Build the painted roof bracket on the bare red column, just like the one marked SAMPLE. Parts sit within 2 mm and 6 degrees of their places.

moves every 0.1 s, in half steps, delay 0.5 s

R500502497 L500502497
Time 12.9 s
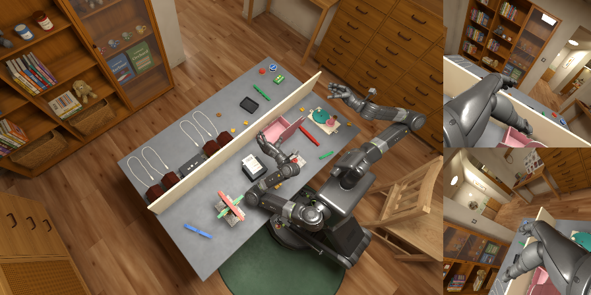C566 R645758447407516532535526590096t515488623i521606624m504606625r487607622l472604602e752774410 L565783392514535593597516480096t515512623i521394624m504394625r487393622l472396602e547840324

hold
Li501500500r500511501l500502501
Li502500500m501500500r500542494l502524507
Li502500500m502500500r502563467l506554496
Lr503550448l507561468
Lr502523457l504537454
Ll502510464
Ll500500487
Lr500500498l501500498
Lr500500498l500500498
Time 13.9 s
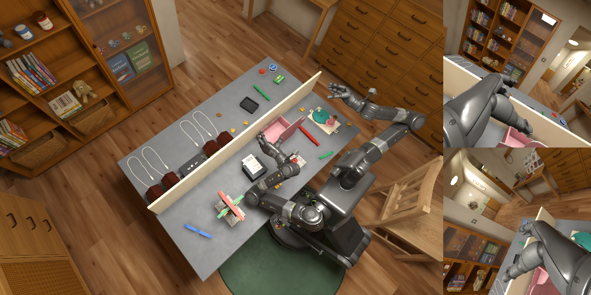C566 R645758447407516532535526590096t515488623i521606624m504606625r487607622l472604602e752775410 L565783392514535593597516480096t515512623i523395624m505394625r488438613l474424609e547840324

Ri501500500r500489501l500498501 Lr500500498l500499497
Ri502500500m501500500r500458494l502476507 Lr500500498
Ri502500500m502500500r502437467l506446496
Rm502500500r503450448l507439468 Lr500499499
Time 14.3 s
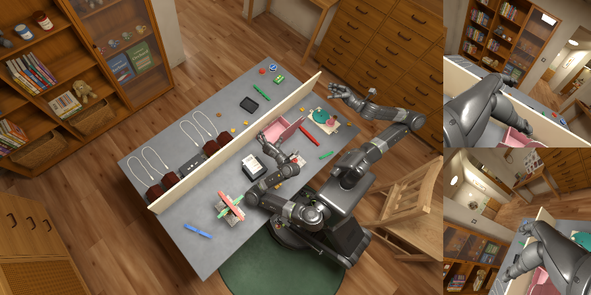C566 R645758447407516532535526590096t515488623i521606624m504606625r487607622l472604602e752775410 L565783392514535593597516480096t515512623i523394624m506394625r490461571l479461563e547840324

Rl505462455 Lr500499499
Rl501489465
Rl500500486
Rr500500495l501500495
Rl501501496
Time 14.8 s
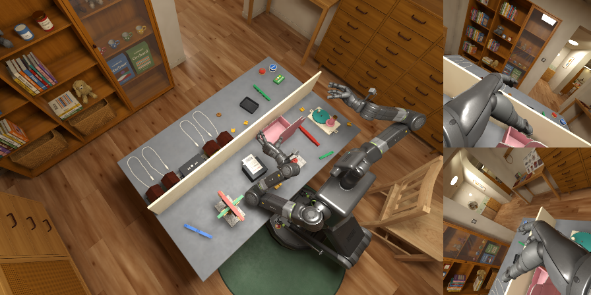C566 R645758447407516532535526590096t515488623i523605624m504606625r487576620l473589608e752775410 L565783392514535593597516480096t515512623i523394624m506394625r490461568l478461560e547840324

R494504495498498503500r500501497l500501497
R487506490492494507500
R480510484484488510500e499500502
R473512479478484515500e499500502
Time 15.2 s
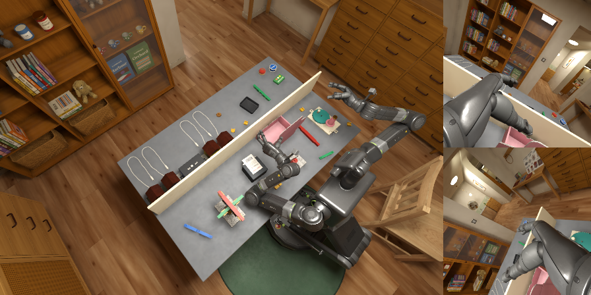C566 R645758447407516532535526590096t515488623i523606624m506606625r490540571l478538563e752775410 L565783392514535593597516480096t515512623i523394624m506394625r490460567l478461560e547840324

R467514471470480522500e499504504
R462512465462476526500e498508509
R460508458455472531500e496512512
R459500452449472536500e496512512
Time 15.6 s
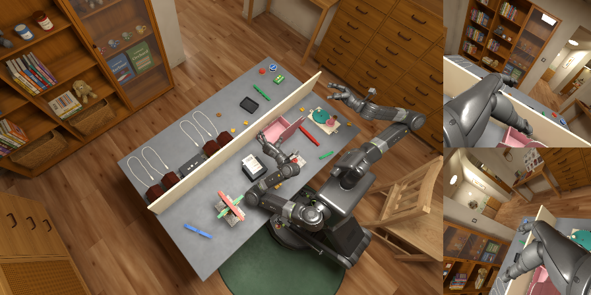C566 R644758446406515530533529590096t515488623i523606624m506606625r490540566l479539560e752775410 L565783392514535593597516480096t515512623i523394624m506394625r490460567l478461560e547840324

R458494446439470541500e496514515
R461484446431468545500e495516516
R467470448423468549500e493518518
R475456452415468552500e493522518
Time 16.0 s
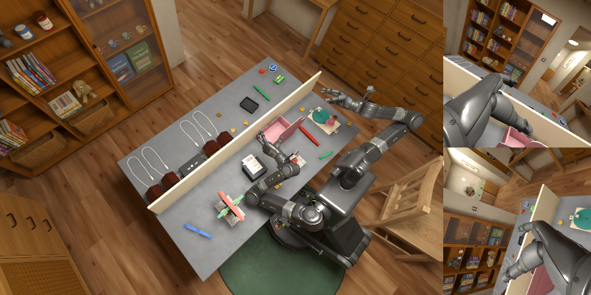C566 R638760441402508517519547586096t515488623i523606624m506606625r490540566l479539560e751776412 L565783392514535593597516480096t515512623i523394624m506394625r490460567l478461560e547840324

R484444462408470555500e492526519
R493434479401472557500e491528521
R504426498393472558500e491528521
R515422522386474560500e491530521
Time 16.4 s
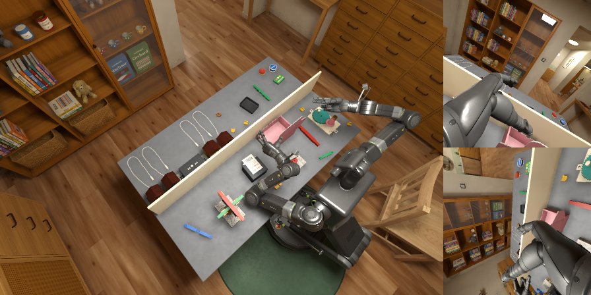C566 R629758430402481497483580558096t515488623i523606624m506606625r490540566l479539560e750779415 L565783392514535593597516480096t515512623i523394624m506394625r490460567l478461560e547840324

R525428548381476559500e488532521
R534440573379478559500
R539460595377482558500
R543482613374484559500e490534515
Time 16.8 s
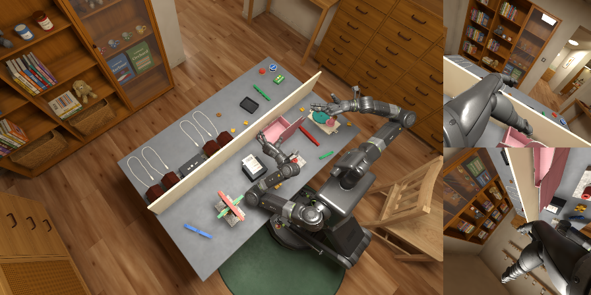C566 R626746423417445502445583496096t515488623i523606624m506606625r490540566l479539560e749784418 L565783392514535593597516480096t515512623i523394624m506394625r490460567l478461560e547840324

R544510627371488556500e488534516
R541542632374490553500
R537568627376494550500
R532594617377498545500
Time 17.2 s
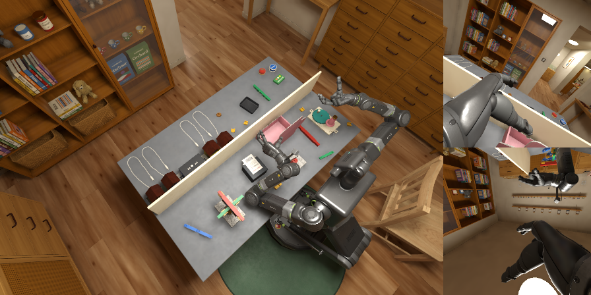C566 R631730434439433543427525437096t515488623i523606624m506606625r490540566l479539560e747791422 L565783392514535593597516480096t515512623i523394624m506394625r490460567l478461560e547840324

R528616604380502542500
R522632584383506538500
R518642561390508533500
R514644537395508526500e496516502
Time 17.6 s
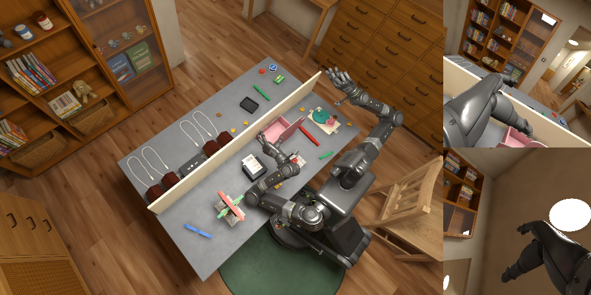C566 R640732461453472584440441446096t515488623i523606624m506606625r490540566l479539560e745799426 L565783392514535593597516479096t515512623i523394624m506394625r490460567l478461560e547840324

R512642517401510521500e500514500
R510634500408510516500e501506498
R507624485417510511500e497506500
R507610475425510507500
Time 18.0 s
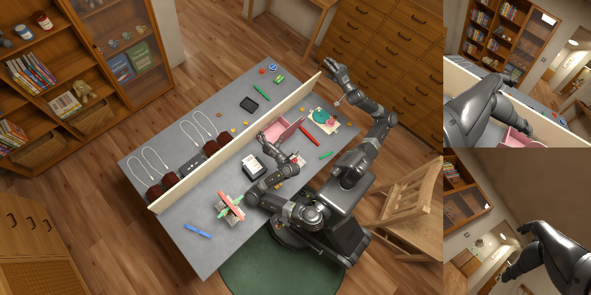C566 R645757483452531582465408515096t515488623i523606624m506606625r490540566l479539560e743806428 L565783392514535593597516480096t515512623i523394624m506394625r490460567l478461560e547840324

R508596468433510503500
R507580465442508502500
R507566465452506500500
R506554467460504499500
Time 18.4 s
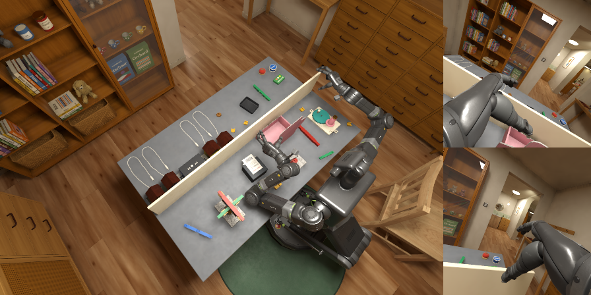C566 R647786487448570548481435574096t515488623i523606624m506606625r490540566l479539560e742812428 L565783392514535593597516480096t515512623i523394624m506394625r490460567l478461560e547840324

R504538473471502498500
R503524480481502498500
R503514487490500500500
R502506494496500499500
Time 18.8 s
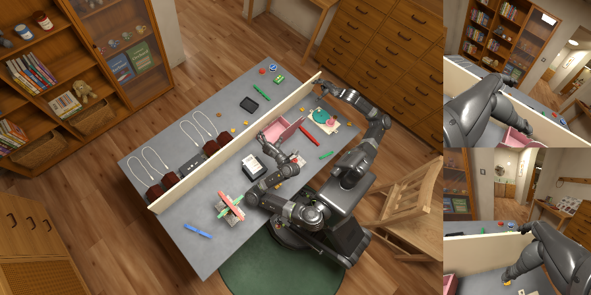C566 R648805482447583518488472595096t515488623i523606624m506606625r490540566l479539560e741816428 L565783392514535593597516480096t515512623i523394624m506394625r490460567l478461560e547840324

hold
hold
hold
hold
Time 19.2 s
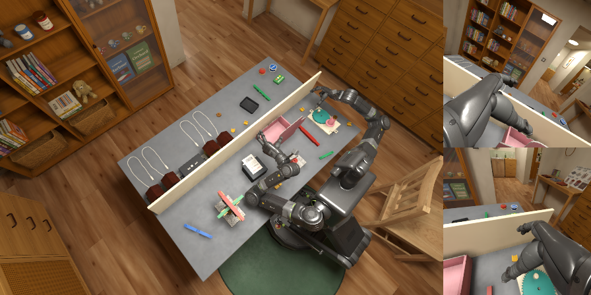C566 R649815475447585497491498600096t515488623i523606624m506606625r490540566l479539560e741818428 L565783392514535593597516480096t515512623i523394624m506394625r490460567l478461560e547840324

hold
R501500496
R502502494
hold
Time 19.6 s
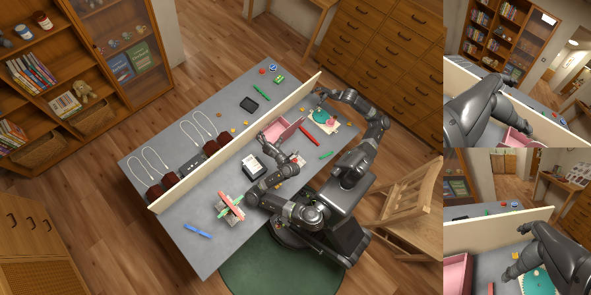C566 R649816474447585495491500600096t515488623i523606624m506606625r490540566l479539560e741817428 L565783392514535593597516480096t515512623i523394624m506394625r490460567l478461560e547840324

hold
R500500497
hold
Le490486500
Le466464475
Le446440452
Le442426438
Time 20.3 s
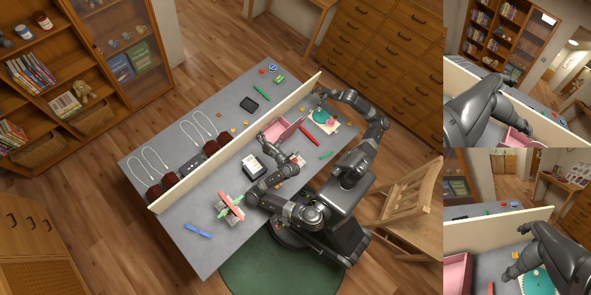C566 R649816474447585495491500600096t515488623i523606624m506606625r490540566l479539560e740818428 L565783392514535593597516480096t515512623i523394624m506394625r490460567l478461560e547840324

Le447420435
Le454414435
L501500496e462412439
Le469412442
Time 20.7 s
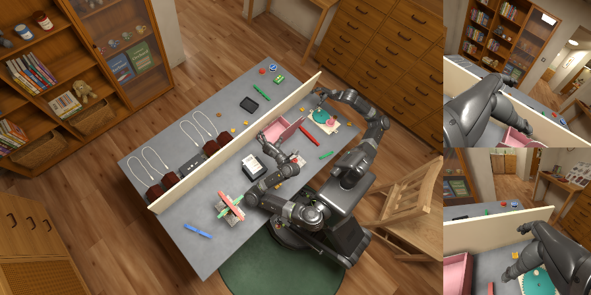C566 R649816474447585495491500600096t515488623i523606624m506606625r490540566l479539560e741818428 L565783392514535593597516480096t515512623i523394624m506394625r490460567l478461560e545838322

Le478412447
Le485410448
Le491412450
Le498412455
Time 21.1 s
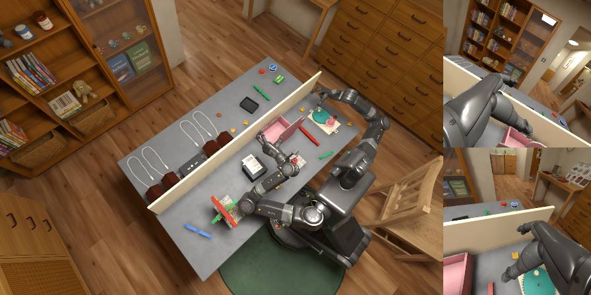C566 R649816474447585495491500600096t515488623i523606624m506606625r490540566l479539560e741818428 L565783392514535593597516480096t515512623i523394624m506394625r490460567l478461560e534824308

Le502416458
Le507418462
Le513416464
Le516426470
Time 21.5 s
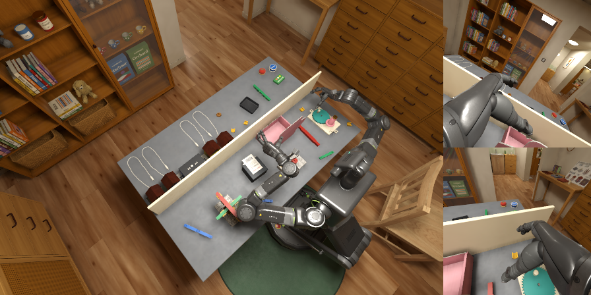C566 R650816474447585495491500600096t515488623i523606624m506606625r490540566l479539560e741818428 L566783393514535593597516480096t515512623i523394624m506394625r490460567l478461560e530807297

hold
hold
hold
hold
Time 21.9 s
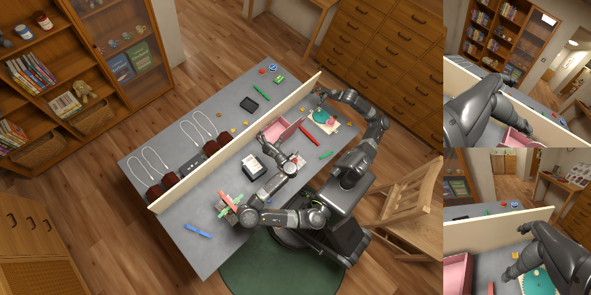C566 R649816474447585495491500600096t515488623i523606624m506606625r490540566l479539560e740818428 L565783392514535593597516480096t515512623i523394624m506394625r490460567l478461560e530791288

hold
L489504488497502500500t500496501i500507501m500504500
L477508477492504501500t500490501i500513501m500510500e505498458
L462514465484506500500t500489501i501514501m500512500e505502433
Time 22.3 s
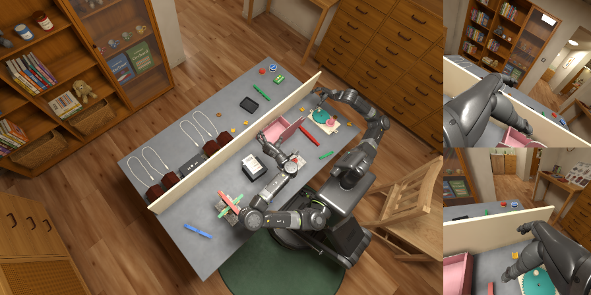C566 R649816474447585495491500600096t515488623i523606624m506606625r490540566l479539560e740818428 L565783392514535593597516480096t515512623i523394624m506394625r490460567l478461560e532782284

L451516456479508501500t500487500i501511500m500512500e510508423
L441518448470512502500t500488500i500504500m500512500e513512413
L435522443465514503500t500495500i500504500m500505500e518512420
L432520444463516504500t500496500i500503500m500505500e519510428
L434520445463516504500t500496500i500502500m500501500r500500499l500500499
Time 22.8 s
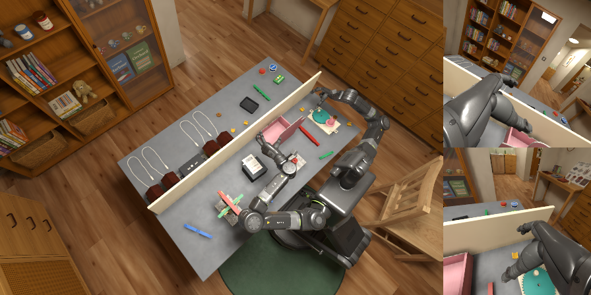C566 R649816474447585495491500600096t515488623i523606624m506606625r490540566l479539560e740818429 L564783391515536592596515479096t515510624i523399625m506396625r490460567l478461560e532783280

L434520445462516506500t500498500i500501500m500502500
L437522445462516506500t500497500i500502500m500502500
L441522448467516507500t499500500i500501500m501501500l501500500
L448520453474512507500
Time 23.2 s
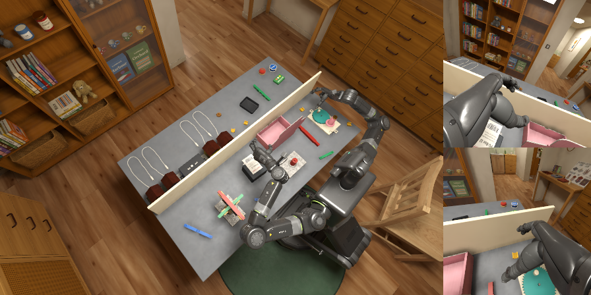C566 R649816474447585495491500600096t515488623i523606624m506606625r490540566l479539560e740818428 L552788381521554581594511469066t515493624i524412626m506413625r490460567l478461560e534786264

L457516464481508505500t500501500
L470512474488506503500
L484508485493502502500
hold
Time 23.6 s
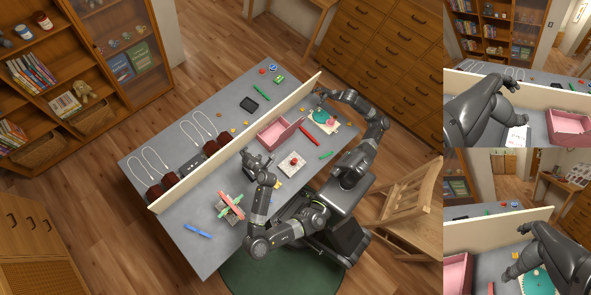C566 R649816474447585495491500600096t515488623i523606624m506606625r490540566l479539560e740818428 L539792369527573563590504457061t515491624i524415626m506415625r490460566l478461559e537788255

hold
hold
hold
hold
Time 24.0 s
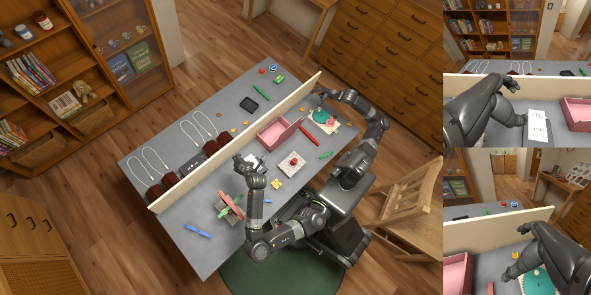C566 R649816474447585495491500600096t515488623i523606624m506606625r490540566l479539560e740818428 L530795361528582549587500450061t515491624i524415626m507415625r490460566l479460559e538790252

L501504498
hold
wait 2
R502500497 L500500497
R502490497e500486500 L501490496e500494503
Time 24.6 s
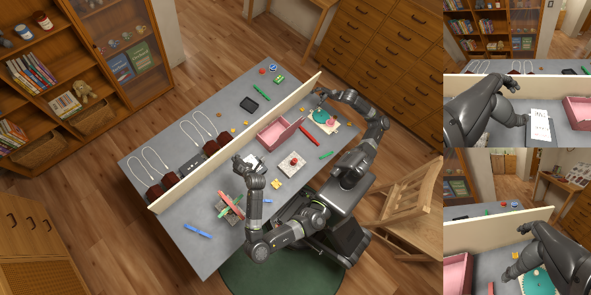C566 R649816474447585495491500600096t515488623i523606624m506606625r490540566l479539560e740818428 L530796361528583548587500450061t515491624i524415626m507415625r490460566l479460559e538790252

R502476497502500501500e501470498 L504474495502500501500e498490506
R504458495e507448495 L504458495e497480510
R504450495e509432495 L502448497e498472516
R502442497e507426498 L501444498e498468519
R501450498e504438498 L501452498e498470516
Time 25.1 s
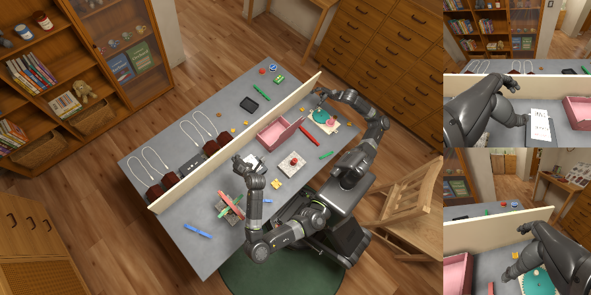C566 R649816474447585495491500600096t515488623i523606624m506606625r490540566l479539560e740818428 L530796361528583548587500450061t515491624i524415626m507415625r490460566l479460559e538790252

R501460498e500450497 L498460499e501470511
R500462500e497458498 L500460500e501466511
R500456500e492458501 L500456500e500464513
R501456498e490462503 L499456502e500466516
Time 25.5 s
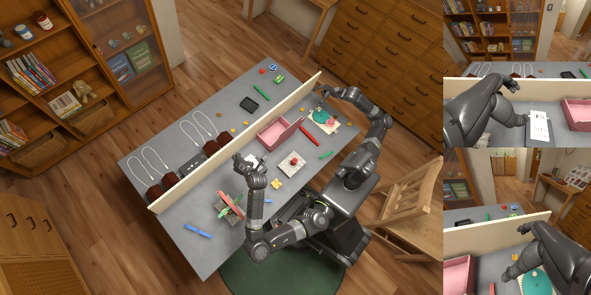C566 R650808473447585496491499600096t515488623i523606624m506606625r490540566l479539560e741810428 L530788360527583549587501450061t515491624i524415626m507415625r490460566l479460559e538787253

R500462500e492466501 L497462500e502470514
R498466499e492466501 L497466500e502472514
R498474499e494468498 L499476502e500478513
R498486499498500499500e496480499 L497488500498500499500e499494517
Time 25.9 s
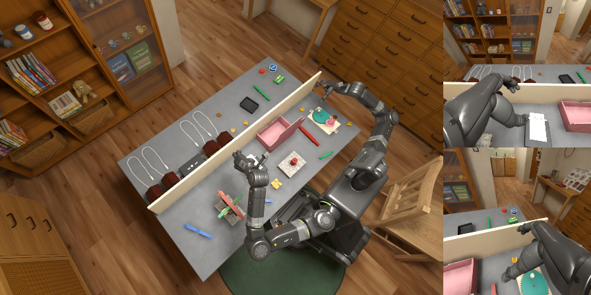C566 R650799473447585496491499600096t515488623i523606624m506606625r490540566l479539560e741800427 L530779360527583549587501450061t515491624i524415626m507415625r490460566l479460559e538781256

R500498500e494492501 Le496504515
hold
hold
hold
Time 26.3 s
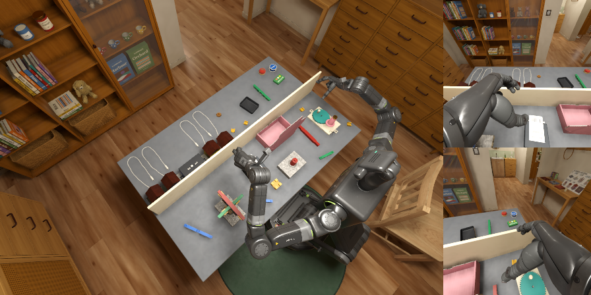C566 R649789474447585496491499600096t515488623i523606624m506606625r490540566l479539560e740793427 L530769360527583549587501450061t515491624i524415626m507415625r490460566l479460559e538775258

hold
hold
B495504497
B487510491
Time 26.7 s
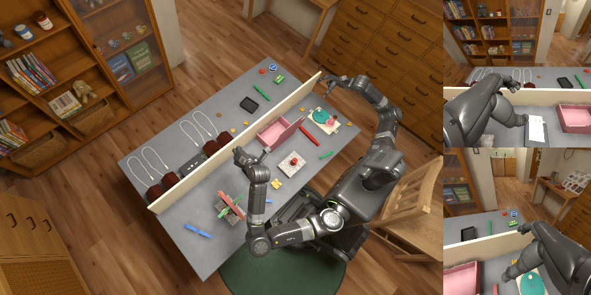C566 R649788474448585495491500600096t515488623i523606624m506606625r490540566l479539560e739790427 L530768360528583548587500450061t515491624i524415626m507415625r490460566l479460559e538775260

B479517485
B471523480
B464529475
B459534471
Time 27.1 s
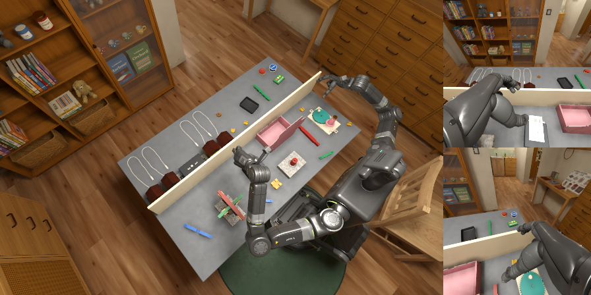C566 R649787474447585495491500600096t515488623i523606624m506606625r490540566l479539560e739790427 L530767360528583548587500450061t515491624i524415626m507415625r490460566l479460559e538775260

B454539467
B452541465
B450542464
L500502497 B449542464
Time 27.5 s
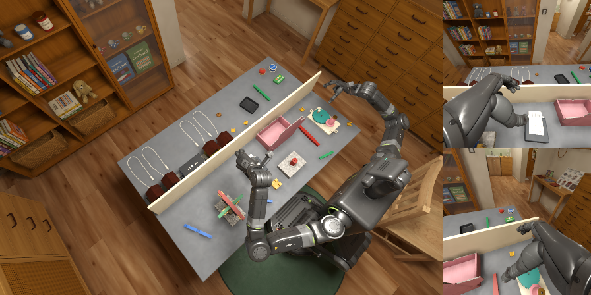C566 R659787461447585498496500600096t515488623i523606624m506606625r490540566l479539560e745790413 L534767354530583547584500446061t515491624i524415626m507415625r490460566l479460559e537775253

B450542464
B452541465
B455538468
B460533472
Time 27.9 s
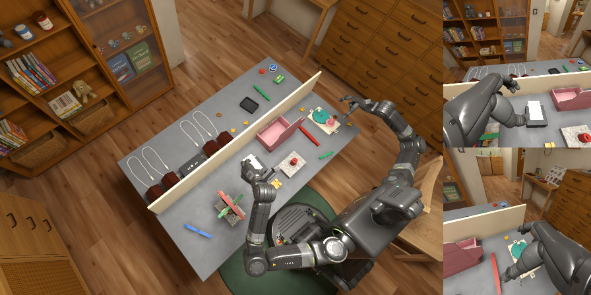C566 R675787434447585503507500600096t515488623i523606624m506606625r490540566l479539560e756790379 L540767340535583544578500437061t515491624i524415626m507415625r490460566l479460559e533775241

B465528475
B472523480
B479517485
B487510491
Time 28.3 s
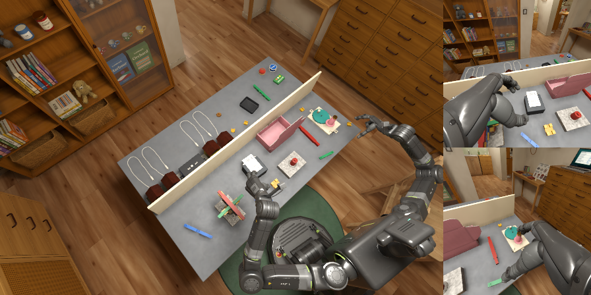C566 R690787403448585509517500598096t515488623i523606624m506606625r490540566l479539560e764790340 L545767324539583540571500429061t515491624i524415626m507415625r490460566l479460559e528775227

hold
hold
hold
hold
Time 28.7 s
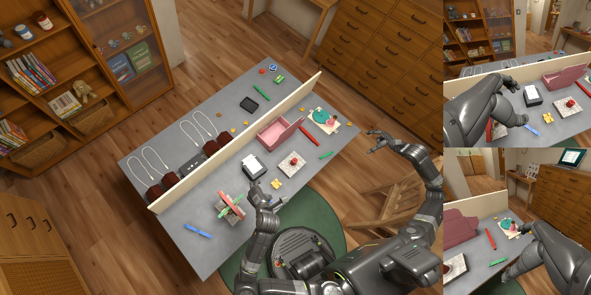C566 R697787382449585513524500597096t515488623i523606624m506606625r490540566l479539560e767790312 L547767313542583537566500425061t515491624i524415626m507415625r490460566l479460559e523775217

hold
hold
hold
hold
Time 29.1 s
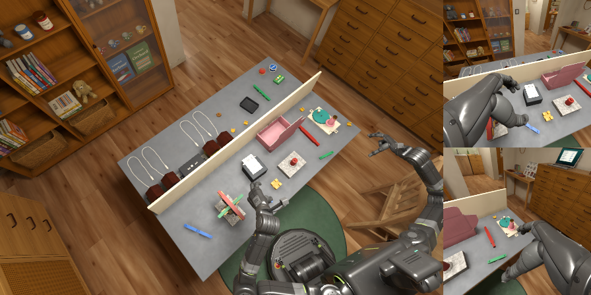C566 R698787380449585513525500597096t515488623i523606624m506606625r490540566l479539560e768790306 L548767313542583536565500424061t515491624i524415626m507415625r490460566l479460559e522775216

hold
L505514504
L509530507
L516550512
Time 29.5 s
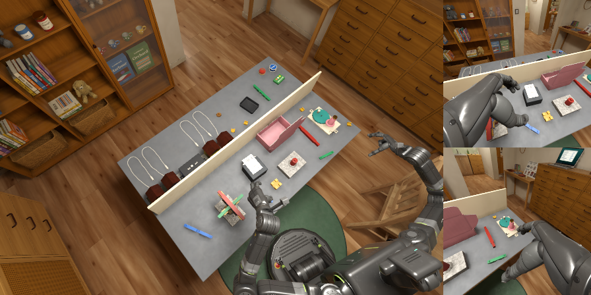C566 R699787380449585513525500597096t515488623i523606624m506606625r490540566l479539560e768790306 L548767313542583536565500424061t515491624i524415626m507415625r490460566l479460559e522775215

L519566518
L525586523
L530598529
L534606532
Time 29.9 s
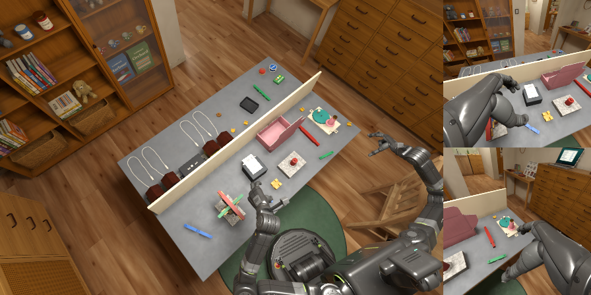C566 R699787380449585513525500597096t515488623i523606624m506606625r490540566l479539560e768790306 L548768313542583536565500424061t515491624i524415626m507415625r490460566l479460559e522775215

L535610533
L535610530e508536516
L535610530
L535610530
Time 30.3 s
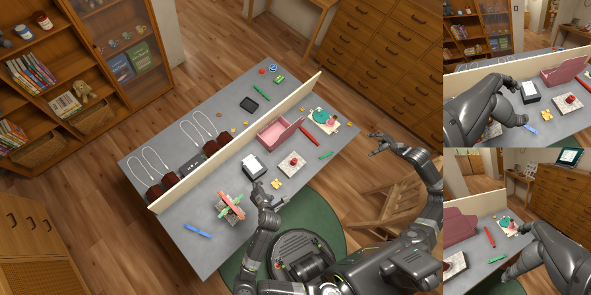C566 R699787380449585513525500597096t515488623i523606624m506606625r490540566l479539560e768790306 L553783318542583536565500424061t515491624i524415626m507415625r490460566l479460559e522780215

L534612532
L534612532
L534612532
L533606529
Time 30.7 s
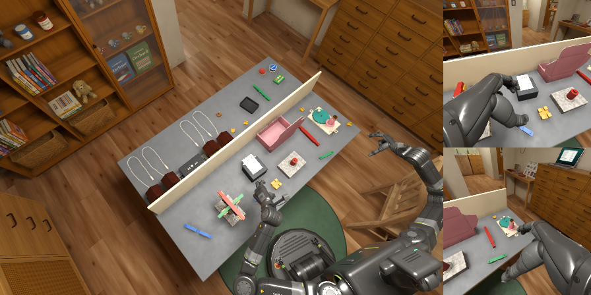C566 R699787380449585513525500597096t515488623i523606624m506606625r490540566l479539560e768790306 L559802324543583536565500424061t515491624i524415626m507415625r490460566l479460559e524789218

L532598528e524544527
L525582523
L521568519
L513548513
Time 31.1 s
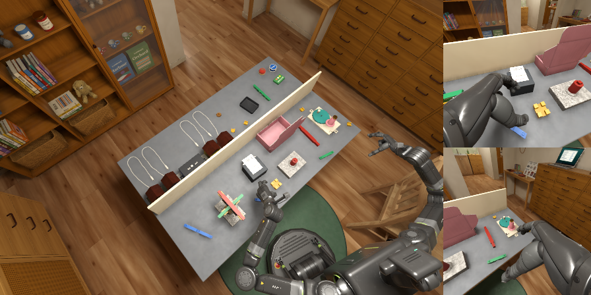C566 R699787380449585513525500597096t515488623i523606624m506606625r490540566l479539560e768790306 L566824330543583536565500424061t515491624i524415626m507415625r490460566l479460559e527799223

L508530506
L502514501
hold
hold
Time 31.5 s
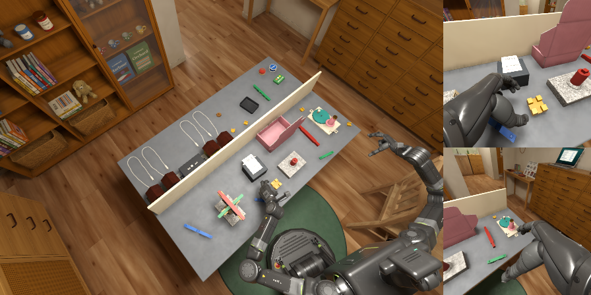C566 R699787380449585513525500597096t515488623i523606624m506606625r490540566l479539560e768790306 L573845337543583536565500424061t515491624i524415626m507415625r490460566l479460559e533809229

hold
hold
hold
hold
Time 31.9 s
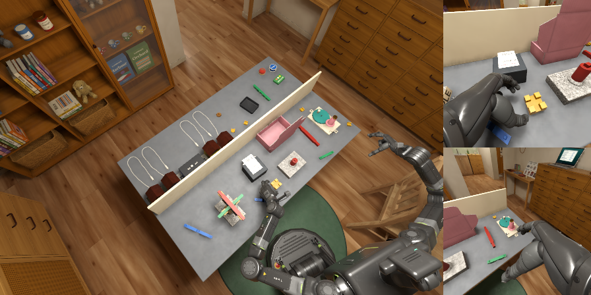C566 R699787380449585513525500597096t515488623i523606624m506606625r490540566l479539560e768790306 L575850338542583536565500424061t515491624i524415626m507415625r490460566l479460559e535813230

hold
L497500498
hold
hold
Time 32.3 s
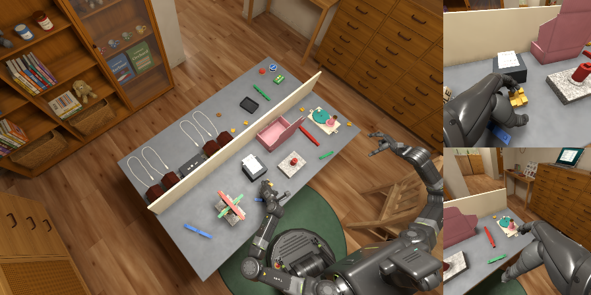C566 R699787380449585513525500597096t515488623i523606624m506606625r490540566l479539560e768790306 L575850338542583536565500424061t515491624i524415626m507415625r490460566l479460559e535813230

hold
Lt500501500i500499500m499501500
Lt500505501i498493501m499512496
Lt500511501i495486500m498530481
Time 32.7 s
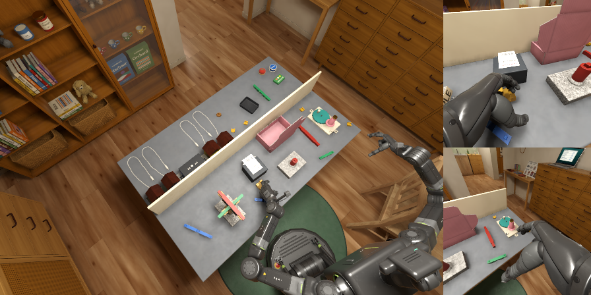C566 R699787380449585513525500597096t515488623i523606624m506606625r490540566l479539560e768790306 L575850338542583536565500424061t515491624i524415626m507415625r490460566l479460559e535813230

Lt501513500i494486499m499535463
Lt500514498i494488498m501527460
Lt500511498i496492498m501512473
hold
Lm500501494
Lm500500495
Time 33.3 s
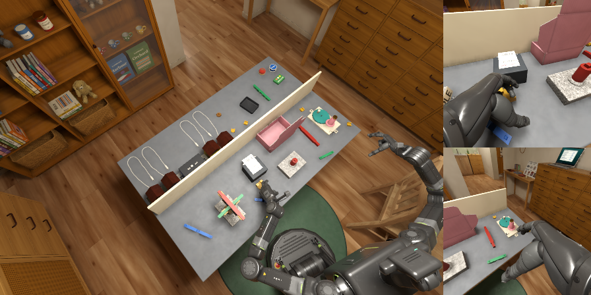C566 R699787380449585513525500597096t515488623i523606624m506606625r490540566l479539560e768790306 L574850338542583536565500424063t515497625i522407626m505430619r490460566l479460559e535813230

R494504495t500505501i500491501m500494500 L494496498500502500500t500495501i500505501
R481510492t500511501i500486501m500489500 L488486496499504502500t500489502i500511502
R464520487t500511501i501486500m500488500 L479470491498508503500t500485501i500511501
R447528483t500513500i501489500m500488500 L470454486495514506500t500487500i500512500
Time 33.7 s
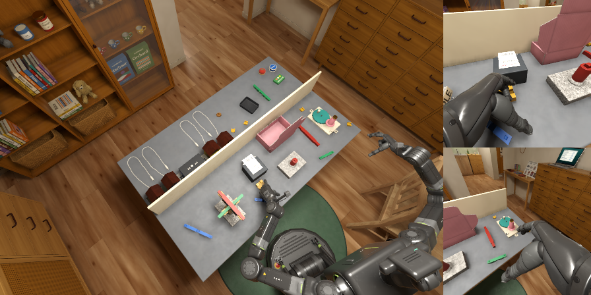C566 R699787380449585513525500597096t515488623i523606624m506606625r490540566l479539560e768790306 L575850338542583536565500424071t515512623i516394624m506457578r490460566l479460559e535813230

R431538478t500511500i500495500m500489500 L460436483494520511500t500490500i500512500
R413546474502502501500t500505500i500496500m500495500 L452422480492526514500t500489500i500512500
R404550470i500499500m500499500 L446414478490530515500t500486500i500513500
R398552468t500505500i500497500m500499500r500500499 L445408476489532517500i500512500e473422486
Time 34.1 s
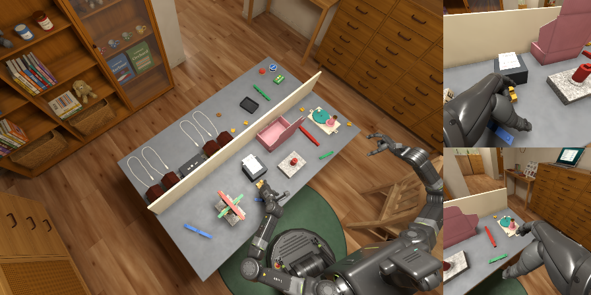C566 R697788380449585513525500597090t515493624i523596626m506600625r490540566l479539560e767791306 L574848338543583535564500423064t515507624i515400625m506457574r490460566l479460559e534812230

R397554469500502500500t500502500i500499500m500498500 L445406476491534518500t500491500i500505500
R398554470t500503500i500498500 L446408475493532518500t500498500i500505500
R397554469500502503500t500499500i500501500 L452418477495528516500t500498500
R397554469m500499500 L458428479494524513500i500502500
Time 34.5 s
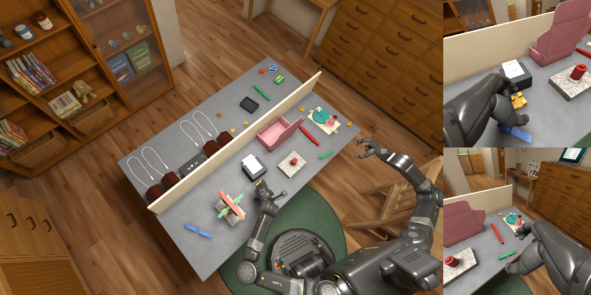C566 R682796375449585514526500597065t515506624i524586625m506587625r490540566l479539560e761797311 L565834334540588525552500414037t515489625i516418625m506457574r490460566l479460559e529802228

R400554469i500501500 L467444484497518510500t500494499i500506499m500499499r500500499l500500499
R398554470500502500500e411534516 L474458487499512507500t500498500i499502500m500499500r500499500l500501500
R398554470e410532510 L486476492499506504500t500494499i500506499m500500499r500500499l500500499
R400554469502502501500e409530505 L494490495t500501500i500498500m500500501r500500501l500500501
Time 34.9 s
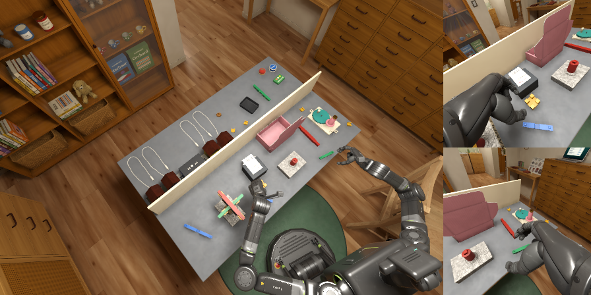C566 R664806370449585514527500596061t515509624i524584625m506586625r490540566l479539559e746808318 L555818330534593512534500406023t515480625i516426625m506457574r490460566l479460559e525789225

R400556469e412530499 Lt500502500
R400556469500502503500e410526495
R400554472500502503500e411522490
R401554470e409520486 Li499499500
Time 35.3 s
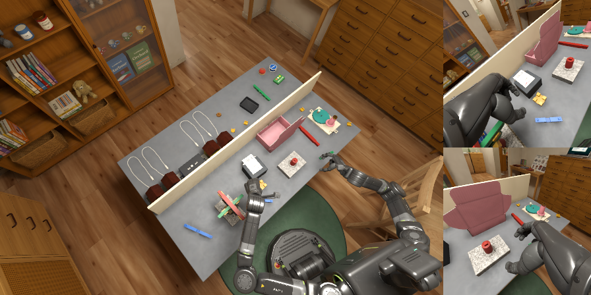C566 R643816364448584515528500596062t515508624i524585625m506585625r490540566l479539559e728817322 L547806326528596506521500402018t515476624i516431625m506456573r490460565l479461559e524783225

R401552470502502501500e411516483
R401552470e412512479
R412548473e421506478
R425542476e432504479
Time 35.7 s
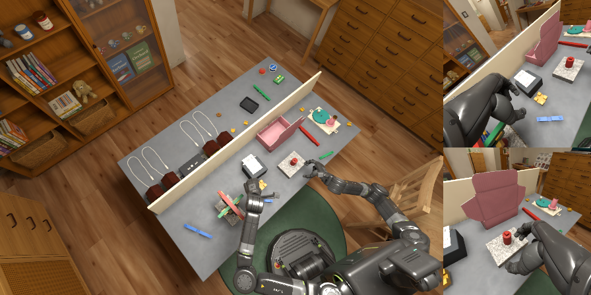C566 R622827359448584516529500596062t515508624i524585625m506585625r490540566l479539559e711823321 L546804326527596506520500402019t515477624i516429625m506456574r490460566l478461560e524782225

R442534482e447500483
R457524486500502503500e459498488 L506500499
R476516491
hold
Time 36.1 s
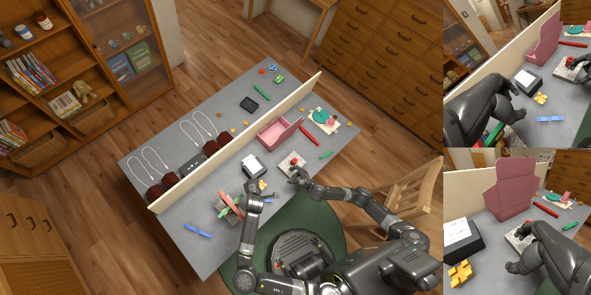C566 R599839352448583517530500595062t515508624i524585625m506585625r490540566l479539559e693827318 L546804326527596506520500402020t515478624i515429625m506456574r490460566l478461560e524782225

hold
hold
hold
hold
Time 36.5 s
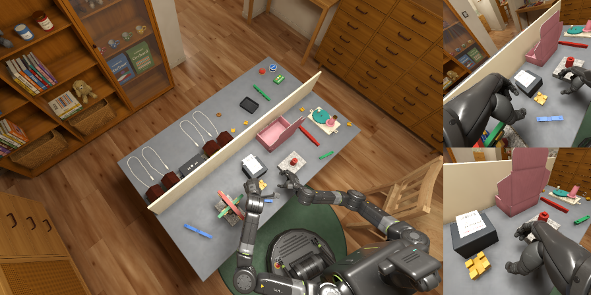C566 R587845349447583517531500595062t515508624i524585625m506585625r490540566l479539559e682828314 L546804326527596506520500402020t515478624i515429625m506456574r490460566l478461560e524782225

hold
R504502501 L506502499
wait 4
B499504497
B498512490
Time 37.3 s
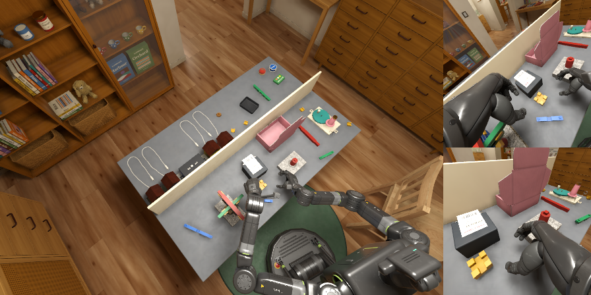C566 R587845349447583518531500595062t515508624i524585625m506585625r490540566l479539559e681828313 L546804326527596506520500402020t515478624i515429625m506456574r490460566l478461560e524782225

B497521483
R495500496 B496528477
B495536471
B495543465
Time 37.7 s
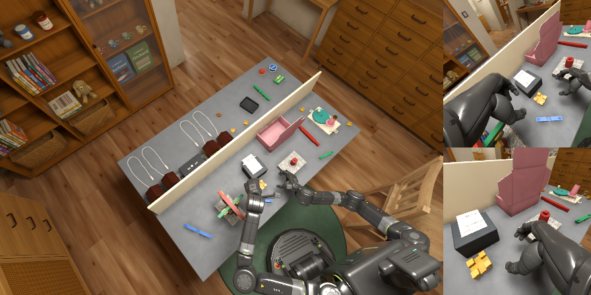C566 R587845349447583518531500595062t515508624i524585625m506585625r490540566l479539559e681828313 L547804326527596506520500402020t515478624i515429625m506456574r490460566l478461560e524782225

B495547461
B494553457
B493556454
B493558452
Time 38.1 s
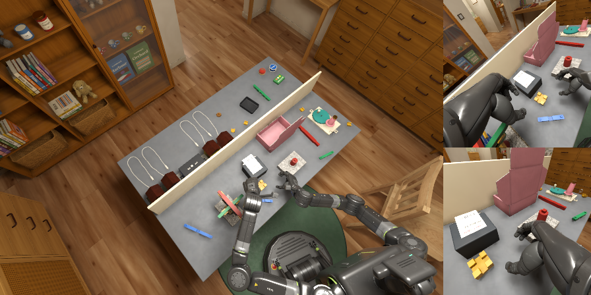C566 R586845347448583521537500593062t515508624i524585625m506585625r490540566l479539559e678828308 L545804326527596504515500401020t515478624i515429625m506456574r490460566l478461560e517782226

B494560451
B494561450
B494560450
B493557453
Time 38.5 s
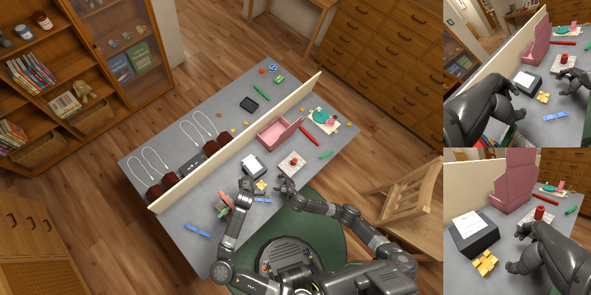C566 R582845344451583527548500588062t515508624i524585625m506585625r490540566l479539559e670828294 L539804328528596501502500400020t515478624i515429625m506456574r490460566l478461560e501782232

B494553457
R507502498500500500500 B494549459
B495544463
B495538469
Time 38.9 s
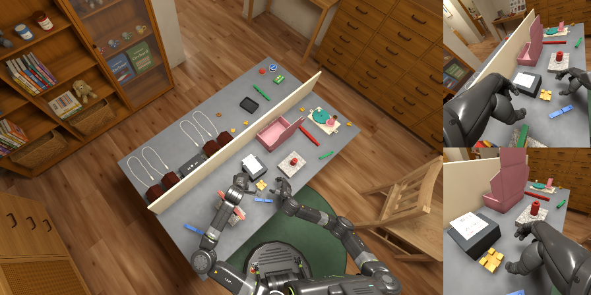C566 R577845340455583534560500580062t515508624i524585625m506585625r490540566l479539559e657828278 L532804331528596497487500401020t515478624i515429625m506456574r490460566l478461560e480782242

R501500498 B496530476
B497522482
B498514488
B499506495
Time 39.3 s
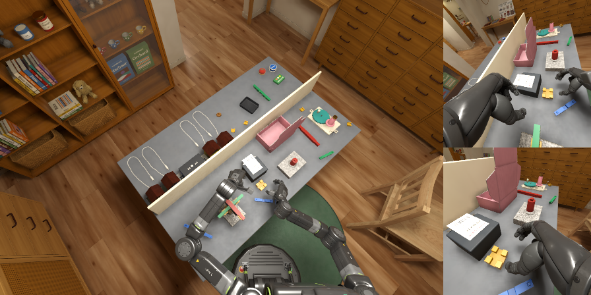C566 R573845338460583539570500571062t515508624i524585625m506585625r490540566l479539559e644828265 L527804335527596493474500403020t515478624i515429625m506456574r490460566l478461560e464782254

hold
hold
L500500497
hold
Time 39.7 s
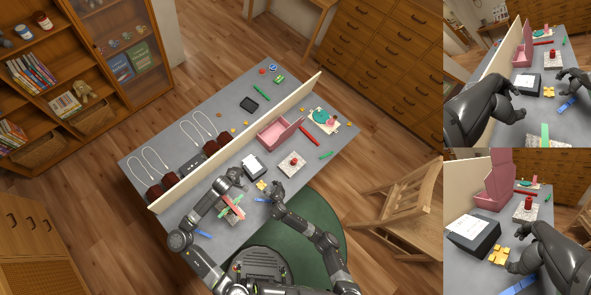C566 R570845337463583542575500566062t515508624i524585625m506585625r490540566l479539559e635828259 L524804337527596491468500405020t515478624i515429625m506456574r490460566l478461560e455782262

hold
hold
hold
hold
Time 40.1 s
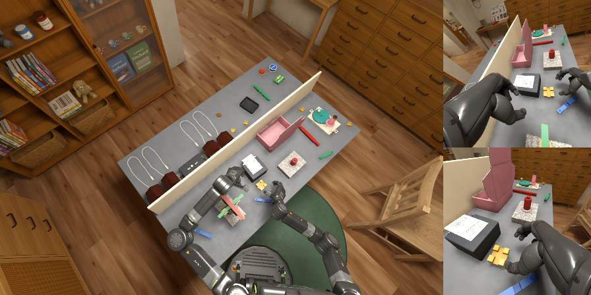C566 R571845337463583542575500566062t515508624i524585625m506585625r490540566l479539559e634828258 L525804337526596491467500405020t515478624i515429625m506456574r490460566l478461560e454782263

R500508497
R495516496
R494524495
R494526495
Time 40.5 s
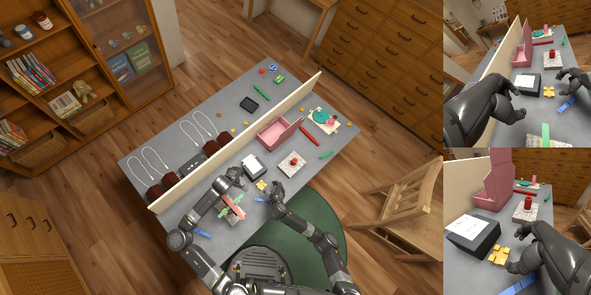C566 R570845337464583542575500566062t515508624i524585625m506585625r490540566l479539559e633828258 L524804337526596491467500405020t515478624i515429625m506456574r490460566l478461560e453782262

R497522495
R498516496
hold
R501504498
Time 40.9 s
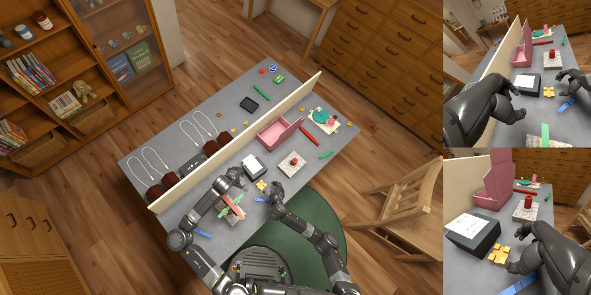C566 R570846337463583542575500566062t515508624i524585625m506585625r490540566l479539559e633829258 L524804337526596491467500405020t515478624i515429625m506456574r490460566l478461560e453782262

hold
hold
hold
R495500506499498502500
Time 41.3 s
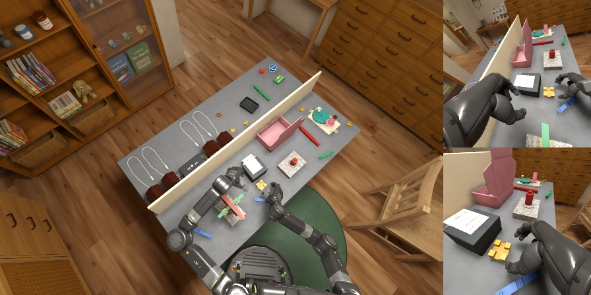C566 R569851336463583542575500566062t515508624i524585625m506585625r490540566l479539559e632830256 L524804337526596491467500405020t515478624i515429625m506456574r490460566l478461560e453782262

R487502513
R477502525502498501500
R471504533
R472512532500498500500
R479524524500498500500
R490540513e488496503
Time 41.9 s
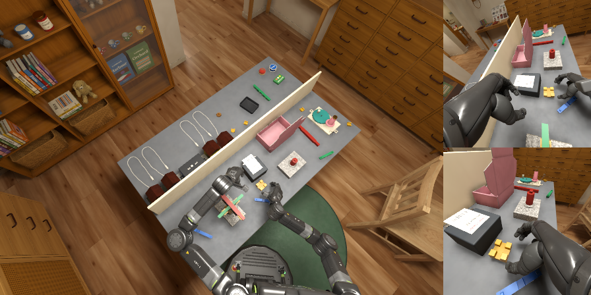C566 R569851336463583542575500566062t515508624i524585625m506585625r490540566l479539559e632830256 L524804337526596491467500405020t515478624i515429625m506456574r490460566l478461560e453782262

R496548505502498501500t500503500i500497500m500497500 L502500497
R503542500t500505500i500495500m500495500
R502532497i500495500m500495500
Rt500505500i500495500m500495500
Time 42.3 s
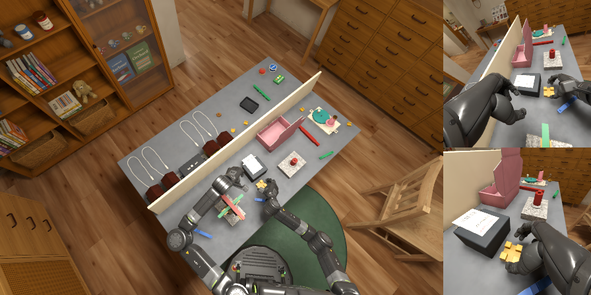C566 R563853343462583541574501567062t515508624i524585625m506585625r490540566l479539559e626828259 L524804337526596491467500405020t515478624i515429625m506456574r490460566l478461560e453782262

Rt500504500i500495500m500495500
R500500500t500504500i500495500m500495500
Rt500499500i500495500m500495500
Rt500504500i500499500m500499500
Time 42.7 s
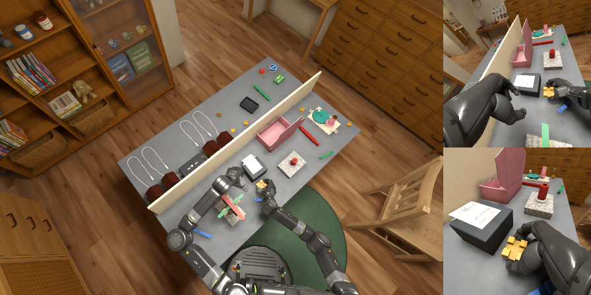C566 R561860344461583541573501568057t515511624i524582625m506582625r490540566l479539559e624828258 L524804337526596491467500405020t515478624i515429625m506456574r490460566l478461560e453782262

Rt500510499i499498500m500498499r500500498l500501498
R502494497t501516498i499497499m500496498r500500497l501500497
R502484497t501514498i499495499l501501497
R504466498t501514498i500492499m500492498r500500497l501501498
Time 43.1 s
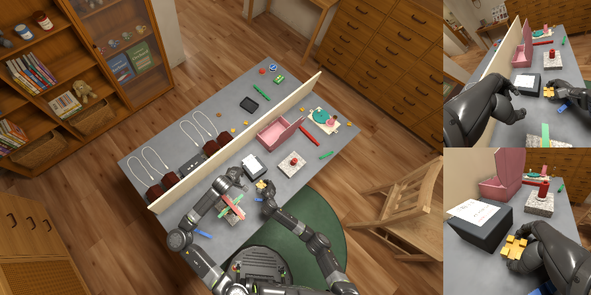C566 R561862344461583541573500568048t515514625i524577625m506577626r490540566l479539559e624829258 L524804337526596491467500405020t515478624i515429625m506456574r490460566l478461560e453782262

R508450496r500500497l501500498
R527438488l500500498e528484512
R549436480r500500497l500500498e547488509
R572440470500502500500e567494499
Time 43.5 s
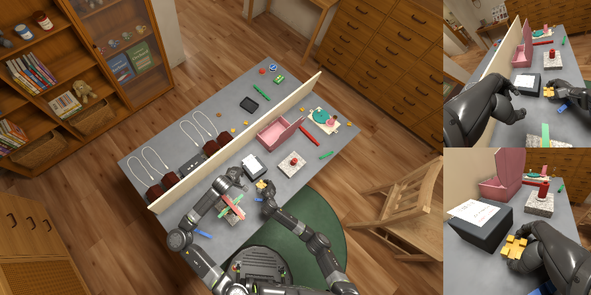C566 R561861344461583541573500568046t515516624i523577625m506577625r490540563l479539557e624829258 L524804337526596491467500405020t515478624i515429625m506456574r490460566l478461560e453782262

R588448463r500501497l500501498e580500489
R601458460e587500480
R604468462e590498474
R605470474500502500500r499501499l500501499e585490473
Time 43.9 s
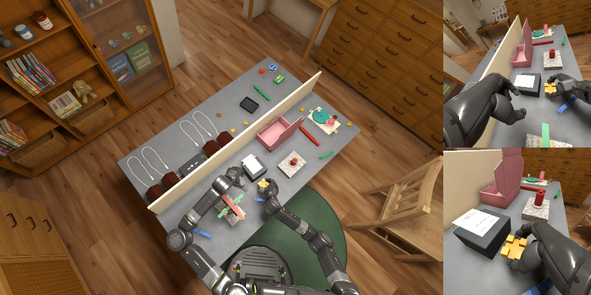C566 R563853343461583541573500568045t515516624i524576625m506576625r490540561l479540555e626827259 L524804337526596491467500405020t515478624i515429625m506456574r490460566l478461560e453782262

R604470491e579482478
R599468517501502498500
R590468541r500501499l500500499
R575468567
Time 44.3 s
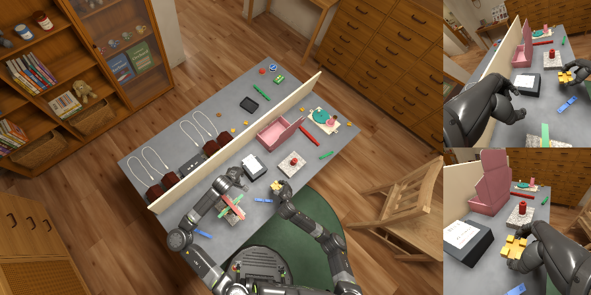C566 R582841336462583542574500567045t515516624i524576625m506576625r491541557l479541552e642827257 L524804337526596491467500405020t515478624i515429625m506456574r490460566l478461560e453782262

R562470583
R551472594e493454541
R545474597501502498500e484450546
R537482588e476456543
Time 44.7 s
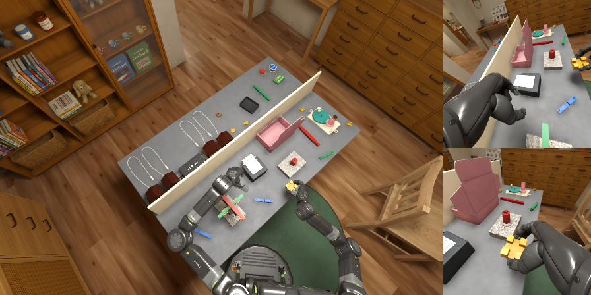C566 R603834337463583542575500566045t515516624i524576625m506576625r490542557l478542552e658825252 L524804337526596491467500405020t515478624i515429625m506456574r490460566l478461560e453782262

R531492576e474464536
R524506557e479476527
R516516538
R506524518
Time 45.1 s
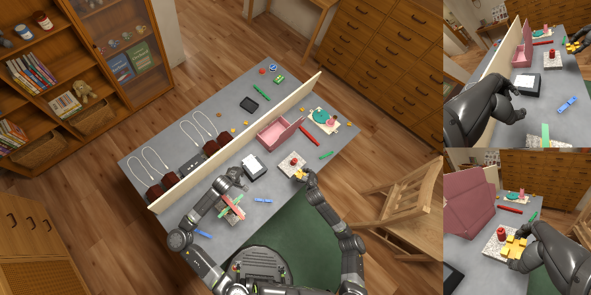C566 R614829351463583542575500566045t515516624i524576625m506576625r490543556l478542551e660818256 L524804337526596491467500405020t515478624i515429625m506456574r490460566l478461560e453782262

R503522505
R501516498
hold
R500502497
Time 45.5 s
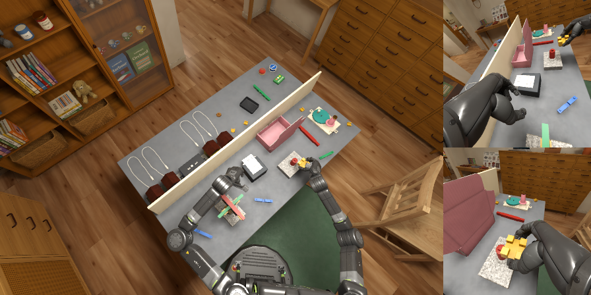C566 R620827368464583542575499566045t515516624i524576625m506576625r490543556l478542551e656811263 L524804337526596491467500405020t515478624i515429625m506456574r490460566l478461560e453782262

hold
hold
hold
hold
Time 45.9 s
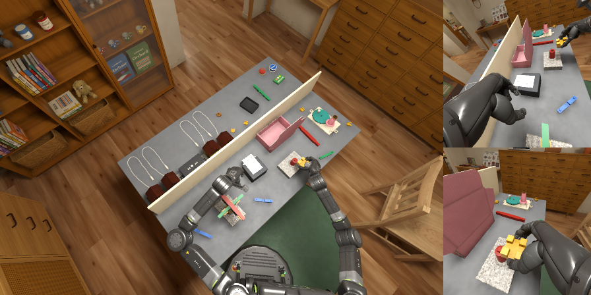C566 R621831370464583543575499566045t515516624i524576625m506576625r490543556l478542551e655812264 L524804337526596491467500405020t515478624i515429625m506456574r490460566l478461560e453782262

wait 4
R494502508
R485504519500502503500
R476506530502502504500
R474508533501502506500
R476512530501500506500
R483514522502500507500
R493514509
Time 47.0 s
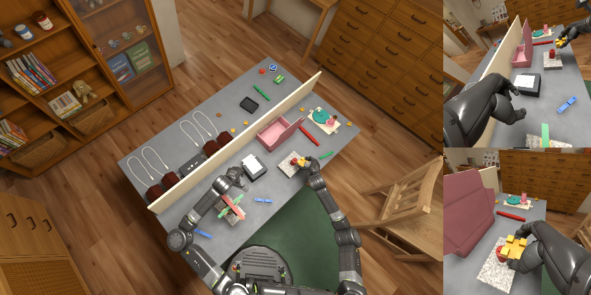C566 R620831371464583543575499566045t515516624i524576625m506576625r490543556l478542551e654812264 L524804337526596491467500405020t515478624i515429625m506456574r490460566l478461560e453782262

R499510502
R501510498500502500500
R501512498
R501510498
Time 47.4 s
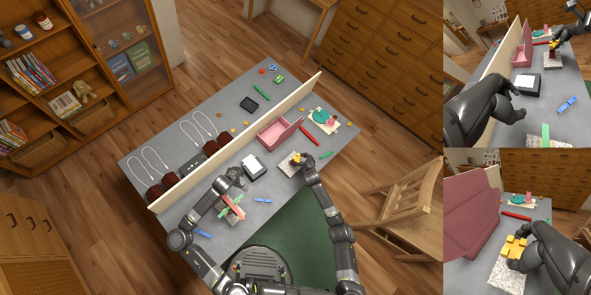C566 R615833378461581543576502565045t515516624i524576625m506576625r490543556l478542551e647809268 L524804337526596491467500405020t515478624i515429625m506456574r490460566l478461560e453782262

R502508497
R502506497t502514498m500493499r500501500
hold
hold
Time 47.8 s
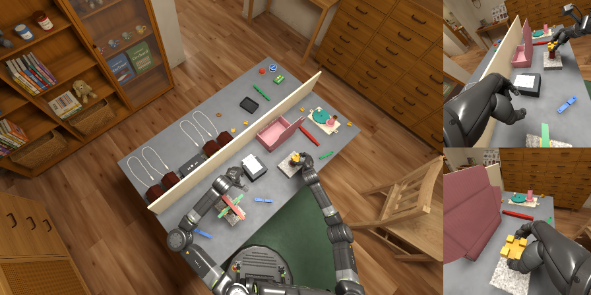C566 R614835379460581544576502565045t515516624i524576625m506576625r490543556l478542551e645810268 L524804337526596491467500405020t515478624i515429625m506456574r490460566l478461560e453782262

hold
hold
R501502498
R501504498500498500500
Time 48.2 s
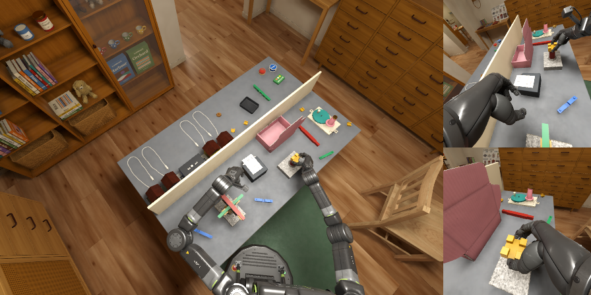C566 R614836379460581544576502565045t516516624i524576625m506576625r490543556l478542551e644810268 L524804337526596491467500405020t515478624i515429625m506456574r490460566l478461560e453782262

R501506498
R501506498t501510499i499494499m500495499
Rt500503500i500498500m500498500
Rt500499500i500501500m500501500
Rt500499500i500502500
Rt500499500i500502500m500502500
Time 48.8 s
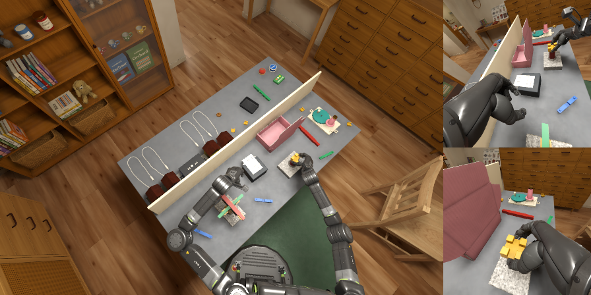C566 R614837379460581544576502565045t516516624i524576625m506576626r490543556l478542551e644810268 L524804337526596491467500405020t515478624i515429625m506456574r490460566l478461560e453782262

Rt500498500i500502500m500503500
Rt500495500i500505500m500506500r500499501l500499501
Ri500505500r500500503
Rt500497500r500499504l501498505
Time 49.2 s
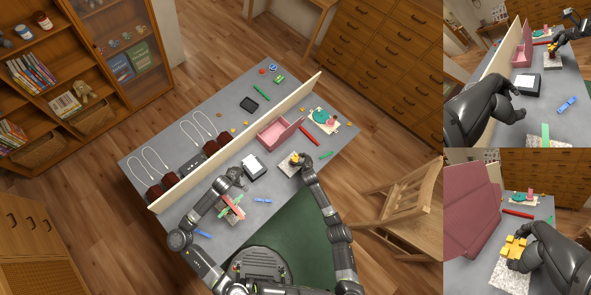C566 R614837379460581544576502565048t516514625i524577626m506577626r490543556l478542551e644810268 L524804337526596491467500405020t515478624i515429625m506456574r490460566l478461560e453782262

Rr500497505l501499504
Rr500498506
R502494497t499500500l501499503
R502486497
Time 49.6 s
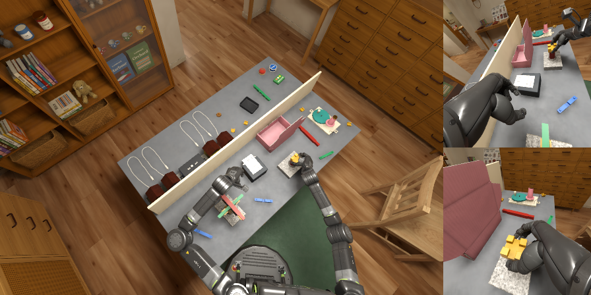C566 R614837379460581544576502565056t516511625i524581626m506582626r490543557l478541551e644810268 L524804337526596491467500405020t515478624i515429625m506456574r490460566l478461560e453782262

R502468497r500500502l500499502
R500454497500498500500t500502500i500497500m500497500l500500502
R498438493500494500500t500508500i500492500m500491500e513470510
R497430485500490500500t500511500i500488500m500488500e519468508
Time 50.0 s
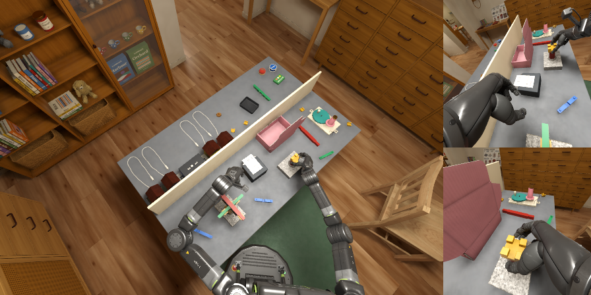C566 R614837379460581544576502565060t516509625i524584626m506584626r490540562l479540555e644810268 L524804337526596491467500405020t515478624i515429625m506456574r490460566l478461560e453782262

R489440468498488499500t500511500i500488500m500488500e526480500
R482458455500488497500t500510500i500494500m500494500
R470488438500484497500t500503500i500496500m500496500
R466510424498482499500t500504500
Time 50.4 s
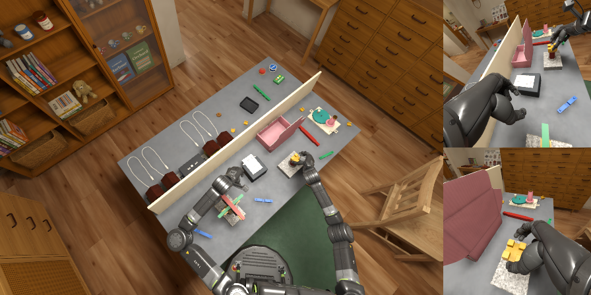C566 R614832379460581543575502566059t515510625i524583626m506583626r490540566l479539558e645809269 L524804337526596491467500405020t515478624i515429625m506456574r490460566l478461560e453782262

R462534416498478499500t500503499i499496499m500497499
R462546413498476499500t500502500i500499500m500499500
R462556413498474499500e535536459
R460556415500474497500i500501500m500501500
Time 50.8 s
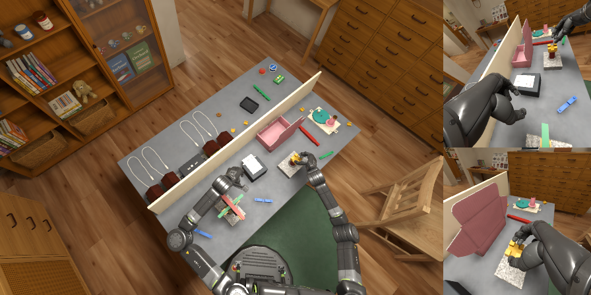C566 R611819372458581540570501572032t515523625i524570626m506570626r490540566l479539559e650806269 L524804337526596491467500405020t515478624i515429625m506456574r490460566l478461560e453782262

R460556415500474497500
R459558414498474496500
R460558415497474498500
R460558415498476499500
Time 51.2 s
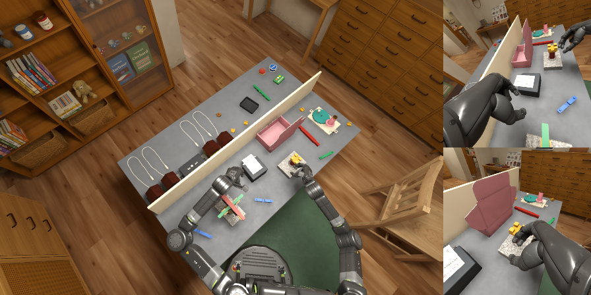C566 R602826355453582532558501581027t515526624i524567625m506567625r490540566l479539559e656814261 L524804337526596491467500405020t515478624i515429625m506456574r490460566l478461560e453782262

R462554419498478499500e519522464
R466546427500482497500e514516470
R472540439500486497500e509514476
R477532451500490500500
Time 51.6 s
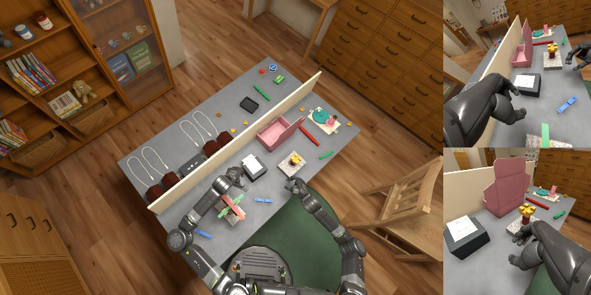C566 R594837338450584523543500590028t515525625i524568625m506568625r490540566l479539559e662822252 L524804337526596491467500405020t515478624i515429625m506456574r490460566l478461560e453782262

R486524466500494500500
R492516478500496500500
hold
hold
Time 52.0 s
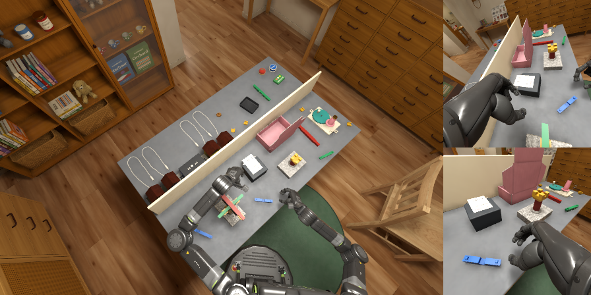C566 R587847322449585516530500595028t515525625i524568625m506568625r490540566l479539559e665827244 L524804337526596491467500405020t515478624i515429625m506456574r490460566l478461560e453782262

R501500498
hold
hold
R492504504500496500500
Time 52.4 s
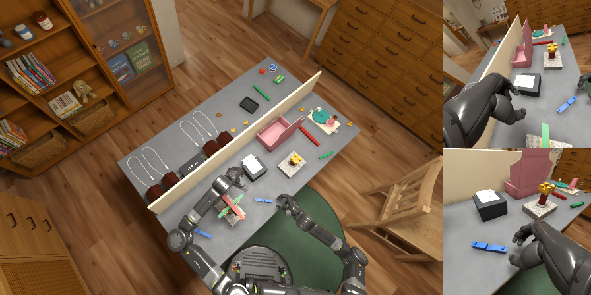C566 R583851316449585514526500597028t515525625i524568625m506568625r490540566l479539559e665830240 L524804337526596491467500405020t515478624i515429625m506456574r490460566l478461560e453782262

R481508511500492500500
R469512519500484500500
R464518523500480500500
R465532518500482500500
R470548509500486500500t500504500i500498500m500497500
R479546504t500506500i500496500m500495500
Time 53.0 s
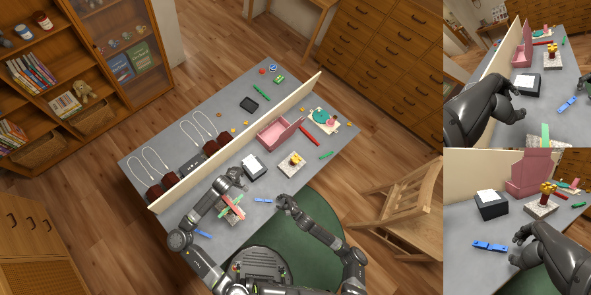C566 R582852316448585513524500597028t515525625i524568625m506568625r490540566l479539559e665830241 L524804337526596491467500405020t515478624i515429625m506456574r490460566l478461560e453782262

R486536499t500506500i500496500m500495500
R494520498502500501500t500506500i500496500m500495500
Rt500505500i500496500m500495500
Rt500505500i500496500m500495500
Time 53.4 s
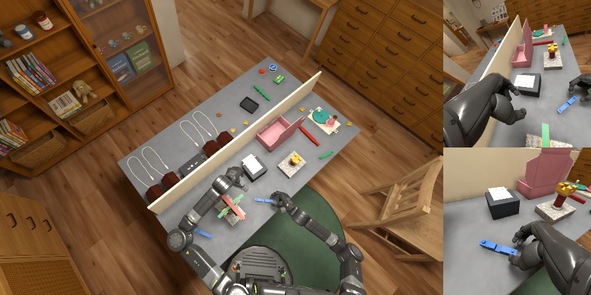C566 R575856320448585506512500599027t515526625i524568625m506568625r490540566l479539559e661830245 L524804337526596491467500405020t515478624i515429625m506456574r490460566l478461560e453782262

Rt500500499i500495500m500500499
Rt500505499i500499500m500498499
R501500498t501511497i499498499m500496498r500500498l500501499
R501492498t501516495i499496498m500493498r500500497l501500497e505490509
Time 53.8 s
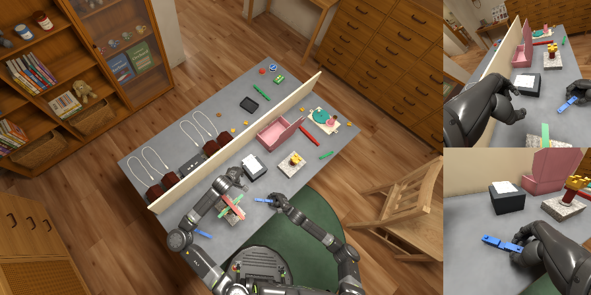C566 R572862320447585505510500600015t515533625i524563625m506562626r490540566l479539559e658832244 L524804337526596491467500405020t515478624i515429625m506456574r490460566l478461560e453782262

R501482498i499494498m499493497l501500497
R504464498500498500500i499493498m499492497r500500497l501501497
R507446498500496500500r500500497l501500498
R519426495500490500500r500500497l500500498
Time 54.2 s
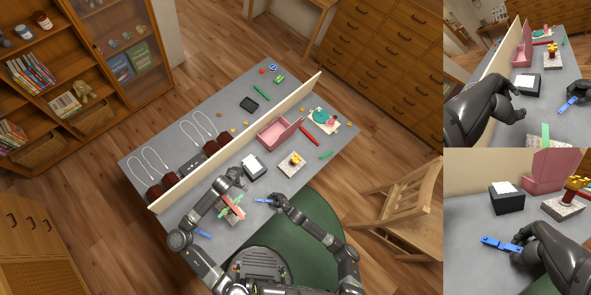C566 R573862321447585505510500600013t515533625i524561626m506561625r490540566l479539559e658832244 L524804337526596491467500405020t515478624i515429625m506456574r490460566l478461560e453782262

R535412492502486501500r500500497l500500498
R555408485502482501500e565438508
R571408482502478501500r500501497l500501498
R579412481502478501500
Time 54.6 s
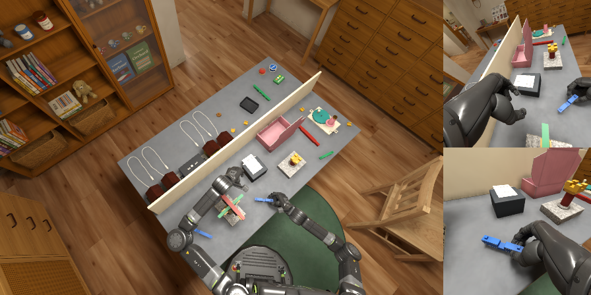C566 R573857320447585505509500600011t515535624i524561625m506561625r490540562l479540555e659830245 L524804337526596491467500405020t515478624i515429625m506456574r490460566l478461560e453782262

R579416481500478503500
R571428482499482502500r499501499l500501499
R556440484500486500500
R543456488500490500500
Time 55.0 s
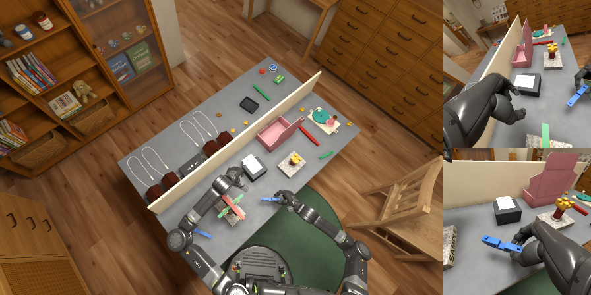C566 R581840319447585500499499600011t515534624i524561625m506560625r491540559l479540553e667822248 L524804337526596491467500405020t515478624i515429625m506456574r490460566l478461560e453782262

R529468492r500501499
R517486495
R507496498500498500500
hold
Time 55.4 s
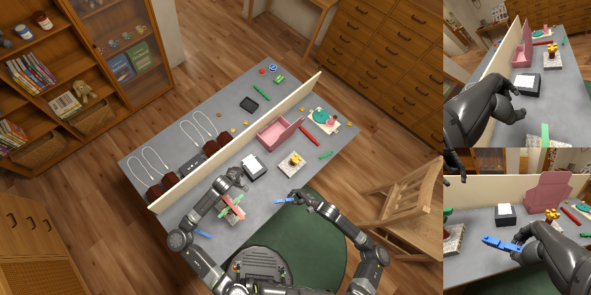C566 R594825315446584494487499599011t515534624i524561625m506560625r490541557l479541552e681810244 L525804337526596491467500405020t515478624i515429625m506456574r490460566l478461560e453782262

hold
hold
hold
hold
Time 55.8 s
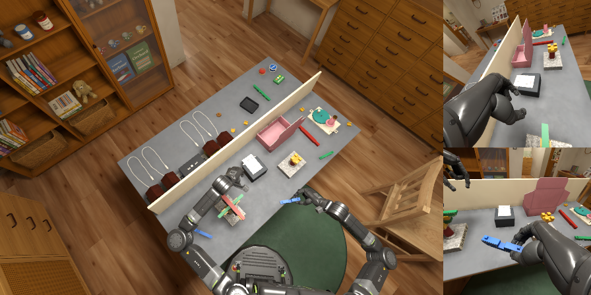C566 R600818314447584492482498598011t515534624i524561625m506560625r490542556l478541551e685806242 L524804337526596491467500405020t515478624i515429625m506456574r490460566l478461560e453782262

B502495505
B506486513
B511476523
B515467531
B519458539
B523451546
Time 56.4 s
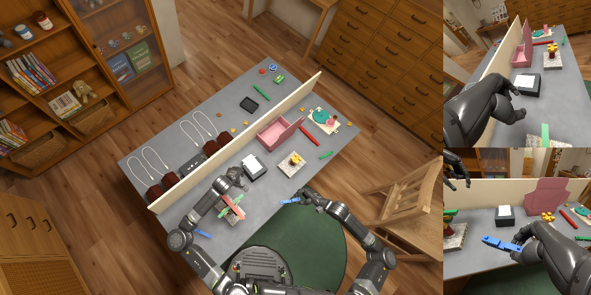C566 R600818314447584491482499598011t515534624i524561625m506560625r490542556l478541551e685806242 L524804337526596491467500405020t515478624i515429625m506456574r490460566l478461560e453782262

B525447551
B527443555
B528441557
B529441558
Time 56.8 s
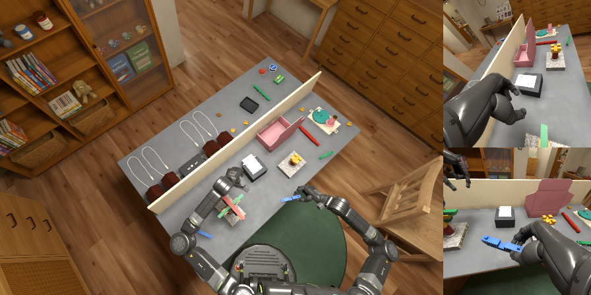C566 R602818319448584488476499597011t515534624i524561625m506560625r490542556l478541551e692806252 L525804337527596493473500404020t515478624i515429625m506456574r490460566l478461560e459782259

B529441557
B527444553
B525447550
B522454545
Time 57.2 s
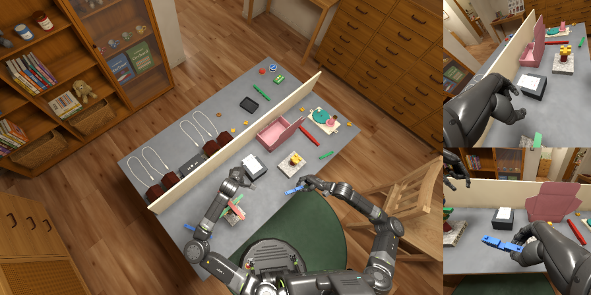C566 R607818332450584480461499592011t515534624i524561625m506560625r490542556l478541551e705806280 L528804339528596497488500401020t515478624i515429625m506456574r490460566l478461560e475782251

B518461538
B514468531
B510478522
B506487512
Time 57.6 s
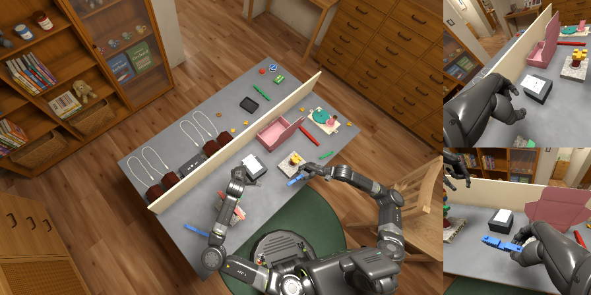C566 R610818348454584472446499584011t515535624i524561625m506560625r490542556l478541551e715806314 L531804341528596502506500400020t515478624i515429625m506456574r490460566l478461560e493782245

hold
hold
hold
hold
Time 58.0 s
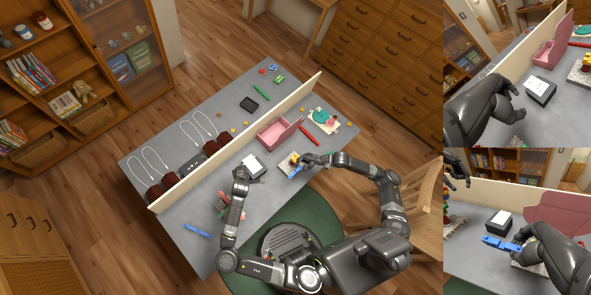C566 R610818359458584466436499577011t515535624i524561625m506560625r490542556l478541551e719806337 L532804343527596505518500402020t515478624i515429625m506456574r490460566l478461560e506782242

hold
R508502512
R513500523
R519498538
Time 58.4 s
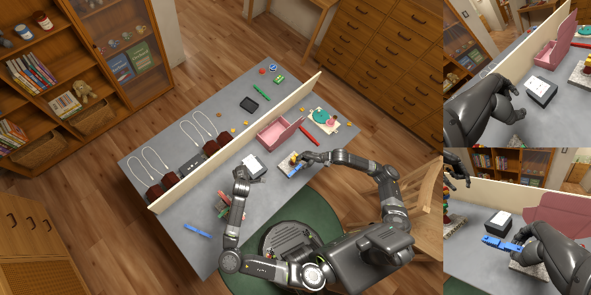C566 R610818361459584466435499576011t515535624i524561625m506560625r490542556l478541551e719806342 L532804343527596506520500402020t515478624i515429625m506456574r490460566l478461560e509782242

R521500550
R529500566
R533500577t500513496i499492497
R534504576
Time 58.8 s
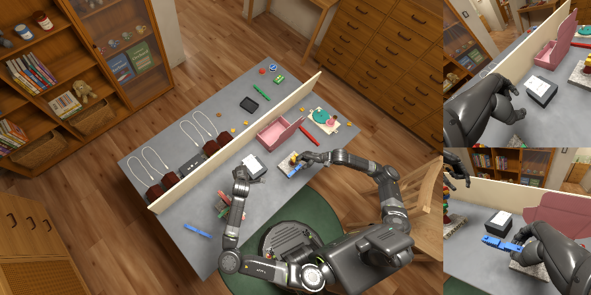C566 R610818361459584466435499576011t515535624i524561625m506560625r490542556l478541551e719806342 L532804343527596505520500402020t515478624i515429625m506456574r490460566l478461560e509782242

R531512568
R522522546
R513530526
R505532509
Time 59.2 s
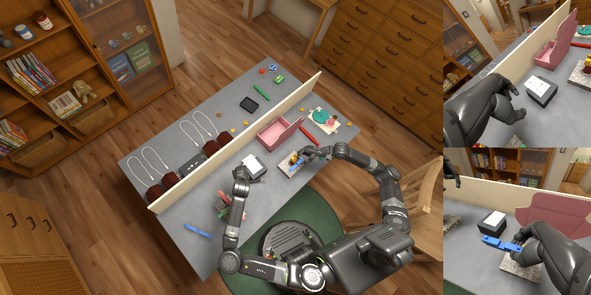C566 R614818371459584465434499576011t515535624i524561625m506560625r490542556l478541551e720804342 L532804343527596506520500402020t515478624i515429625m506456574r490460566l478461560e509782242

R503524502
R501512498
R501506498
hold
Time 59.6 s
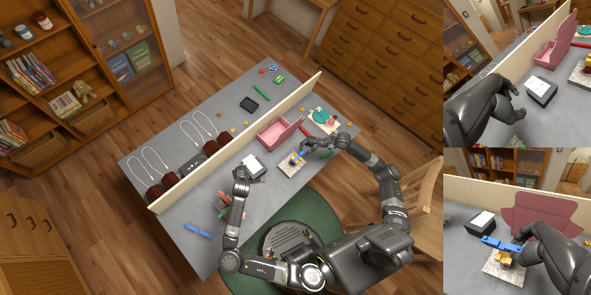C566 R620820385458584465434499576011t514534625i524560625m506560625r490542556l478541551e720804342 L532804343527596505520500402020t515478624i515429625m506456574r490460566l478461560e509782242

hold
hold
hold
hold
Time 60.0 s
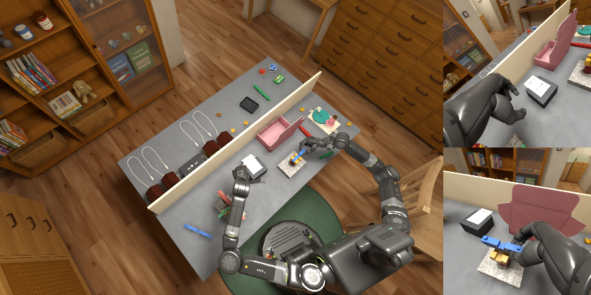C566 R621824387459584466434499576011t514534625i524560625m506560625r490542556l478541551e720805342 L532804343527596506520500402020t515478624i515429625m506456574r490460566l478461560e509782242

R500500497t502514496i499494498
hold
hold
hold
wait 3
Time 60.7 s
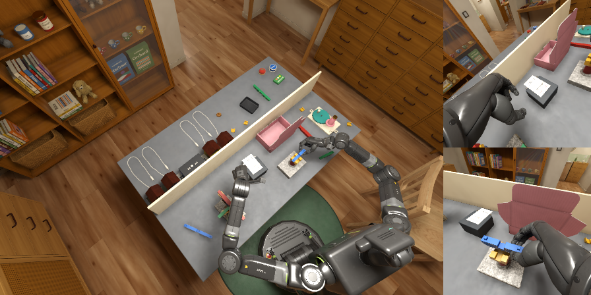C566 R621825387459584466435499576011t514534625i524560625m506560625r490542556l478541551e720805342 L532804343527596506520500402020t515478624i515429625m506456574r490460566l478461560e509782242

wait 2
R498506496490500490500
R495512493481500479500
R494516498474500474500
R493518502474500474500
R496516505482500484500
R499514502
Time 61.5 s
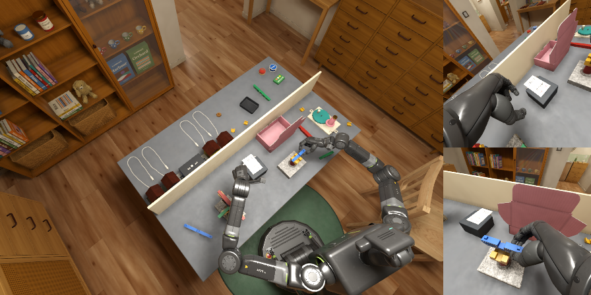C566 R620825386459584465435499576011t515534625i524560625m506560625r490542556l478541551e720805342 L532804343527596506520500402020t515478624i515429625m506456574r490460566l478461560e509782242

R502510501
R499504502503500502500
R500504500513500510500
R504504495522500517500
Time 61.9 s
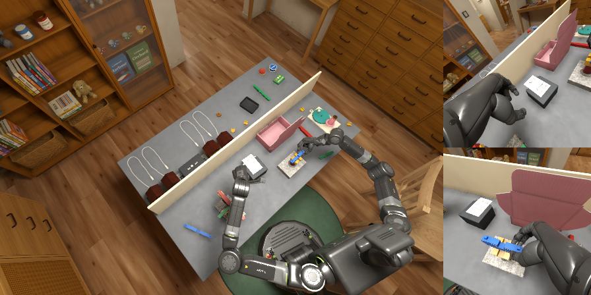C566 R619828386473583451436523574011t515534625i524560625m506560625r490542556l478541551e711803346 L532804343527596505520500402020t515478624i515429625m506456574r490460566l478461560e509782242

R509504489527502524500
R509504489527502524500
R506504492518500516500
R504502495
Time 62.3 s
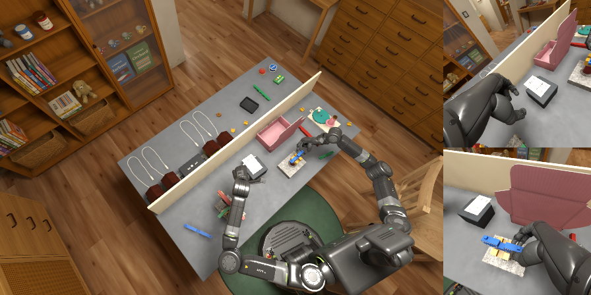C566 R619829387473583451436523574011t515534625i524560625m506560625r490542556l478541551e709802346 L532804343527596506520500402020t515478624i515429625m506456574r490460566l478461560e509782242

R502502497
hold
hold
hold
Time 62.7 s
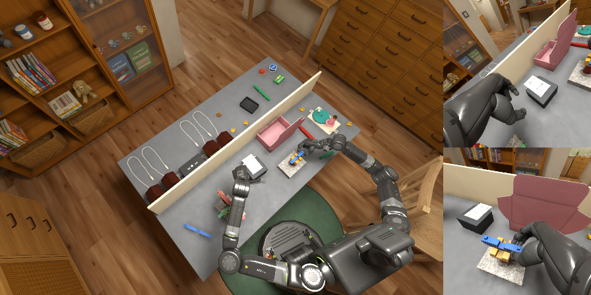C566 R620830386462585464435503576011t515534625i524560625m506560625r490542556l478541551e718807342 L532804343527596506520500402020t515478624i515429625m506456574r490460566l478461560e509782242

R501504498
R501506498
R501510498
R501508498t502511497i499495498m500495498e503492502
R501506498t500504499i500498499m500498499
R501502498501502498500t500499500i500501500m500501500
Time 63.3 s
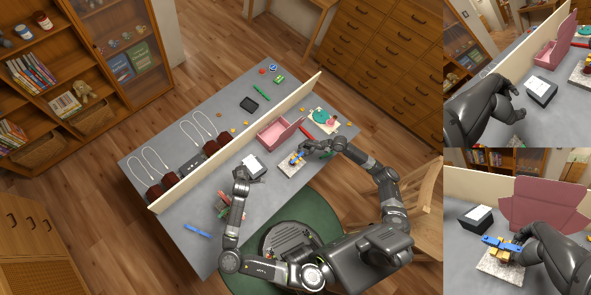C566 R620830385459585467435499576011t515534625i524560625m506560625r490542556l478541551e720808340 L532804343527596505520500402020t515478624i515429625m506456574r490460566l478461560e509782242

Rt500499500i500501500m500501500
Rt500498500i500502500m500502500
Rt500498500i500503500m500502500
Rt500494500i500506500m500505500r500499501l500499501
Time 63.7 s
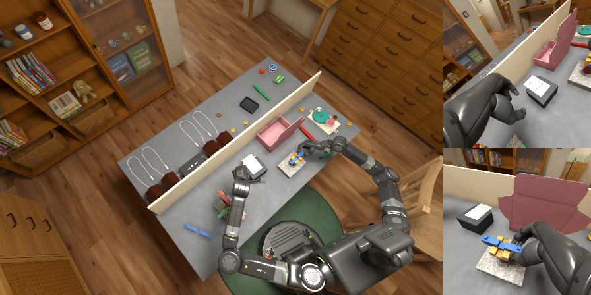C566 R620831385459585467435499576011t515534625i524560625m506560625r490542556l478541551e720808340 L532804343527596505520500402020t515478624i515429625m506456574r490460566l478461560e509782242

Ri500504501r500497503l501498503
Rt500497499i500502500r500498506l500498505
hold
R501500498r500500503l500500502
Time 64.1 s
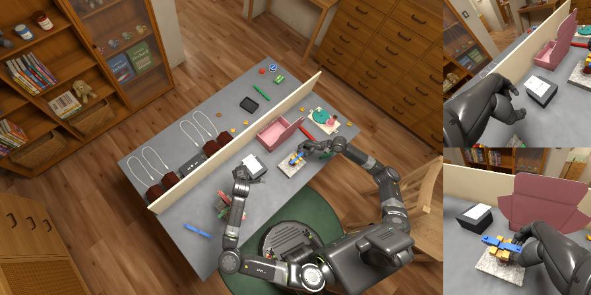C566 R620832385460585467436499576015t515532625i524562625m506562626r490542556l478541551e720807340 L532804343527596506520500402020t515478624i515429625m506456574r490460566l478461560e509782242

R501494498r500500502l501500502
R501482498r500500502
R504464498r500500502
R510452500t500499500i500501500m500501499r500500502l500500502
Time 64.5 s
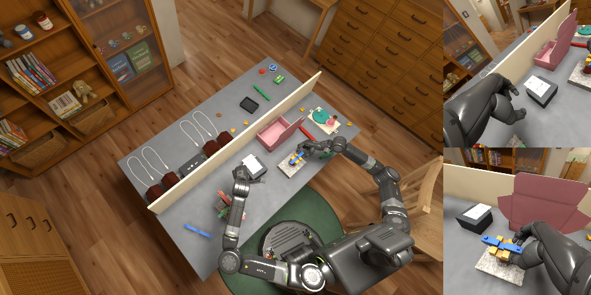C566 R620832385460585467436499576025t515526625i524567625m506567626r490540559l479539554e720807340 L532804343527596506520500402020t515478624i515429625m506456574r490460566l478461560e509782242

R528446507500502500500r500500502
R550450511500504500500m500501500
R578458521500506500500
R600470526499506502500
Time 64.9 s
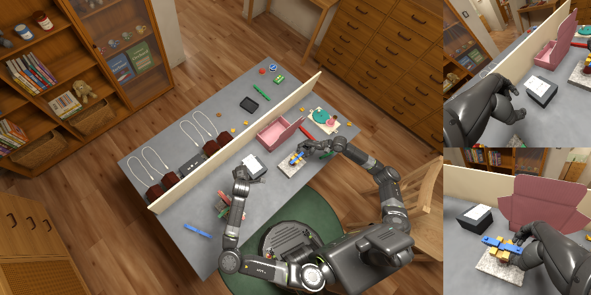C566 R620831385460585467436499576025t515527624i524567625m506567626r490540563l479539557e720807341 L532804343527596505520500402020t515478624i515429625m506456574r490460566l478461560e509782242

R612480530499506502500
R616488531500506500500
R616496531498508499500
R616502531498508499500
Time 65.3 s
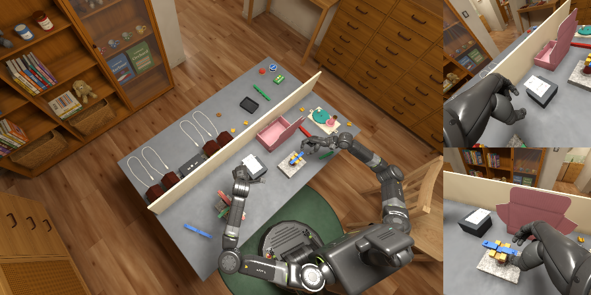C566 R625820387459585468437499577027t515526624i524568625m506568625r490540566l478539559e723802341 L532804343527596506520500402020t515478624i515429625m506456574r490460566l478461560e509782242

R614512530500508500500
R613522528500508500500e543476468
R606536528500510500500
R597552526498510499500
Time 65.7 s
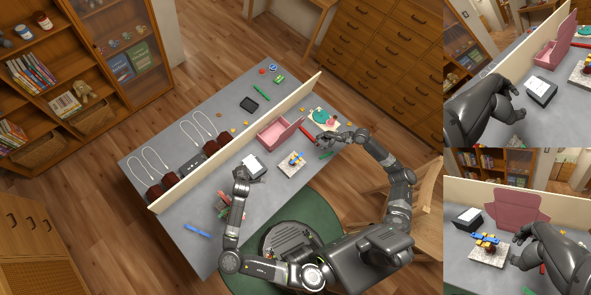C566 R643815392457585469440499580027t515526624i524568625m506568625r490540566l478539559e736798336 L532804343527596506520500402020t515478624i515429625m506456574r490460566l478461560e509782242

R582570522498508499500
R566584517500506500500
R550594511500506500500
R533596506500506500500
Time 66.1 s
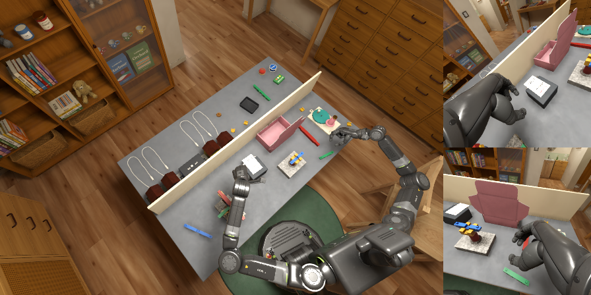C566 R669817399456585472445499583027t515526624i524568625m506568625r490540566l478539559e745794329 L532804343527596506520500402020t515478624i515429625m506456574r490460566l478461560e509782242

R519588502500506500500
R510572500501504498500
R503548500
R500530500501502498500
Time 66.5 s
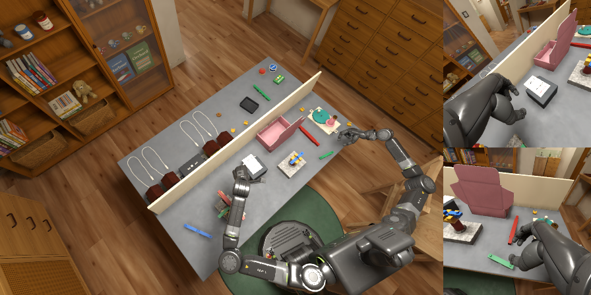C566 R686830404454585474450500587027t515526624i524568625m506568625r490540566l478539559e749794324 L533804343527596505520500402020t515478624i515429625m506456574r490460566l478461560e509782242

R500516497
hold
R500500497500500500500
hold
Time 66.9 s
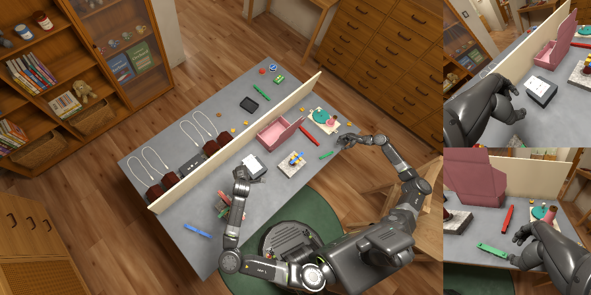C566 R691847406453585475453500588027t515526624i524568625m506568625r490540566l478539559e748800323 L533804343527596505520500402020t515478624i515429625m506456574r490460566l478461560e509782242

hold
hold
hold
R498500499
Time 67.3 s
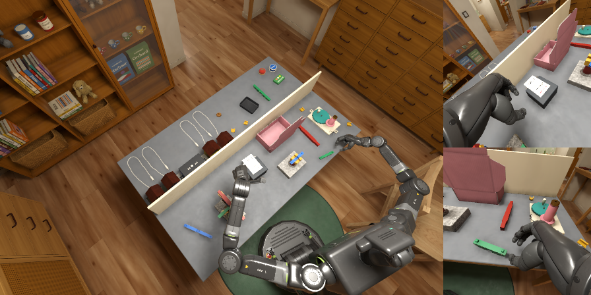C566 R691851406453585476454500589027t515526624i524568625m506568625r490540566l478539559e747802323 L533804343527596505520500402020t515478624i515429625m506456574r490460566l478461560e509782242

hold
hold
R498500499
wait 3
R491504493
R481508485500502500500
R471516479e511490493
R464524474500504500500
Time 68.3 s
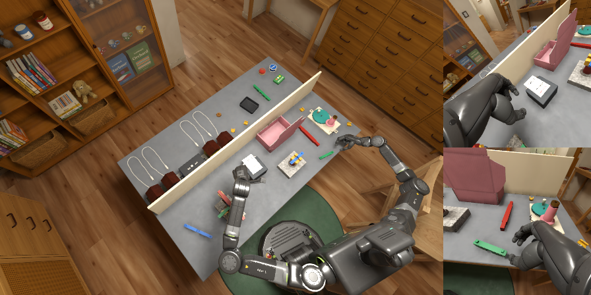C566 R691851406453585476454500589027t515526624i524568625m506568625r490540566l478539559e747802323 L533804343527596505520500402020t515478624i515429625m506456574r490460566l478461560e509782242

R467536477
R474546482t500502500i500498500m500497500
R480542489t500504500i500496500m500495500
R488532493500502500500m500495500
R495518496t500504500i500496500m500495500
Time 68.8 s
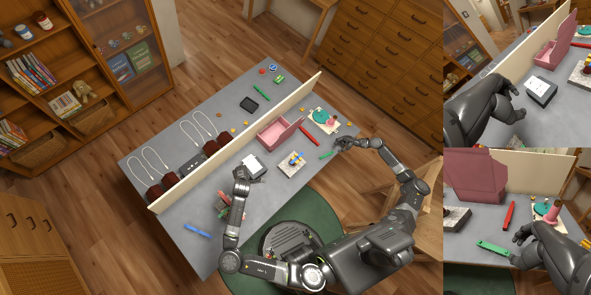C566 R688852404453585476455500589027t515526624i524568625m506568625r490540566l478539559e748802322 L533804343527596505520500402020t515478624i515429625m506456574r490460566l478461560e509782242

Rt500503500i500496500m500495500
Rt500503500i500496500m500495500
Rt500503500i500496500m500495500
Rt500499500i500496500m500500499
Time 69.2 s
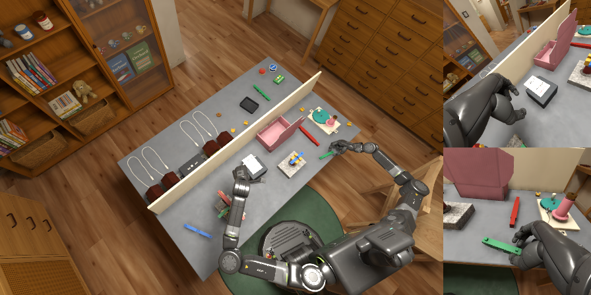C566 R682860400453585476456500590023t515528624i524566625m506565625r490540566l478539559e748804321 L533804343527596505520500402020t515478624i515429625m506456574r490460566l478461560e509782242

Rt500501500i499500500m500498499
R498494499t500507498i499499499m500496498r500500499
R498484499t501513497i499497499m500494498r500500497l501500498
R498466499t501514496i499495499m500494498
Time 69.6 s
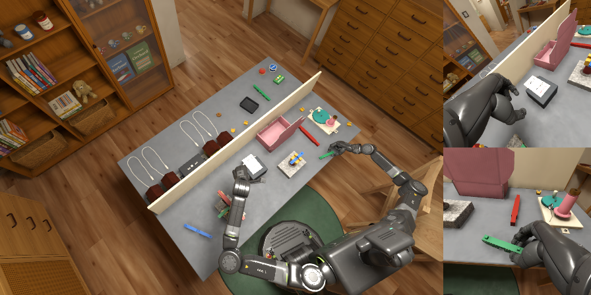C566 R682862400452585477457500590015t515531624i524561625m506560626r490540566l478539559e747805321 L533804343527596505520500402020t515478624i515429625m506456574r490460566l478461560e509782242

R495450496500502500500i499494498r500500497l501501497
R478432493500504500500i499493498m499492497r500500497
R463420489500506500500r500500497l501500498
R447414483499508502500i499494498r500500497l500500498
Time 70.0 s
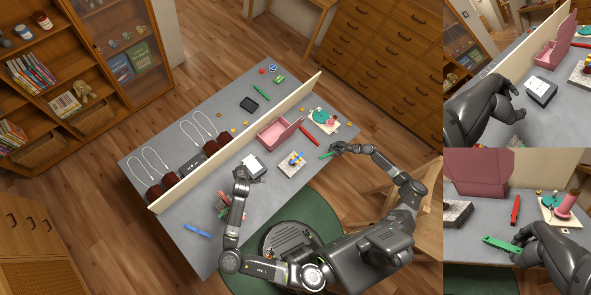C566 R682862400452585477457500590014t515530625i524560625m506559625r490540566l478539559e747805321 L533804343527596505520500402020t515478624i515429625m506456574r490460566l478461560e509782242

R437412480499510502500
R429412480500512503500m500493497r500501497l500500498
R425414479500512503500
R422416479499512502500t500513496l500501498
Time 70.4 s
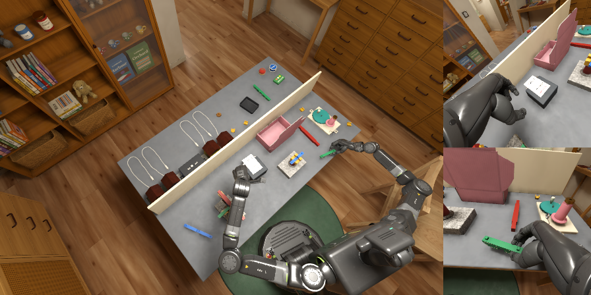C566 R680853400452585478458500591012t515533624i523559625m507558626r490540562l479540556e750800321 L533804343527596505520500402020t515478624i515429625m506456574r490460566l478461560e509782242

R421416478499512502500
R421418478499514502500r499501499
R421420478500514503500
R421422478500514503500r500501499l500501499e446498549
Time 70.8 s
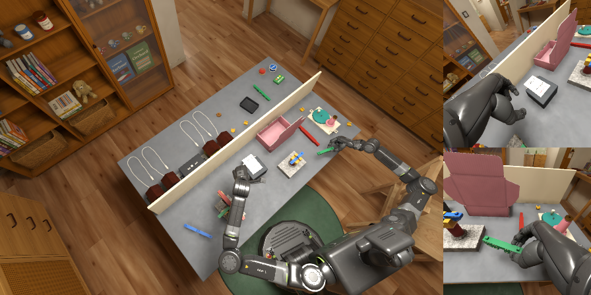C566 R668835397450585481464500593011t515532624i523559625m506558626r490540559l479540554e751794322 L533804343527596505520500402020t515478624i515429625m506456574r490460566l478461560e509782242

R417422475499514502500
R417426475500514500500
R413428474500514500500r499502499
R410436475502512501500
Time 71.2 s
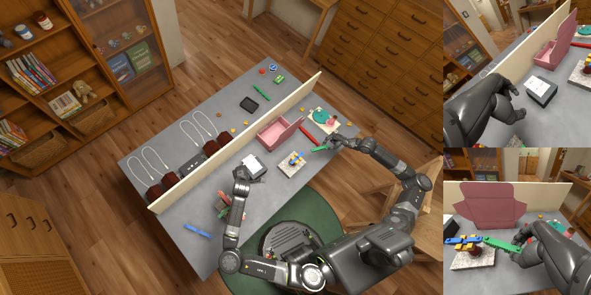C566 R654820393448584484471500596011t515532624i523559625m507558626r490541557l479541552e745795328 L532804343527596505520500402020t515478624i515429625m506456574r490460566l478461560e509782242

R407446472500512503500
R412466473499510502500
R419488477500510500500
R435520482502508501500
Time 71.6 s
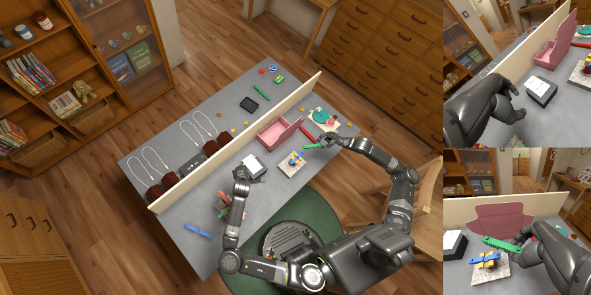C566 R638804389446584489481500598011t515532624i523559625m507558626r490542556l478542551e733795338 L532804343527596505520500402020t515478624i515429625m506456574r490460566l478461560e509782242

R450544486502508501500
R470562489499506502500e478520498
R483568492499506502500
R494560495
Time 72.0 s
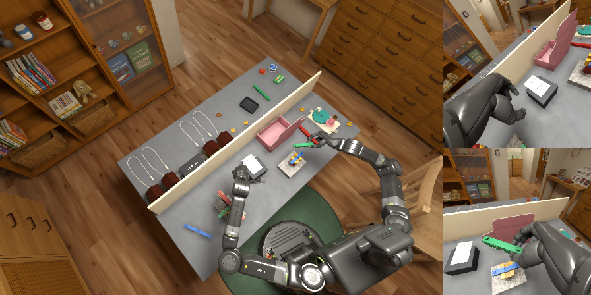C566 R617791384445583495490500600011t515532624i523559625m507558626r490543556l478542551e714793348 L532804343527596505520500402020t515478624i515429625m506456574r490460566l478461560e509782242

R500542497502502501500
R501522498
hold
hold
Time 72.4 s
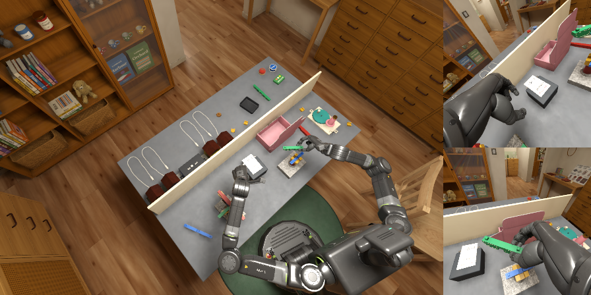C566 R606798381444583498496500600011t515532624i523559625m507558626r490543556l478542551e705796350 L532804343527596506520500402020t515478624i515429625m506456574r490460566l478461560e509782242

hold
hold
hold
R506502499
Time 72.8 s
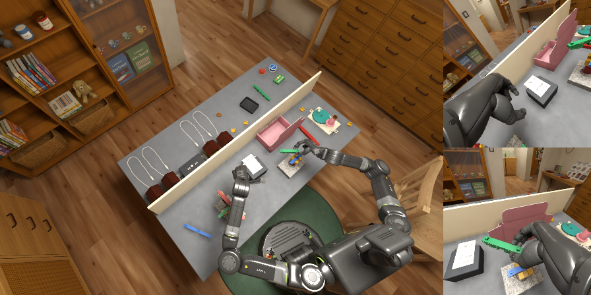C566 R605807381444583499498500600011t515532624i523559625m507558626r490543556l478542551e705801348 L532804343527596506520500402020t515478624i515429625m506456574r490460566l478461560e509782242

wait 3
B500501499
B497505492
B493513479
B488522464
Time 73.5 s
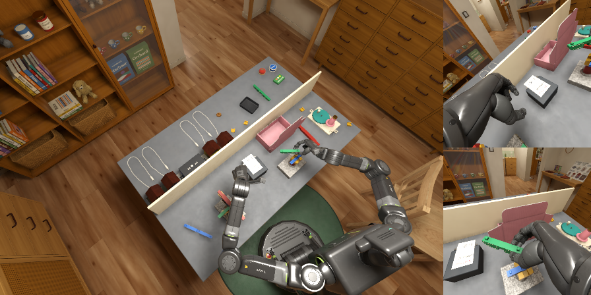C566 R605807381444583499498499600011t515532624i523559625m507558626r490543556l478542551e706801348 L532804343527596506520500402020t515478624i515429625m506456574r490460566l478461560e509782242

B484530451
B482536442
B480542433
B478545429
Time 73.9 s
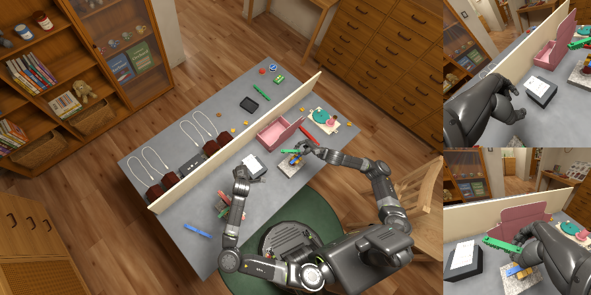C566 R607807381444583500499500600011t515532624i523559625m507558626r490543556l478542551e706801347 L533804344527596505518500402020t515478624i515429625m506456574r490460566l478461560e508782242

B478546427
B479543430
B481540435
B484533446
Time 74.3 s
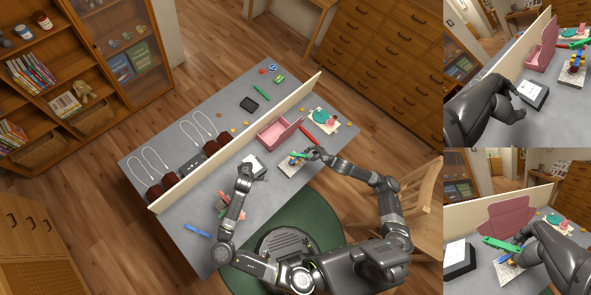C566 R619807371445583509515499599011t515532624i523559625m507558626r490543556l478542551e711801326 L540804346528596501502500400020t515478624i515429625m506456574r490460566l478461560e501782250

B487527457
B490518469
B495509484
hold
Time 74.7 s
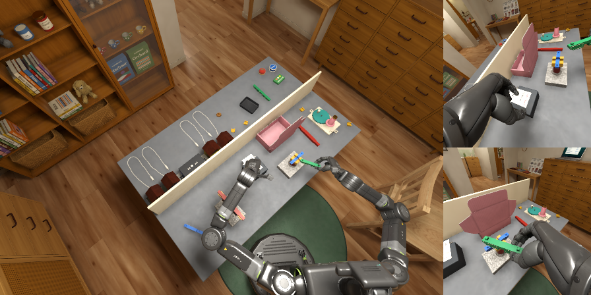C566 R632807357448583521536499593011t515532624i523559625m507558626r490543556l478542551e713801293 L550804350527596495481500402020t515478624i515429625m506456574r490460566l478461560e491782264

hold
hold
hold
hold
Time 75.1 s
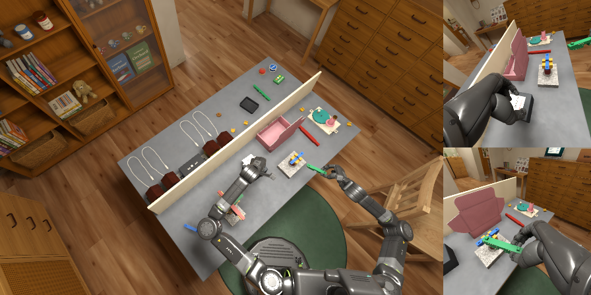C566 R638807349451583526546499589011t515532624i523559625m507558626r490543556l478542551e711801272 L555804351527596492470500405020t515478624i515429625m506456574r490460566l478461560e487782274

hold
hold
hold
hold
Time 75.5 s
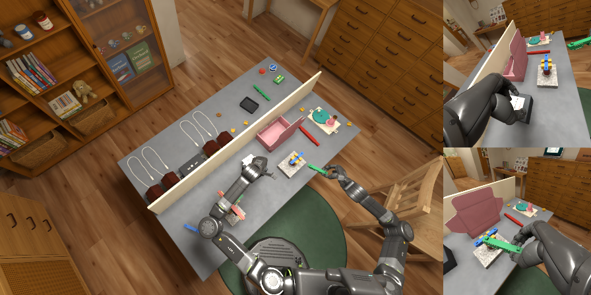C566 R639807349451583526547500588011t515532624i523559625m507558626r490543556l478542551e710801271 L557804351526596491469500405020t515478624i515429625m506456574r490460566l478461560e487782275

hold
R498502499 L500500497
R492504507500502500500 L492492497
R486510517500506500500 L483484499
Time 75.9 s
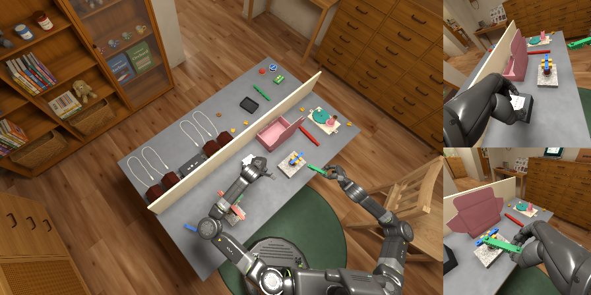C566 R639807348451583526547499589011t515532624i523559625m507558626r490543556l478542551e710801271 L556804351527596492469500405020t515478624i515429625m506456574r490460566l478461560e487782274

R474516530500512500500 L470472499
R464522543501520498500 L459464500
R451526555500528497500 L449454500
R445530563500532497500 L443450501
R443536565500532497500 L446450500
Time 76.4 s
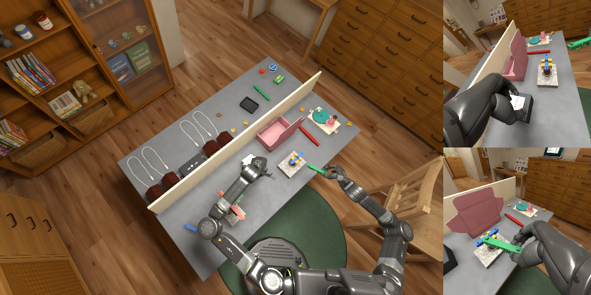C566 R638807349451583527547500588011t515532624i523559625m507558626r490543556l478542551e710801272 L556804351526596491469500405020t515478624i515429625m506456574r490460566l478461560e486782274

R447540560500532497500 L454456500
R461542546501526498500e424494529 L467468499
R478544528501518498500 L478478498
R493538512 L490488497
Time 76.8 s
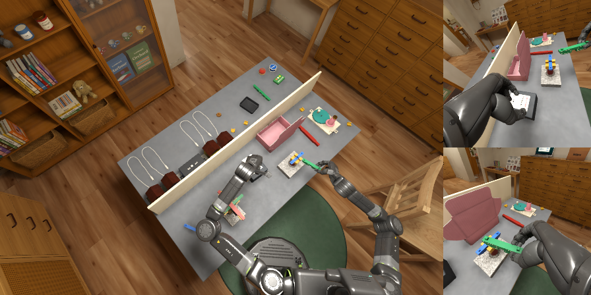C566 R633811356454583531555499583011t515532624i523559625m507558626r490543556l478542551e699803279 L549798351526596492469500405020t515478624i515429625m506456574r490460566l478461560e484780272

R499526502
R502514497
hold
hold
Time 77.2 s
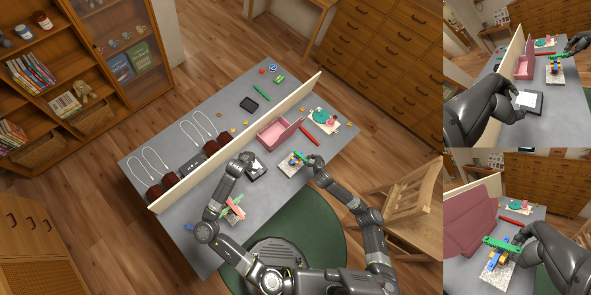C566 R621819370464584540573499568011t515532624i523559625m507558626r490543556l478542551e680803287 L538788352527596492469500405020t515478624i515429625m506456574r490460566l478461560e483776271

hold
hold
hold
hold
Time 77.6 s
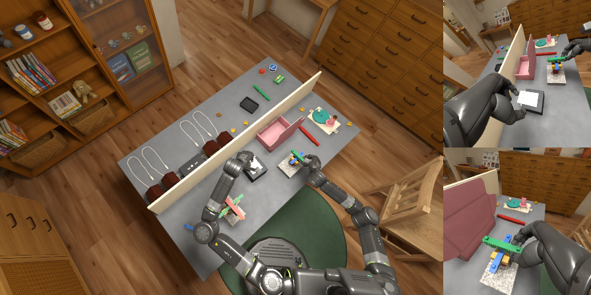C566 R620824372466584542576498565011t515532624i523559625m507558626r490543556l478542551e677805287 L536786352527596492469500405020t515478624i515429625m506456574r490460566l478461560e483776271

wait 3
R503508500496498512500
R503516502490496525500
R506520502484498530500
R506518502480498528500
R506516499486500517500t499513496i500495498m499493497
R501514498494500508500
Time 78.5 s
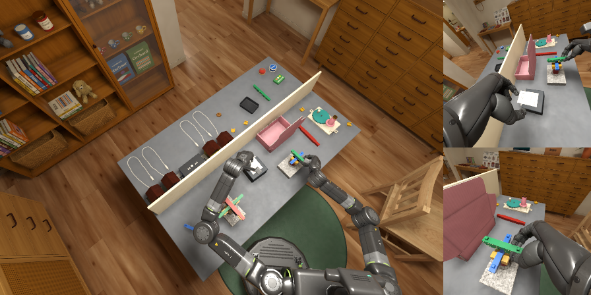C566 R620824372465584541576499566011t515532624i523559625m507558626r490543556l478542551e677805287 L536786352527596492469500405020t515478624i515429625m506456574r490460566l478461560e483776271

R502508497
R503504500501500498500
R504500498512500489500
R500500497519500479500
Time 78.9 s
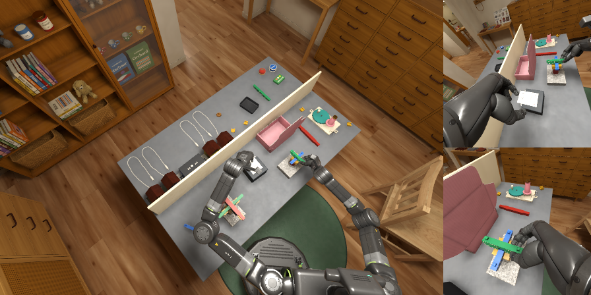C566 R620827373451581532573518566011t515532624i523559625m507558626r490543556l478542551e679807285 L536786352526596492469500405020t515478624i515429625m506456574r490460566l478461560e483776271

R498500493524500473500
R496500492522500472500e496492505
R498502493515500481500
R498500496
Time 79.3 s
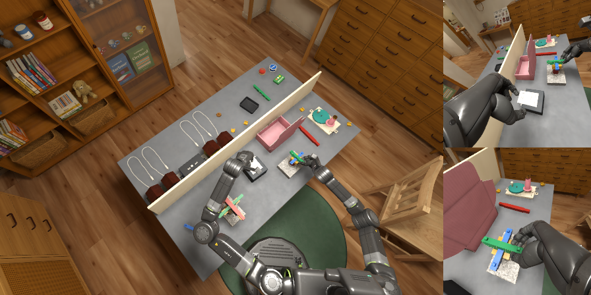C566 R620829373449580531573521565011t514532624i524559625m506558626r490543556l478542551e679808285 L536786352527596492469500405020t515478624i515429625m506456574r490460566l478461560e483776271

R501504498t501513496i499496499
hold
R502504497
R502504497
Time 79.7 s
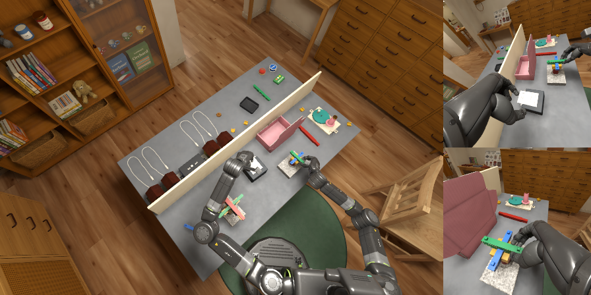C566 R620829372463582543574498567011t514532624i524559625m506558626r490543556l478542551e679808285 L536786352527596492469500405020t515478624i515429625m506456574r490460566l478461560e483776271

R501504498
R500504500
hold
R501502498
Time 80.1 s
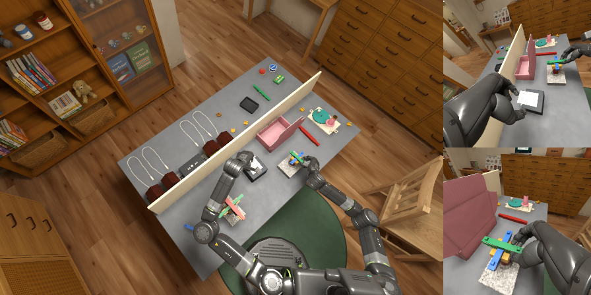C566 R620829372465582544574496567012t515532624i524559625m506558626r490543556l478542551e678808285 L536786352527596492469500405020t515478624i515429625m506456574r490460566l478461560e483776271

hold
hold
R502506497
R502508497
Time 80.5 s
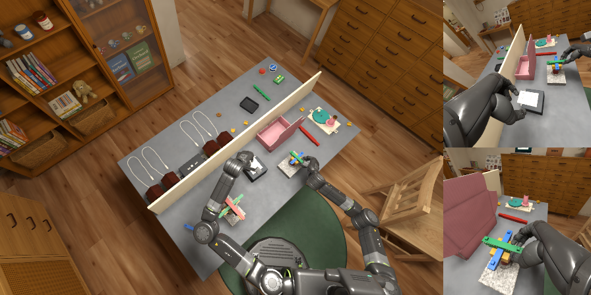C566 R619830373464582544574496567012t515532624i524559625m506558626r490543556l478542551e678808285 L536786352527596492469500405020t515478624i515429625m506456574r490460566l478461560e483776271

R501510498503498500500
R503508500t501510497i499496499m499495498
R502506497500500500500t500503499i500499499m500498499
Rt500499500i500501500m500501500
R501502498t500499500i500502500m500501500
Rt500498500i500502500m500502500
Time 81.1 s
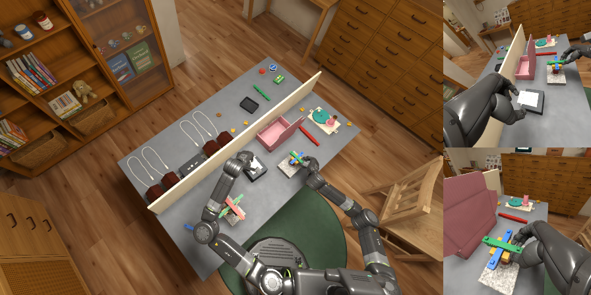C566 R619831372464582544574496567012t515532624i524559625m506558626r490543556l478542551e678809285 L536786352527596492469500405020t515478624i515429625m506456574r490460566l478461560e483776271

Rt500498500i500503500m500502500
Rt500495500i500505500m500507500r500499501l500499501
Rt500497500l500500503
Ri500503500r500498506l500499503
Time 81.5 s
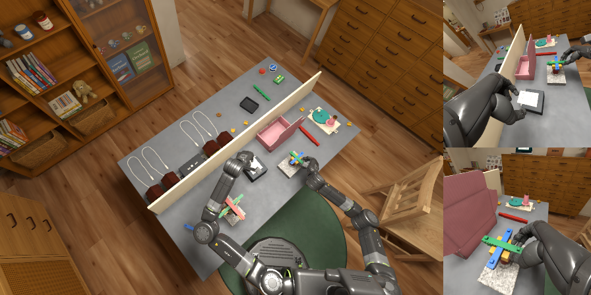C566 R619832372464582544574496567013t515531624i524560625m506559626r490543556l478542551e679809284 L536786352527596492469500405020t515478624i515429625m506456574r490460566l478461560e483776271

Rm500501499r500499504l501498506
Rr500499507
R501494498r500499505l500500503
R501484498l501500502
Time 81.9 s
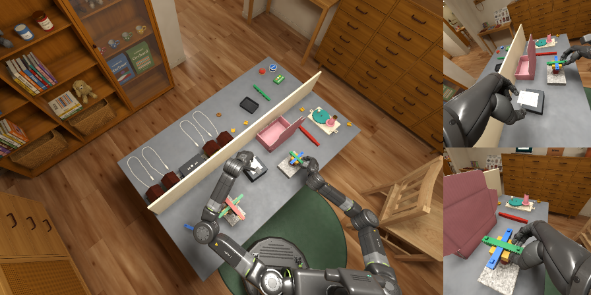C566 R619832373464582544574496567020t515528624i524564625m506563626r490543556l478541551e678809284 L536786352527596492469500405020t515478624i515429625m506456574r490460566l478461560e483776271

R502466497500498500500r500500502
R507454495500496500500t500497500i500503500m500503500
R520452491500492500500t500494500i500506500m500506500l500500501
R537462486500490500500e544478496
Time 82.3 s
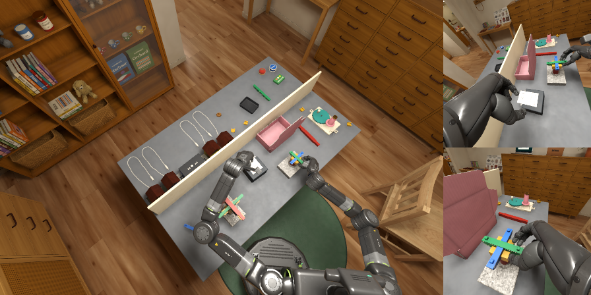C566 R619832373464582544574496567025t515526624i524566625m506567625r490541562l478539557e678809284 L536786352527596492469500405020t515478624i515429625m506456574r490460566l478461560e483776271

R560482476497484500500e572486480
R579504468497478500500e588498463
R593526464497474500500e600508444
R598540460498470499500e605506433
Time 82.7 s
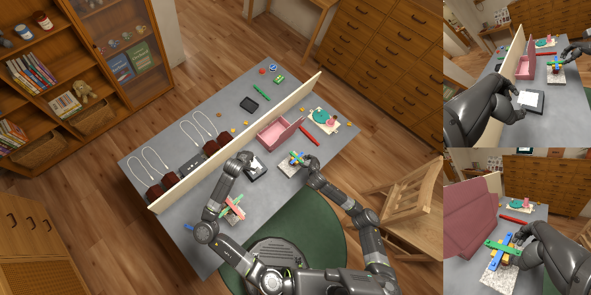C566 R620826372464582544573496568026t515526624i524567625m506567625r490540566l479539559e679807285 L536786352527596492469500405020t515478624i515429625m506456574r490460566l478461560e483776271

R601548460497466498500e603500426
R601550460496464499500e593492421
R598548460496466499500e582484422
R601548460498466499500e575478424
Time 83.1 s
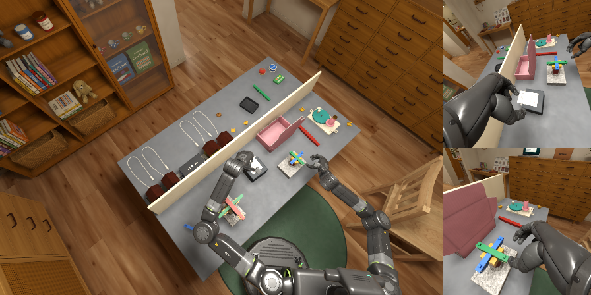C566 R630821368460583539566497575037t515521624i524572625m506572625r490541566l478539560e692805281 L536786352527596491469500405020t515478624i515429625m506456574r490460566l478461560e483776271

R598550460498468499500
R593548464498470499500
R580540469498476499500
R568536472498482499500
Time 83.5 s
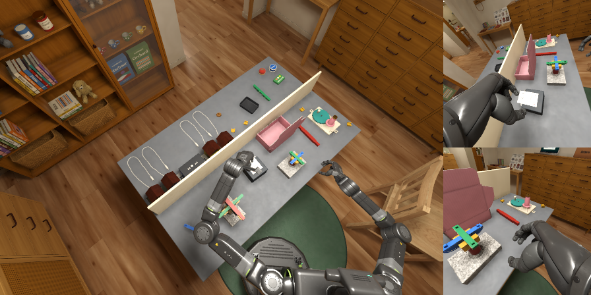C566 R649830360453584527547498588037t514521624i524572625m506572625r490541566l478539560e712806266 L537786352527596492469500405020t515478624i515429625m506456574r490460566l478461560e483776271

R549528477498488499500
R534520483498492499500
R517510491
hold
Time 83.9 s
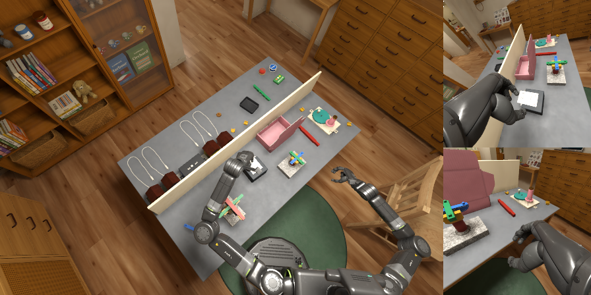C566 R669839352449585515526499596037t515521624i524572625m506572625r490541566l478539560e725802252 L537786352526596492469500405020t515478624i515429625m506456574r490460566l478461560e483776271

hold
hold
hold
hold
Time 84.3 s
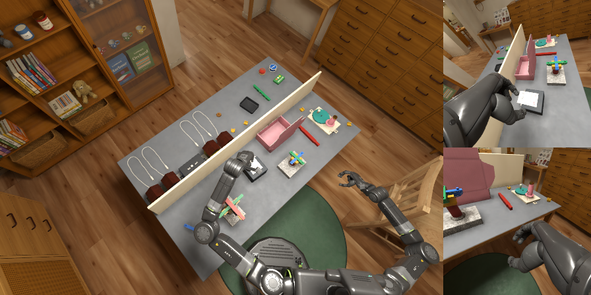C566 R679845348449585509517499599037t515521624i524572625m506572625r490541566l478539560e729801246 L537786352526596492469500405020t515478624i515429625m506456574r490460566l478461560e483776271

R498502499
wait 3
B502499500
B506498500
B513496500
B520493499
B527490499
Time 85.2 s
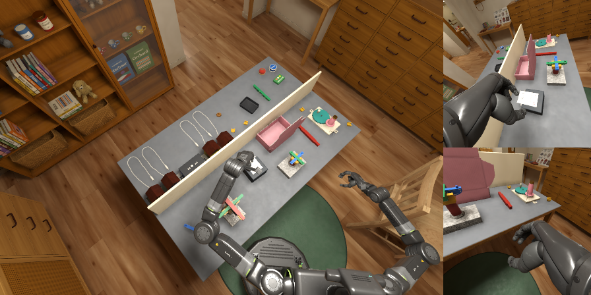C566 R680846348449586509516500599037t515521624i524572625m506572625r490541566l478539560e729801246 L537786352526596492469500405020t515478624i515429625m506456574r490460566l478461560e483776271

B533488499
B539486499
B543484499
R500502500 B549482499
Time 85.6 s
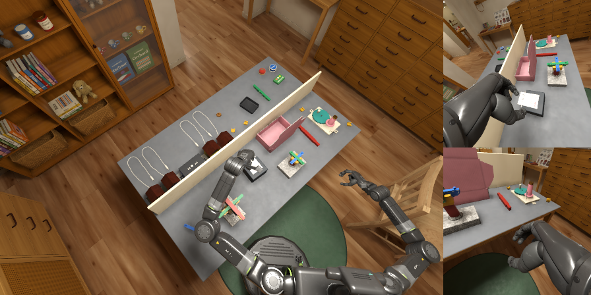C566 R682845351449586509516499599037t515521624i524572625m506572625r490541566l478539560e731801248 L538786355527596492469500405020t515478624i515429625m506456574r490460566l478461560e484776274

B553481499
B556480498
B559479498
B562478498
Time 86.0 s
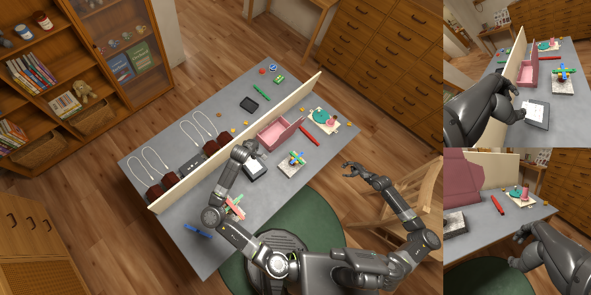C566 R688845363449586509517500599037t515521624i524572625m506572625r490541566l478539560e737801261 L544786368526596492469500405020t515478624i515429625m506456574r490460566l478461560e490776287

B564477498
B563477498
B564477498
B562478499
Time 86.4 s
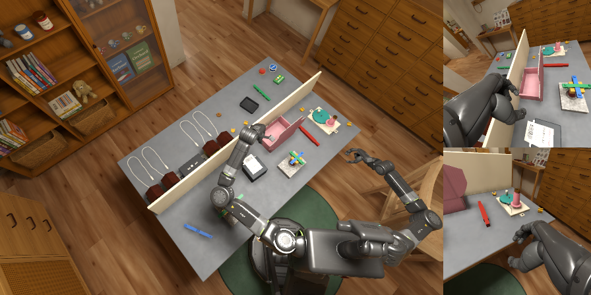C566 R699846388449586509517500599037t515521624i524572625m506572625r490541566l478539560e747801283 L556786393526596491469500405020t515478624i515429625m506456574r490460566l478461560e500776310

B562478499
B559479498
B557479498
B552481499
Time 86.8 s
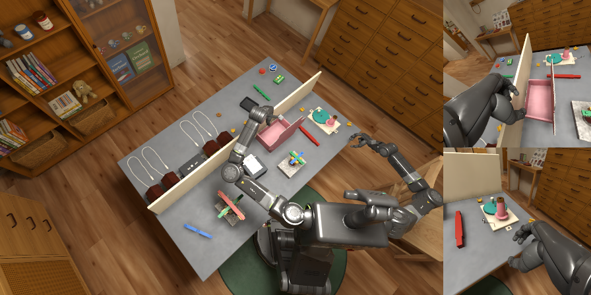C566 R711846411449586509518500598037t515521624i524572625m506572625r490541566l478539560e759801309 L567786418526596491468500405020t515478624i515429625m506456574r490460566l478461560e513776338

B548483499
B543485498
B538486499
B532488499
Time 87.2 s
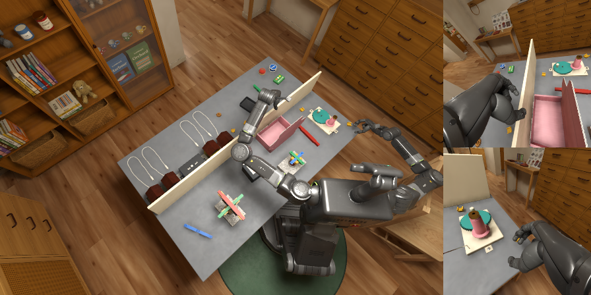C566 R723845437449586510518500598037t515521624i524572625m506572625r490541566l478539560e771801334 L580786444526596491468500405020t515478624i515429625m506456574r490460566l478461560e525776364

B526491499
B520493499
B514495500
hold
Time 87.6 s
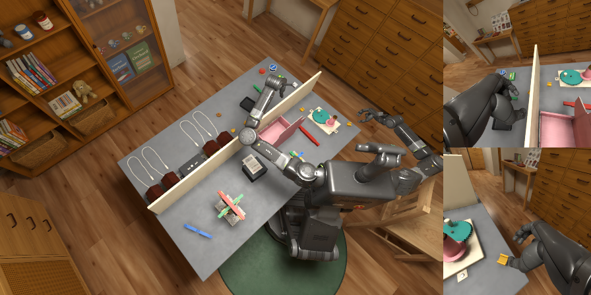C566 R734846458449586510518500598037t515521624i524572625m506572625r490541566l478539560e781800354 L590786465526596491467500406020t515478624i515429625m506456574r490460566l478461560e534776385

hold
hold
hold
hold
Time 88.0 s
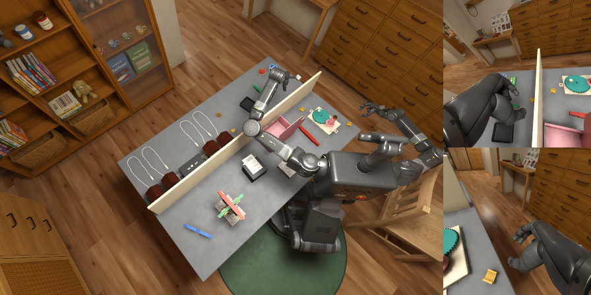C566 R740846470449586510519500598037t515521624i524572625m506572625r490541566l478539560e786800365 L596786478526596491467500406020t515478624i515429625m506456574r490460566l478461560e540776397

hold
hold
hold
hold
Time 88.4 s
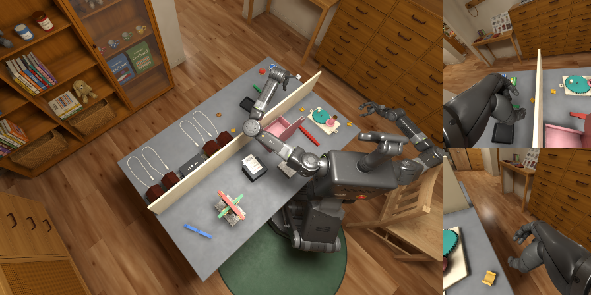C566 R740845470449586510519499598037t515521624i524572625m506572625r490541566l478539560e787800367 L596786477526596491467500406020t515478624i515429625m506456574r490460566l478461560e540776398

hold
hold
hold
Le498486499
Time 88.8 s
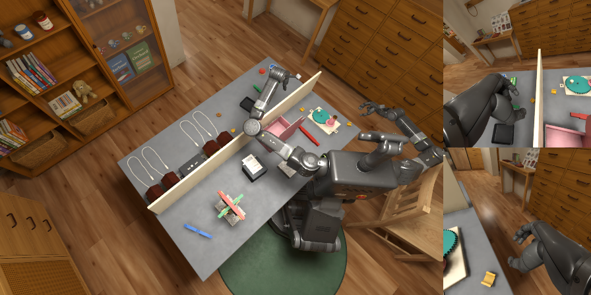C566 R740846470449586510519500598037t514521624i524572625m506572625r490541566l478539560e786801367 L596787478526596491467500406020t515478624i515429625m506456574r490460566l478461560e541776399

Le493472492
Le492464488
Le493460489
Le493456489
Le493460489
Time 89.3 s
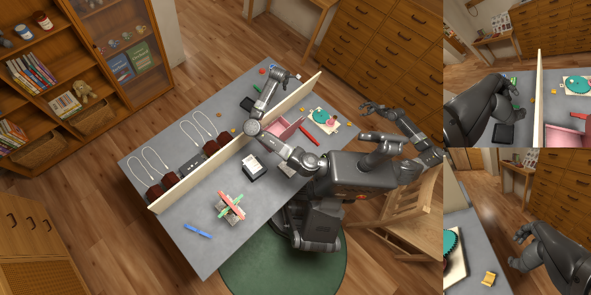C566 R740846470449586510519500598037t515521624i524572625m506572625r490541566l478539560e786801367 L596786478526596491467500406020t515478624i515429625m506456574r490460566l478461560e541776398

Re502496501 Le497460490
Le499458489
Le499464489
Le502460491
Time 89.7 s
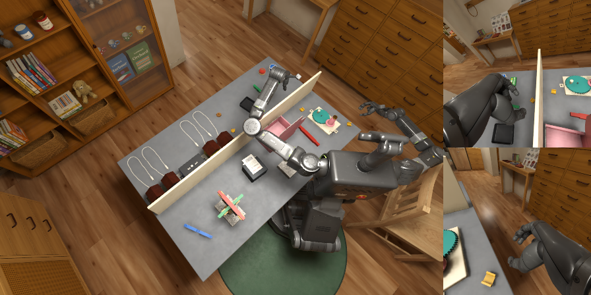C566 R740845470449586510519500598037t515521624i524572625m506572625r490541566l478539560e786800367 L596786478526596491467500406020t515478624i515429625m506456574r490460566l478461560e539770396

Le502460488
Le505460491
Le506460492
Le506464492
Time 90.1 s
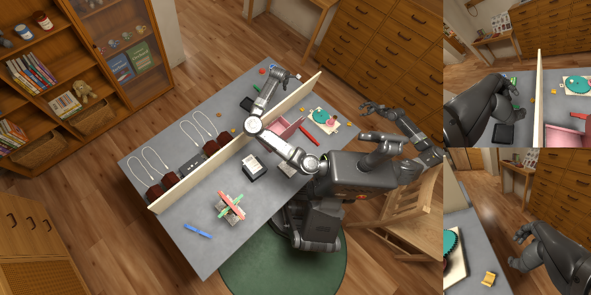C566 R740846470449586510519500598037t514521624i524572625m506572625r490541566l478539560e786800367 L596787478526596491467500406020t515478624i515429625m506456574r490460566l478461560e538763394

hold
hold
hold
R497504488 L513498500502502501500
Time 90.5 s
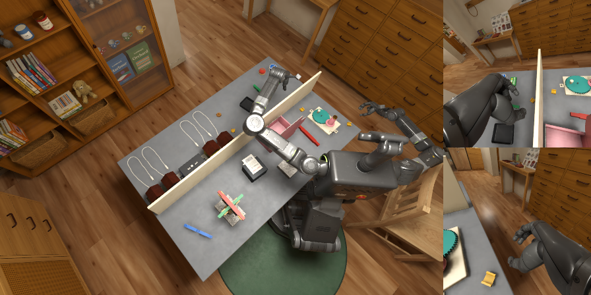C566 R740846470449586510519500598037t515521624i524572625m506572625r490541566l478539560e786800367 L596786478526596491467500406020t515478624i515429625m506456574r490460566l478461560e538755392

R494510472 L529494502502506504500
R492516453 L552488505504512508500
R489522443500498500500 L568484508506518512500
R490522441 L584482510509524517500e553462542
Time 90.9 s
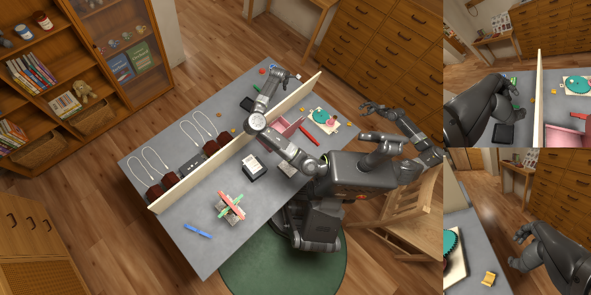C566 R740846470449586510519500598037t515521624i524572625m506572625r490541566l478539560e786800367 L596786478526596491467500406020t515478624i515429625m506456574r490460566l478461560e539751391

R491522444 L594480511511528522500e564458545
R492516458 L597480513512530520500e569462548
R494510472 L592482512512530520500e567468541
R496504486 L585486512513528518500
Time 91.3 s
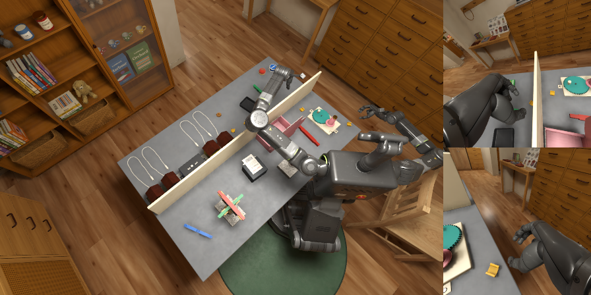C566 R739847465449586510519500598037t515521624i524572625m506572625r490541566l478539560e788800363 L601785479523597491463500407020t515478624i515429625m506456574r490460566l478461560e542749394

R498504493 L575494509515526517500
L565516505514526514500
L557540505514526514500
L547572505516526512500e527516524
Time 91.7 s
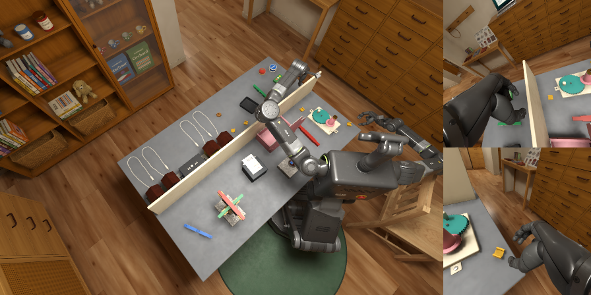C566 R737851454449586510518499598037t515521624i524572625m506572625r490541566l478539560e791798356 L621781482507600495444500417020t515478624i515429625m506456574r490460566l478461560e553743403

L539594503517526514500e519520521
L528610500514522511500e512530520
L521616499511514506500e511536522
L516618500504506501500e509540520
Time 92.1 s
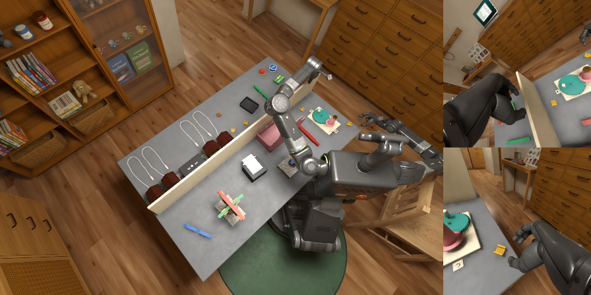C566 R737852453449586510518500598037t515521624i524572625m506572625r490541566l478539560e791798355 L636781485495600505430500429020t515478624i515429625m506456574r490460566l478461560e565740410

L511616499e514540521
L507618501e515540520
L506620499e515546520
L503612500e516544518
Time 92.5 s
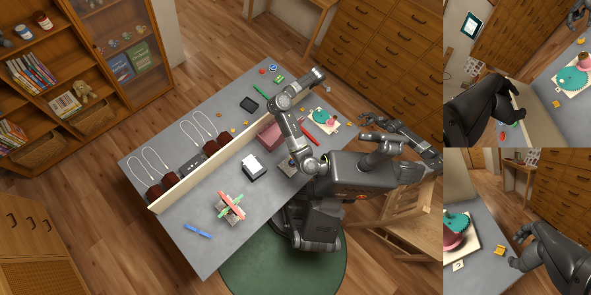C566 R737852453449586509518500598037t515521624i524572625m506572625r490541566l478539560e791798355 L643800486488598516419499441020t515478624i515429625m506456574r490460566l478461560e569744415

L501604498e514544514
L498588499e516536512
L498570499
L498548499
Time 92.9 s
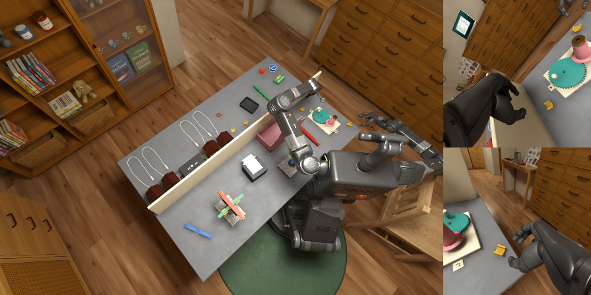C566 R737852453449586509518500598037t515521624i524572625m506572625r490541566l478539560e791798355 L646824487488598517418500443020t515478624i515429625m506456574r490460566l478461560e572753419

L498532496
L497516498
hold
hold
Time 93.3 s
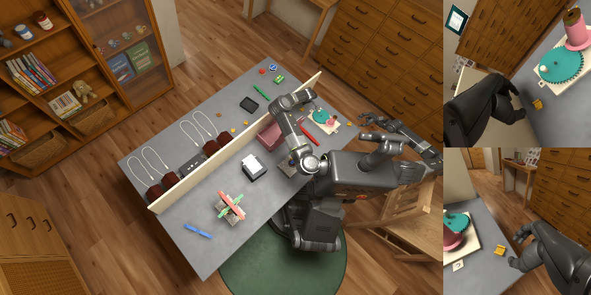C566 R737852453449586509518500598037t515521624i524572625m506572625r490541566l478539560e791798355 L647843487488598517418500443020t515478624i515429625m506456574r490460566l478461560e575762422

L498500499
hold
hold
hold
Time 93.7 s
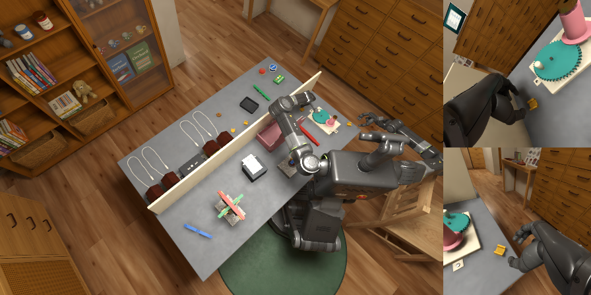C566 R737852453449586509518500598037t515521624i524572625m506572625r490541566l478539560e791798355 L646849486488598517418500442020t515478624i515429625m506456574r490460566l478461560e577766423

hold
L496500499
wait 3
R490504500 L497510498500502500500
R479510504 L497520498500504500500
R463520504500498500500 L497536498500506500500
R455526508 L497544498500508500500
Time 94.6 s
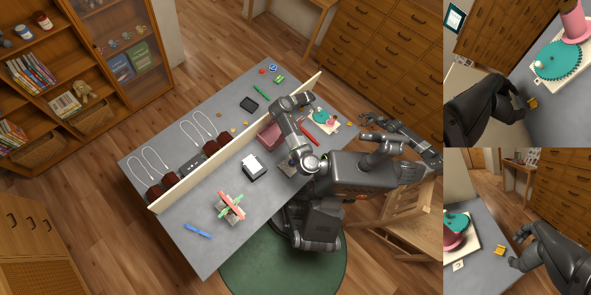C566 R737852453449586509518500598037t515521624i524572625m506572625r490541566l478539560e791798355 L646849487488598517418500442020t515478624i515429625m506456574r490460566l478461560e576766423

R457538506498498499500 L495552496500508500500
R466544504t500504500i500498500m500498500 L497548498500508500500t500498500i500502500e509520505
R476542501t500506500i500496500m500496500 L497540498t500495500i500504500e508514503
R484530500i500496500m500496500 L500528497
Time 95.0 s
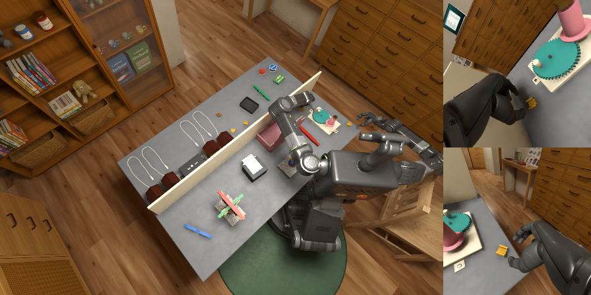C566 R734853454449586509518500598037t514521624i524572625m506572625r490541566l478539560e791799356 L646851487488598517417500444020t515478624i515429625m506456574r490460566l478461560e576767423

R493514499t500505500i500496500m500496500 Lt500496500i500504500
Rt500504500i500496500m500496500 L498506499t500497500i500504500
Rt500504500i500496500m500496500 Lt500497500i500504500
Rt500499500i500498500m500496500 L498502499t500501500i500501500
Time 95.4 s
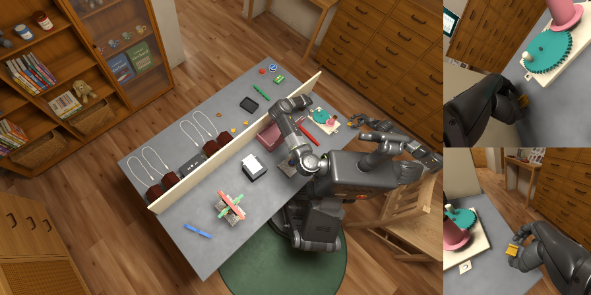C566 R727859455449586508517501599036t515521624i524572625m506572625r490541566l478539560e787805360 L646859486489598517415500448020t515477624i515429625m506456574r490460566l478461560e578773424

Rt501504499m500499500 Lt500496499i500504499m500500499r500500499l500500499
Rt501509498i499497499m500498499r500500498l501500498 L498500499t500491497i501509497m500500497r500500497l501500497
R498496499t501515496i499495498m500496498r500500497 L498494499t501487497i502512497
R498488499t501513496l501500497 L498484499m500500497r500500497l501499497
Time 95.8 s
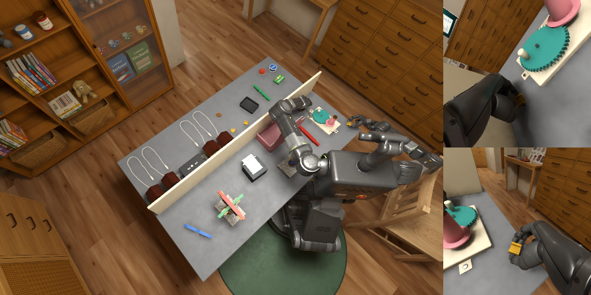C566 R725863455449586508517500599024t515528624i524567625m506567625r490541566l478539560e786808361 L646863486489598517414500449013t515472624i515433625m506457574r490460566l478461560e579775425

R500470500500498500500i499493499m499494498r500500497 L501466498m500500497r500500497l501500498
R500454497500496500500t501507498i499495499m499495498r500500497l501500498 L507450498m500500497r500500497l500500498
R501434496502490501500l501500498 L522436495500502500500m500500497r500500497l500500498
R504422495503484500500m500496499r500500497l500500498 L541426494501504498500m500500497r500500497l500500498e512454502
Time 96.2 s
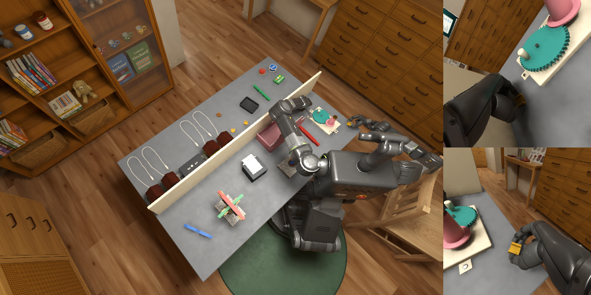C566 R725863455449586508517500599023t515529624i524566625m506566625r490541565l479539559e786808361 L646863486489598517414499449011t515471624i515435625m506456572r490460564l479461558e579775425

R505406497503478500500t501509498l500500498 L560418492e529448505
R505400497500474500500 L573418492500504500500m500500497r500499497l500499498e539450505
R505394497500472500500r500501497l500501498 L581418491500506500500e546456506
R504404495500472500500 L583426489500506500500e552464508
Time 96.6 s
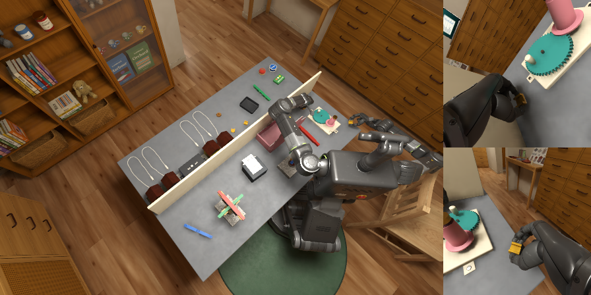C566 R726856455449586507515501599022t515529624i524566625m506566625r490540561l479539556e787805361 L647855487489598518414500449010t515471624i516435625m506456568r490460561l479460555e577772424

R504414495502478501500 L584426490500506500500m500499498r500499499l500499499e557466505
R502430497500484500500t500508498r500501499l500501499 L587428490500506500500e563470504
R501448496500490500500 L588428488500506500500e567472502
R500464497500492500500 L587428490501506498500t502489497r499498499e567474499
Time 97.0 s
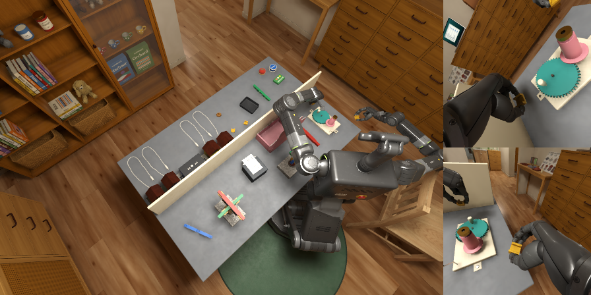C566 R727837454449586500500499600022t515529624i523566625m506566625r490540559l479540553e790797361 L659839485490598518413500451010t515471624i516435625m506456565r490460558l479460552e582763425

R500482497r499501499l500501499 L584426488501506498500e569472496
R498494499 L581424485501506498500
L573418479501506498500
L564412474501506498500
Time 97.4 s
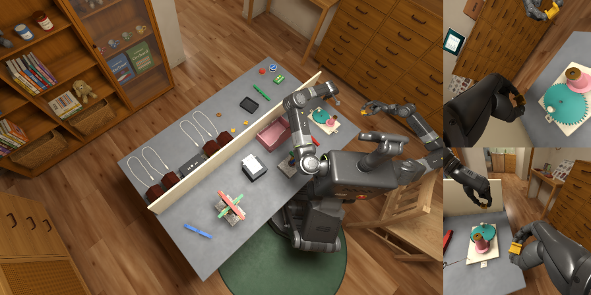C566 R728821454449586493485499599022t515529624i523566625m506566625r490542557l478541552e791792362 L677824484490598519411500455011t515471624i516435625m506455563r490459557l478458551e593757426

L548408469500506500500
L530408462500508500500e526454480
L508404458500508500500e505446478
L489402453501506498500e486442479
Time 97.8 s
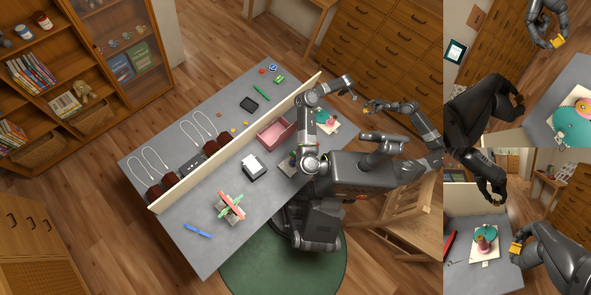C566 R728817453449586492483499599022t514529624i523566625m506566625r490542556l478542551e791791363 L694809481492598519409500459011t516471624i516435625m506455562r490457556l478458551e607752426

R497500498 L469406450501506498500e465446480
L455412447500506500500e453450478
L441418448498508499500e443456478
L433422446498508499500
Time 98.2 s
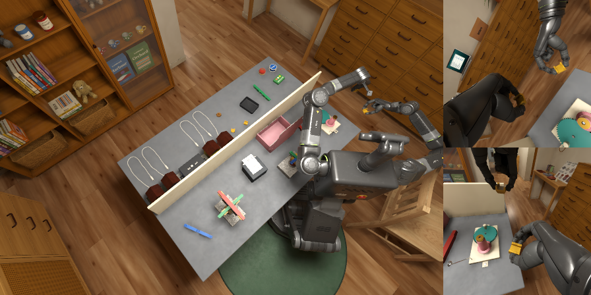C566 R728817454449586492483499599022t514529624i523566625m506566625r489542556l478542551e791791364 L704790475493598520407500463011t516471624i516435625m506455562r490457556l478458551e615745423

L424432447500506500500
L421436445500506500500
L418452445499506502500
L420466447497506500500e426484472
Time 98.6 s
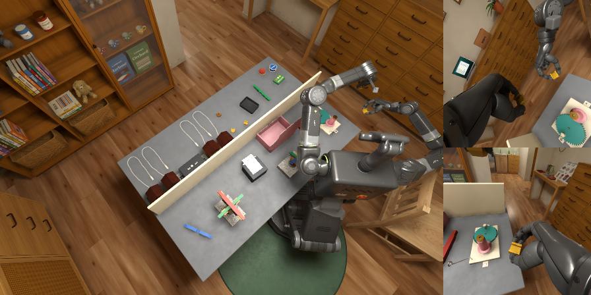C566 R728817453449586492483499599022t514529624i523566625m506566625r489542556l478542551e791791364 L699773467494598521406501467011t516471624i516435625m506455562r490457556l478458551e608734418

L425490453497506500500e427492473
L432512456500504500500
L439540461500504500500
L445560464500504500500
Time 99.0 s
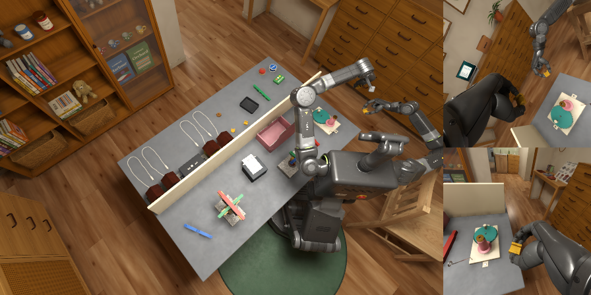C566 R728817453449586492483499599022t514529624i523566625m506566625r489542556l478542551e791791364 L685759456495598521404502471011t516471624i516435625m506455562r490457556l478458551e592728413

L454582471499506502500
L463598476499506502500e453536495
L472608480498506499500e463538499
L478614485e469542504
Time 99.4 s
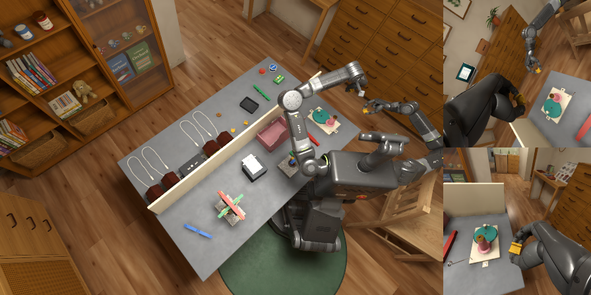C566 R728817453449586492483499599022t514529624i523566625m506566625r489542556l478542551e791790363 L669756446496598521403501475011t516471624i516435625m506455562r490457556l478458551e577727408

L483614489500504500500e478542508
L488610493500504500500e484538510
L492596494500504500500e493534512
L495580496500504500500e497524510
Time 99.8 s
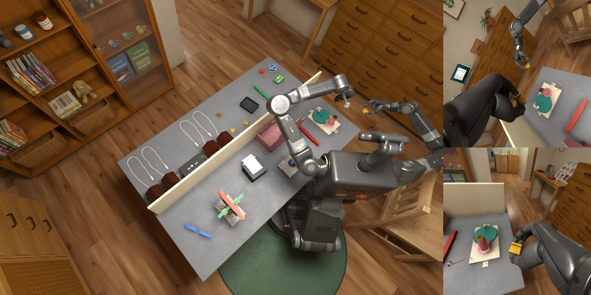C566 R728817453449586492483499599022t514529624i523566625m506566625r489542556l478542551e791790363 L661770441497598521402501479011t516471624i516435625m506455562r490457556l478458551e565734406

Ri500496499m500495498r500501500 L497560498e501518508
L498542496
L500524497
L498508499
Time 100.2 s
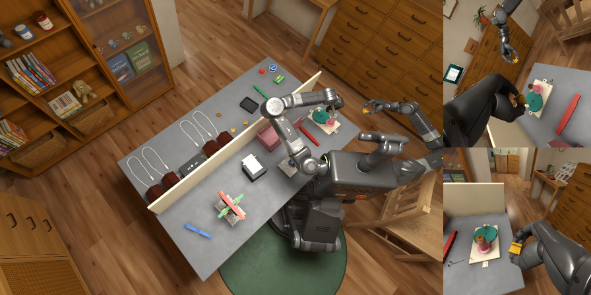C566 R728817453449586492483499599022t514529624i523566625m506566625r489542556l478542551e791791364 L658795439498598521402501482011t516471624i516435625m506455562r490457556l478458551e560742408

hold
hold
B497501503
B490504512
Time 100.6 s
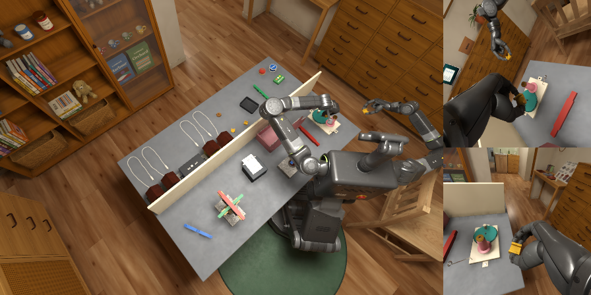C566 R728817453449586492483499599022t514529624i524566625m506566625r490543556l478542551e791791363 L658805438498598521401501484011t516471624i516435625m506455562r490457556l478458551e559747410

B479507524
B467511536
B457514547
B448516556
B443517562
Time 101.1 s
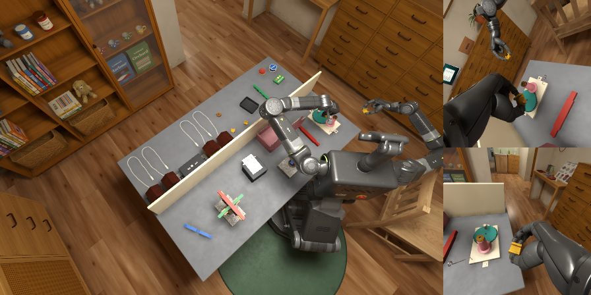C566 R728817454449586492483499598022t514529624i524566625m506566625r490543556l478542551e791791363 L658806438498598521401501483011t516471624i516435625m506455562r490457556l478458551e559748409

B439518567
B438518569
B439518567
B442517564
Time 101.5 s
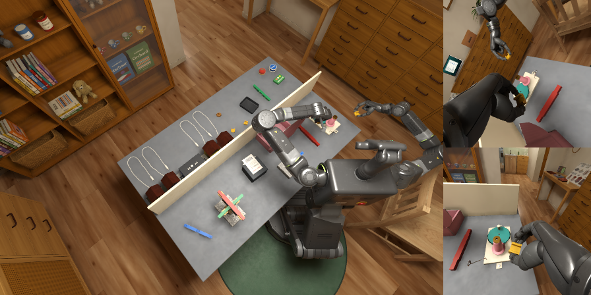C566 R710817447450586486473499596022t514529624i524566625m506566625r490543556l478542551e782790364 L642806425495598520404501473011t516471624i516435625m506455562r490457556l478458551e546747385

B447516558
B455514550
B464511540
B475508528
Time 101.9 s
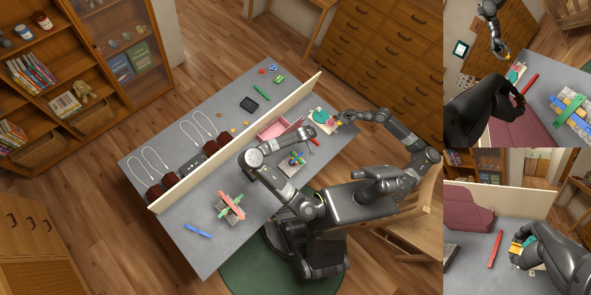C566 R678817429454586477454499589022t514529624i524566625m506566625r490543556l478542551e765791362 L615806394492598519411501455011t516471624i516435625m506455562r490457556l478458551e530747337

B487505515
hold
hold
hold
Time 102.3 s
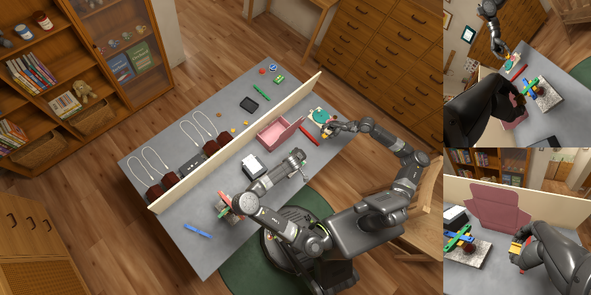C566 R655817410458586470440499580022t514529624i524566625m506566625r490543556l478542551e750791358 L599806365489598518419502441011t516471624i516435625m506455562r490457556l478458551e523748292

hold
hold
hold
hold
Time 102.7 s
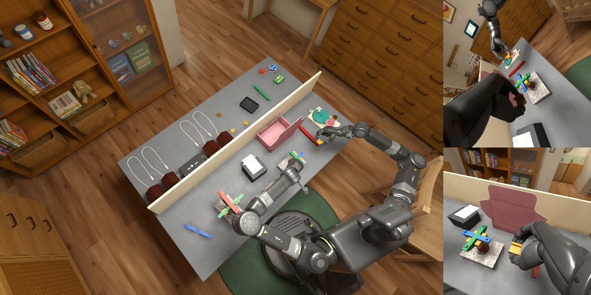C566 R646817400461586467435499576022t514529624i524566625m506566625r490543556l478542551e745791356 L593805351487598517424502435011t516471624i516435625m506455562r490457556l478458551e523748277

hold
hold
hold
hold
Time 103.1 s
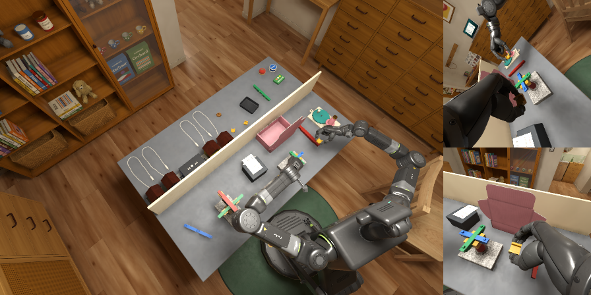C566 R646817401460586467435499576022t514529624i524566625m506566625r490543556l478542551e746791356 L593806353487598517424501435011t516471624i516435625m506455562r490457556l478458551e523748277

L503504505
L508508519
L514512537
Rt502508499 L520516549
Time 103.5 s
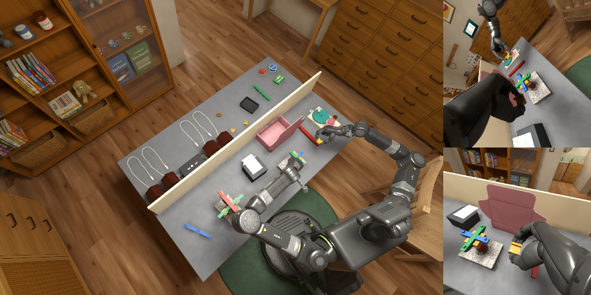C566 R646817401460586467435499576022t514529624i524566625m506566625r490543556l478542551e746791356 L593806352487598517424501435011t516471624i516435625m506455562r490457556l478458551e523748277

L525520566
L529524576
L532526585e550510573
L534528586e554512571
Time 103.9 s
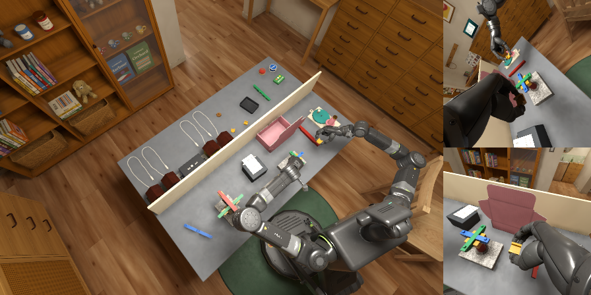C566 R646817401461586467435499576022t514529624i524566625m506566625r490543556l478542551e746791356 L594807355487598517424501435011t516471624i516435625m506455562r490457556l478458551e524748279

L531532580
L525534568
Rt500508498 L517538546
L510540529
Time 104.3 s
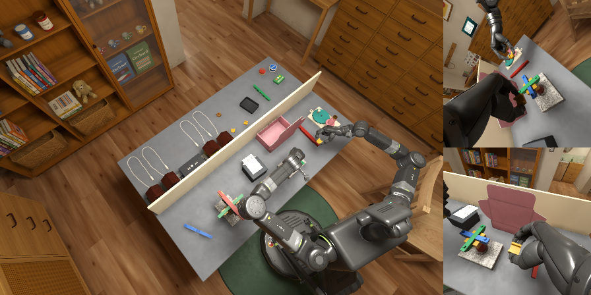C566 R646817401461586467435499576022t515528625i524566625m506565625r490543556l478542551e746791356 L599811369487598516424501435011t516471624i516435625m506455562r490457556l478458551e530750291

L504534511
L500522500
L498512496
hold
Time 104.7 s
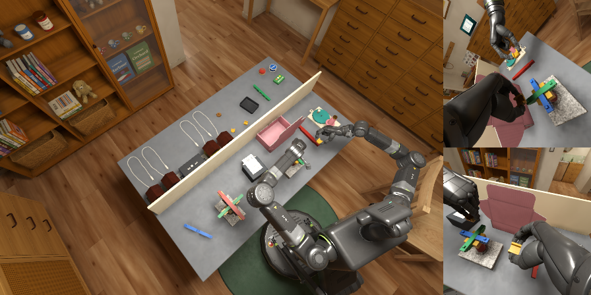C566 R646817401460586467435499576022t515528625i524566625m506565625r490543556l478542551e746791356 L605817385487598516424501435011t516471624i516435625m506455562r490457556l478458551e540755304

hold
hold
hold
hold
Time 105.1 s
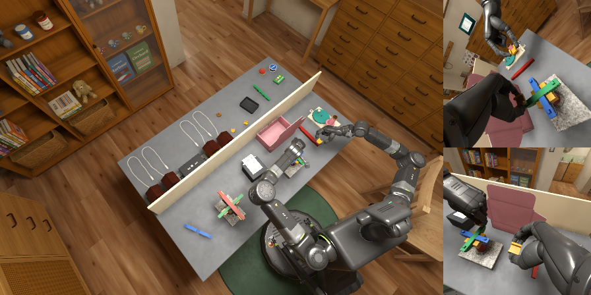C566 R646817401460586467435499576022t515528625i524566625m506565625r490543556l478542551e746791356 L606823387487598516424501435011t516471624i516435625m506455562r490457556l478458551e543759308

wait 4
L496506499501500498500
L492510501
L493512499501500498500
Rt499508498 L497510498
L500512497
L500512497
L500510497
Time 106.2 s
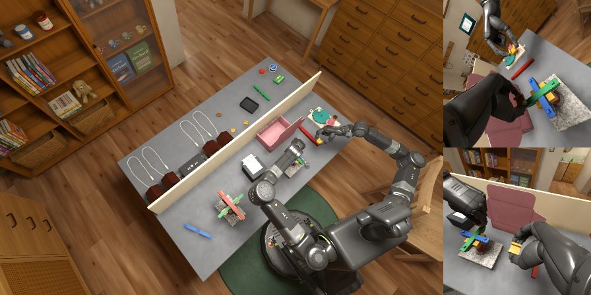C566 R646817401460586467435499576022t515528625i524566625m506565625r490543556l478542551e746791356 L606823387487598517424501435011t516471624i516435625m506455562r490457556l478458551e542759308

hold
hold
hold
hold
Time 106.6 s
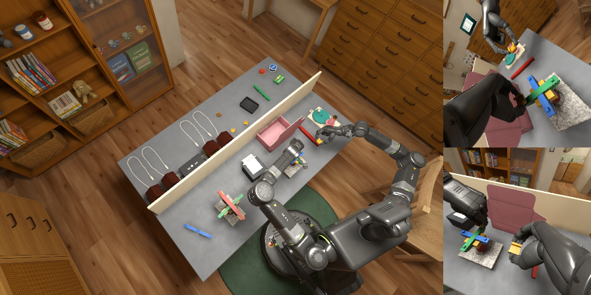C566 R646817401460586467435499576022t514529625i524566625m506565625r490543556l478542551e746791356 L605825388488598517424502435011t516471624i516435625m506455562r490457556l478458551e542761308

L501502498
hold
L500504497
L498504499t501492498i501509498
Rt501509498 Lt500497499i500503499
Lt500501500i500499500
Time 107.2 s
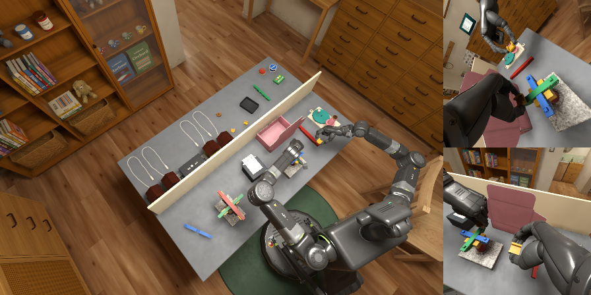C566 R646817401460586467435499576022t514528625i524566625m506565625r490543556l478542551e746791356 L605826388488598517424502435011t516471624i516435625m506455562r490457556l478458551e542762308

Lt500501500i500499500
Lt500502500i500498500
Lt500502500i500498500
Lt500504500i500496500
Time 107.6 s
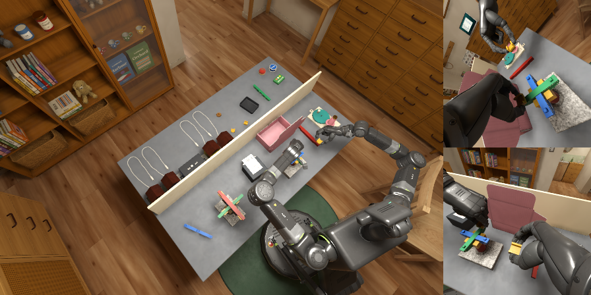C566 R646817401460586467435499576022t514528625i524566625m506565625r490543556l478542551e746791356 L606827388488598517424502435011t516471624i516434625m506455562r490457556l478458551e542762308

Lt500504500i500497500m500501503r500502502l500501502
Lm500501506r500501504l501502503
Lt499502500m500500507r501503505l501502505
L498500496i499499500m500500506r500501506l500500504
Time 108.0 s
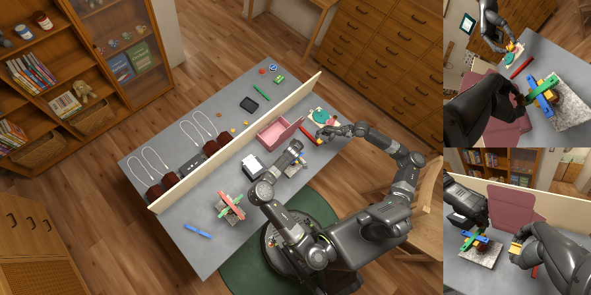C566 R646817401460586467435499576022t514529625i524566625m506565625r490543556l478542551e746791356 L606827388488598517424502435014t516473624i516432625m506455562r490457556l478458551e542762308

L498494496m500500506r500500504l500500502e501486498
R498500496 L498482496m500501504r500499503l500500502
R489500491 L498466496500496500500m500500502r500500502
R478500485 L492452497500492497500m500500501r500500502l500500502
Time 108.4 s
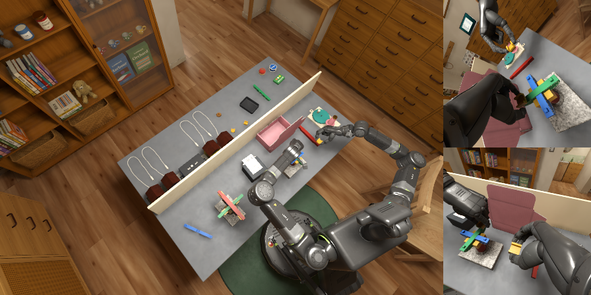C566 R646817401460586467435499576022t514529625i524566625m506565625r490543556l478542551e746791356 L606827388488598517424502435019t516477624i516429625m506456567r490459559l478460554e542762308

R463500476 L473438492498484496500
R449500467 L452432487495478496500r500500501l501500501e479452465
R436498459 L427436480494472495500
R428498456 L409448476495466493500
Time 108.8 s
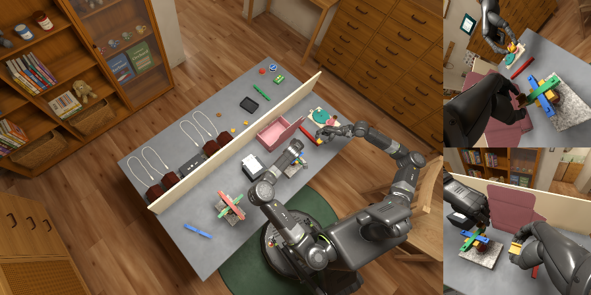C566 R646817401460586467435499576022t514529625i524566625m506565625r490543556l478542551e746791356 L605825388488598517424502435020t515478624i515428625m506457573r490459564l478460557e542760308

R430504457 L395462475493464492500l500501501
R437510460502500501500 L390474474493462492500e459482439
R456522472 L390482474495462491500e462486439
R474532482 L394490472496462492500e465492441
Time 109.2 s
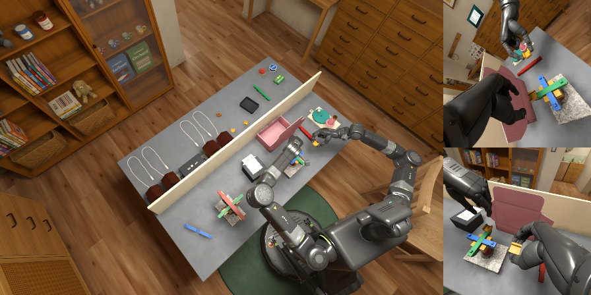C566 R638817396460586467435499576022t514529625i524566625m506565625r490543556l478542551e743792358 L599812386489598514432503427020t515478624i515428625m506457574r490459566l478460559e540754304

R489532491 L394494472496460492500e468496444
R497524495 L397496475496460492500e473496448
Rt502509498m500496499 L400500474496462492500e476500450
R501506498 L403502474499462492500e479500453
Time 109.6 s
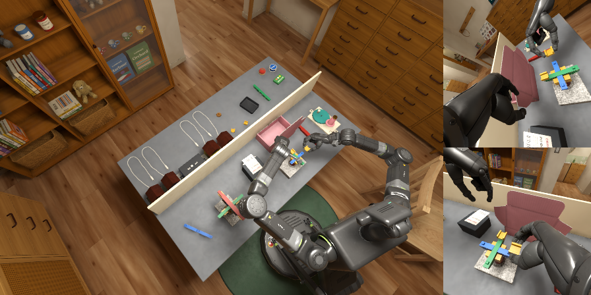C566 R626817389460586467435499576022t514529625i524566625m506565625r490543556l478542551e735795362 L581805382491599508450503413020t515478624i515428625m506457574r490460566l479461560e531750292

L406502474499462492500
L408500471499460492500
L411502467499462492500
L411502465502462491500
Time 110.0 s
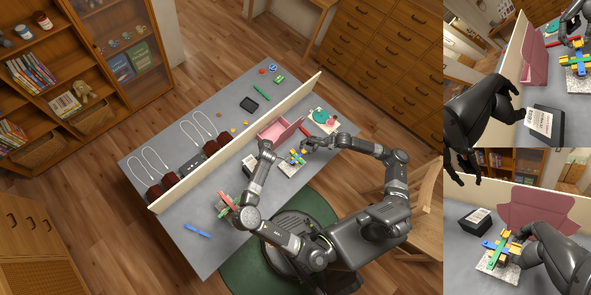C566 R622823387460586467435498576022t514529625i524566625m506565625r490543556l478542551e733798363 L557803376497600503479502402020t515478624i515428625m506457574r490460566l478461560e524749280

L415500463502462491500e486506453
L417500460502460491500e489502453
L418500458502460491500e490502454
L421502455502460491500e490508454
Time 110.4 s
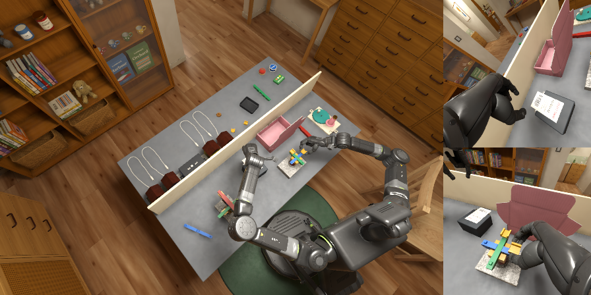C566 R622823387460586468435498576022t515528625i524566625m506566625r490543556l478542551e733798363 L538803371502600502506502400020t515478624i515428625m506457574r490460566l478461560e520750271

L422502453503462492500e492508453
L425502450503462492500e493510454
L427502450506462492500e495510452
L429502448506460492500
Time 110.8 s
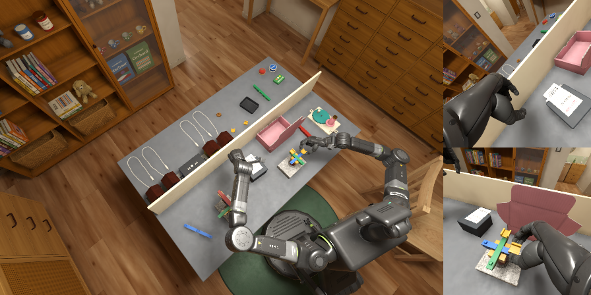C566 R622823387460586468435498576022t515528625i524566625m506566625r490543556l478542551e733798363 L521803364508600505533502406020t515478624i515428625m506457574r490460566l478461560e517752261

L430500444505460494500
L432502441505462494500
L433502439507462495500
L435502438507462495500
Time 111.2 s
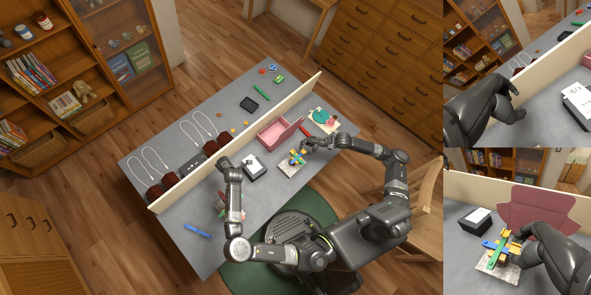C566 R622824387460586468435498576022t515528625i524566625m506566625r490543556l478542551e733798363 L505803354512599510557501418020t515478624i515428625m506457574r490460566l478461560e515754251

L437500435508460496500
L438500433508460496500e505516453
L439502429508460496500e506516454
L440502427508462496500
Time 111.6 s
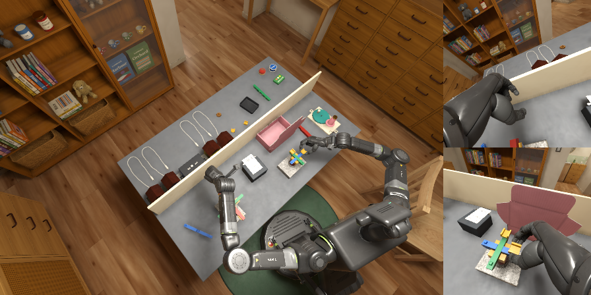C566 R622823387460586468435498576022t515528625i524566625m506566625r490543556l478542551e733798363 L493803345514598517575501434020t515478624i515428625m506457574r490460566l478461560e514758242

L442504426508462496500
L442506426510462497500
L442510426508460499500
L441516423508460499500
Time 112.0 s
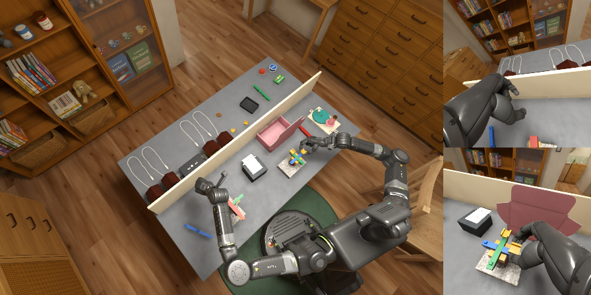C566 R622823387460586468435498576022t515528625i524566625m506566625r490543556l478542551e733798363 L478803331511596527592501460020t515478624i515428625m506457574r490460566l478461560e514762232

Rt500509497 L443524424508460499500
L443532424510462500500
L443544427509462502500
L443556427509460502500
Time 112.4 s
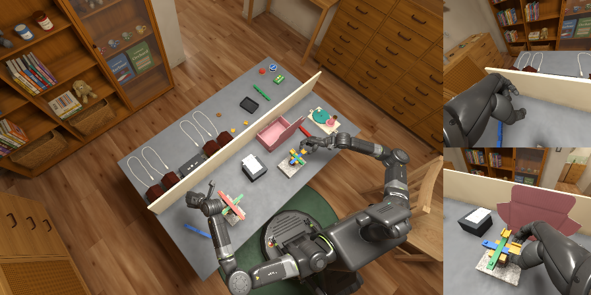C566 R622823387460586468435498576022t515528625i524566625m506566625r490543556l478542551e733798363 L465804316505593535599500486020t515478624i515428625m506457574r490460566l478461560e516768223

L450572435508460503500
L456586442508462503500
L468596457508466503500
L478600467508468503500
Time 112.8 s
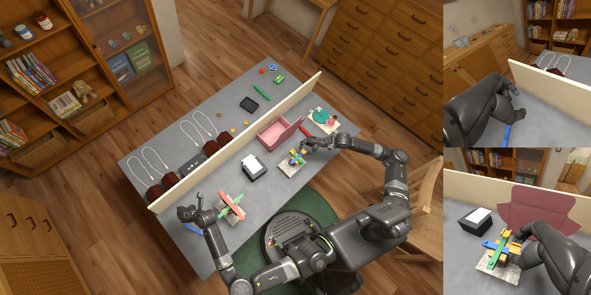C566 R622823387460586468435498576022t515529624i524566625m506566625r490543556l478542551e733798363 L453809301495591541599500513020t515478624i515428625m506457574r490460566l478461560e518773216

L488590480506472505500
L495578491505478504500
L500558497503484502500
L501542498502488501500
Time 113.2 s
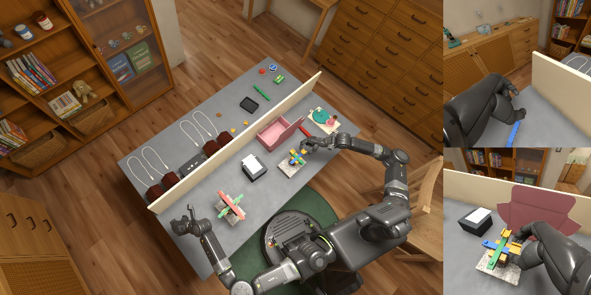C566 R622823387460586468435498576022t515529624i524566625m506566625r490543556l478542551e733798363 L443821290483589543593500536020t515478624i515428625m506457574r490460566l478461560e519776212

L503522500
hold
hold
hold
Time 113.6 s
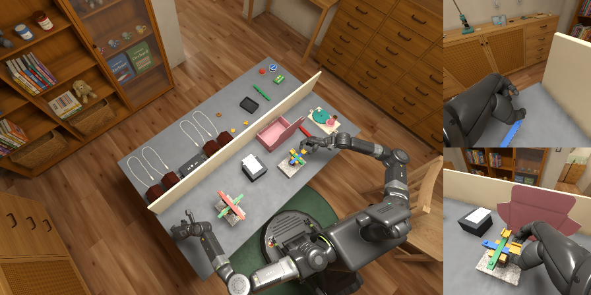C566 R622823387460586468435498576022t515529624i524566625m506566625r490543556l478542551e733798363 L439841284472586543584500554020t515478624i515428625m506457574r490460566l478461560e517775217

L500500500
hold
R503504502
hold
hold
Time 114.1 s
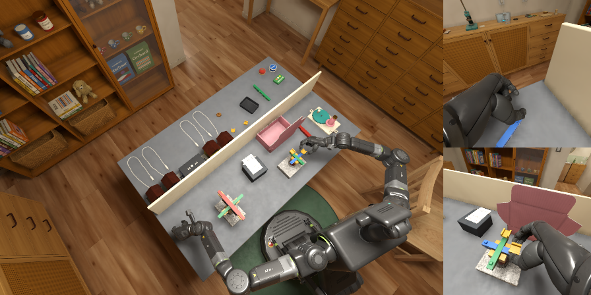C566 R622823387460586468435498576022t515529624i524566625m506566625r490543556l478542551e733798363 L439845284470586542582500558020t515478624i515428625m506457574r490460566l478461560e516775220

hold
R503502500500502497500
R500502500500504497500
R500506500
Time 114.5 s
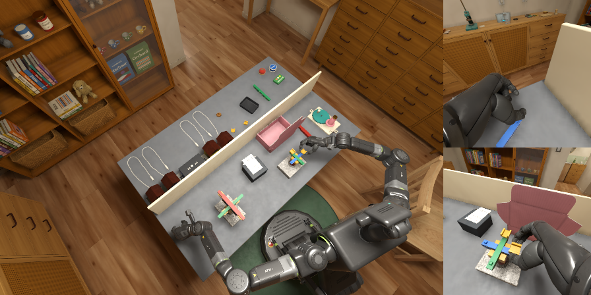C566 R622823387460586468435498576022t515529624i524566625m506566625r490543556l478542551e733798363 L439845284470586542582500558020t515478624i515428625m506457574r490460566l478461560e516775220

R500510500500502500500
R503512500
R503512500
R503510500
hold
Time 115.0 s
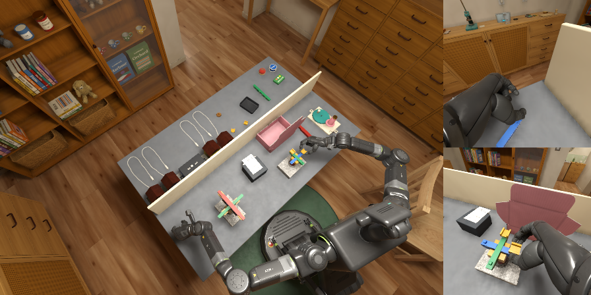C566 R622824387461586468436499577022t515529624i524566625m506566625r490543556l478542551e732798363 L439845284470586542582500558020t515478624i515428625m506457574r490460566l478461560e516775220

hold
hold
hold
Lt500501500i500499500m500500501
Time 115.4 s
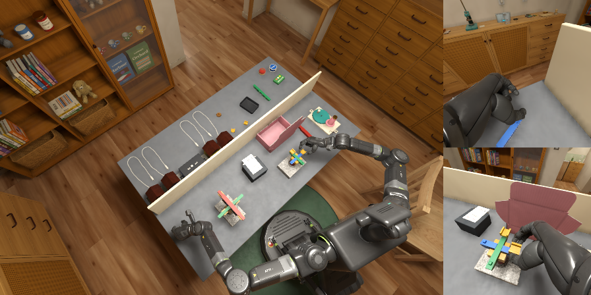C566 R622825387461586468436499577022t515529624i524566625m506566625r490543556l478542551e732799363 L439845284470586542582500558020t515478624i515428625m506457574r490460566l478461560e516775220

Lt500508502i501490502m499500510
Lt500520502i503480502m498486534
Lt500528499i507473499m499456547
Lt500525497i504479497m499442538
Lt500516497i506487497m502452516
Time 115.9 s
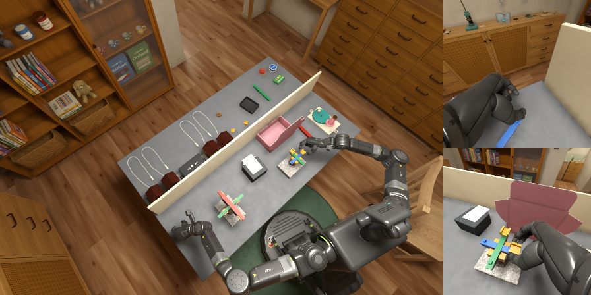C566 R622826387461586468437499577022t515529624i524566625m506566625r490543556l478542551e732799362 L439845284470586542582500558021t515478624i515428625m506457574r490460566l478461560e516775220

Lm502476502
Lm501491499
hold
Li500499500
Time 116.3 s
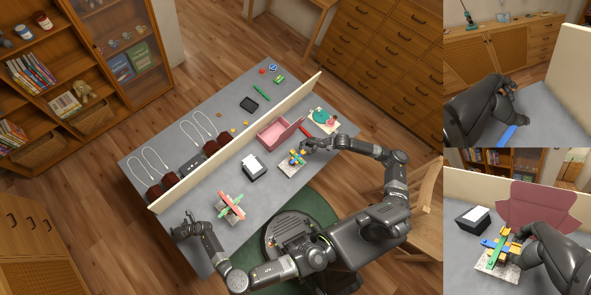C566 R622826387461586468437499577022t515529624i524566625m506566625r490543556l478542551e732799362 L439845284470586542582500558069t515501625i520403627m504431618r490460566l478461560e516775220

R502504501
R502506501500498500500
hold
R503506500
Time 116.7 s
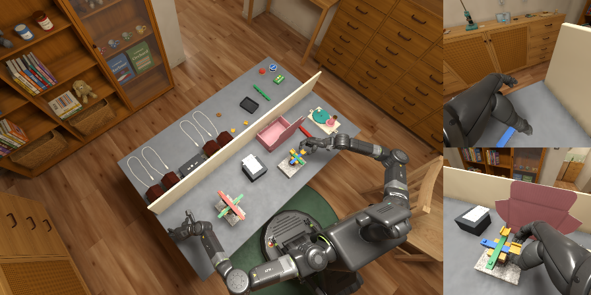C566 R622826387461586468436499577022t515529624i524566625m506566625r490543556l478542551e732799362 L439845284470586542582500558096t515512623i524395624m506394625r490460566l478461560e516775220

Rt501504499i500498500m500497499
Rt500499500i500499500m500499500
Ri500501500m500501500
Rt500499500i500502500m500502500
Rt500499500i500503500m500503500
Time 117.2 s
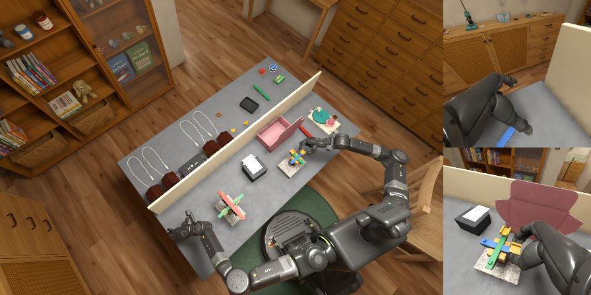C566 R622826387461586468436499577022t515529624i524566625m506566625r490543556l478542551e732799362 L439845284470586542582500558096t515512623i524394624m506394625r490460566l478461560e516775220

Rt500497500i500503500m500503500
Rt500496500i500503500m500504500r500499501l500500501
Rr500498503l501498503
Rt500498500i500502500r501497505l501497504
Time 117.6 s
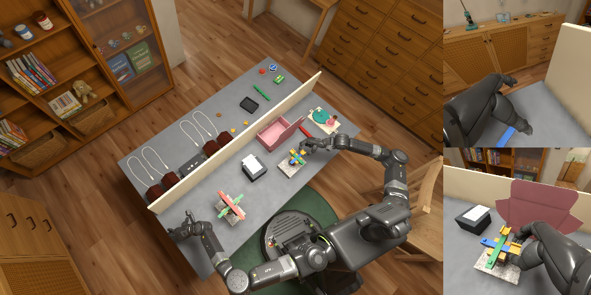C566 R622827387461586468436499577024t515527624i524566625m507566625r490543556l478542551e732799362 L439845284470586542582500558096t515512623i524394624m506394625r490460566l478461560e516775220

Rr500499506l500499503
R502498501t500499500l500499502
R502492501r500500502l500500502
R500480500500502500500r500500502
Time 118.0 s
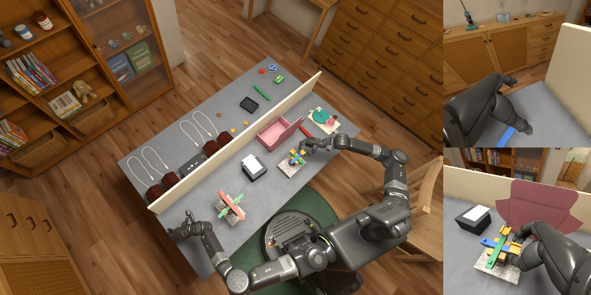C566 R622827387461586468436499577030t515524624i524570625m507570625r490543556l478542551e732799362 L439845284470586542582500558096t515512623i524394624m506394625r490460566l478461560e516775220

R498466499501504498500r500500502l501500502
R492454497504510495500t501501500i500499500m500499500r500500503l501499504
R482444496505518494500t501504500i499498500m500498500r500500501l501500503
R475446496505524491500t500501500r500500501l500500502
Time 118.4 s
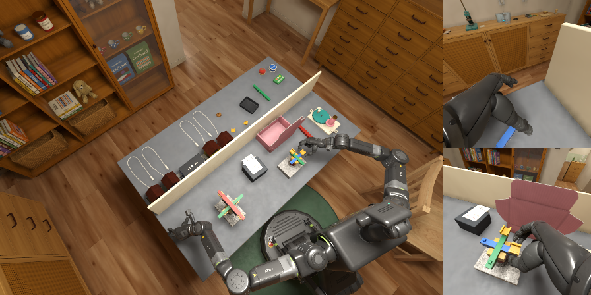C566 R622827387461586468436499577034t514523624i524572625m507572625r490541562l478540555e732799362 L439845284470586542582500558096t515512623i524394624m506394625r490460566l478461560e516775220

R471448498505524491500t500501500
R474458497503518492500t500506499i500496499m500496499r500500499l500500499
R481468498504512495500t500500501i500499500m500499500r500499500l501500500
R488480498502508497500t500504499i500498499m500497499r500500499l500500499
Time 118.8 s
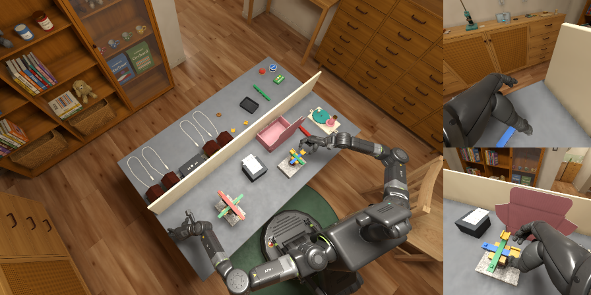C566 R622821387461587469437499578034t514522624i524572625m507572625r490541564l478539557e731797364 L439845284470586542582500558096t515512623i524394624m506394625r490460566l478461560e516775220

Rt500498501i500500501m500500501r500500501l500500501
Rt500499500
hold
hold
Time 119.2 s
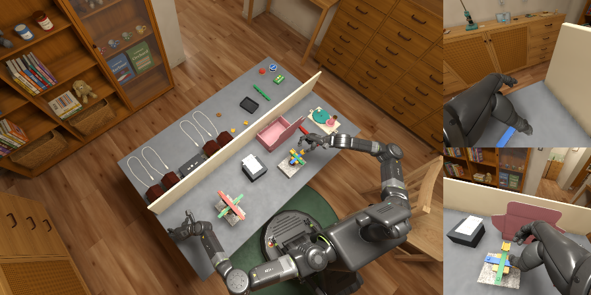C566 R616809387462590479451500587029t515525624i523569625m507569625r490541566l478539559e722793369 L439845284470586542582500558096t515512623i524394624m506394625r490460566l478461560e516775220

hold
B498502499
B496505497
B493509495
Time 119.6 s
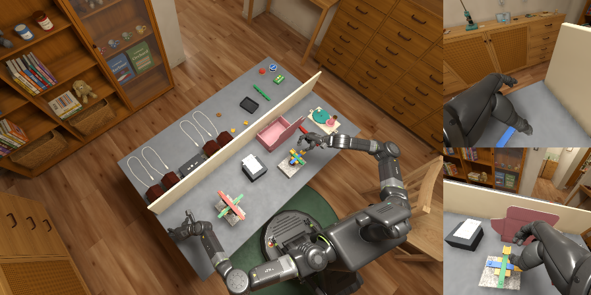C566 R614807386463591481454500589027t515526624i523568626m507568626r490540566l478539560e719791370 L439845284470586542582500558096t515512623i524394624m506394625r490460566l478461560e516775220

B490513493
B487517492
B484520490
R501500498 L501502498 B481524488
B479527485
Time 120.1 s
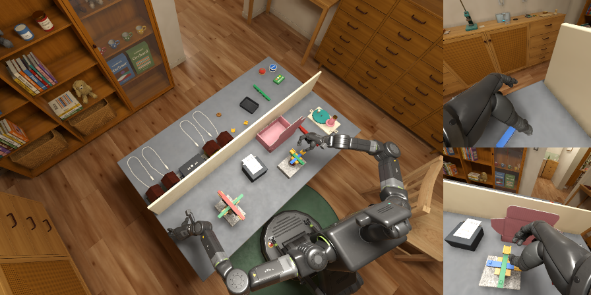C566 R614807386463591481454500589027t515526624i523568626m507568626r490540566l478539560e719791369 L439845284470586542582500557096t515512623i524394624m506394625r490460566l478461560e516775219

B476530484
B474533483
B471537481
B470540479
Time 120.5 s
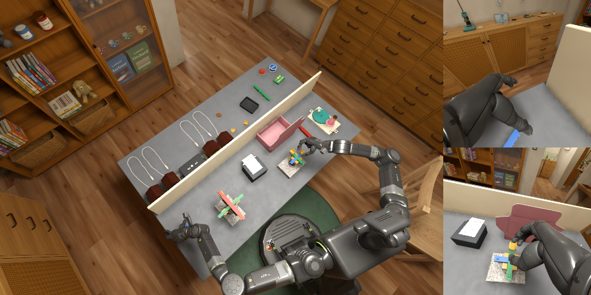C566 R613807378462591482456500590027t515526624i523568626m507568626r490540566l478539560e717791359 L435845281472586543583500555096t515512623i524394624m506394625r490460566l478461560e511775214

B467543478
B466545477
B464547475
B462549474
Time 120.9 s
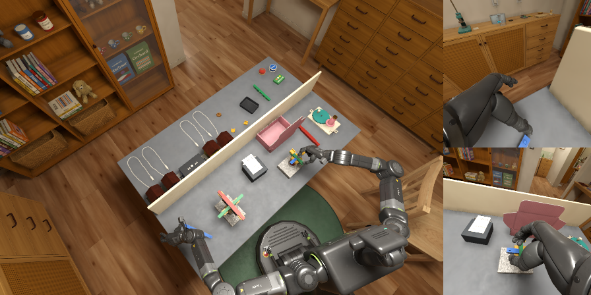C566 R611807365461591484461500592027t515526624i523568626m507568626r490540566l478539560e714791341 L429845277474586544586500551096t515512623i524394624m506394625r490460566l478461560e501775206

B460552473
B459553472
B458556471
B457557470
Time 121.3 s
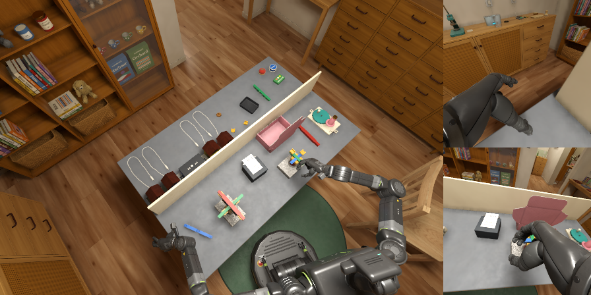C566 R607807347460591486467500594027t515526624i523568626m507568626r490540566l478539560e708791316 L419845271477586546589500545096t515512623i524394624m506394625r490460566l478461560e486775196

B456558470
B455559470
B455560469
B454560469
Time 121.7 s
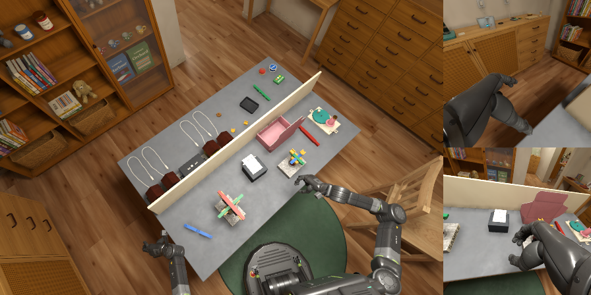C566 R601806325459591490475500597027t515526624i523568626m507568626r490540566l478539560e699791286 L407845264481586548593500538096t515512623i524394624m506394625r490460566l478461560e468775184

L515494520499500502500 B454561469
B455560469
L512498514 B456559469
B456557470
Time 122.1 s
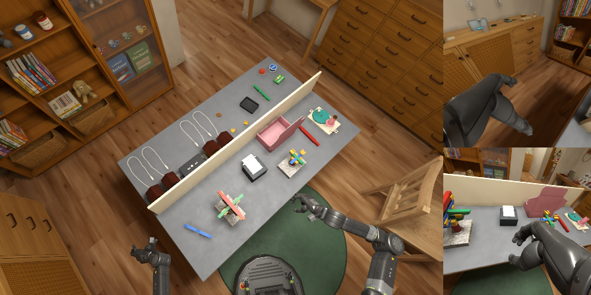C566 R591807301459591494484500599027t515526624i523568626m507568626r490540566l478539560e686791253 L393845258485586549596500529096t515512623i524394624m506394625r490460566l478461560e447775173

B456557471
R480504515498500499500 B457557471
B459556471
B461554471
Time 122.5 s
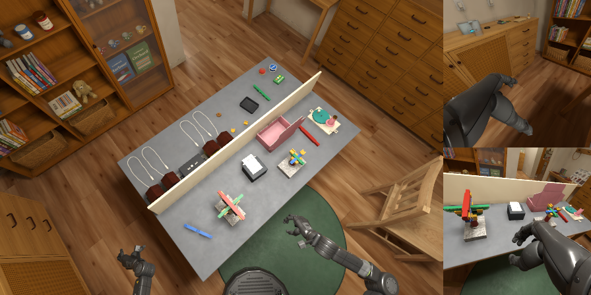C566 R580806278458591498492499600027t515526624i523568626m507568626r490540566l478539560e669792219 L379845253489585551598500521096t515512623i524394624m506394625r490460566l478461560e423774166

B461551473
B462547476
L505502504 B463546476
R492508514 B465545476
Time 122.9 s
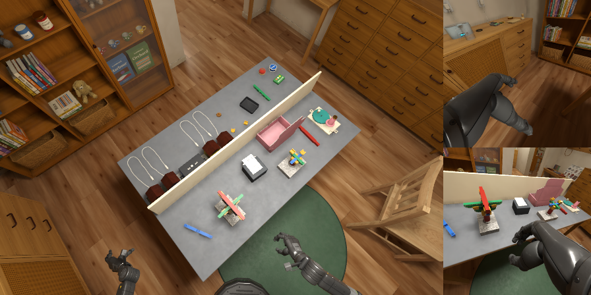C566 R563807256459591501502500600027t515526624i523568626m507568626r490540566l479539560e648792192 L361848250495586551599499512096t515512623i524394624m506394625r490460566l478461560e401774161

B468543477
B470540479
B472536481
B473534483
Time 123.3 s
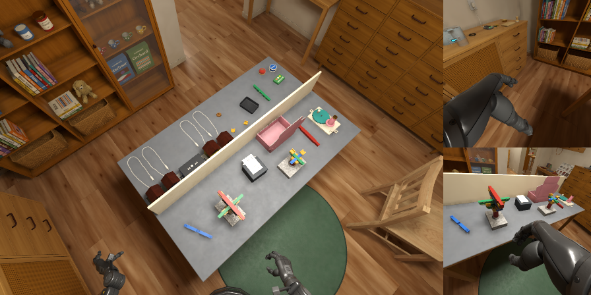C566 R553806235458591506511499599027t515526624i523568626m507568626r490540566l479539560e632791163 L350843247498585552600500503096t515512623i524394624m506394625r490460566l478461560e378774152

B476531484
B478527486
B482523488
B485520490
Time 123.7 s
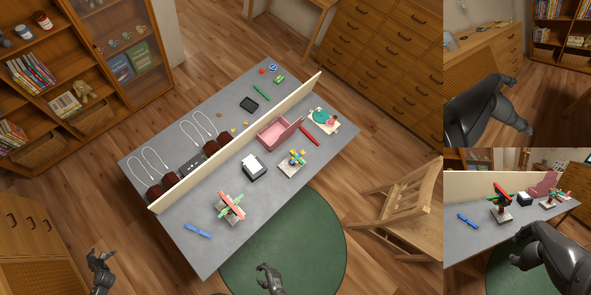C566 R540808224458591507518500598027t515526624i523568626m507568626r490540566l479539560e613791146 L339846249502586551600500496096t515512623i524394624m506394625r490460566l478461560e360775150

B488516491
B490512493
B493508495
B496504498
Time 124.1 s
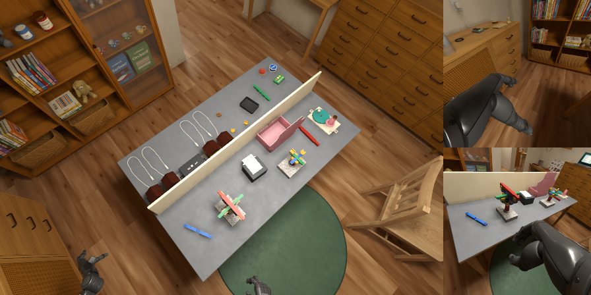C566 R529807212459591510523499597027t515526624i523568626m507568626r490540566l479539560e599791132 L329845247505586552600500491096t515512623i524394624m506394625r490460566l478461560e347775148

B499503499
B504508499
B510517498
B516527497
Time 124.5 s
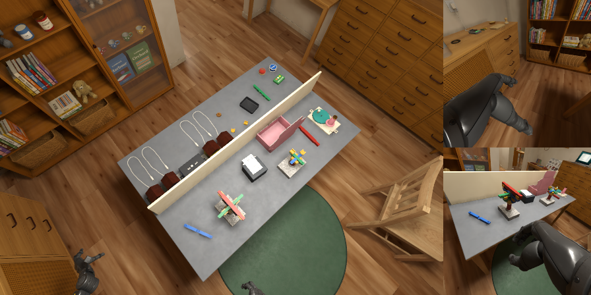C566 R523807207459591511525500597027t515526624i523568626m507568626r490540566l479539560e591791125 L325845248506586551599500489096t515512623i524394624m506394625r490460566l478461560e339775148

B520536496
B524543495
B528550494
B530553494
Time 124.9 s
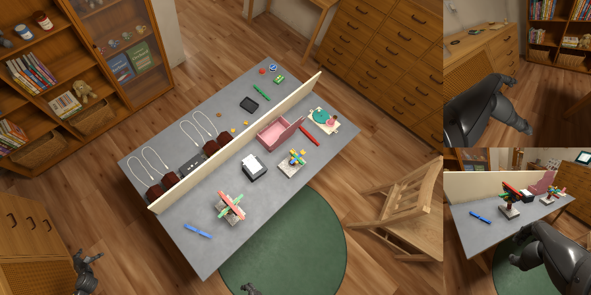C566 R523807206459591511526500597027t515526624i523568626m507568626r490540566l479539560e589791125 L324845248506586551599500488096t515512623i524394624m506394625r490460566l478461560e337775149

B532556494
B532556494
B531556493
B530554493
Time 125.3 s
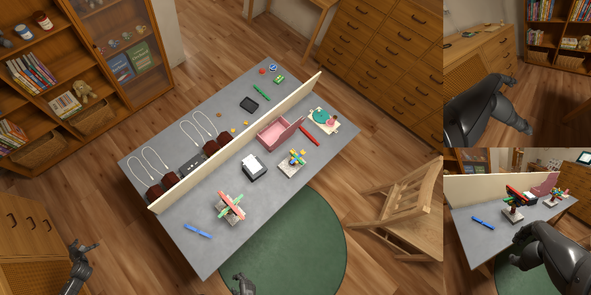C566 R512807219459591512527500596027t515526624i523568626m507568626r490540566l479539560e577791136 L314845263507586551599500487096t515512623i524394624m506394625r490460566l478461560e326775163

B528549494
B524543496
B520536496
B515527497
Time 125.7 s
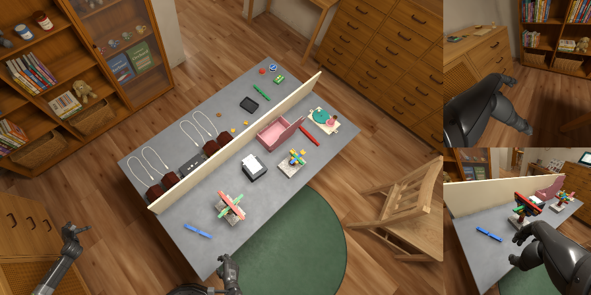C566 R494807238460591512529500596027t515526624i523568626m507568626r490540566l479539560e559791154 L297846286508586551599500485096t515512623i524394624m506394625r490460566l478461560e309775185

B510517498
hold
hold
hold
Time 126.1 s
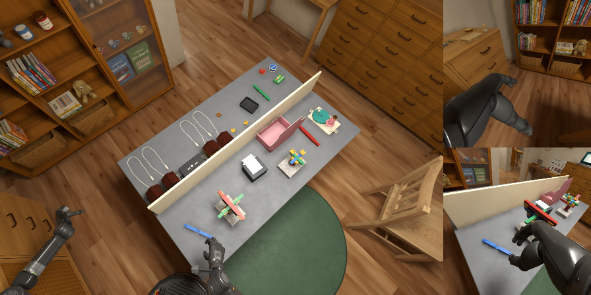C566 R480807256460591513530500595027t515526624i523568626m507568626r490540566l479539560e543791170 L283846307509586551599500483096t515512623i524394624m506394625r490460566l478461560e293775206

hold
hold
hold
hold
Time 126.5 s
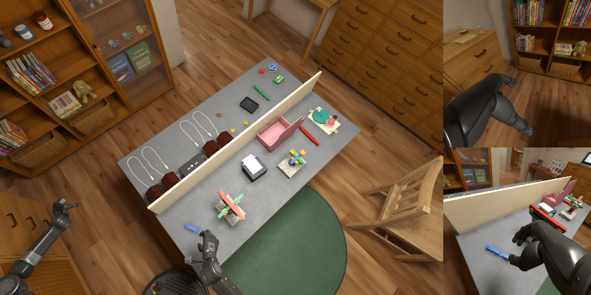C566 R474807263460591513531500595027t515526624i523568626m507568626r490540566l479539560e537791176 L278846315509586551598500483096t515512623i524394624m506394625r490460566l478461560e287775213

hold
hold
hold
hold
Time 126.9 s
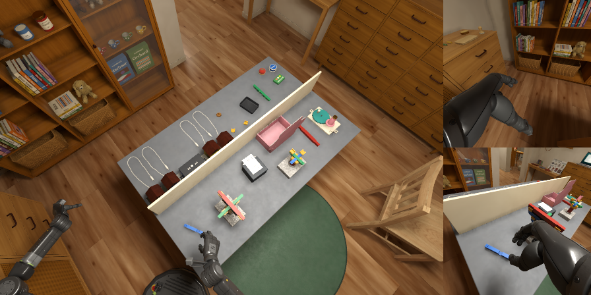C566 R475807262460591513531500595027t515526624i523568626m507568626r490540566l479539560e537791176 L279845314509586551598500483096t515512623i524394624m506394625r490460566l478461560e287775214

R502510501
R505524504
R508542506500502500500
R511554509
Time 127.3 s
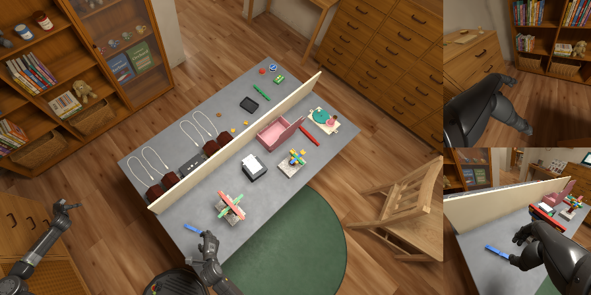C566 R475807262460591513531500595027t515526624i523568626m507568626r490540566l479539560e537791176 L279845315509586551598500483096t515512623i524394624m506394625r490460566l478461560e287775214

R510570513500502500500
R512584517500502500500
R513594518500504500500
R513598518
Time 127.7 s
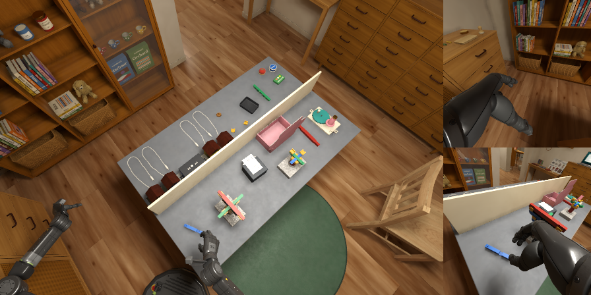C566 R475809262460591513531500595027t515526624i523568626m507568626r490540566l479539560e537792176 L279845315509586551598500483096t515512623i524394624m506394625r490460566l478461560e287775214

R515592517502504501500e489534491
R513586516502504501500e489530494
R511568512
R508554509500502500500
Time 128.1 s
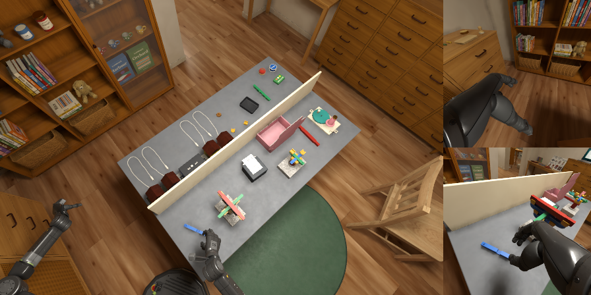C566 R477823265460591513532500595027t515526624i523568626m507568626r490540566l479539560e536798174 L279845315509586551598500483096t515512623i524394624m506394625r490460566l478461560e287775214

R505536507
R503522502
R503510500
R503502500
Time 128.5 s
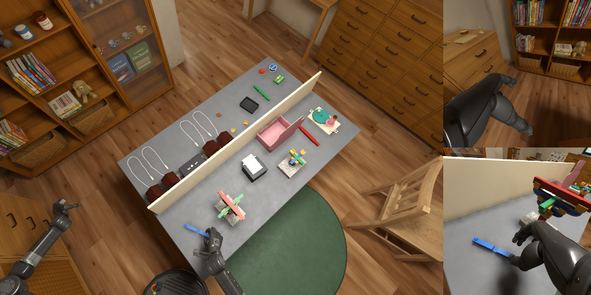C566 R479842269460591515535500594027t515526624i523568626m507568626r490540566l479539560e534806172 L279845315509586551598500483096t515512623i524394624m506394625r490460566l478461560e287775214

hold
hold
hold
hold
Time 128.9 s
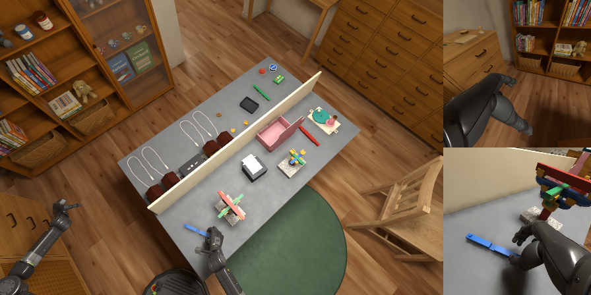C566 R480851271460591515535500594027t515526624i523568626m507568626r490540566l479539560e532809172 L279845315509586551598500483096t515512623i524394624m506394625r490460566l478461560e287775214

hold
R501494498
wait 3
R492500501500502500500
R481504505
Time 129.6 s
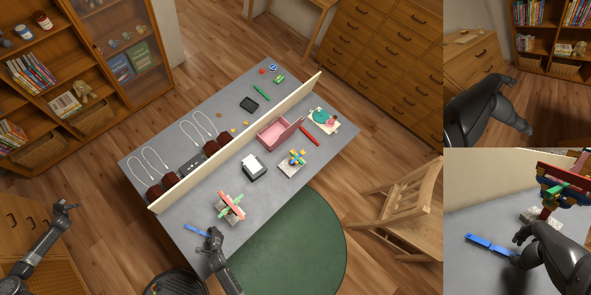C566 R480851271460591515535500594027t515526624i523568626m507568626r490540566l479539560e532810172 L279845315509586551598500483096t515512623i524394624m506394625r490460566l478461560e287775214

R464512510500504500500
R459520513500504500500
R462534513500504500500
R471544510t500502500i500496499m500496499
R482542506t500505500i500493499m500494499
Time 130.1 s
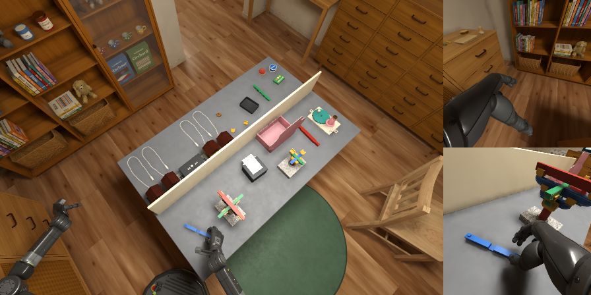C566 R480851271461591515536500593027t515526624i523568626m507568626r490540566l479539560e532810173 L279845315509586551598500483096t515512623i524394624m506394625r490460566l478461560e287775214

R490530503502502501500i500494500m500494500
Rt500504500i500496500m500495500
R498504499t500504500i500496500m500495500
Ri500495500m500495500
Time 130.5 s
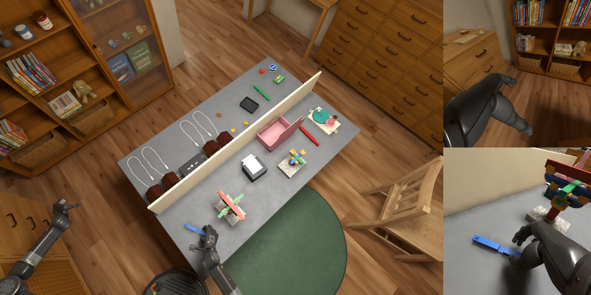C566 R472855274461591516538500592027t515526624i523568626m507568626r490540566l479539560e527814177 L279846315509586551598500483096t515512623i524394624m506394625r490460566l478461560e287775214

Rt500499500i500495500m500499500
Rt500505499i500499499m500498499r500500499l500500499
R501498498t501510497i499498498m499497498r500500497l500500497
R503490500t501515496i499496498m499495498l501500497e505490504
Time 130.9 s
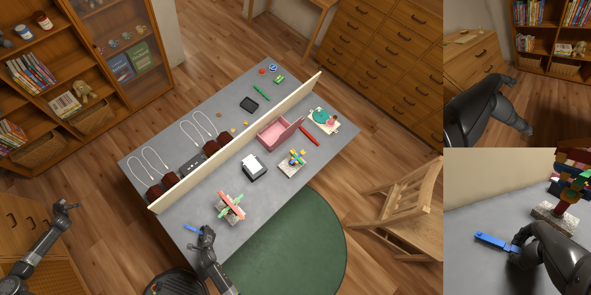C566 R469862275461591516539500592016t515530624i523561625m507561625r490540566l479539560e523818178 L279845315509586551598500483096t515512623i524394624m506394625r490460566l478461560e287775214

R504480498t501513496m499494497r500500497
R505464497i499493498r500500497l501501497
R512452492
R532444482r500500497
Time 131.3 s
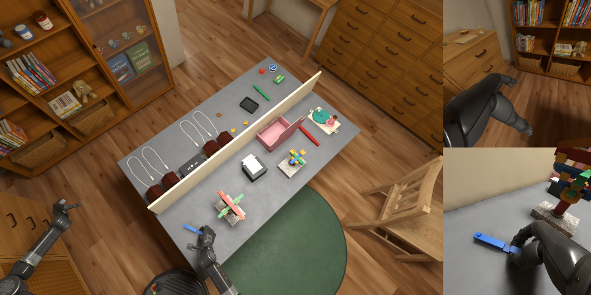C566 R469861275461590517539500592014t515530625i524558626m507559626r490540566l478539560e523818178 L279845315509586551598500483096t515512623i524394624m506394625r490460566l478461560e287775214

R556444471r500500497l500500498
R579448458
R591454450r500501497l500501498e555452434
R599458446
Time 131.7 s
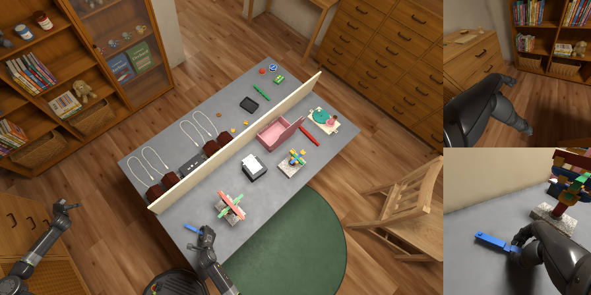C566 R470858275461591517539500592012t515533624i524559625m506559625r490540562l479539556e524816178 L279845315509586551598500483096t515512623i524394624m506394625r490460566l478461560e287775214

R599464446
R600468444r500501499l500501499
R599470446
R602472446
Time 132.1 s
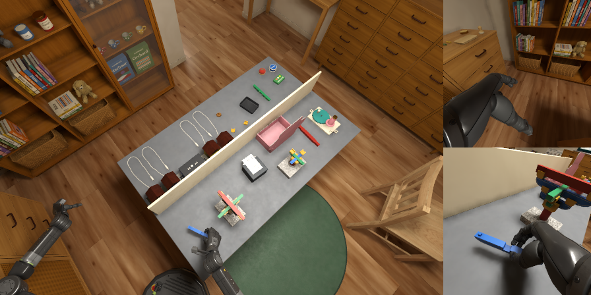C566 R479848270461591517539500592012t515532624i523559625m506559625r490540559l479540553e532810172 L279846315509586551598500483096t515512623i524394624m506394625r490460566l478461560e287775214

R602472446r499501499
R602476446500506500500
R602476446500514500500
R600478444500522500500
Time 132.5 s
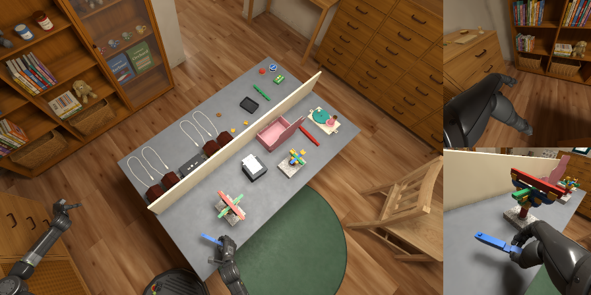C566 R499841259461591517539500592012t515532624i523559625m506559625r490541557l479541552e541800156 L279845315509586551598500483096t515512623i524394624m506394625r490460566l478461560e287775214

R602478443500528500500
R602480443500532500500
R602482443500534500500
R602482443502536501500
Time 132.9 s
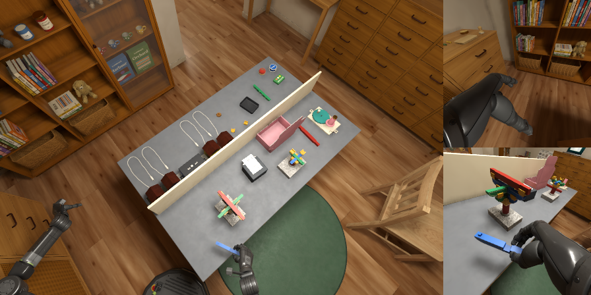C566 R519835248461591517540500591012t515532624i523559625m506559625r490542556l478542551e546791140 L279845314509586551598500483096t515512623i524394624m506394625r490460566l478461560e287775214

R602484443502536501500
R600486444500536500500
R603490444501536498500
R599494446501534498500
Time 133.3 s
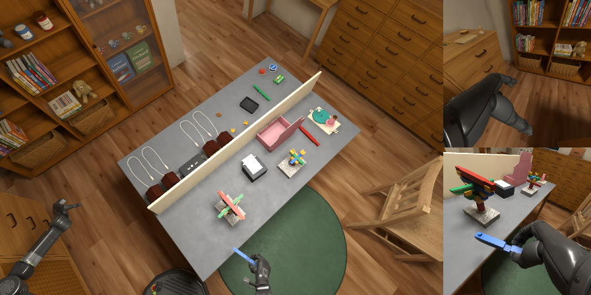C566 R540831237465590524556500583012t515532624i523559625m506559625r490543556l478542551e546783126 L279845314509586551598500483096t515512623i524394624m506394625r490460566l478461560e287775214

R596500446500532500500
R583508454500526500500
R567518464500520500500
R544524476500512500500
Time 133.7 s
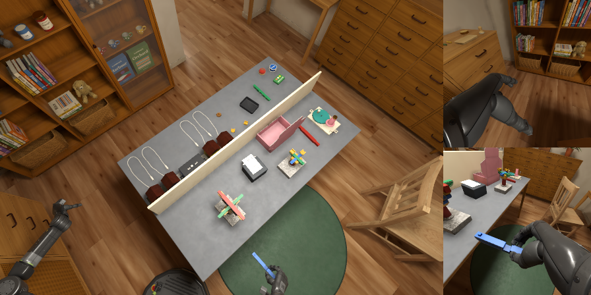C566 R561828226472590533575499566012t515532624i523559625m506559625r490543556l478542551e544775116 L279845314509586551598500483096t515512623i524394624m506394625r490460566l478461560e287775214

R526526487500508500500t500512497
hold
R503506500
hold
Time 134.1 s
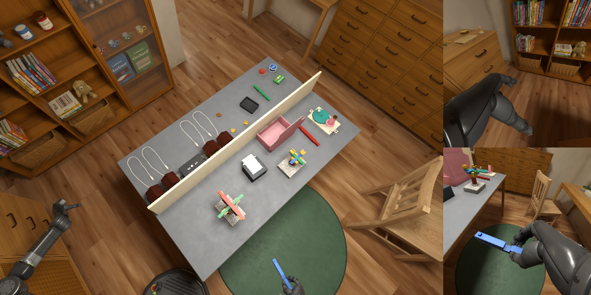C566 R580828216480590539587499548012t515532624i523559625m506559625r490543556l478542551e543771112 L279845314509586551598500483096t515512623i524394624m506394625r490460566l478461560e287775214

hold
hold
hold
R499498502
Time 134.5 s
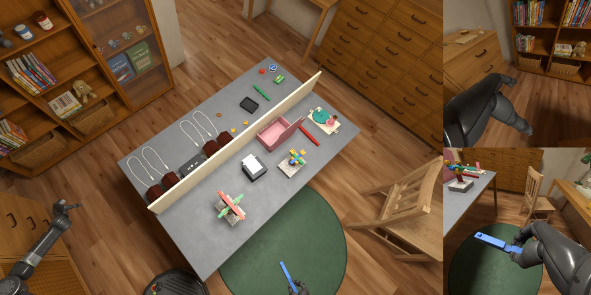C566 R586832213482590540590499543012t515532624i523559625m506559625r490543556l478542551e543771112 L279845314509586551598500483096t515512623i524394624m506394625r490460566l478461560e287775214

R499498504
hold
R500500503
hold
R500500500
hold
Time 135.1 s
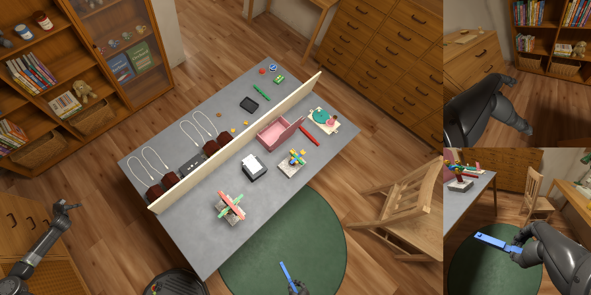C566 R586832213482590540590499543012t514532624i523559625m506559625r490543556l478542551e543771112 L279845314509586551598500483096t515512623i524394624m506394625r490460566l478461560e287775214

B501502499
B502507496
B504514492
B507521488
B510528484
B512535481
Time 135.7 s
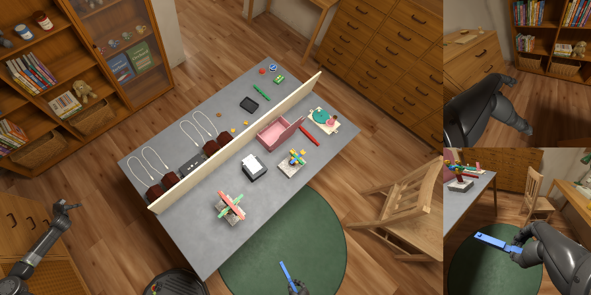C566 R586833213482590540590499543012t514532624i523559625m506559625r490543556l478542551e543771112 L279845314509586551598500483096t515512623i524394624m506394625r490460566l478461560e287775214

B515542477
B517546474
B518551471
B520556468
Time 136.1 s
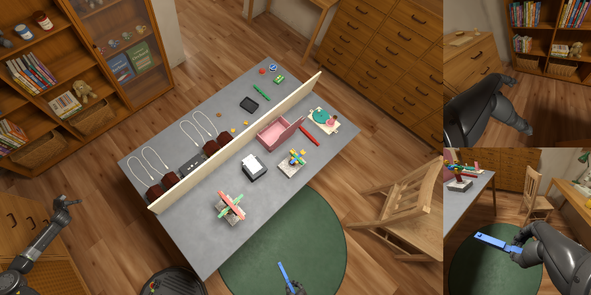C566 R582833212483590541592499540012t514532624i523559625m506559625r490543556l478542551e538771113 L278845322510585551598500480096t515512623i524394624m506394625r490460566l478461560e284775220

B521559466
B523562464
Rt501513496m500495498 B523564464
B524567463
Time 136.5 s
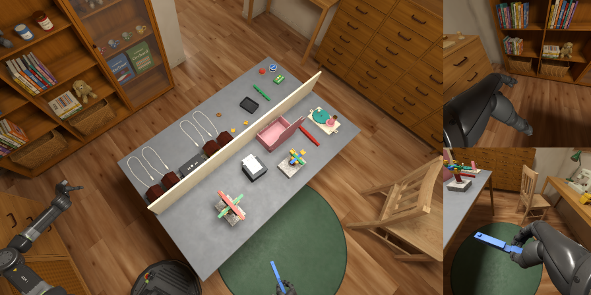C566 R571833213486590542594499533012t514532624i523559625m506559625r490543556l478542551e520771116 L275845345514586550596500473096t515512623i524394624m506394625r490460566l478461560e275775241

B524566463
B525567462
B524565462
B523563464
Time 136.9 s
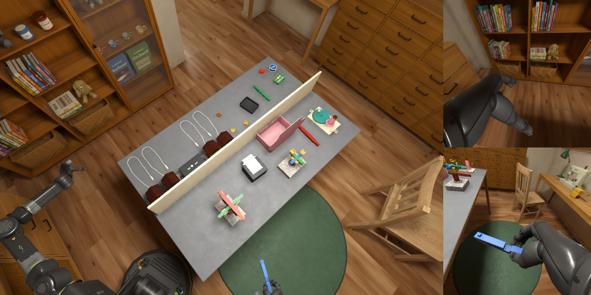C566 R557833213490590543597499525012t514532624i523559625m506559625r490543556l478542551e496771123 L275845371519586548593500464096t515512623i524394624m506394625r490460566l478461560e264775271

B521559466
B520557468
B519553469
B517547473
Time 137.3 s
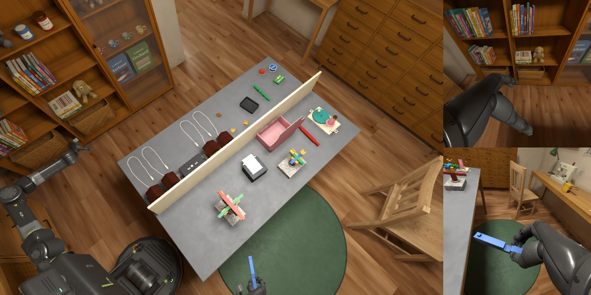C566 R539832217495590544599499513011t514532624i523559625m506559625r490543556l478542551e468771134 L277845406524586546589500454096t515512623i524394624m506394625r490460566l478461560e255775308

B515542476
B513536480
B510530483
B508523487
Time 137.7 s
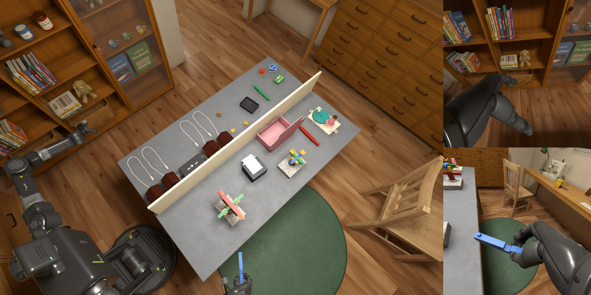C566 R524832222500590544600499503011t514532624i523559625m506559625r490543556l478542551e444771146 L283845438529586543583500445096t515512623i524394624m506394625r490460566l478461560e251775342

B505516491
B503509495
B500504498
B498505497
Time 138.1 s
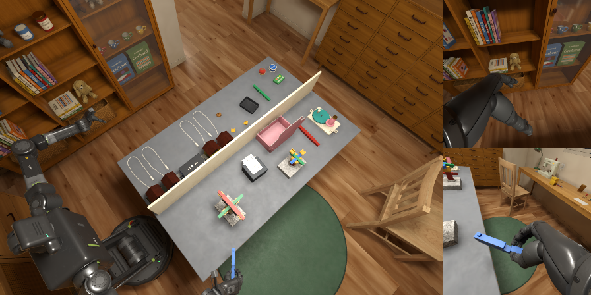C566 R513832227504590544600498495011t514532624i523559625m506559625r490543556l478542551e429771157 L290846461532586540578500438096t515512623i524394624m506394625r490460566l478461560e250775366

B496511493
B494518489
B491525485
B489531481
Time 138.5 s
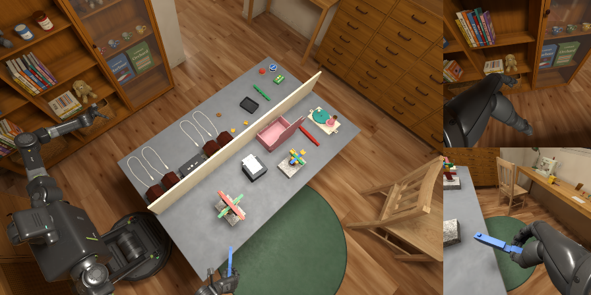C566 R509832228505590544600499492011t514532624i523559625m506559625r490543556l478542551e422771162 L293846468533586540577500436096t515512623i524394624m506394625r490460566l478461560e250775376

B488537478
B486543474
B484547471
B483551469
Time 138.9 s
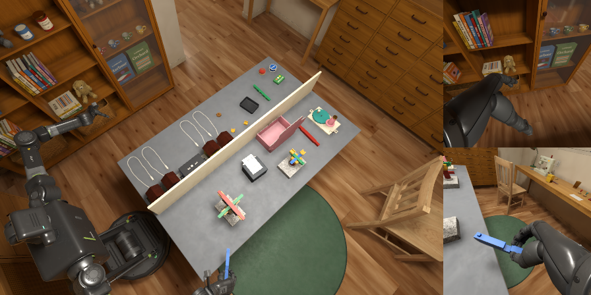C566 R504833226505590544599499490011t514532624i523559625m506559625r490543556l478542551e416771162 L293845471534586539575500434096t515512623i524394624m506394625r490460566l478461560e249775380

B482555466
B481558465
B480563462
B479564461
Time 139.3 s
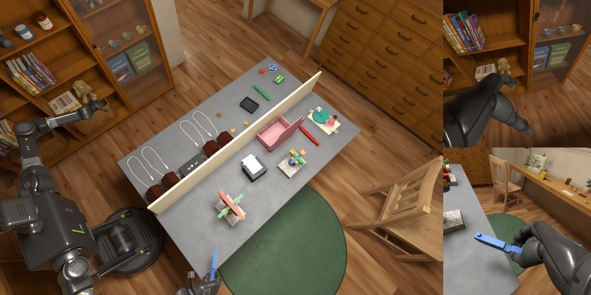C566 R485833223509590543598499483011t514532624i523559625m506559625r490543556l478542551e395771165 L293845483537586536570500429096t515512623i524394624m506394625r490460566l478461560e242775394

B479566460
B478569458
B478569458
B478569458
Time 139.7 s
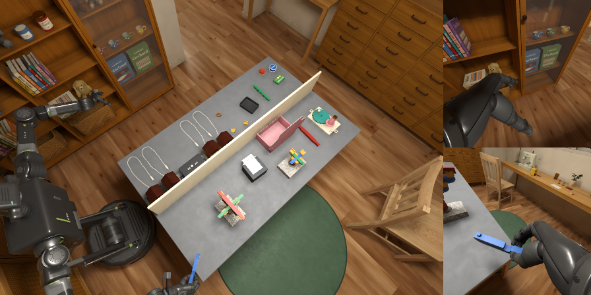C566 R462833220513590542597499474011t514532624i523559625m506559625r490543556l478542551e364771172 L294845497540586533564500423096t515512623i524394624m506394625r490460566l478461560e235775415

B479567459
B479566460
B479563462
B480560463
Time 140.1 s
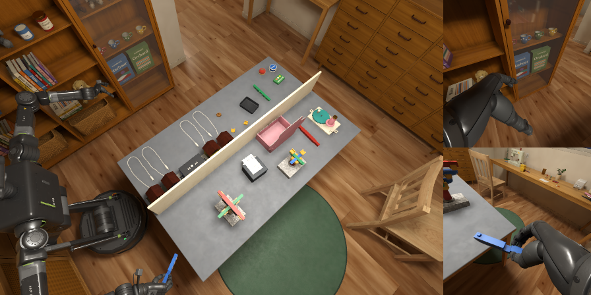C566 R426833221518590540592499461011t514532624i523559625m506559625r490543556l478542551e327771185 L298845518544586527553500415096t515512623i524394624m506394625r490460566l478461560e229775442

B481558464
B482554467
B484550470
B485546472
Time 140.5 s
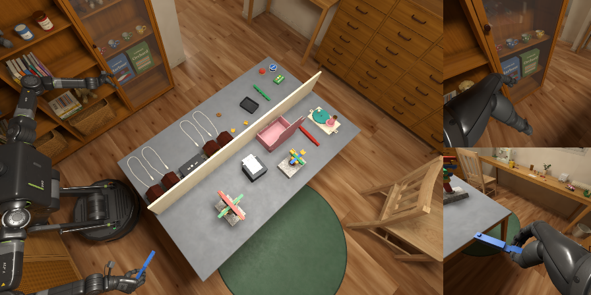C566 R394832227523590537586498450011t514532624i523559625m506559625r490543556l478542551e291771203 L304845537547586521542500409096t515512623i524394624m506394625r490460566l478461560e226775470

B486541475
B488535478
B490529482
B492523486
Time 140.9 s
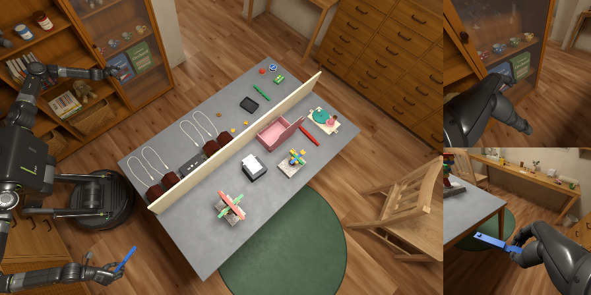C566 R371832233527590535581498442011t514532624i523559625m506559625r490543556l478542551e262771221 L310845551549586517533500406096t515512623i524394624m506394625r490460566l478461560e227775494

B494517490
B496510494
B499504497
Rt502513496i499493497m500495498 B501504496
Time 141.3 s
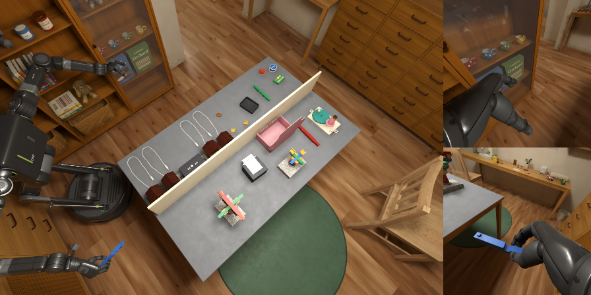C566 R351832241530590532576498435011t514532624i523559625m506559625r490543556l478542551e243771237 L317845562550586512525500403096t515512623i524394624m506394625r490460566l478461560e229775512

B502508491
B503515484
B505522477
B507528470
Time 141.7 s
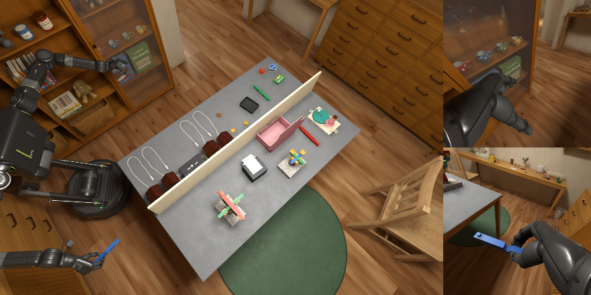C566 R344832244530590532574498433011t514532624i523559625m506559625r490543556l478542551e235771244 L319845566550586511522500402096t515512623i524394624m506394625r490460566l478461560e230775519

B509533465
B511539458
B512543453
B513548448
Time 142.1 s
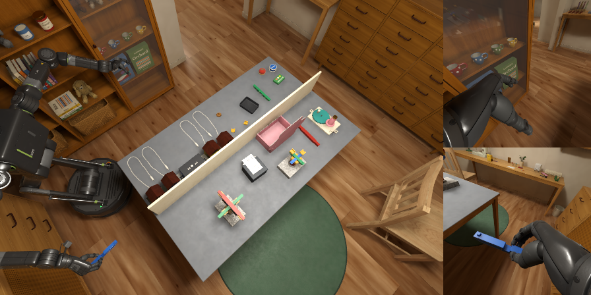C566 R341833242531590531573499431011t515532624i524559625m506559625r490543556l478542551e232771247 L325844565551586510519500402096t515512623i524394624m506394625r490460566l478461560e234775522

B514552444
B516556440
B517559436
B518562432
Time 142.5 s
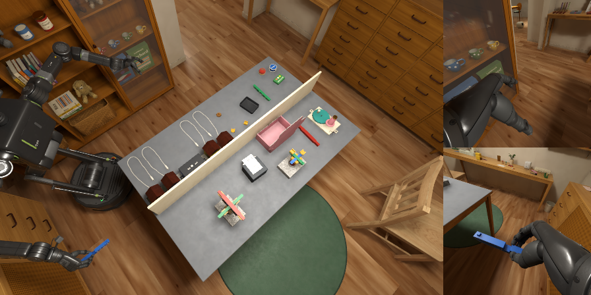C566 R329833246534590528565499424011t515532624i524559625m506559625r490543556l478542551e221771261 L347845569552586505509500400096t515512623i524394624m506394625r490460566l478461560e252775535

B519564430
B520566428
B520567428
B521568427
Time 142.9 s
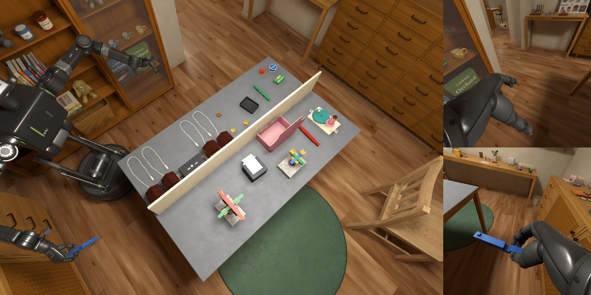C566 R308833253539590521549499413011t515532624i524559625m506559625r490543556l478542551e207771285 L387845567552585495490500401096t515512623i524394624m506394625r490460566l478461560e283775550

B520567427
B520566427
B519565429
B519564431
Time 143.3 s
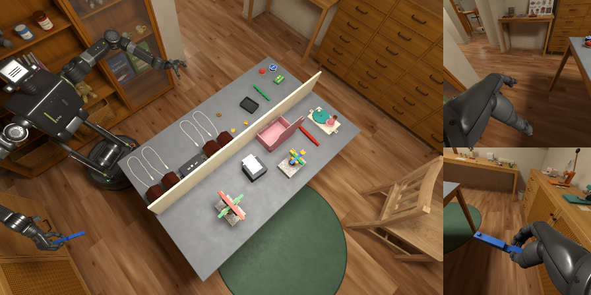C566 R290832264542590513532499405011t515532624i524559625m506559625r490543556l478542551e195771318 L426845558550586485471500404096t515512623i524394624m506394625r490460566l478461560e325775561

B518560435
B517558437
B515554441
B514549446
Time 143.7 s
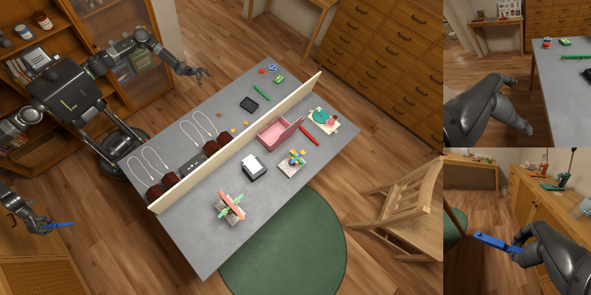C566 R269832284544590502508498400011t515532624i524559625m506559625r490543556l478542551e190771355 L473845535544586473449500414096t515512623i524394624m506394625r490460566l478461560e371775563

B513547449
B511541456
B509536462
B508530467
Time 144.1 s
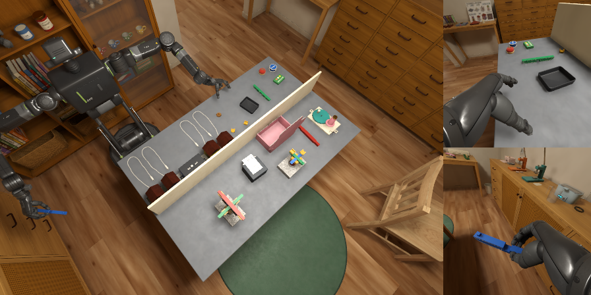C566 R257832301544590494490499401011t515532624i524559625m506559625r490543556l478542551e193771389 L503845511539586466434500425096t515512623i524394624m506394625r490460566l478461560e412775556

B506524474
B505519480
B503513486
B502506493
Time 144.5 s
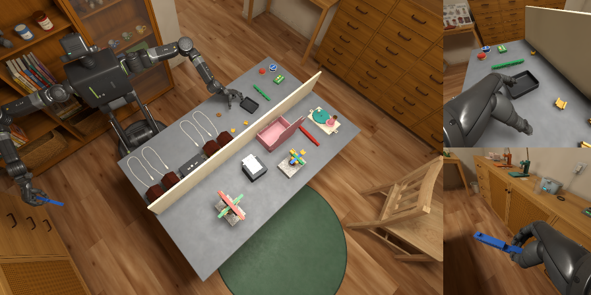C566 R250832318542590487473498404011t515532624i524559625m506559625r490543556l478542551e200771414 L527845485533586460423500437096t515512623i524394624m506394625r490460566l478461560e442775545

hold
hold
hold
hold
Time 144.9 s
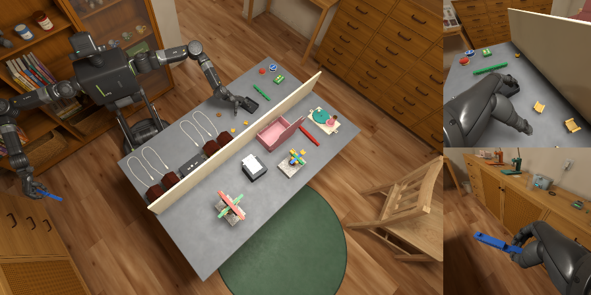C566 R247833326541590484466499406011t515532624i524559625m506559625r490543556l478542551e205771427 L536845472529586458418500443096t515512623i524394624m506394625r490460566l478461560e457775537

hold
hold
hold
hold
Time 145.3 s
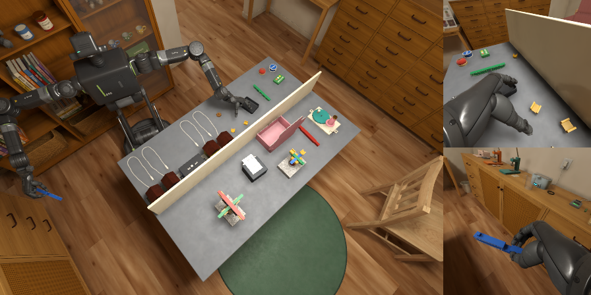C566 R246833327541590484465499406011t515532624i524559625m506559625r490543556l478542551e206771429 L536845470529586457418500443096t515512623i524394624m506394625r490460566l478461560e460775536

Rt503513496i498494498 Lt500497501i500503501m500504500
Lt500492501i500509501m500509500
Lt500489501i500511501m500512500
Lt500489500i500512500m500512500
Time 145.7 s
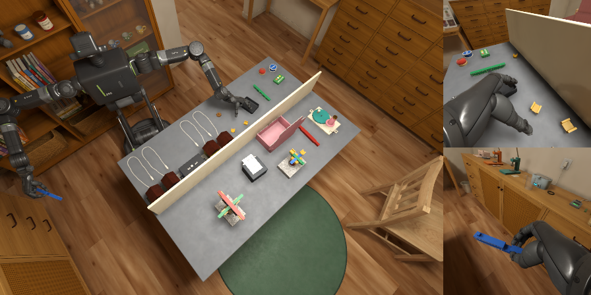C566 R246833327541590484466499406011t515532624i524559625m506559625r490543556l478542551e206771429 L536845470529586457418500443096t515512623i524394624m506394625r490460566l478461560e460775536

Lt500489500i500511500m500512500
Lt500488500i500511500m500512500
Lt500486500i500511500m500512500
Lt500488500i500511500m500512500
Lt500490500i500510500m500505500
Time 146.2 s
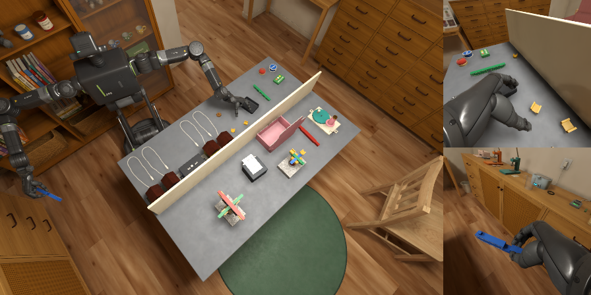C566 R246833327541590484466499406012t516533624i523559625m506559625r490543556l478542551e206771429 L536845470529586457418500443087t515504624i524403626m506402625r490460566l478461560e460775536

Lt500498500i500505500m500505500
Rt501513496i500493498 Lt500498500i500503500
Lt500501500m500501500
Lt500495499i500504499m500502499r500500499l500499499
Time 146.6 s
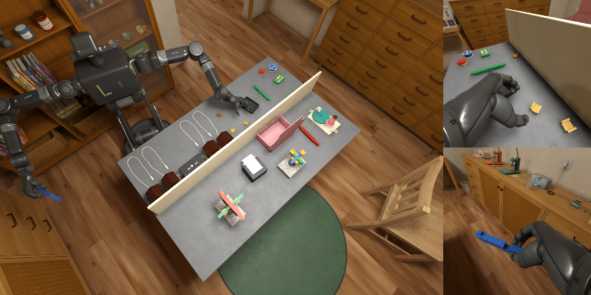C566 R246833327541590484466499406012t516533624i523559625m506559625r490543556l478542551e206771429 L536845470529586457418500443057t515490624i524417626m506418625r490460566l478461560e460775536

Lt500498500i500501500m500501500r500501500l501500500
Lt500497500i500502500m500502500r500501500
Lt501493499i499503499m500504499r500500498l500500498
Lt500500501i500499500m501500500r500499500l500499500
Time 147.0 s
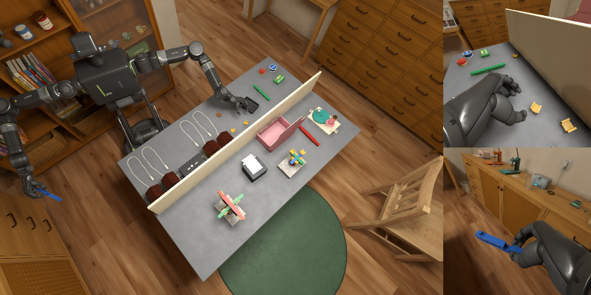C566 R246833327541590484466499406012t516533624i523559625m506559625r490543556l478542551e206771429 L536845470529586457418500443041t515482624i524426626m506426625r490460566l478461560e460775536

Lt500502500l500500501
Lm500498501l500500501
Lr500500501
hold
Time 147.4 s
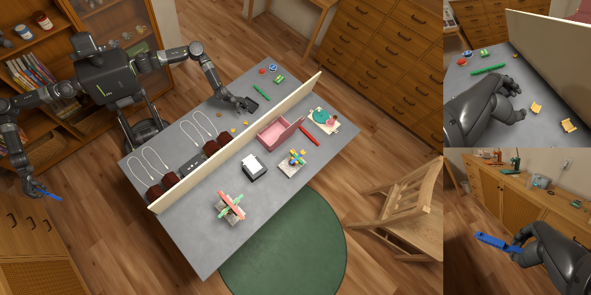C566 R246833327541590484466499406011t516533624i524559625m506559625r490543556l478542551e206771429 L536845470529586457418500443036t515479624i524429625m506428625r490460566l479461560e460775536

hold
L500498497
hold
hold
Rt500513496
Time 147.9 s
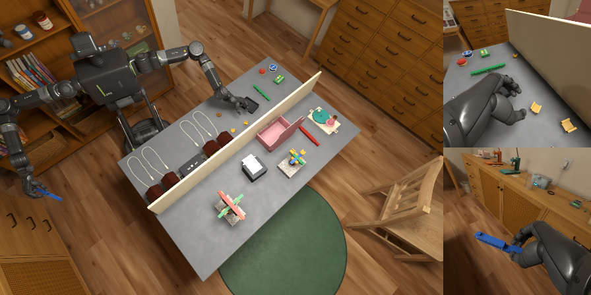C566 R246833327541590484466499406011t516533624i524559625m506559625r490543556l478542551e206771429 L536845470529586457418500443037t515479624i524427625m506427625r490460566l478461560e460775536

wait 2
L499500492
L498504480
L497508462
L494510444e510502452
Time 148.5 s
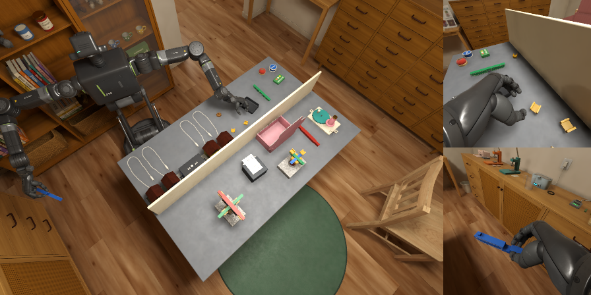C566 R246833327541590484466499406011t515533624i524559625m506559625r490543556l478542551e206771429 L536845470529586457418500443037t515479624i524427625m506427625r490460566l478461560e460775536

L490512426e513506439
L489514414
L489512414
L490512426
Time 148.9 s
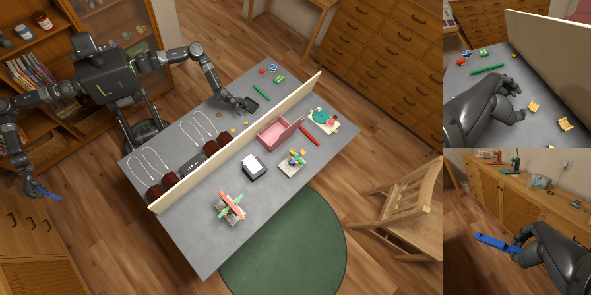C566 R246833327541590484466499406011t515533624i524559625m506559625r490543556l478542551e206771429 L536845468529586457418500443037t515479624i524427625m506427625r490460566l478461560e460774534

L493510448
L496506466
L498500483
L498498493
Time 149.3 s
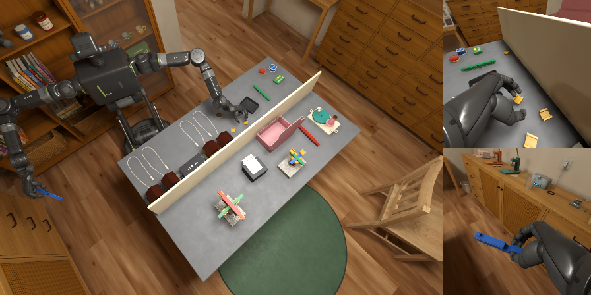C566 R246833327541590484466499406011t515533624i524559625m506559625r490543556l478542551e206771429 L534848453529586457418500443037t515479624i524427625m506427625r490460566l478461560e463775522

hold
hold
hold
L502500501
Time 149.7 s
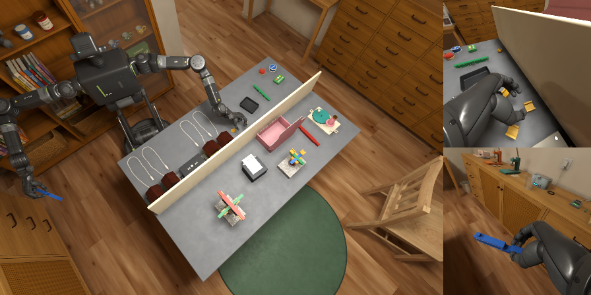C566 R246833327541590484466499406011t515533624i524559625m506559625r490543556l478542551e206771429 L533850443529586458418500443037t515479624i524427625m506427625r490460566l478461560e464776511

hold
L501504498
L504510495500498500500
L507522491
L511534486500498500500
L512542482500498500500
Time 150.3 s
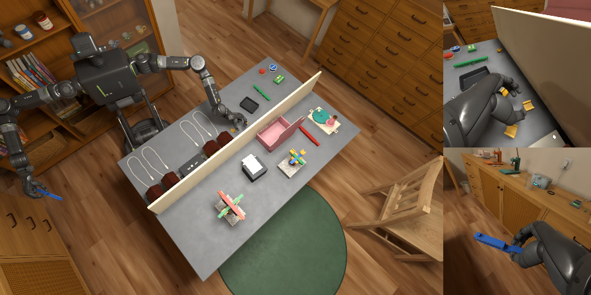C566 R246833327541590484466499406011t515533624i524559625m506559625r490543556l478542551e206771429 L533850442529586457418500443037t515479624i524427625m506427625r490460566l478461560e464776510

L512544482
L510538485t500496500i500505500m500505500
L507526491
L505514497t500496500i500505500m500505500
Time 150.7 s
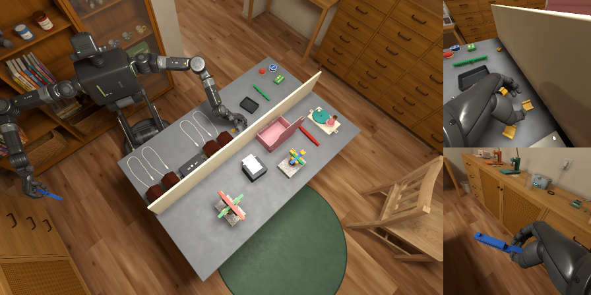C566 R246833327541590484466499406011t515533624i524559625m506559625r490543556l478542551e206771429 L533852442530586458418500443037t515479624i524427625m506427625r490460566l478461560e464777508

Lt500497500i500505500m500505500
Lt500497500i500505500m500505500
Lt500497500i500505500m500505500
Rt502512496m500494498 Lt500501500m500505500
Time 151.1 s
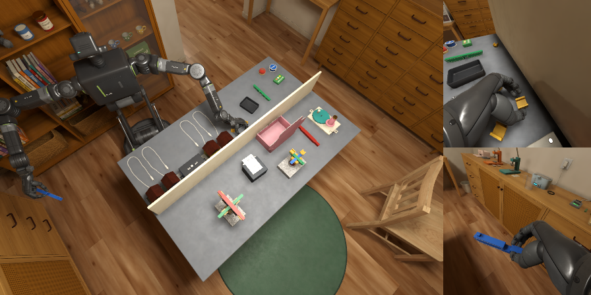C566 R246833327541590484466499406011t515533624i524559625m506559625r490543556l478542551e206771429 L536861438530586458419500442036t515479624i524428625m506428625r490460566l478461560e463782500

Lt500497499i500502499m500501499
L499496502t501491498i499503498m500503498r500500498l501500498
L496490505t501486497i499504499m500504498r500500497
L494472511t501489498l501500497
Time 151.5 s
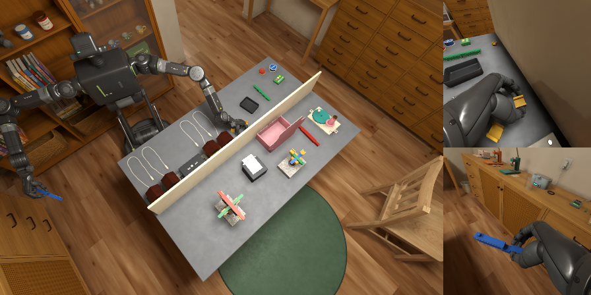C566 R246833327541590484466499406011t515533624i524559625m506559625r490543556l478542551e206771429 L536863437530586458419500442025t515475624i524435626m506435625r490460566l478461560e462783498

L489456517t500492498m500503499r500500497
L483434525500498500500r500500497l500500497
L476418530500496500500r500500497
L470402525500490500500r500500497l500500498
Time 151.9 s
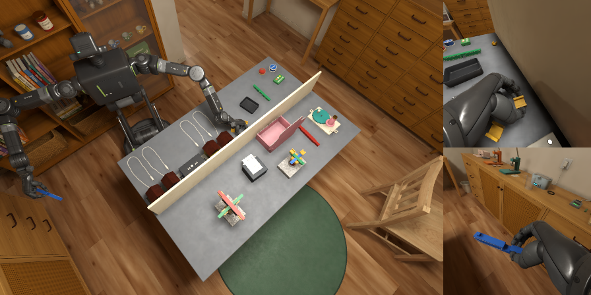C566 R246833327541590484466499406011t515533624i524559625m507559626r490543556l478542551e206771429 L536863437530586458419500442023t515475624i524437625m506436625r490460566l479461559e462783498

L464392513502484501500t501490498i499505498m499505498r500500497l500499498
L462386500502478501500t501489498i499506498l500499498
L459386493501476498500t501488497r500499498l500499498
L459388490501476498500m500505498e500468490
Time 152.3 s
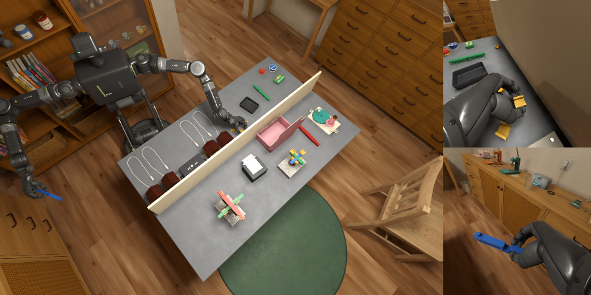C566 R246833327541590484466499406011t515533624i524559625m507559626r490543556l478542551e206771429 L534857439530586458419500442022t515473624i524436626m507436625r490460562l479461556e463779506

L460388489501476498500r499499498l500499499e498464480
L466400491502478501500r499499499l500499499e497466475
L471414492502482501500e497472478
L477432494500486500500
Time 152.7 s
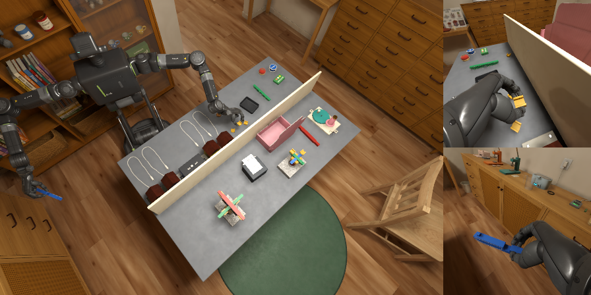C566 R246833327541590484466499406011t515533624i524559625m507559626r490543556l478542551e206771429 L527834443534586462425500434022t515473624i523437625m506436625r490460558l479460553e464773515

L482448493500492500500r500498499
L491472498500496500500t501490498
L497488500t501493499i500504499m500503499
hold
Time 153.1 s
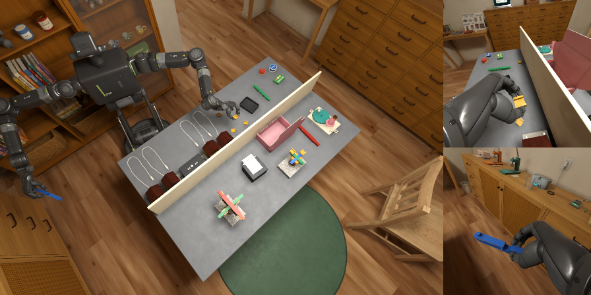C566 R246833327541590484466499406011t515533624i524559625m507559626r490543556l478542551e206771429 L520812442541586468437501423022t515473624i523437625m506436625r490459557l478459551e463766513

Lt501492498
hold
hold
hold
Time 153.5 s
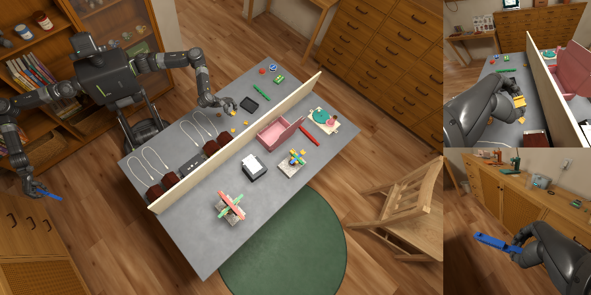C566 R246833327541590484466499406011t515533624i524559625m507559626r490543556l478542551e206771429 L516802441543586471442501418022t515473624i523437625m506436625r490457556l478458551e463763510

hold
hold
R502496501m499493497 L502498501
R502486501e500488500 L502486501e501508498
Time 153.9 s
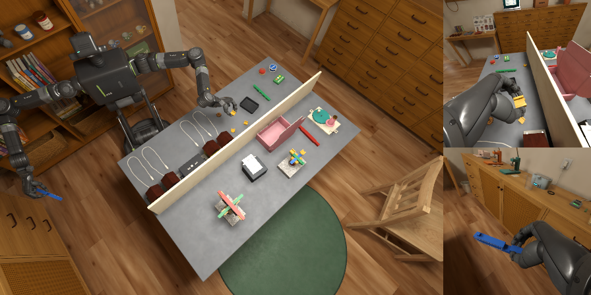C566 R246833327541590484466499406011t515533624i524559625m507559626r490543556l478542551e206771429 L516801441543586471442501418022t515474624i524437625m506436625r490457556l478458551e463763510

R500470500e499472502 L502470501e501512498
R499454502e499458502 L500454503e500506497
R499444502e499452502 L500446503e499496494
R500436500e499450502 L500438500e497492490
R500442500e499452502 L500444500e497486490
R502452501e500456500 L500452500e496484492
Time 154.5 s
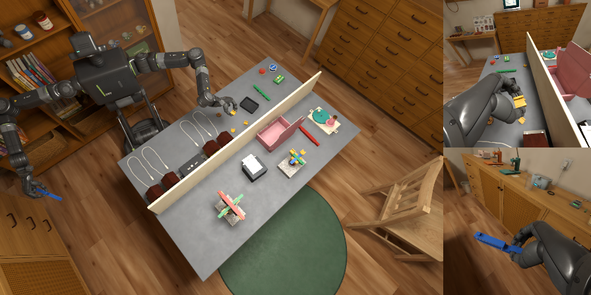C566 R246831327541590484466499406011t515533624i524559625m506559625r490543556l478542551e206770429 L516800441543586471442501418022t515474624i524437625m506436625r490457556l478458551e463764510

R502456501e500456500 L502456501e496486492
R502458501e501456498 L501458498e494492488
R500466500e501458498 L501468498e494498488
R500480500e501474498 L500482500e493516487
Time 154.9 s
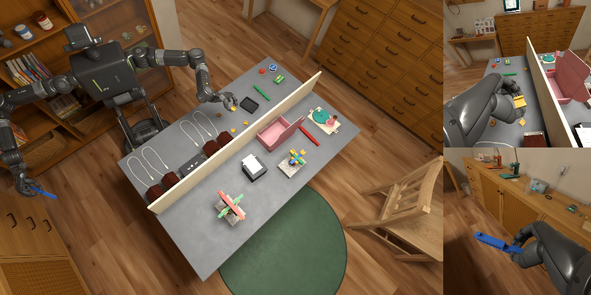C566 R246819327541590484465499406011t515532624i524559625m506559625r490543556l478542551e206761429 L516788441543586471442501418022t515474624i524437625m506436625r490457556l478458551e463764509

L502496501e496518489
Le498516493
L500496503
hold
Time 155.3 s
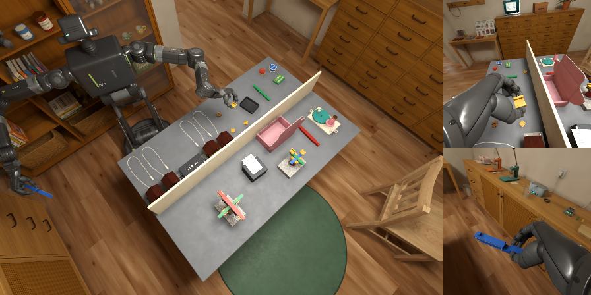C566 R246811327541590484466499406011t515532624i524559625m506559625r490543556l478542551e206752429 L516780441543586471442501418022t515474624i524437625m506436625r490457556l478458551e462761507

hold
B501501499
B503507497
B506515494
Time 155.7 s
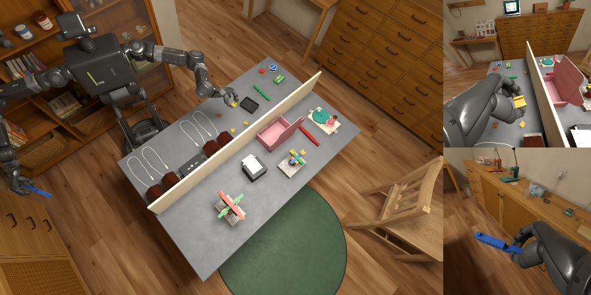C566 R246810327541590484466499406011t515532624i524559625m506559625r490543556l478542551e206749429 L516779441543586471442501418022t515474624i524437625m506436625r490457556l478458551e461764506

B511525491
B515534487
B518541484
B521547482
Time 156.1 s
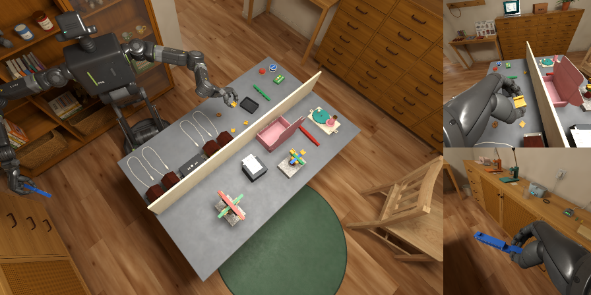C566 R246810327541590484465499406011t515532624i524559625m506559625r490543556l478542551e206749429 L516778441543586471442502418022t515474624i524437625m506436625r490457556l478458551e461764505

B524553480
B526557477
B527560476
B527561476
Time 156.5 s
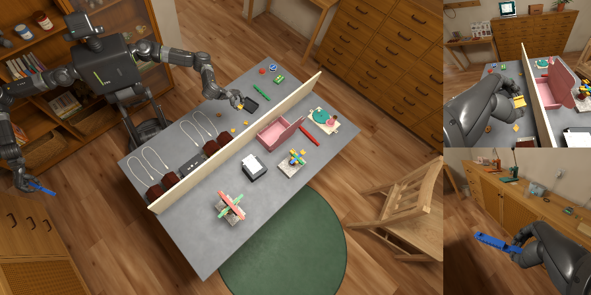C566 R253810330541590482462499407011t515532624i524559625m506559625r490543556l478542551e215749433 L527778435542586470439501420022t515474624i524437625m506436625r490457556l478458551e472764502

B528563476
B528561476
R503498500 B526558477
B525555478
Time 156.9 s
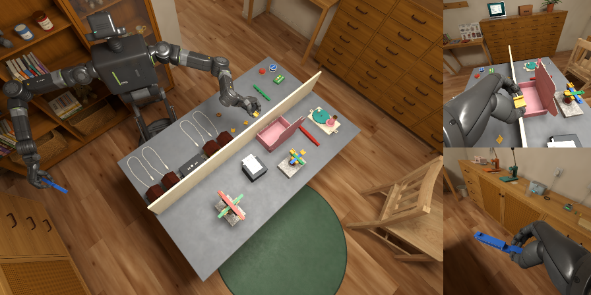C566 R269810335539590480456499410011t515532624i524559625m506559625r490543556l478542551e237749440 L549779422540586467434501425022t515474624i524437625m506436625r490457556l478458551e498764493

B522550480
B519544483
B516537486
B513528489
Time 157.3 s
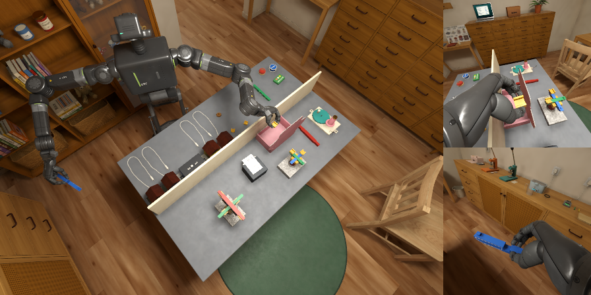C566 R288810340537590477450499413011t515532624i524559625m506559625r490543556l478542551e263749446 L574779406537586464429501429022t515474624i524437625m506436625r490457556l478458551e527764481

B509520492
B504511496
hold
hold
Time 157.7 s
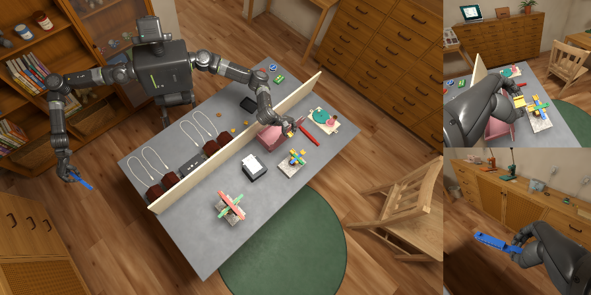C566 R303810342536590475445499416011t515532624i524559625m506559625r490543556l478542551e284749451 L592779392535586463425501434022t515474624i524437625m506436625r490457556l478458551e550764469

hold
hold
hold
Lt502492498i499504499
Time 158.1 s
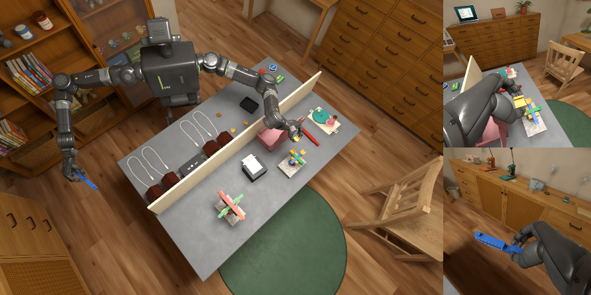C566 R308810343535590474443499418011t515532624i524559625m506559625r490543556l478542551e294749452 L598779387534586462424501435022t515474624i524437625m506436625r490457556l478458551e560764463

hold
hold
hold
R503486500 L507508498
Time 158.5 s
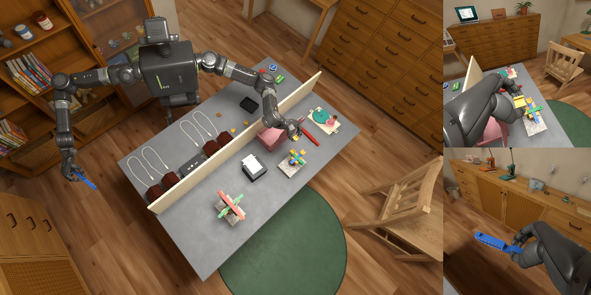C566 R307810343536590474443499418011t515532624i524559625m506559625r490543556l478542551e294749452 L597778387534586462424502435022t515474624i524437625m506436625r490457556l478458551e560764463

R508472496 L515522491
R516452492 L525542484
R520438491 L536556477
R526420487 L548570472
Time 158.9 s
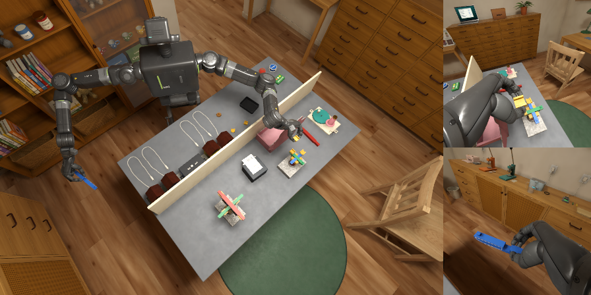C566 R307810343536590474443499418011t515532624i524559625m506559625r490543556l478542551e294749452 L597779387534586462424501435022t516473624i524437625m506436625r490457556l478458551e560764463

R530406485 L553582465
R532400482 L557590464t500490498i499506498
R531402484 L557592464t500489498m500504499
R527412486 L553590465t500488497
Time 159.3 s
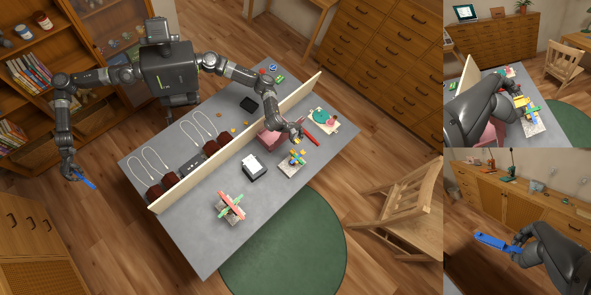C566 R309805342536590474443499418011t515532624i524559625m506559625r490543556l478542551e294749452 L599783385534586462424501435022t516473624i524437625m506436625r490457556l478458551e559765462

R523426487 L546586470t501488497
R516446492 L535572479m500505498
R511460496 L523560487
R506478499 L509542495
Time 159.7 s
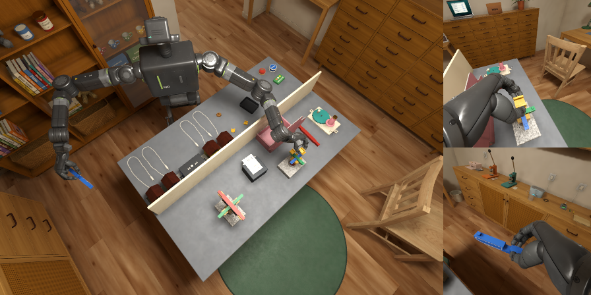C566 R314788339535590474443499418011t515532624i524559625m506559625r490543556l478542551e294751449 L610799379534586462424501435022t516473624i524437625m506436625r490457556l478458551e555770456

R502490501 L503528500
L502512501t501491498m499504499
Lt501493499i500504499m499503499
hold
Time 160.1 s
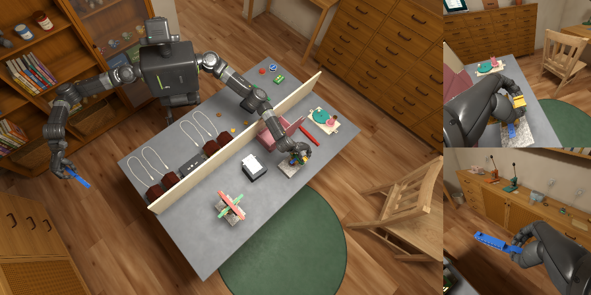C566 R319772336535590474443499418011t515532624i524559625m506559625r490543556l478542551e297757442 L620818372534586462424501435022t515473624i524437625m507436625r490457556l478458551e548773445

L500498503
Lt501492498i499504499
hold
hold
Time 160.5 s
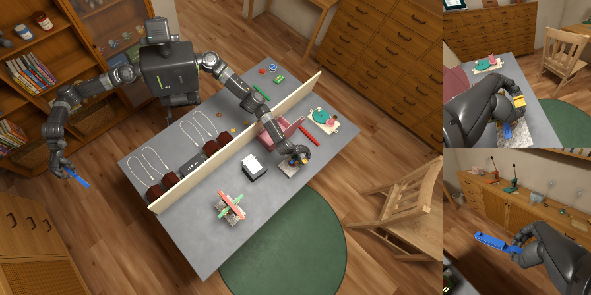C566 R320771336536590474443499418011t515532624i524559625m506559625r490543556l478542551e298758440 L620823372534586462424501435022t515473624i524437625m506436625r490457556l478458551e545775441

Rt500512497
hold
R501496506
L500496503
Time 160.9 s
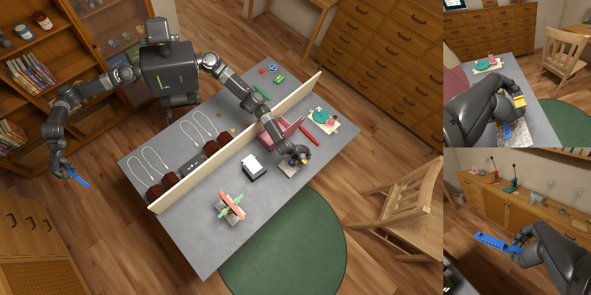C566 R319771336536590474443499418011t515532624i524559625m506559625r490543556l478542551e298758440 L620823371534586462424502435022t515473624i524437625m506436625r490457556l478458551e544775441

R501496506
hold
hold
hold
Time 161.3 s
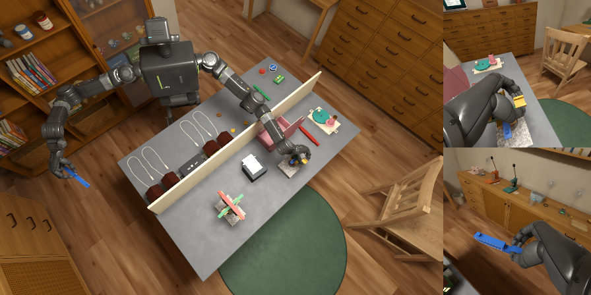C566 R319771336536590474443499418012t515532624i524559625m506559625r490543556l478542551e298758440 L620823372534586462424501435022t515473624i524436625m506436625r490457556l478458551e544775441

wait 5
L499502504497496500500
L498504506497494500500
L499506504
L500508503
L500508503500498500500
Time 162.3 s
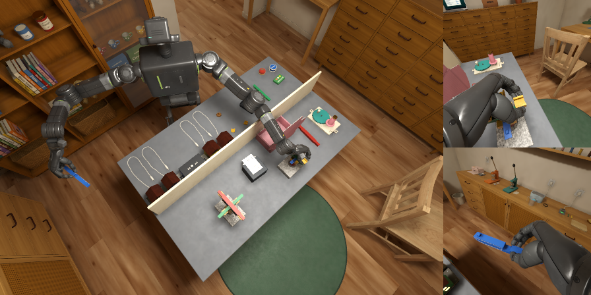C566 R320771336536590474443499418012t515532624i524559625m506559625r490543556l478542551e297757441 L620823372534586462424501435022t515473624i524436625m506436625r490457556l478458551e545775442

L500510503
hold
Rt502513496
hold
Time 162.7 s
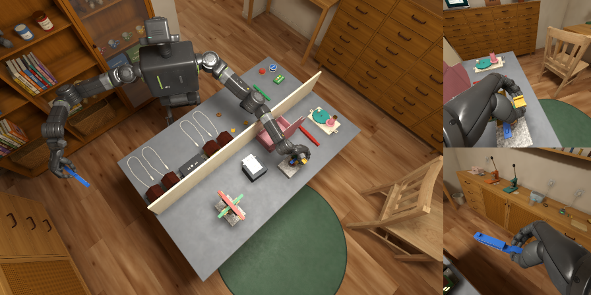C566 R320771336536590474443499418012t515532624i524559625m506559625r490543556l478542551e297757441 L620824372535585462426501433022t515473624i524436625m506436625r490457556l478458551e544775441

hold
hold
L499500502500502500500
L497500500
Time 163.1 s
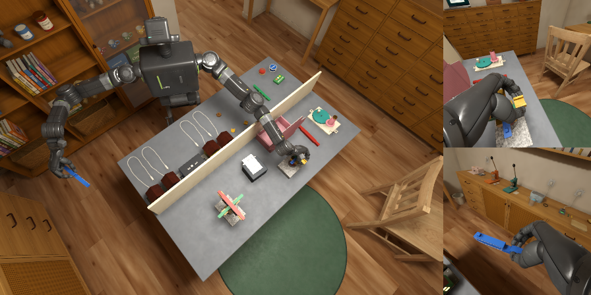C566 R320771336536590474443499418012t515532624i524559625m506559625r490543556l478542551e297757441 L620826372536585462426501433022t515473624i524436625m506436625r490457556l478458551e543775440

L497502500
Lt500494499i500503499
Lt500498500i500501500m500501500
Lt500501500i500499500m500499500
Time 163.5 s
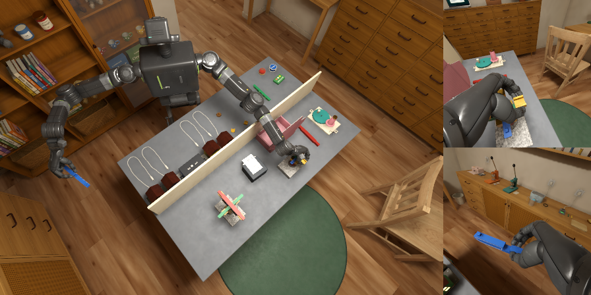C566 R320771336536590474443499418011t515532624i524559625m506559625r490543556l478542551e297757441 L620826372536585462426501433022t515473624i524436625m506436625r490457556l478458551e543775440

Lt500501500m500498500
Lt500502500i500498500m500498500
Lt500502500i500497500m500497500
Lt500504500i500494500m500494500r500501501l500501501
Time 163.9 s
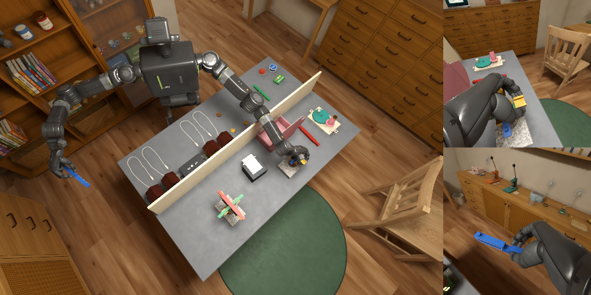C566 R320771336536590474443499418011t515532624i524559625m506559625r490543556l478542551e297757441 L620827372535585462426501433022t515473624i524436625m506436625r490457556l478458551e543776440

Lt500503500r500501502
Lt500501500i500496500r500502506l501502505
Lr500501504l501501504
Lr500501507l501502504
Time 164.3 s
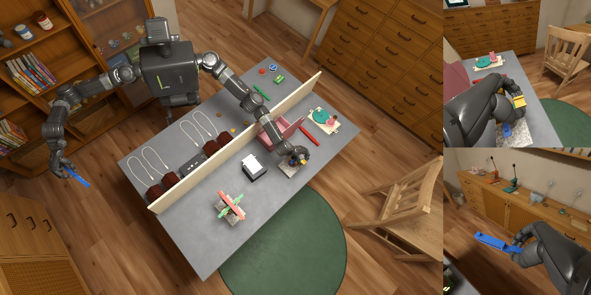C566 R320771336536590474443499418011t515532624i524559625m506559625r490543556l478542551e297757441 L620827372535585462426501433026t515475624i524435625m506434626r490457556l478458551e543776440

L502492501r500501505l500500504
L500484503r500501503
L500470503r500500502l500500502
L498458506r500500501e521486519
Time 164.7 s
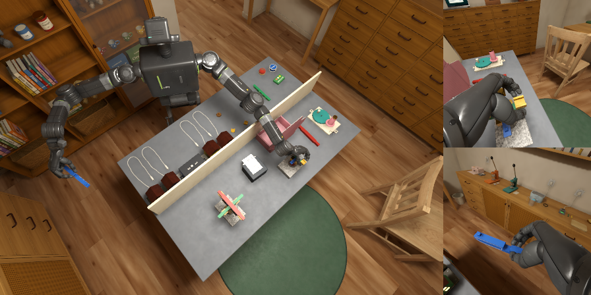C566 R320771336536590474443499418011t515532624i524559625m506559625r490543556l478542551e297757441 L620827372535585462426501433035t515478624i524429625m506428626r490458558l478460553e543776440

L492442514
L481432523
L473430534
L468430541
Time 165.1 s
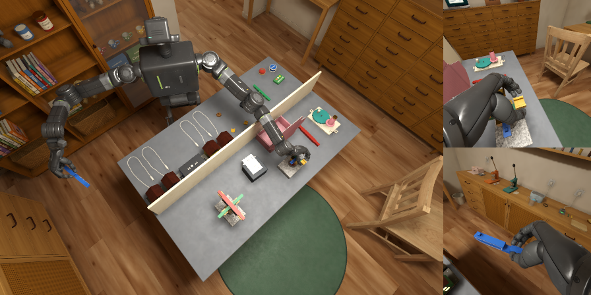C566 R320771336536590474443499418011t515532624i524559625m506559625r490543556l478542551e297757441 L620825372535585462426501433035t515478624i524428626m506428626r490460565l478461558e543775440

L468436541
L471446536
L479460527
L486474517
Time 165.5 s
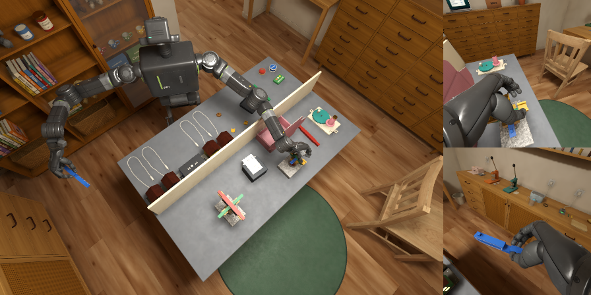C566 R320771336536590474443499418011t515532624i524559625m506559625r490543556l478542551e297757441 L618815374535585462426501433035t515478624i524428626m506428626r490460566l478461559e549773447

L493486509
hold
hold
hold
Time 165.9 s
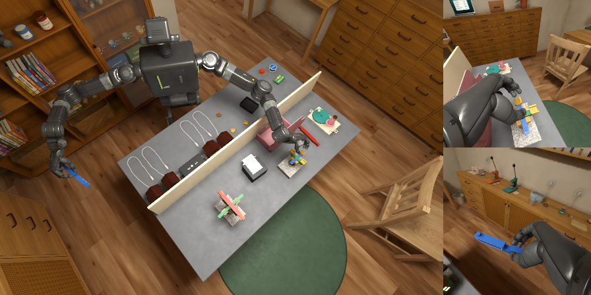C566 R320771336536590474443499418011t515532624i524559625m506559625r490543556l478542551e298757441 L612804380536585462426501433035t515478624i524428626m506428626r490460566l478461559e556771458

Lt500501500i500498500m500501499
Lt500508502i498490502m500509495
Lt500520502i496478502m499524477
Lt500528499i495476499m500525462
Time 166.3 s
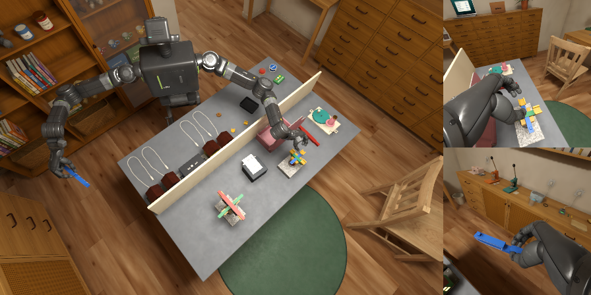C566 R320771336536590474443499418011t515532624i524559625m506559625r490543556l478542551e298757441 L610799383535585462426501433035t515478624i524428626m506428626r490460566l478461559e557770461

Lt500525497i494478496m501515462
Li495488496m501505477
Lm500502490
Lm500501494
Lm500500495
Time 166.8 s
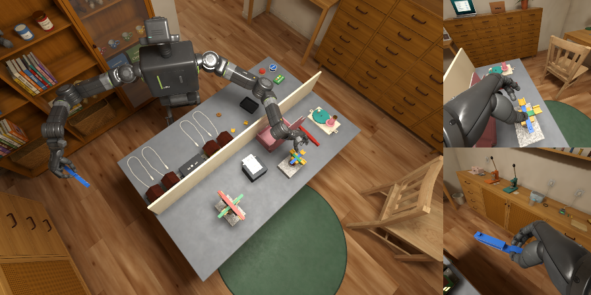C566 R320771336536590474443499418011t515532624i524559625m506559625r490543556l478542551e298757441 L610799383535585462426501433048t515492627i521410628m505447610r490460566l478461559e557770461

hold
hold
hold
hold
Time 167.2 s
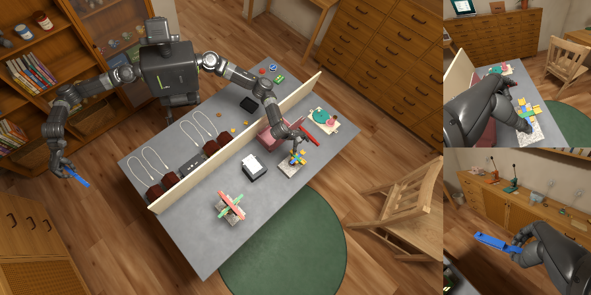C566 R320771336536590474443499418011t515532624i524559625m506559625r490543556l478542551e298757441 L610799383535585462426501433070t515511623i515396624m506457578r490460566l478461559e557770461

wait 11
Le495512496
Le491524493
Le486532492
Le486532492
Le486528492
hold
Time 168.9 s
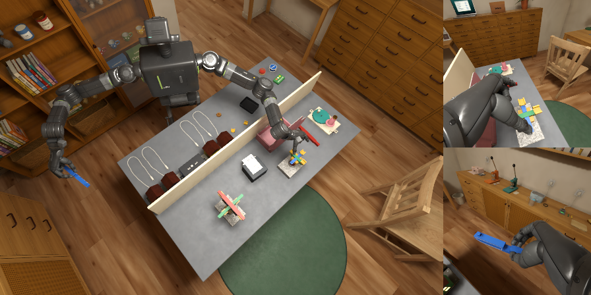C566 R320771336536590474443499418011t515532624i524559625m506559625r490543556l478542551e298757441 L610799383535585462426501433071t515512623i515396624m506456574r490460566l478461559e557770461

hold
hold
hold
hold
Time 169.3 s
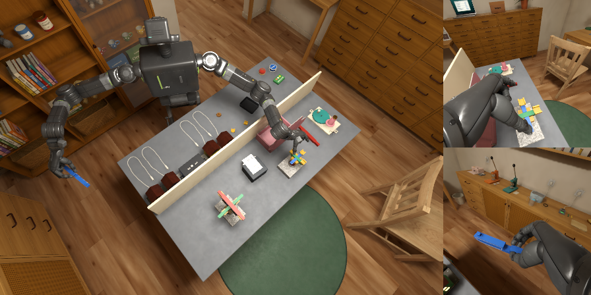C566 R320771336536590474443499418011t515532624i524559625m506559625r490543556l478542551e298757441 L610799383535585462425501433071t515512623i515396624m506456574r490460566l478461559e555776459

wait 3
L501486508t501495501i500502500
L502474517500502500500t501489501i500507501
L501464537500504500500t500485501i500512501
L503464561500504500500t500487500i500508499
L503468587499506502500t500488500
L503474605499506502500t500487500i500506499
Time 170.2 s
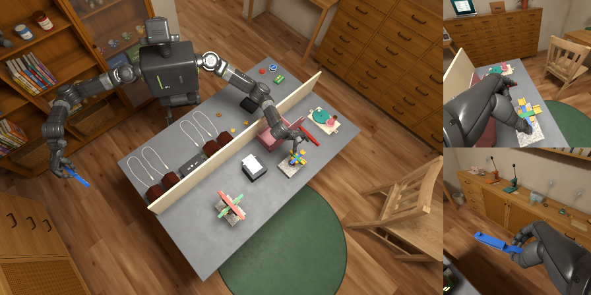C566 R320771336536590474443499418011t515532624i524559625m506559625r490543556l478542551e298757440 L610799383535585462426501433070t515512623i515396624m506456574r490460566l478461559e554778459

L504480608502508501500t500487500i500511500
L503486602502508501500t500489500i500513500e528422629
L502488594500508500500t500492500i500512500e522364627
L498488583500508500500t500499500i500505500e505316609
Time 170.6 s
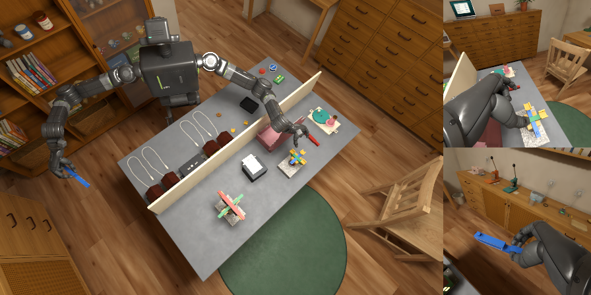C566 R320771336536590474443499418011t515532624i524559625m506559625r490543556l478542551e298757440 L610793392534585461424501435047t515495624i515410626m506456574r490460566l478461559e557776465

L497490577502508501500t500499500i500505500e484312582
L500492590500506503500i500502500e463334573
L503494605500508503500t500494499i500507499m500500498r500500498l501500499
L505496619502508501500t500499500i499500500m500500501r499500500l501500500
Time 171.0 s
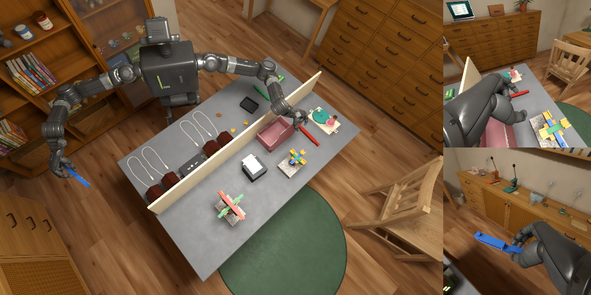C566 R320770336536590474443499418011t515532624i524559625m506559625r490543556l478542551e298757441 L611790412532585459421501439027t515481624i515422625m506456574r490460566l478461559e564768490

L504496623502510501500t500495499i500505499m500500499r500500499
L503502625502512501500t500501500i500499500m500500501r500500501l500500501
L502508619502512501500
L504514618502510501500
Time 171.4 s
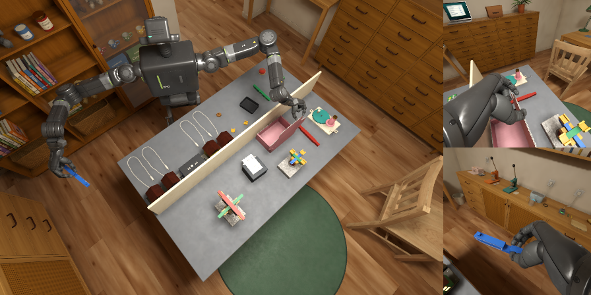C566 R319770336536590474443499418011t515532624i524559625m506559625r490543556l478542551e297757441 L610788429530585457417501444022t515479624i516427625m506457574r490460566l478461559e562732508

L503522615502510501500
L501530608502510501500
L503538602502510501500
L503546592502510501500
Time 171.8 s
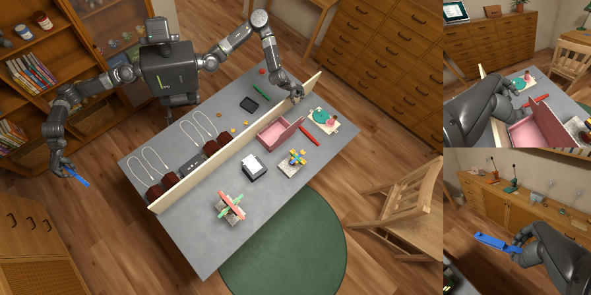C566 R320770337536590474443499418011t515532624i524559625m506559625r490543556l478542551e298757440 L611788454526585455414500450017t515476624i516430625m506457573r490460566l479461559e549713523

L504556585502510501500
L501564575502510501500
L502572568502508501500
L503580561502508501500
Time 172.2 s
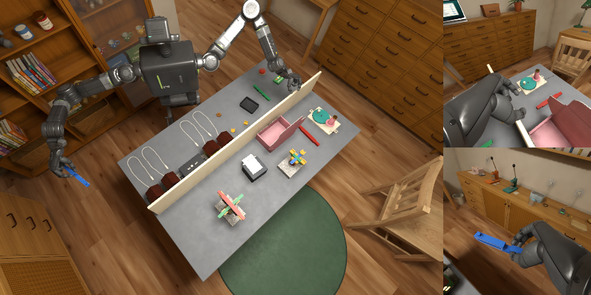C566 R319770337536590474443499418011t515532624i524559625m506559625r490543556l478542551e298757441 L611793477523586454410500456019t515477624i516429625m506457574r490460566l479461560e537708536

L503590554503508500500
L502600545501508498500
L500606536500508500500
L499610527502508501500
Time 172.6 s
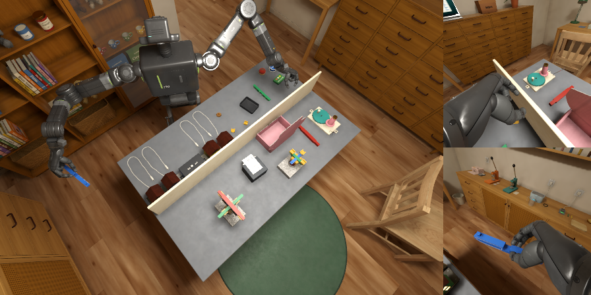C566 R320770337536590474443499418011t515532624i524559625m506559625r490543556l478542551e298757440 L611805494519586452407499463019t515477624i516429625m506457574r490460566l479461560e532715546

L501606518502508501500
L503594510502506501500
L501578506503504500500
L499558502501504498500
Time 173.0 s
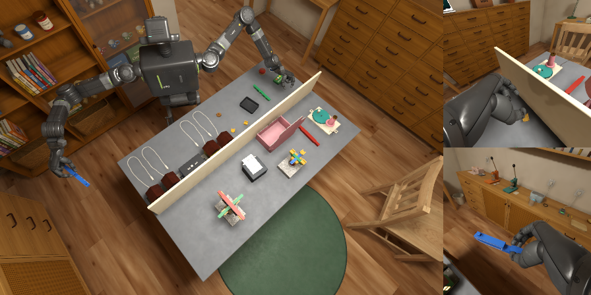C566 R320770337536590474443499418011t515532624i524559625m506559625r490543556l478542551e298757440 L611824504516586452405500468019t515477624i516429625m506457574r490460566l479461560e531731554

L499538502
L500522500
hold
hold
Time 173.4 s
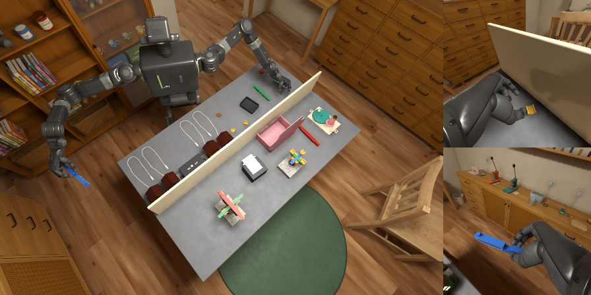C566 R320770337536590474443499418011t515532624i524559625m506559625r490543556l478542551e298758440 L611845508513586451404499473019t515477624i516429625m506457574r490460566l479461560e531751557

hold
hold
hold
hold
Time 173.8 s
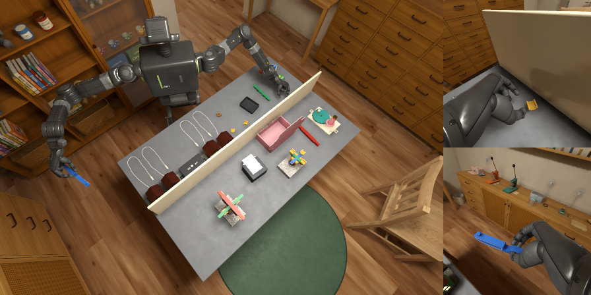C566 R320770337536590474443499418011t515532624i524559625m506559625r490543556l478542551e298757440 L611852508513586451403500475019t515477624i516429625m506457574r490460566l479461560e531761557

Le504492498
L501498496
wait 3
L502504491500502500500
L503508480500504500500
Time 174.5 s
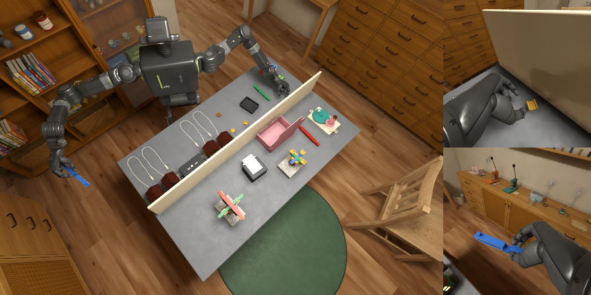C566 R320770337536590474443499418011t515532624i524559625m506559625r490543556l478542551e298758440 L611852508513586451403500475019t515477624i516429625m506457574r490460566l479461560e531760557

L506516464502506501500
L508524455502510501500
L508534458500510500500
L506540469500508500500
L502530484
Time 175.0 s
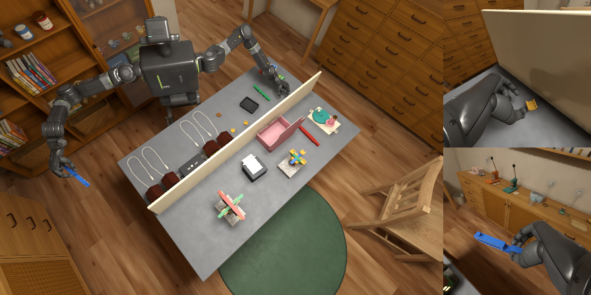C566 R320770337536590474443499418011t515532624i524559625m506559625r490543556l478542551e298758440 L611852508512586451403500475019t515477624i516429625m506457574r490460566l479461560e532760556

L501512493e489526501
Le484522508
hold
Li500499500e485516506
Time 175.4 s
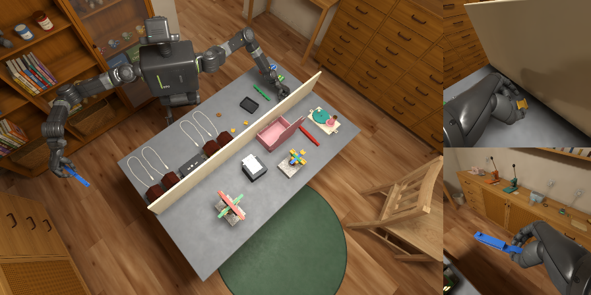C566 R320770337536590474443499418011t515532624i524559625m506559625r490543556l478542551e298758440 L612857500509587451402500481019t515477624i516429625m506457574r490460566l479461560e536765552

L501504496t500496500i500503500
L501514493
L502516491
L501508496t500497500i500503500
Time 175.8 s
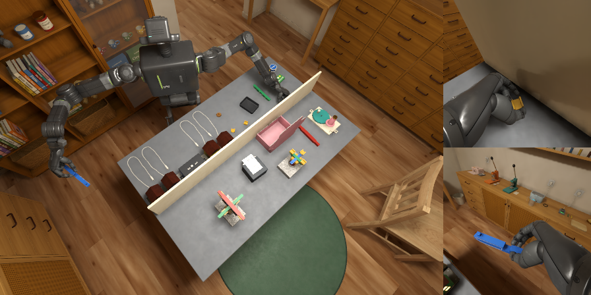C566 R320770337536590474443499418011t515532624i524559625m506559625r490543556l478542551e298757440 L612861498508587451402499482019t515477624i516429625m506457574r490460566l479461560e534771552

Lt499497500i499503500
Li499503500
Lt500499500i500501500
Lt501497499i501503499r500500499
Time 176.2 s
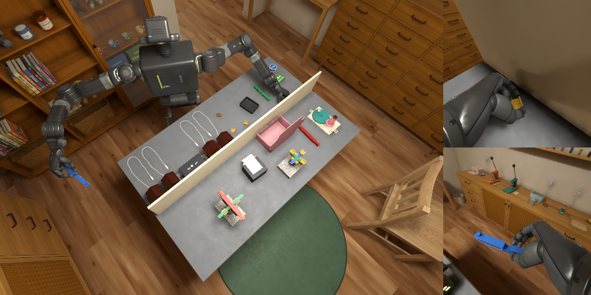C566 R320770337536590474443499418011t515532624i524559625m506559625r490543556l478542551e298757440 L612862498508587451402499482016t515474624i516430625m506457574r490460566l479461560e533774552

L501494498t501492498i501508498m500500497r500500497l500499498
L501484498t501488497i501512497l501500497
L501468498t501489497m500500497r500500497l501499497
L500450497t501489497m500500497r500500497l501499497
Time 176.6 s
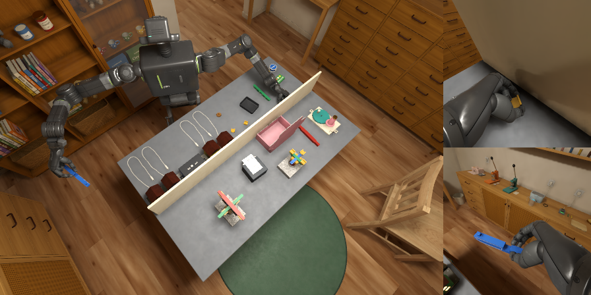C566 R320770337536590474443499418011t515532624i524559625m506559625r490543556l478542551e298757440 L613863497508587451402499482012t515472624i515432625m506457574r490460566l479461560e533775551

L500428497m500500497r500500497
L500410497500496500500m500500497r500500497l500500498e502422517
L498394496500494500500i502511497m500500497r500500497l500500498e502408514
Re499496502 L496384492500494500500e497398510
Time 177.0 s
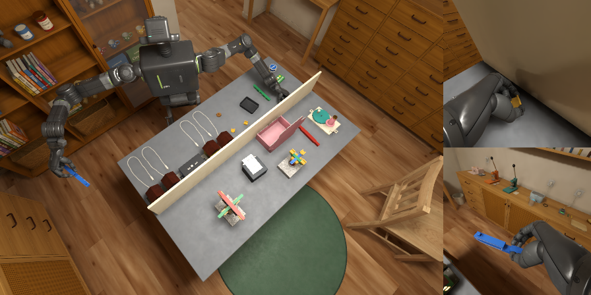C566 R320770337536590474443499418011t515532624i524559625m506559625r490543556l478542551e298757440 L613863497508587451402499482011t515471624i515434625m506457572r490460564l478461558e533774552

L496380489500494500500m500500497r500499498l500499498e491396508
L494380485500494500500e489398501
L491380483500492500500e485400496
L487384477500492500500m500499498r500499499l500499499e481402492
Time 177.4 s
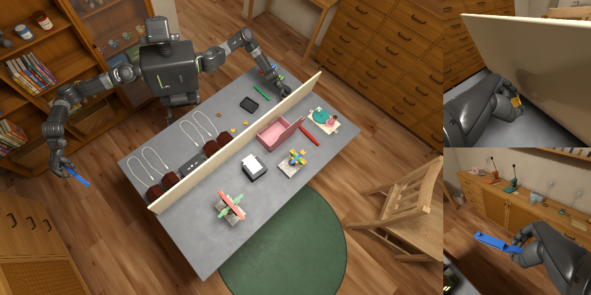C566 R320770337536590474443499418011t515532624i524559625m506559625r490543556l478542551e298757440 L613849497509587451402499481010t515470624i515434625m506457568r490460560l479460555e533762554

L485386470500492500500
Rt500513496i499494498 L481388462500492500500
L475396454500492500500m500499500r499499499l500500499
L470402445500492500500e481452492
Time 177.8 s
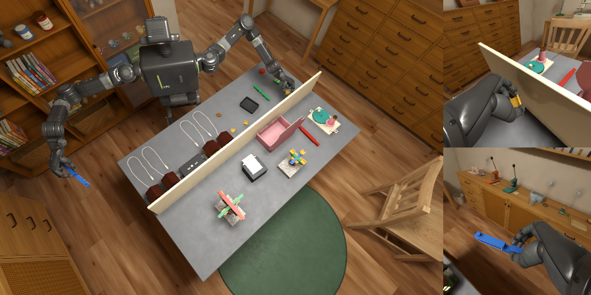C566 R320770337536590474443499418011t515532624i524559625m506559625r490543556l478542551e298757440 L612826496511587452403500477010t515470624i516434625m506457565r490459558l478459552e532742556

L464416433500492500500e492468491
L459432424500492500500
L452454413500492500500
L446472401500490500500
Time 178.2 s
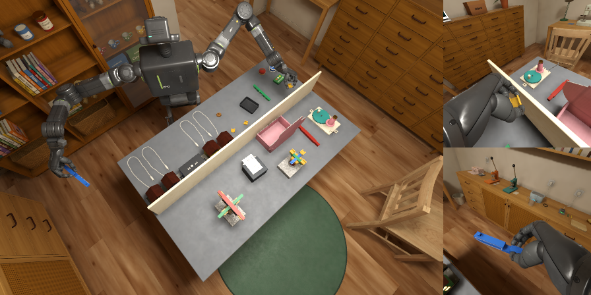C566 R319770337536590474443499418011t515532624i524559625m506559625r490543556l478542551e298757440 L609803491514587453404500471010t515470624i516434625m506456563r490458557l478458551e529723553

L447488394500490500500
L449496388500490500500
L457500384500490500500
L465500383500490500500
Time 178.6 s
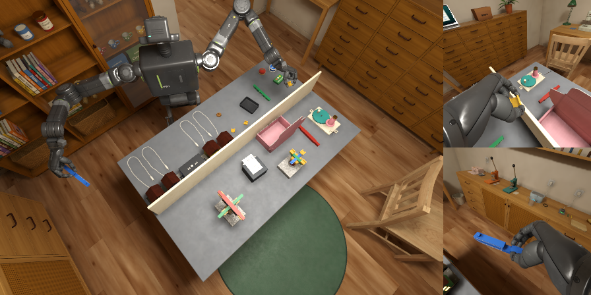C566 R319770337536590474443499418011t515532624i524559625m506559625r490543556l478542551e297757441 L602785478517587454406500465011t515470624i516434625m506455563r490458556l478458551e527715551

L478500383500490500500
L488500380500492500500
L500500378500492500500
L510500378500490500500
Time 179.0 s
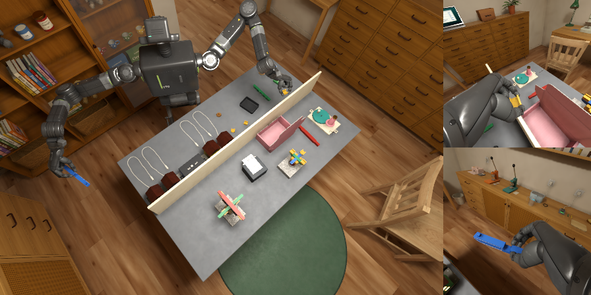C566 R319770337536590474443499418011t515532624i524559625m506559625r490543556l478542551e297757441 L591781458521587456409501459011t515470624i516434625m506455563r490458556l478458551e539716541

L521502381500490500500
L530504386500490500500
L538502387500490500500
L543502388500490497500
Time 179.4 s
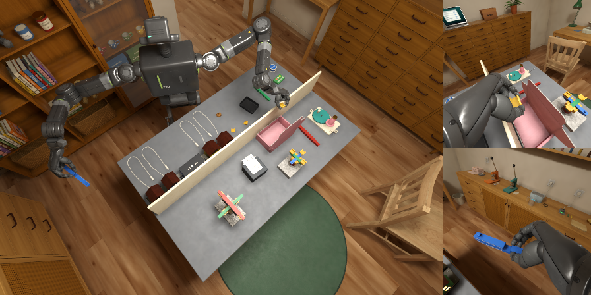C566 R319770337536590474443499418011t515532624i524559625m506559625r490543556l478542551e297757441 L586781434524587457412501453011t515470624i516434625m506455563r490458556l478458551e557729520

L544512390501492496500
Rt502513496m500493496 L546524394501492496500e466520386
L544542402500492497500e465510403
L543558411498492496500
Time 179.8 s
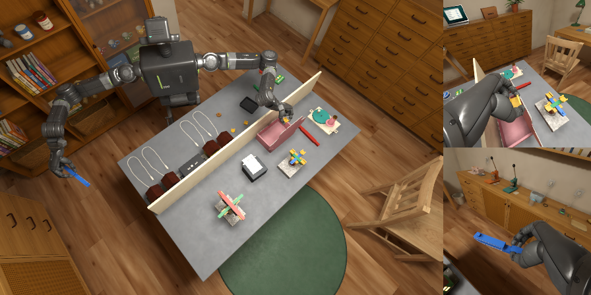C566 R320770336536590474443499418011t515532624i524559625m506559625r490543556l478542551e297757441 L589782411526588459415500447011t515470624i516434625m506455563r490458556l478458551e565759492

L536578429498494496500
L529592444500494497500
L520600465500494497500
L513602480
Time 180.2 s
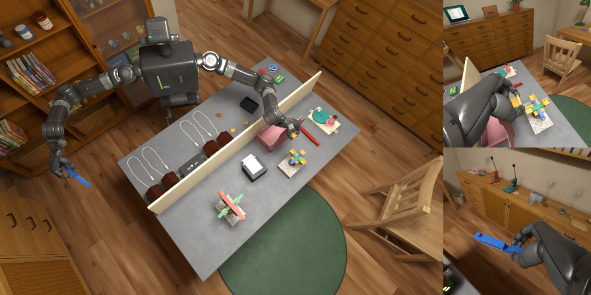C566 R320771336536590474443499418011t515532624i524559625m507559625r490543556l478542551e297757441 L598785389528588462419500441011t515470624i516434625m506455563r490458556l478458551e559770466

L509590492498498496500
L506574499498498499500
L503552502
L500534503
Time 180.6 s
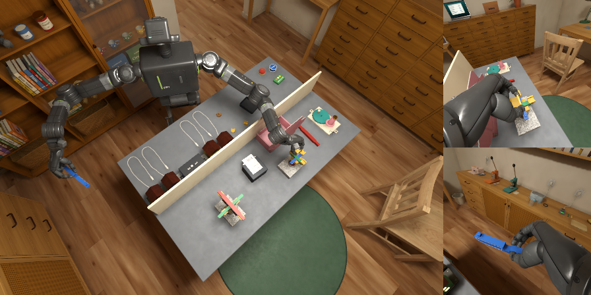C566 R320771336536590474443499418011t515532624i524559625m507558625r490543556l478542551e297757441 L605800374530588464422500437011t515470624i516434625m506455563r490458556l478458551e551774450

L500516503
L502506501
Rm499494498
hold
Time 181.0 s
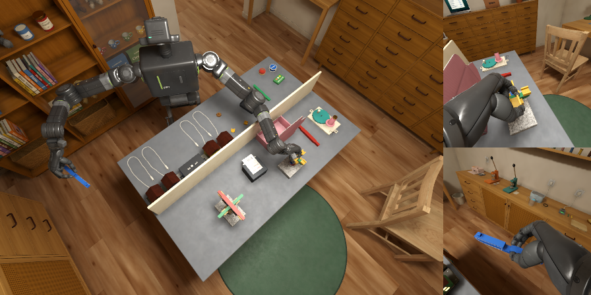C566 R320771336536590474443499418011t515532624i524559625m507558625r490543556l478542551e297757441 L606819371532588465424501435011t515470624i516434625m506455563r490458556l478458551e546780446

L500498503
hold
hold
hold
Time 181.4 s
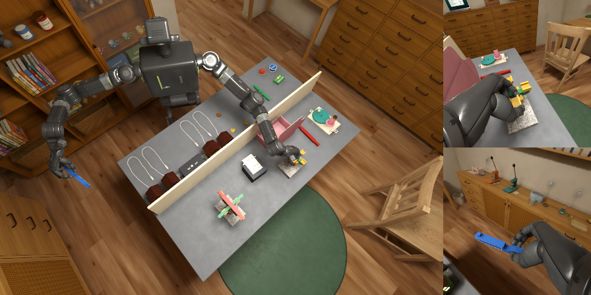C566 R320771336536590474443499418011t515532624i524559625m507558625r490543556l478542551e297757441 L606824371532588465424501435011t515470624i516434625m506455563r490458556l478458551e545781446

hold
hold
L501496506
hold
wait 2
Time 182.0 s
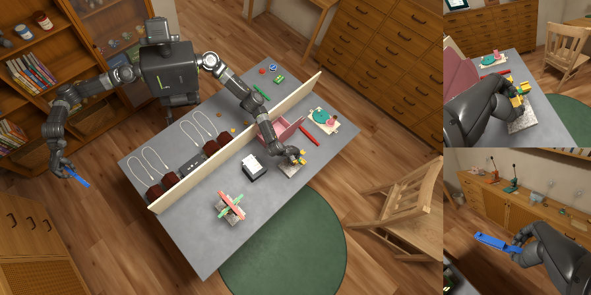C566 R320771336536590474443499418011t515532624i524559625m507559625r490543556l478542551e297757441 L606824371532588465424501435011t515470624i516434625m506455563r490458556l478458551e545781446

hold
hold
hold
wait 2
L497500498501500498500
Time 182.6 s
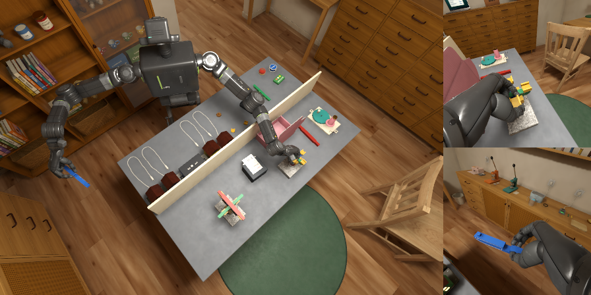C566 R320771336536590474443499418011t515532624i524559625m507559625r490543556l478542551e297757441 L606824371532588465424501435011t515470624i516434625m506455563r490458556l478458551e545782446

L497504495504500498500
L497506495
L500508500
L500508503
L500510503
L500506503
hold
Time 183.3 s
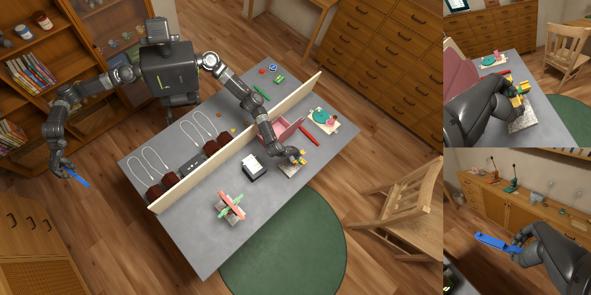C566 R320771336536590474443499418011t515532624i524559625m507559625r490543556l478542551e297757441 L606825370532588466424503435011t515470624i516434625m506455563r490458556l478458551e544781445

Lt502489497r500499500
hold
hold
L500498503500502500500
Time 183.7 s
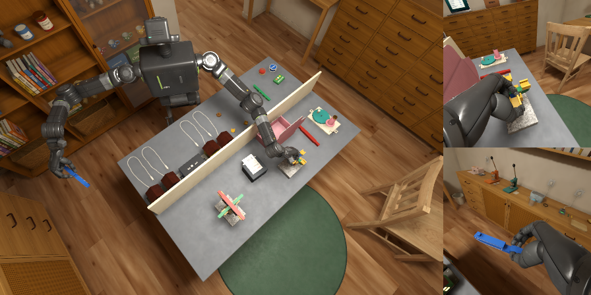C566 R320771336536590474443499418011t515532624i524559625m507559625r490543556l478542551e297757441 L606827370532588466424503435011t515470624i516434625m506455563r490458556l478458551e543782444

L500500503
hold
L502500501t501492498i501508498
Lt500497499i500503499
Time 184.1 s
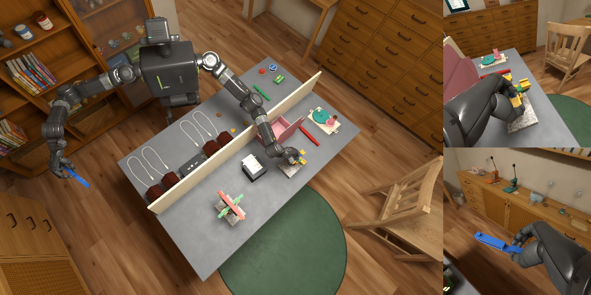C566 R320771336536590474443499418011t515532624i524559625m507559625r490543556l478542551e297757441 L606827370532588466424503435011t516470624i516434625m506455563r490457556l478458551e543782444

Lt500501500i500499500
Lt500501500i500499500
Lt500502500i500498500
Lt500502500i500498500
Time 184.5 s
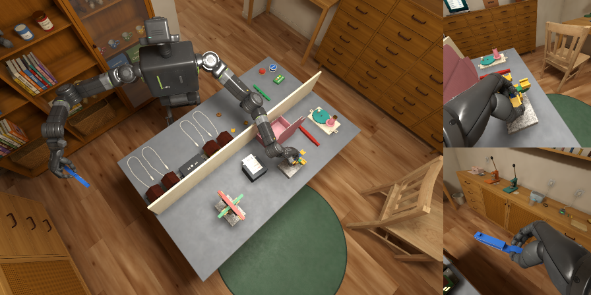C566 R320771336536590474443499418011t515532624i524559625m507559625r490543556l478542551e297757441 L606827370532588466424503436011t516470624i516434625m506455563r490457556l478458551e543782444

Lt500503500i500497500
Lt500504500i500498500m500501504r500501502l500501501
Lt500504500m500502507r500502506l501502505
Li500499500m500502508r500501504l501501504
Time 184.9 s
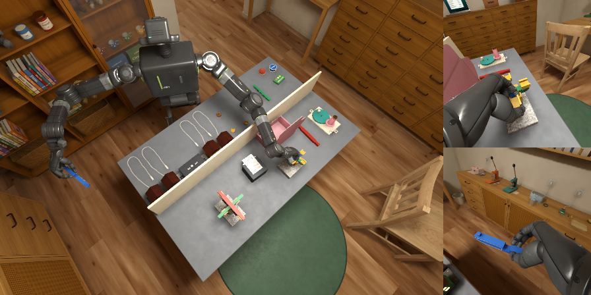C566 R320771336536590474443499418011t515532624i524559625m507559625r490543556l478542551e297757441 L606827370532588466424503436013t515472624i515432625m506455563r490457556l478458551e543782444

L500496503m500500506r500503504l501502504
L500490503m500500504r500502504l501501504
L500480503t500501500l500501504
L496464502500504500500
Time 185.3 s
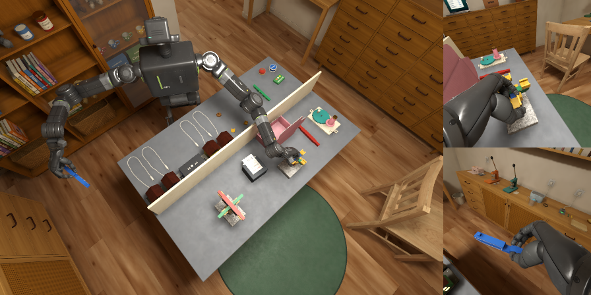C566 R320771336536590474443499418011t515532624i524559625m507559625r490543556l478542551e297757441 L606827370532588466424503436018t515475624i515429625m506455564r490457557l478458551e543782444

L487450500500508500500r500499502
L463444496500514500500m500499501
L438442491500522500500l501500501
L413448487500530500500
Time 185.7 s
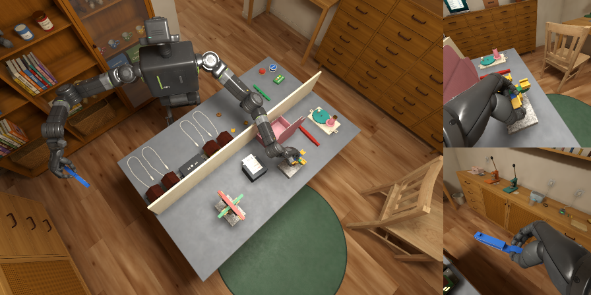C566 R320771336536590474443499418011t515532624i524559625m507559625r490543556l478542551e297757441 L606827370532588466424503436020t515477624i515428625m506457573r490460563l479461556e543782444

L400454484498534499500e518502529
L391462483497536500500
L393470484499538502500
L391474483499540502500
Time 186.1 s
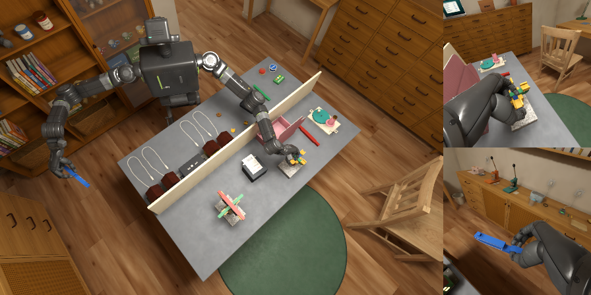C566 R320771336536590474443499418011t515532624i524559625m507559625r490543556l478542551e297757441 L601817369530588464419503441021t515478624i515428625m506457574r490460566l478461559e546781447

L394476482499542502500
L397478482499542502500e502500504
L400480482499542502500e500498500
L400480482499540502500e497500495
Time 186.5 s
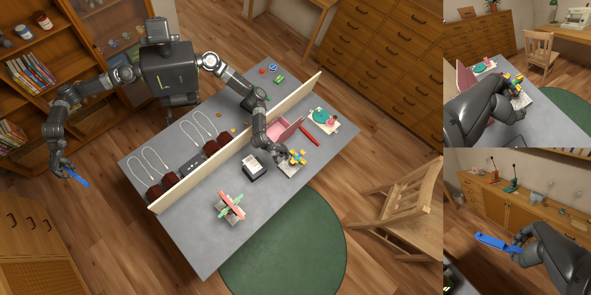C566 R319771336536590474443499418011t515532624i524559625m507559625r490543556l478542551e297757441 L580808365521588457408503461021t515478624i515428625m506456574r490460566l479461560e550782453

L398480483498542503500e495504493
L401480483499542502500e492504488
L401480483499540502500e490502484
L400480482499540502500
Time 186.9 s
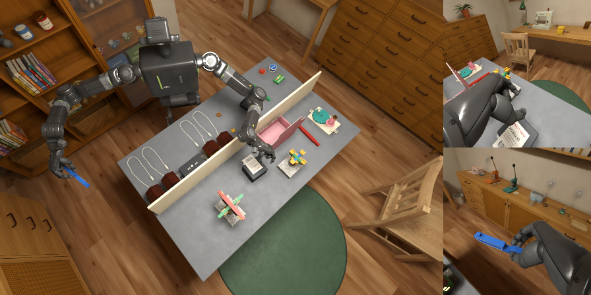C566 R319771336536590474443499418011t515532624i524559625m507559625r490543556l478542551e297757441 L558804361508588452401503489021t515478624i515428625m506456574r490460566l479461560e550783455

L398480480498542503500
L397480482499542502500
L395478481500540503500
L394478479500540503500e474498462
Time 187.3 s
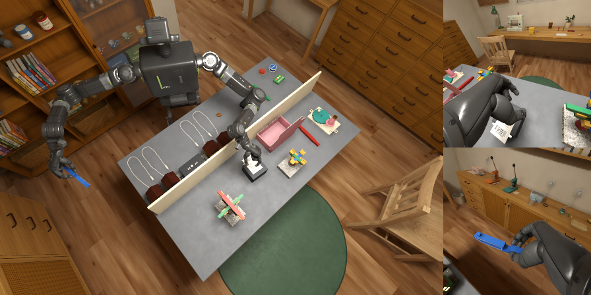C566 R319771336536590474443499418011t515532624i524559625m507559625r490543556l478542551e297757441 L538800357494587452402502517021t515478624i515428625m506456574r490460566l479461560e549784454

L391478480498538503500e471496459
L395480481499536502500e467496458
L397480482499534502500e461496456
L411482483500526503500e463496460
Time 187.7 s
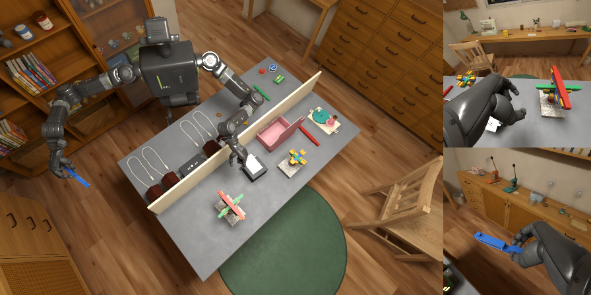C566 R319771336536590474443499418011t515532624i524559625m507559625r490543556l478542551e297757441 L519797354481587454409502541021t515478624i515428625m506456574r490460566l479461560e545784449

L424484486499520502500
L445486492499514502500
L463490496499510502500
L483494499
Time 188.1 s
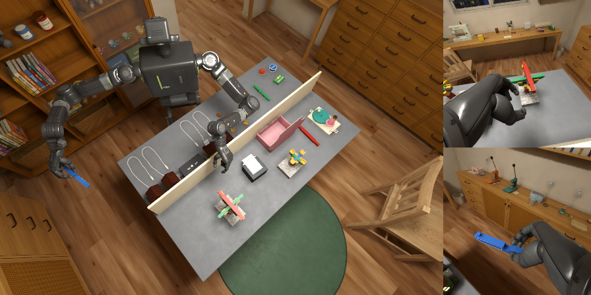C566 R319771336536590474443499418011t515532624i524559625m507559625r490543556l478542551e297757441 L493792349467586462425501566021t515478624i515428625m506456574r490460566l479461560e539784440

hold
hold
hold
L500498503
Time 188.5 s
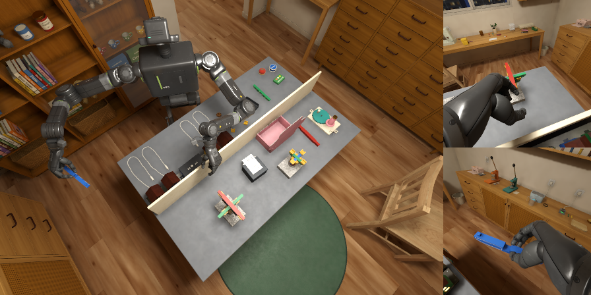C566 R319771336536590474443499418011t515532624i524559625m507559625r490543556l478542551e297757441 L479790346462586466434500575021t515478624i515428625m506456574r490460566l479461560e532783433

L500498503t500501501i500498501m500500501
Lt500508502i501490502m499499509
Lt500520502i502479502m498486535
Lt500526500i506473499m499464547
Lt500526497m499443538
Li506487497m502457516
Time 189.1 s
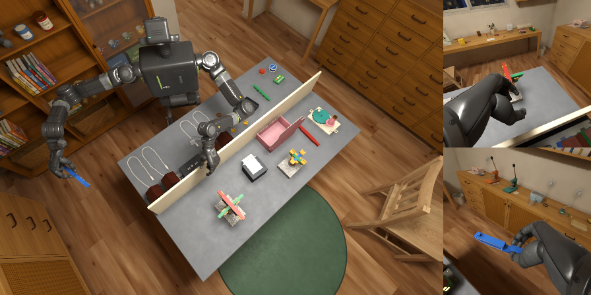C566 R319771336536590474443499418011t515532624i524559625m507559625r490543556l478542551e297757441 L477789346461586467435500576021t515478624i515428625m506456574r490460566l479461560e531783432

Lm502474501
Li502497499m501488499
hold
B498502503
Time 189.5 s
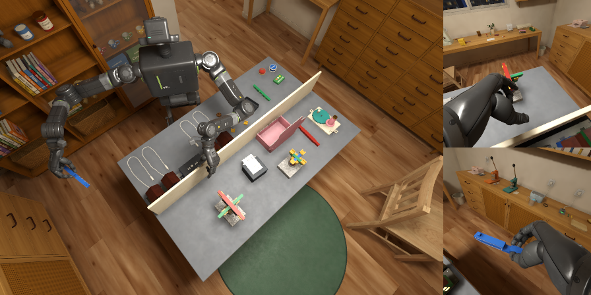C566 R319771336536590474443499418011t515532624i524559625m507559625r490543556l478542551e297757441 L477789346461586467435500576056t515496626i518407627m505444610r490460566l479461560e530783432

B494506512
B487512524
B480518537
B473525549
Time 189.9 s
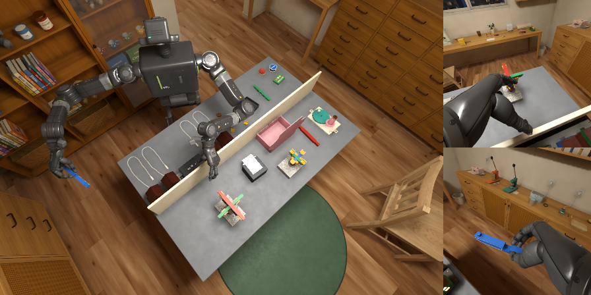C566 R319771336536590474443499418011t515532624i524559625m507559625r490543556l478542551e297757441 L477789346461586467435500576096t515512623i524394624m506399625r490460566l479461560e531783432

B469529557
B464533565
B460535572
B459535575
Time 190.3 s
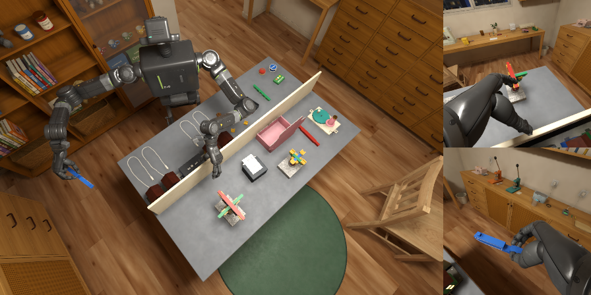C566 R326771334537590476446499416011t515532624i524559625m507559625r490543556l478542551e301757439 L483790350462586466433500574096t515512623i524394624m506394625r490460566l479461560e534783439

B458536576
B458536575
B460534571
B465531564
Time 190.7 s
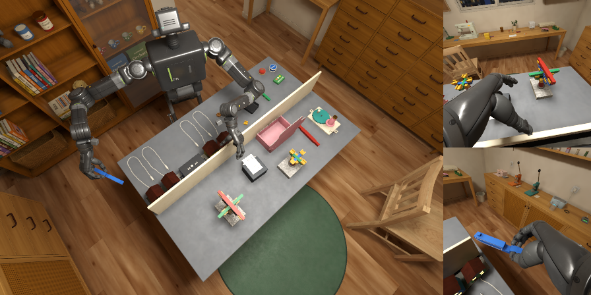C566 R363770336540590482462499408011t515532624i524559625m507559625r490543556l478542551e319757434 L515790378469586459421500561096t515512623i524394624m506394625r490460566l479461560e550783473

B469528557
B474524549
B480518537
B487512525
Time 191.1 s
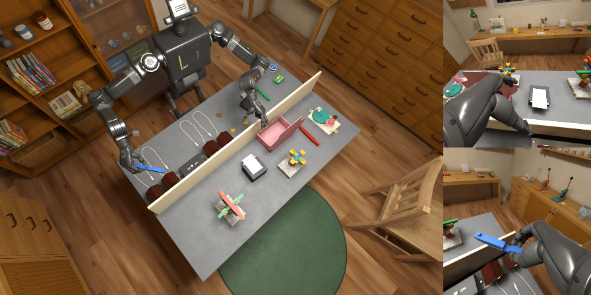C566 R409771346543590492484499401011t515532624i524559625m507559625r490543556l478542551e344757432 L548789422479586453409500542096t515512623i524394624m506393625r490460566l479461560e560783522

B494506512
B501503507
B507505513
B513509527
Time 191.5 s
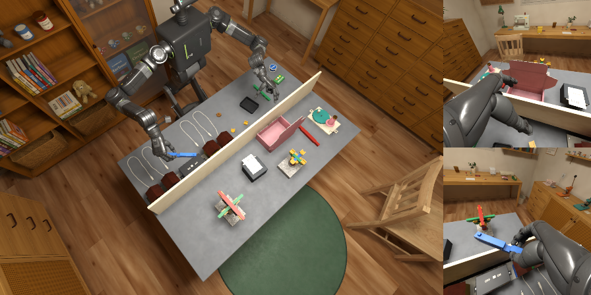C566 R443770362544590499501499400011t515532624i524559625m507559625r490543556l478542551e364757434 L566789461487586450403500525096t515512623i524394624m506393625r490460566l479461560e560783561

B519513540
B524518551
B529522560
B532524568
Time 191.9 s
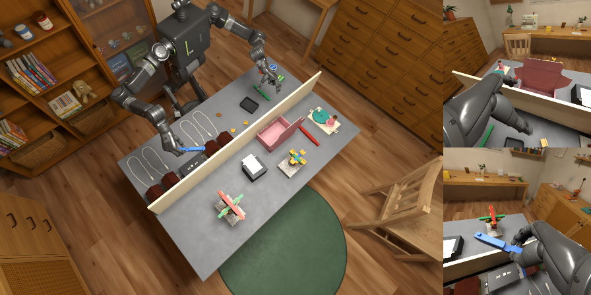C566 R451770367544590501506498400011t515532624i524559625m507559625r490543556l478542551e370757435 L569789472490586449402500520096t515512623i524394624m506393625r490460566l479461560e559783572

B533525571
B534527574
B535527576
B534526574
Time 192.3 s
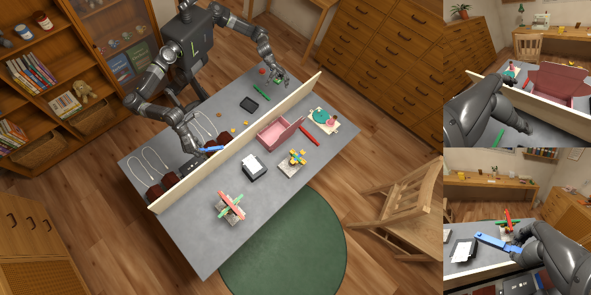C566 R481770367544590507517499402011t515532624i524559625m507559625r490543556l478542551e392757426 L586789484496586449400500509096t515512623i524394624m506393625r490460566l479461560e565783584

B532525570
B529522562
B525519554
B521515545
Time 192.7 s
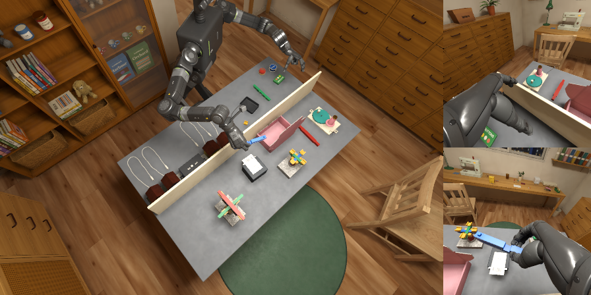C566 R538771378541590516538499408011t515532624i524559625m507559625r490543556l478542551e438757417 L616790515506586449401500488096t515512623i524394624m506393625r490460566l479461560e573783607

B515511532
B509506519
B503503508
hold
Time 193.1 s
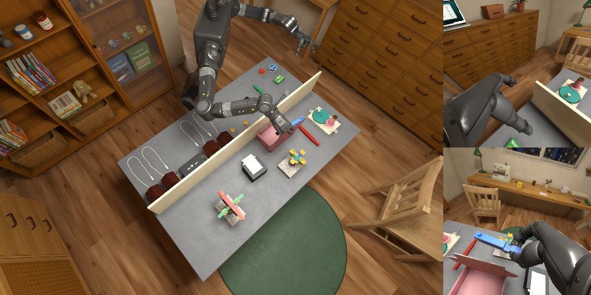C566 R590771401536590524557499418011t515532624i524559625m507559625r490543556l478542551e483757418 L637790552517586451406500467096t515512623i524394624m506393625r490460566l479461560e575783632

hold
hold
hold
hold
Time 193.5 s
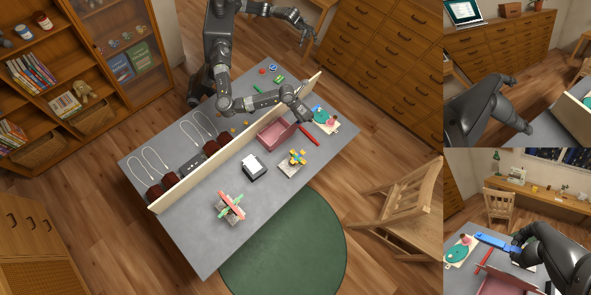C566 R613771416534590528565499424011t515532624i524559625m507559625r490543556l478542551e505756421 L644790571522586453410500457096t515512623i524394624m506393625r490460566l479461560e575783645

hold
hold
hold
R496506492 L497508498t500497501i500506501m500504500
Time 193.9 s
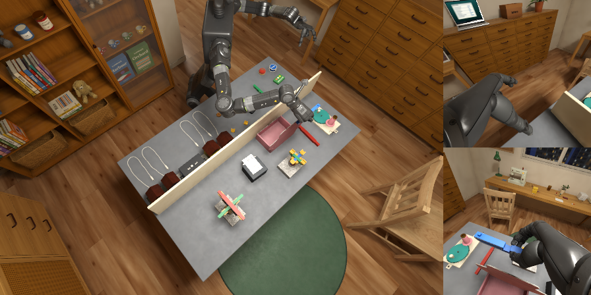C566 R612770416534590528565499424011t515532624i524559625m507559625r490543556l478542551e506757422 L643789571522586454410500457096t515512623i524394624m506393625r490460566l479461560e574783645

R498516483 L496522492t500491501i500512501m500509500
R496530469 L494540485t500489501i500514501m500512500
R495540458 L492552481t500489500i500512500m500512500
R492552443 L490568474t500488500i500512500m500512500
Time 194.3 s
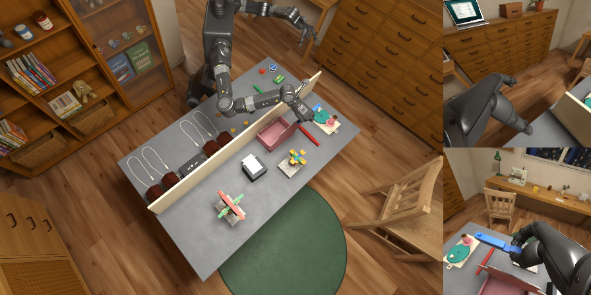C566 R613771416534590528565499424011t515532624i524559625m507559625r490543556l478542551e506757422 L644790571522586454410500457096t515512623i524394624m506393625r490460566l479461560e574783645

R491564431 L488582467t500487500i500511500m500512500
R491570424 L486592463t500486500i500512500m500512500e483540479
R494574421 L486594463t500488500i500510500m500512500e482540478
R494574421 L487596462t500490500i500505500m500507500e481540472
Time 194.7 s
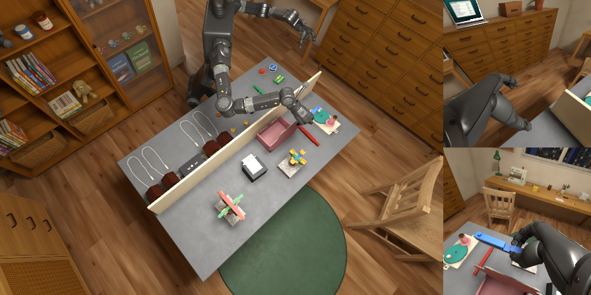C566 R613773414534590528565499424011t515532624i524559625m507559625r490543556l478542551e505757422 L644793570522586454410500457089t515506624i524404625m506400625r490460566l479461560e574785644

R493574425 L487596462t500498500i500503500m500505500e481542469
R492572430 L486594463t500498500m500503500e481540467
R492568440 L486588466i500503500e482536468
R494560457 L490574471t500493499i500504499m500504499r500500498l500499498
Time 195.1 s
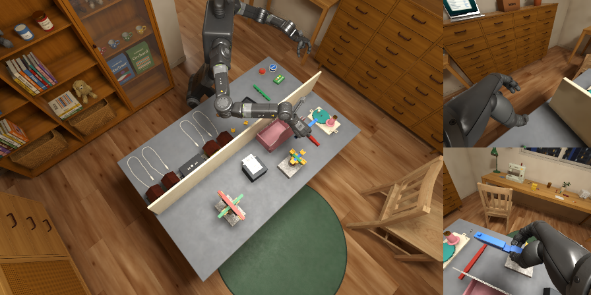C566 R612785401534590528565499424011t515532624i524559625m507559625r490543556l478542551e503757421 L642807564522586454410500457059t515491624i524419626m506415625r490460566l479461560e571793640

R496552473 L490562477t500499500i500500499m500501500r501500500l500499500
R499536489 L492546484i500498500r500500501
R498522499 L493532489t500502500r500500501l500500501
R498510503 L497514495
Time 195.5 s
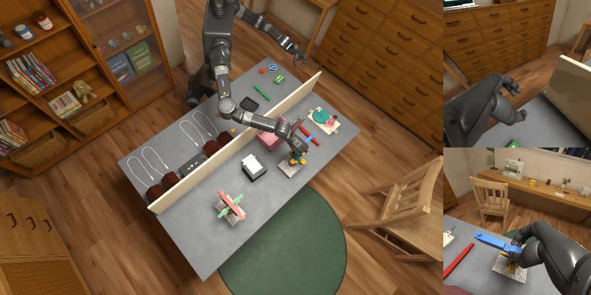C566 R611803383534590529566499424011t515532624i524559625m507559625r490543556l478542551e507763423 L639830555522586454410500457040t515482624i524427626m506426625r490460566l479461560e567801635

R498500503498500499500
R498496503
L498498503
hold
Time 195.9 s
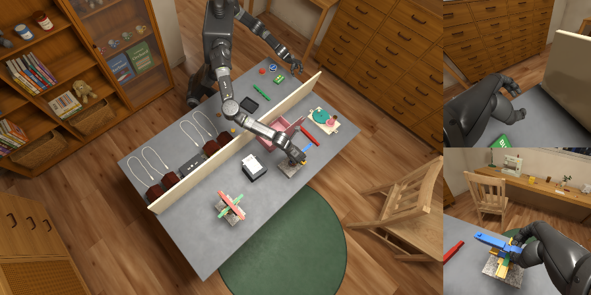C566 R610814376534590528565499424011t515532624i524559625m507559625r490543556l478542551e512769424 L638843549522586454410500457036t515479624i524428625m506428625r490460566l479460559e564807629

hold
hold
hold
R499494504
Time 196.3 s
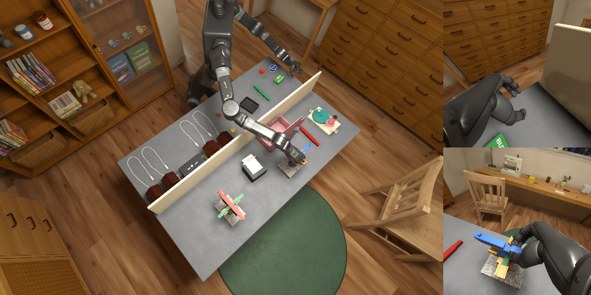C566 R610816376534590528565498424011t515532624i524559625m507559625r490543556l478542551e512769424 L637845548522586454410500457037t515479624i524427625m506428625r490460566l479460560e563807628

hold
hold
L499498502
hold
Rt500514495
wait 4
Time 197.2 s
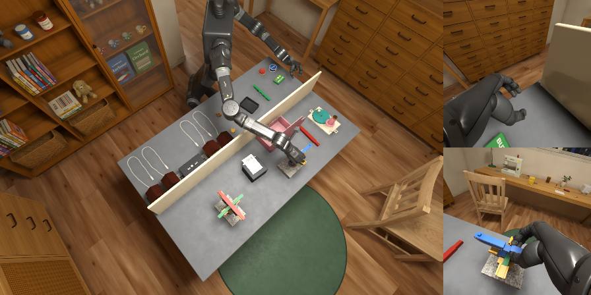C566 R611815377534590528565498424011t515532624i524559625m507559625r490543556l478542551e512769424 L637845548522586454410500457037t515479624i524427625m506428625r490460566l479460560e563807628

hold
R493506499490500490500
R487516497482500481500
R484520500476502476500
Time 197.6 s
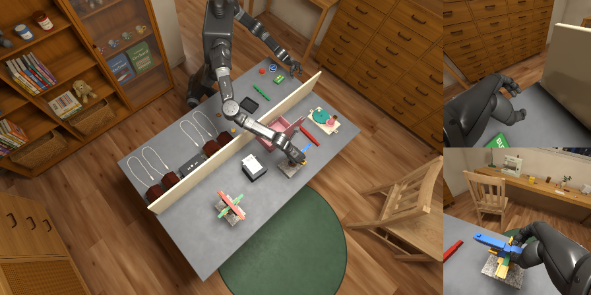C566 R611815377534590528565498424011t514533624i524559625m507559625r490543556l478542551e512769424 L637845548522586454410500457037t515479624i524427625m506428625r490460566l479460560e563807628

R487516507475500477500
R491512511482500484500t502513496
R495510509
R498504509
R497502508503500502500
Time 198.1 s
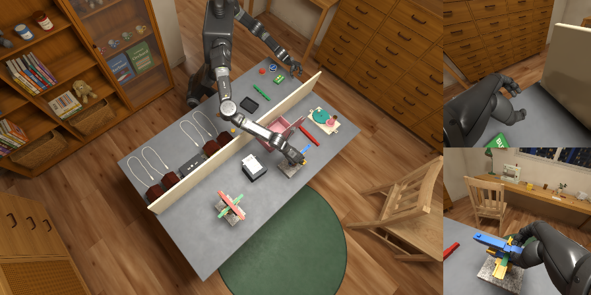C566 R610817376540589522565490425011t514533624i524559625m507559625r490543556l478542551e508769424 L638845548522586454410500457037t515479624i524427625m506428625r490460566l479460560e563807628

R499498502510500510500
R502498497521500519500
R507498495527500524500
R507500495525500523500
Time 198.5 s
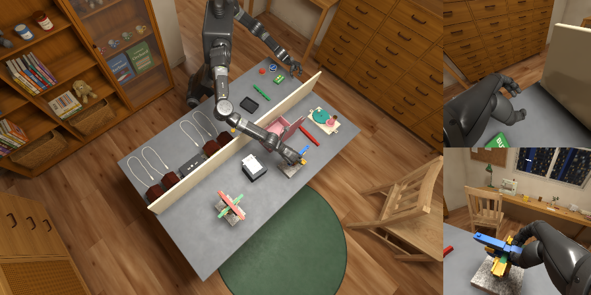C566 R609821376550586512563473427011t515533624i524559625m507559625r490543556l478542551e501767423 L637845548522586454410500457037t515479624i524427625m506428625r490460566l479460560e563807628

R504498498516500515500
R502498501508500506500
hold
R498496503500500500500
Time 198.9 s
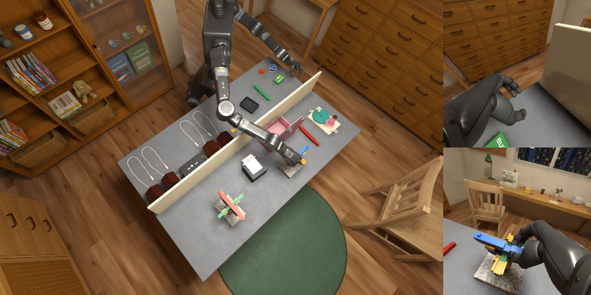C566 R608821376544588518564483425011t515533624i524559625m507559625r490543556l478542551e504769423 L637845548522586454410500457037t515479624i524427625m506428625r490460566l479460560e563807628

hold
hold
hold
R499498502
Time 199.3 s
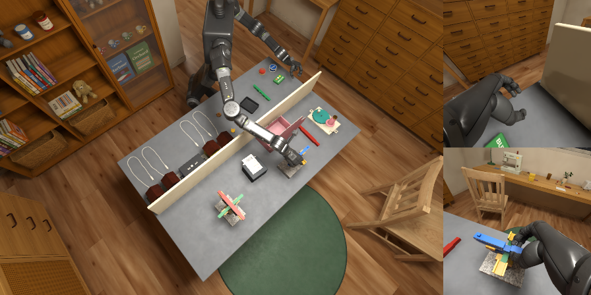C566 R610822376534589529565500424011t515533624i524559625m507559625r490543556l478542551e513772425 L638845548522586454410500457037t515479624i524427625m506428625r490460566l479460560e563807628

R497500500498502499500
R496500502
R498500503t501510497i499495499m500495498
R498500503t500503499i500498499m500498499
Rt500499500i500501500m500501500
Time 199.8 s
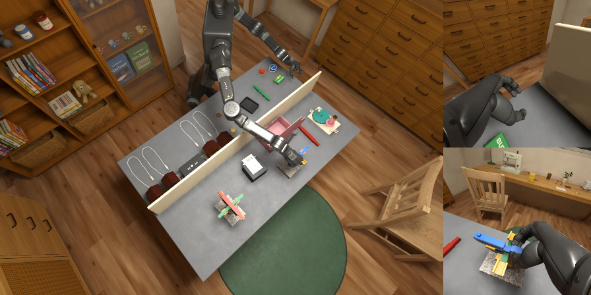C566 R610822376534589529565500424011t515533624i524559625m507559625r490543556l478542551e513772425 L637845548522586454410500457037t515479624i524427625m506428625r490460566l479460560e563807628

Rt500499500
Rt500499500i500502500m500502500
Rt500498500i500503500m500503500
Rt500495500i500506500m500507500r500499501l500499501
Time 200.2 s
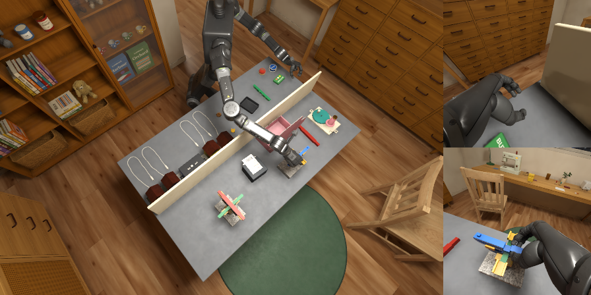C566 R609823375535589528564499423012t515533624i524559625m507559625r490543556l478542551e513772425 L637845548522586454410500457037t515479624i524427625m506428625r490460566l479460560e563807628

Rr501497503l500500503
Rt500498500m500503500r500498506l501498505
Rl500499503
R498494503r500500503l501498504
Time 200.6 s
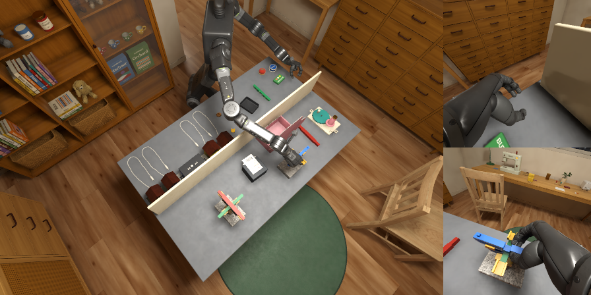C566 R609823375535589528564499423015t515531624i524560625m507560626r490543556l478542551e513773425 L637845548522586454410500457037t515479624i524427625m506428625r490460566l479460560e563807628

R498488503r500500502
R498478503r500500502l501499503
R498460503500498500500r500500502
R498442506500496500500t500499500i500501500m499501500r500500502
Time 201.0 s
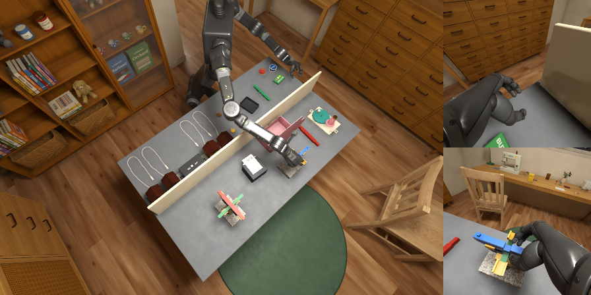C566 R609823375535589528564499423025t515526624i524566625m507567625r490540559l478541554e513773425 L637845548522586454410500457037t515479624i524427625m506428625r490460566l479460560e563807628

R497420513500492500500r500500502l500500501
R494408523499486502500i500501500m500501500
R492404539499482502500
R490410558499480502500e467456489
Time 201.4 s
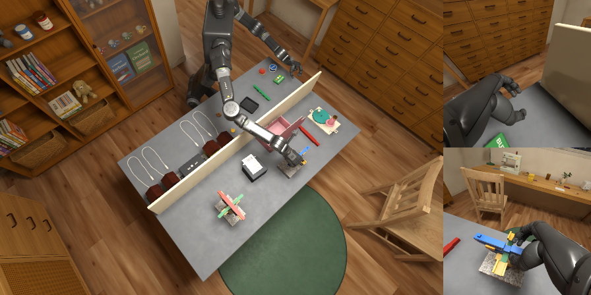C566 R609822376535589528564499424025t515527624i524566625m507567625r490540563l479539558e512772425 L637845548522586454410500457037t515479624i524427625m506428625r490460566l479460560e563807628

R486422576497478500500
R483430592496476502500
R482444603498474503500
R481454610499472502500
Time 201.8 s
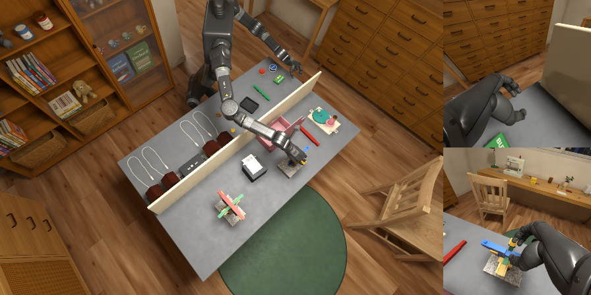C566 R609808378533590530568499427027t515526624i524567625m506568625r490540566l479539560e510767424 L637845548522586454410500457037t515479624i524427625m506428625r490460566l479460560e563807628

R482464613499472502500
R481472618499472502500
R481478618498470503500
R481484618498468503500
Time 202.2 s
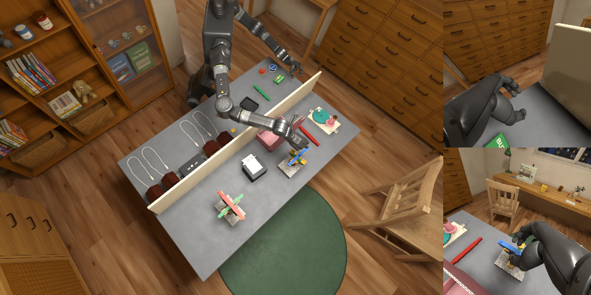C566 R607792391527591532578499438027t515526624i524568625m507568625r490540566l479539560e502757421 L637845548522586454410500457037t515479624i524427625m506428625r490460566l479460560e563807628

R482488619499468502500
R481492620497468500500
R481496620497468500500
R481500620496468502500
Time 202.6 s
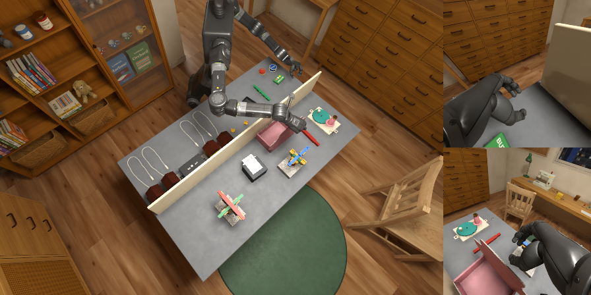C566 R603785413520592535589499454027t515526624i524568625m507568625r490540566l479539560e494748421 L637845548522586454410500457037t515479624i524427625m506428625r490460566l479460560e563807628

R481506620496468502500
R482512619497468500500
R484520617497468500500
R483528614497468500500
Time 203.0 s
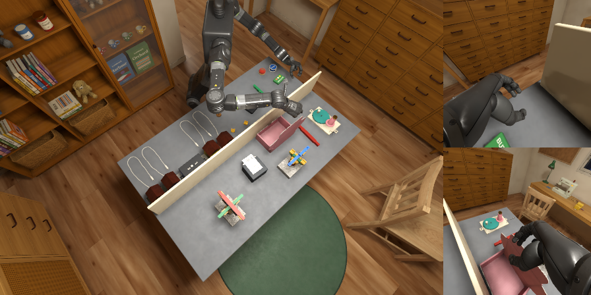C566 R599783437511593536596499474027t515526624i524568625m507568625r490540566l479539560e492744421 L637845548522586454410500457037t515479624i524427625m506428625r490460566l479460560e563807628

R483536609497470500500
R483546604497470500500
R483556599496470499500e545556510
R485566590496472499500
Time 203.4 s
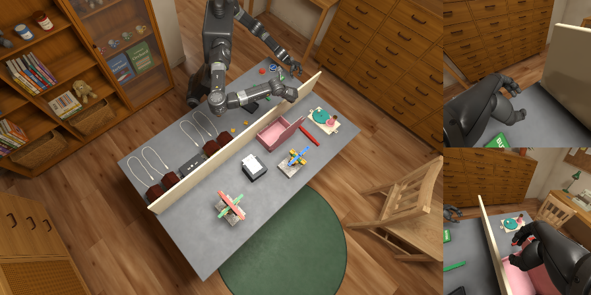C566 R595784460502594534600499496027t515526624i524568625m507568625r490540566l479539560e495748421 L637845548522586454410500457037t515479624i524427625m506428625r490460566l479460560e563807628

R487576581497472498500
R488584573498472499500
R490594564497472498500
R490600554497474498500
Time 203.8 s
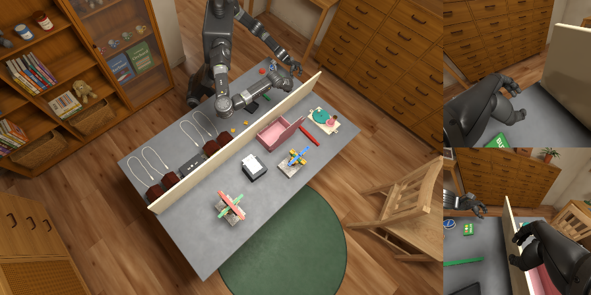C566 R591792482495595532599500517027t515526624i524568625m507568625r490540566l479539560e504761422 L637845548522586454410500457037t515479624i524427625m506428625r490460566l479460560e563807628

R492604542497476498500
R494608533497478498500
R496606525498480499500
R495602519498480499500
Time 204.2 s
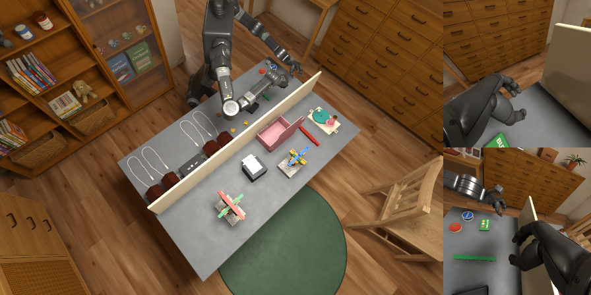C566 R589807498489595528593500536027t515526624i524568625m507568625r490540566l479539560e512772425 L637845548522586454410500457037t515479624i524427625m506428625r490460566l479460560e563807628

R497586510497484498500
R498568506497488498500
R499546504498494499500
R499528504500496500500
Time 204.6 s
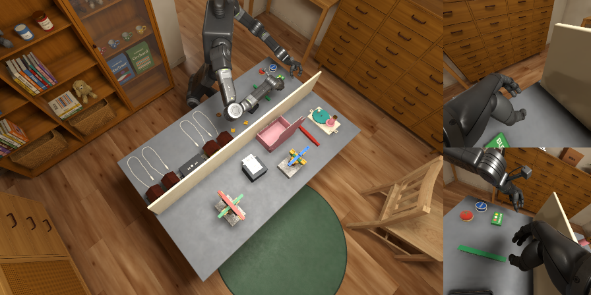C566 R587828507486596524585500552027t515526624i524568625m507568625r490540566l479539560e515784430 L637845548522586454410500457037t515479624i524427625m506428625r490460566l479460560e563807628

R499512502
hold
hold
hold
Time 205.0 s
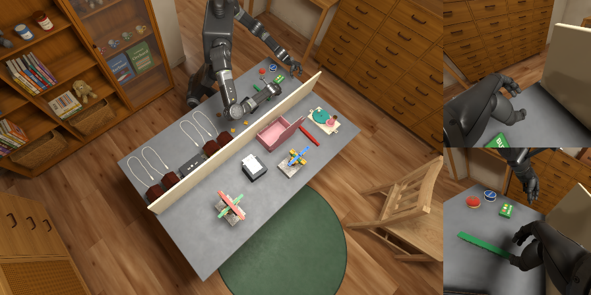C566 R587847509484597520579500562027t515526624i524568625m507568625r490540566l479539560e516792435 L637845548522586454410500457037t515479624i524427625m506428625r490460566l479460560e563807628

hold
R493502509
R485506519
R475514531
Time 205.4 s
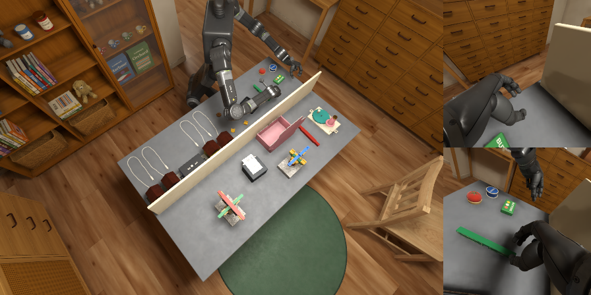C566 R587851509484597520578500563027t515526624i524568625m507568625r490540566l479539560e516794436 L637845548522586454410500457037t515479624i524427625m506428625r490460566l479460560e563807628

R469522536
R470532535
R475540529t500502500i500497500m500497500
R484538520t500505500i500495500m500495500
R490530513i500495500m500495500
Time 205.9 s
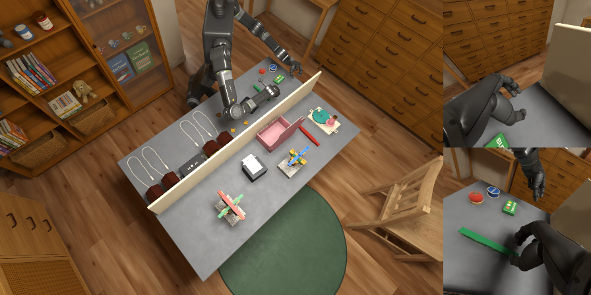C566 R585852511484597520578500563027t515526624i524568625m507568625r490540566l479539560e516794436 L637845548522586454410500457037t515479624i524427625m506428625r490460566l479460560e563807628

R497514508t500504500i500495500m500494500
Rt500503500i500495500m500494500
Rt500503500i500495500m500494500
Rt500499500i500494500m500499500
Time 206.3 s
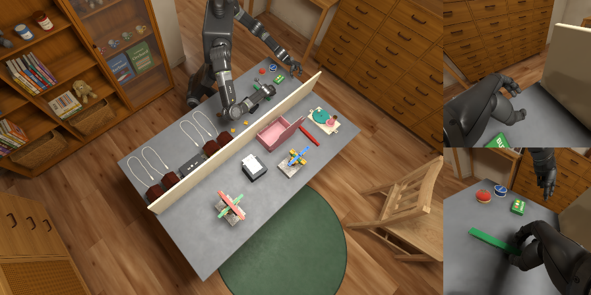C566 R580859518484597520578500563025t515527624i524566625m507566626r490540566l479539560e514798439 L637845548522586454410500457037t515479624i524427625m506428625r490460566l479460560e563807628

Rt501504499i499498499m500498499
R497496500t501509497i499497498m499496497r500501498l500501498
R497490500t501515496i499496498m499494497r500500497l501500497
R499478502500502500500i499495498r500500497l501500497
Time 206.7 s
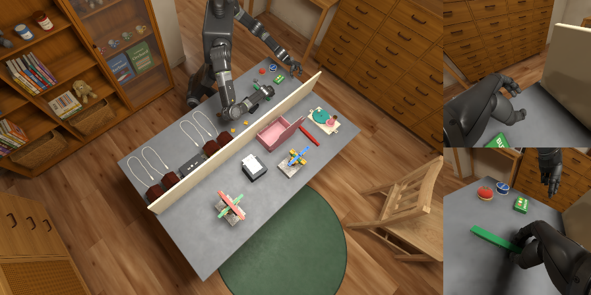C566 R579862519484597520578500563014t515531624i524560626m507559626r490540566l479539560e514801440 L637845548522586454410500457037t515479624i524427625m506428625r490460566l479460560e563807628

R500462503500504500500i499494498r500500497l501501497
R500444503500508500500t501512497r500500497l501500497
R499424502500512500500r500500497l500500498
R500408500500518500500r500500497l500500498
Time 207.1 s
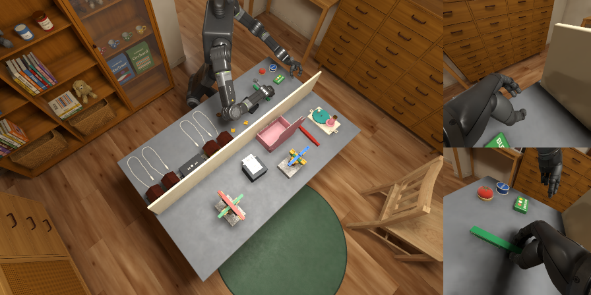C566 R579862519484597520578500563012t515531624i524559625m506558625r490540565l479539559e514801440 L637845548522586454410500457037t515479624i524427625m506428625r490460566l479460560e563807628

R500394500500524500500
R504386498500528500500t501512496r500501498l500501498
R507380498500530500500
R508382496500530500500e527472491
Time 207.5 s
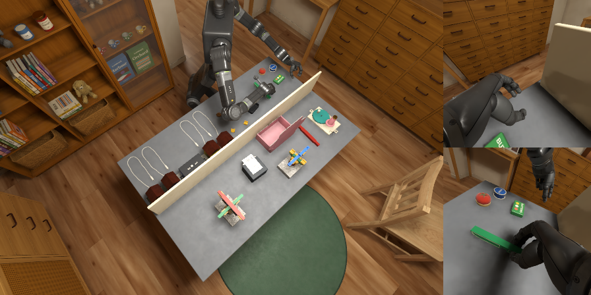C566 R579854519484597521580500560012t515532624i524559625m506558625r490540561l479540555e513799438 L637845548522586454410500457037t515479624i524427625m506428625r490460566l479460560e563807628

R509382495500532500500r500501499l500501499
R513384493499532502500
R517384491502534501500
R522384489500536500500r499501499l500501499
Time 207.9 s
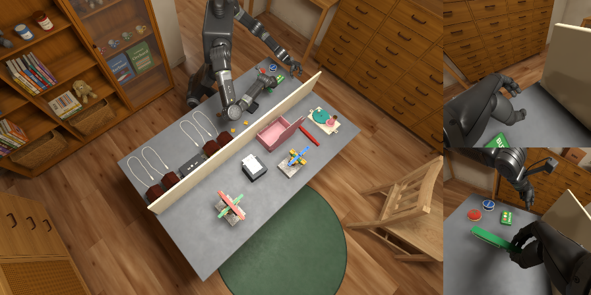C566 R580835518488597523588499548012t515532624i524559625m506558625r490540558l479540553e514794435 L637845548522586454410500457037t515479624i524427625m506428625r490460566l479460560e563807628

R524386486500536500500
R531390484500536500500
R539392477500538500500
R544396474500538500500e570436518
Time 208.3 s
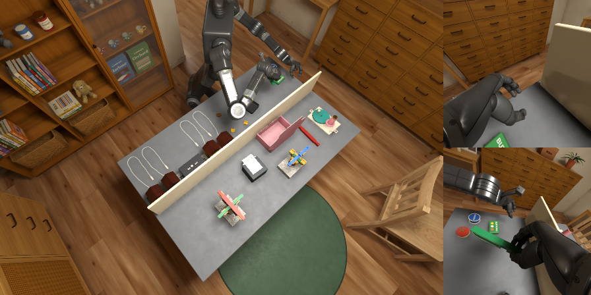C566 R583809516494597525597500525012t515532624i524559625m506558625r490541557l478541552e520789434 L637845548522586454410500457037t515479624i524427625m506428625r490460566l479460560e563807628

R553404468500540500500e553412501
R563412463500540500500e536398493
R569424458500540500500e523400493
R576436453500540500500e520420501
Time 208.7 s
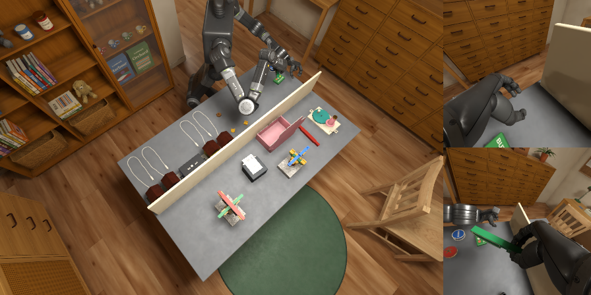C566 R589787513501596527600499499012t515532624i524559625m506558625r490542556l478542551e534783438 L637845548522586454410500457037t515479624i524427625m506428625r490460566l479460560e563807628

R584454449500542497500e523452510
R588468447500540497500
R590482444498540499500
R588490444498540499500t500512497r500501499
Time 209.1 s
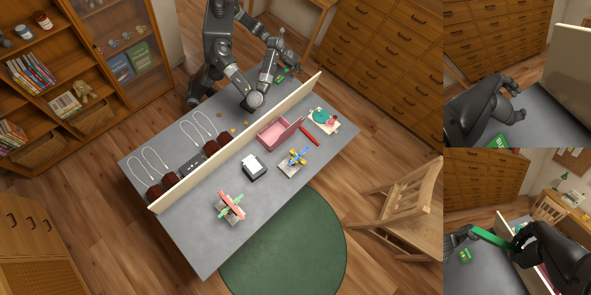C566 R599771507507596526597500475012t515532624i524559625m506558625r490542556l478542551e546767439 L637845548522586454410500457037t515479624i524427625m506428625r490460566l479460560e563807628

R583496441500540497500
R581498434500542497500
R574498423500542497500
R565500419498540499500
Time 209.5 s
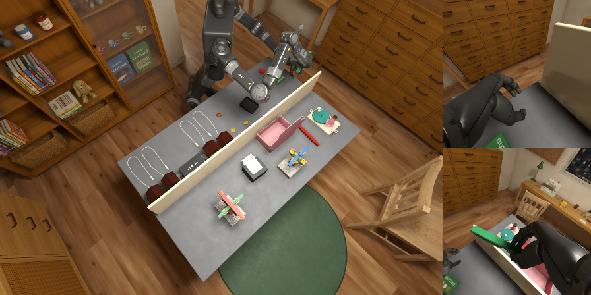C566 R618760495515596523584500446012t515532624i524559625m506558625r490542556l478542551e551756441 L637845548522586454410500457037t515479624i524427625m506428625r490460566l479460560e563807628

R551498410498540499500e511482512
R537498405498540499500 Le502496501
R520498398498542496500
R504496396498542496500
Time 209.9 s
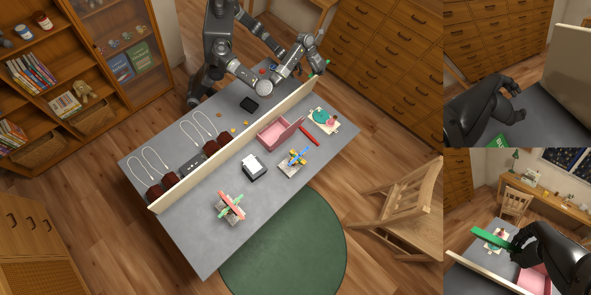C566 R636760481521596518566500425012t514532624i524559625m506558625r490543556l478542551e556754446 L637845548522586454410500457037t515479624i524427625m506428625r490460566l479460560e563807628

R488502393498540499500
R474498395498540499500
R458496398498540499500
R449496401498540499500
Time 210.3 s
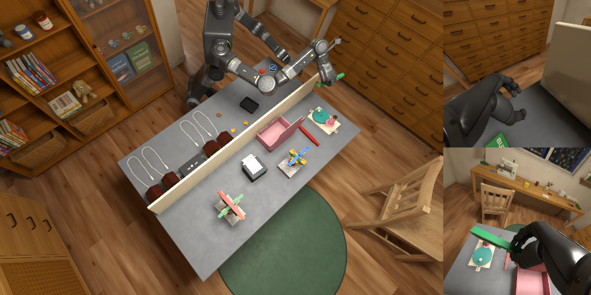C566 R646760462525596511542500409012t514532624i524559625m506558625r490543556l478542551e559750449 L637845548522586454410500457037t515479624i524427625m506428625r490460566l479460560e563808628

R442498403500540500500
R438500407500540500500
R434508409498540499500
R434516409498538499500
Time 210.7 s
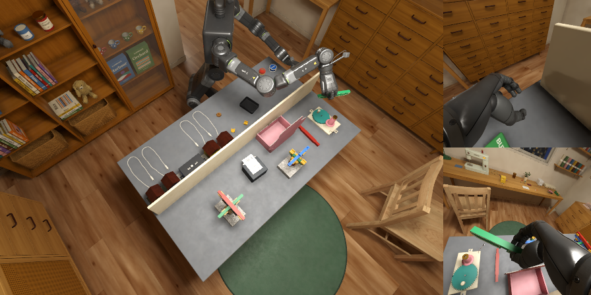C566 R643760440528596503515499401012t514532624i524559625m506558625r490543556l478542551e557749447 L637845548522586454410500457037t515479624i524427625m506428625r490460566l479460560e563807628

R436528411500538500500e461508472
R439538416500538500500
R443554421499536502500
R449568429497534500500
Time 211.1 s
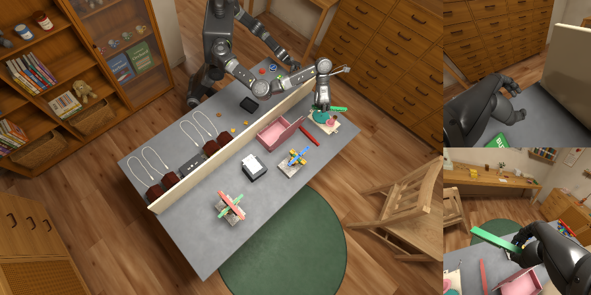C566 R632760420528596496487499401012t514532624i524559625m506558625r490543556l478542551e551749441 L637845548522586454410500457037t515479624i524427625m506428625r490460566l479460560e563807628

R456582440498534499500
R463592450498532499500t500512496m500495498
R470600464500530500500
R478604473500530500500
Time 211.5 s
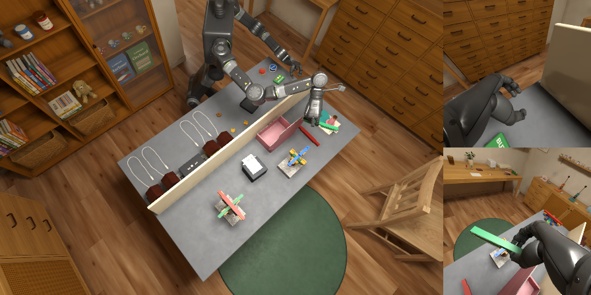C566 R620767401526596488462499408012t514532624i524559625m506558625r490543556l478542551e544751436 L637845548522586454410500457037t515479624i524427625m506428625r490460566l479460560e563807628

R485604483500528500500e514532514
R490598490498524499500
R492582497498520499500
R494566501500514500500
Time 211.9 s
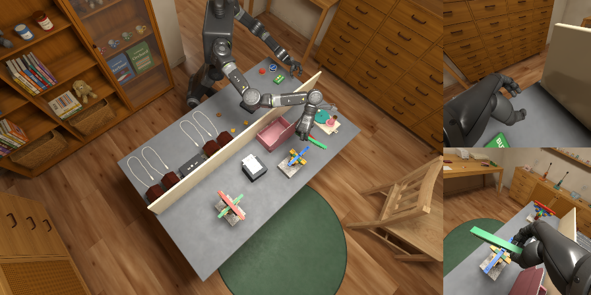C566 R612782390524596483444499417012t514532624i524559625m506558625r490543556l478542551e540757433 L637845548522586454410500457037t515479624i524427625m506428625r490460566l479460560e563807628

R498542503500508500500
R498526503
R498510503
hold
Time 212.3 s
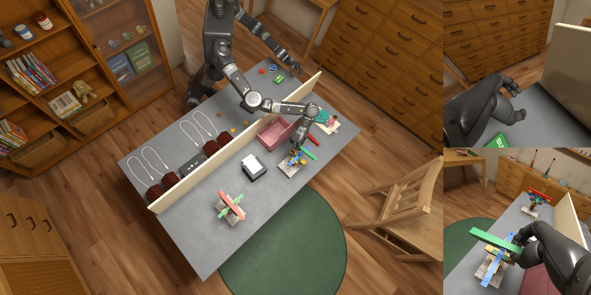C566 R609806385520596478428499431012t514532624i524559625m506559625r490543556l478542551e542764435 L637845548522586454410500457037t515479624i524427625m506428625r490460566l479460560e563807628

hold
hold
hold
hold
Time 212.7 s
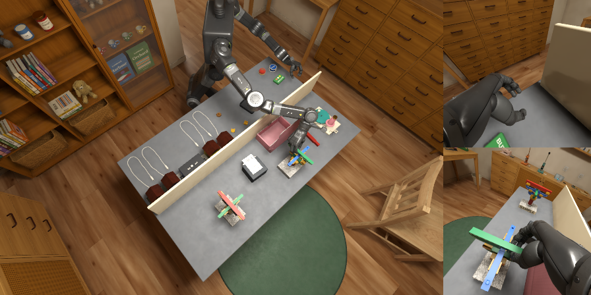C566 R609815385518596477424499434012t514532624i524559625m506559625r490543556l478542551e544768438 L637845548522586454410500457037t515479624i524427625m506428625r490460566l479460560e563807628

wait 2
Rt502512496i498493498
hold
R497502500505504497500
R495510496514510488500
R497516495522512482500
R494516495523508477500
R494514498518502481500
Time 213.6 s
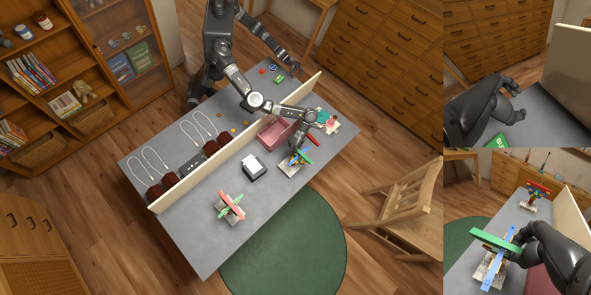C566 R609815385518596477425499434011t514532624i523559625m506559625r490543556l478542551e544769438 L637845548522586454410500457037t515479624i524427625m506428625r490460566l479460560e563807628

R494508501
R498506503
R498500503
R496500502
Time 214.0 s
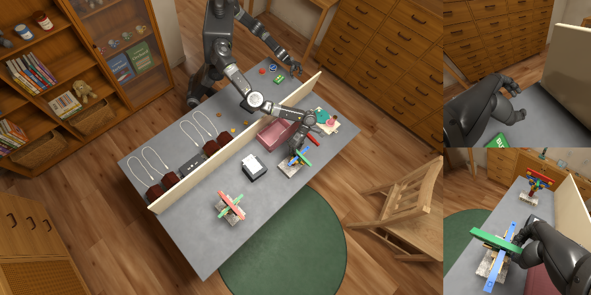C566 R609818384525596486421512440011t514532624i523559626m506559625r490543556l478542551e544768438 L637845548522586454410500457037t515479624i524427625m506428625r490460566l479460560e563807628

R496500502498500503500
R497500500495500506500
R496500499495500506500
R494498501492500507500
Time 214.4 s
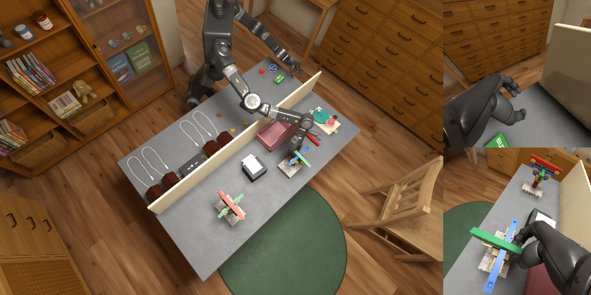C566 R609820384532594491422521441011t514532624i523559626m506559625r490543556l478542551e541770436 L637845548522586454410500457037t515479624i524427625m506428625r490460566l479460560e563807628

R498498503490500510500
R502500507488500516500
R504500508486500517500
R504500508488500516500
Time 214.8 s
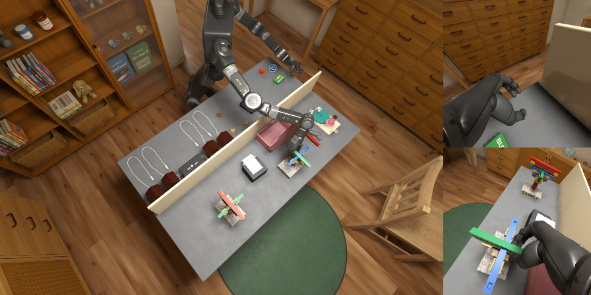C566 R608821383529595490422517440011t514532624i523559626m506559625r490543556l478542551e542770437 L637845548522586454410500457037t515479624i524427625m506428625r490460566l479460560e563807628

R503498505
hold
hold
hold
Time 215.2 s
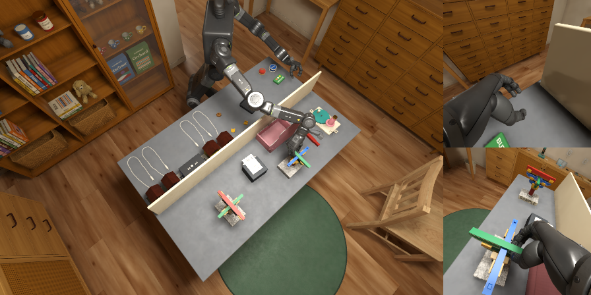C566 R608821383521596483421507439011t514532624i523559626m506559626r490543556l478542551e545770439 L637845548522586454410500457037t515479624i524427625m506428625r490460566l479460560e563807628

hold
hold
R498498503498496499500
R498500503498492499500
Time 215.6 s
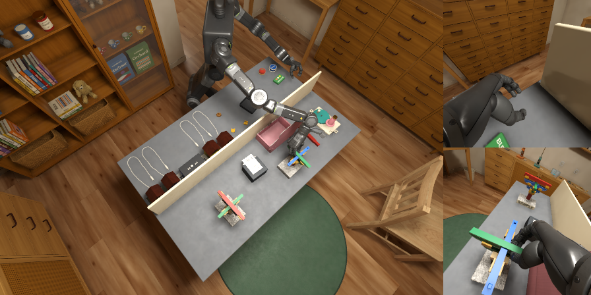C566 R609822384516596479421500439011t514532624i523559626m506559625r490543556l478542551e550770443 L637845548522586454410500457037t515479624i524427625m506428625r490460566l479460560e563807628

hold
R498500503t501509498i500495498m500496499
Rt500503499i500498499m500499499
Rt500499500i500501500m500501500
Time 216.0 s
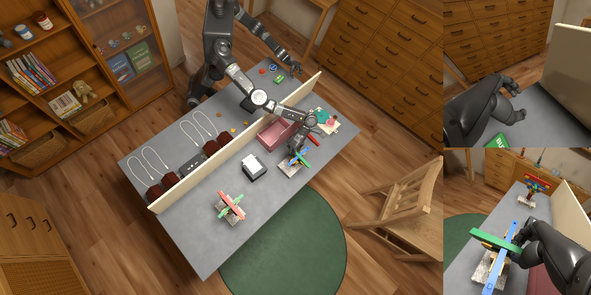C566 R609822384516596479421500439011t514532624i523559626m506559625r490543556l478542551e550770443 L637845548522586454410500457037t515479624i524427625m506428625r490460566l479460560e563807628

Rt500499500i499502500m500502500
Rt500499500i499502500m500502500
Rt500498500i500502500m500503500
Rt500495500i500506500m500507500r500499501l500499501
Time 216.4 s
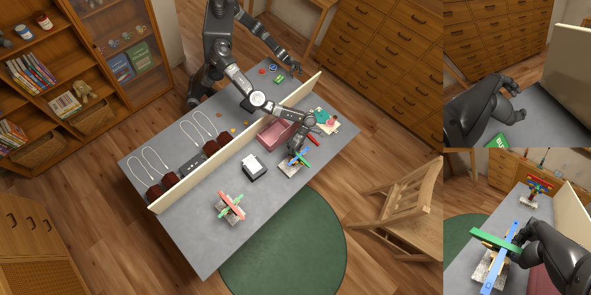C566 R609822384517596479423500437012t514532624i523559626m506559625r490543556l478542551e547771441 L637845548522586454410500457037t515479624i524427625m506428625r490460566l479460560e563807628

Rt501496500i501506500m500508501r500499502l501497503
Rt501499500m500507501r500499505l500499503
Rt501500500m500502500r500499504l501499505
R498494503m500499500r500499507l501499504
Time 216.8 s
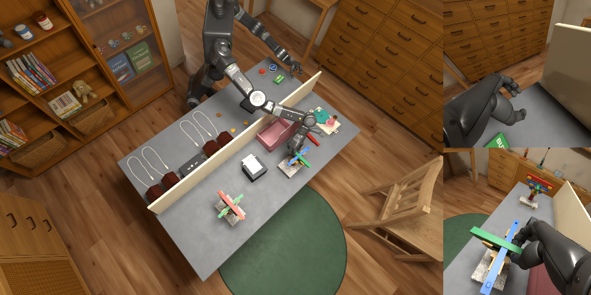C566 R609823384517596479423500437015t514530624i523561625m506560625r490543556l478542551e548771441 L637845548522586454410500457037t515479624i524427625m506428625r490460566l479460560e563807628

R498488503r500499505l500499502
R498476503r500499504l500500502
R498458503500496500500r500500502l500500502
R496440505498492499500t500497501i500503500m500503500
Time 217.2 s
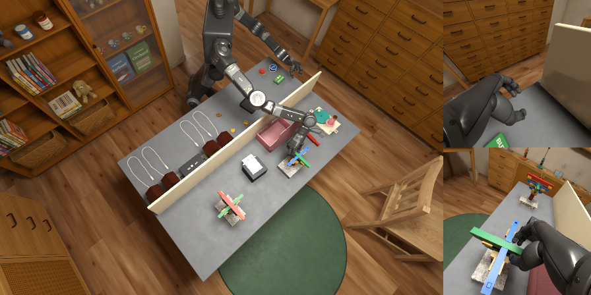C566 R609823384517596479423500437026t515527624i523567625m506569626r490541559l478540554e548771441 L637845548522586454410500457037t515479624i524427625m506428625r490460566l479460560e563807628

R495420509498486499500t500494501i500506500m500506500e470472471
R494404513498482499500t500495500i500505500l501500501e468468469
R496392525498478499500e465462470
R497390536497476498500
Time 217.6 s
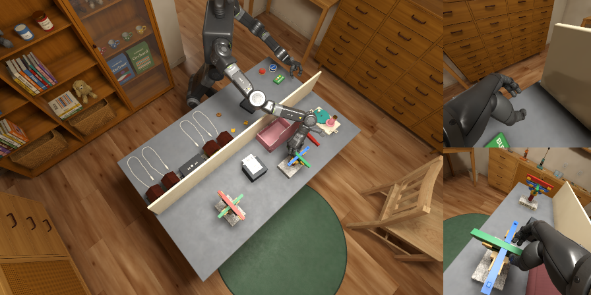C566 R609820384517596479423500436026t515527624i524567625m506567626r490540565l478539557e547770441 L637845548522586454410500457037t515479624i524427625m506428625r490460566l479460560e563807628

R497392549497474498500
R497396559498472496500
R495404570498472496500
R494412582498470496500e480472487
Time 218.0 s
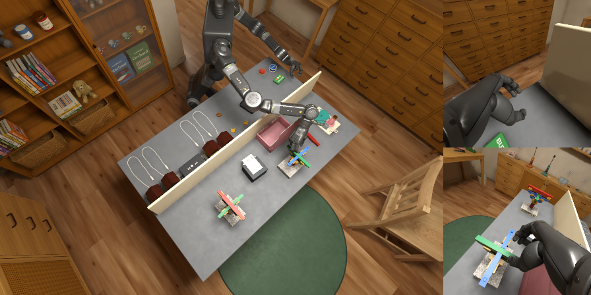C566 R609804385520596480430500429036t515522625i524572625m506573626r490540566l479539559e542765436 L637845548522586454410500457037t515479624i524427625m506428625r490460566l479460560e563807628

R496424592498470496500e478452485
R495434596498468496500e477440487 Le501502498
R495444603500468497500e476444491
R494452610500466497500e485452496
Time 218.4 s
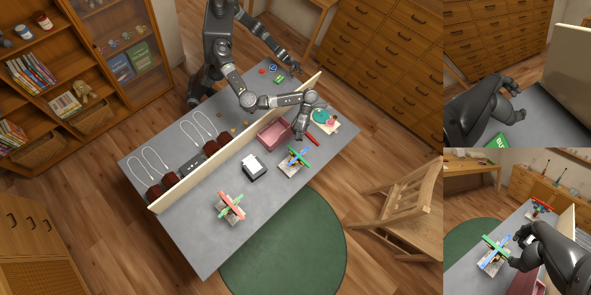C566 R609785394525595482442500418037t515521624i524573626m506573626r490540566l479539559e535759431 L637845548522586454410500457037t515479624i524427625m506428625r490460566l479460560e563807628

R495460616501464496500e493462499
R495468616501464496500e500472503
R495474619501464496500e506476505
R495480619499464494500e514482508
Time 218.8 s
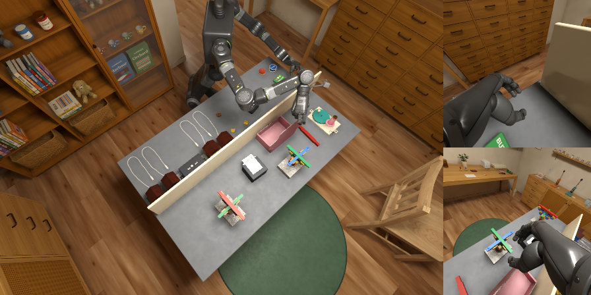C566 R608768414532594487463499407037t515521624i524573626m506573626r490540566l479539559e530751428 L637845548522586454410500457037t515479624i524427625m506428625r490460566l479460560e563807628

R497484620499464494500e517474511
R497488620501464496500e516464512
R497492620504464495500e517464514
R495496622504464495500e522466517
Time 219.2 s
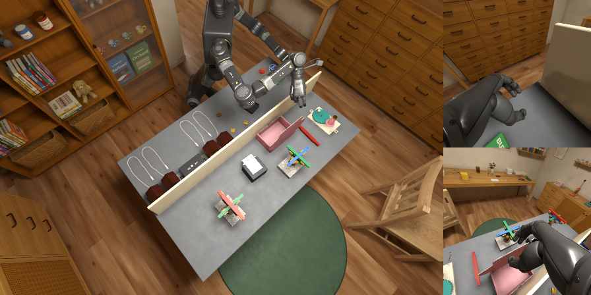C566 R607762433536593493484499401037t515521624i524573626m506573626r490540566l479539559e528743428 L637845548522586454410500457037t515479624i524427625m506428625r490460566l479460560e563807628

R495496619501464496500e528466522
R495498619501464496500
R497500620502464497500
R497502620504466495500
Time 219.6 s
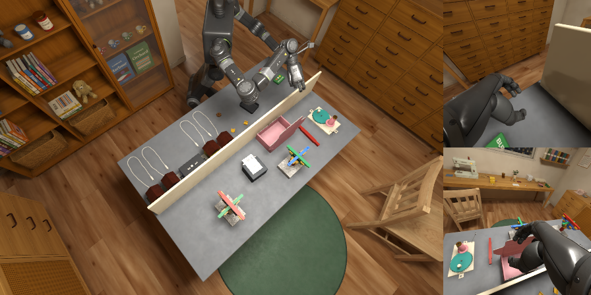C566 R607758460541591504512499401037t515521624i524573625m506573626r490540566l479539559e531737430 L637845548522586454410500457037t515479624i524427625m506428625r490460566l479460560e563807628

R498502618504466495500e549484541
R495502619504466495500e548484543
R495502619502468497500e553486549
R495506622502468497500e556490558
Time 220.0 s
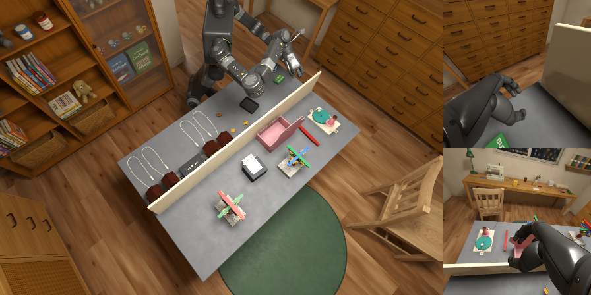C566 R606758485541590515536499407037t515521624i524573626m506573626r490540566l479539559e537731434 L637845548522586454410500457037t515479624i524427625m506428625r490460566l479460560e563807628

R498508621502470497500e557492563
R497512620504472495500e553492565
R496514617505474497500
R496518612504474498500
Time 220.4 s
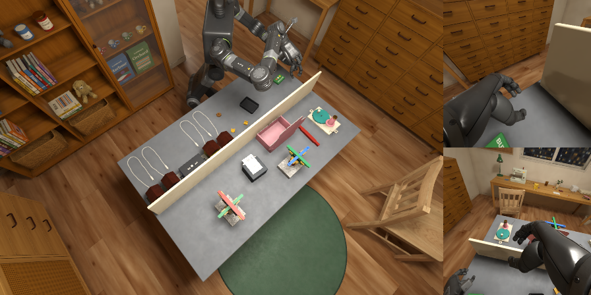C566 R606759508539588526556500417037t515521624i524573626m506573626r490540566l479539559e547728442 L637845548522586454410500457037t515479624i524427625m506428625r490460566l479460560e563807628

R498524596504478498500
R496526576501484498500
R496528550501488498500
R498526529501492498500
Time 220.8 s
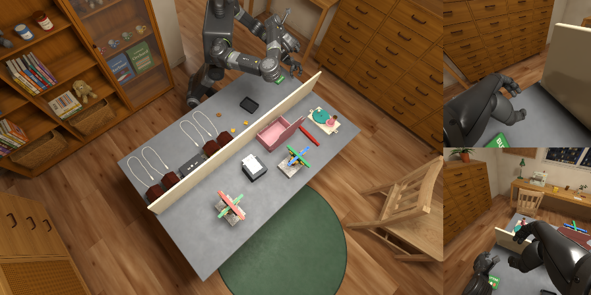C566 R606762533535587535572499430037t515521624i524573625m506573626r490540566l479539559e559726455 L637845548522586454410500457037t515479624i524427625m506428625r490460566l479460560e563807628

R497516510
hold
R497498500
hold
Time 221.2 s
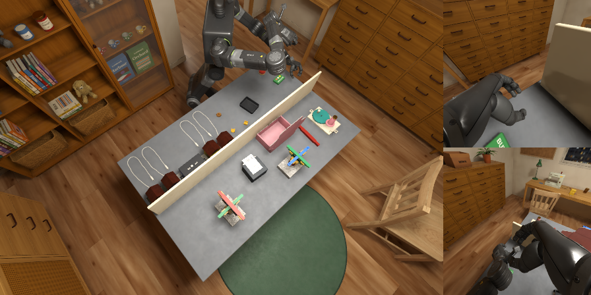C566 R605767551530586541581500441037t515521624i524573625m506573626r490540566l479539559e567728467 L637845548522586454410500457037t515479624i524427625m506428625r490460566l479460560e563807628

hold
hold
hold
R497500498
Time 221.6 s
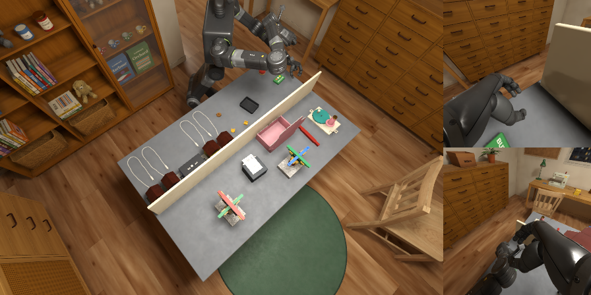C566 R605770553529586542582500443037t515521624i524573626m506573626r490540566l479539559e569730470 L637845548522586454410500457037t515479624i524427625m506428625r490460566l479460560e563807628

hold
R497500498
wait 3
B498499498
B492495493
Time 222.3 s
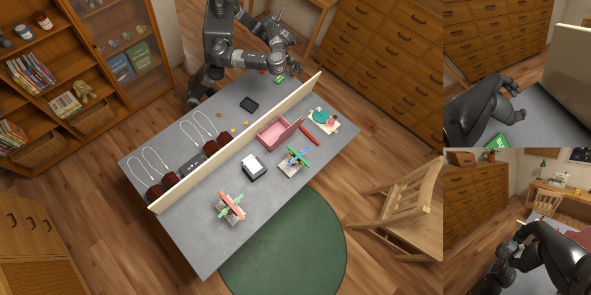C566 R605770553529586542582500443037t515521624i524573626m506573626r490540566l479539559e569730469 L637845548522586454410500457037t515479624i524427625m506428625r490460566l479460560e563807628

B484490486
B475484478
B467479471
B460475464
B454472459
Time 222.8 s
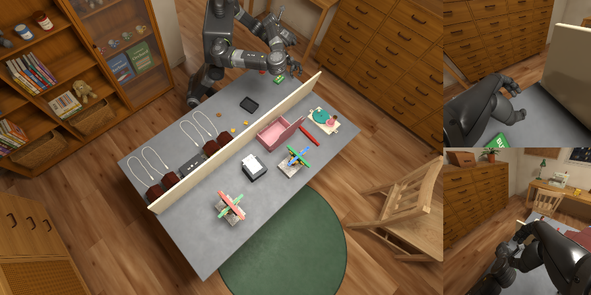C566 R605770553529586542582500443037t515521624i524573626m506573626r490540566l479539559e569730469 L637845548522586454410500457037t515479624i524427625m506428625r490460566l479460560e563807628

B450470455
B446468452
B443466449
B442465448
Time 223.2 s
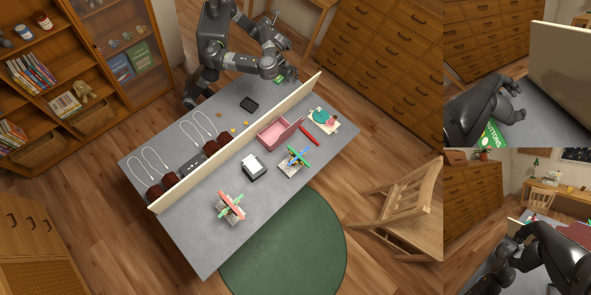C566 R597770544531586540579500439037t515521624i524573625m506573626r490540566l479539559e552730459 L629846537520586452408500462037t515479624i524427625m506428625r490460566l479460560e557807619

B442465448
B443466449
B446468452
B450470456
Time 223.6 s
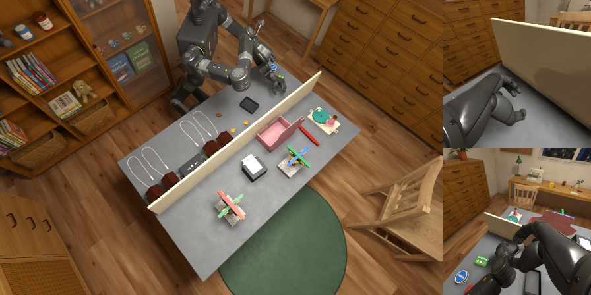C566 R568770517537586535569500428037t515521624i524573626m506573626r490540566l479539559e516730442 L598845506512586450403500476037t515479624i524427625m506428625r490460566l479460560e542807599

B457474461
B463478466
B470482473
B478486480
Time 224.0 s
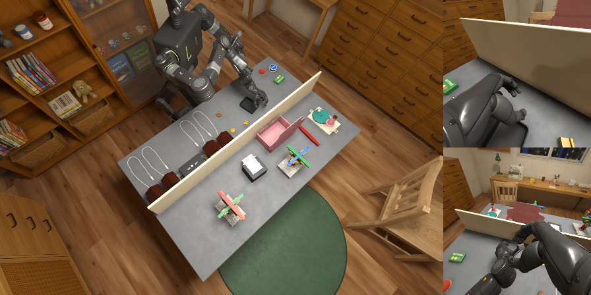C566 R533770494542586529557500418037t515521624i524573626m506573626r490540566l479539559e471730428 L562845479505586449400500491037t515479624i524427625m506428625r490460566l479460560e521807580

B486491488
hold
hold
hold
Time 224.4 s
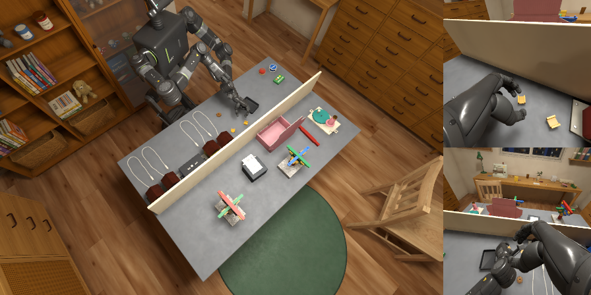C566 R504770481546586524547500412037t515521624i524573626m506573626r490540566l479539559e434730423 L531845462499586449400500503037t515479624i524427625m506428625r490460566l479460560e503807567

hold
hold
hold
hold
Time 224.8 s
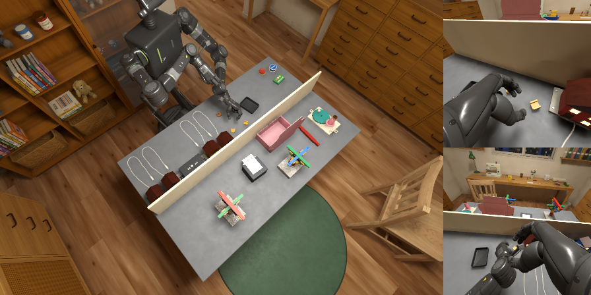C566 R493770477547586522543500410037t515521624i524573626m506573626r490540566l479539559e422730422 L519845457497586449400501507037t515479624i524427625m506428625r490460566l479460560e496807563

hold
hold
hold
hold
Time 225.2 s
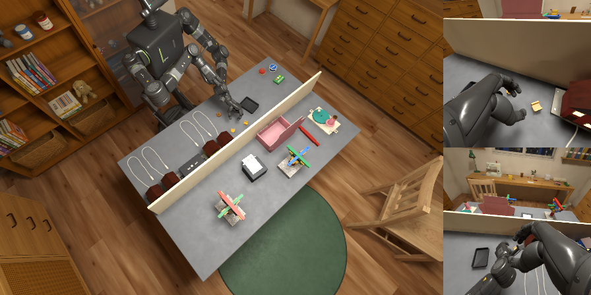C566 R495770477546586522543500410037t515521624i524573625m506573626r490540566l479539559e422730422 L521845457496586449400500507037t515479624i524427625m506428625r490460566l479460560e496807563

R496484499 L498506499
R494474495500498500500 L498514496
R488480483 L497522495500502500500
R481500472501496498500 L496524492
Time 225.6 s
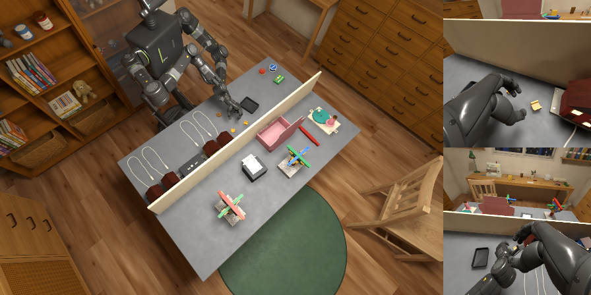C566 R495770477546586522543500410037t515521624i524573626m506573626r490540566l479539559e422730422 L520845457496586449400500507037t515479624i524427625m506428625r490460566l479460560e496807563

R474528462501496498500 L498522493
R472550452501494498500 L497512495
R467572445501492498500e430550457 L498504499
R465586441500490497500e416558454
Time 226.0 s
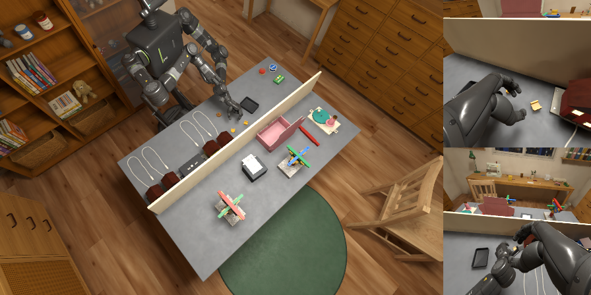C566 R494768477546586522543500410037t515521624i524573626m506573626r490540566l479539559e421730422 L521847457496586449400500507037t515479624i524427625m506428625r490460566l479460560e495807563

R463592440500490497500e410564459 L499498502
R463594440501488498500e407562469
R463598440501488498500e403558477 Le501504498
R463596440501488498500e403552484
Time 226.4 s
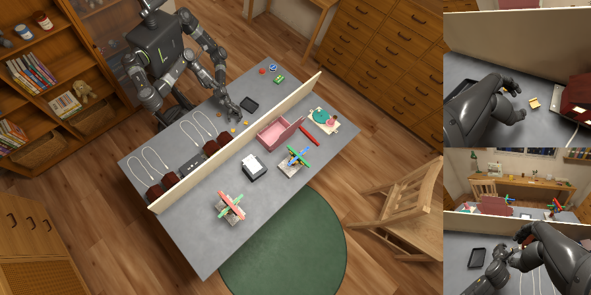C566 R490772470546585524546500411037t515521624i524573626m506573626r490540566l479539559e412734416 L520851455496586449400500508037t515479624i524427625m506428625r490460566l479460560e494809562

R465592441501490498500e414544493
R468588444501492498500e424538499
R472578452501494498500e438530501
R476564460500494497500
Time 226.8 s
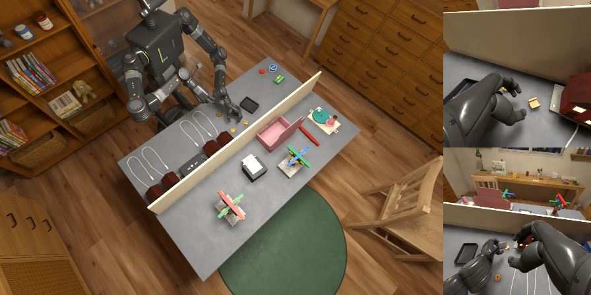C566 R484790457545585528552500415037t515521624i524573626m506573626r490540566l479539559e395746408 L520852455496586449400500508037t515479624i524427625m506428625r490460566l479460560e494809561

R481548472
R488534480500498500500
R493516492
R497504498
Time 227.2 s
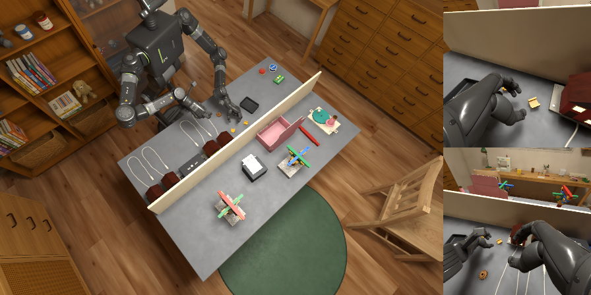C566 R477808446544584532558500419037t515521624i524573626m506573626r490540566l479539559e377756406 L520852455496586449400500508037t515479624i524427625m506428625r490460566l479460560e494809561

hold
hold
hold
hold
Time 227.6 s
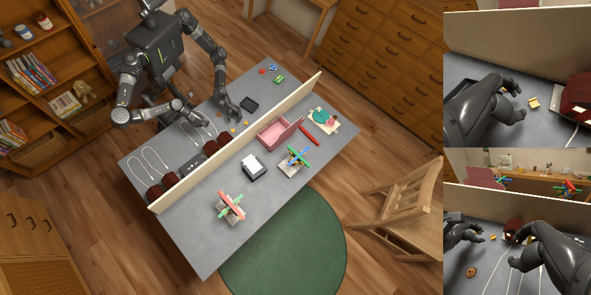C566 R473820439544583534561500421037t515521624i524573625m506573626r490540566l479539559e370759406 L520852455496586449400500508037t515479624i524427625m506428625r490460566l479460560e494809561

hold
R502496504
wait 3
L499502494
L498508483
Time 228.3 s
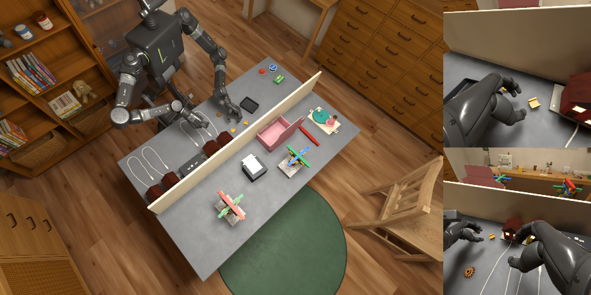C566 R472822438544583534561500421037t515521624i524573626m506573626r490540566l479539559e369760406 L520852455496586449400500508037t515479624i524427625m506428625r490460566l479460560e494809561

L496516469
L496522461498498499500
L497534462498496499500
L497540472t500498500i500503500m500503500
L498536483t500496500i500505500m500505500
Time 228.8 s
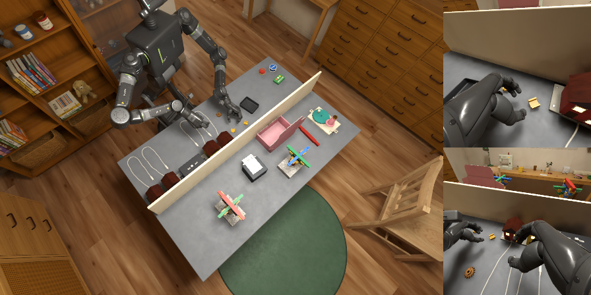C566 R473821438544583534561500421037t515521624i524573626m506573626r490540566l479539559e369760406 L520852455496586449400500508037t515479624i524427625m506428625r490460566l479460560e493809561

R499498504 L499524492i500505500m500505500e492496481
L500512497t500496500i500505500m500505500
Li500505500m500505500
Lt500497500i500505500m500505500
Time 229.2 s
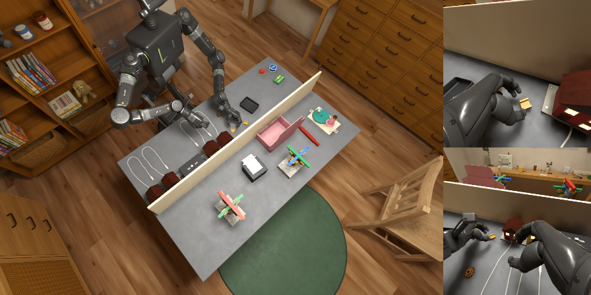C566 R473821438544583534561500421037t515521624i524573626m506573626r490540566l479539559e369760406 L520857447497586448400500507037t515479624i524427625m506428625r490460566l479460560e490809553

Lt500497500i500505500m500505500
Lt500500501i500501500m500501500
L499498502t500495499i499502499m500502499r500500499l500500499
L499492502t501489497i499504498m500504497r500500497l500500497
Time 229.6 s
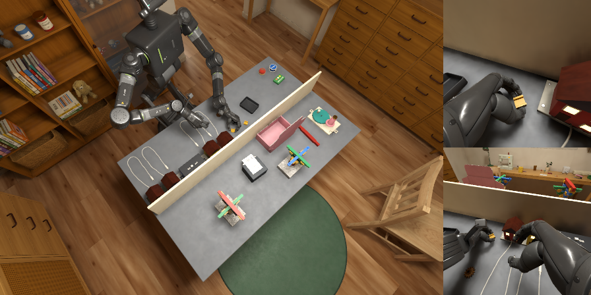C566 R473821438544583534561500421037t515521624i524573626m506573626r490540566l479539559e369759406 L519863444497586448400500507029t515476624i524432625m506433625r490460566l479460560e487809549

L499482502t501486496i499505498m500506497l501500497
L502462504t501490498m500505499r500500497
L503446510t500493498i500504499m500504499r500500497l501499498
L508428522r500500497l500500498
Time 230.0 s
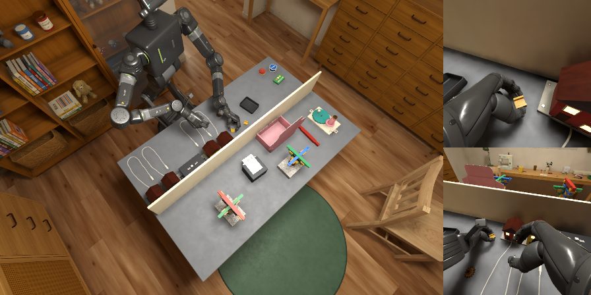C566 R473822438544583534561500421037t515521624i524573625m506573626r490540566l479539559e369760406 L520863444497586448400501507024t515475625i524437626m506437626r490460566l479460560e487809549

L514418537r500500497l500500498e539484538
L522410556t501491498r500500497l500500498e546480552
L526410567t501490498i499504499l500499498e545478562
L529412576t501489498i499505499m500505498r500499497l500499498e543476568
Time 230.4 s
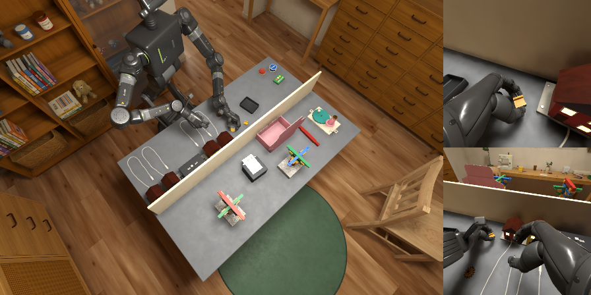C566 R473822438544583534561500421037t515521624i524573626m506573626r490540566l479539559e369760406 L519860444497586448400500507022t515473624i523436625m506437625r490460563l479460557e488808549

L532416579t501488498l500499498e539474570
L532420582t501488497i499506498m499507497e537472573
L532422585r499499499l500499499e534468573
L534422586e530466575
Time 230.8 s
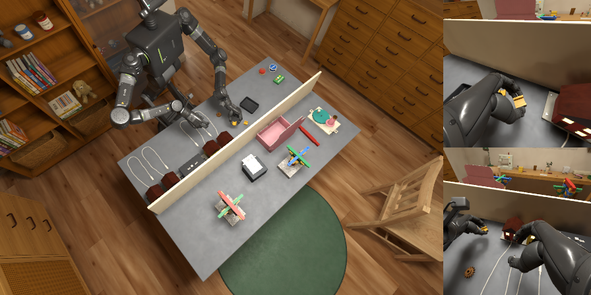C566 R473822438544583534561500421037t515521624i524573626m506573626r490540566l479539559e369760406 L522844451497586448400501506022t515474624i524437625m506437625r490460560l479460554e495806557

L534422586e526462574
L532422585m500506498r500498499e522460571
L532424585e520456575
L532424585
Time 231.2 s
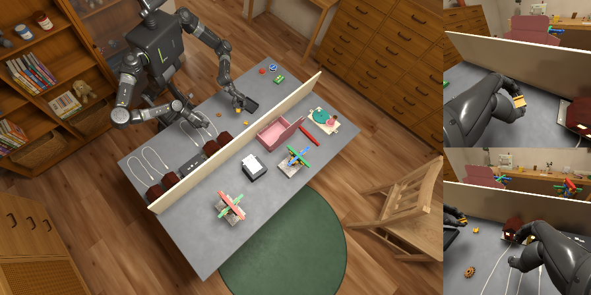C566 R473821438544583534561500421037t515521624i524573626m506573626r490540566l479539559e369760406 L527830464497585448400501506022t515473624i524436625m507437625r490459557l478459552e503801571

L532422585t501491499i500504500m500504499
L532424582t501491498
L532428579500500497500
L526438570
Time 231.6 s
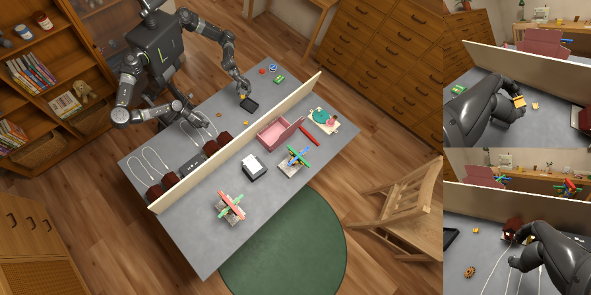C566 R473821438544583534561500421037t515521624i524573626m506573626r490540566l479539559e369759406 L535812483497585448400501507022t515473624i523437625m506437625r490458556l478458551e508793586

L521446557
L516458544
L510472529
L505484517
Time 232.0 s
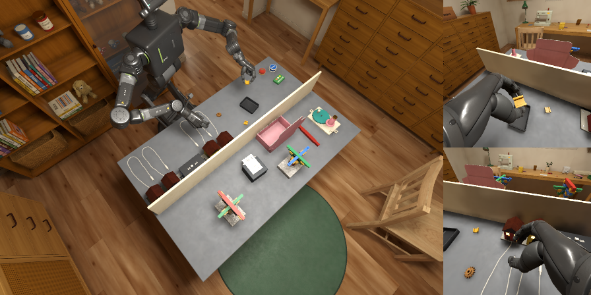C566 R473822438544583534561500421037t515521624i524573626m506573626r490540566l479539559e369760406 L542797499497585448400501507022t515473624i524436626m506437626r490457556l478458551e511784600

hold
hold
hold
hold
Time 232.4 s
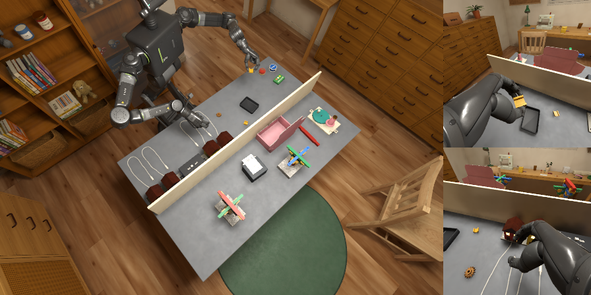C566 R473821438544583534561500421037t515521624i524573626m506573626r490540566l479539559e369760406 L546787511498585448400502507022t515473624i524436626m506437626r490457556l478458551e510778610

hold
L498500499
hold
hold
L497498500
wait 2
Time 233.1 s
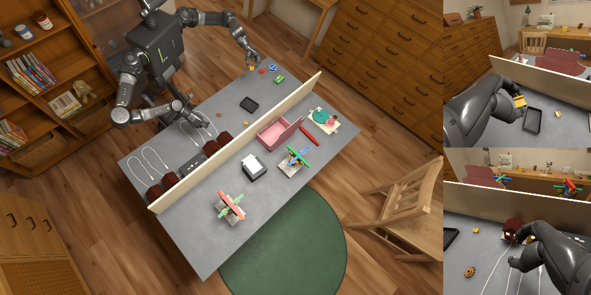C566 R473821438544583534561500421037t515521624i524573626m506573626r490540566l479539559e369760406 L547785513498585448400502507022t515473624i524436626m506437626r490457556l478458551e510777612

B501502498
B504508491
B508516481
B512524470
B517532461
B521539453
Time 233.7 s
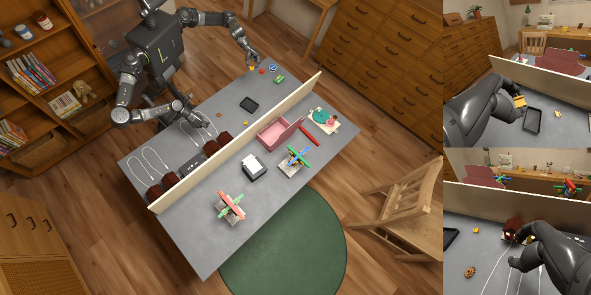C566 R473821438544583534561500421037t515521624i524573626m506573626r490540566l479539559e369760406 L547785513498585448400502507022t515473624i524436626m506437626r490457556l478458551e510777611

B525545444
B527549439
B530554433
B532556430
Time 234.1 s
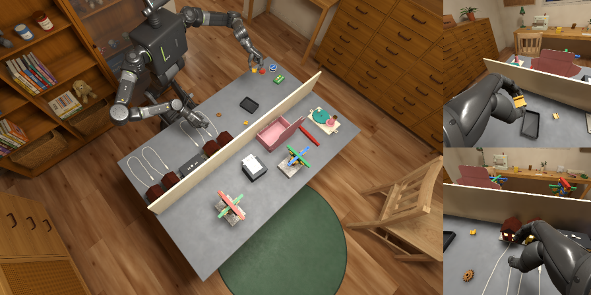C566 R472821438546583531557500418037t515521624i524573625m506573626r490540566l479539559e369760412 L551785508496586448401502512022t515473624i524436626m506437626r490457556l478458551e520777609

B533558427
B534559426
B534559427
B533557429
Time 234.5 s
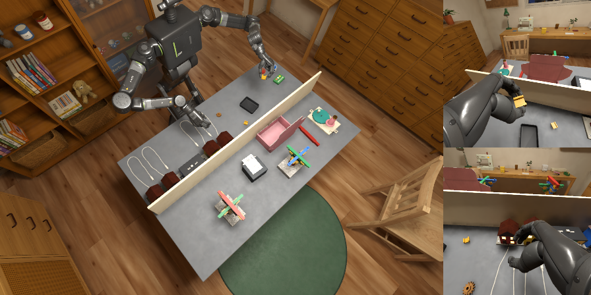C566 R476821438551583522540500409037t515521624i524573626m506573626r490540566l479539559e369760429 L567785492486585450405502530022t515473624i524436626m506437626r490457556l478458551e550777599

B532556430
B529551435
Lt501492498i499505498 B526547441
B523542447
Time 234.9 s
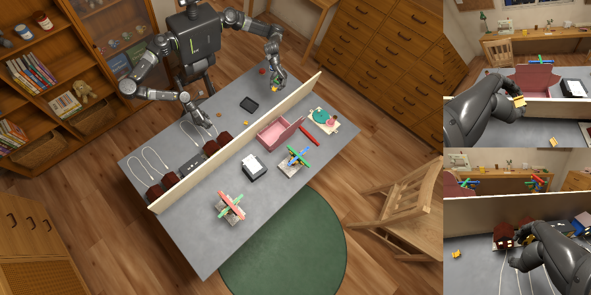C566 R480821436554584510519500402037t515521624i524573625m506573626r490540566l479539559e373760451 L581785470475585454414502551022t515473624i524436626m506437626r490457556l478458551e587777577

B519536456
B515529465
B511521475
B506512485
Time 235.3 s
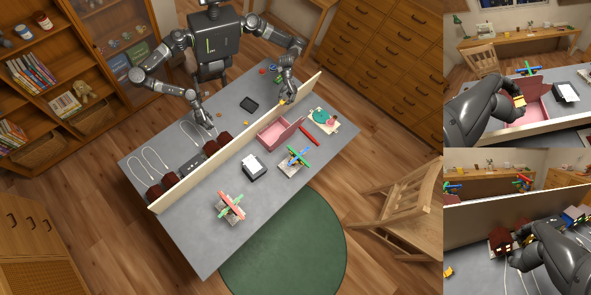C566 R484821434555584499499500400037t515521624i524573626m506573626r490540566l479539559e381760471 L589785446466585461426502567022t515473624i524436626m506437626r490457556l478458551e617777549

B502504494
hold
hold
hold
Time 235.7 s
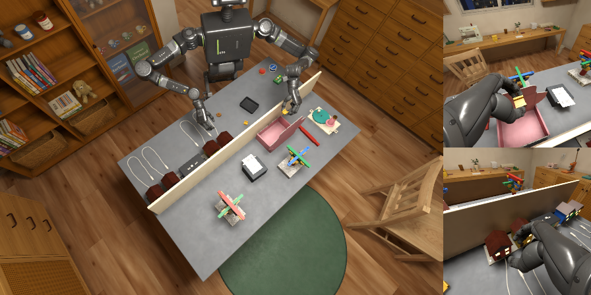C566 R485821432554584492486500401037t515521624i524573626m506573626r490540566l479539559e389760483 L591785431461585465435501576022t515474624i524437625m506437626r490457556l478458551e634777528

hold
hold
hold
hold
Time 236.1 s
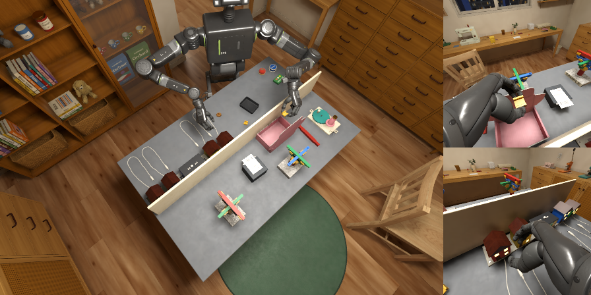C566 R485821432554583491484500401037t515521624i524573626m506573626r490540566l479539559e390759486 L590785429461585466437502577022t515474624i524437625m506437626r490457556l478458551e636777523

hold
R500486503 L500486500
R505474507500502500500 L507476495
R519472515 L520474485
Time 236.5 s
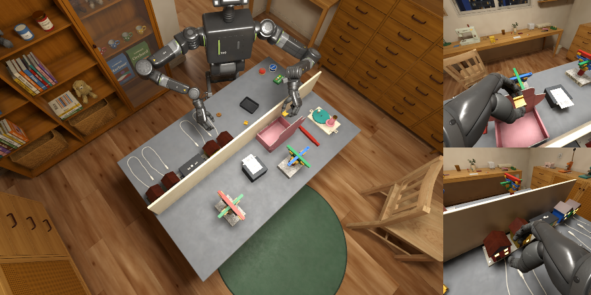C566 R485821432554583491484500401037t515521624i524573626m506573626r490540566l479539559e391760486 L590785429461586466437502577022t515474624i524437625m506437626r490457556l478458551e636777523

R534482522500504500500 L532484472
R551502533499504502500 L546500458
R563524540500506503500 L558520446500498500500
R572546547502508501500e569546442 L567538438
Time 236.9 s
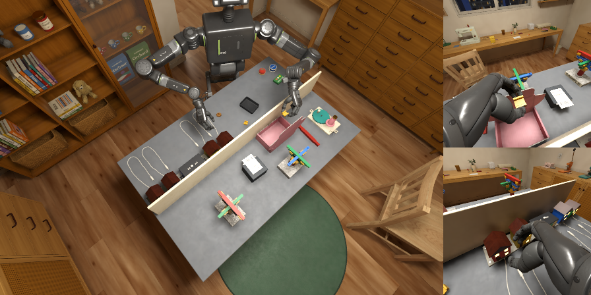C566 R485820432554583491484500401037t515521624i524573626m506573626r490540566l479539559e391759486 L590784428461585466437502577022t515474624i524437625m506437626r490457556l478458551e636777523

R575558550502508501500e583558444 L568548437t501490498
R579564552500508503500e594570449 L571554436t501488497i499505498m500505498
R579566552500510503500e602578458 L568558437498498499500t501487497i499506499m500506498
R576566553499510502500e605578471 L567560438
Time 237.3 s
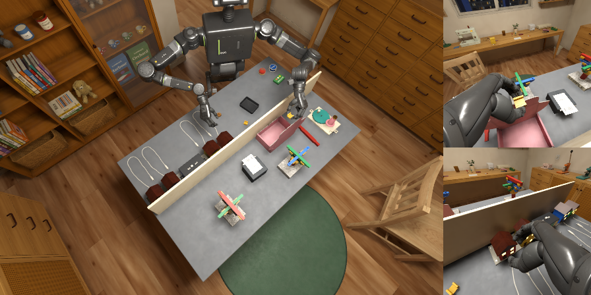C566 R492818437553584490481500402037t515521624i524573626m506573626r490540566l479539559e394760482 L598782422461586466437502577022t515474624i524437625m506437626r490457556l478458551e636775521

R576568553499510502500e606578482 L564562439
R573564550500508503500e602574494 L560560443500498500500i499507498
R566556545502508501500e590564503 L551556451
R553548539502506501500e575552509 L539552464
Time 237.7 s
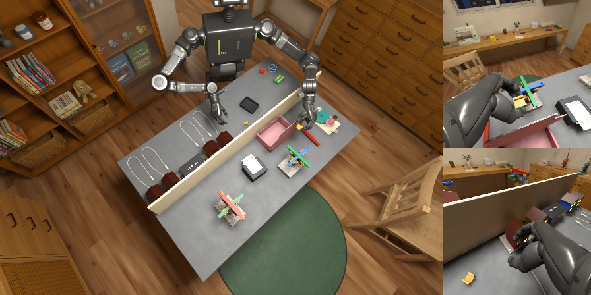C566 R508830446552585487476500403037t515521624i524573626m506573626r490540566l479539559e410772471 L612792409461586466436501577022t515474624i524437625m506437625r490457556l478458551e634777517

R542538531500504500500e558540510 L524546476500498497500
R528524522 L512532489
R519516515500502500500 L501522496498498499500t501490498i499505498m500505498
Lt501492498i500504498m500504498
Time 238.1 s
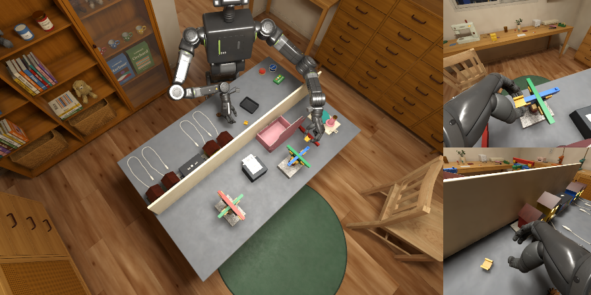C566 R523844456549586484469500405037t515521624i524573626m506573626r490540566l479539559e431787467 L625805397461586466436501576022t515473624i524437626m506437626r490457556l478458551e629780511

L496502502i500504499
hold
hold
hold
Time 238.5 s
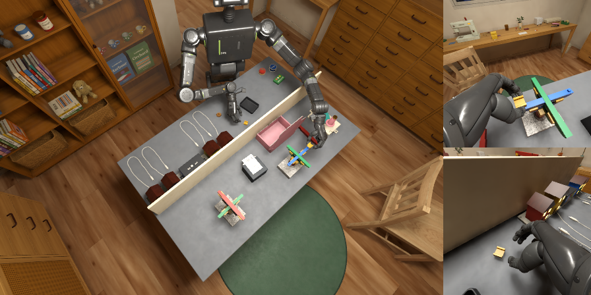C566 R531851461549586483467500406037t515521624i524573626m506573626r490540566l479539559e443796469 L630814392461586466435501576022t515473624i524437626m506437626r490457556l478458551e624781506

hold
hold
R494500501 L498494503
hold
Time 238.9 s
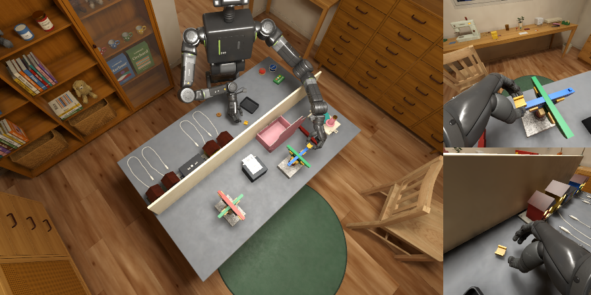C566 R532852462548586483466500406037t515521624i524573625m506573626r490540566l479539559e444797469 L629815392462586465435501576022t515474624i524437626m507437625r490457556l478458551e624782506

hold
hold
hold
hold
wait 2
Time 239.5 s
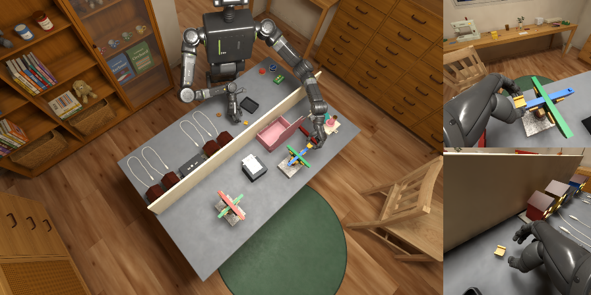C566 R531852462548586483466500406037t515521624i524573626m506573626r490540566l479539559e444797469 L629814392462586465435501576022t515474624i524437626m507437625r490457556l478458551e624782506

hold
L494500501497502500500
L496502499497504500500
L496506499
L497506500499502502500
L496508502
L498508503
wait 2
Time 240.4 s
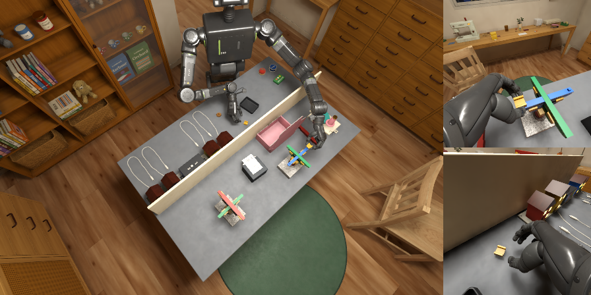C566 R531852462548586483466500406037t515521624i524573626m506573626r490540566l479539559e444797469 L629815392461585465435502576022t515474624i524437626m507437625r490457556l478458551e624782506

hold
hold
hold
R506502499 L498498503
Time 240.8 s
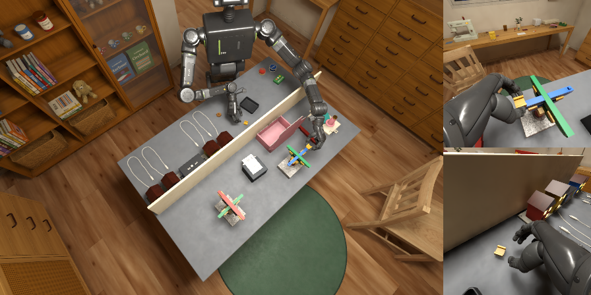C566 R531852462548586483466500406037t515521624i524573626m506573626r490540566l479539559e444797469 L629817392460585465436502577022t515474624i524437626m507437625r490457556l478458551e623783506

R515506497 L496500505501498498500
R531514494
R540520491498498499500e537508501 L498500503500498500500t501493499i499503499m499503499
R536532490 Lt500498500i500501500m500501500
R527538491t500503500i500497500m500497500e524522514 Lt500501500i500499500m500499500
R517536495t500505500i500495500m500494500e511528522 Lt500501500i500499500
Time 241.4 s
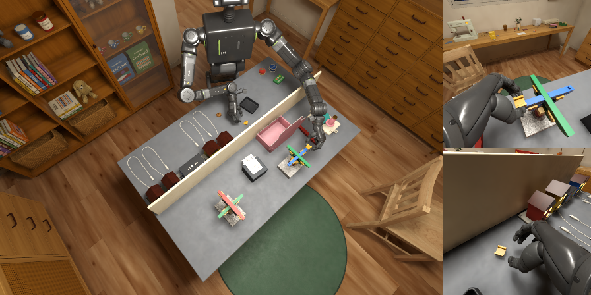C566 R532852462548586483466500406037t515521624i524573626m506573626r490540566l479539559e444797469 L629817392460585465436502577022t515474624i524437626m507437625r490457556l478458551e623783506

R510524497t500505500i500495500e505524519 Lt500502500i500498500m500498500
R503512500t500504500i500495500m500494500e501514511 Lt500502500i500497500m500497500
Rt500504500i500495500m500494500 Lt500505500i500493500m500493500r500501501l500501501
R499498502t500504500i500494500m500494500 L499490502t500503500r500501502l500500503
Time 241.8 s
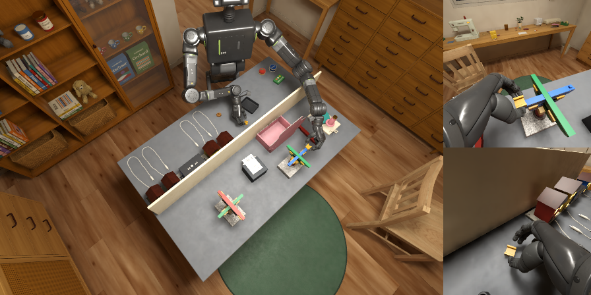C566 R540858459549586483467500406037t515521624i524573626m506573626r490540566l479539559e451799470 L629818392461585465435502576023t515475624i524436626m506437626r490457556l478458551e623783506

Rt500499500i500497500m500499500 L499478502t500501500r500502506l500501504
Rt501505499i500498499m500498498 L495460503498504499500t500499500r500501504l501503504
Rt501511497i499497498m499496497r500500497l500500498 L491444508500506497500t500498500i500501500m500501500r500501507l501502505
R498490503t501515496i499495498m499494497 L478430521501512498500m500501500r500501505l501501503
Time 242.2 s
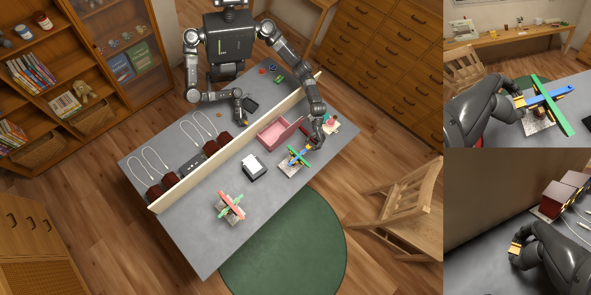C566 R542863459549586483467500406025t515526624i524566626m506566626r490540566l479539559e452804473 L629818392461585465435502576028t515477624i524433626m507434626r490457556l478458551e623783506

R496480502r500500497l501500497e492504504 L463422534503520500500r500501503
R494462498i499494498r500500497e482506506 L449418549502526497500r500500502l500500502
R487448494t501512497m500494498r500500497l501501498 L438420558502530497500r500500501
R467432484r500500497l500500498 L432426563502534497500
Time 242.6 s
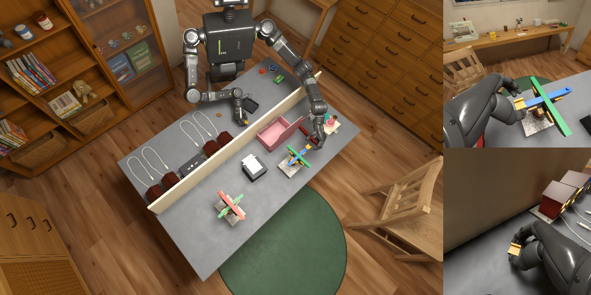C566 R542863459549586483467500406023t515526625i524564626m507564625r490540566l479539559e452804474 L629813392461585465436502577035t515479624i524428626m507428626r490459561l478461556e624782506

R447426473 L429432566504536498500e526474526
R429424464r500501497l500500498 L425434568502538497500
R418424458e417444480 L423438571504538495500
R414428457e412438486 L422448573504536495500
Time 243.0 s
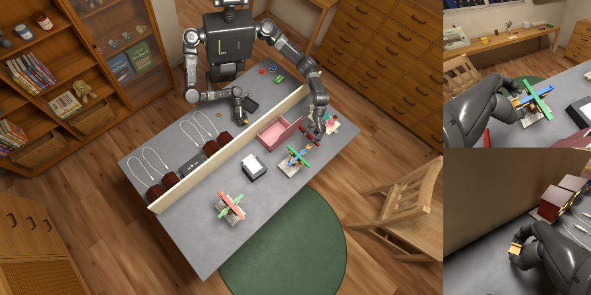C566 R541859458549586483467500406022t515528624i523564625m506564625r490540562l479539556e451804474 L623800398458586471445502584033t515477624i524429626m507429626r490460565l479461559e629778510

R412430453r500501498l500501498e411436496 L423458571502534497500
R411434455e407438508 L429478566501530498500
R411436455e409434515 L438502558501524498500
R411436455t500512497i500494499r499501499l500501499 L455528544501520498500
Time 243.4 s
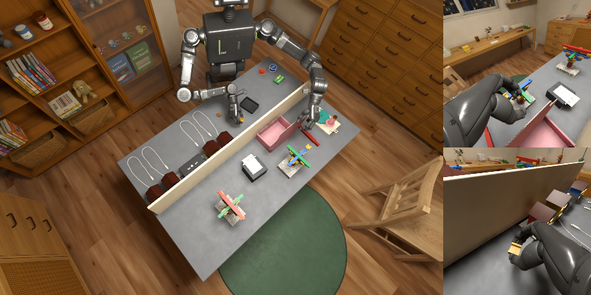C566 R532845453549586483467500406022t515528624i523564625m506564625r490540559l479540554e440798471 L609787411455587483467502594033t515477624i524429626m507429626r490460566l478461560e634774516

R411436452500502500500 L469544529501516498500
R409438451 L483546515503512500500
R406438451e423436546 L491536508502508501500
R406440454e429438551 L498518503500504500500
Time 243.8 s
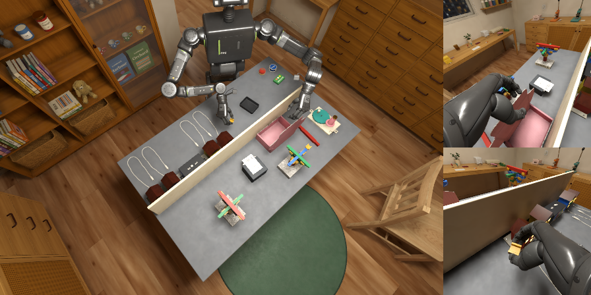C566 R515831444549586482467500406022t515528624i523564625m506564625r490542557l478541552e421786470 L594779426455589494489501599033t515477624i524429626m507429626r490460566l478461560e637772520

R406440454e436442554 L500506503
R408442452
R406442451497502500500
R408442452
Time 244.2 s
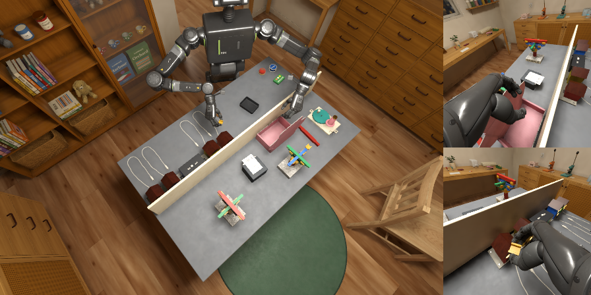C566 R497819434549586482466500406022t514528624i524564625m506564625r490542556l478542551e404773476 L588787432456590500501500600033t515477624i524429626m507429626r490460566l478461560e637775523

R406442451
R406444451
R406446451
R405446450
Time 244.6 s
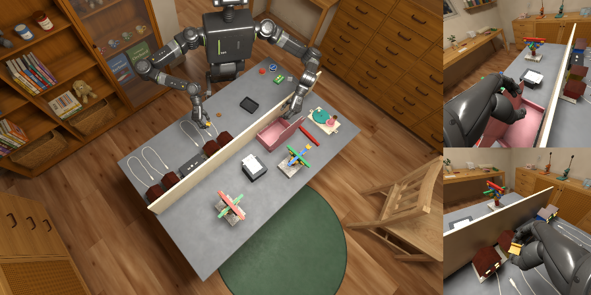C566 R476806423549586482466500406022t514528624i524564625m506564625r490542556l478542551e390761487 L587789432456590501502500600033t515477624i524429626m507429626r490460566l478461560e637775524

R405448450
R406454451
R406458451499502502500
R417470457
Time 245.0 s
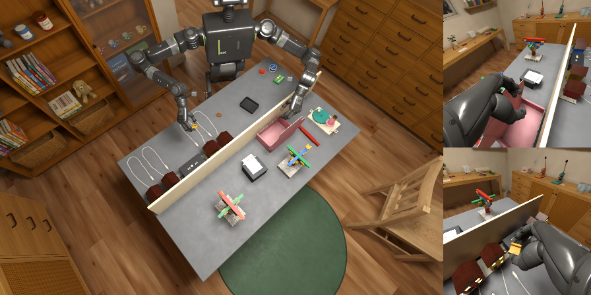C566 R457795413548586481465499406022t514528624i524564625m506564625r490542556l478542551e383756496 L587789432456590501502500600033t515477624i524429626m507429626r490460566l478461560e637775524

R433484465t502513497i499494498r500501500e500492497
R453502475
R472514488
R490514497
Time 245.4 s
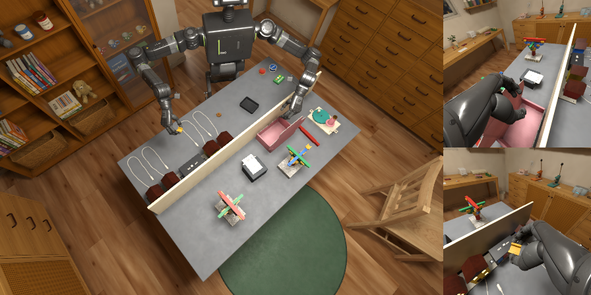C566 R438785402548585481465499406022t514528624i524564625m506564625r490542556l478542551e381753501 L587789432456590501502500600033t515477624i524429626m507429626r490460566l478461560e637775524

R497504500 L500498503
hold
hold
hold
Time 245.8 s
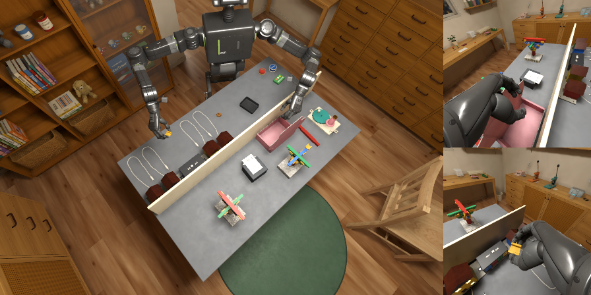C566 R426783395548586481465499406021t515528624i524564625m506564625r490543556l478542551e381752501 L587789432456590501502500600033t515477624i524429626m507429626r490460566l478461560e637775524

hold
hold
R505496504 L503498502
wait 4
B500499505
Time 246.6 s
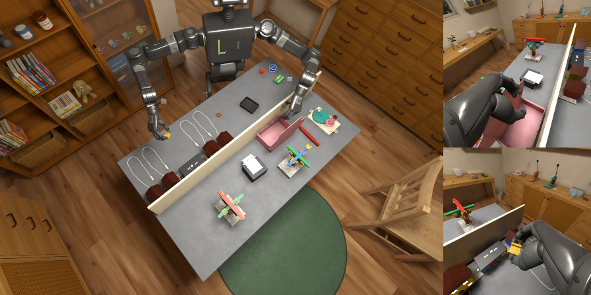C566 R425785395548586481465498406021t515528624i524564625m506564625r490543556l478542551e381752501 L587789432456590501502500600033t515477624i524429626m507429626r490460566l478461560e637775524

B500498513
R500498503 B500497523
B500497531
B500495540
B500494548
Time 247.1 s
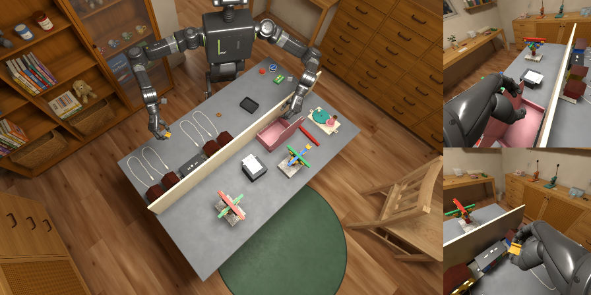C566 R425785395548586481465498406021t515528624i524564625m506564625r490543556l478542551e381752501 L587789432456590501502500600033t515477624i524429626m507429626r490460566l478461560e637775524

B500493556
B500493563
Rm500495499 B500492568
B500491572
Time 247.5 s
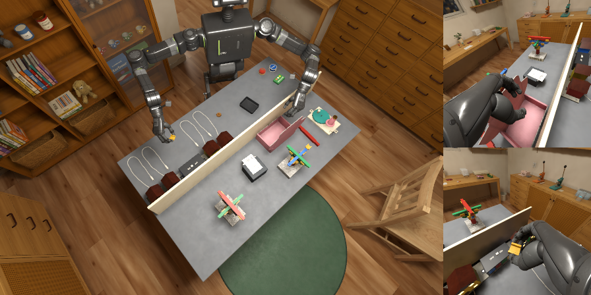C566 R432785391549586483469498405021t515528624i524564625m506564625r490543556l478542551e383752493 L592789436456590499497500600033t515477624i524429626m507429626r490460566l478461560e637775532

B500490576
B500490578
B500490580
B500490581
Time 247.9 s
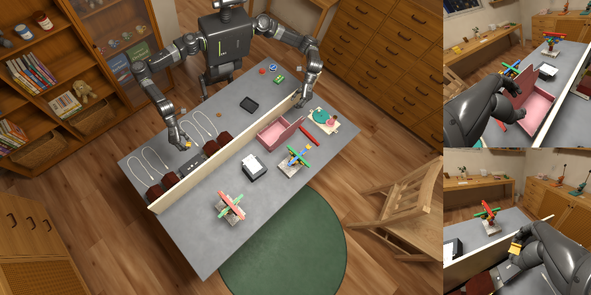C566 R458785379551586492487498401021t515528624i524564625m506564625r490543556l478542551e391752472 L608789452457590491479500598033t515477624i524429626m507429626r490460566l478461560e635775553

B500491579
L500500503 B500491579
B500491575
B500491572
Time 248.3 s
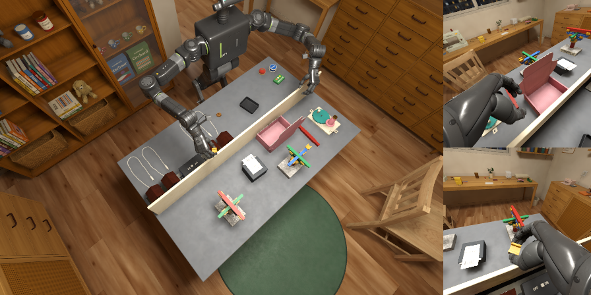C566 R489785371551586502507498400022t515528624i524564625m506565626r490543556l478542551e407752446 L621789473459590483460500592033t515477624i524429626m507429626r490460566l478461560e627775581

B500491567
B500492562
B500493555
B500494547
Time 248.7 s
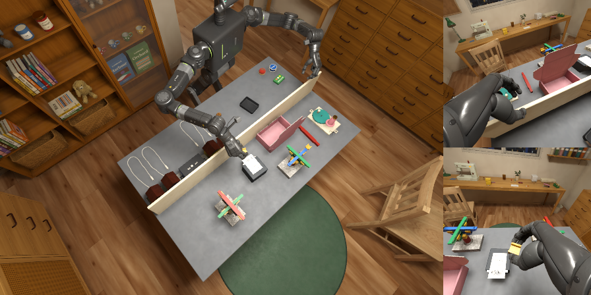C566 R533785371549586516534499406022t515528624i524564625m506565626r490543556l478542551e431752423 L632789505466590472437500578033t515477624i524429626m507429626r490460566l478461560e611775607

B500495539
B500497531
B499498522
B499499512
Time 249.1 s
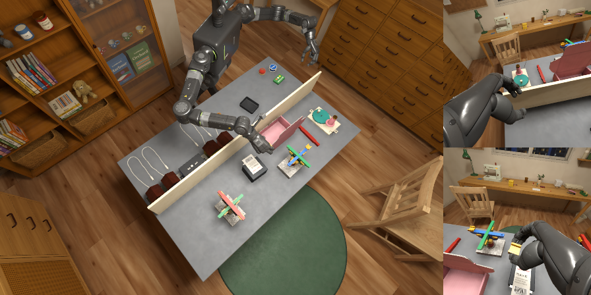C566 R565785379544586526552498415022t515528624i524564625m506565626r490543556l478542551e454752409 L635790530472590466422500563033t515477624i524429626m507429626r490460566l478461560e593775626

hold
hold
hold
hold
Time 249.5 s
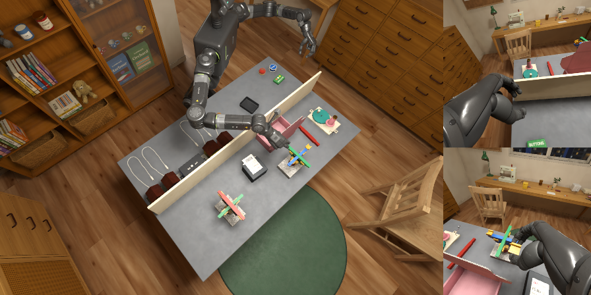C566 R583785387541586531563499422022t515528624i524564625m506565626r490543556l478542551e470752403 L634790546477590463415500553033t515477624i524429626m507429626r490460566l478461560e580775636

R503506492
R509516482
R515532468
R521544458
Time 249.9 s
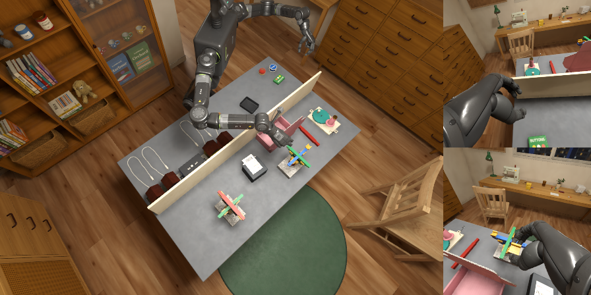C566 R586785389540586532564498423022t515528624i524564625m506565626r490543556l478542551e472752402 L633789549477590462414500551033t515477624i524429626m507429626r490460566l478461560e578775637

R530556442
R535564433500498500500
R535570433
R531570438
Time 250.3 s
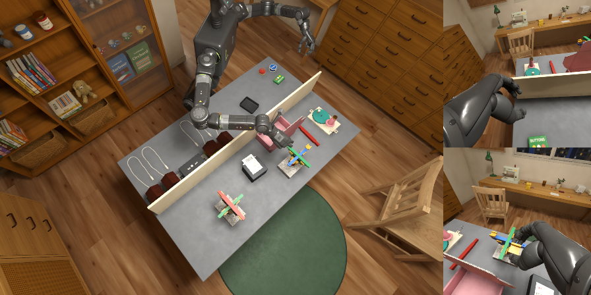C566 R587786387540586532564498423022t515528624i524564625m506565626r490543556l478542551e474752402 L633790549477590462414500551033t515477624i524429626m507429626r490460566l478461560e578775637

R523564455m500493498
R512556472
R504540488
R500524497
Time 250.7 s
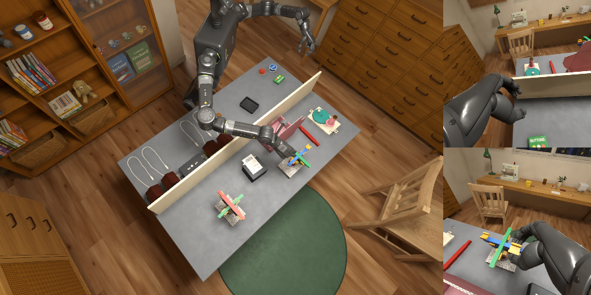C566 R593797376540586533565499424022t515528624i524564625m506565626r490543556l478542551e482756402 L633790549477590462414500551033t515477624i524429626m507429626r490460566l478461560e578775637

R499510502
hold
hold
hold
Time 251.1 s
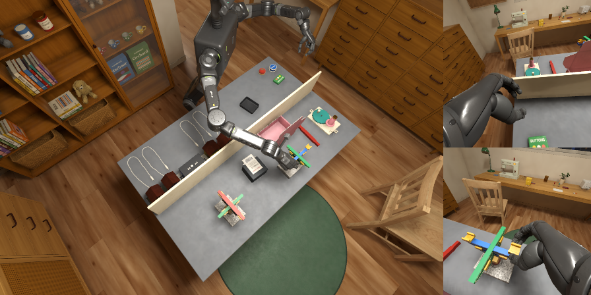C566 R598811366540586533565499424021t515528624i524564625m507564626r490543556l478542551e493763404 L633790548477590462414500551033t515477624i524429626m507429626r490460566l478461560e578775637

hold
hold
hold
hold
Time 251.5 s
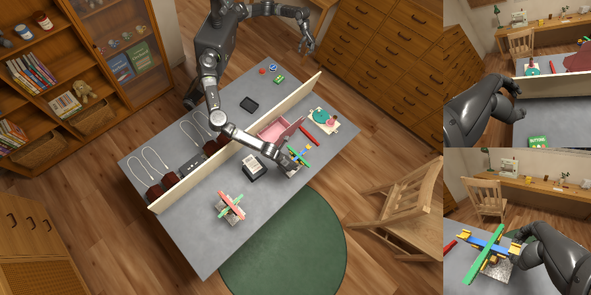C566 R598815366540586533565499424021t515528624i524564625m507564626r490543556l478542551e494764405 L633789549477590462414500551033t515477624i524429626m507429626r490460566l478461560e578775637

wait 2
R497498500498498503500
R496500502496498505500
R498502503
R498504503
R499508502
R499508502
R499506502
hold
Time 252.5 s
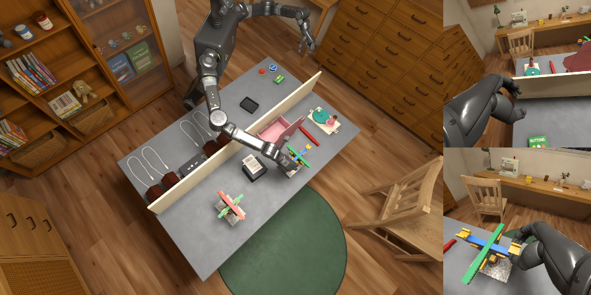C566 R598815366538587532566499425021t515528624i524564625m507564626r490543556l478542551e494764405 L633790549477590462414500551033t515477624i524429626m507429626r490460566l478461560e578775637

hold
hold
hold
hold
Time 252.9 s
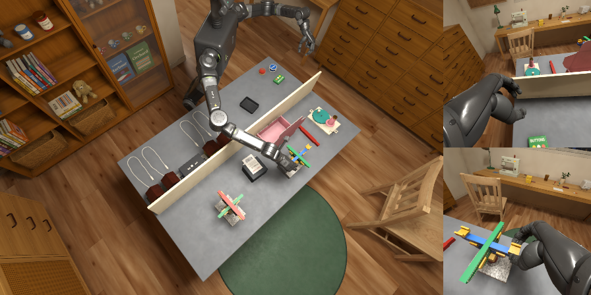C566 R598817366538587532566499425021t515528624i524564625m507564626r490543556l478542551e495765405 L633790549477590462414500551033t515477624i524429626m507429626r490460566l478461560e578775637

R499498504502500501500
hold
Rt501509498i499495499m500495498
R498498503t500503499i500498499m500498499
Rt500499500i500501500m500501500
Rt500499500i500502500
R499498502t500499500i500502500m500502500
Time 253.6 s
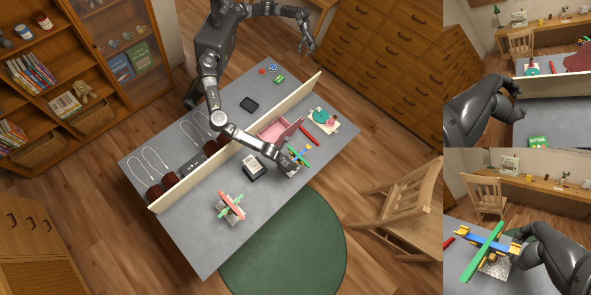C566 R598818366537587532566500425021t515528624i524564625m507564626r490543556l478542551e495765405 L633790549477590462414500551033t515477624i524429626m507429626r490460566l478461560e578775637

Rt500498500i500503500m500503500
Rt500495500i500505500m500507500r500499501l500499501
Rt500496500r500500503
Rm499503499r500499504l501498505
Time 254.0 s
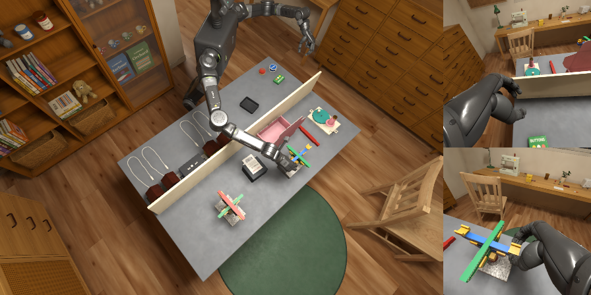C566 R598818366537587532566500425024t515526624i524565625m507565626r490543556l478542551e495765405 L633790549477590462414500551033t515477624i524429626m507429626r490460566l478461560e578775637

Rr500499503l501499504
R499496502i500501500r500498506l501498504
R499488502l501498503
R499478502r500499504l501499503
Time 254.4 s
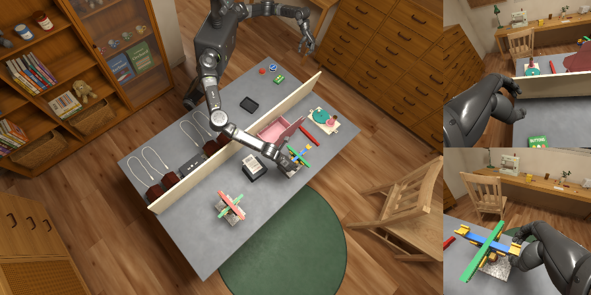C566 R598818366537587532566500425032t515523624i524570625m507570626r490543557l478541551e495765405 L633790549477590462414500551033t515477624i524429626m507429626r490460566l478461560e578775637

R496460502r500500502e494480495
R491444505r500500502e482470493
R474426513l500501501
R457420522
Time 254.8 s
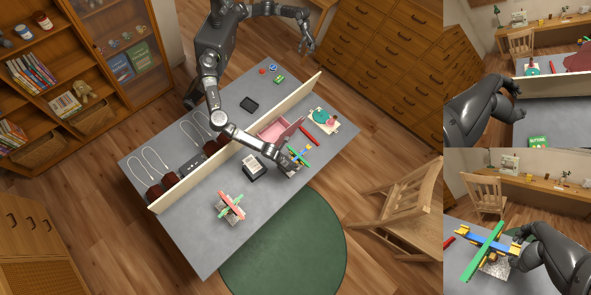C566 R598818366537587532566500425035t515521624i524572625m506572625r490541563l479539556e495765405 L633790549477590462414500551033t515477624i524429626m507429626r490460566l478461560e578775637

R436420529
R424428534
R427440534
R438448530
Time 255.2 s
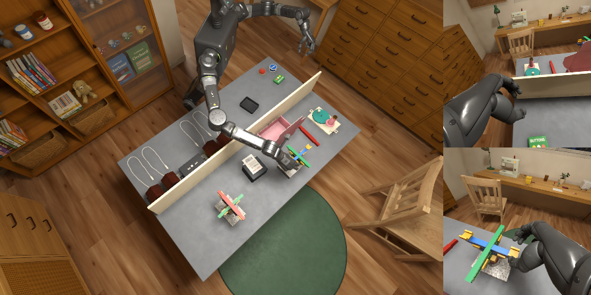C566 R597809366537587532566500425036t515521624i524572625m506572625r490540566l479538559e493762404 L633790549477590462414500551033t515477624i524429626m507429626r490460566l478461560e578775637

R454462522
R468472515
R483484509
hold
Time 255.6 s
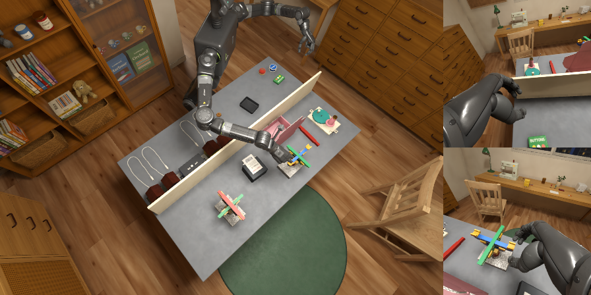C566 R587796371537587532565500424036t515521624i524572625m506572625r490540566l479539559e478755402 L633789549477590462414500551033t515477624i524429626m507429626r490460566l478461560e578775637

hold
hold
B499501500
B497505499
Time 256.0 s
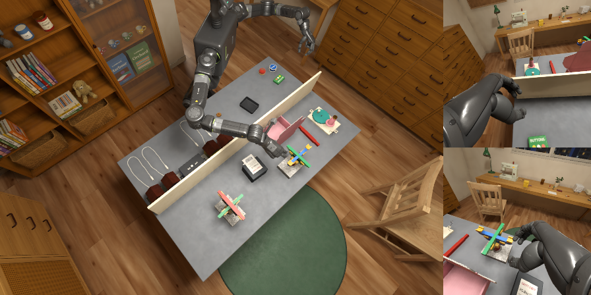C566 R576788375537587532565500424036t515521624i524572625m506572625r490540566l479539559e467752403 L633790549477590462414500551033t515477624i524429626m507429626r490460566l478461560e578775637

B494510497
B490515495
B487520493
B484526491
B481531490
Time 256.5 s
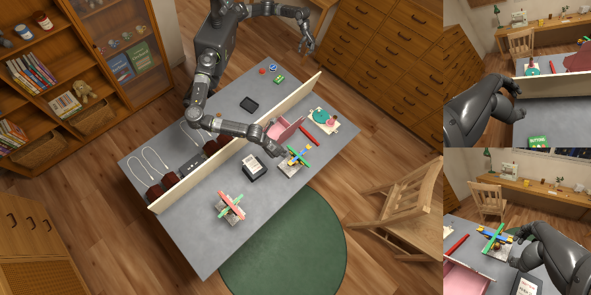C566 R576788376537587532566500425036t515521624i524572625m506572625r490540566l479539559e466752403 L633790549477590462414500551033t515477624i524429626m507429626r490460566l478461560e578775637

B478535489
B476539487
B474543485
B471547484
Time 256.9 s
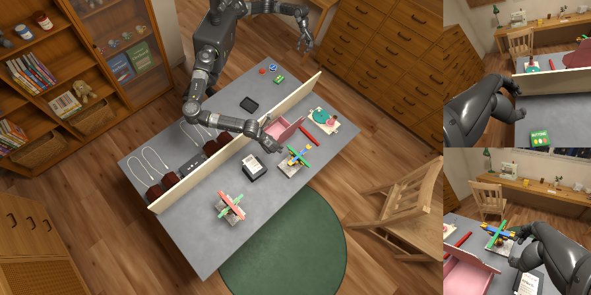C566 R571788383538587532564500424036t515521624i524572625m506572625r490540566l479539559e463752410 L631789555477590463415500553033t515477624i524429626m507429626r490460566l478461560e577775644

B468550484
B467553483
B466556482
B464559481
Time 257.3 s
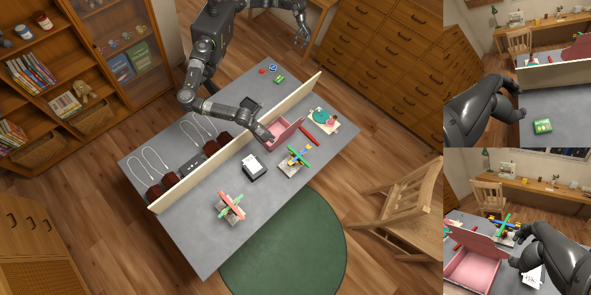C566 R563788396539587531562500422036t515521624i524572625m506572625r490540566l479539559e455752429 L629790566476590463417500555033t515477624i524429626m507429626r490460566l478461560e578775658

B463560480
B463561480
B463561480
B462562480
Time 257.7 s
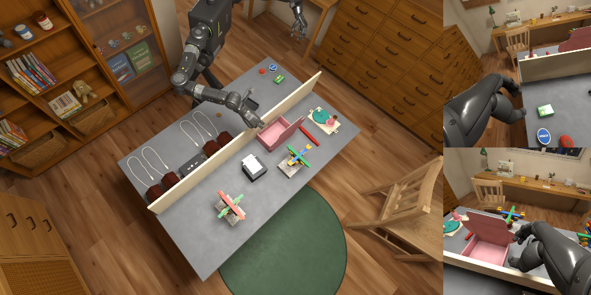C566 R549788421540587528557500418036t515521624i524572625m506572625r490540566l479539559e445752456 L625789587474590465420500560033t515477624i524429626m507429626r490460566l478461560e579775679

B462562479
B463561480
R500498503 B463560480
B463560480
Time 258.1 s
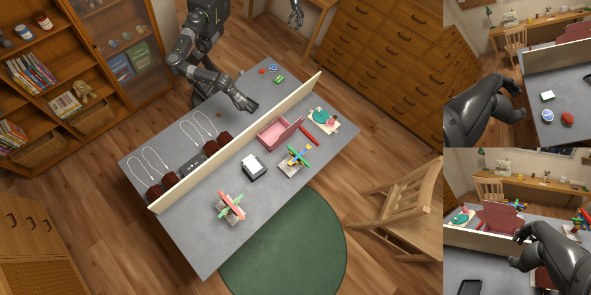C566 R538788445542587526553500415036t515521624i524572625m506572625r490540566l479539559e435752489 L622789607472590466423500564033t515477624i524429626m507429626r490460566l478461560e582775703

B465557481
B467554483
B467552483
B469550483
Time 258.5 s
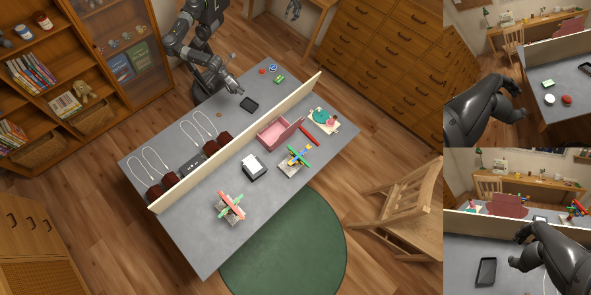C566 R527787474543587523548500412036t515521624i524572625m506572625r490540566l479539559e426752524 L621789630470590468427500569033t515477624i524429626m507429626r490460566l478461560e586775729

B472546485
B474542487
B477537488
B480533489
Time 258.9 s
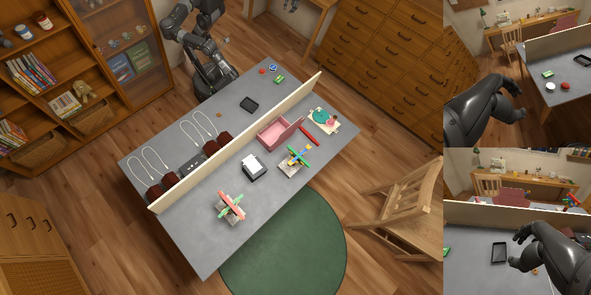C566 R517788505545587520542500409036t515521624i524572625m506572625r490540566l479539559e420752557 L620789655468590470432500573033t515477624i524429626m507429626r490460566l478461560e591775752

B483528490
B485523492
B488518494
B492513496
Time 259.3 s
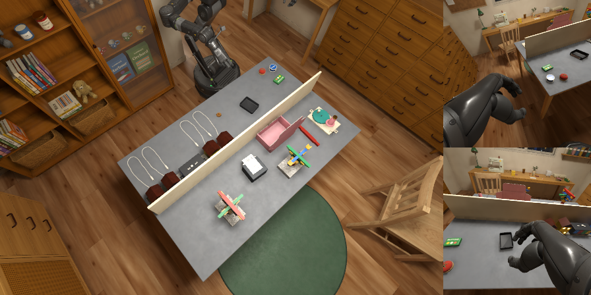C566 R511787527546587518538500407036t515521624i524572625m506572625r490540566l479539559e416752584 L621789672466590471435500576033t515477624i524429626m507429626r490460566l478461560e597775771

B495508497
hold
B501502498
B504505496
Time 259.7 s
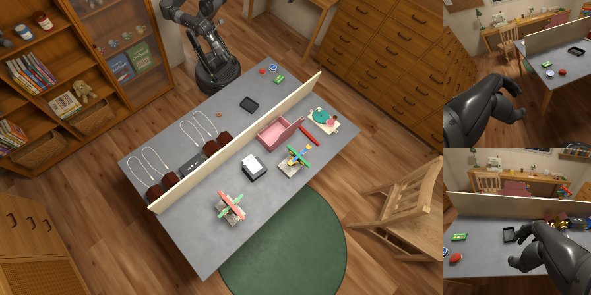C566 R508787540546587517535500406036t515521624i524572625m506572625r490540566l479539559e415752601 L622790682465590472437500578033t515477624i524429626m507429626r490460566l478461560e601775782

B506509493
B508512490
B510516487
B512519485
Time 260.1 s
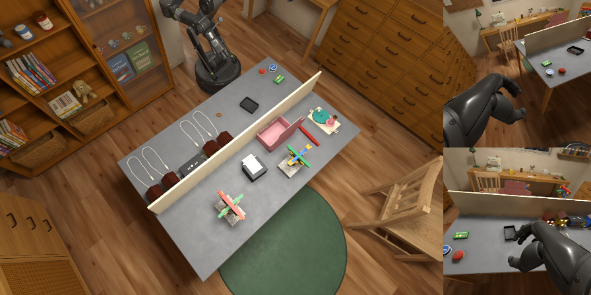C566 R507787543546587517534500406036t515521624i524572625m506572625r490540566l479539559e414752607 L622789684465590472438500578033t515477624i524429626m507429626r490460566l478461560e602775786

B514522482
B517525479
B519528476
B521531473
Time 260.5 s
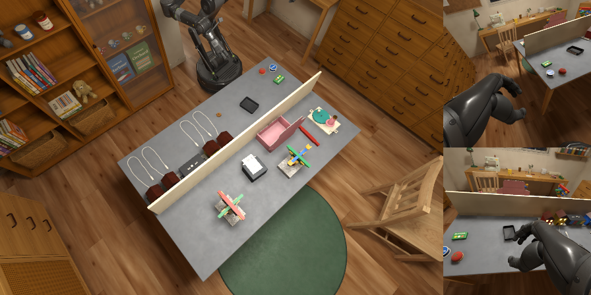C566 R507788543547587516532500405036t515521624i524572625m506572625r490540566l479539559e416752609 L626789681465590474440500580033t515477624i524429626m507429626r490460566l478461560e607775785

B522534471
B525537469
B527540466
B529542464
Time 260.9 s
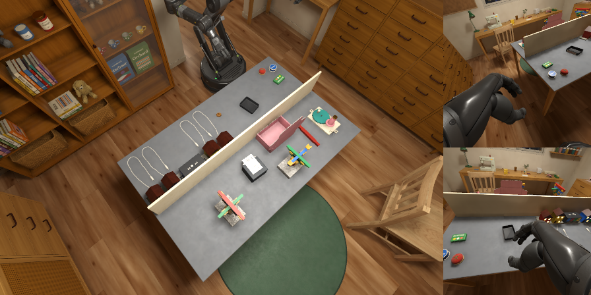C566 R508788546548587513527500404036t515521624i524572625m506572625r490540566l479539559e421752616 L635789677463590476445500583033t515477624i524429626m507429626r490460566l478461560e621775781

B531545462
B532547460
B533548459
B536551456
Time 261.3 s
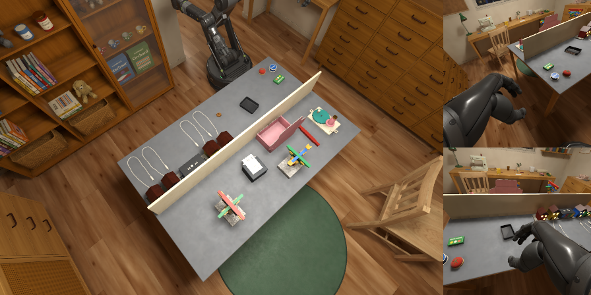C566 R510788549549587509518500402036t515521624i524572625m506572625r490540566l479539559e429752627 L648789668461590479452500588033t515477624i524429626m507429626r490460566l478461560e643775774

B537552455
B537553454
B539556452
B540557451
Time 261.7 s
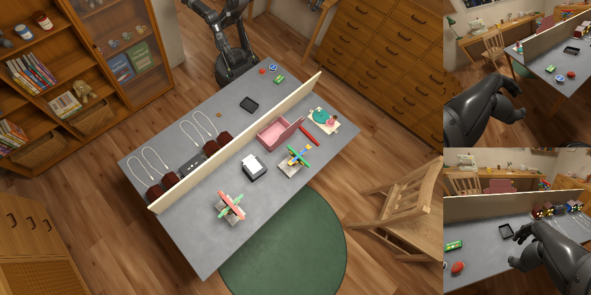C566 R513788553549587503506500400036t515521624i524572625m506572625r490540566l479539559e441752640 L664790655459590484463500593033t515477624i524429626m507429626r490460566l478461560e671775761

B541558450
B542560449
B542560449
B542560448
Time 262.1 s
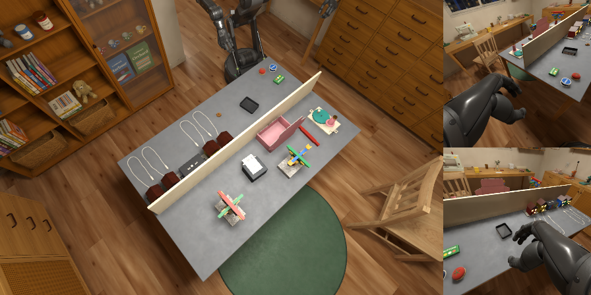C566 R517788557549587497494500400036t515521624i524572625m506572625r490540566l479539559e458752653 L679789640457590489475500597033t515477624i524429626m507429626r490460566l478461560e702775742

B543561447
B543561448
B544563447
B544562447
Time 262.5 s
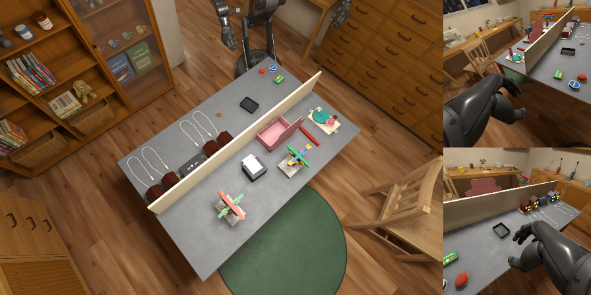C566 R523788562548587488477500403036t515521624i524572625m506572625r490540566l479539559e478752665 L697789616456590496492500600033t515477624i524429626m507429626r490460566l478461560e733775716

B543560448
B544561447
B542560447
B542559448
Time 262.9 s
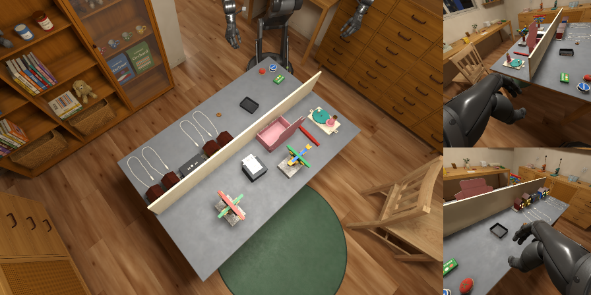C566 R528788566546587481461500408036t515521624i524572625m506572625r490540566l479539559e501752674 L709789590456590503508500600033t515477624i524429626m507429626r490460566l478461560e761775683

B542560449
B540558451
B540557451
B538554454
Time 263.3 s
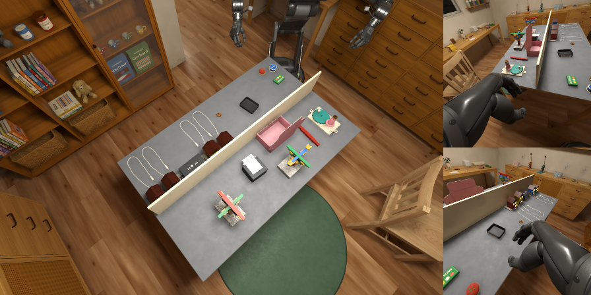C566 R535788567542587474447500415036t515521624i524572625m506572625r490540566l479539559e526752679 L717790563457590510524500597033t515477624i524429626m507429626r490460566l478461560e783775647

B537553455
B536552456
B534549458
B533548459
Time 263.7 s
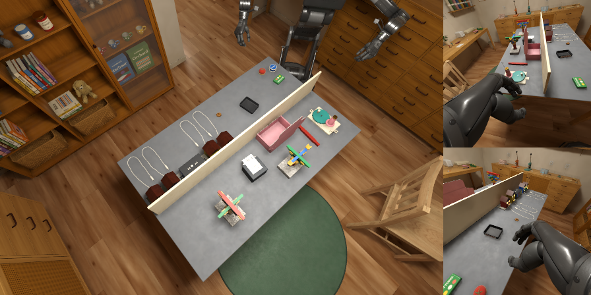C566 R542788569537587468435500424036t515521624i524572625m506572625r490540566l479539559e550752681 L721790537459590517538500592033t515477624i524429626m507429626r490460566l478461560e799775609

B531545461
B529542463
B528540465
B525538468
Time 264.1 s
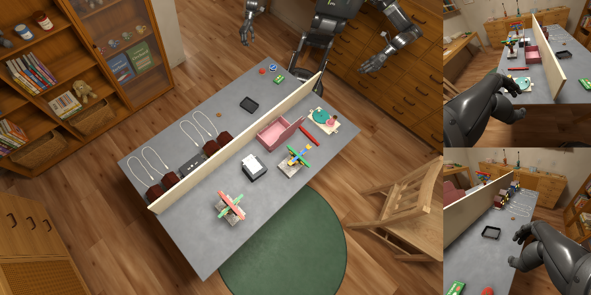C566 R547788569532587463425500434036t515521624i524572625m506572625r490540566l479539559e571752679 L721790512462590522551500586033t515477624i524429626m507429626r490460566l478461560e808775573

B523535471
B522532473
B520530475
B517526478
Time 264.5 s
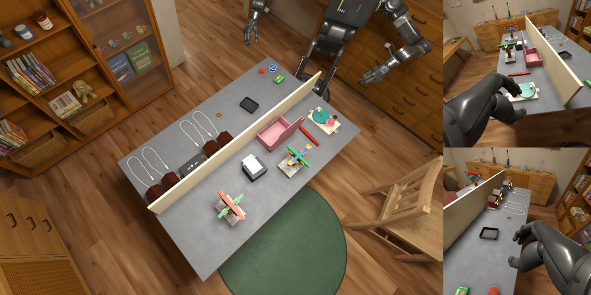C566 R552788569528587459418500443036t515521624i524572625m506572625r490540566l479539559e589752675 L718790492465590527560500580033t515477624i524429626m507429626r490460566l478461560e811775541

B515523480
B513520483
B511517486
B509513489
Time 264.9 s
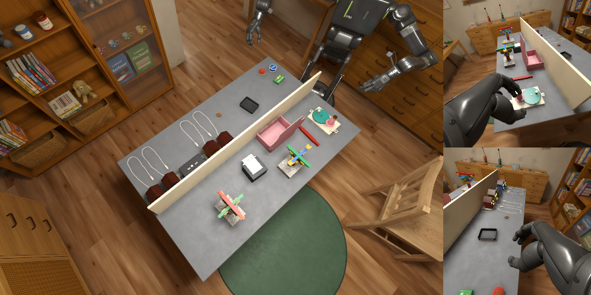C566 R556788568524587457413500451036t515521624i524572625m506572625r490540566l479539559e602752671 L714789477467590530567500574033t515477624i524429626m507429626r490460566l478461560e812775517

B507510492
B504507494
hold
B504500500
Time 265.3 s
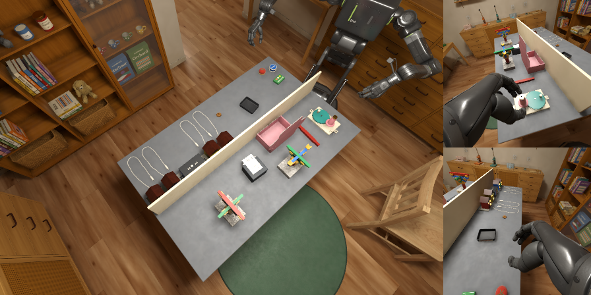C566 R558788567522587456410500456036t515521624i524572625m506572625r490540566l479539559e611752667 L711790468469590532571500570033t515477624i524429626m507429626r490460566l478461560e811775500

B511498501
B521495501
B530493501
B539492502
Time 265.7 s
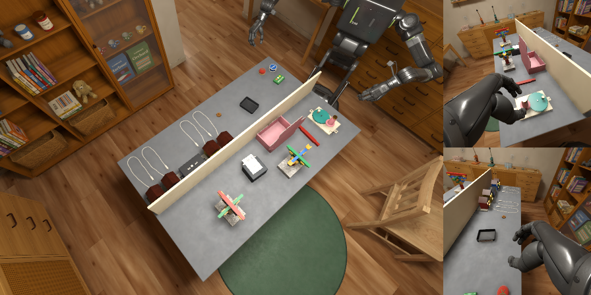C566 R559788567521587455409500458036t515521624i524572625m506572625r490540566l479539559e615752665 L709790464470590532573500568033t515477624i524429626m507429626r490460566l478461560e810775493

B547491502
B552490502
B556489502
B557489503
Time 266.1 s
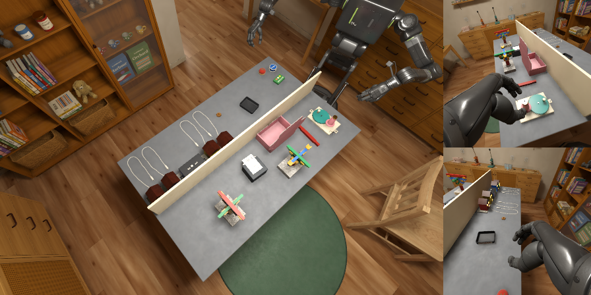C566 R555787564520587455409499458036t515521624i524572625m506572625r490540566l479539559e612752662 L706789461469590532573501569033t515477624i524429626m507429626r490460566l478461560e806775490

B559488503
B558488503
B557488502
B553490502
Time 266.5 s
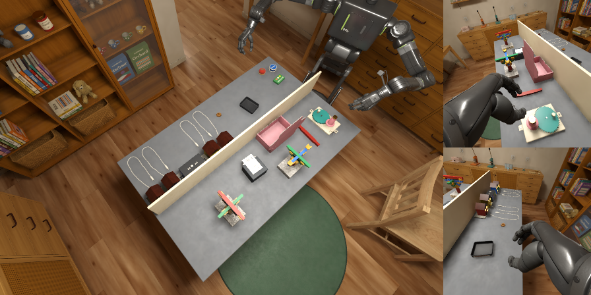C566 R539788547521587455410500457036t515521624i524572625m506572625r490540566l479539559e596752647 L690789445469590532572500569033t515477624i524429626m507429626r490460566l478461560e792775477

B546491502
B539492502
B530494501
B521496501
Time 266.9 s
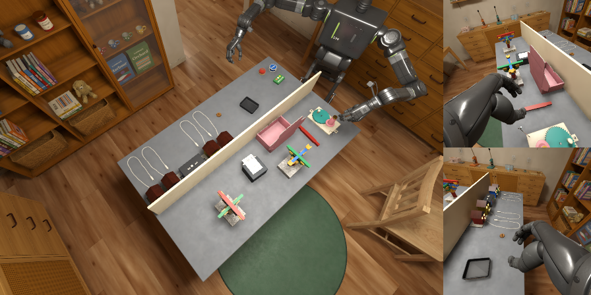C566 R520788528522587456410500456036t515521624i524572625m506572625r490540566l479539559e577752629 L672790427469590532572500570033t515477624i524429626m507429626r490460566l478461560e774775460

B512497501
hold
hold
hold
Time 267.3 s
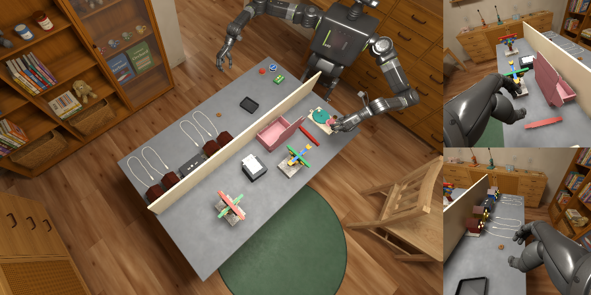C566 R505788513522587456410500456036t515521624i524572625m506572625r490540566l479539559e561752614 L658790413469590532571500570033t515477624i524429626m507429626r490460566l478461560e760775446

hold
hold
hold
hold
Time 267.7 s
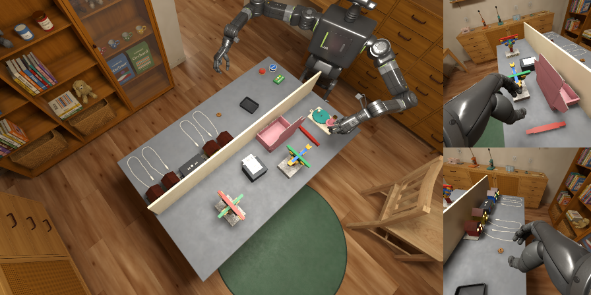C566 R502788510522587456410500455036t515521624i524572625m506572625r490540566l479539559e557752610 L655790410469590532571500570033t515477624i524429626m507429626r490460566l478461560e756775442

hold
hold
L503510505
L502526507500502500500
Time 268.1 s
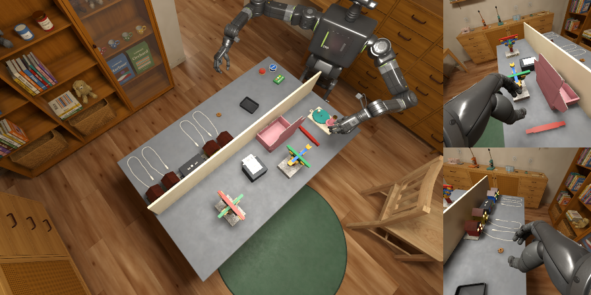C566 R503788510522587456410500456036t515521624i524572625m506572625r490540566l479539559e556752609 L655790411469590532571500570033t515477624i524429626m507429626r490460566l478461560e755775442

L503548510
L502564514498504499500
L502582520498506499500
L503596522498508499500
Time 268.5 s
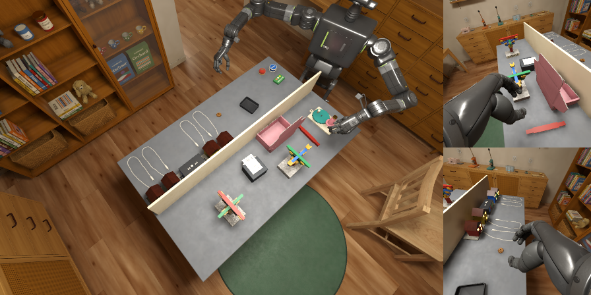C566 R503788510522587456410500456036t515521624i524572625m506572625r490540566l479539559e556752609 L655790411469590531571500570033t515477624i524429626m507429626r490460566l478461560e755775442

L504606524498508499500
L503612525497508498500
L503610525497508498500
L501608524496508499500
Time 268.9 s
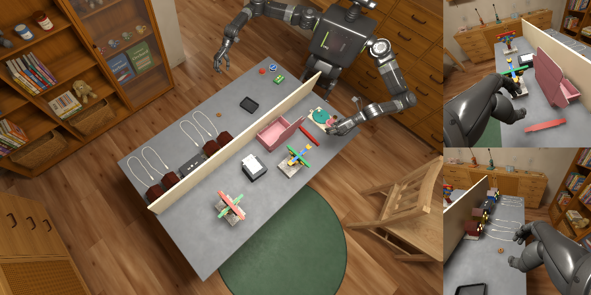C566 R503788510522587456410500456036t515521624i524572625m506572625r490540566l479539559e556752609 L655800413470590532573500569033t515477624i524429626m507429626r490460566l478461560e757778444

L501604524497508500500
L503598522498508499500
L502584520498506499500
L502566514
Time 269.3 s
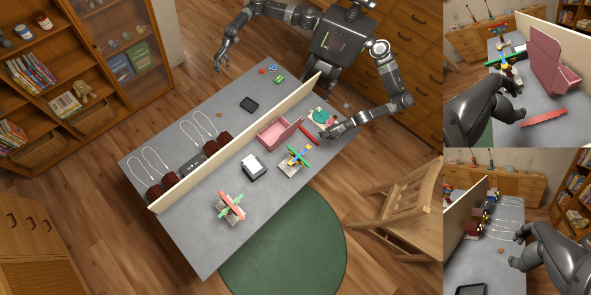C566 R503788510522587456410500456036t515521624i524572625m506572625r490540566l479539559e556752609 L655822418474591532576500564033t515477624i524429626m507429626r490460566l478461560e759785448

L503544510498502499500
L502526507
L500512503
hold
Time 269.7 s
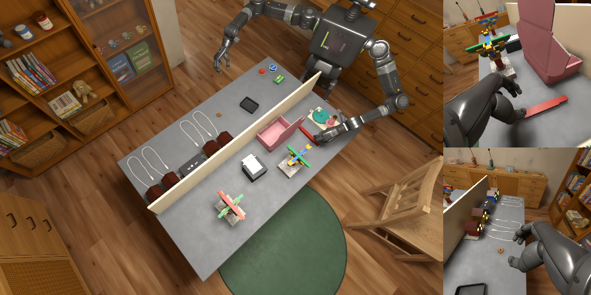C566 R503788510522587456410500456036t515521624i524572625m506572625r490540566l479539559e556752609 L656843422476592532580500560033t515477624i524429626m507429626r490460566l478461560e758792452

hold
hold
hold
hold
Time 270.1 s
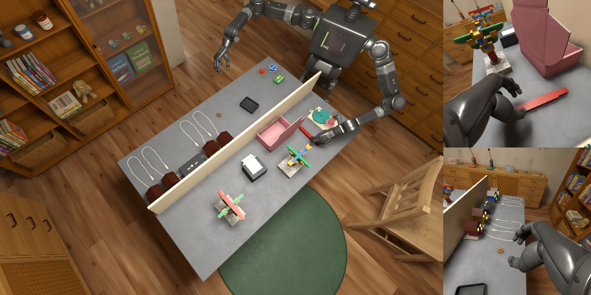C566 R503788510522587456410500456036t515521624i524572625m506572625r490540566l479539559e556752609 L656851424477592532581500559033t515477624i524429626m507429626r490460566l478461560e757796454

L503498500
hold
L501498498
L501498498
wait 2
L497502508
L492508517e497502500
L484518530
L479524537499498502500
L480536535
L486542527t500497500i500504500m500503500
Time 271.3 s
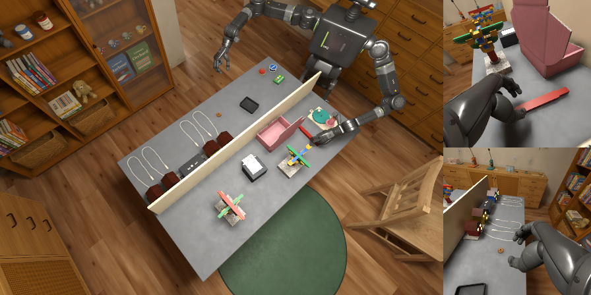C566 R503788510522587456410500456036t515521624i524572625m506572625r490540566l479539559e556752609 L655852424477592532581500559033t515477624i524429626m507429626r490460566l478461560e757797455

L491540518t500495500i500506500m500506500
L494528511i500506500
L498514506t500495500i500506500m500506500
Lt500496500i500506500m500506500
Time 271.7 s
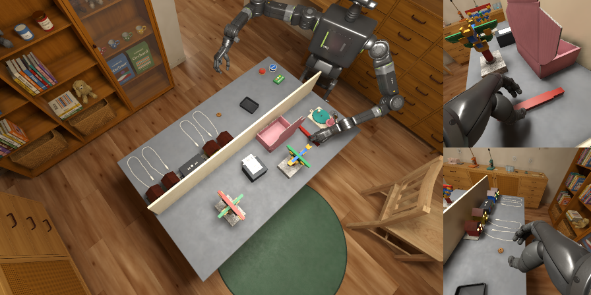C566 R503788510522587456410500456036t515521624i524572625m506572625r490540566l479539559e556752609 L653854428477592532581500559033t515477624i524429626m507429626r490460566l478461560e756799455

Lt500495500i500507500m500506500
L503500500t500498499i499503499m500501499
Lt500492498i499503498m499502498r500500499l501500499
L503498500t501487496i498505497m499504497r500500497l501500497
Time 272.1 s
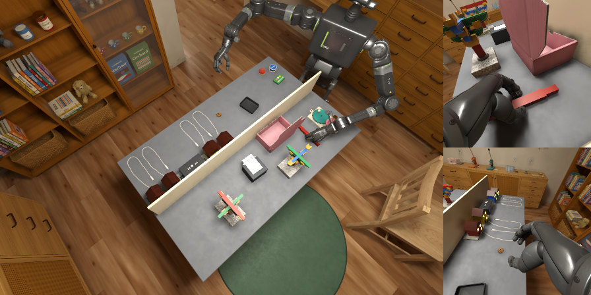C566 R503788510522587456410500456036t515521624i524572625m506572625r490540566l479539559e556752609 L649862433476592531580500560024t515473624i524435626m507434626r490460566l478461560e753803458

L503490500t501486496i499506498m499506498
L501480498i499507498m500506498r500500497l501500497
L501462498r500500497l501500497
L503446500i499508498r500500497
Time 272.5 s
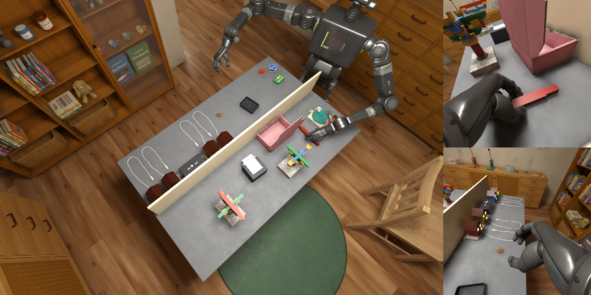C566 R503788510522587456410500456036t515521624i524572625m506572625r490540566l479539559e556752609 L649863433476592531580501560019t515473625i524439626m507439626r490460566l478461560e753803458

L503432500r500500497l500500498
L503430500r500500497l500500498
L501434498
L502444501r500499498l500499498
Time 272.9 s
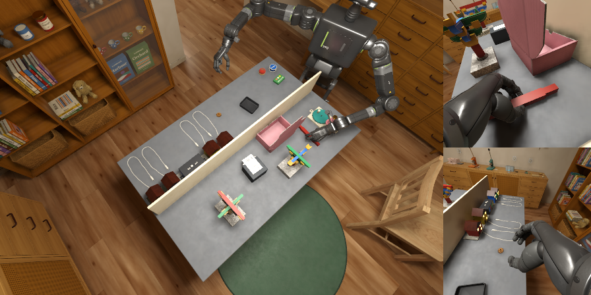C566 R503788510522587456410500456036t515521624i524572625m506572625r490540566l479539559e556752609 L649861433476592531580500560018t515471624i524438625m506438625r490460563l479461557e753803458

L502448501
L503448500
L503450500r499499499l500499499
L503450500
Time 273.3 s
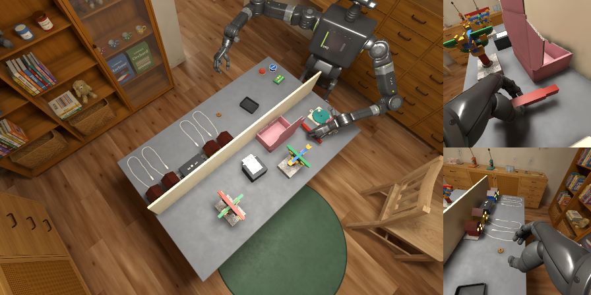C566 R503788510522587456410500456036t515521624i524572625m506572625r490540566l479539559e556752609 L650850433476592531580501560017t515471624i524439626m506438625r490460559l479461554e756799456

L501450498
L502450501r500499499l500499499
L502448501
L503450500
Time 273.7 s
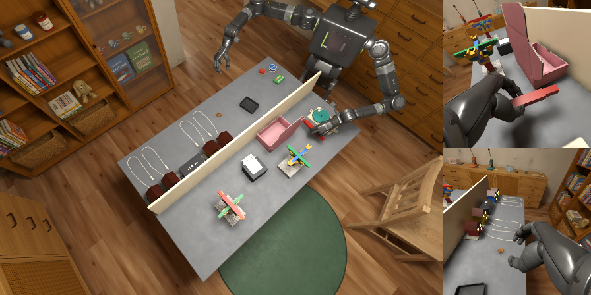C566 R503788510522587456410500456036t515521624i524572625m506572625r490540566l479539559e556752609 L649839433476592531580501560017t515471624i524439626m506438625r491459558l479460552e757795454

L503450500
L503450500
L503448500
L503444500
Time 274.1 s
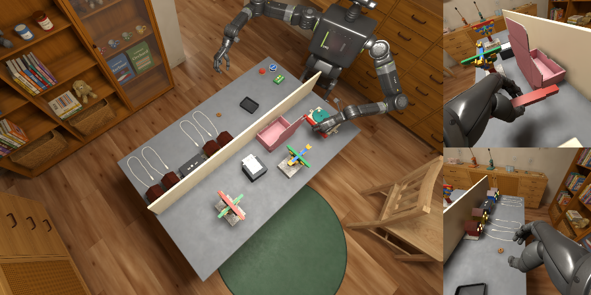C566 R503788510522587456410500456036t515521624i524572625m506572625r490540566l479539559e556752609 L649829433476592531580501560017t515471624i524439626m506438625r490458557l478459551e757792451

L502434501
L501422498500498500500
L498410493500486500500
L493408487502472501500e477468474
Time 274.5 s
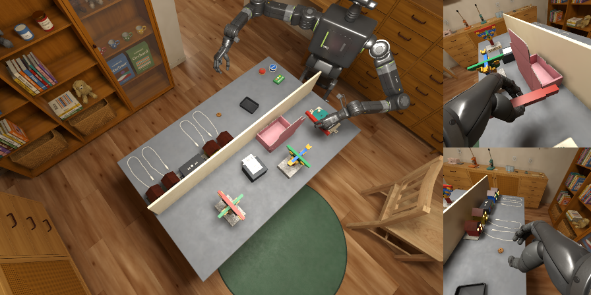C566 R503788510522587456410500456036t515521624i524572625m506572625r490540566l479539559e556752609 L650819433476592531580501560017t515471624i524439626m506438625r490458556l478458551e757789449

L484418475502462501500
L477432461500460500500
L472450452500458500500
L467464448500458500500
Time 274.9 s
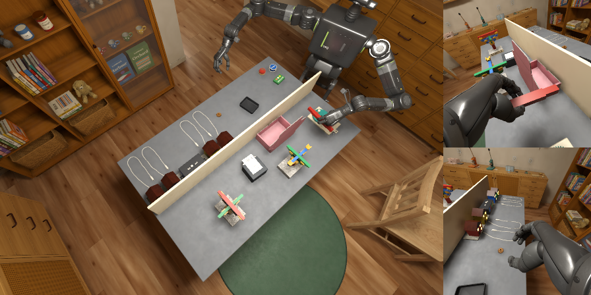C566 R503788510522587456410500456036t515521624i524572625m506572625r490540566l479539559e556752609 L650806433476592531580501560017t515471624i524439626m506438625r490458556l478458551e755785446

L465474447500458500500
L467480448500460500500
L468486447499460502500
L468490447497460500500
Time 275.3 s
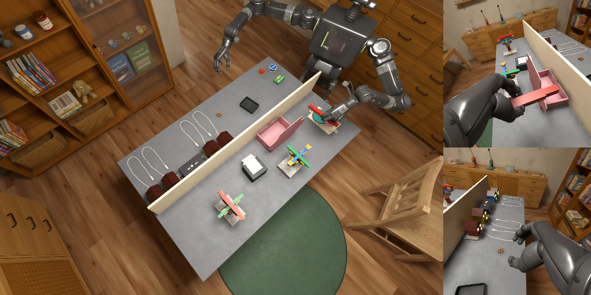C566 R503788510522587456410500456036t515521624i524572625m506572625r490540566l479539559e556752609 L646790428469592525564500577017t515471624i524439626m506438625r490458556l478458551e749780441

L469494450498458499500
L467496451500458500500t503487497r500499500
L467498451499458502500
L469500450497460500500
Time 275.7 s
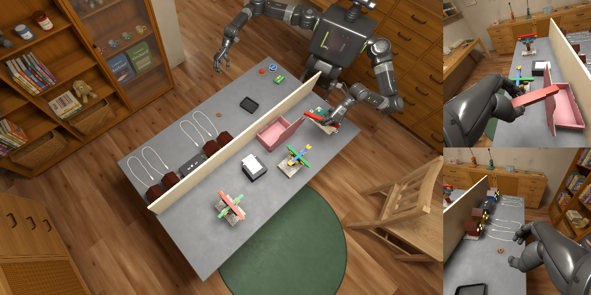C566 R502788510522587456410500456036t515521624i524572625m506572625r490540566l479539559e556752609 L639785417464592516539500592017t515471624i524439626m506438625r490458556l478458551e736778437

L469504450498458499500
L467506448500458500500
L465512447499458502500
L465518447499458502500e426482513
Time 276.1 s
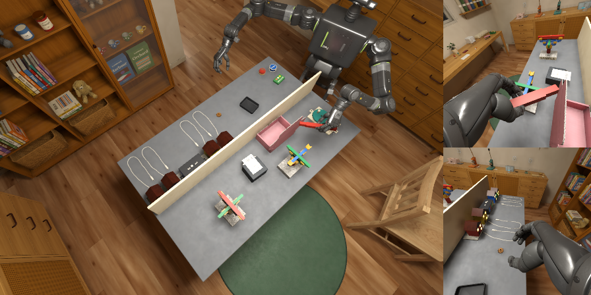C566 R502788510522587456410500456036t515521624i524572625m506572625r490540566l479539559e556752609 L631784406461592504511500599017t515471624i524439626m506438625r490458556l478458551e723777436

L466528450498458499500e425478517
L467536451498460499500
L472548458497462500500
L478558467499464502500
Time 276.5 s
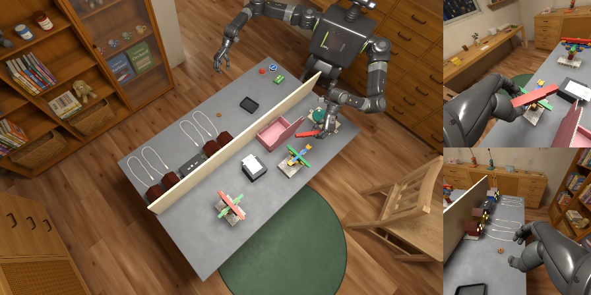C566 R502788510522587456410500456036t515521624i524572625m506572625r490540566l479539559e556752609 L625784397462592494487500599017t516471624i524439626m506438625r490457556l478458551e709775436

L488560480499468502500
L495554491500476500500t501487496
L500544497500486500500
L502528501
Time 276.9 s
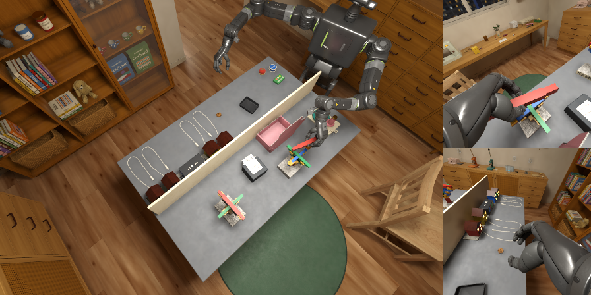C566 R502788510522587456410500456036t515521624i524572625m506572625r490540566l479539559e556752609 L617790384466592482455501590017t516471624i524439626m506438625r490457556l478458551e694771440

L504514501
hold
hold
hold
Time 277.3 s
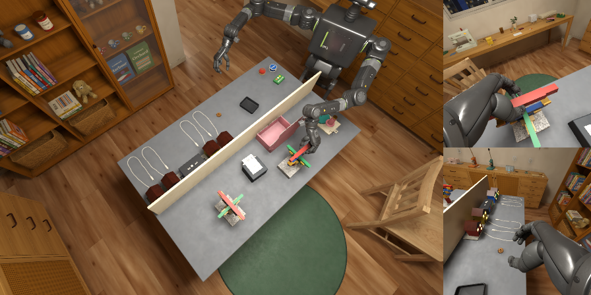C566 R502788510522587456410500456036t515521624i524572625m506572625r490540566l479539559e556752609 L613802379470592475437501578017t516471624i524439626m506438625r490457556l478458551e683771445

hold
hold
hold
hold
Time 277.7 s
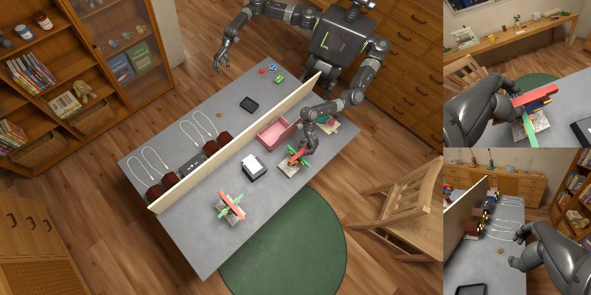C566 R502788510522587456410500456036t515521624i524572625m506572625r490540566l479539559e556752609 L613806379471592474435501576017t516471624i524439626m506438625r490457556l478458551e682773446

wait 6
L509516502510500510500
L513532503519500521500
L514534498527500527500
L512522494527500524500
L509514495518500516500
L507512498
L504506498502500501500
L505502497498500499500
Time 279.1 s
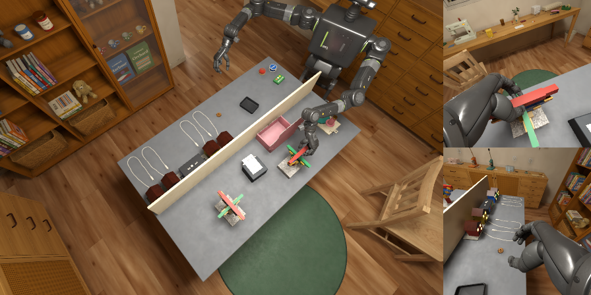C566 R502788510522587456410500456036t515521624i524572625m506572625r490540566l479539559e556752609 L614809379465591480435492576017t516471624i524439626m506438625r490457556l478458551e684775446

L503498500489500491500
L501500506478500483500t500487496m500505498
L496500512473500476500
L494500511473500476500e477498513
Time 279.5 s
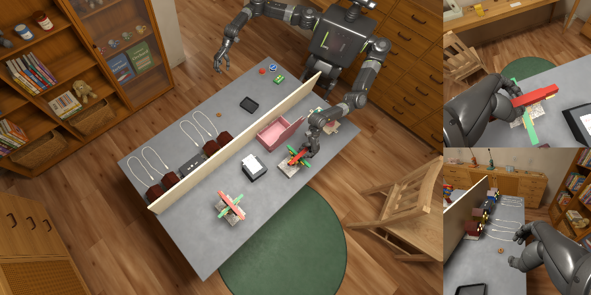C566 R503788510522587456410500456036t515521624i524572625m506572625r490540566l479539559e556752609 L615814379454588491437475574017t516471624i524439626m506438625r490457556l478458551e687777445

L497498508481500485500e482496506
Le493498502
hold
hold
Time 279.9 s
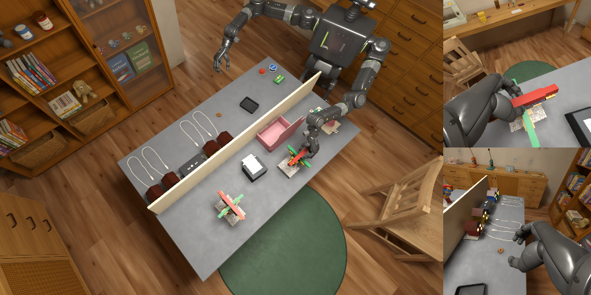C566 R502788510522587456410500456036t515521624i524572625m506572625r490540566l479539559e556752609 L615814378460590485436484575017t515471624i524439626m506438625r490457556l478458551e686777445

hold
hold
hold
L502500501500496500500
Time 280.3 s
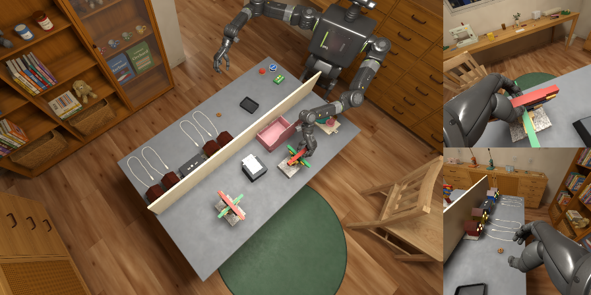C566 R502788510522587456410500456036t515521624i524572625m506572625r490540566l479539559e556752609 L614815379470591473435501576017t515471624i524439626m507438625r490457556l478458551e684777447

L502502501501492498500
Lt502487497
L502500501
hold
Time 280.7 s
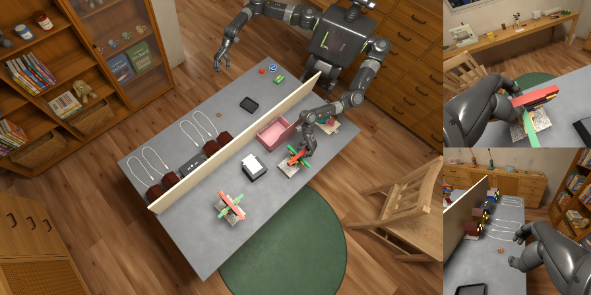C566 R502788510522587456410500456036t515521624i524572625m506572625r490540566l479539559e556752609 L614815379470591473435501576017t515471624i524439626m507438625r490457556l478458551e684777447

hold
L504500501499498502500
L504500501499494502500
hold
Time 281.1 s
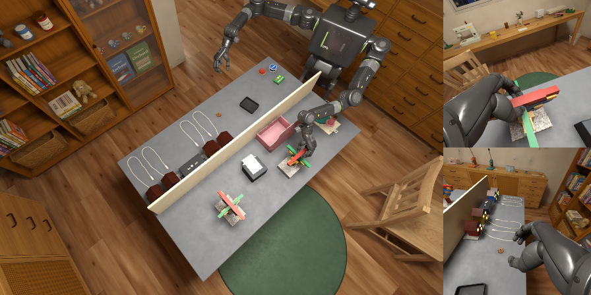C566 R502788510522587456410500456036t515521624i524572625m506572625r490540566l479539559e556752609 L614815379472592473433501574017t515471624i524439626m507438625r490457556l478458551e681776448

hold
hold
hold
L504500501
Lt502490497i499506498m499504498
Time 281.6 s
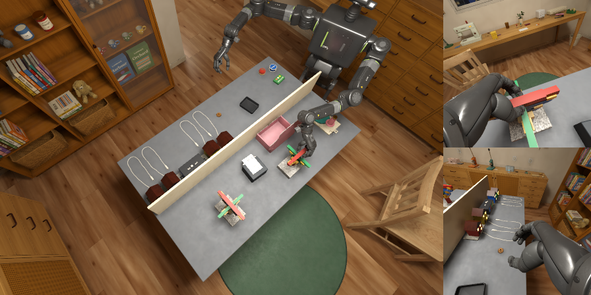C566 R503788510522587456410500456036t515521624i524572625m506572625r490540566l479539559e556752609 L614816379471592472431501573017t515471624i524439626m507438625r490457556l478458551e681777448

Lt501497499i500502499m500501499
Lt500501500i500499500m500499500
Lt500501500i500499500m500499500
Lt500502500i500498500m500498500
Lt500502500i500497500m500497500
Lt500505500i500493500m500494500r500501501l500501501
Lr500502504l501503503
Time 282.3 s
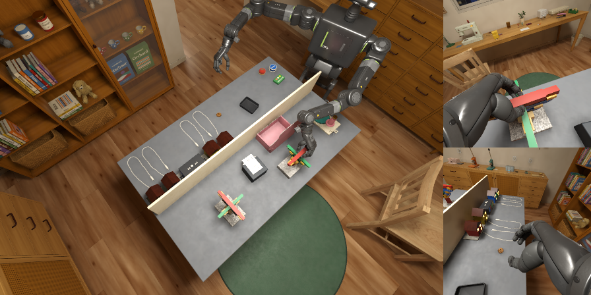C566 R502788510522587456410500456036t515521624i524572625m506572625r490540566l479539559e556752609 L614816379472592471431501572018t515471624i524439626m506438625r490457556l478458551e681776448

Lt500502500i499496500l500501504
Lt500499500r500501507l501502504
L503496500t500499500l501501505
L503490500r500500504
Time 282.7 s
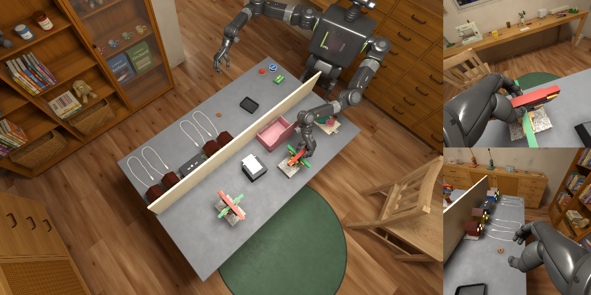C566 R502788510522587456410500456036t515521624i524572625m506572625r490540566l479539559e556752609 L614816379472592471431501572024t515474624i525436626m507435625r490457556l478458551e681777448

L504480501r500500502l500500503
L504464501r500500502
L504448501
L503428502l500500501
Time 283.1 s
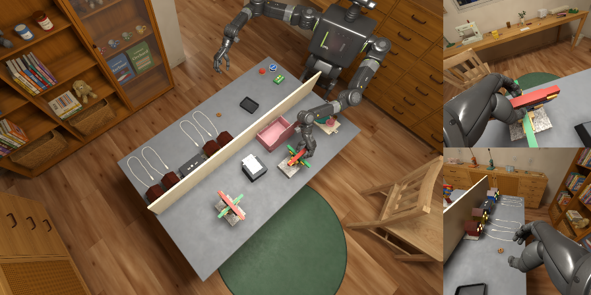C566 R502788510522587456410500456036t515521624i524572625m506572625r490540566l479539559e556752609 L614816379472592471431501572031t515477624i524430626m507430625r490460562l479461555e681777448

L504412508
L504400514
L505398522e500452487
L505408532e500460490
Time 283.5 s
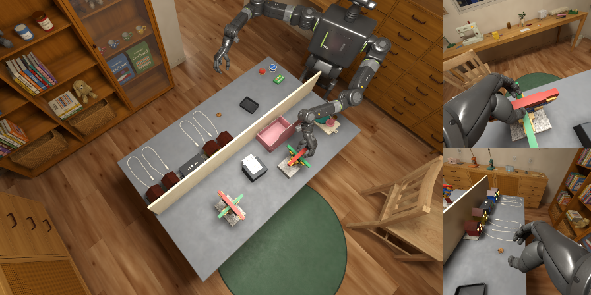C566 R502788510522587456410500456036t515521624i524572625m506572625r490540566l479539559e556752609 L614811379472591471431501572031t515476624i524430626m507430625r490460566l479461559e681775448

L508428542
L509456556
L512482566
L511512567
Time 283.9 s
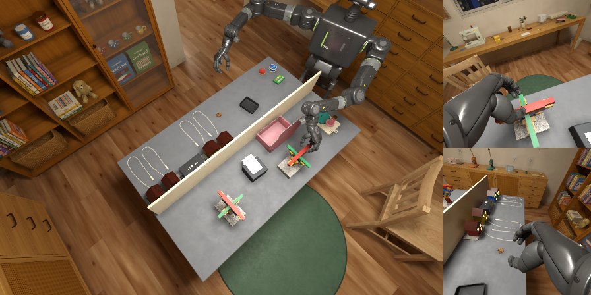C566 R502788510522587456410500456036t515521624i524572625m506572625r490540566l479539559e556752609 L614794381472591471431501572031t515476624i524430626m507430625r490459566l478461560e681769446

L509528556
L507536536e509526502
L505532517
L503518505
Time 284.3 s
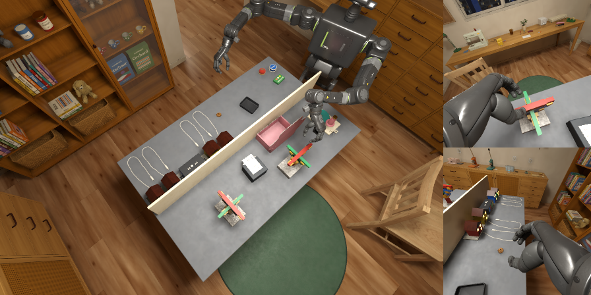C566 R502788510522587456410500456036t515521624i524572625m506572625r490540566l479539559e556752609 L615781390472591471431501572031t515476624i524430626m507430625r490459566l478461560e683765444

hold
hold
hold
hold
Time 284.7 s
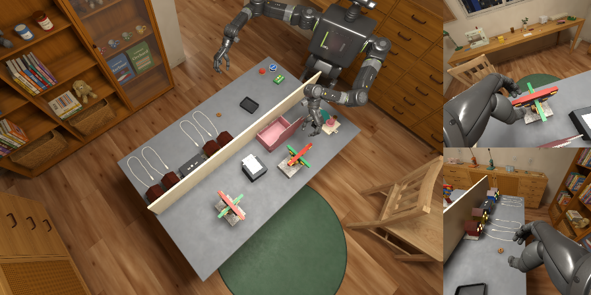C566 R502788510522587456410500456036t515521624i524572625m506572625r490540566l479539559e556752609 L616786400472591471431501572031t515476624i524430626m507430625r490459566l478461560e685771444

hold
hold
hold
hold
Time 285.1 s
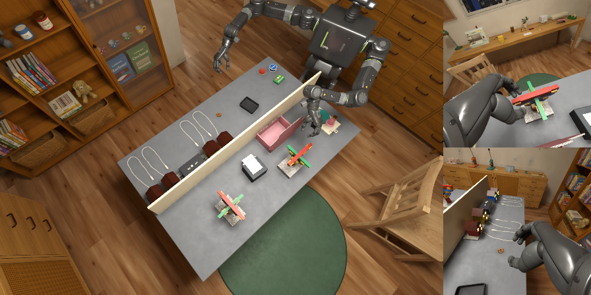C566 R502788510522587456410500456036t515521624i524572625m506572625r490540566l479539559e556752609 L616788400472592471431501572031t515476624i524430626m507430625r490459566l478461560e686772444

hold
hold
hold
hold
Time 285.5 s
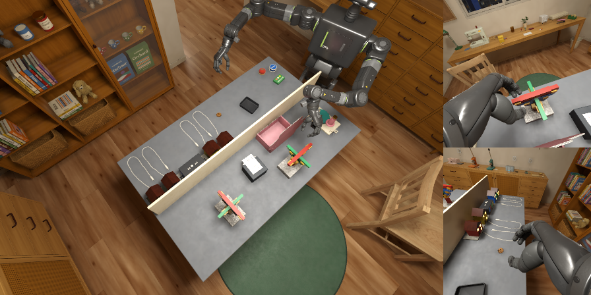C566 R502788510522587456410500456036t515521624i524572625m506572625r490540566l479539559e556752609 L616788400472592471431501572031t515476624i524430626m507430625r490459566l478461560e686772444

done
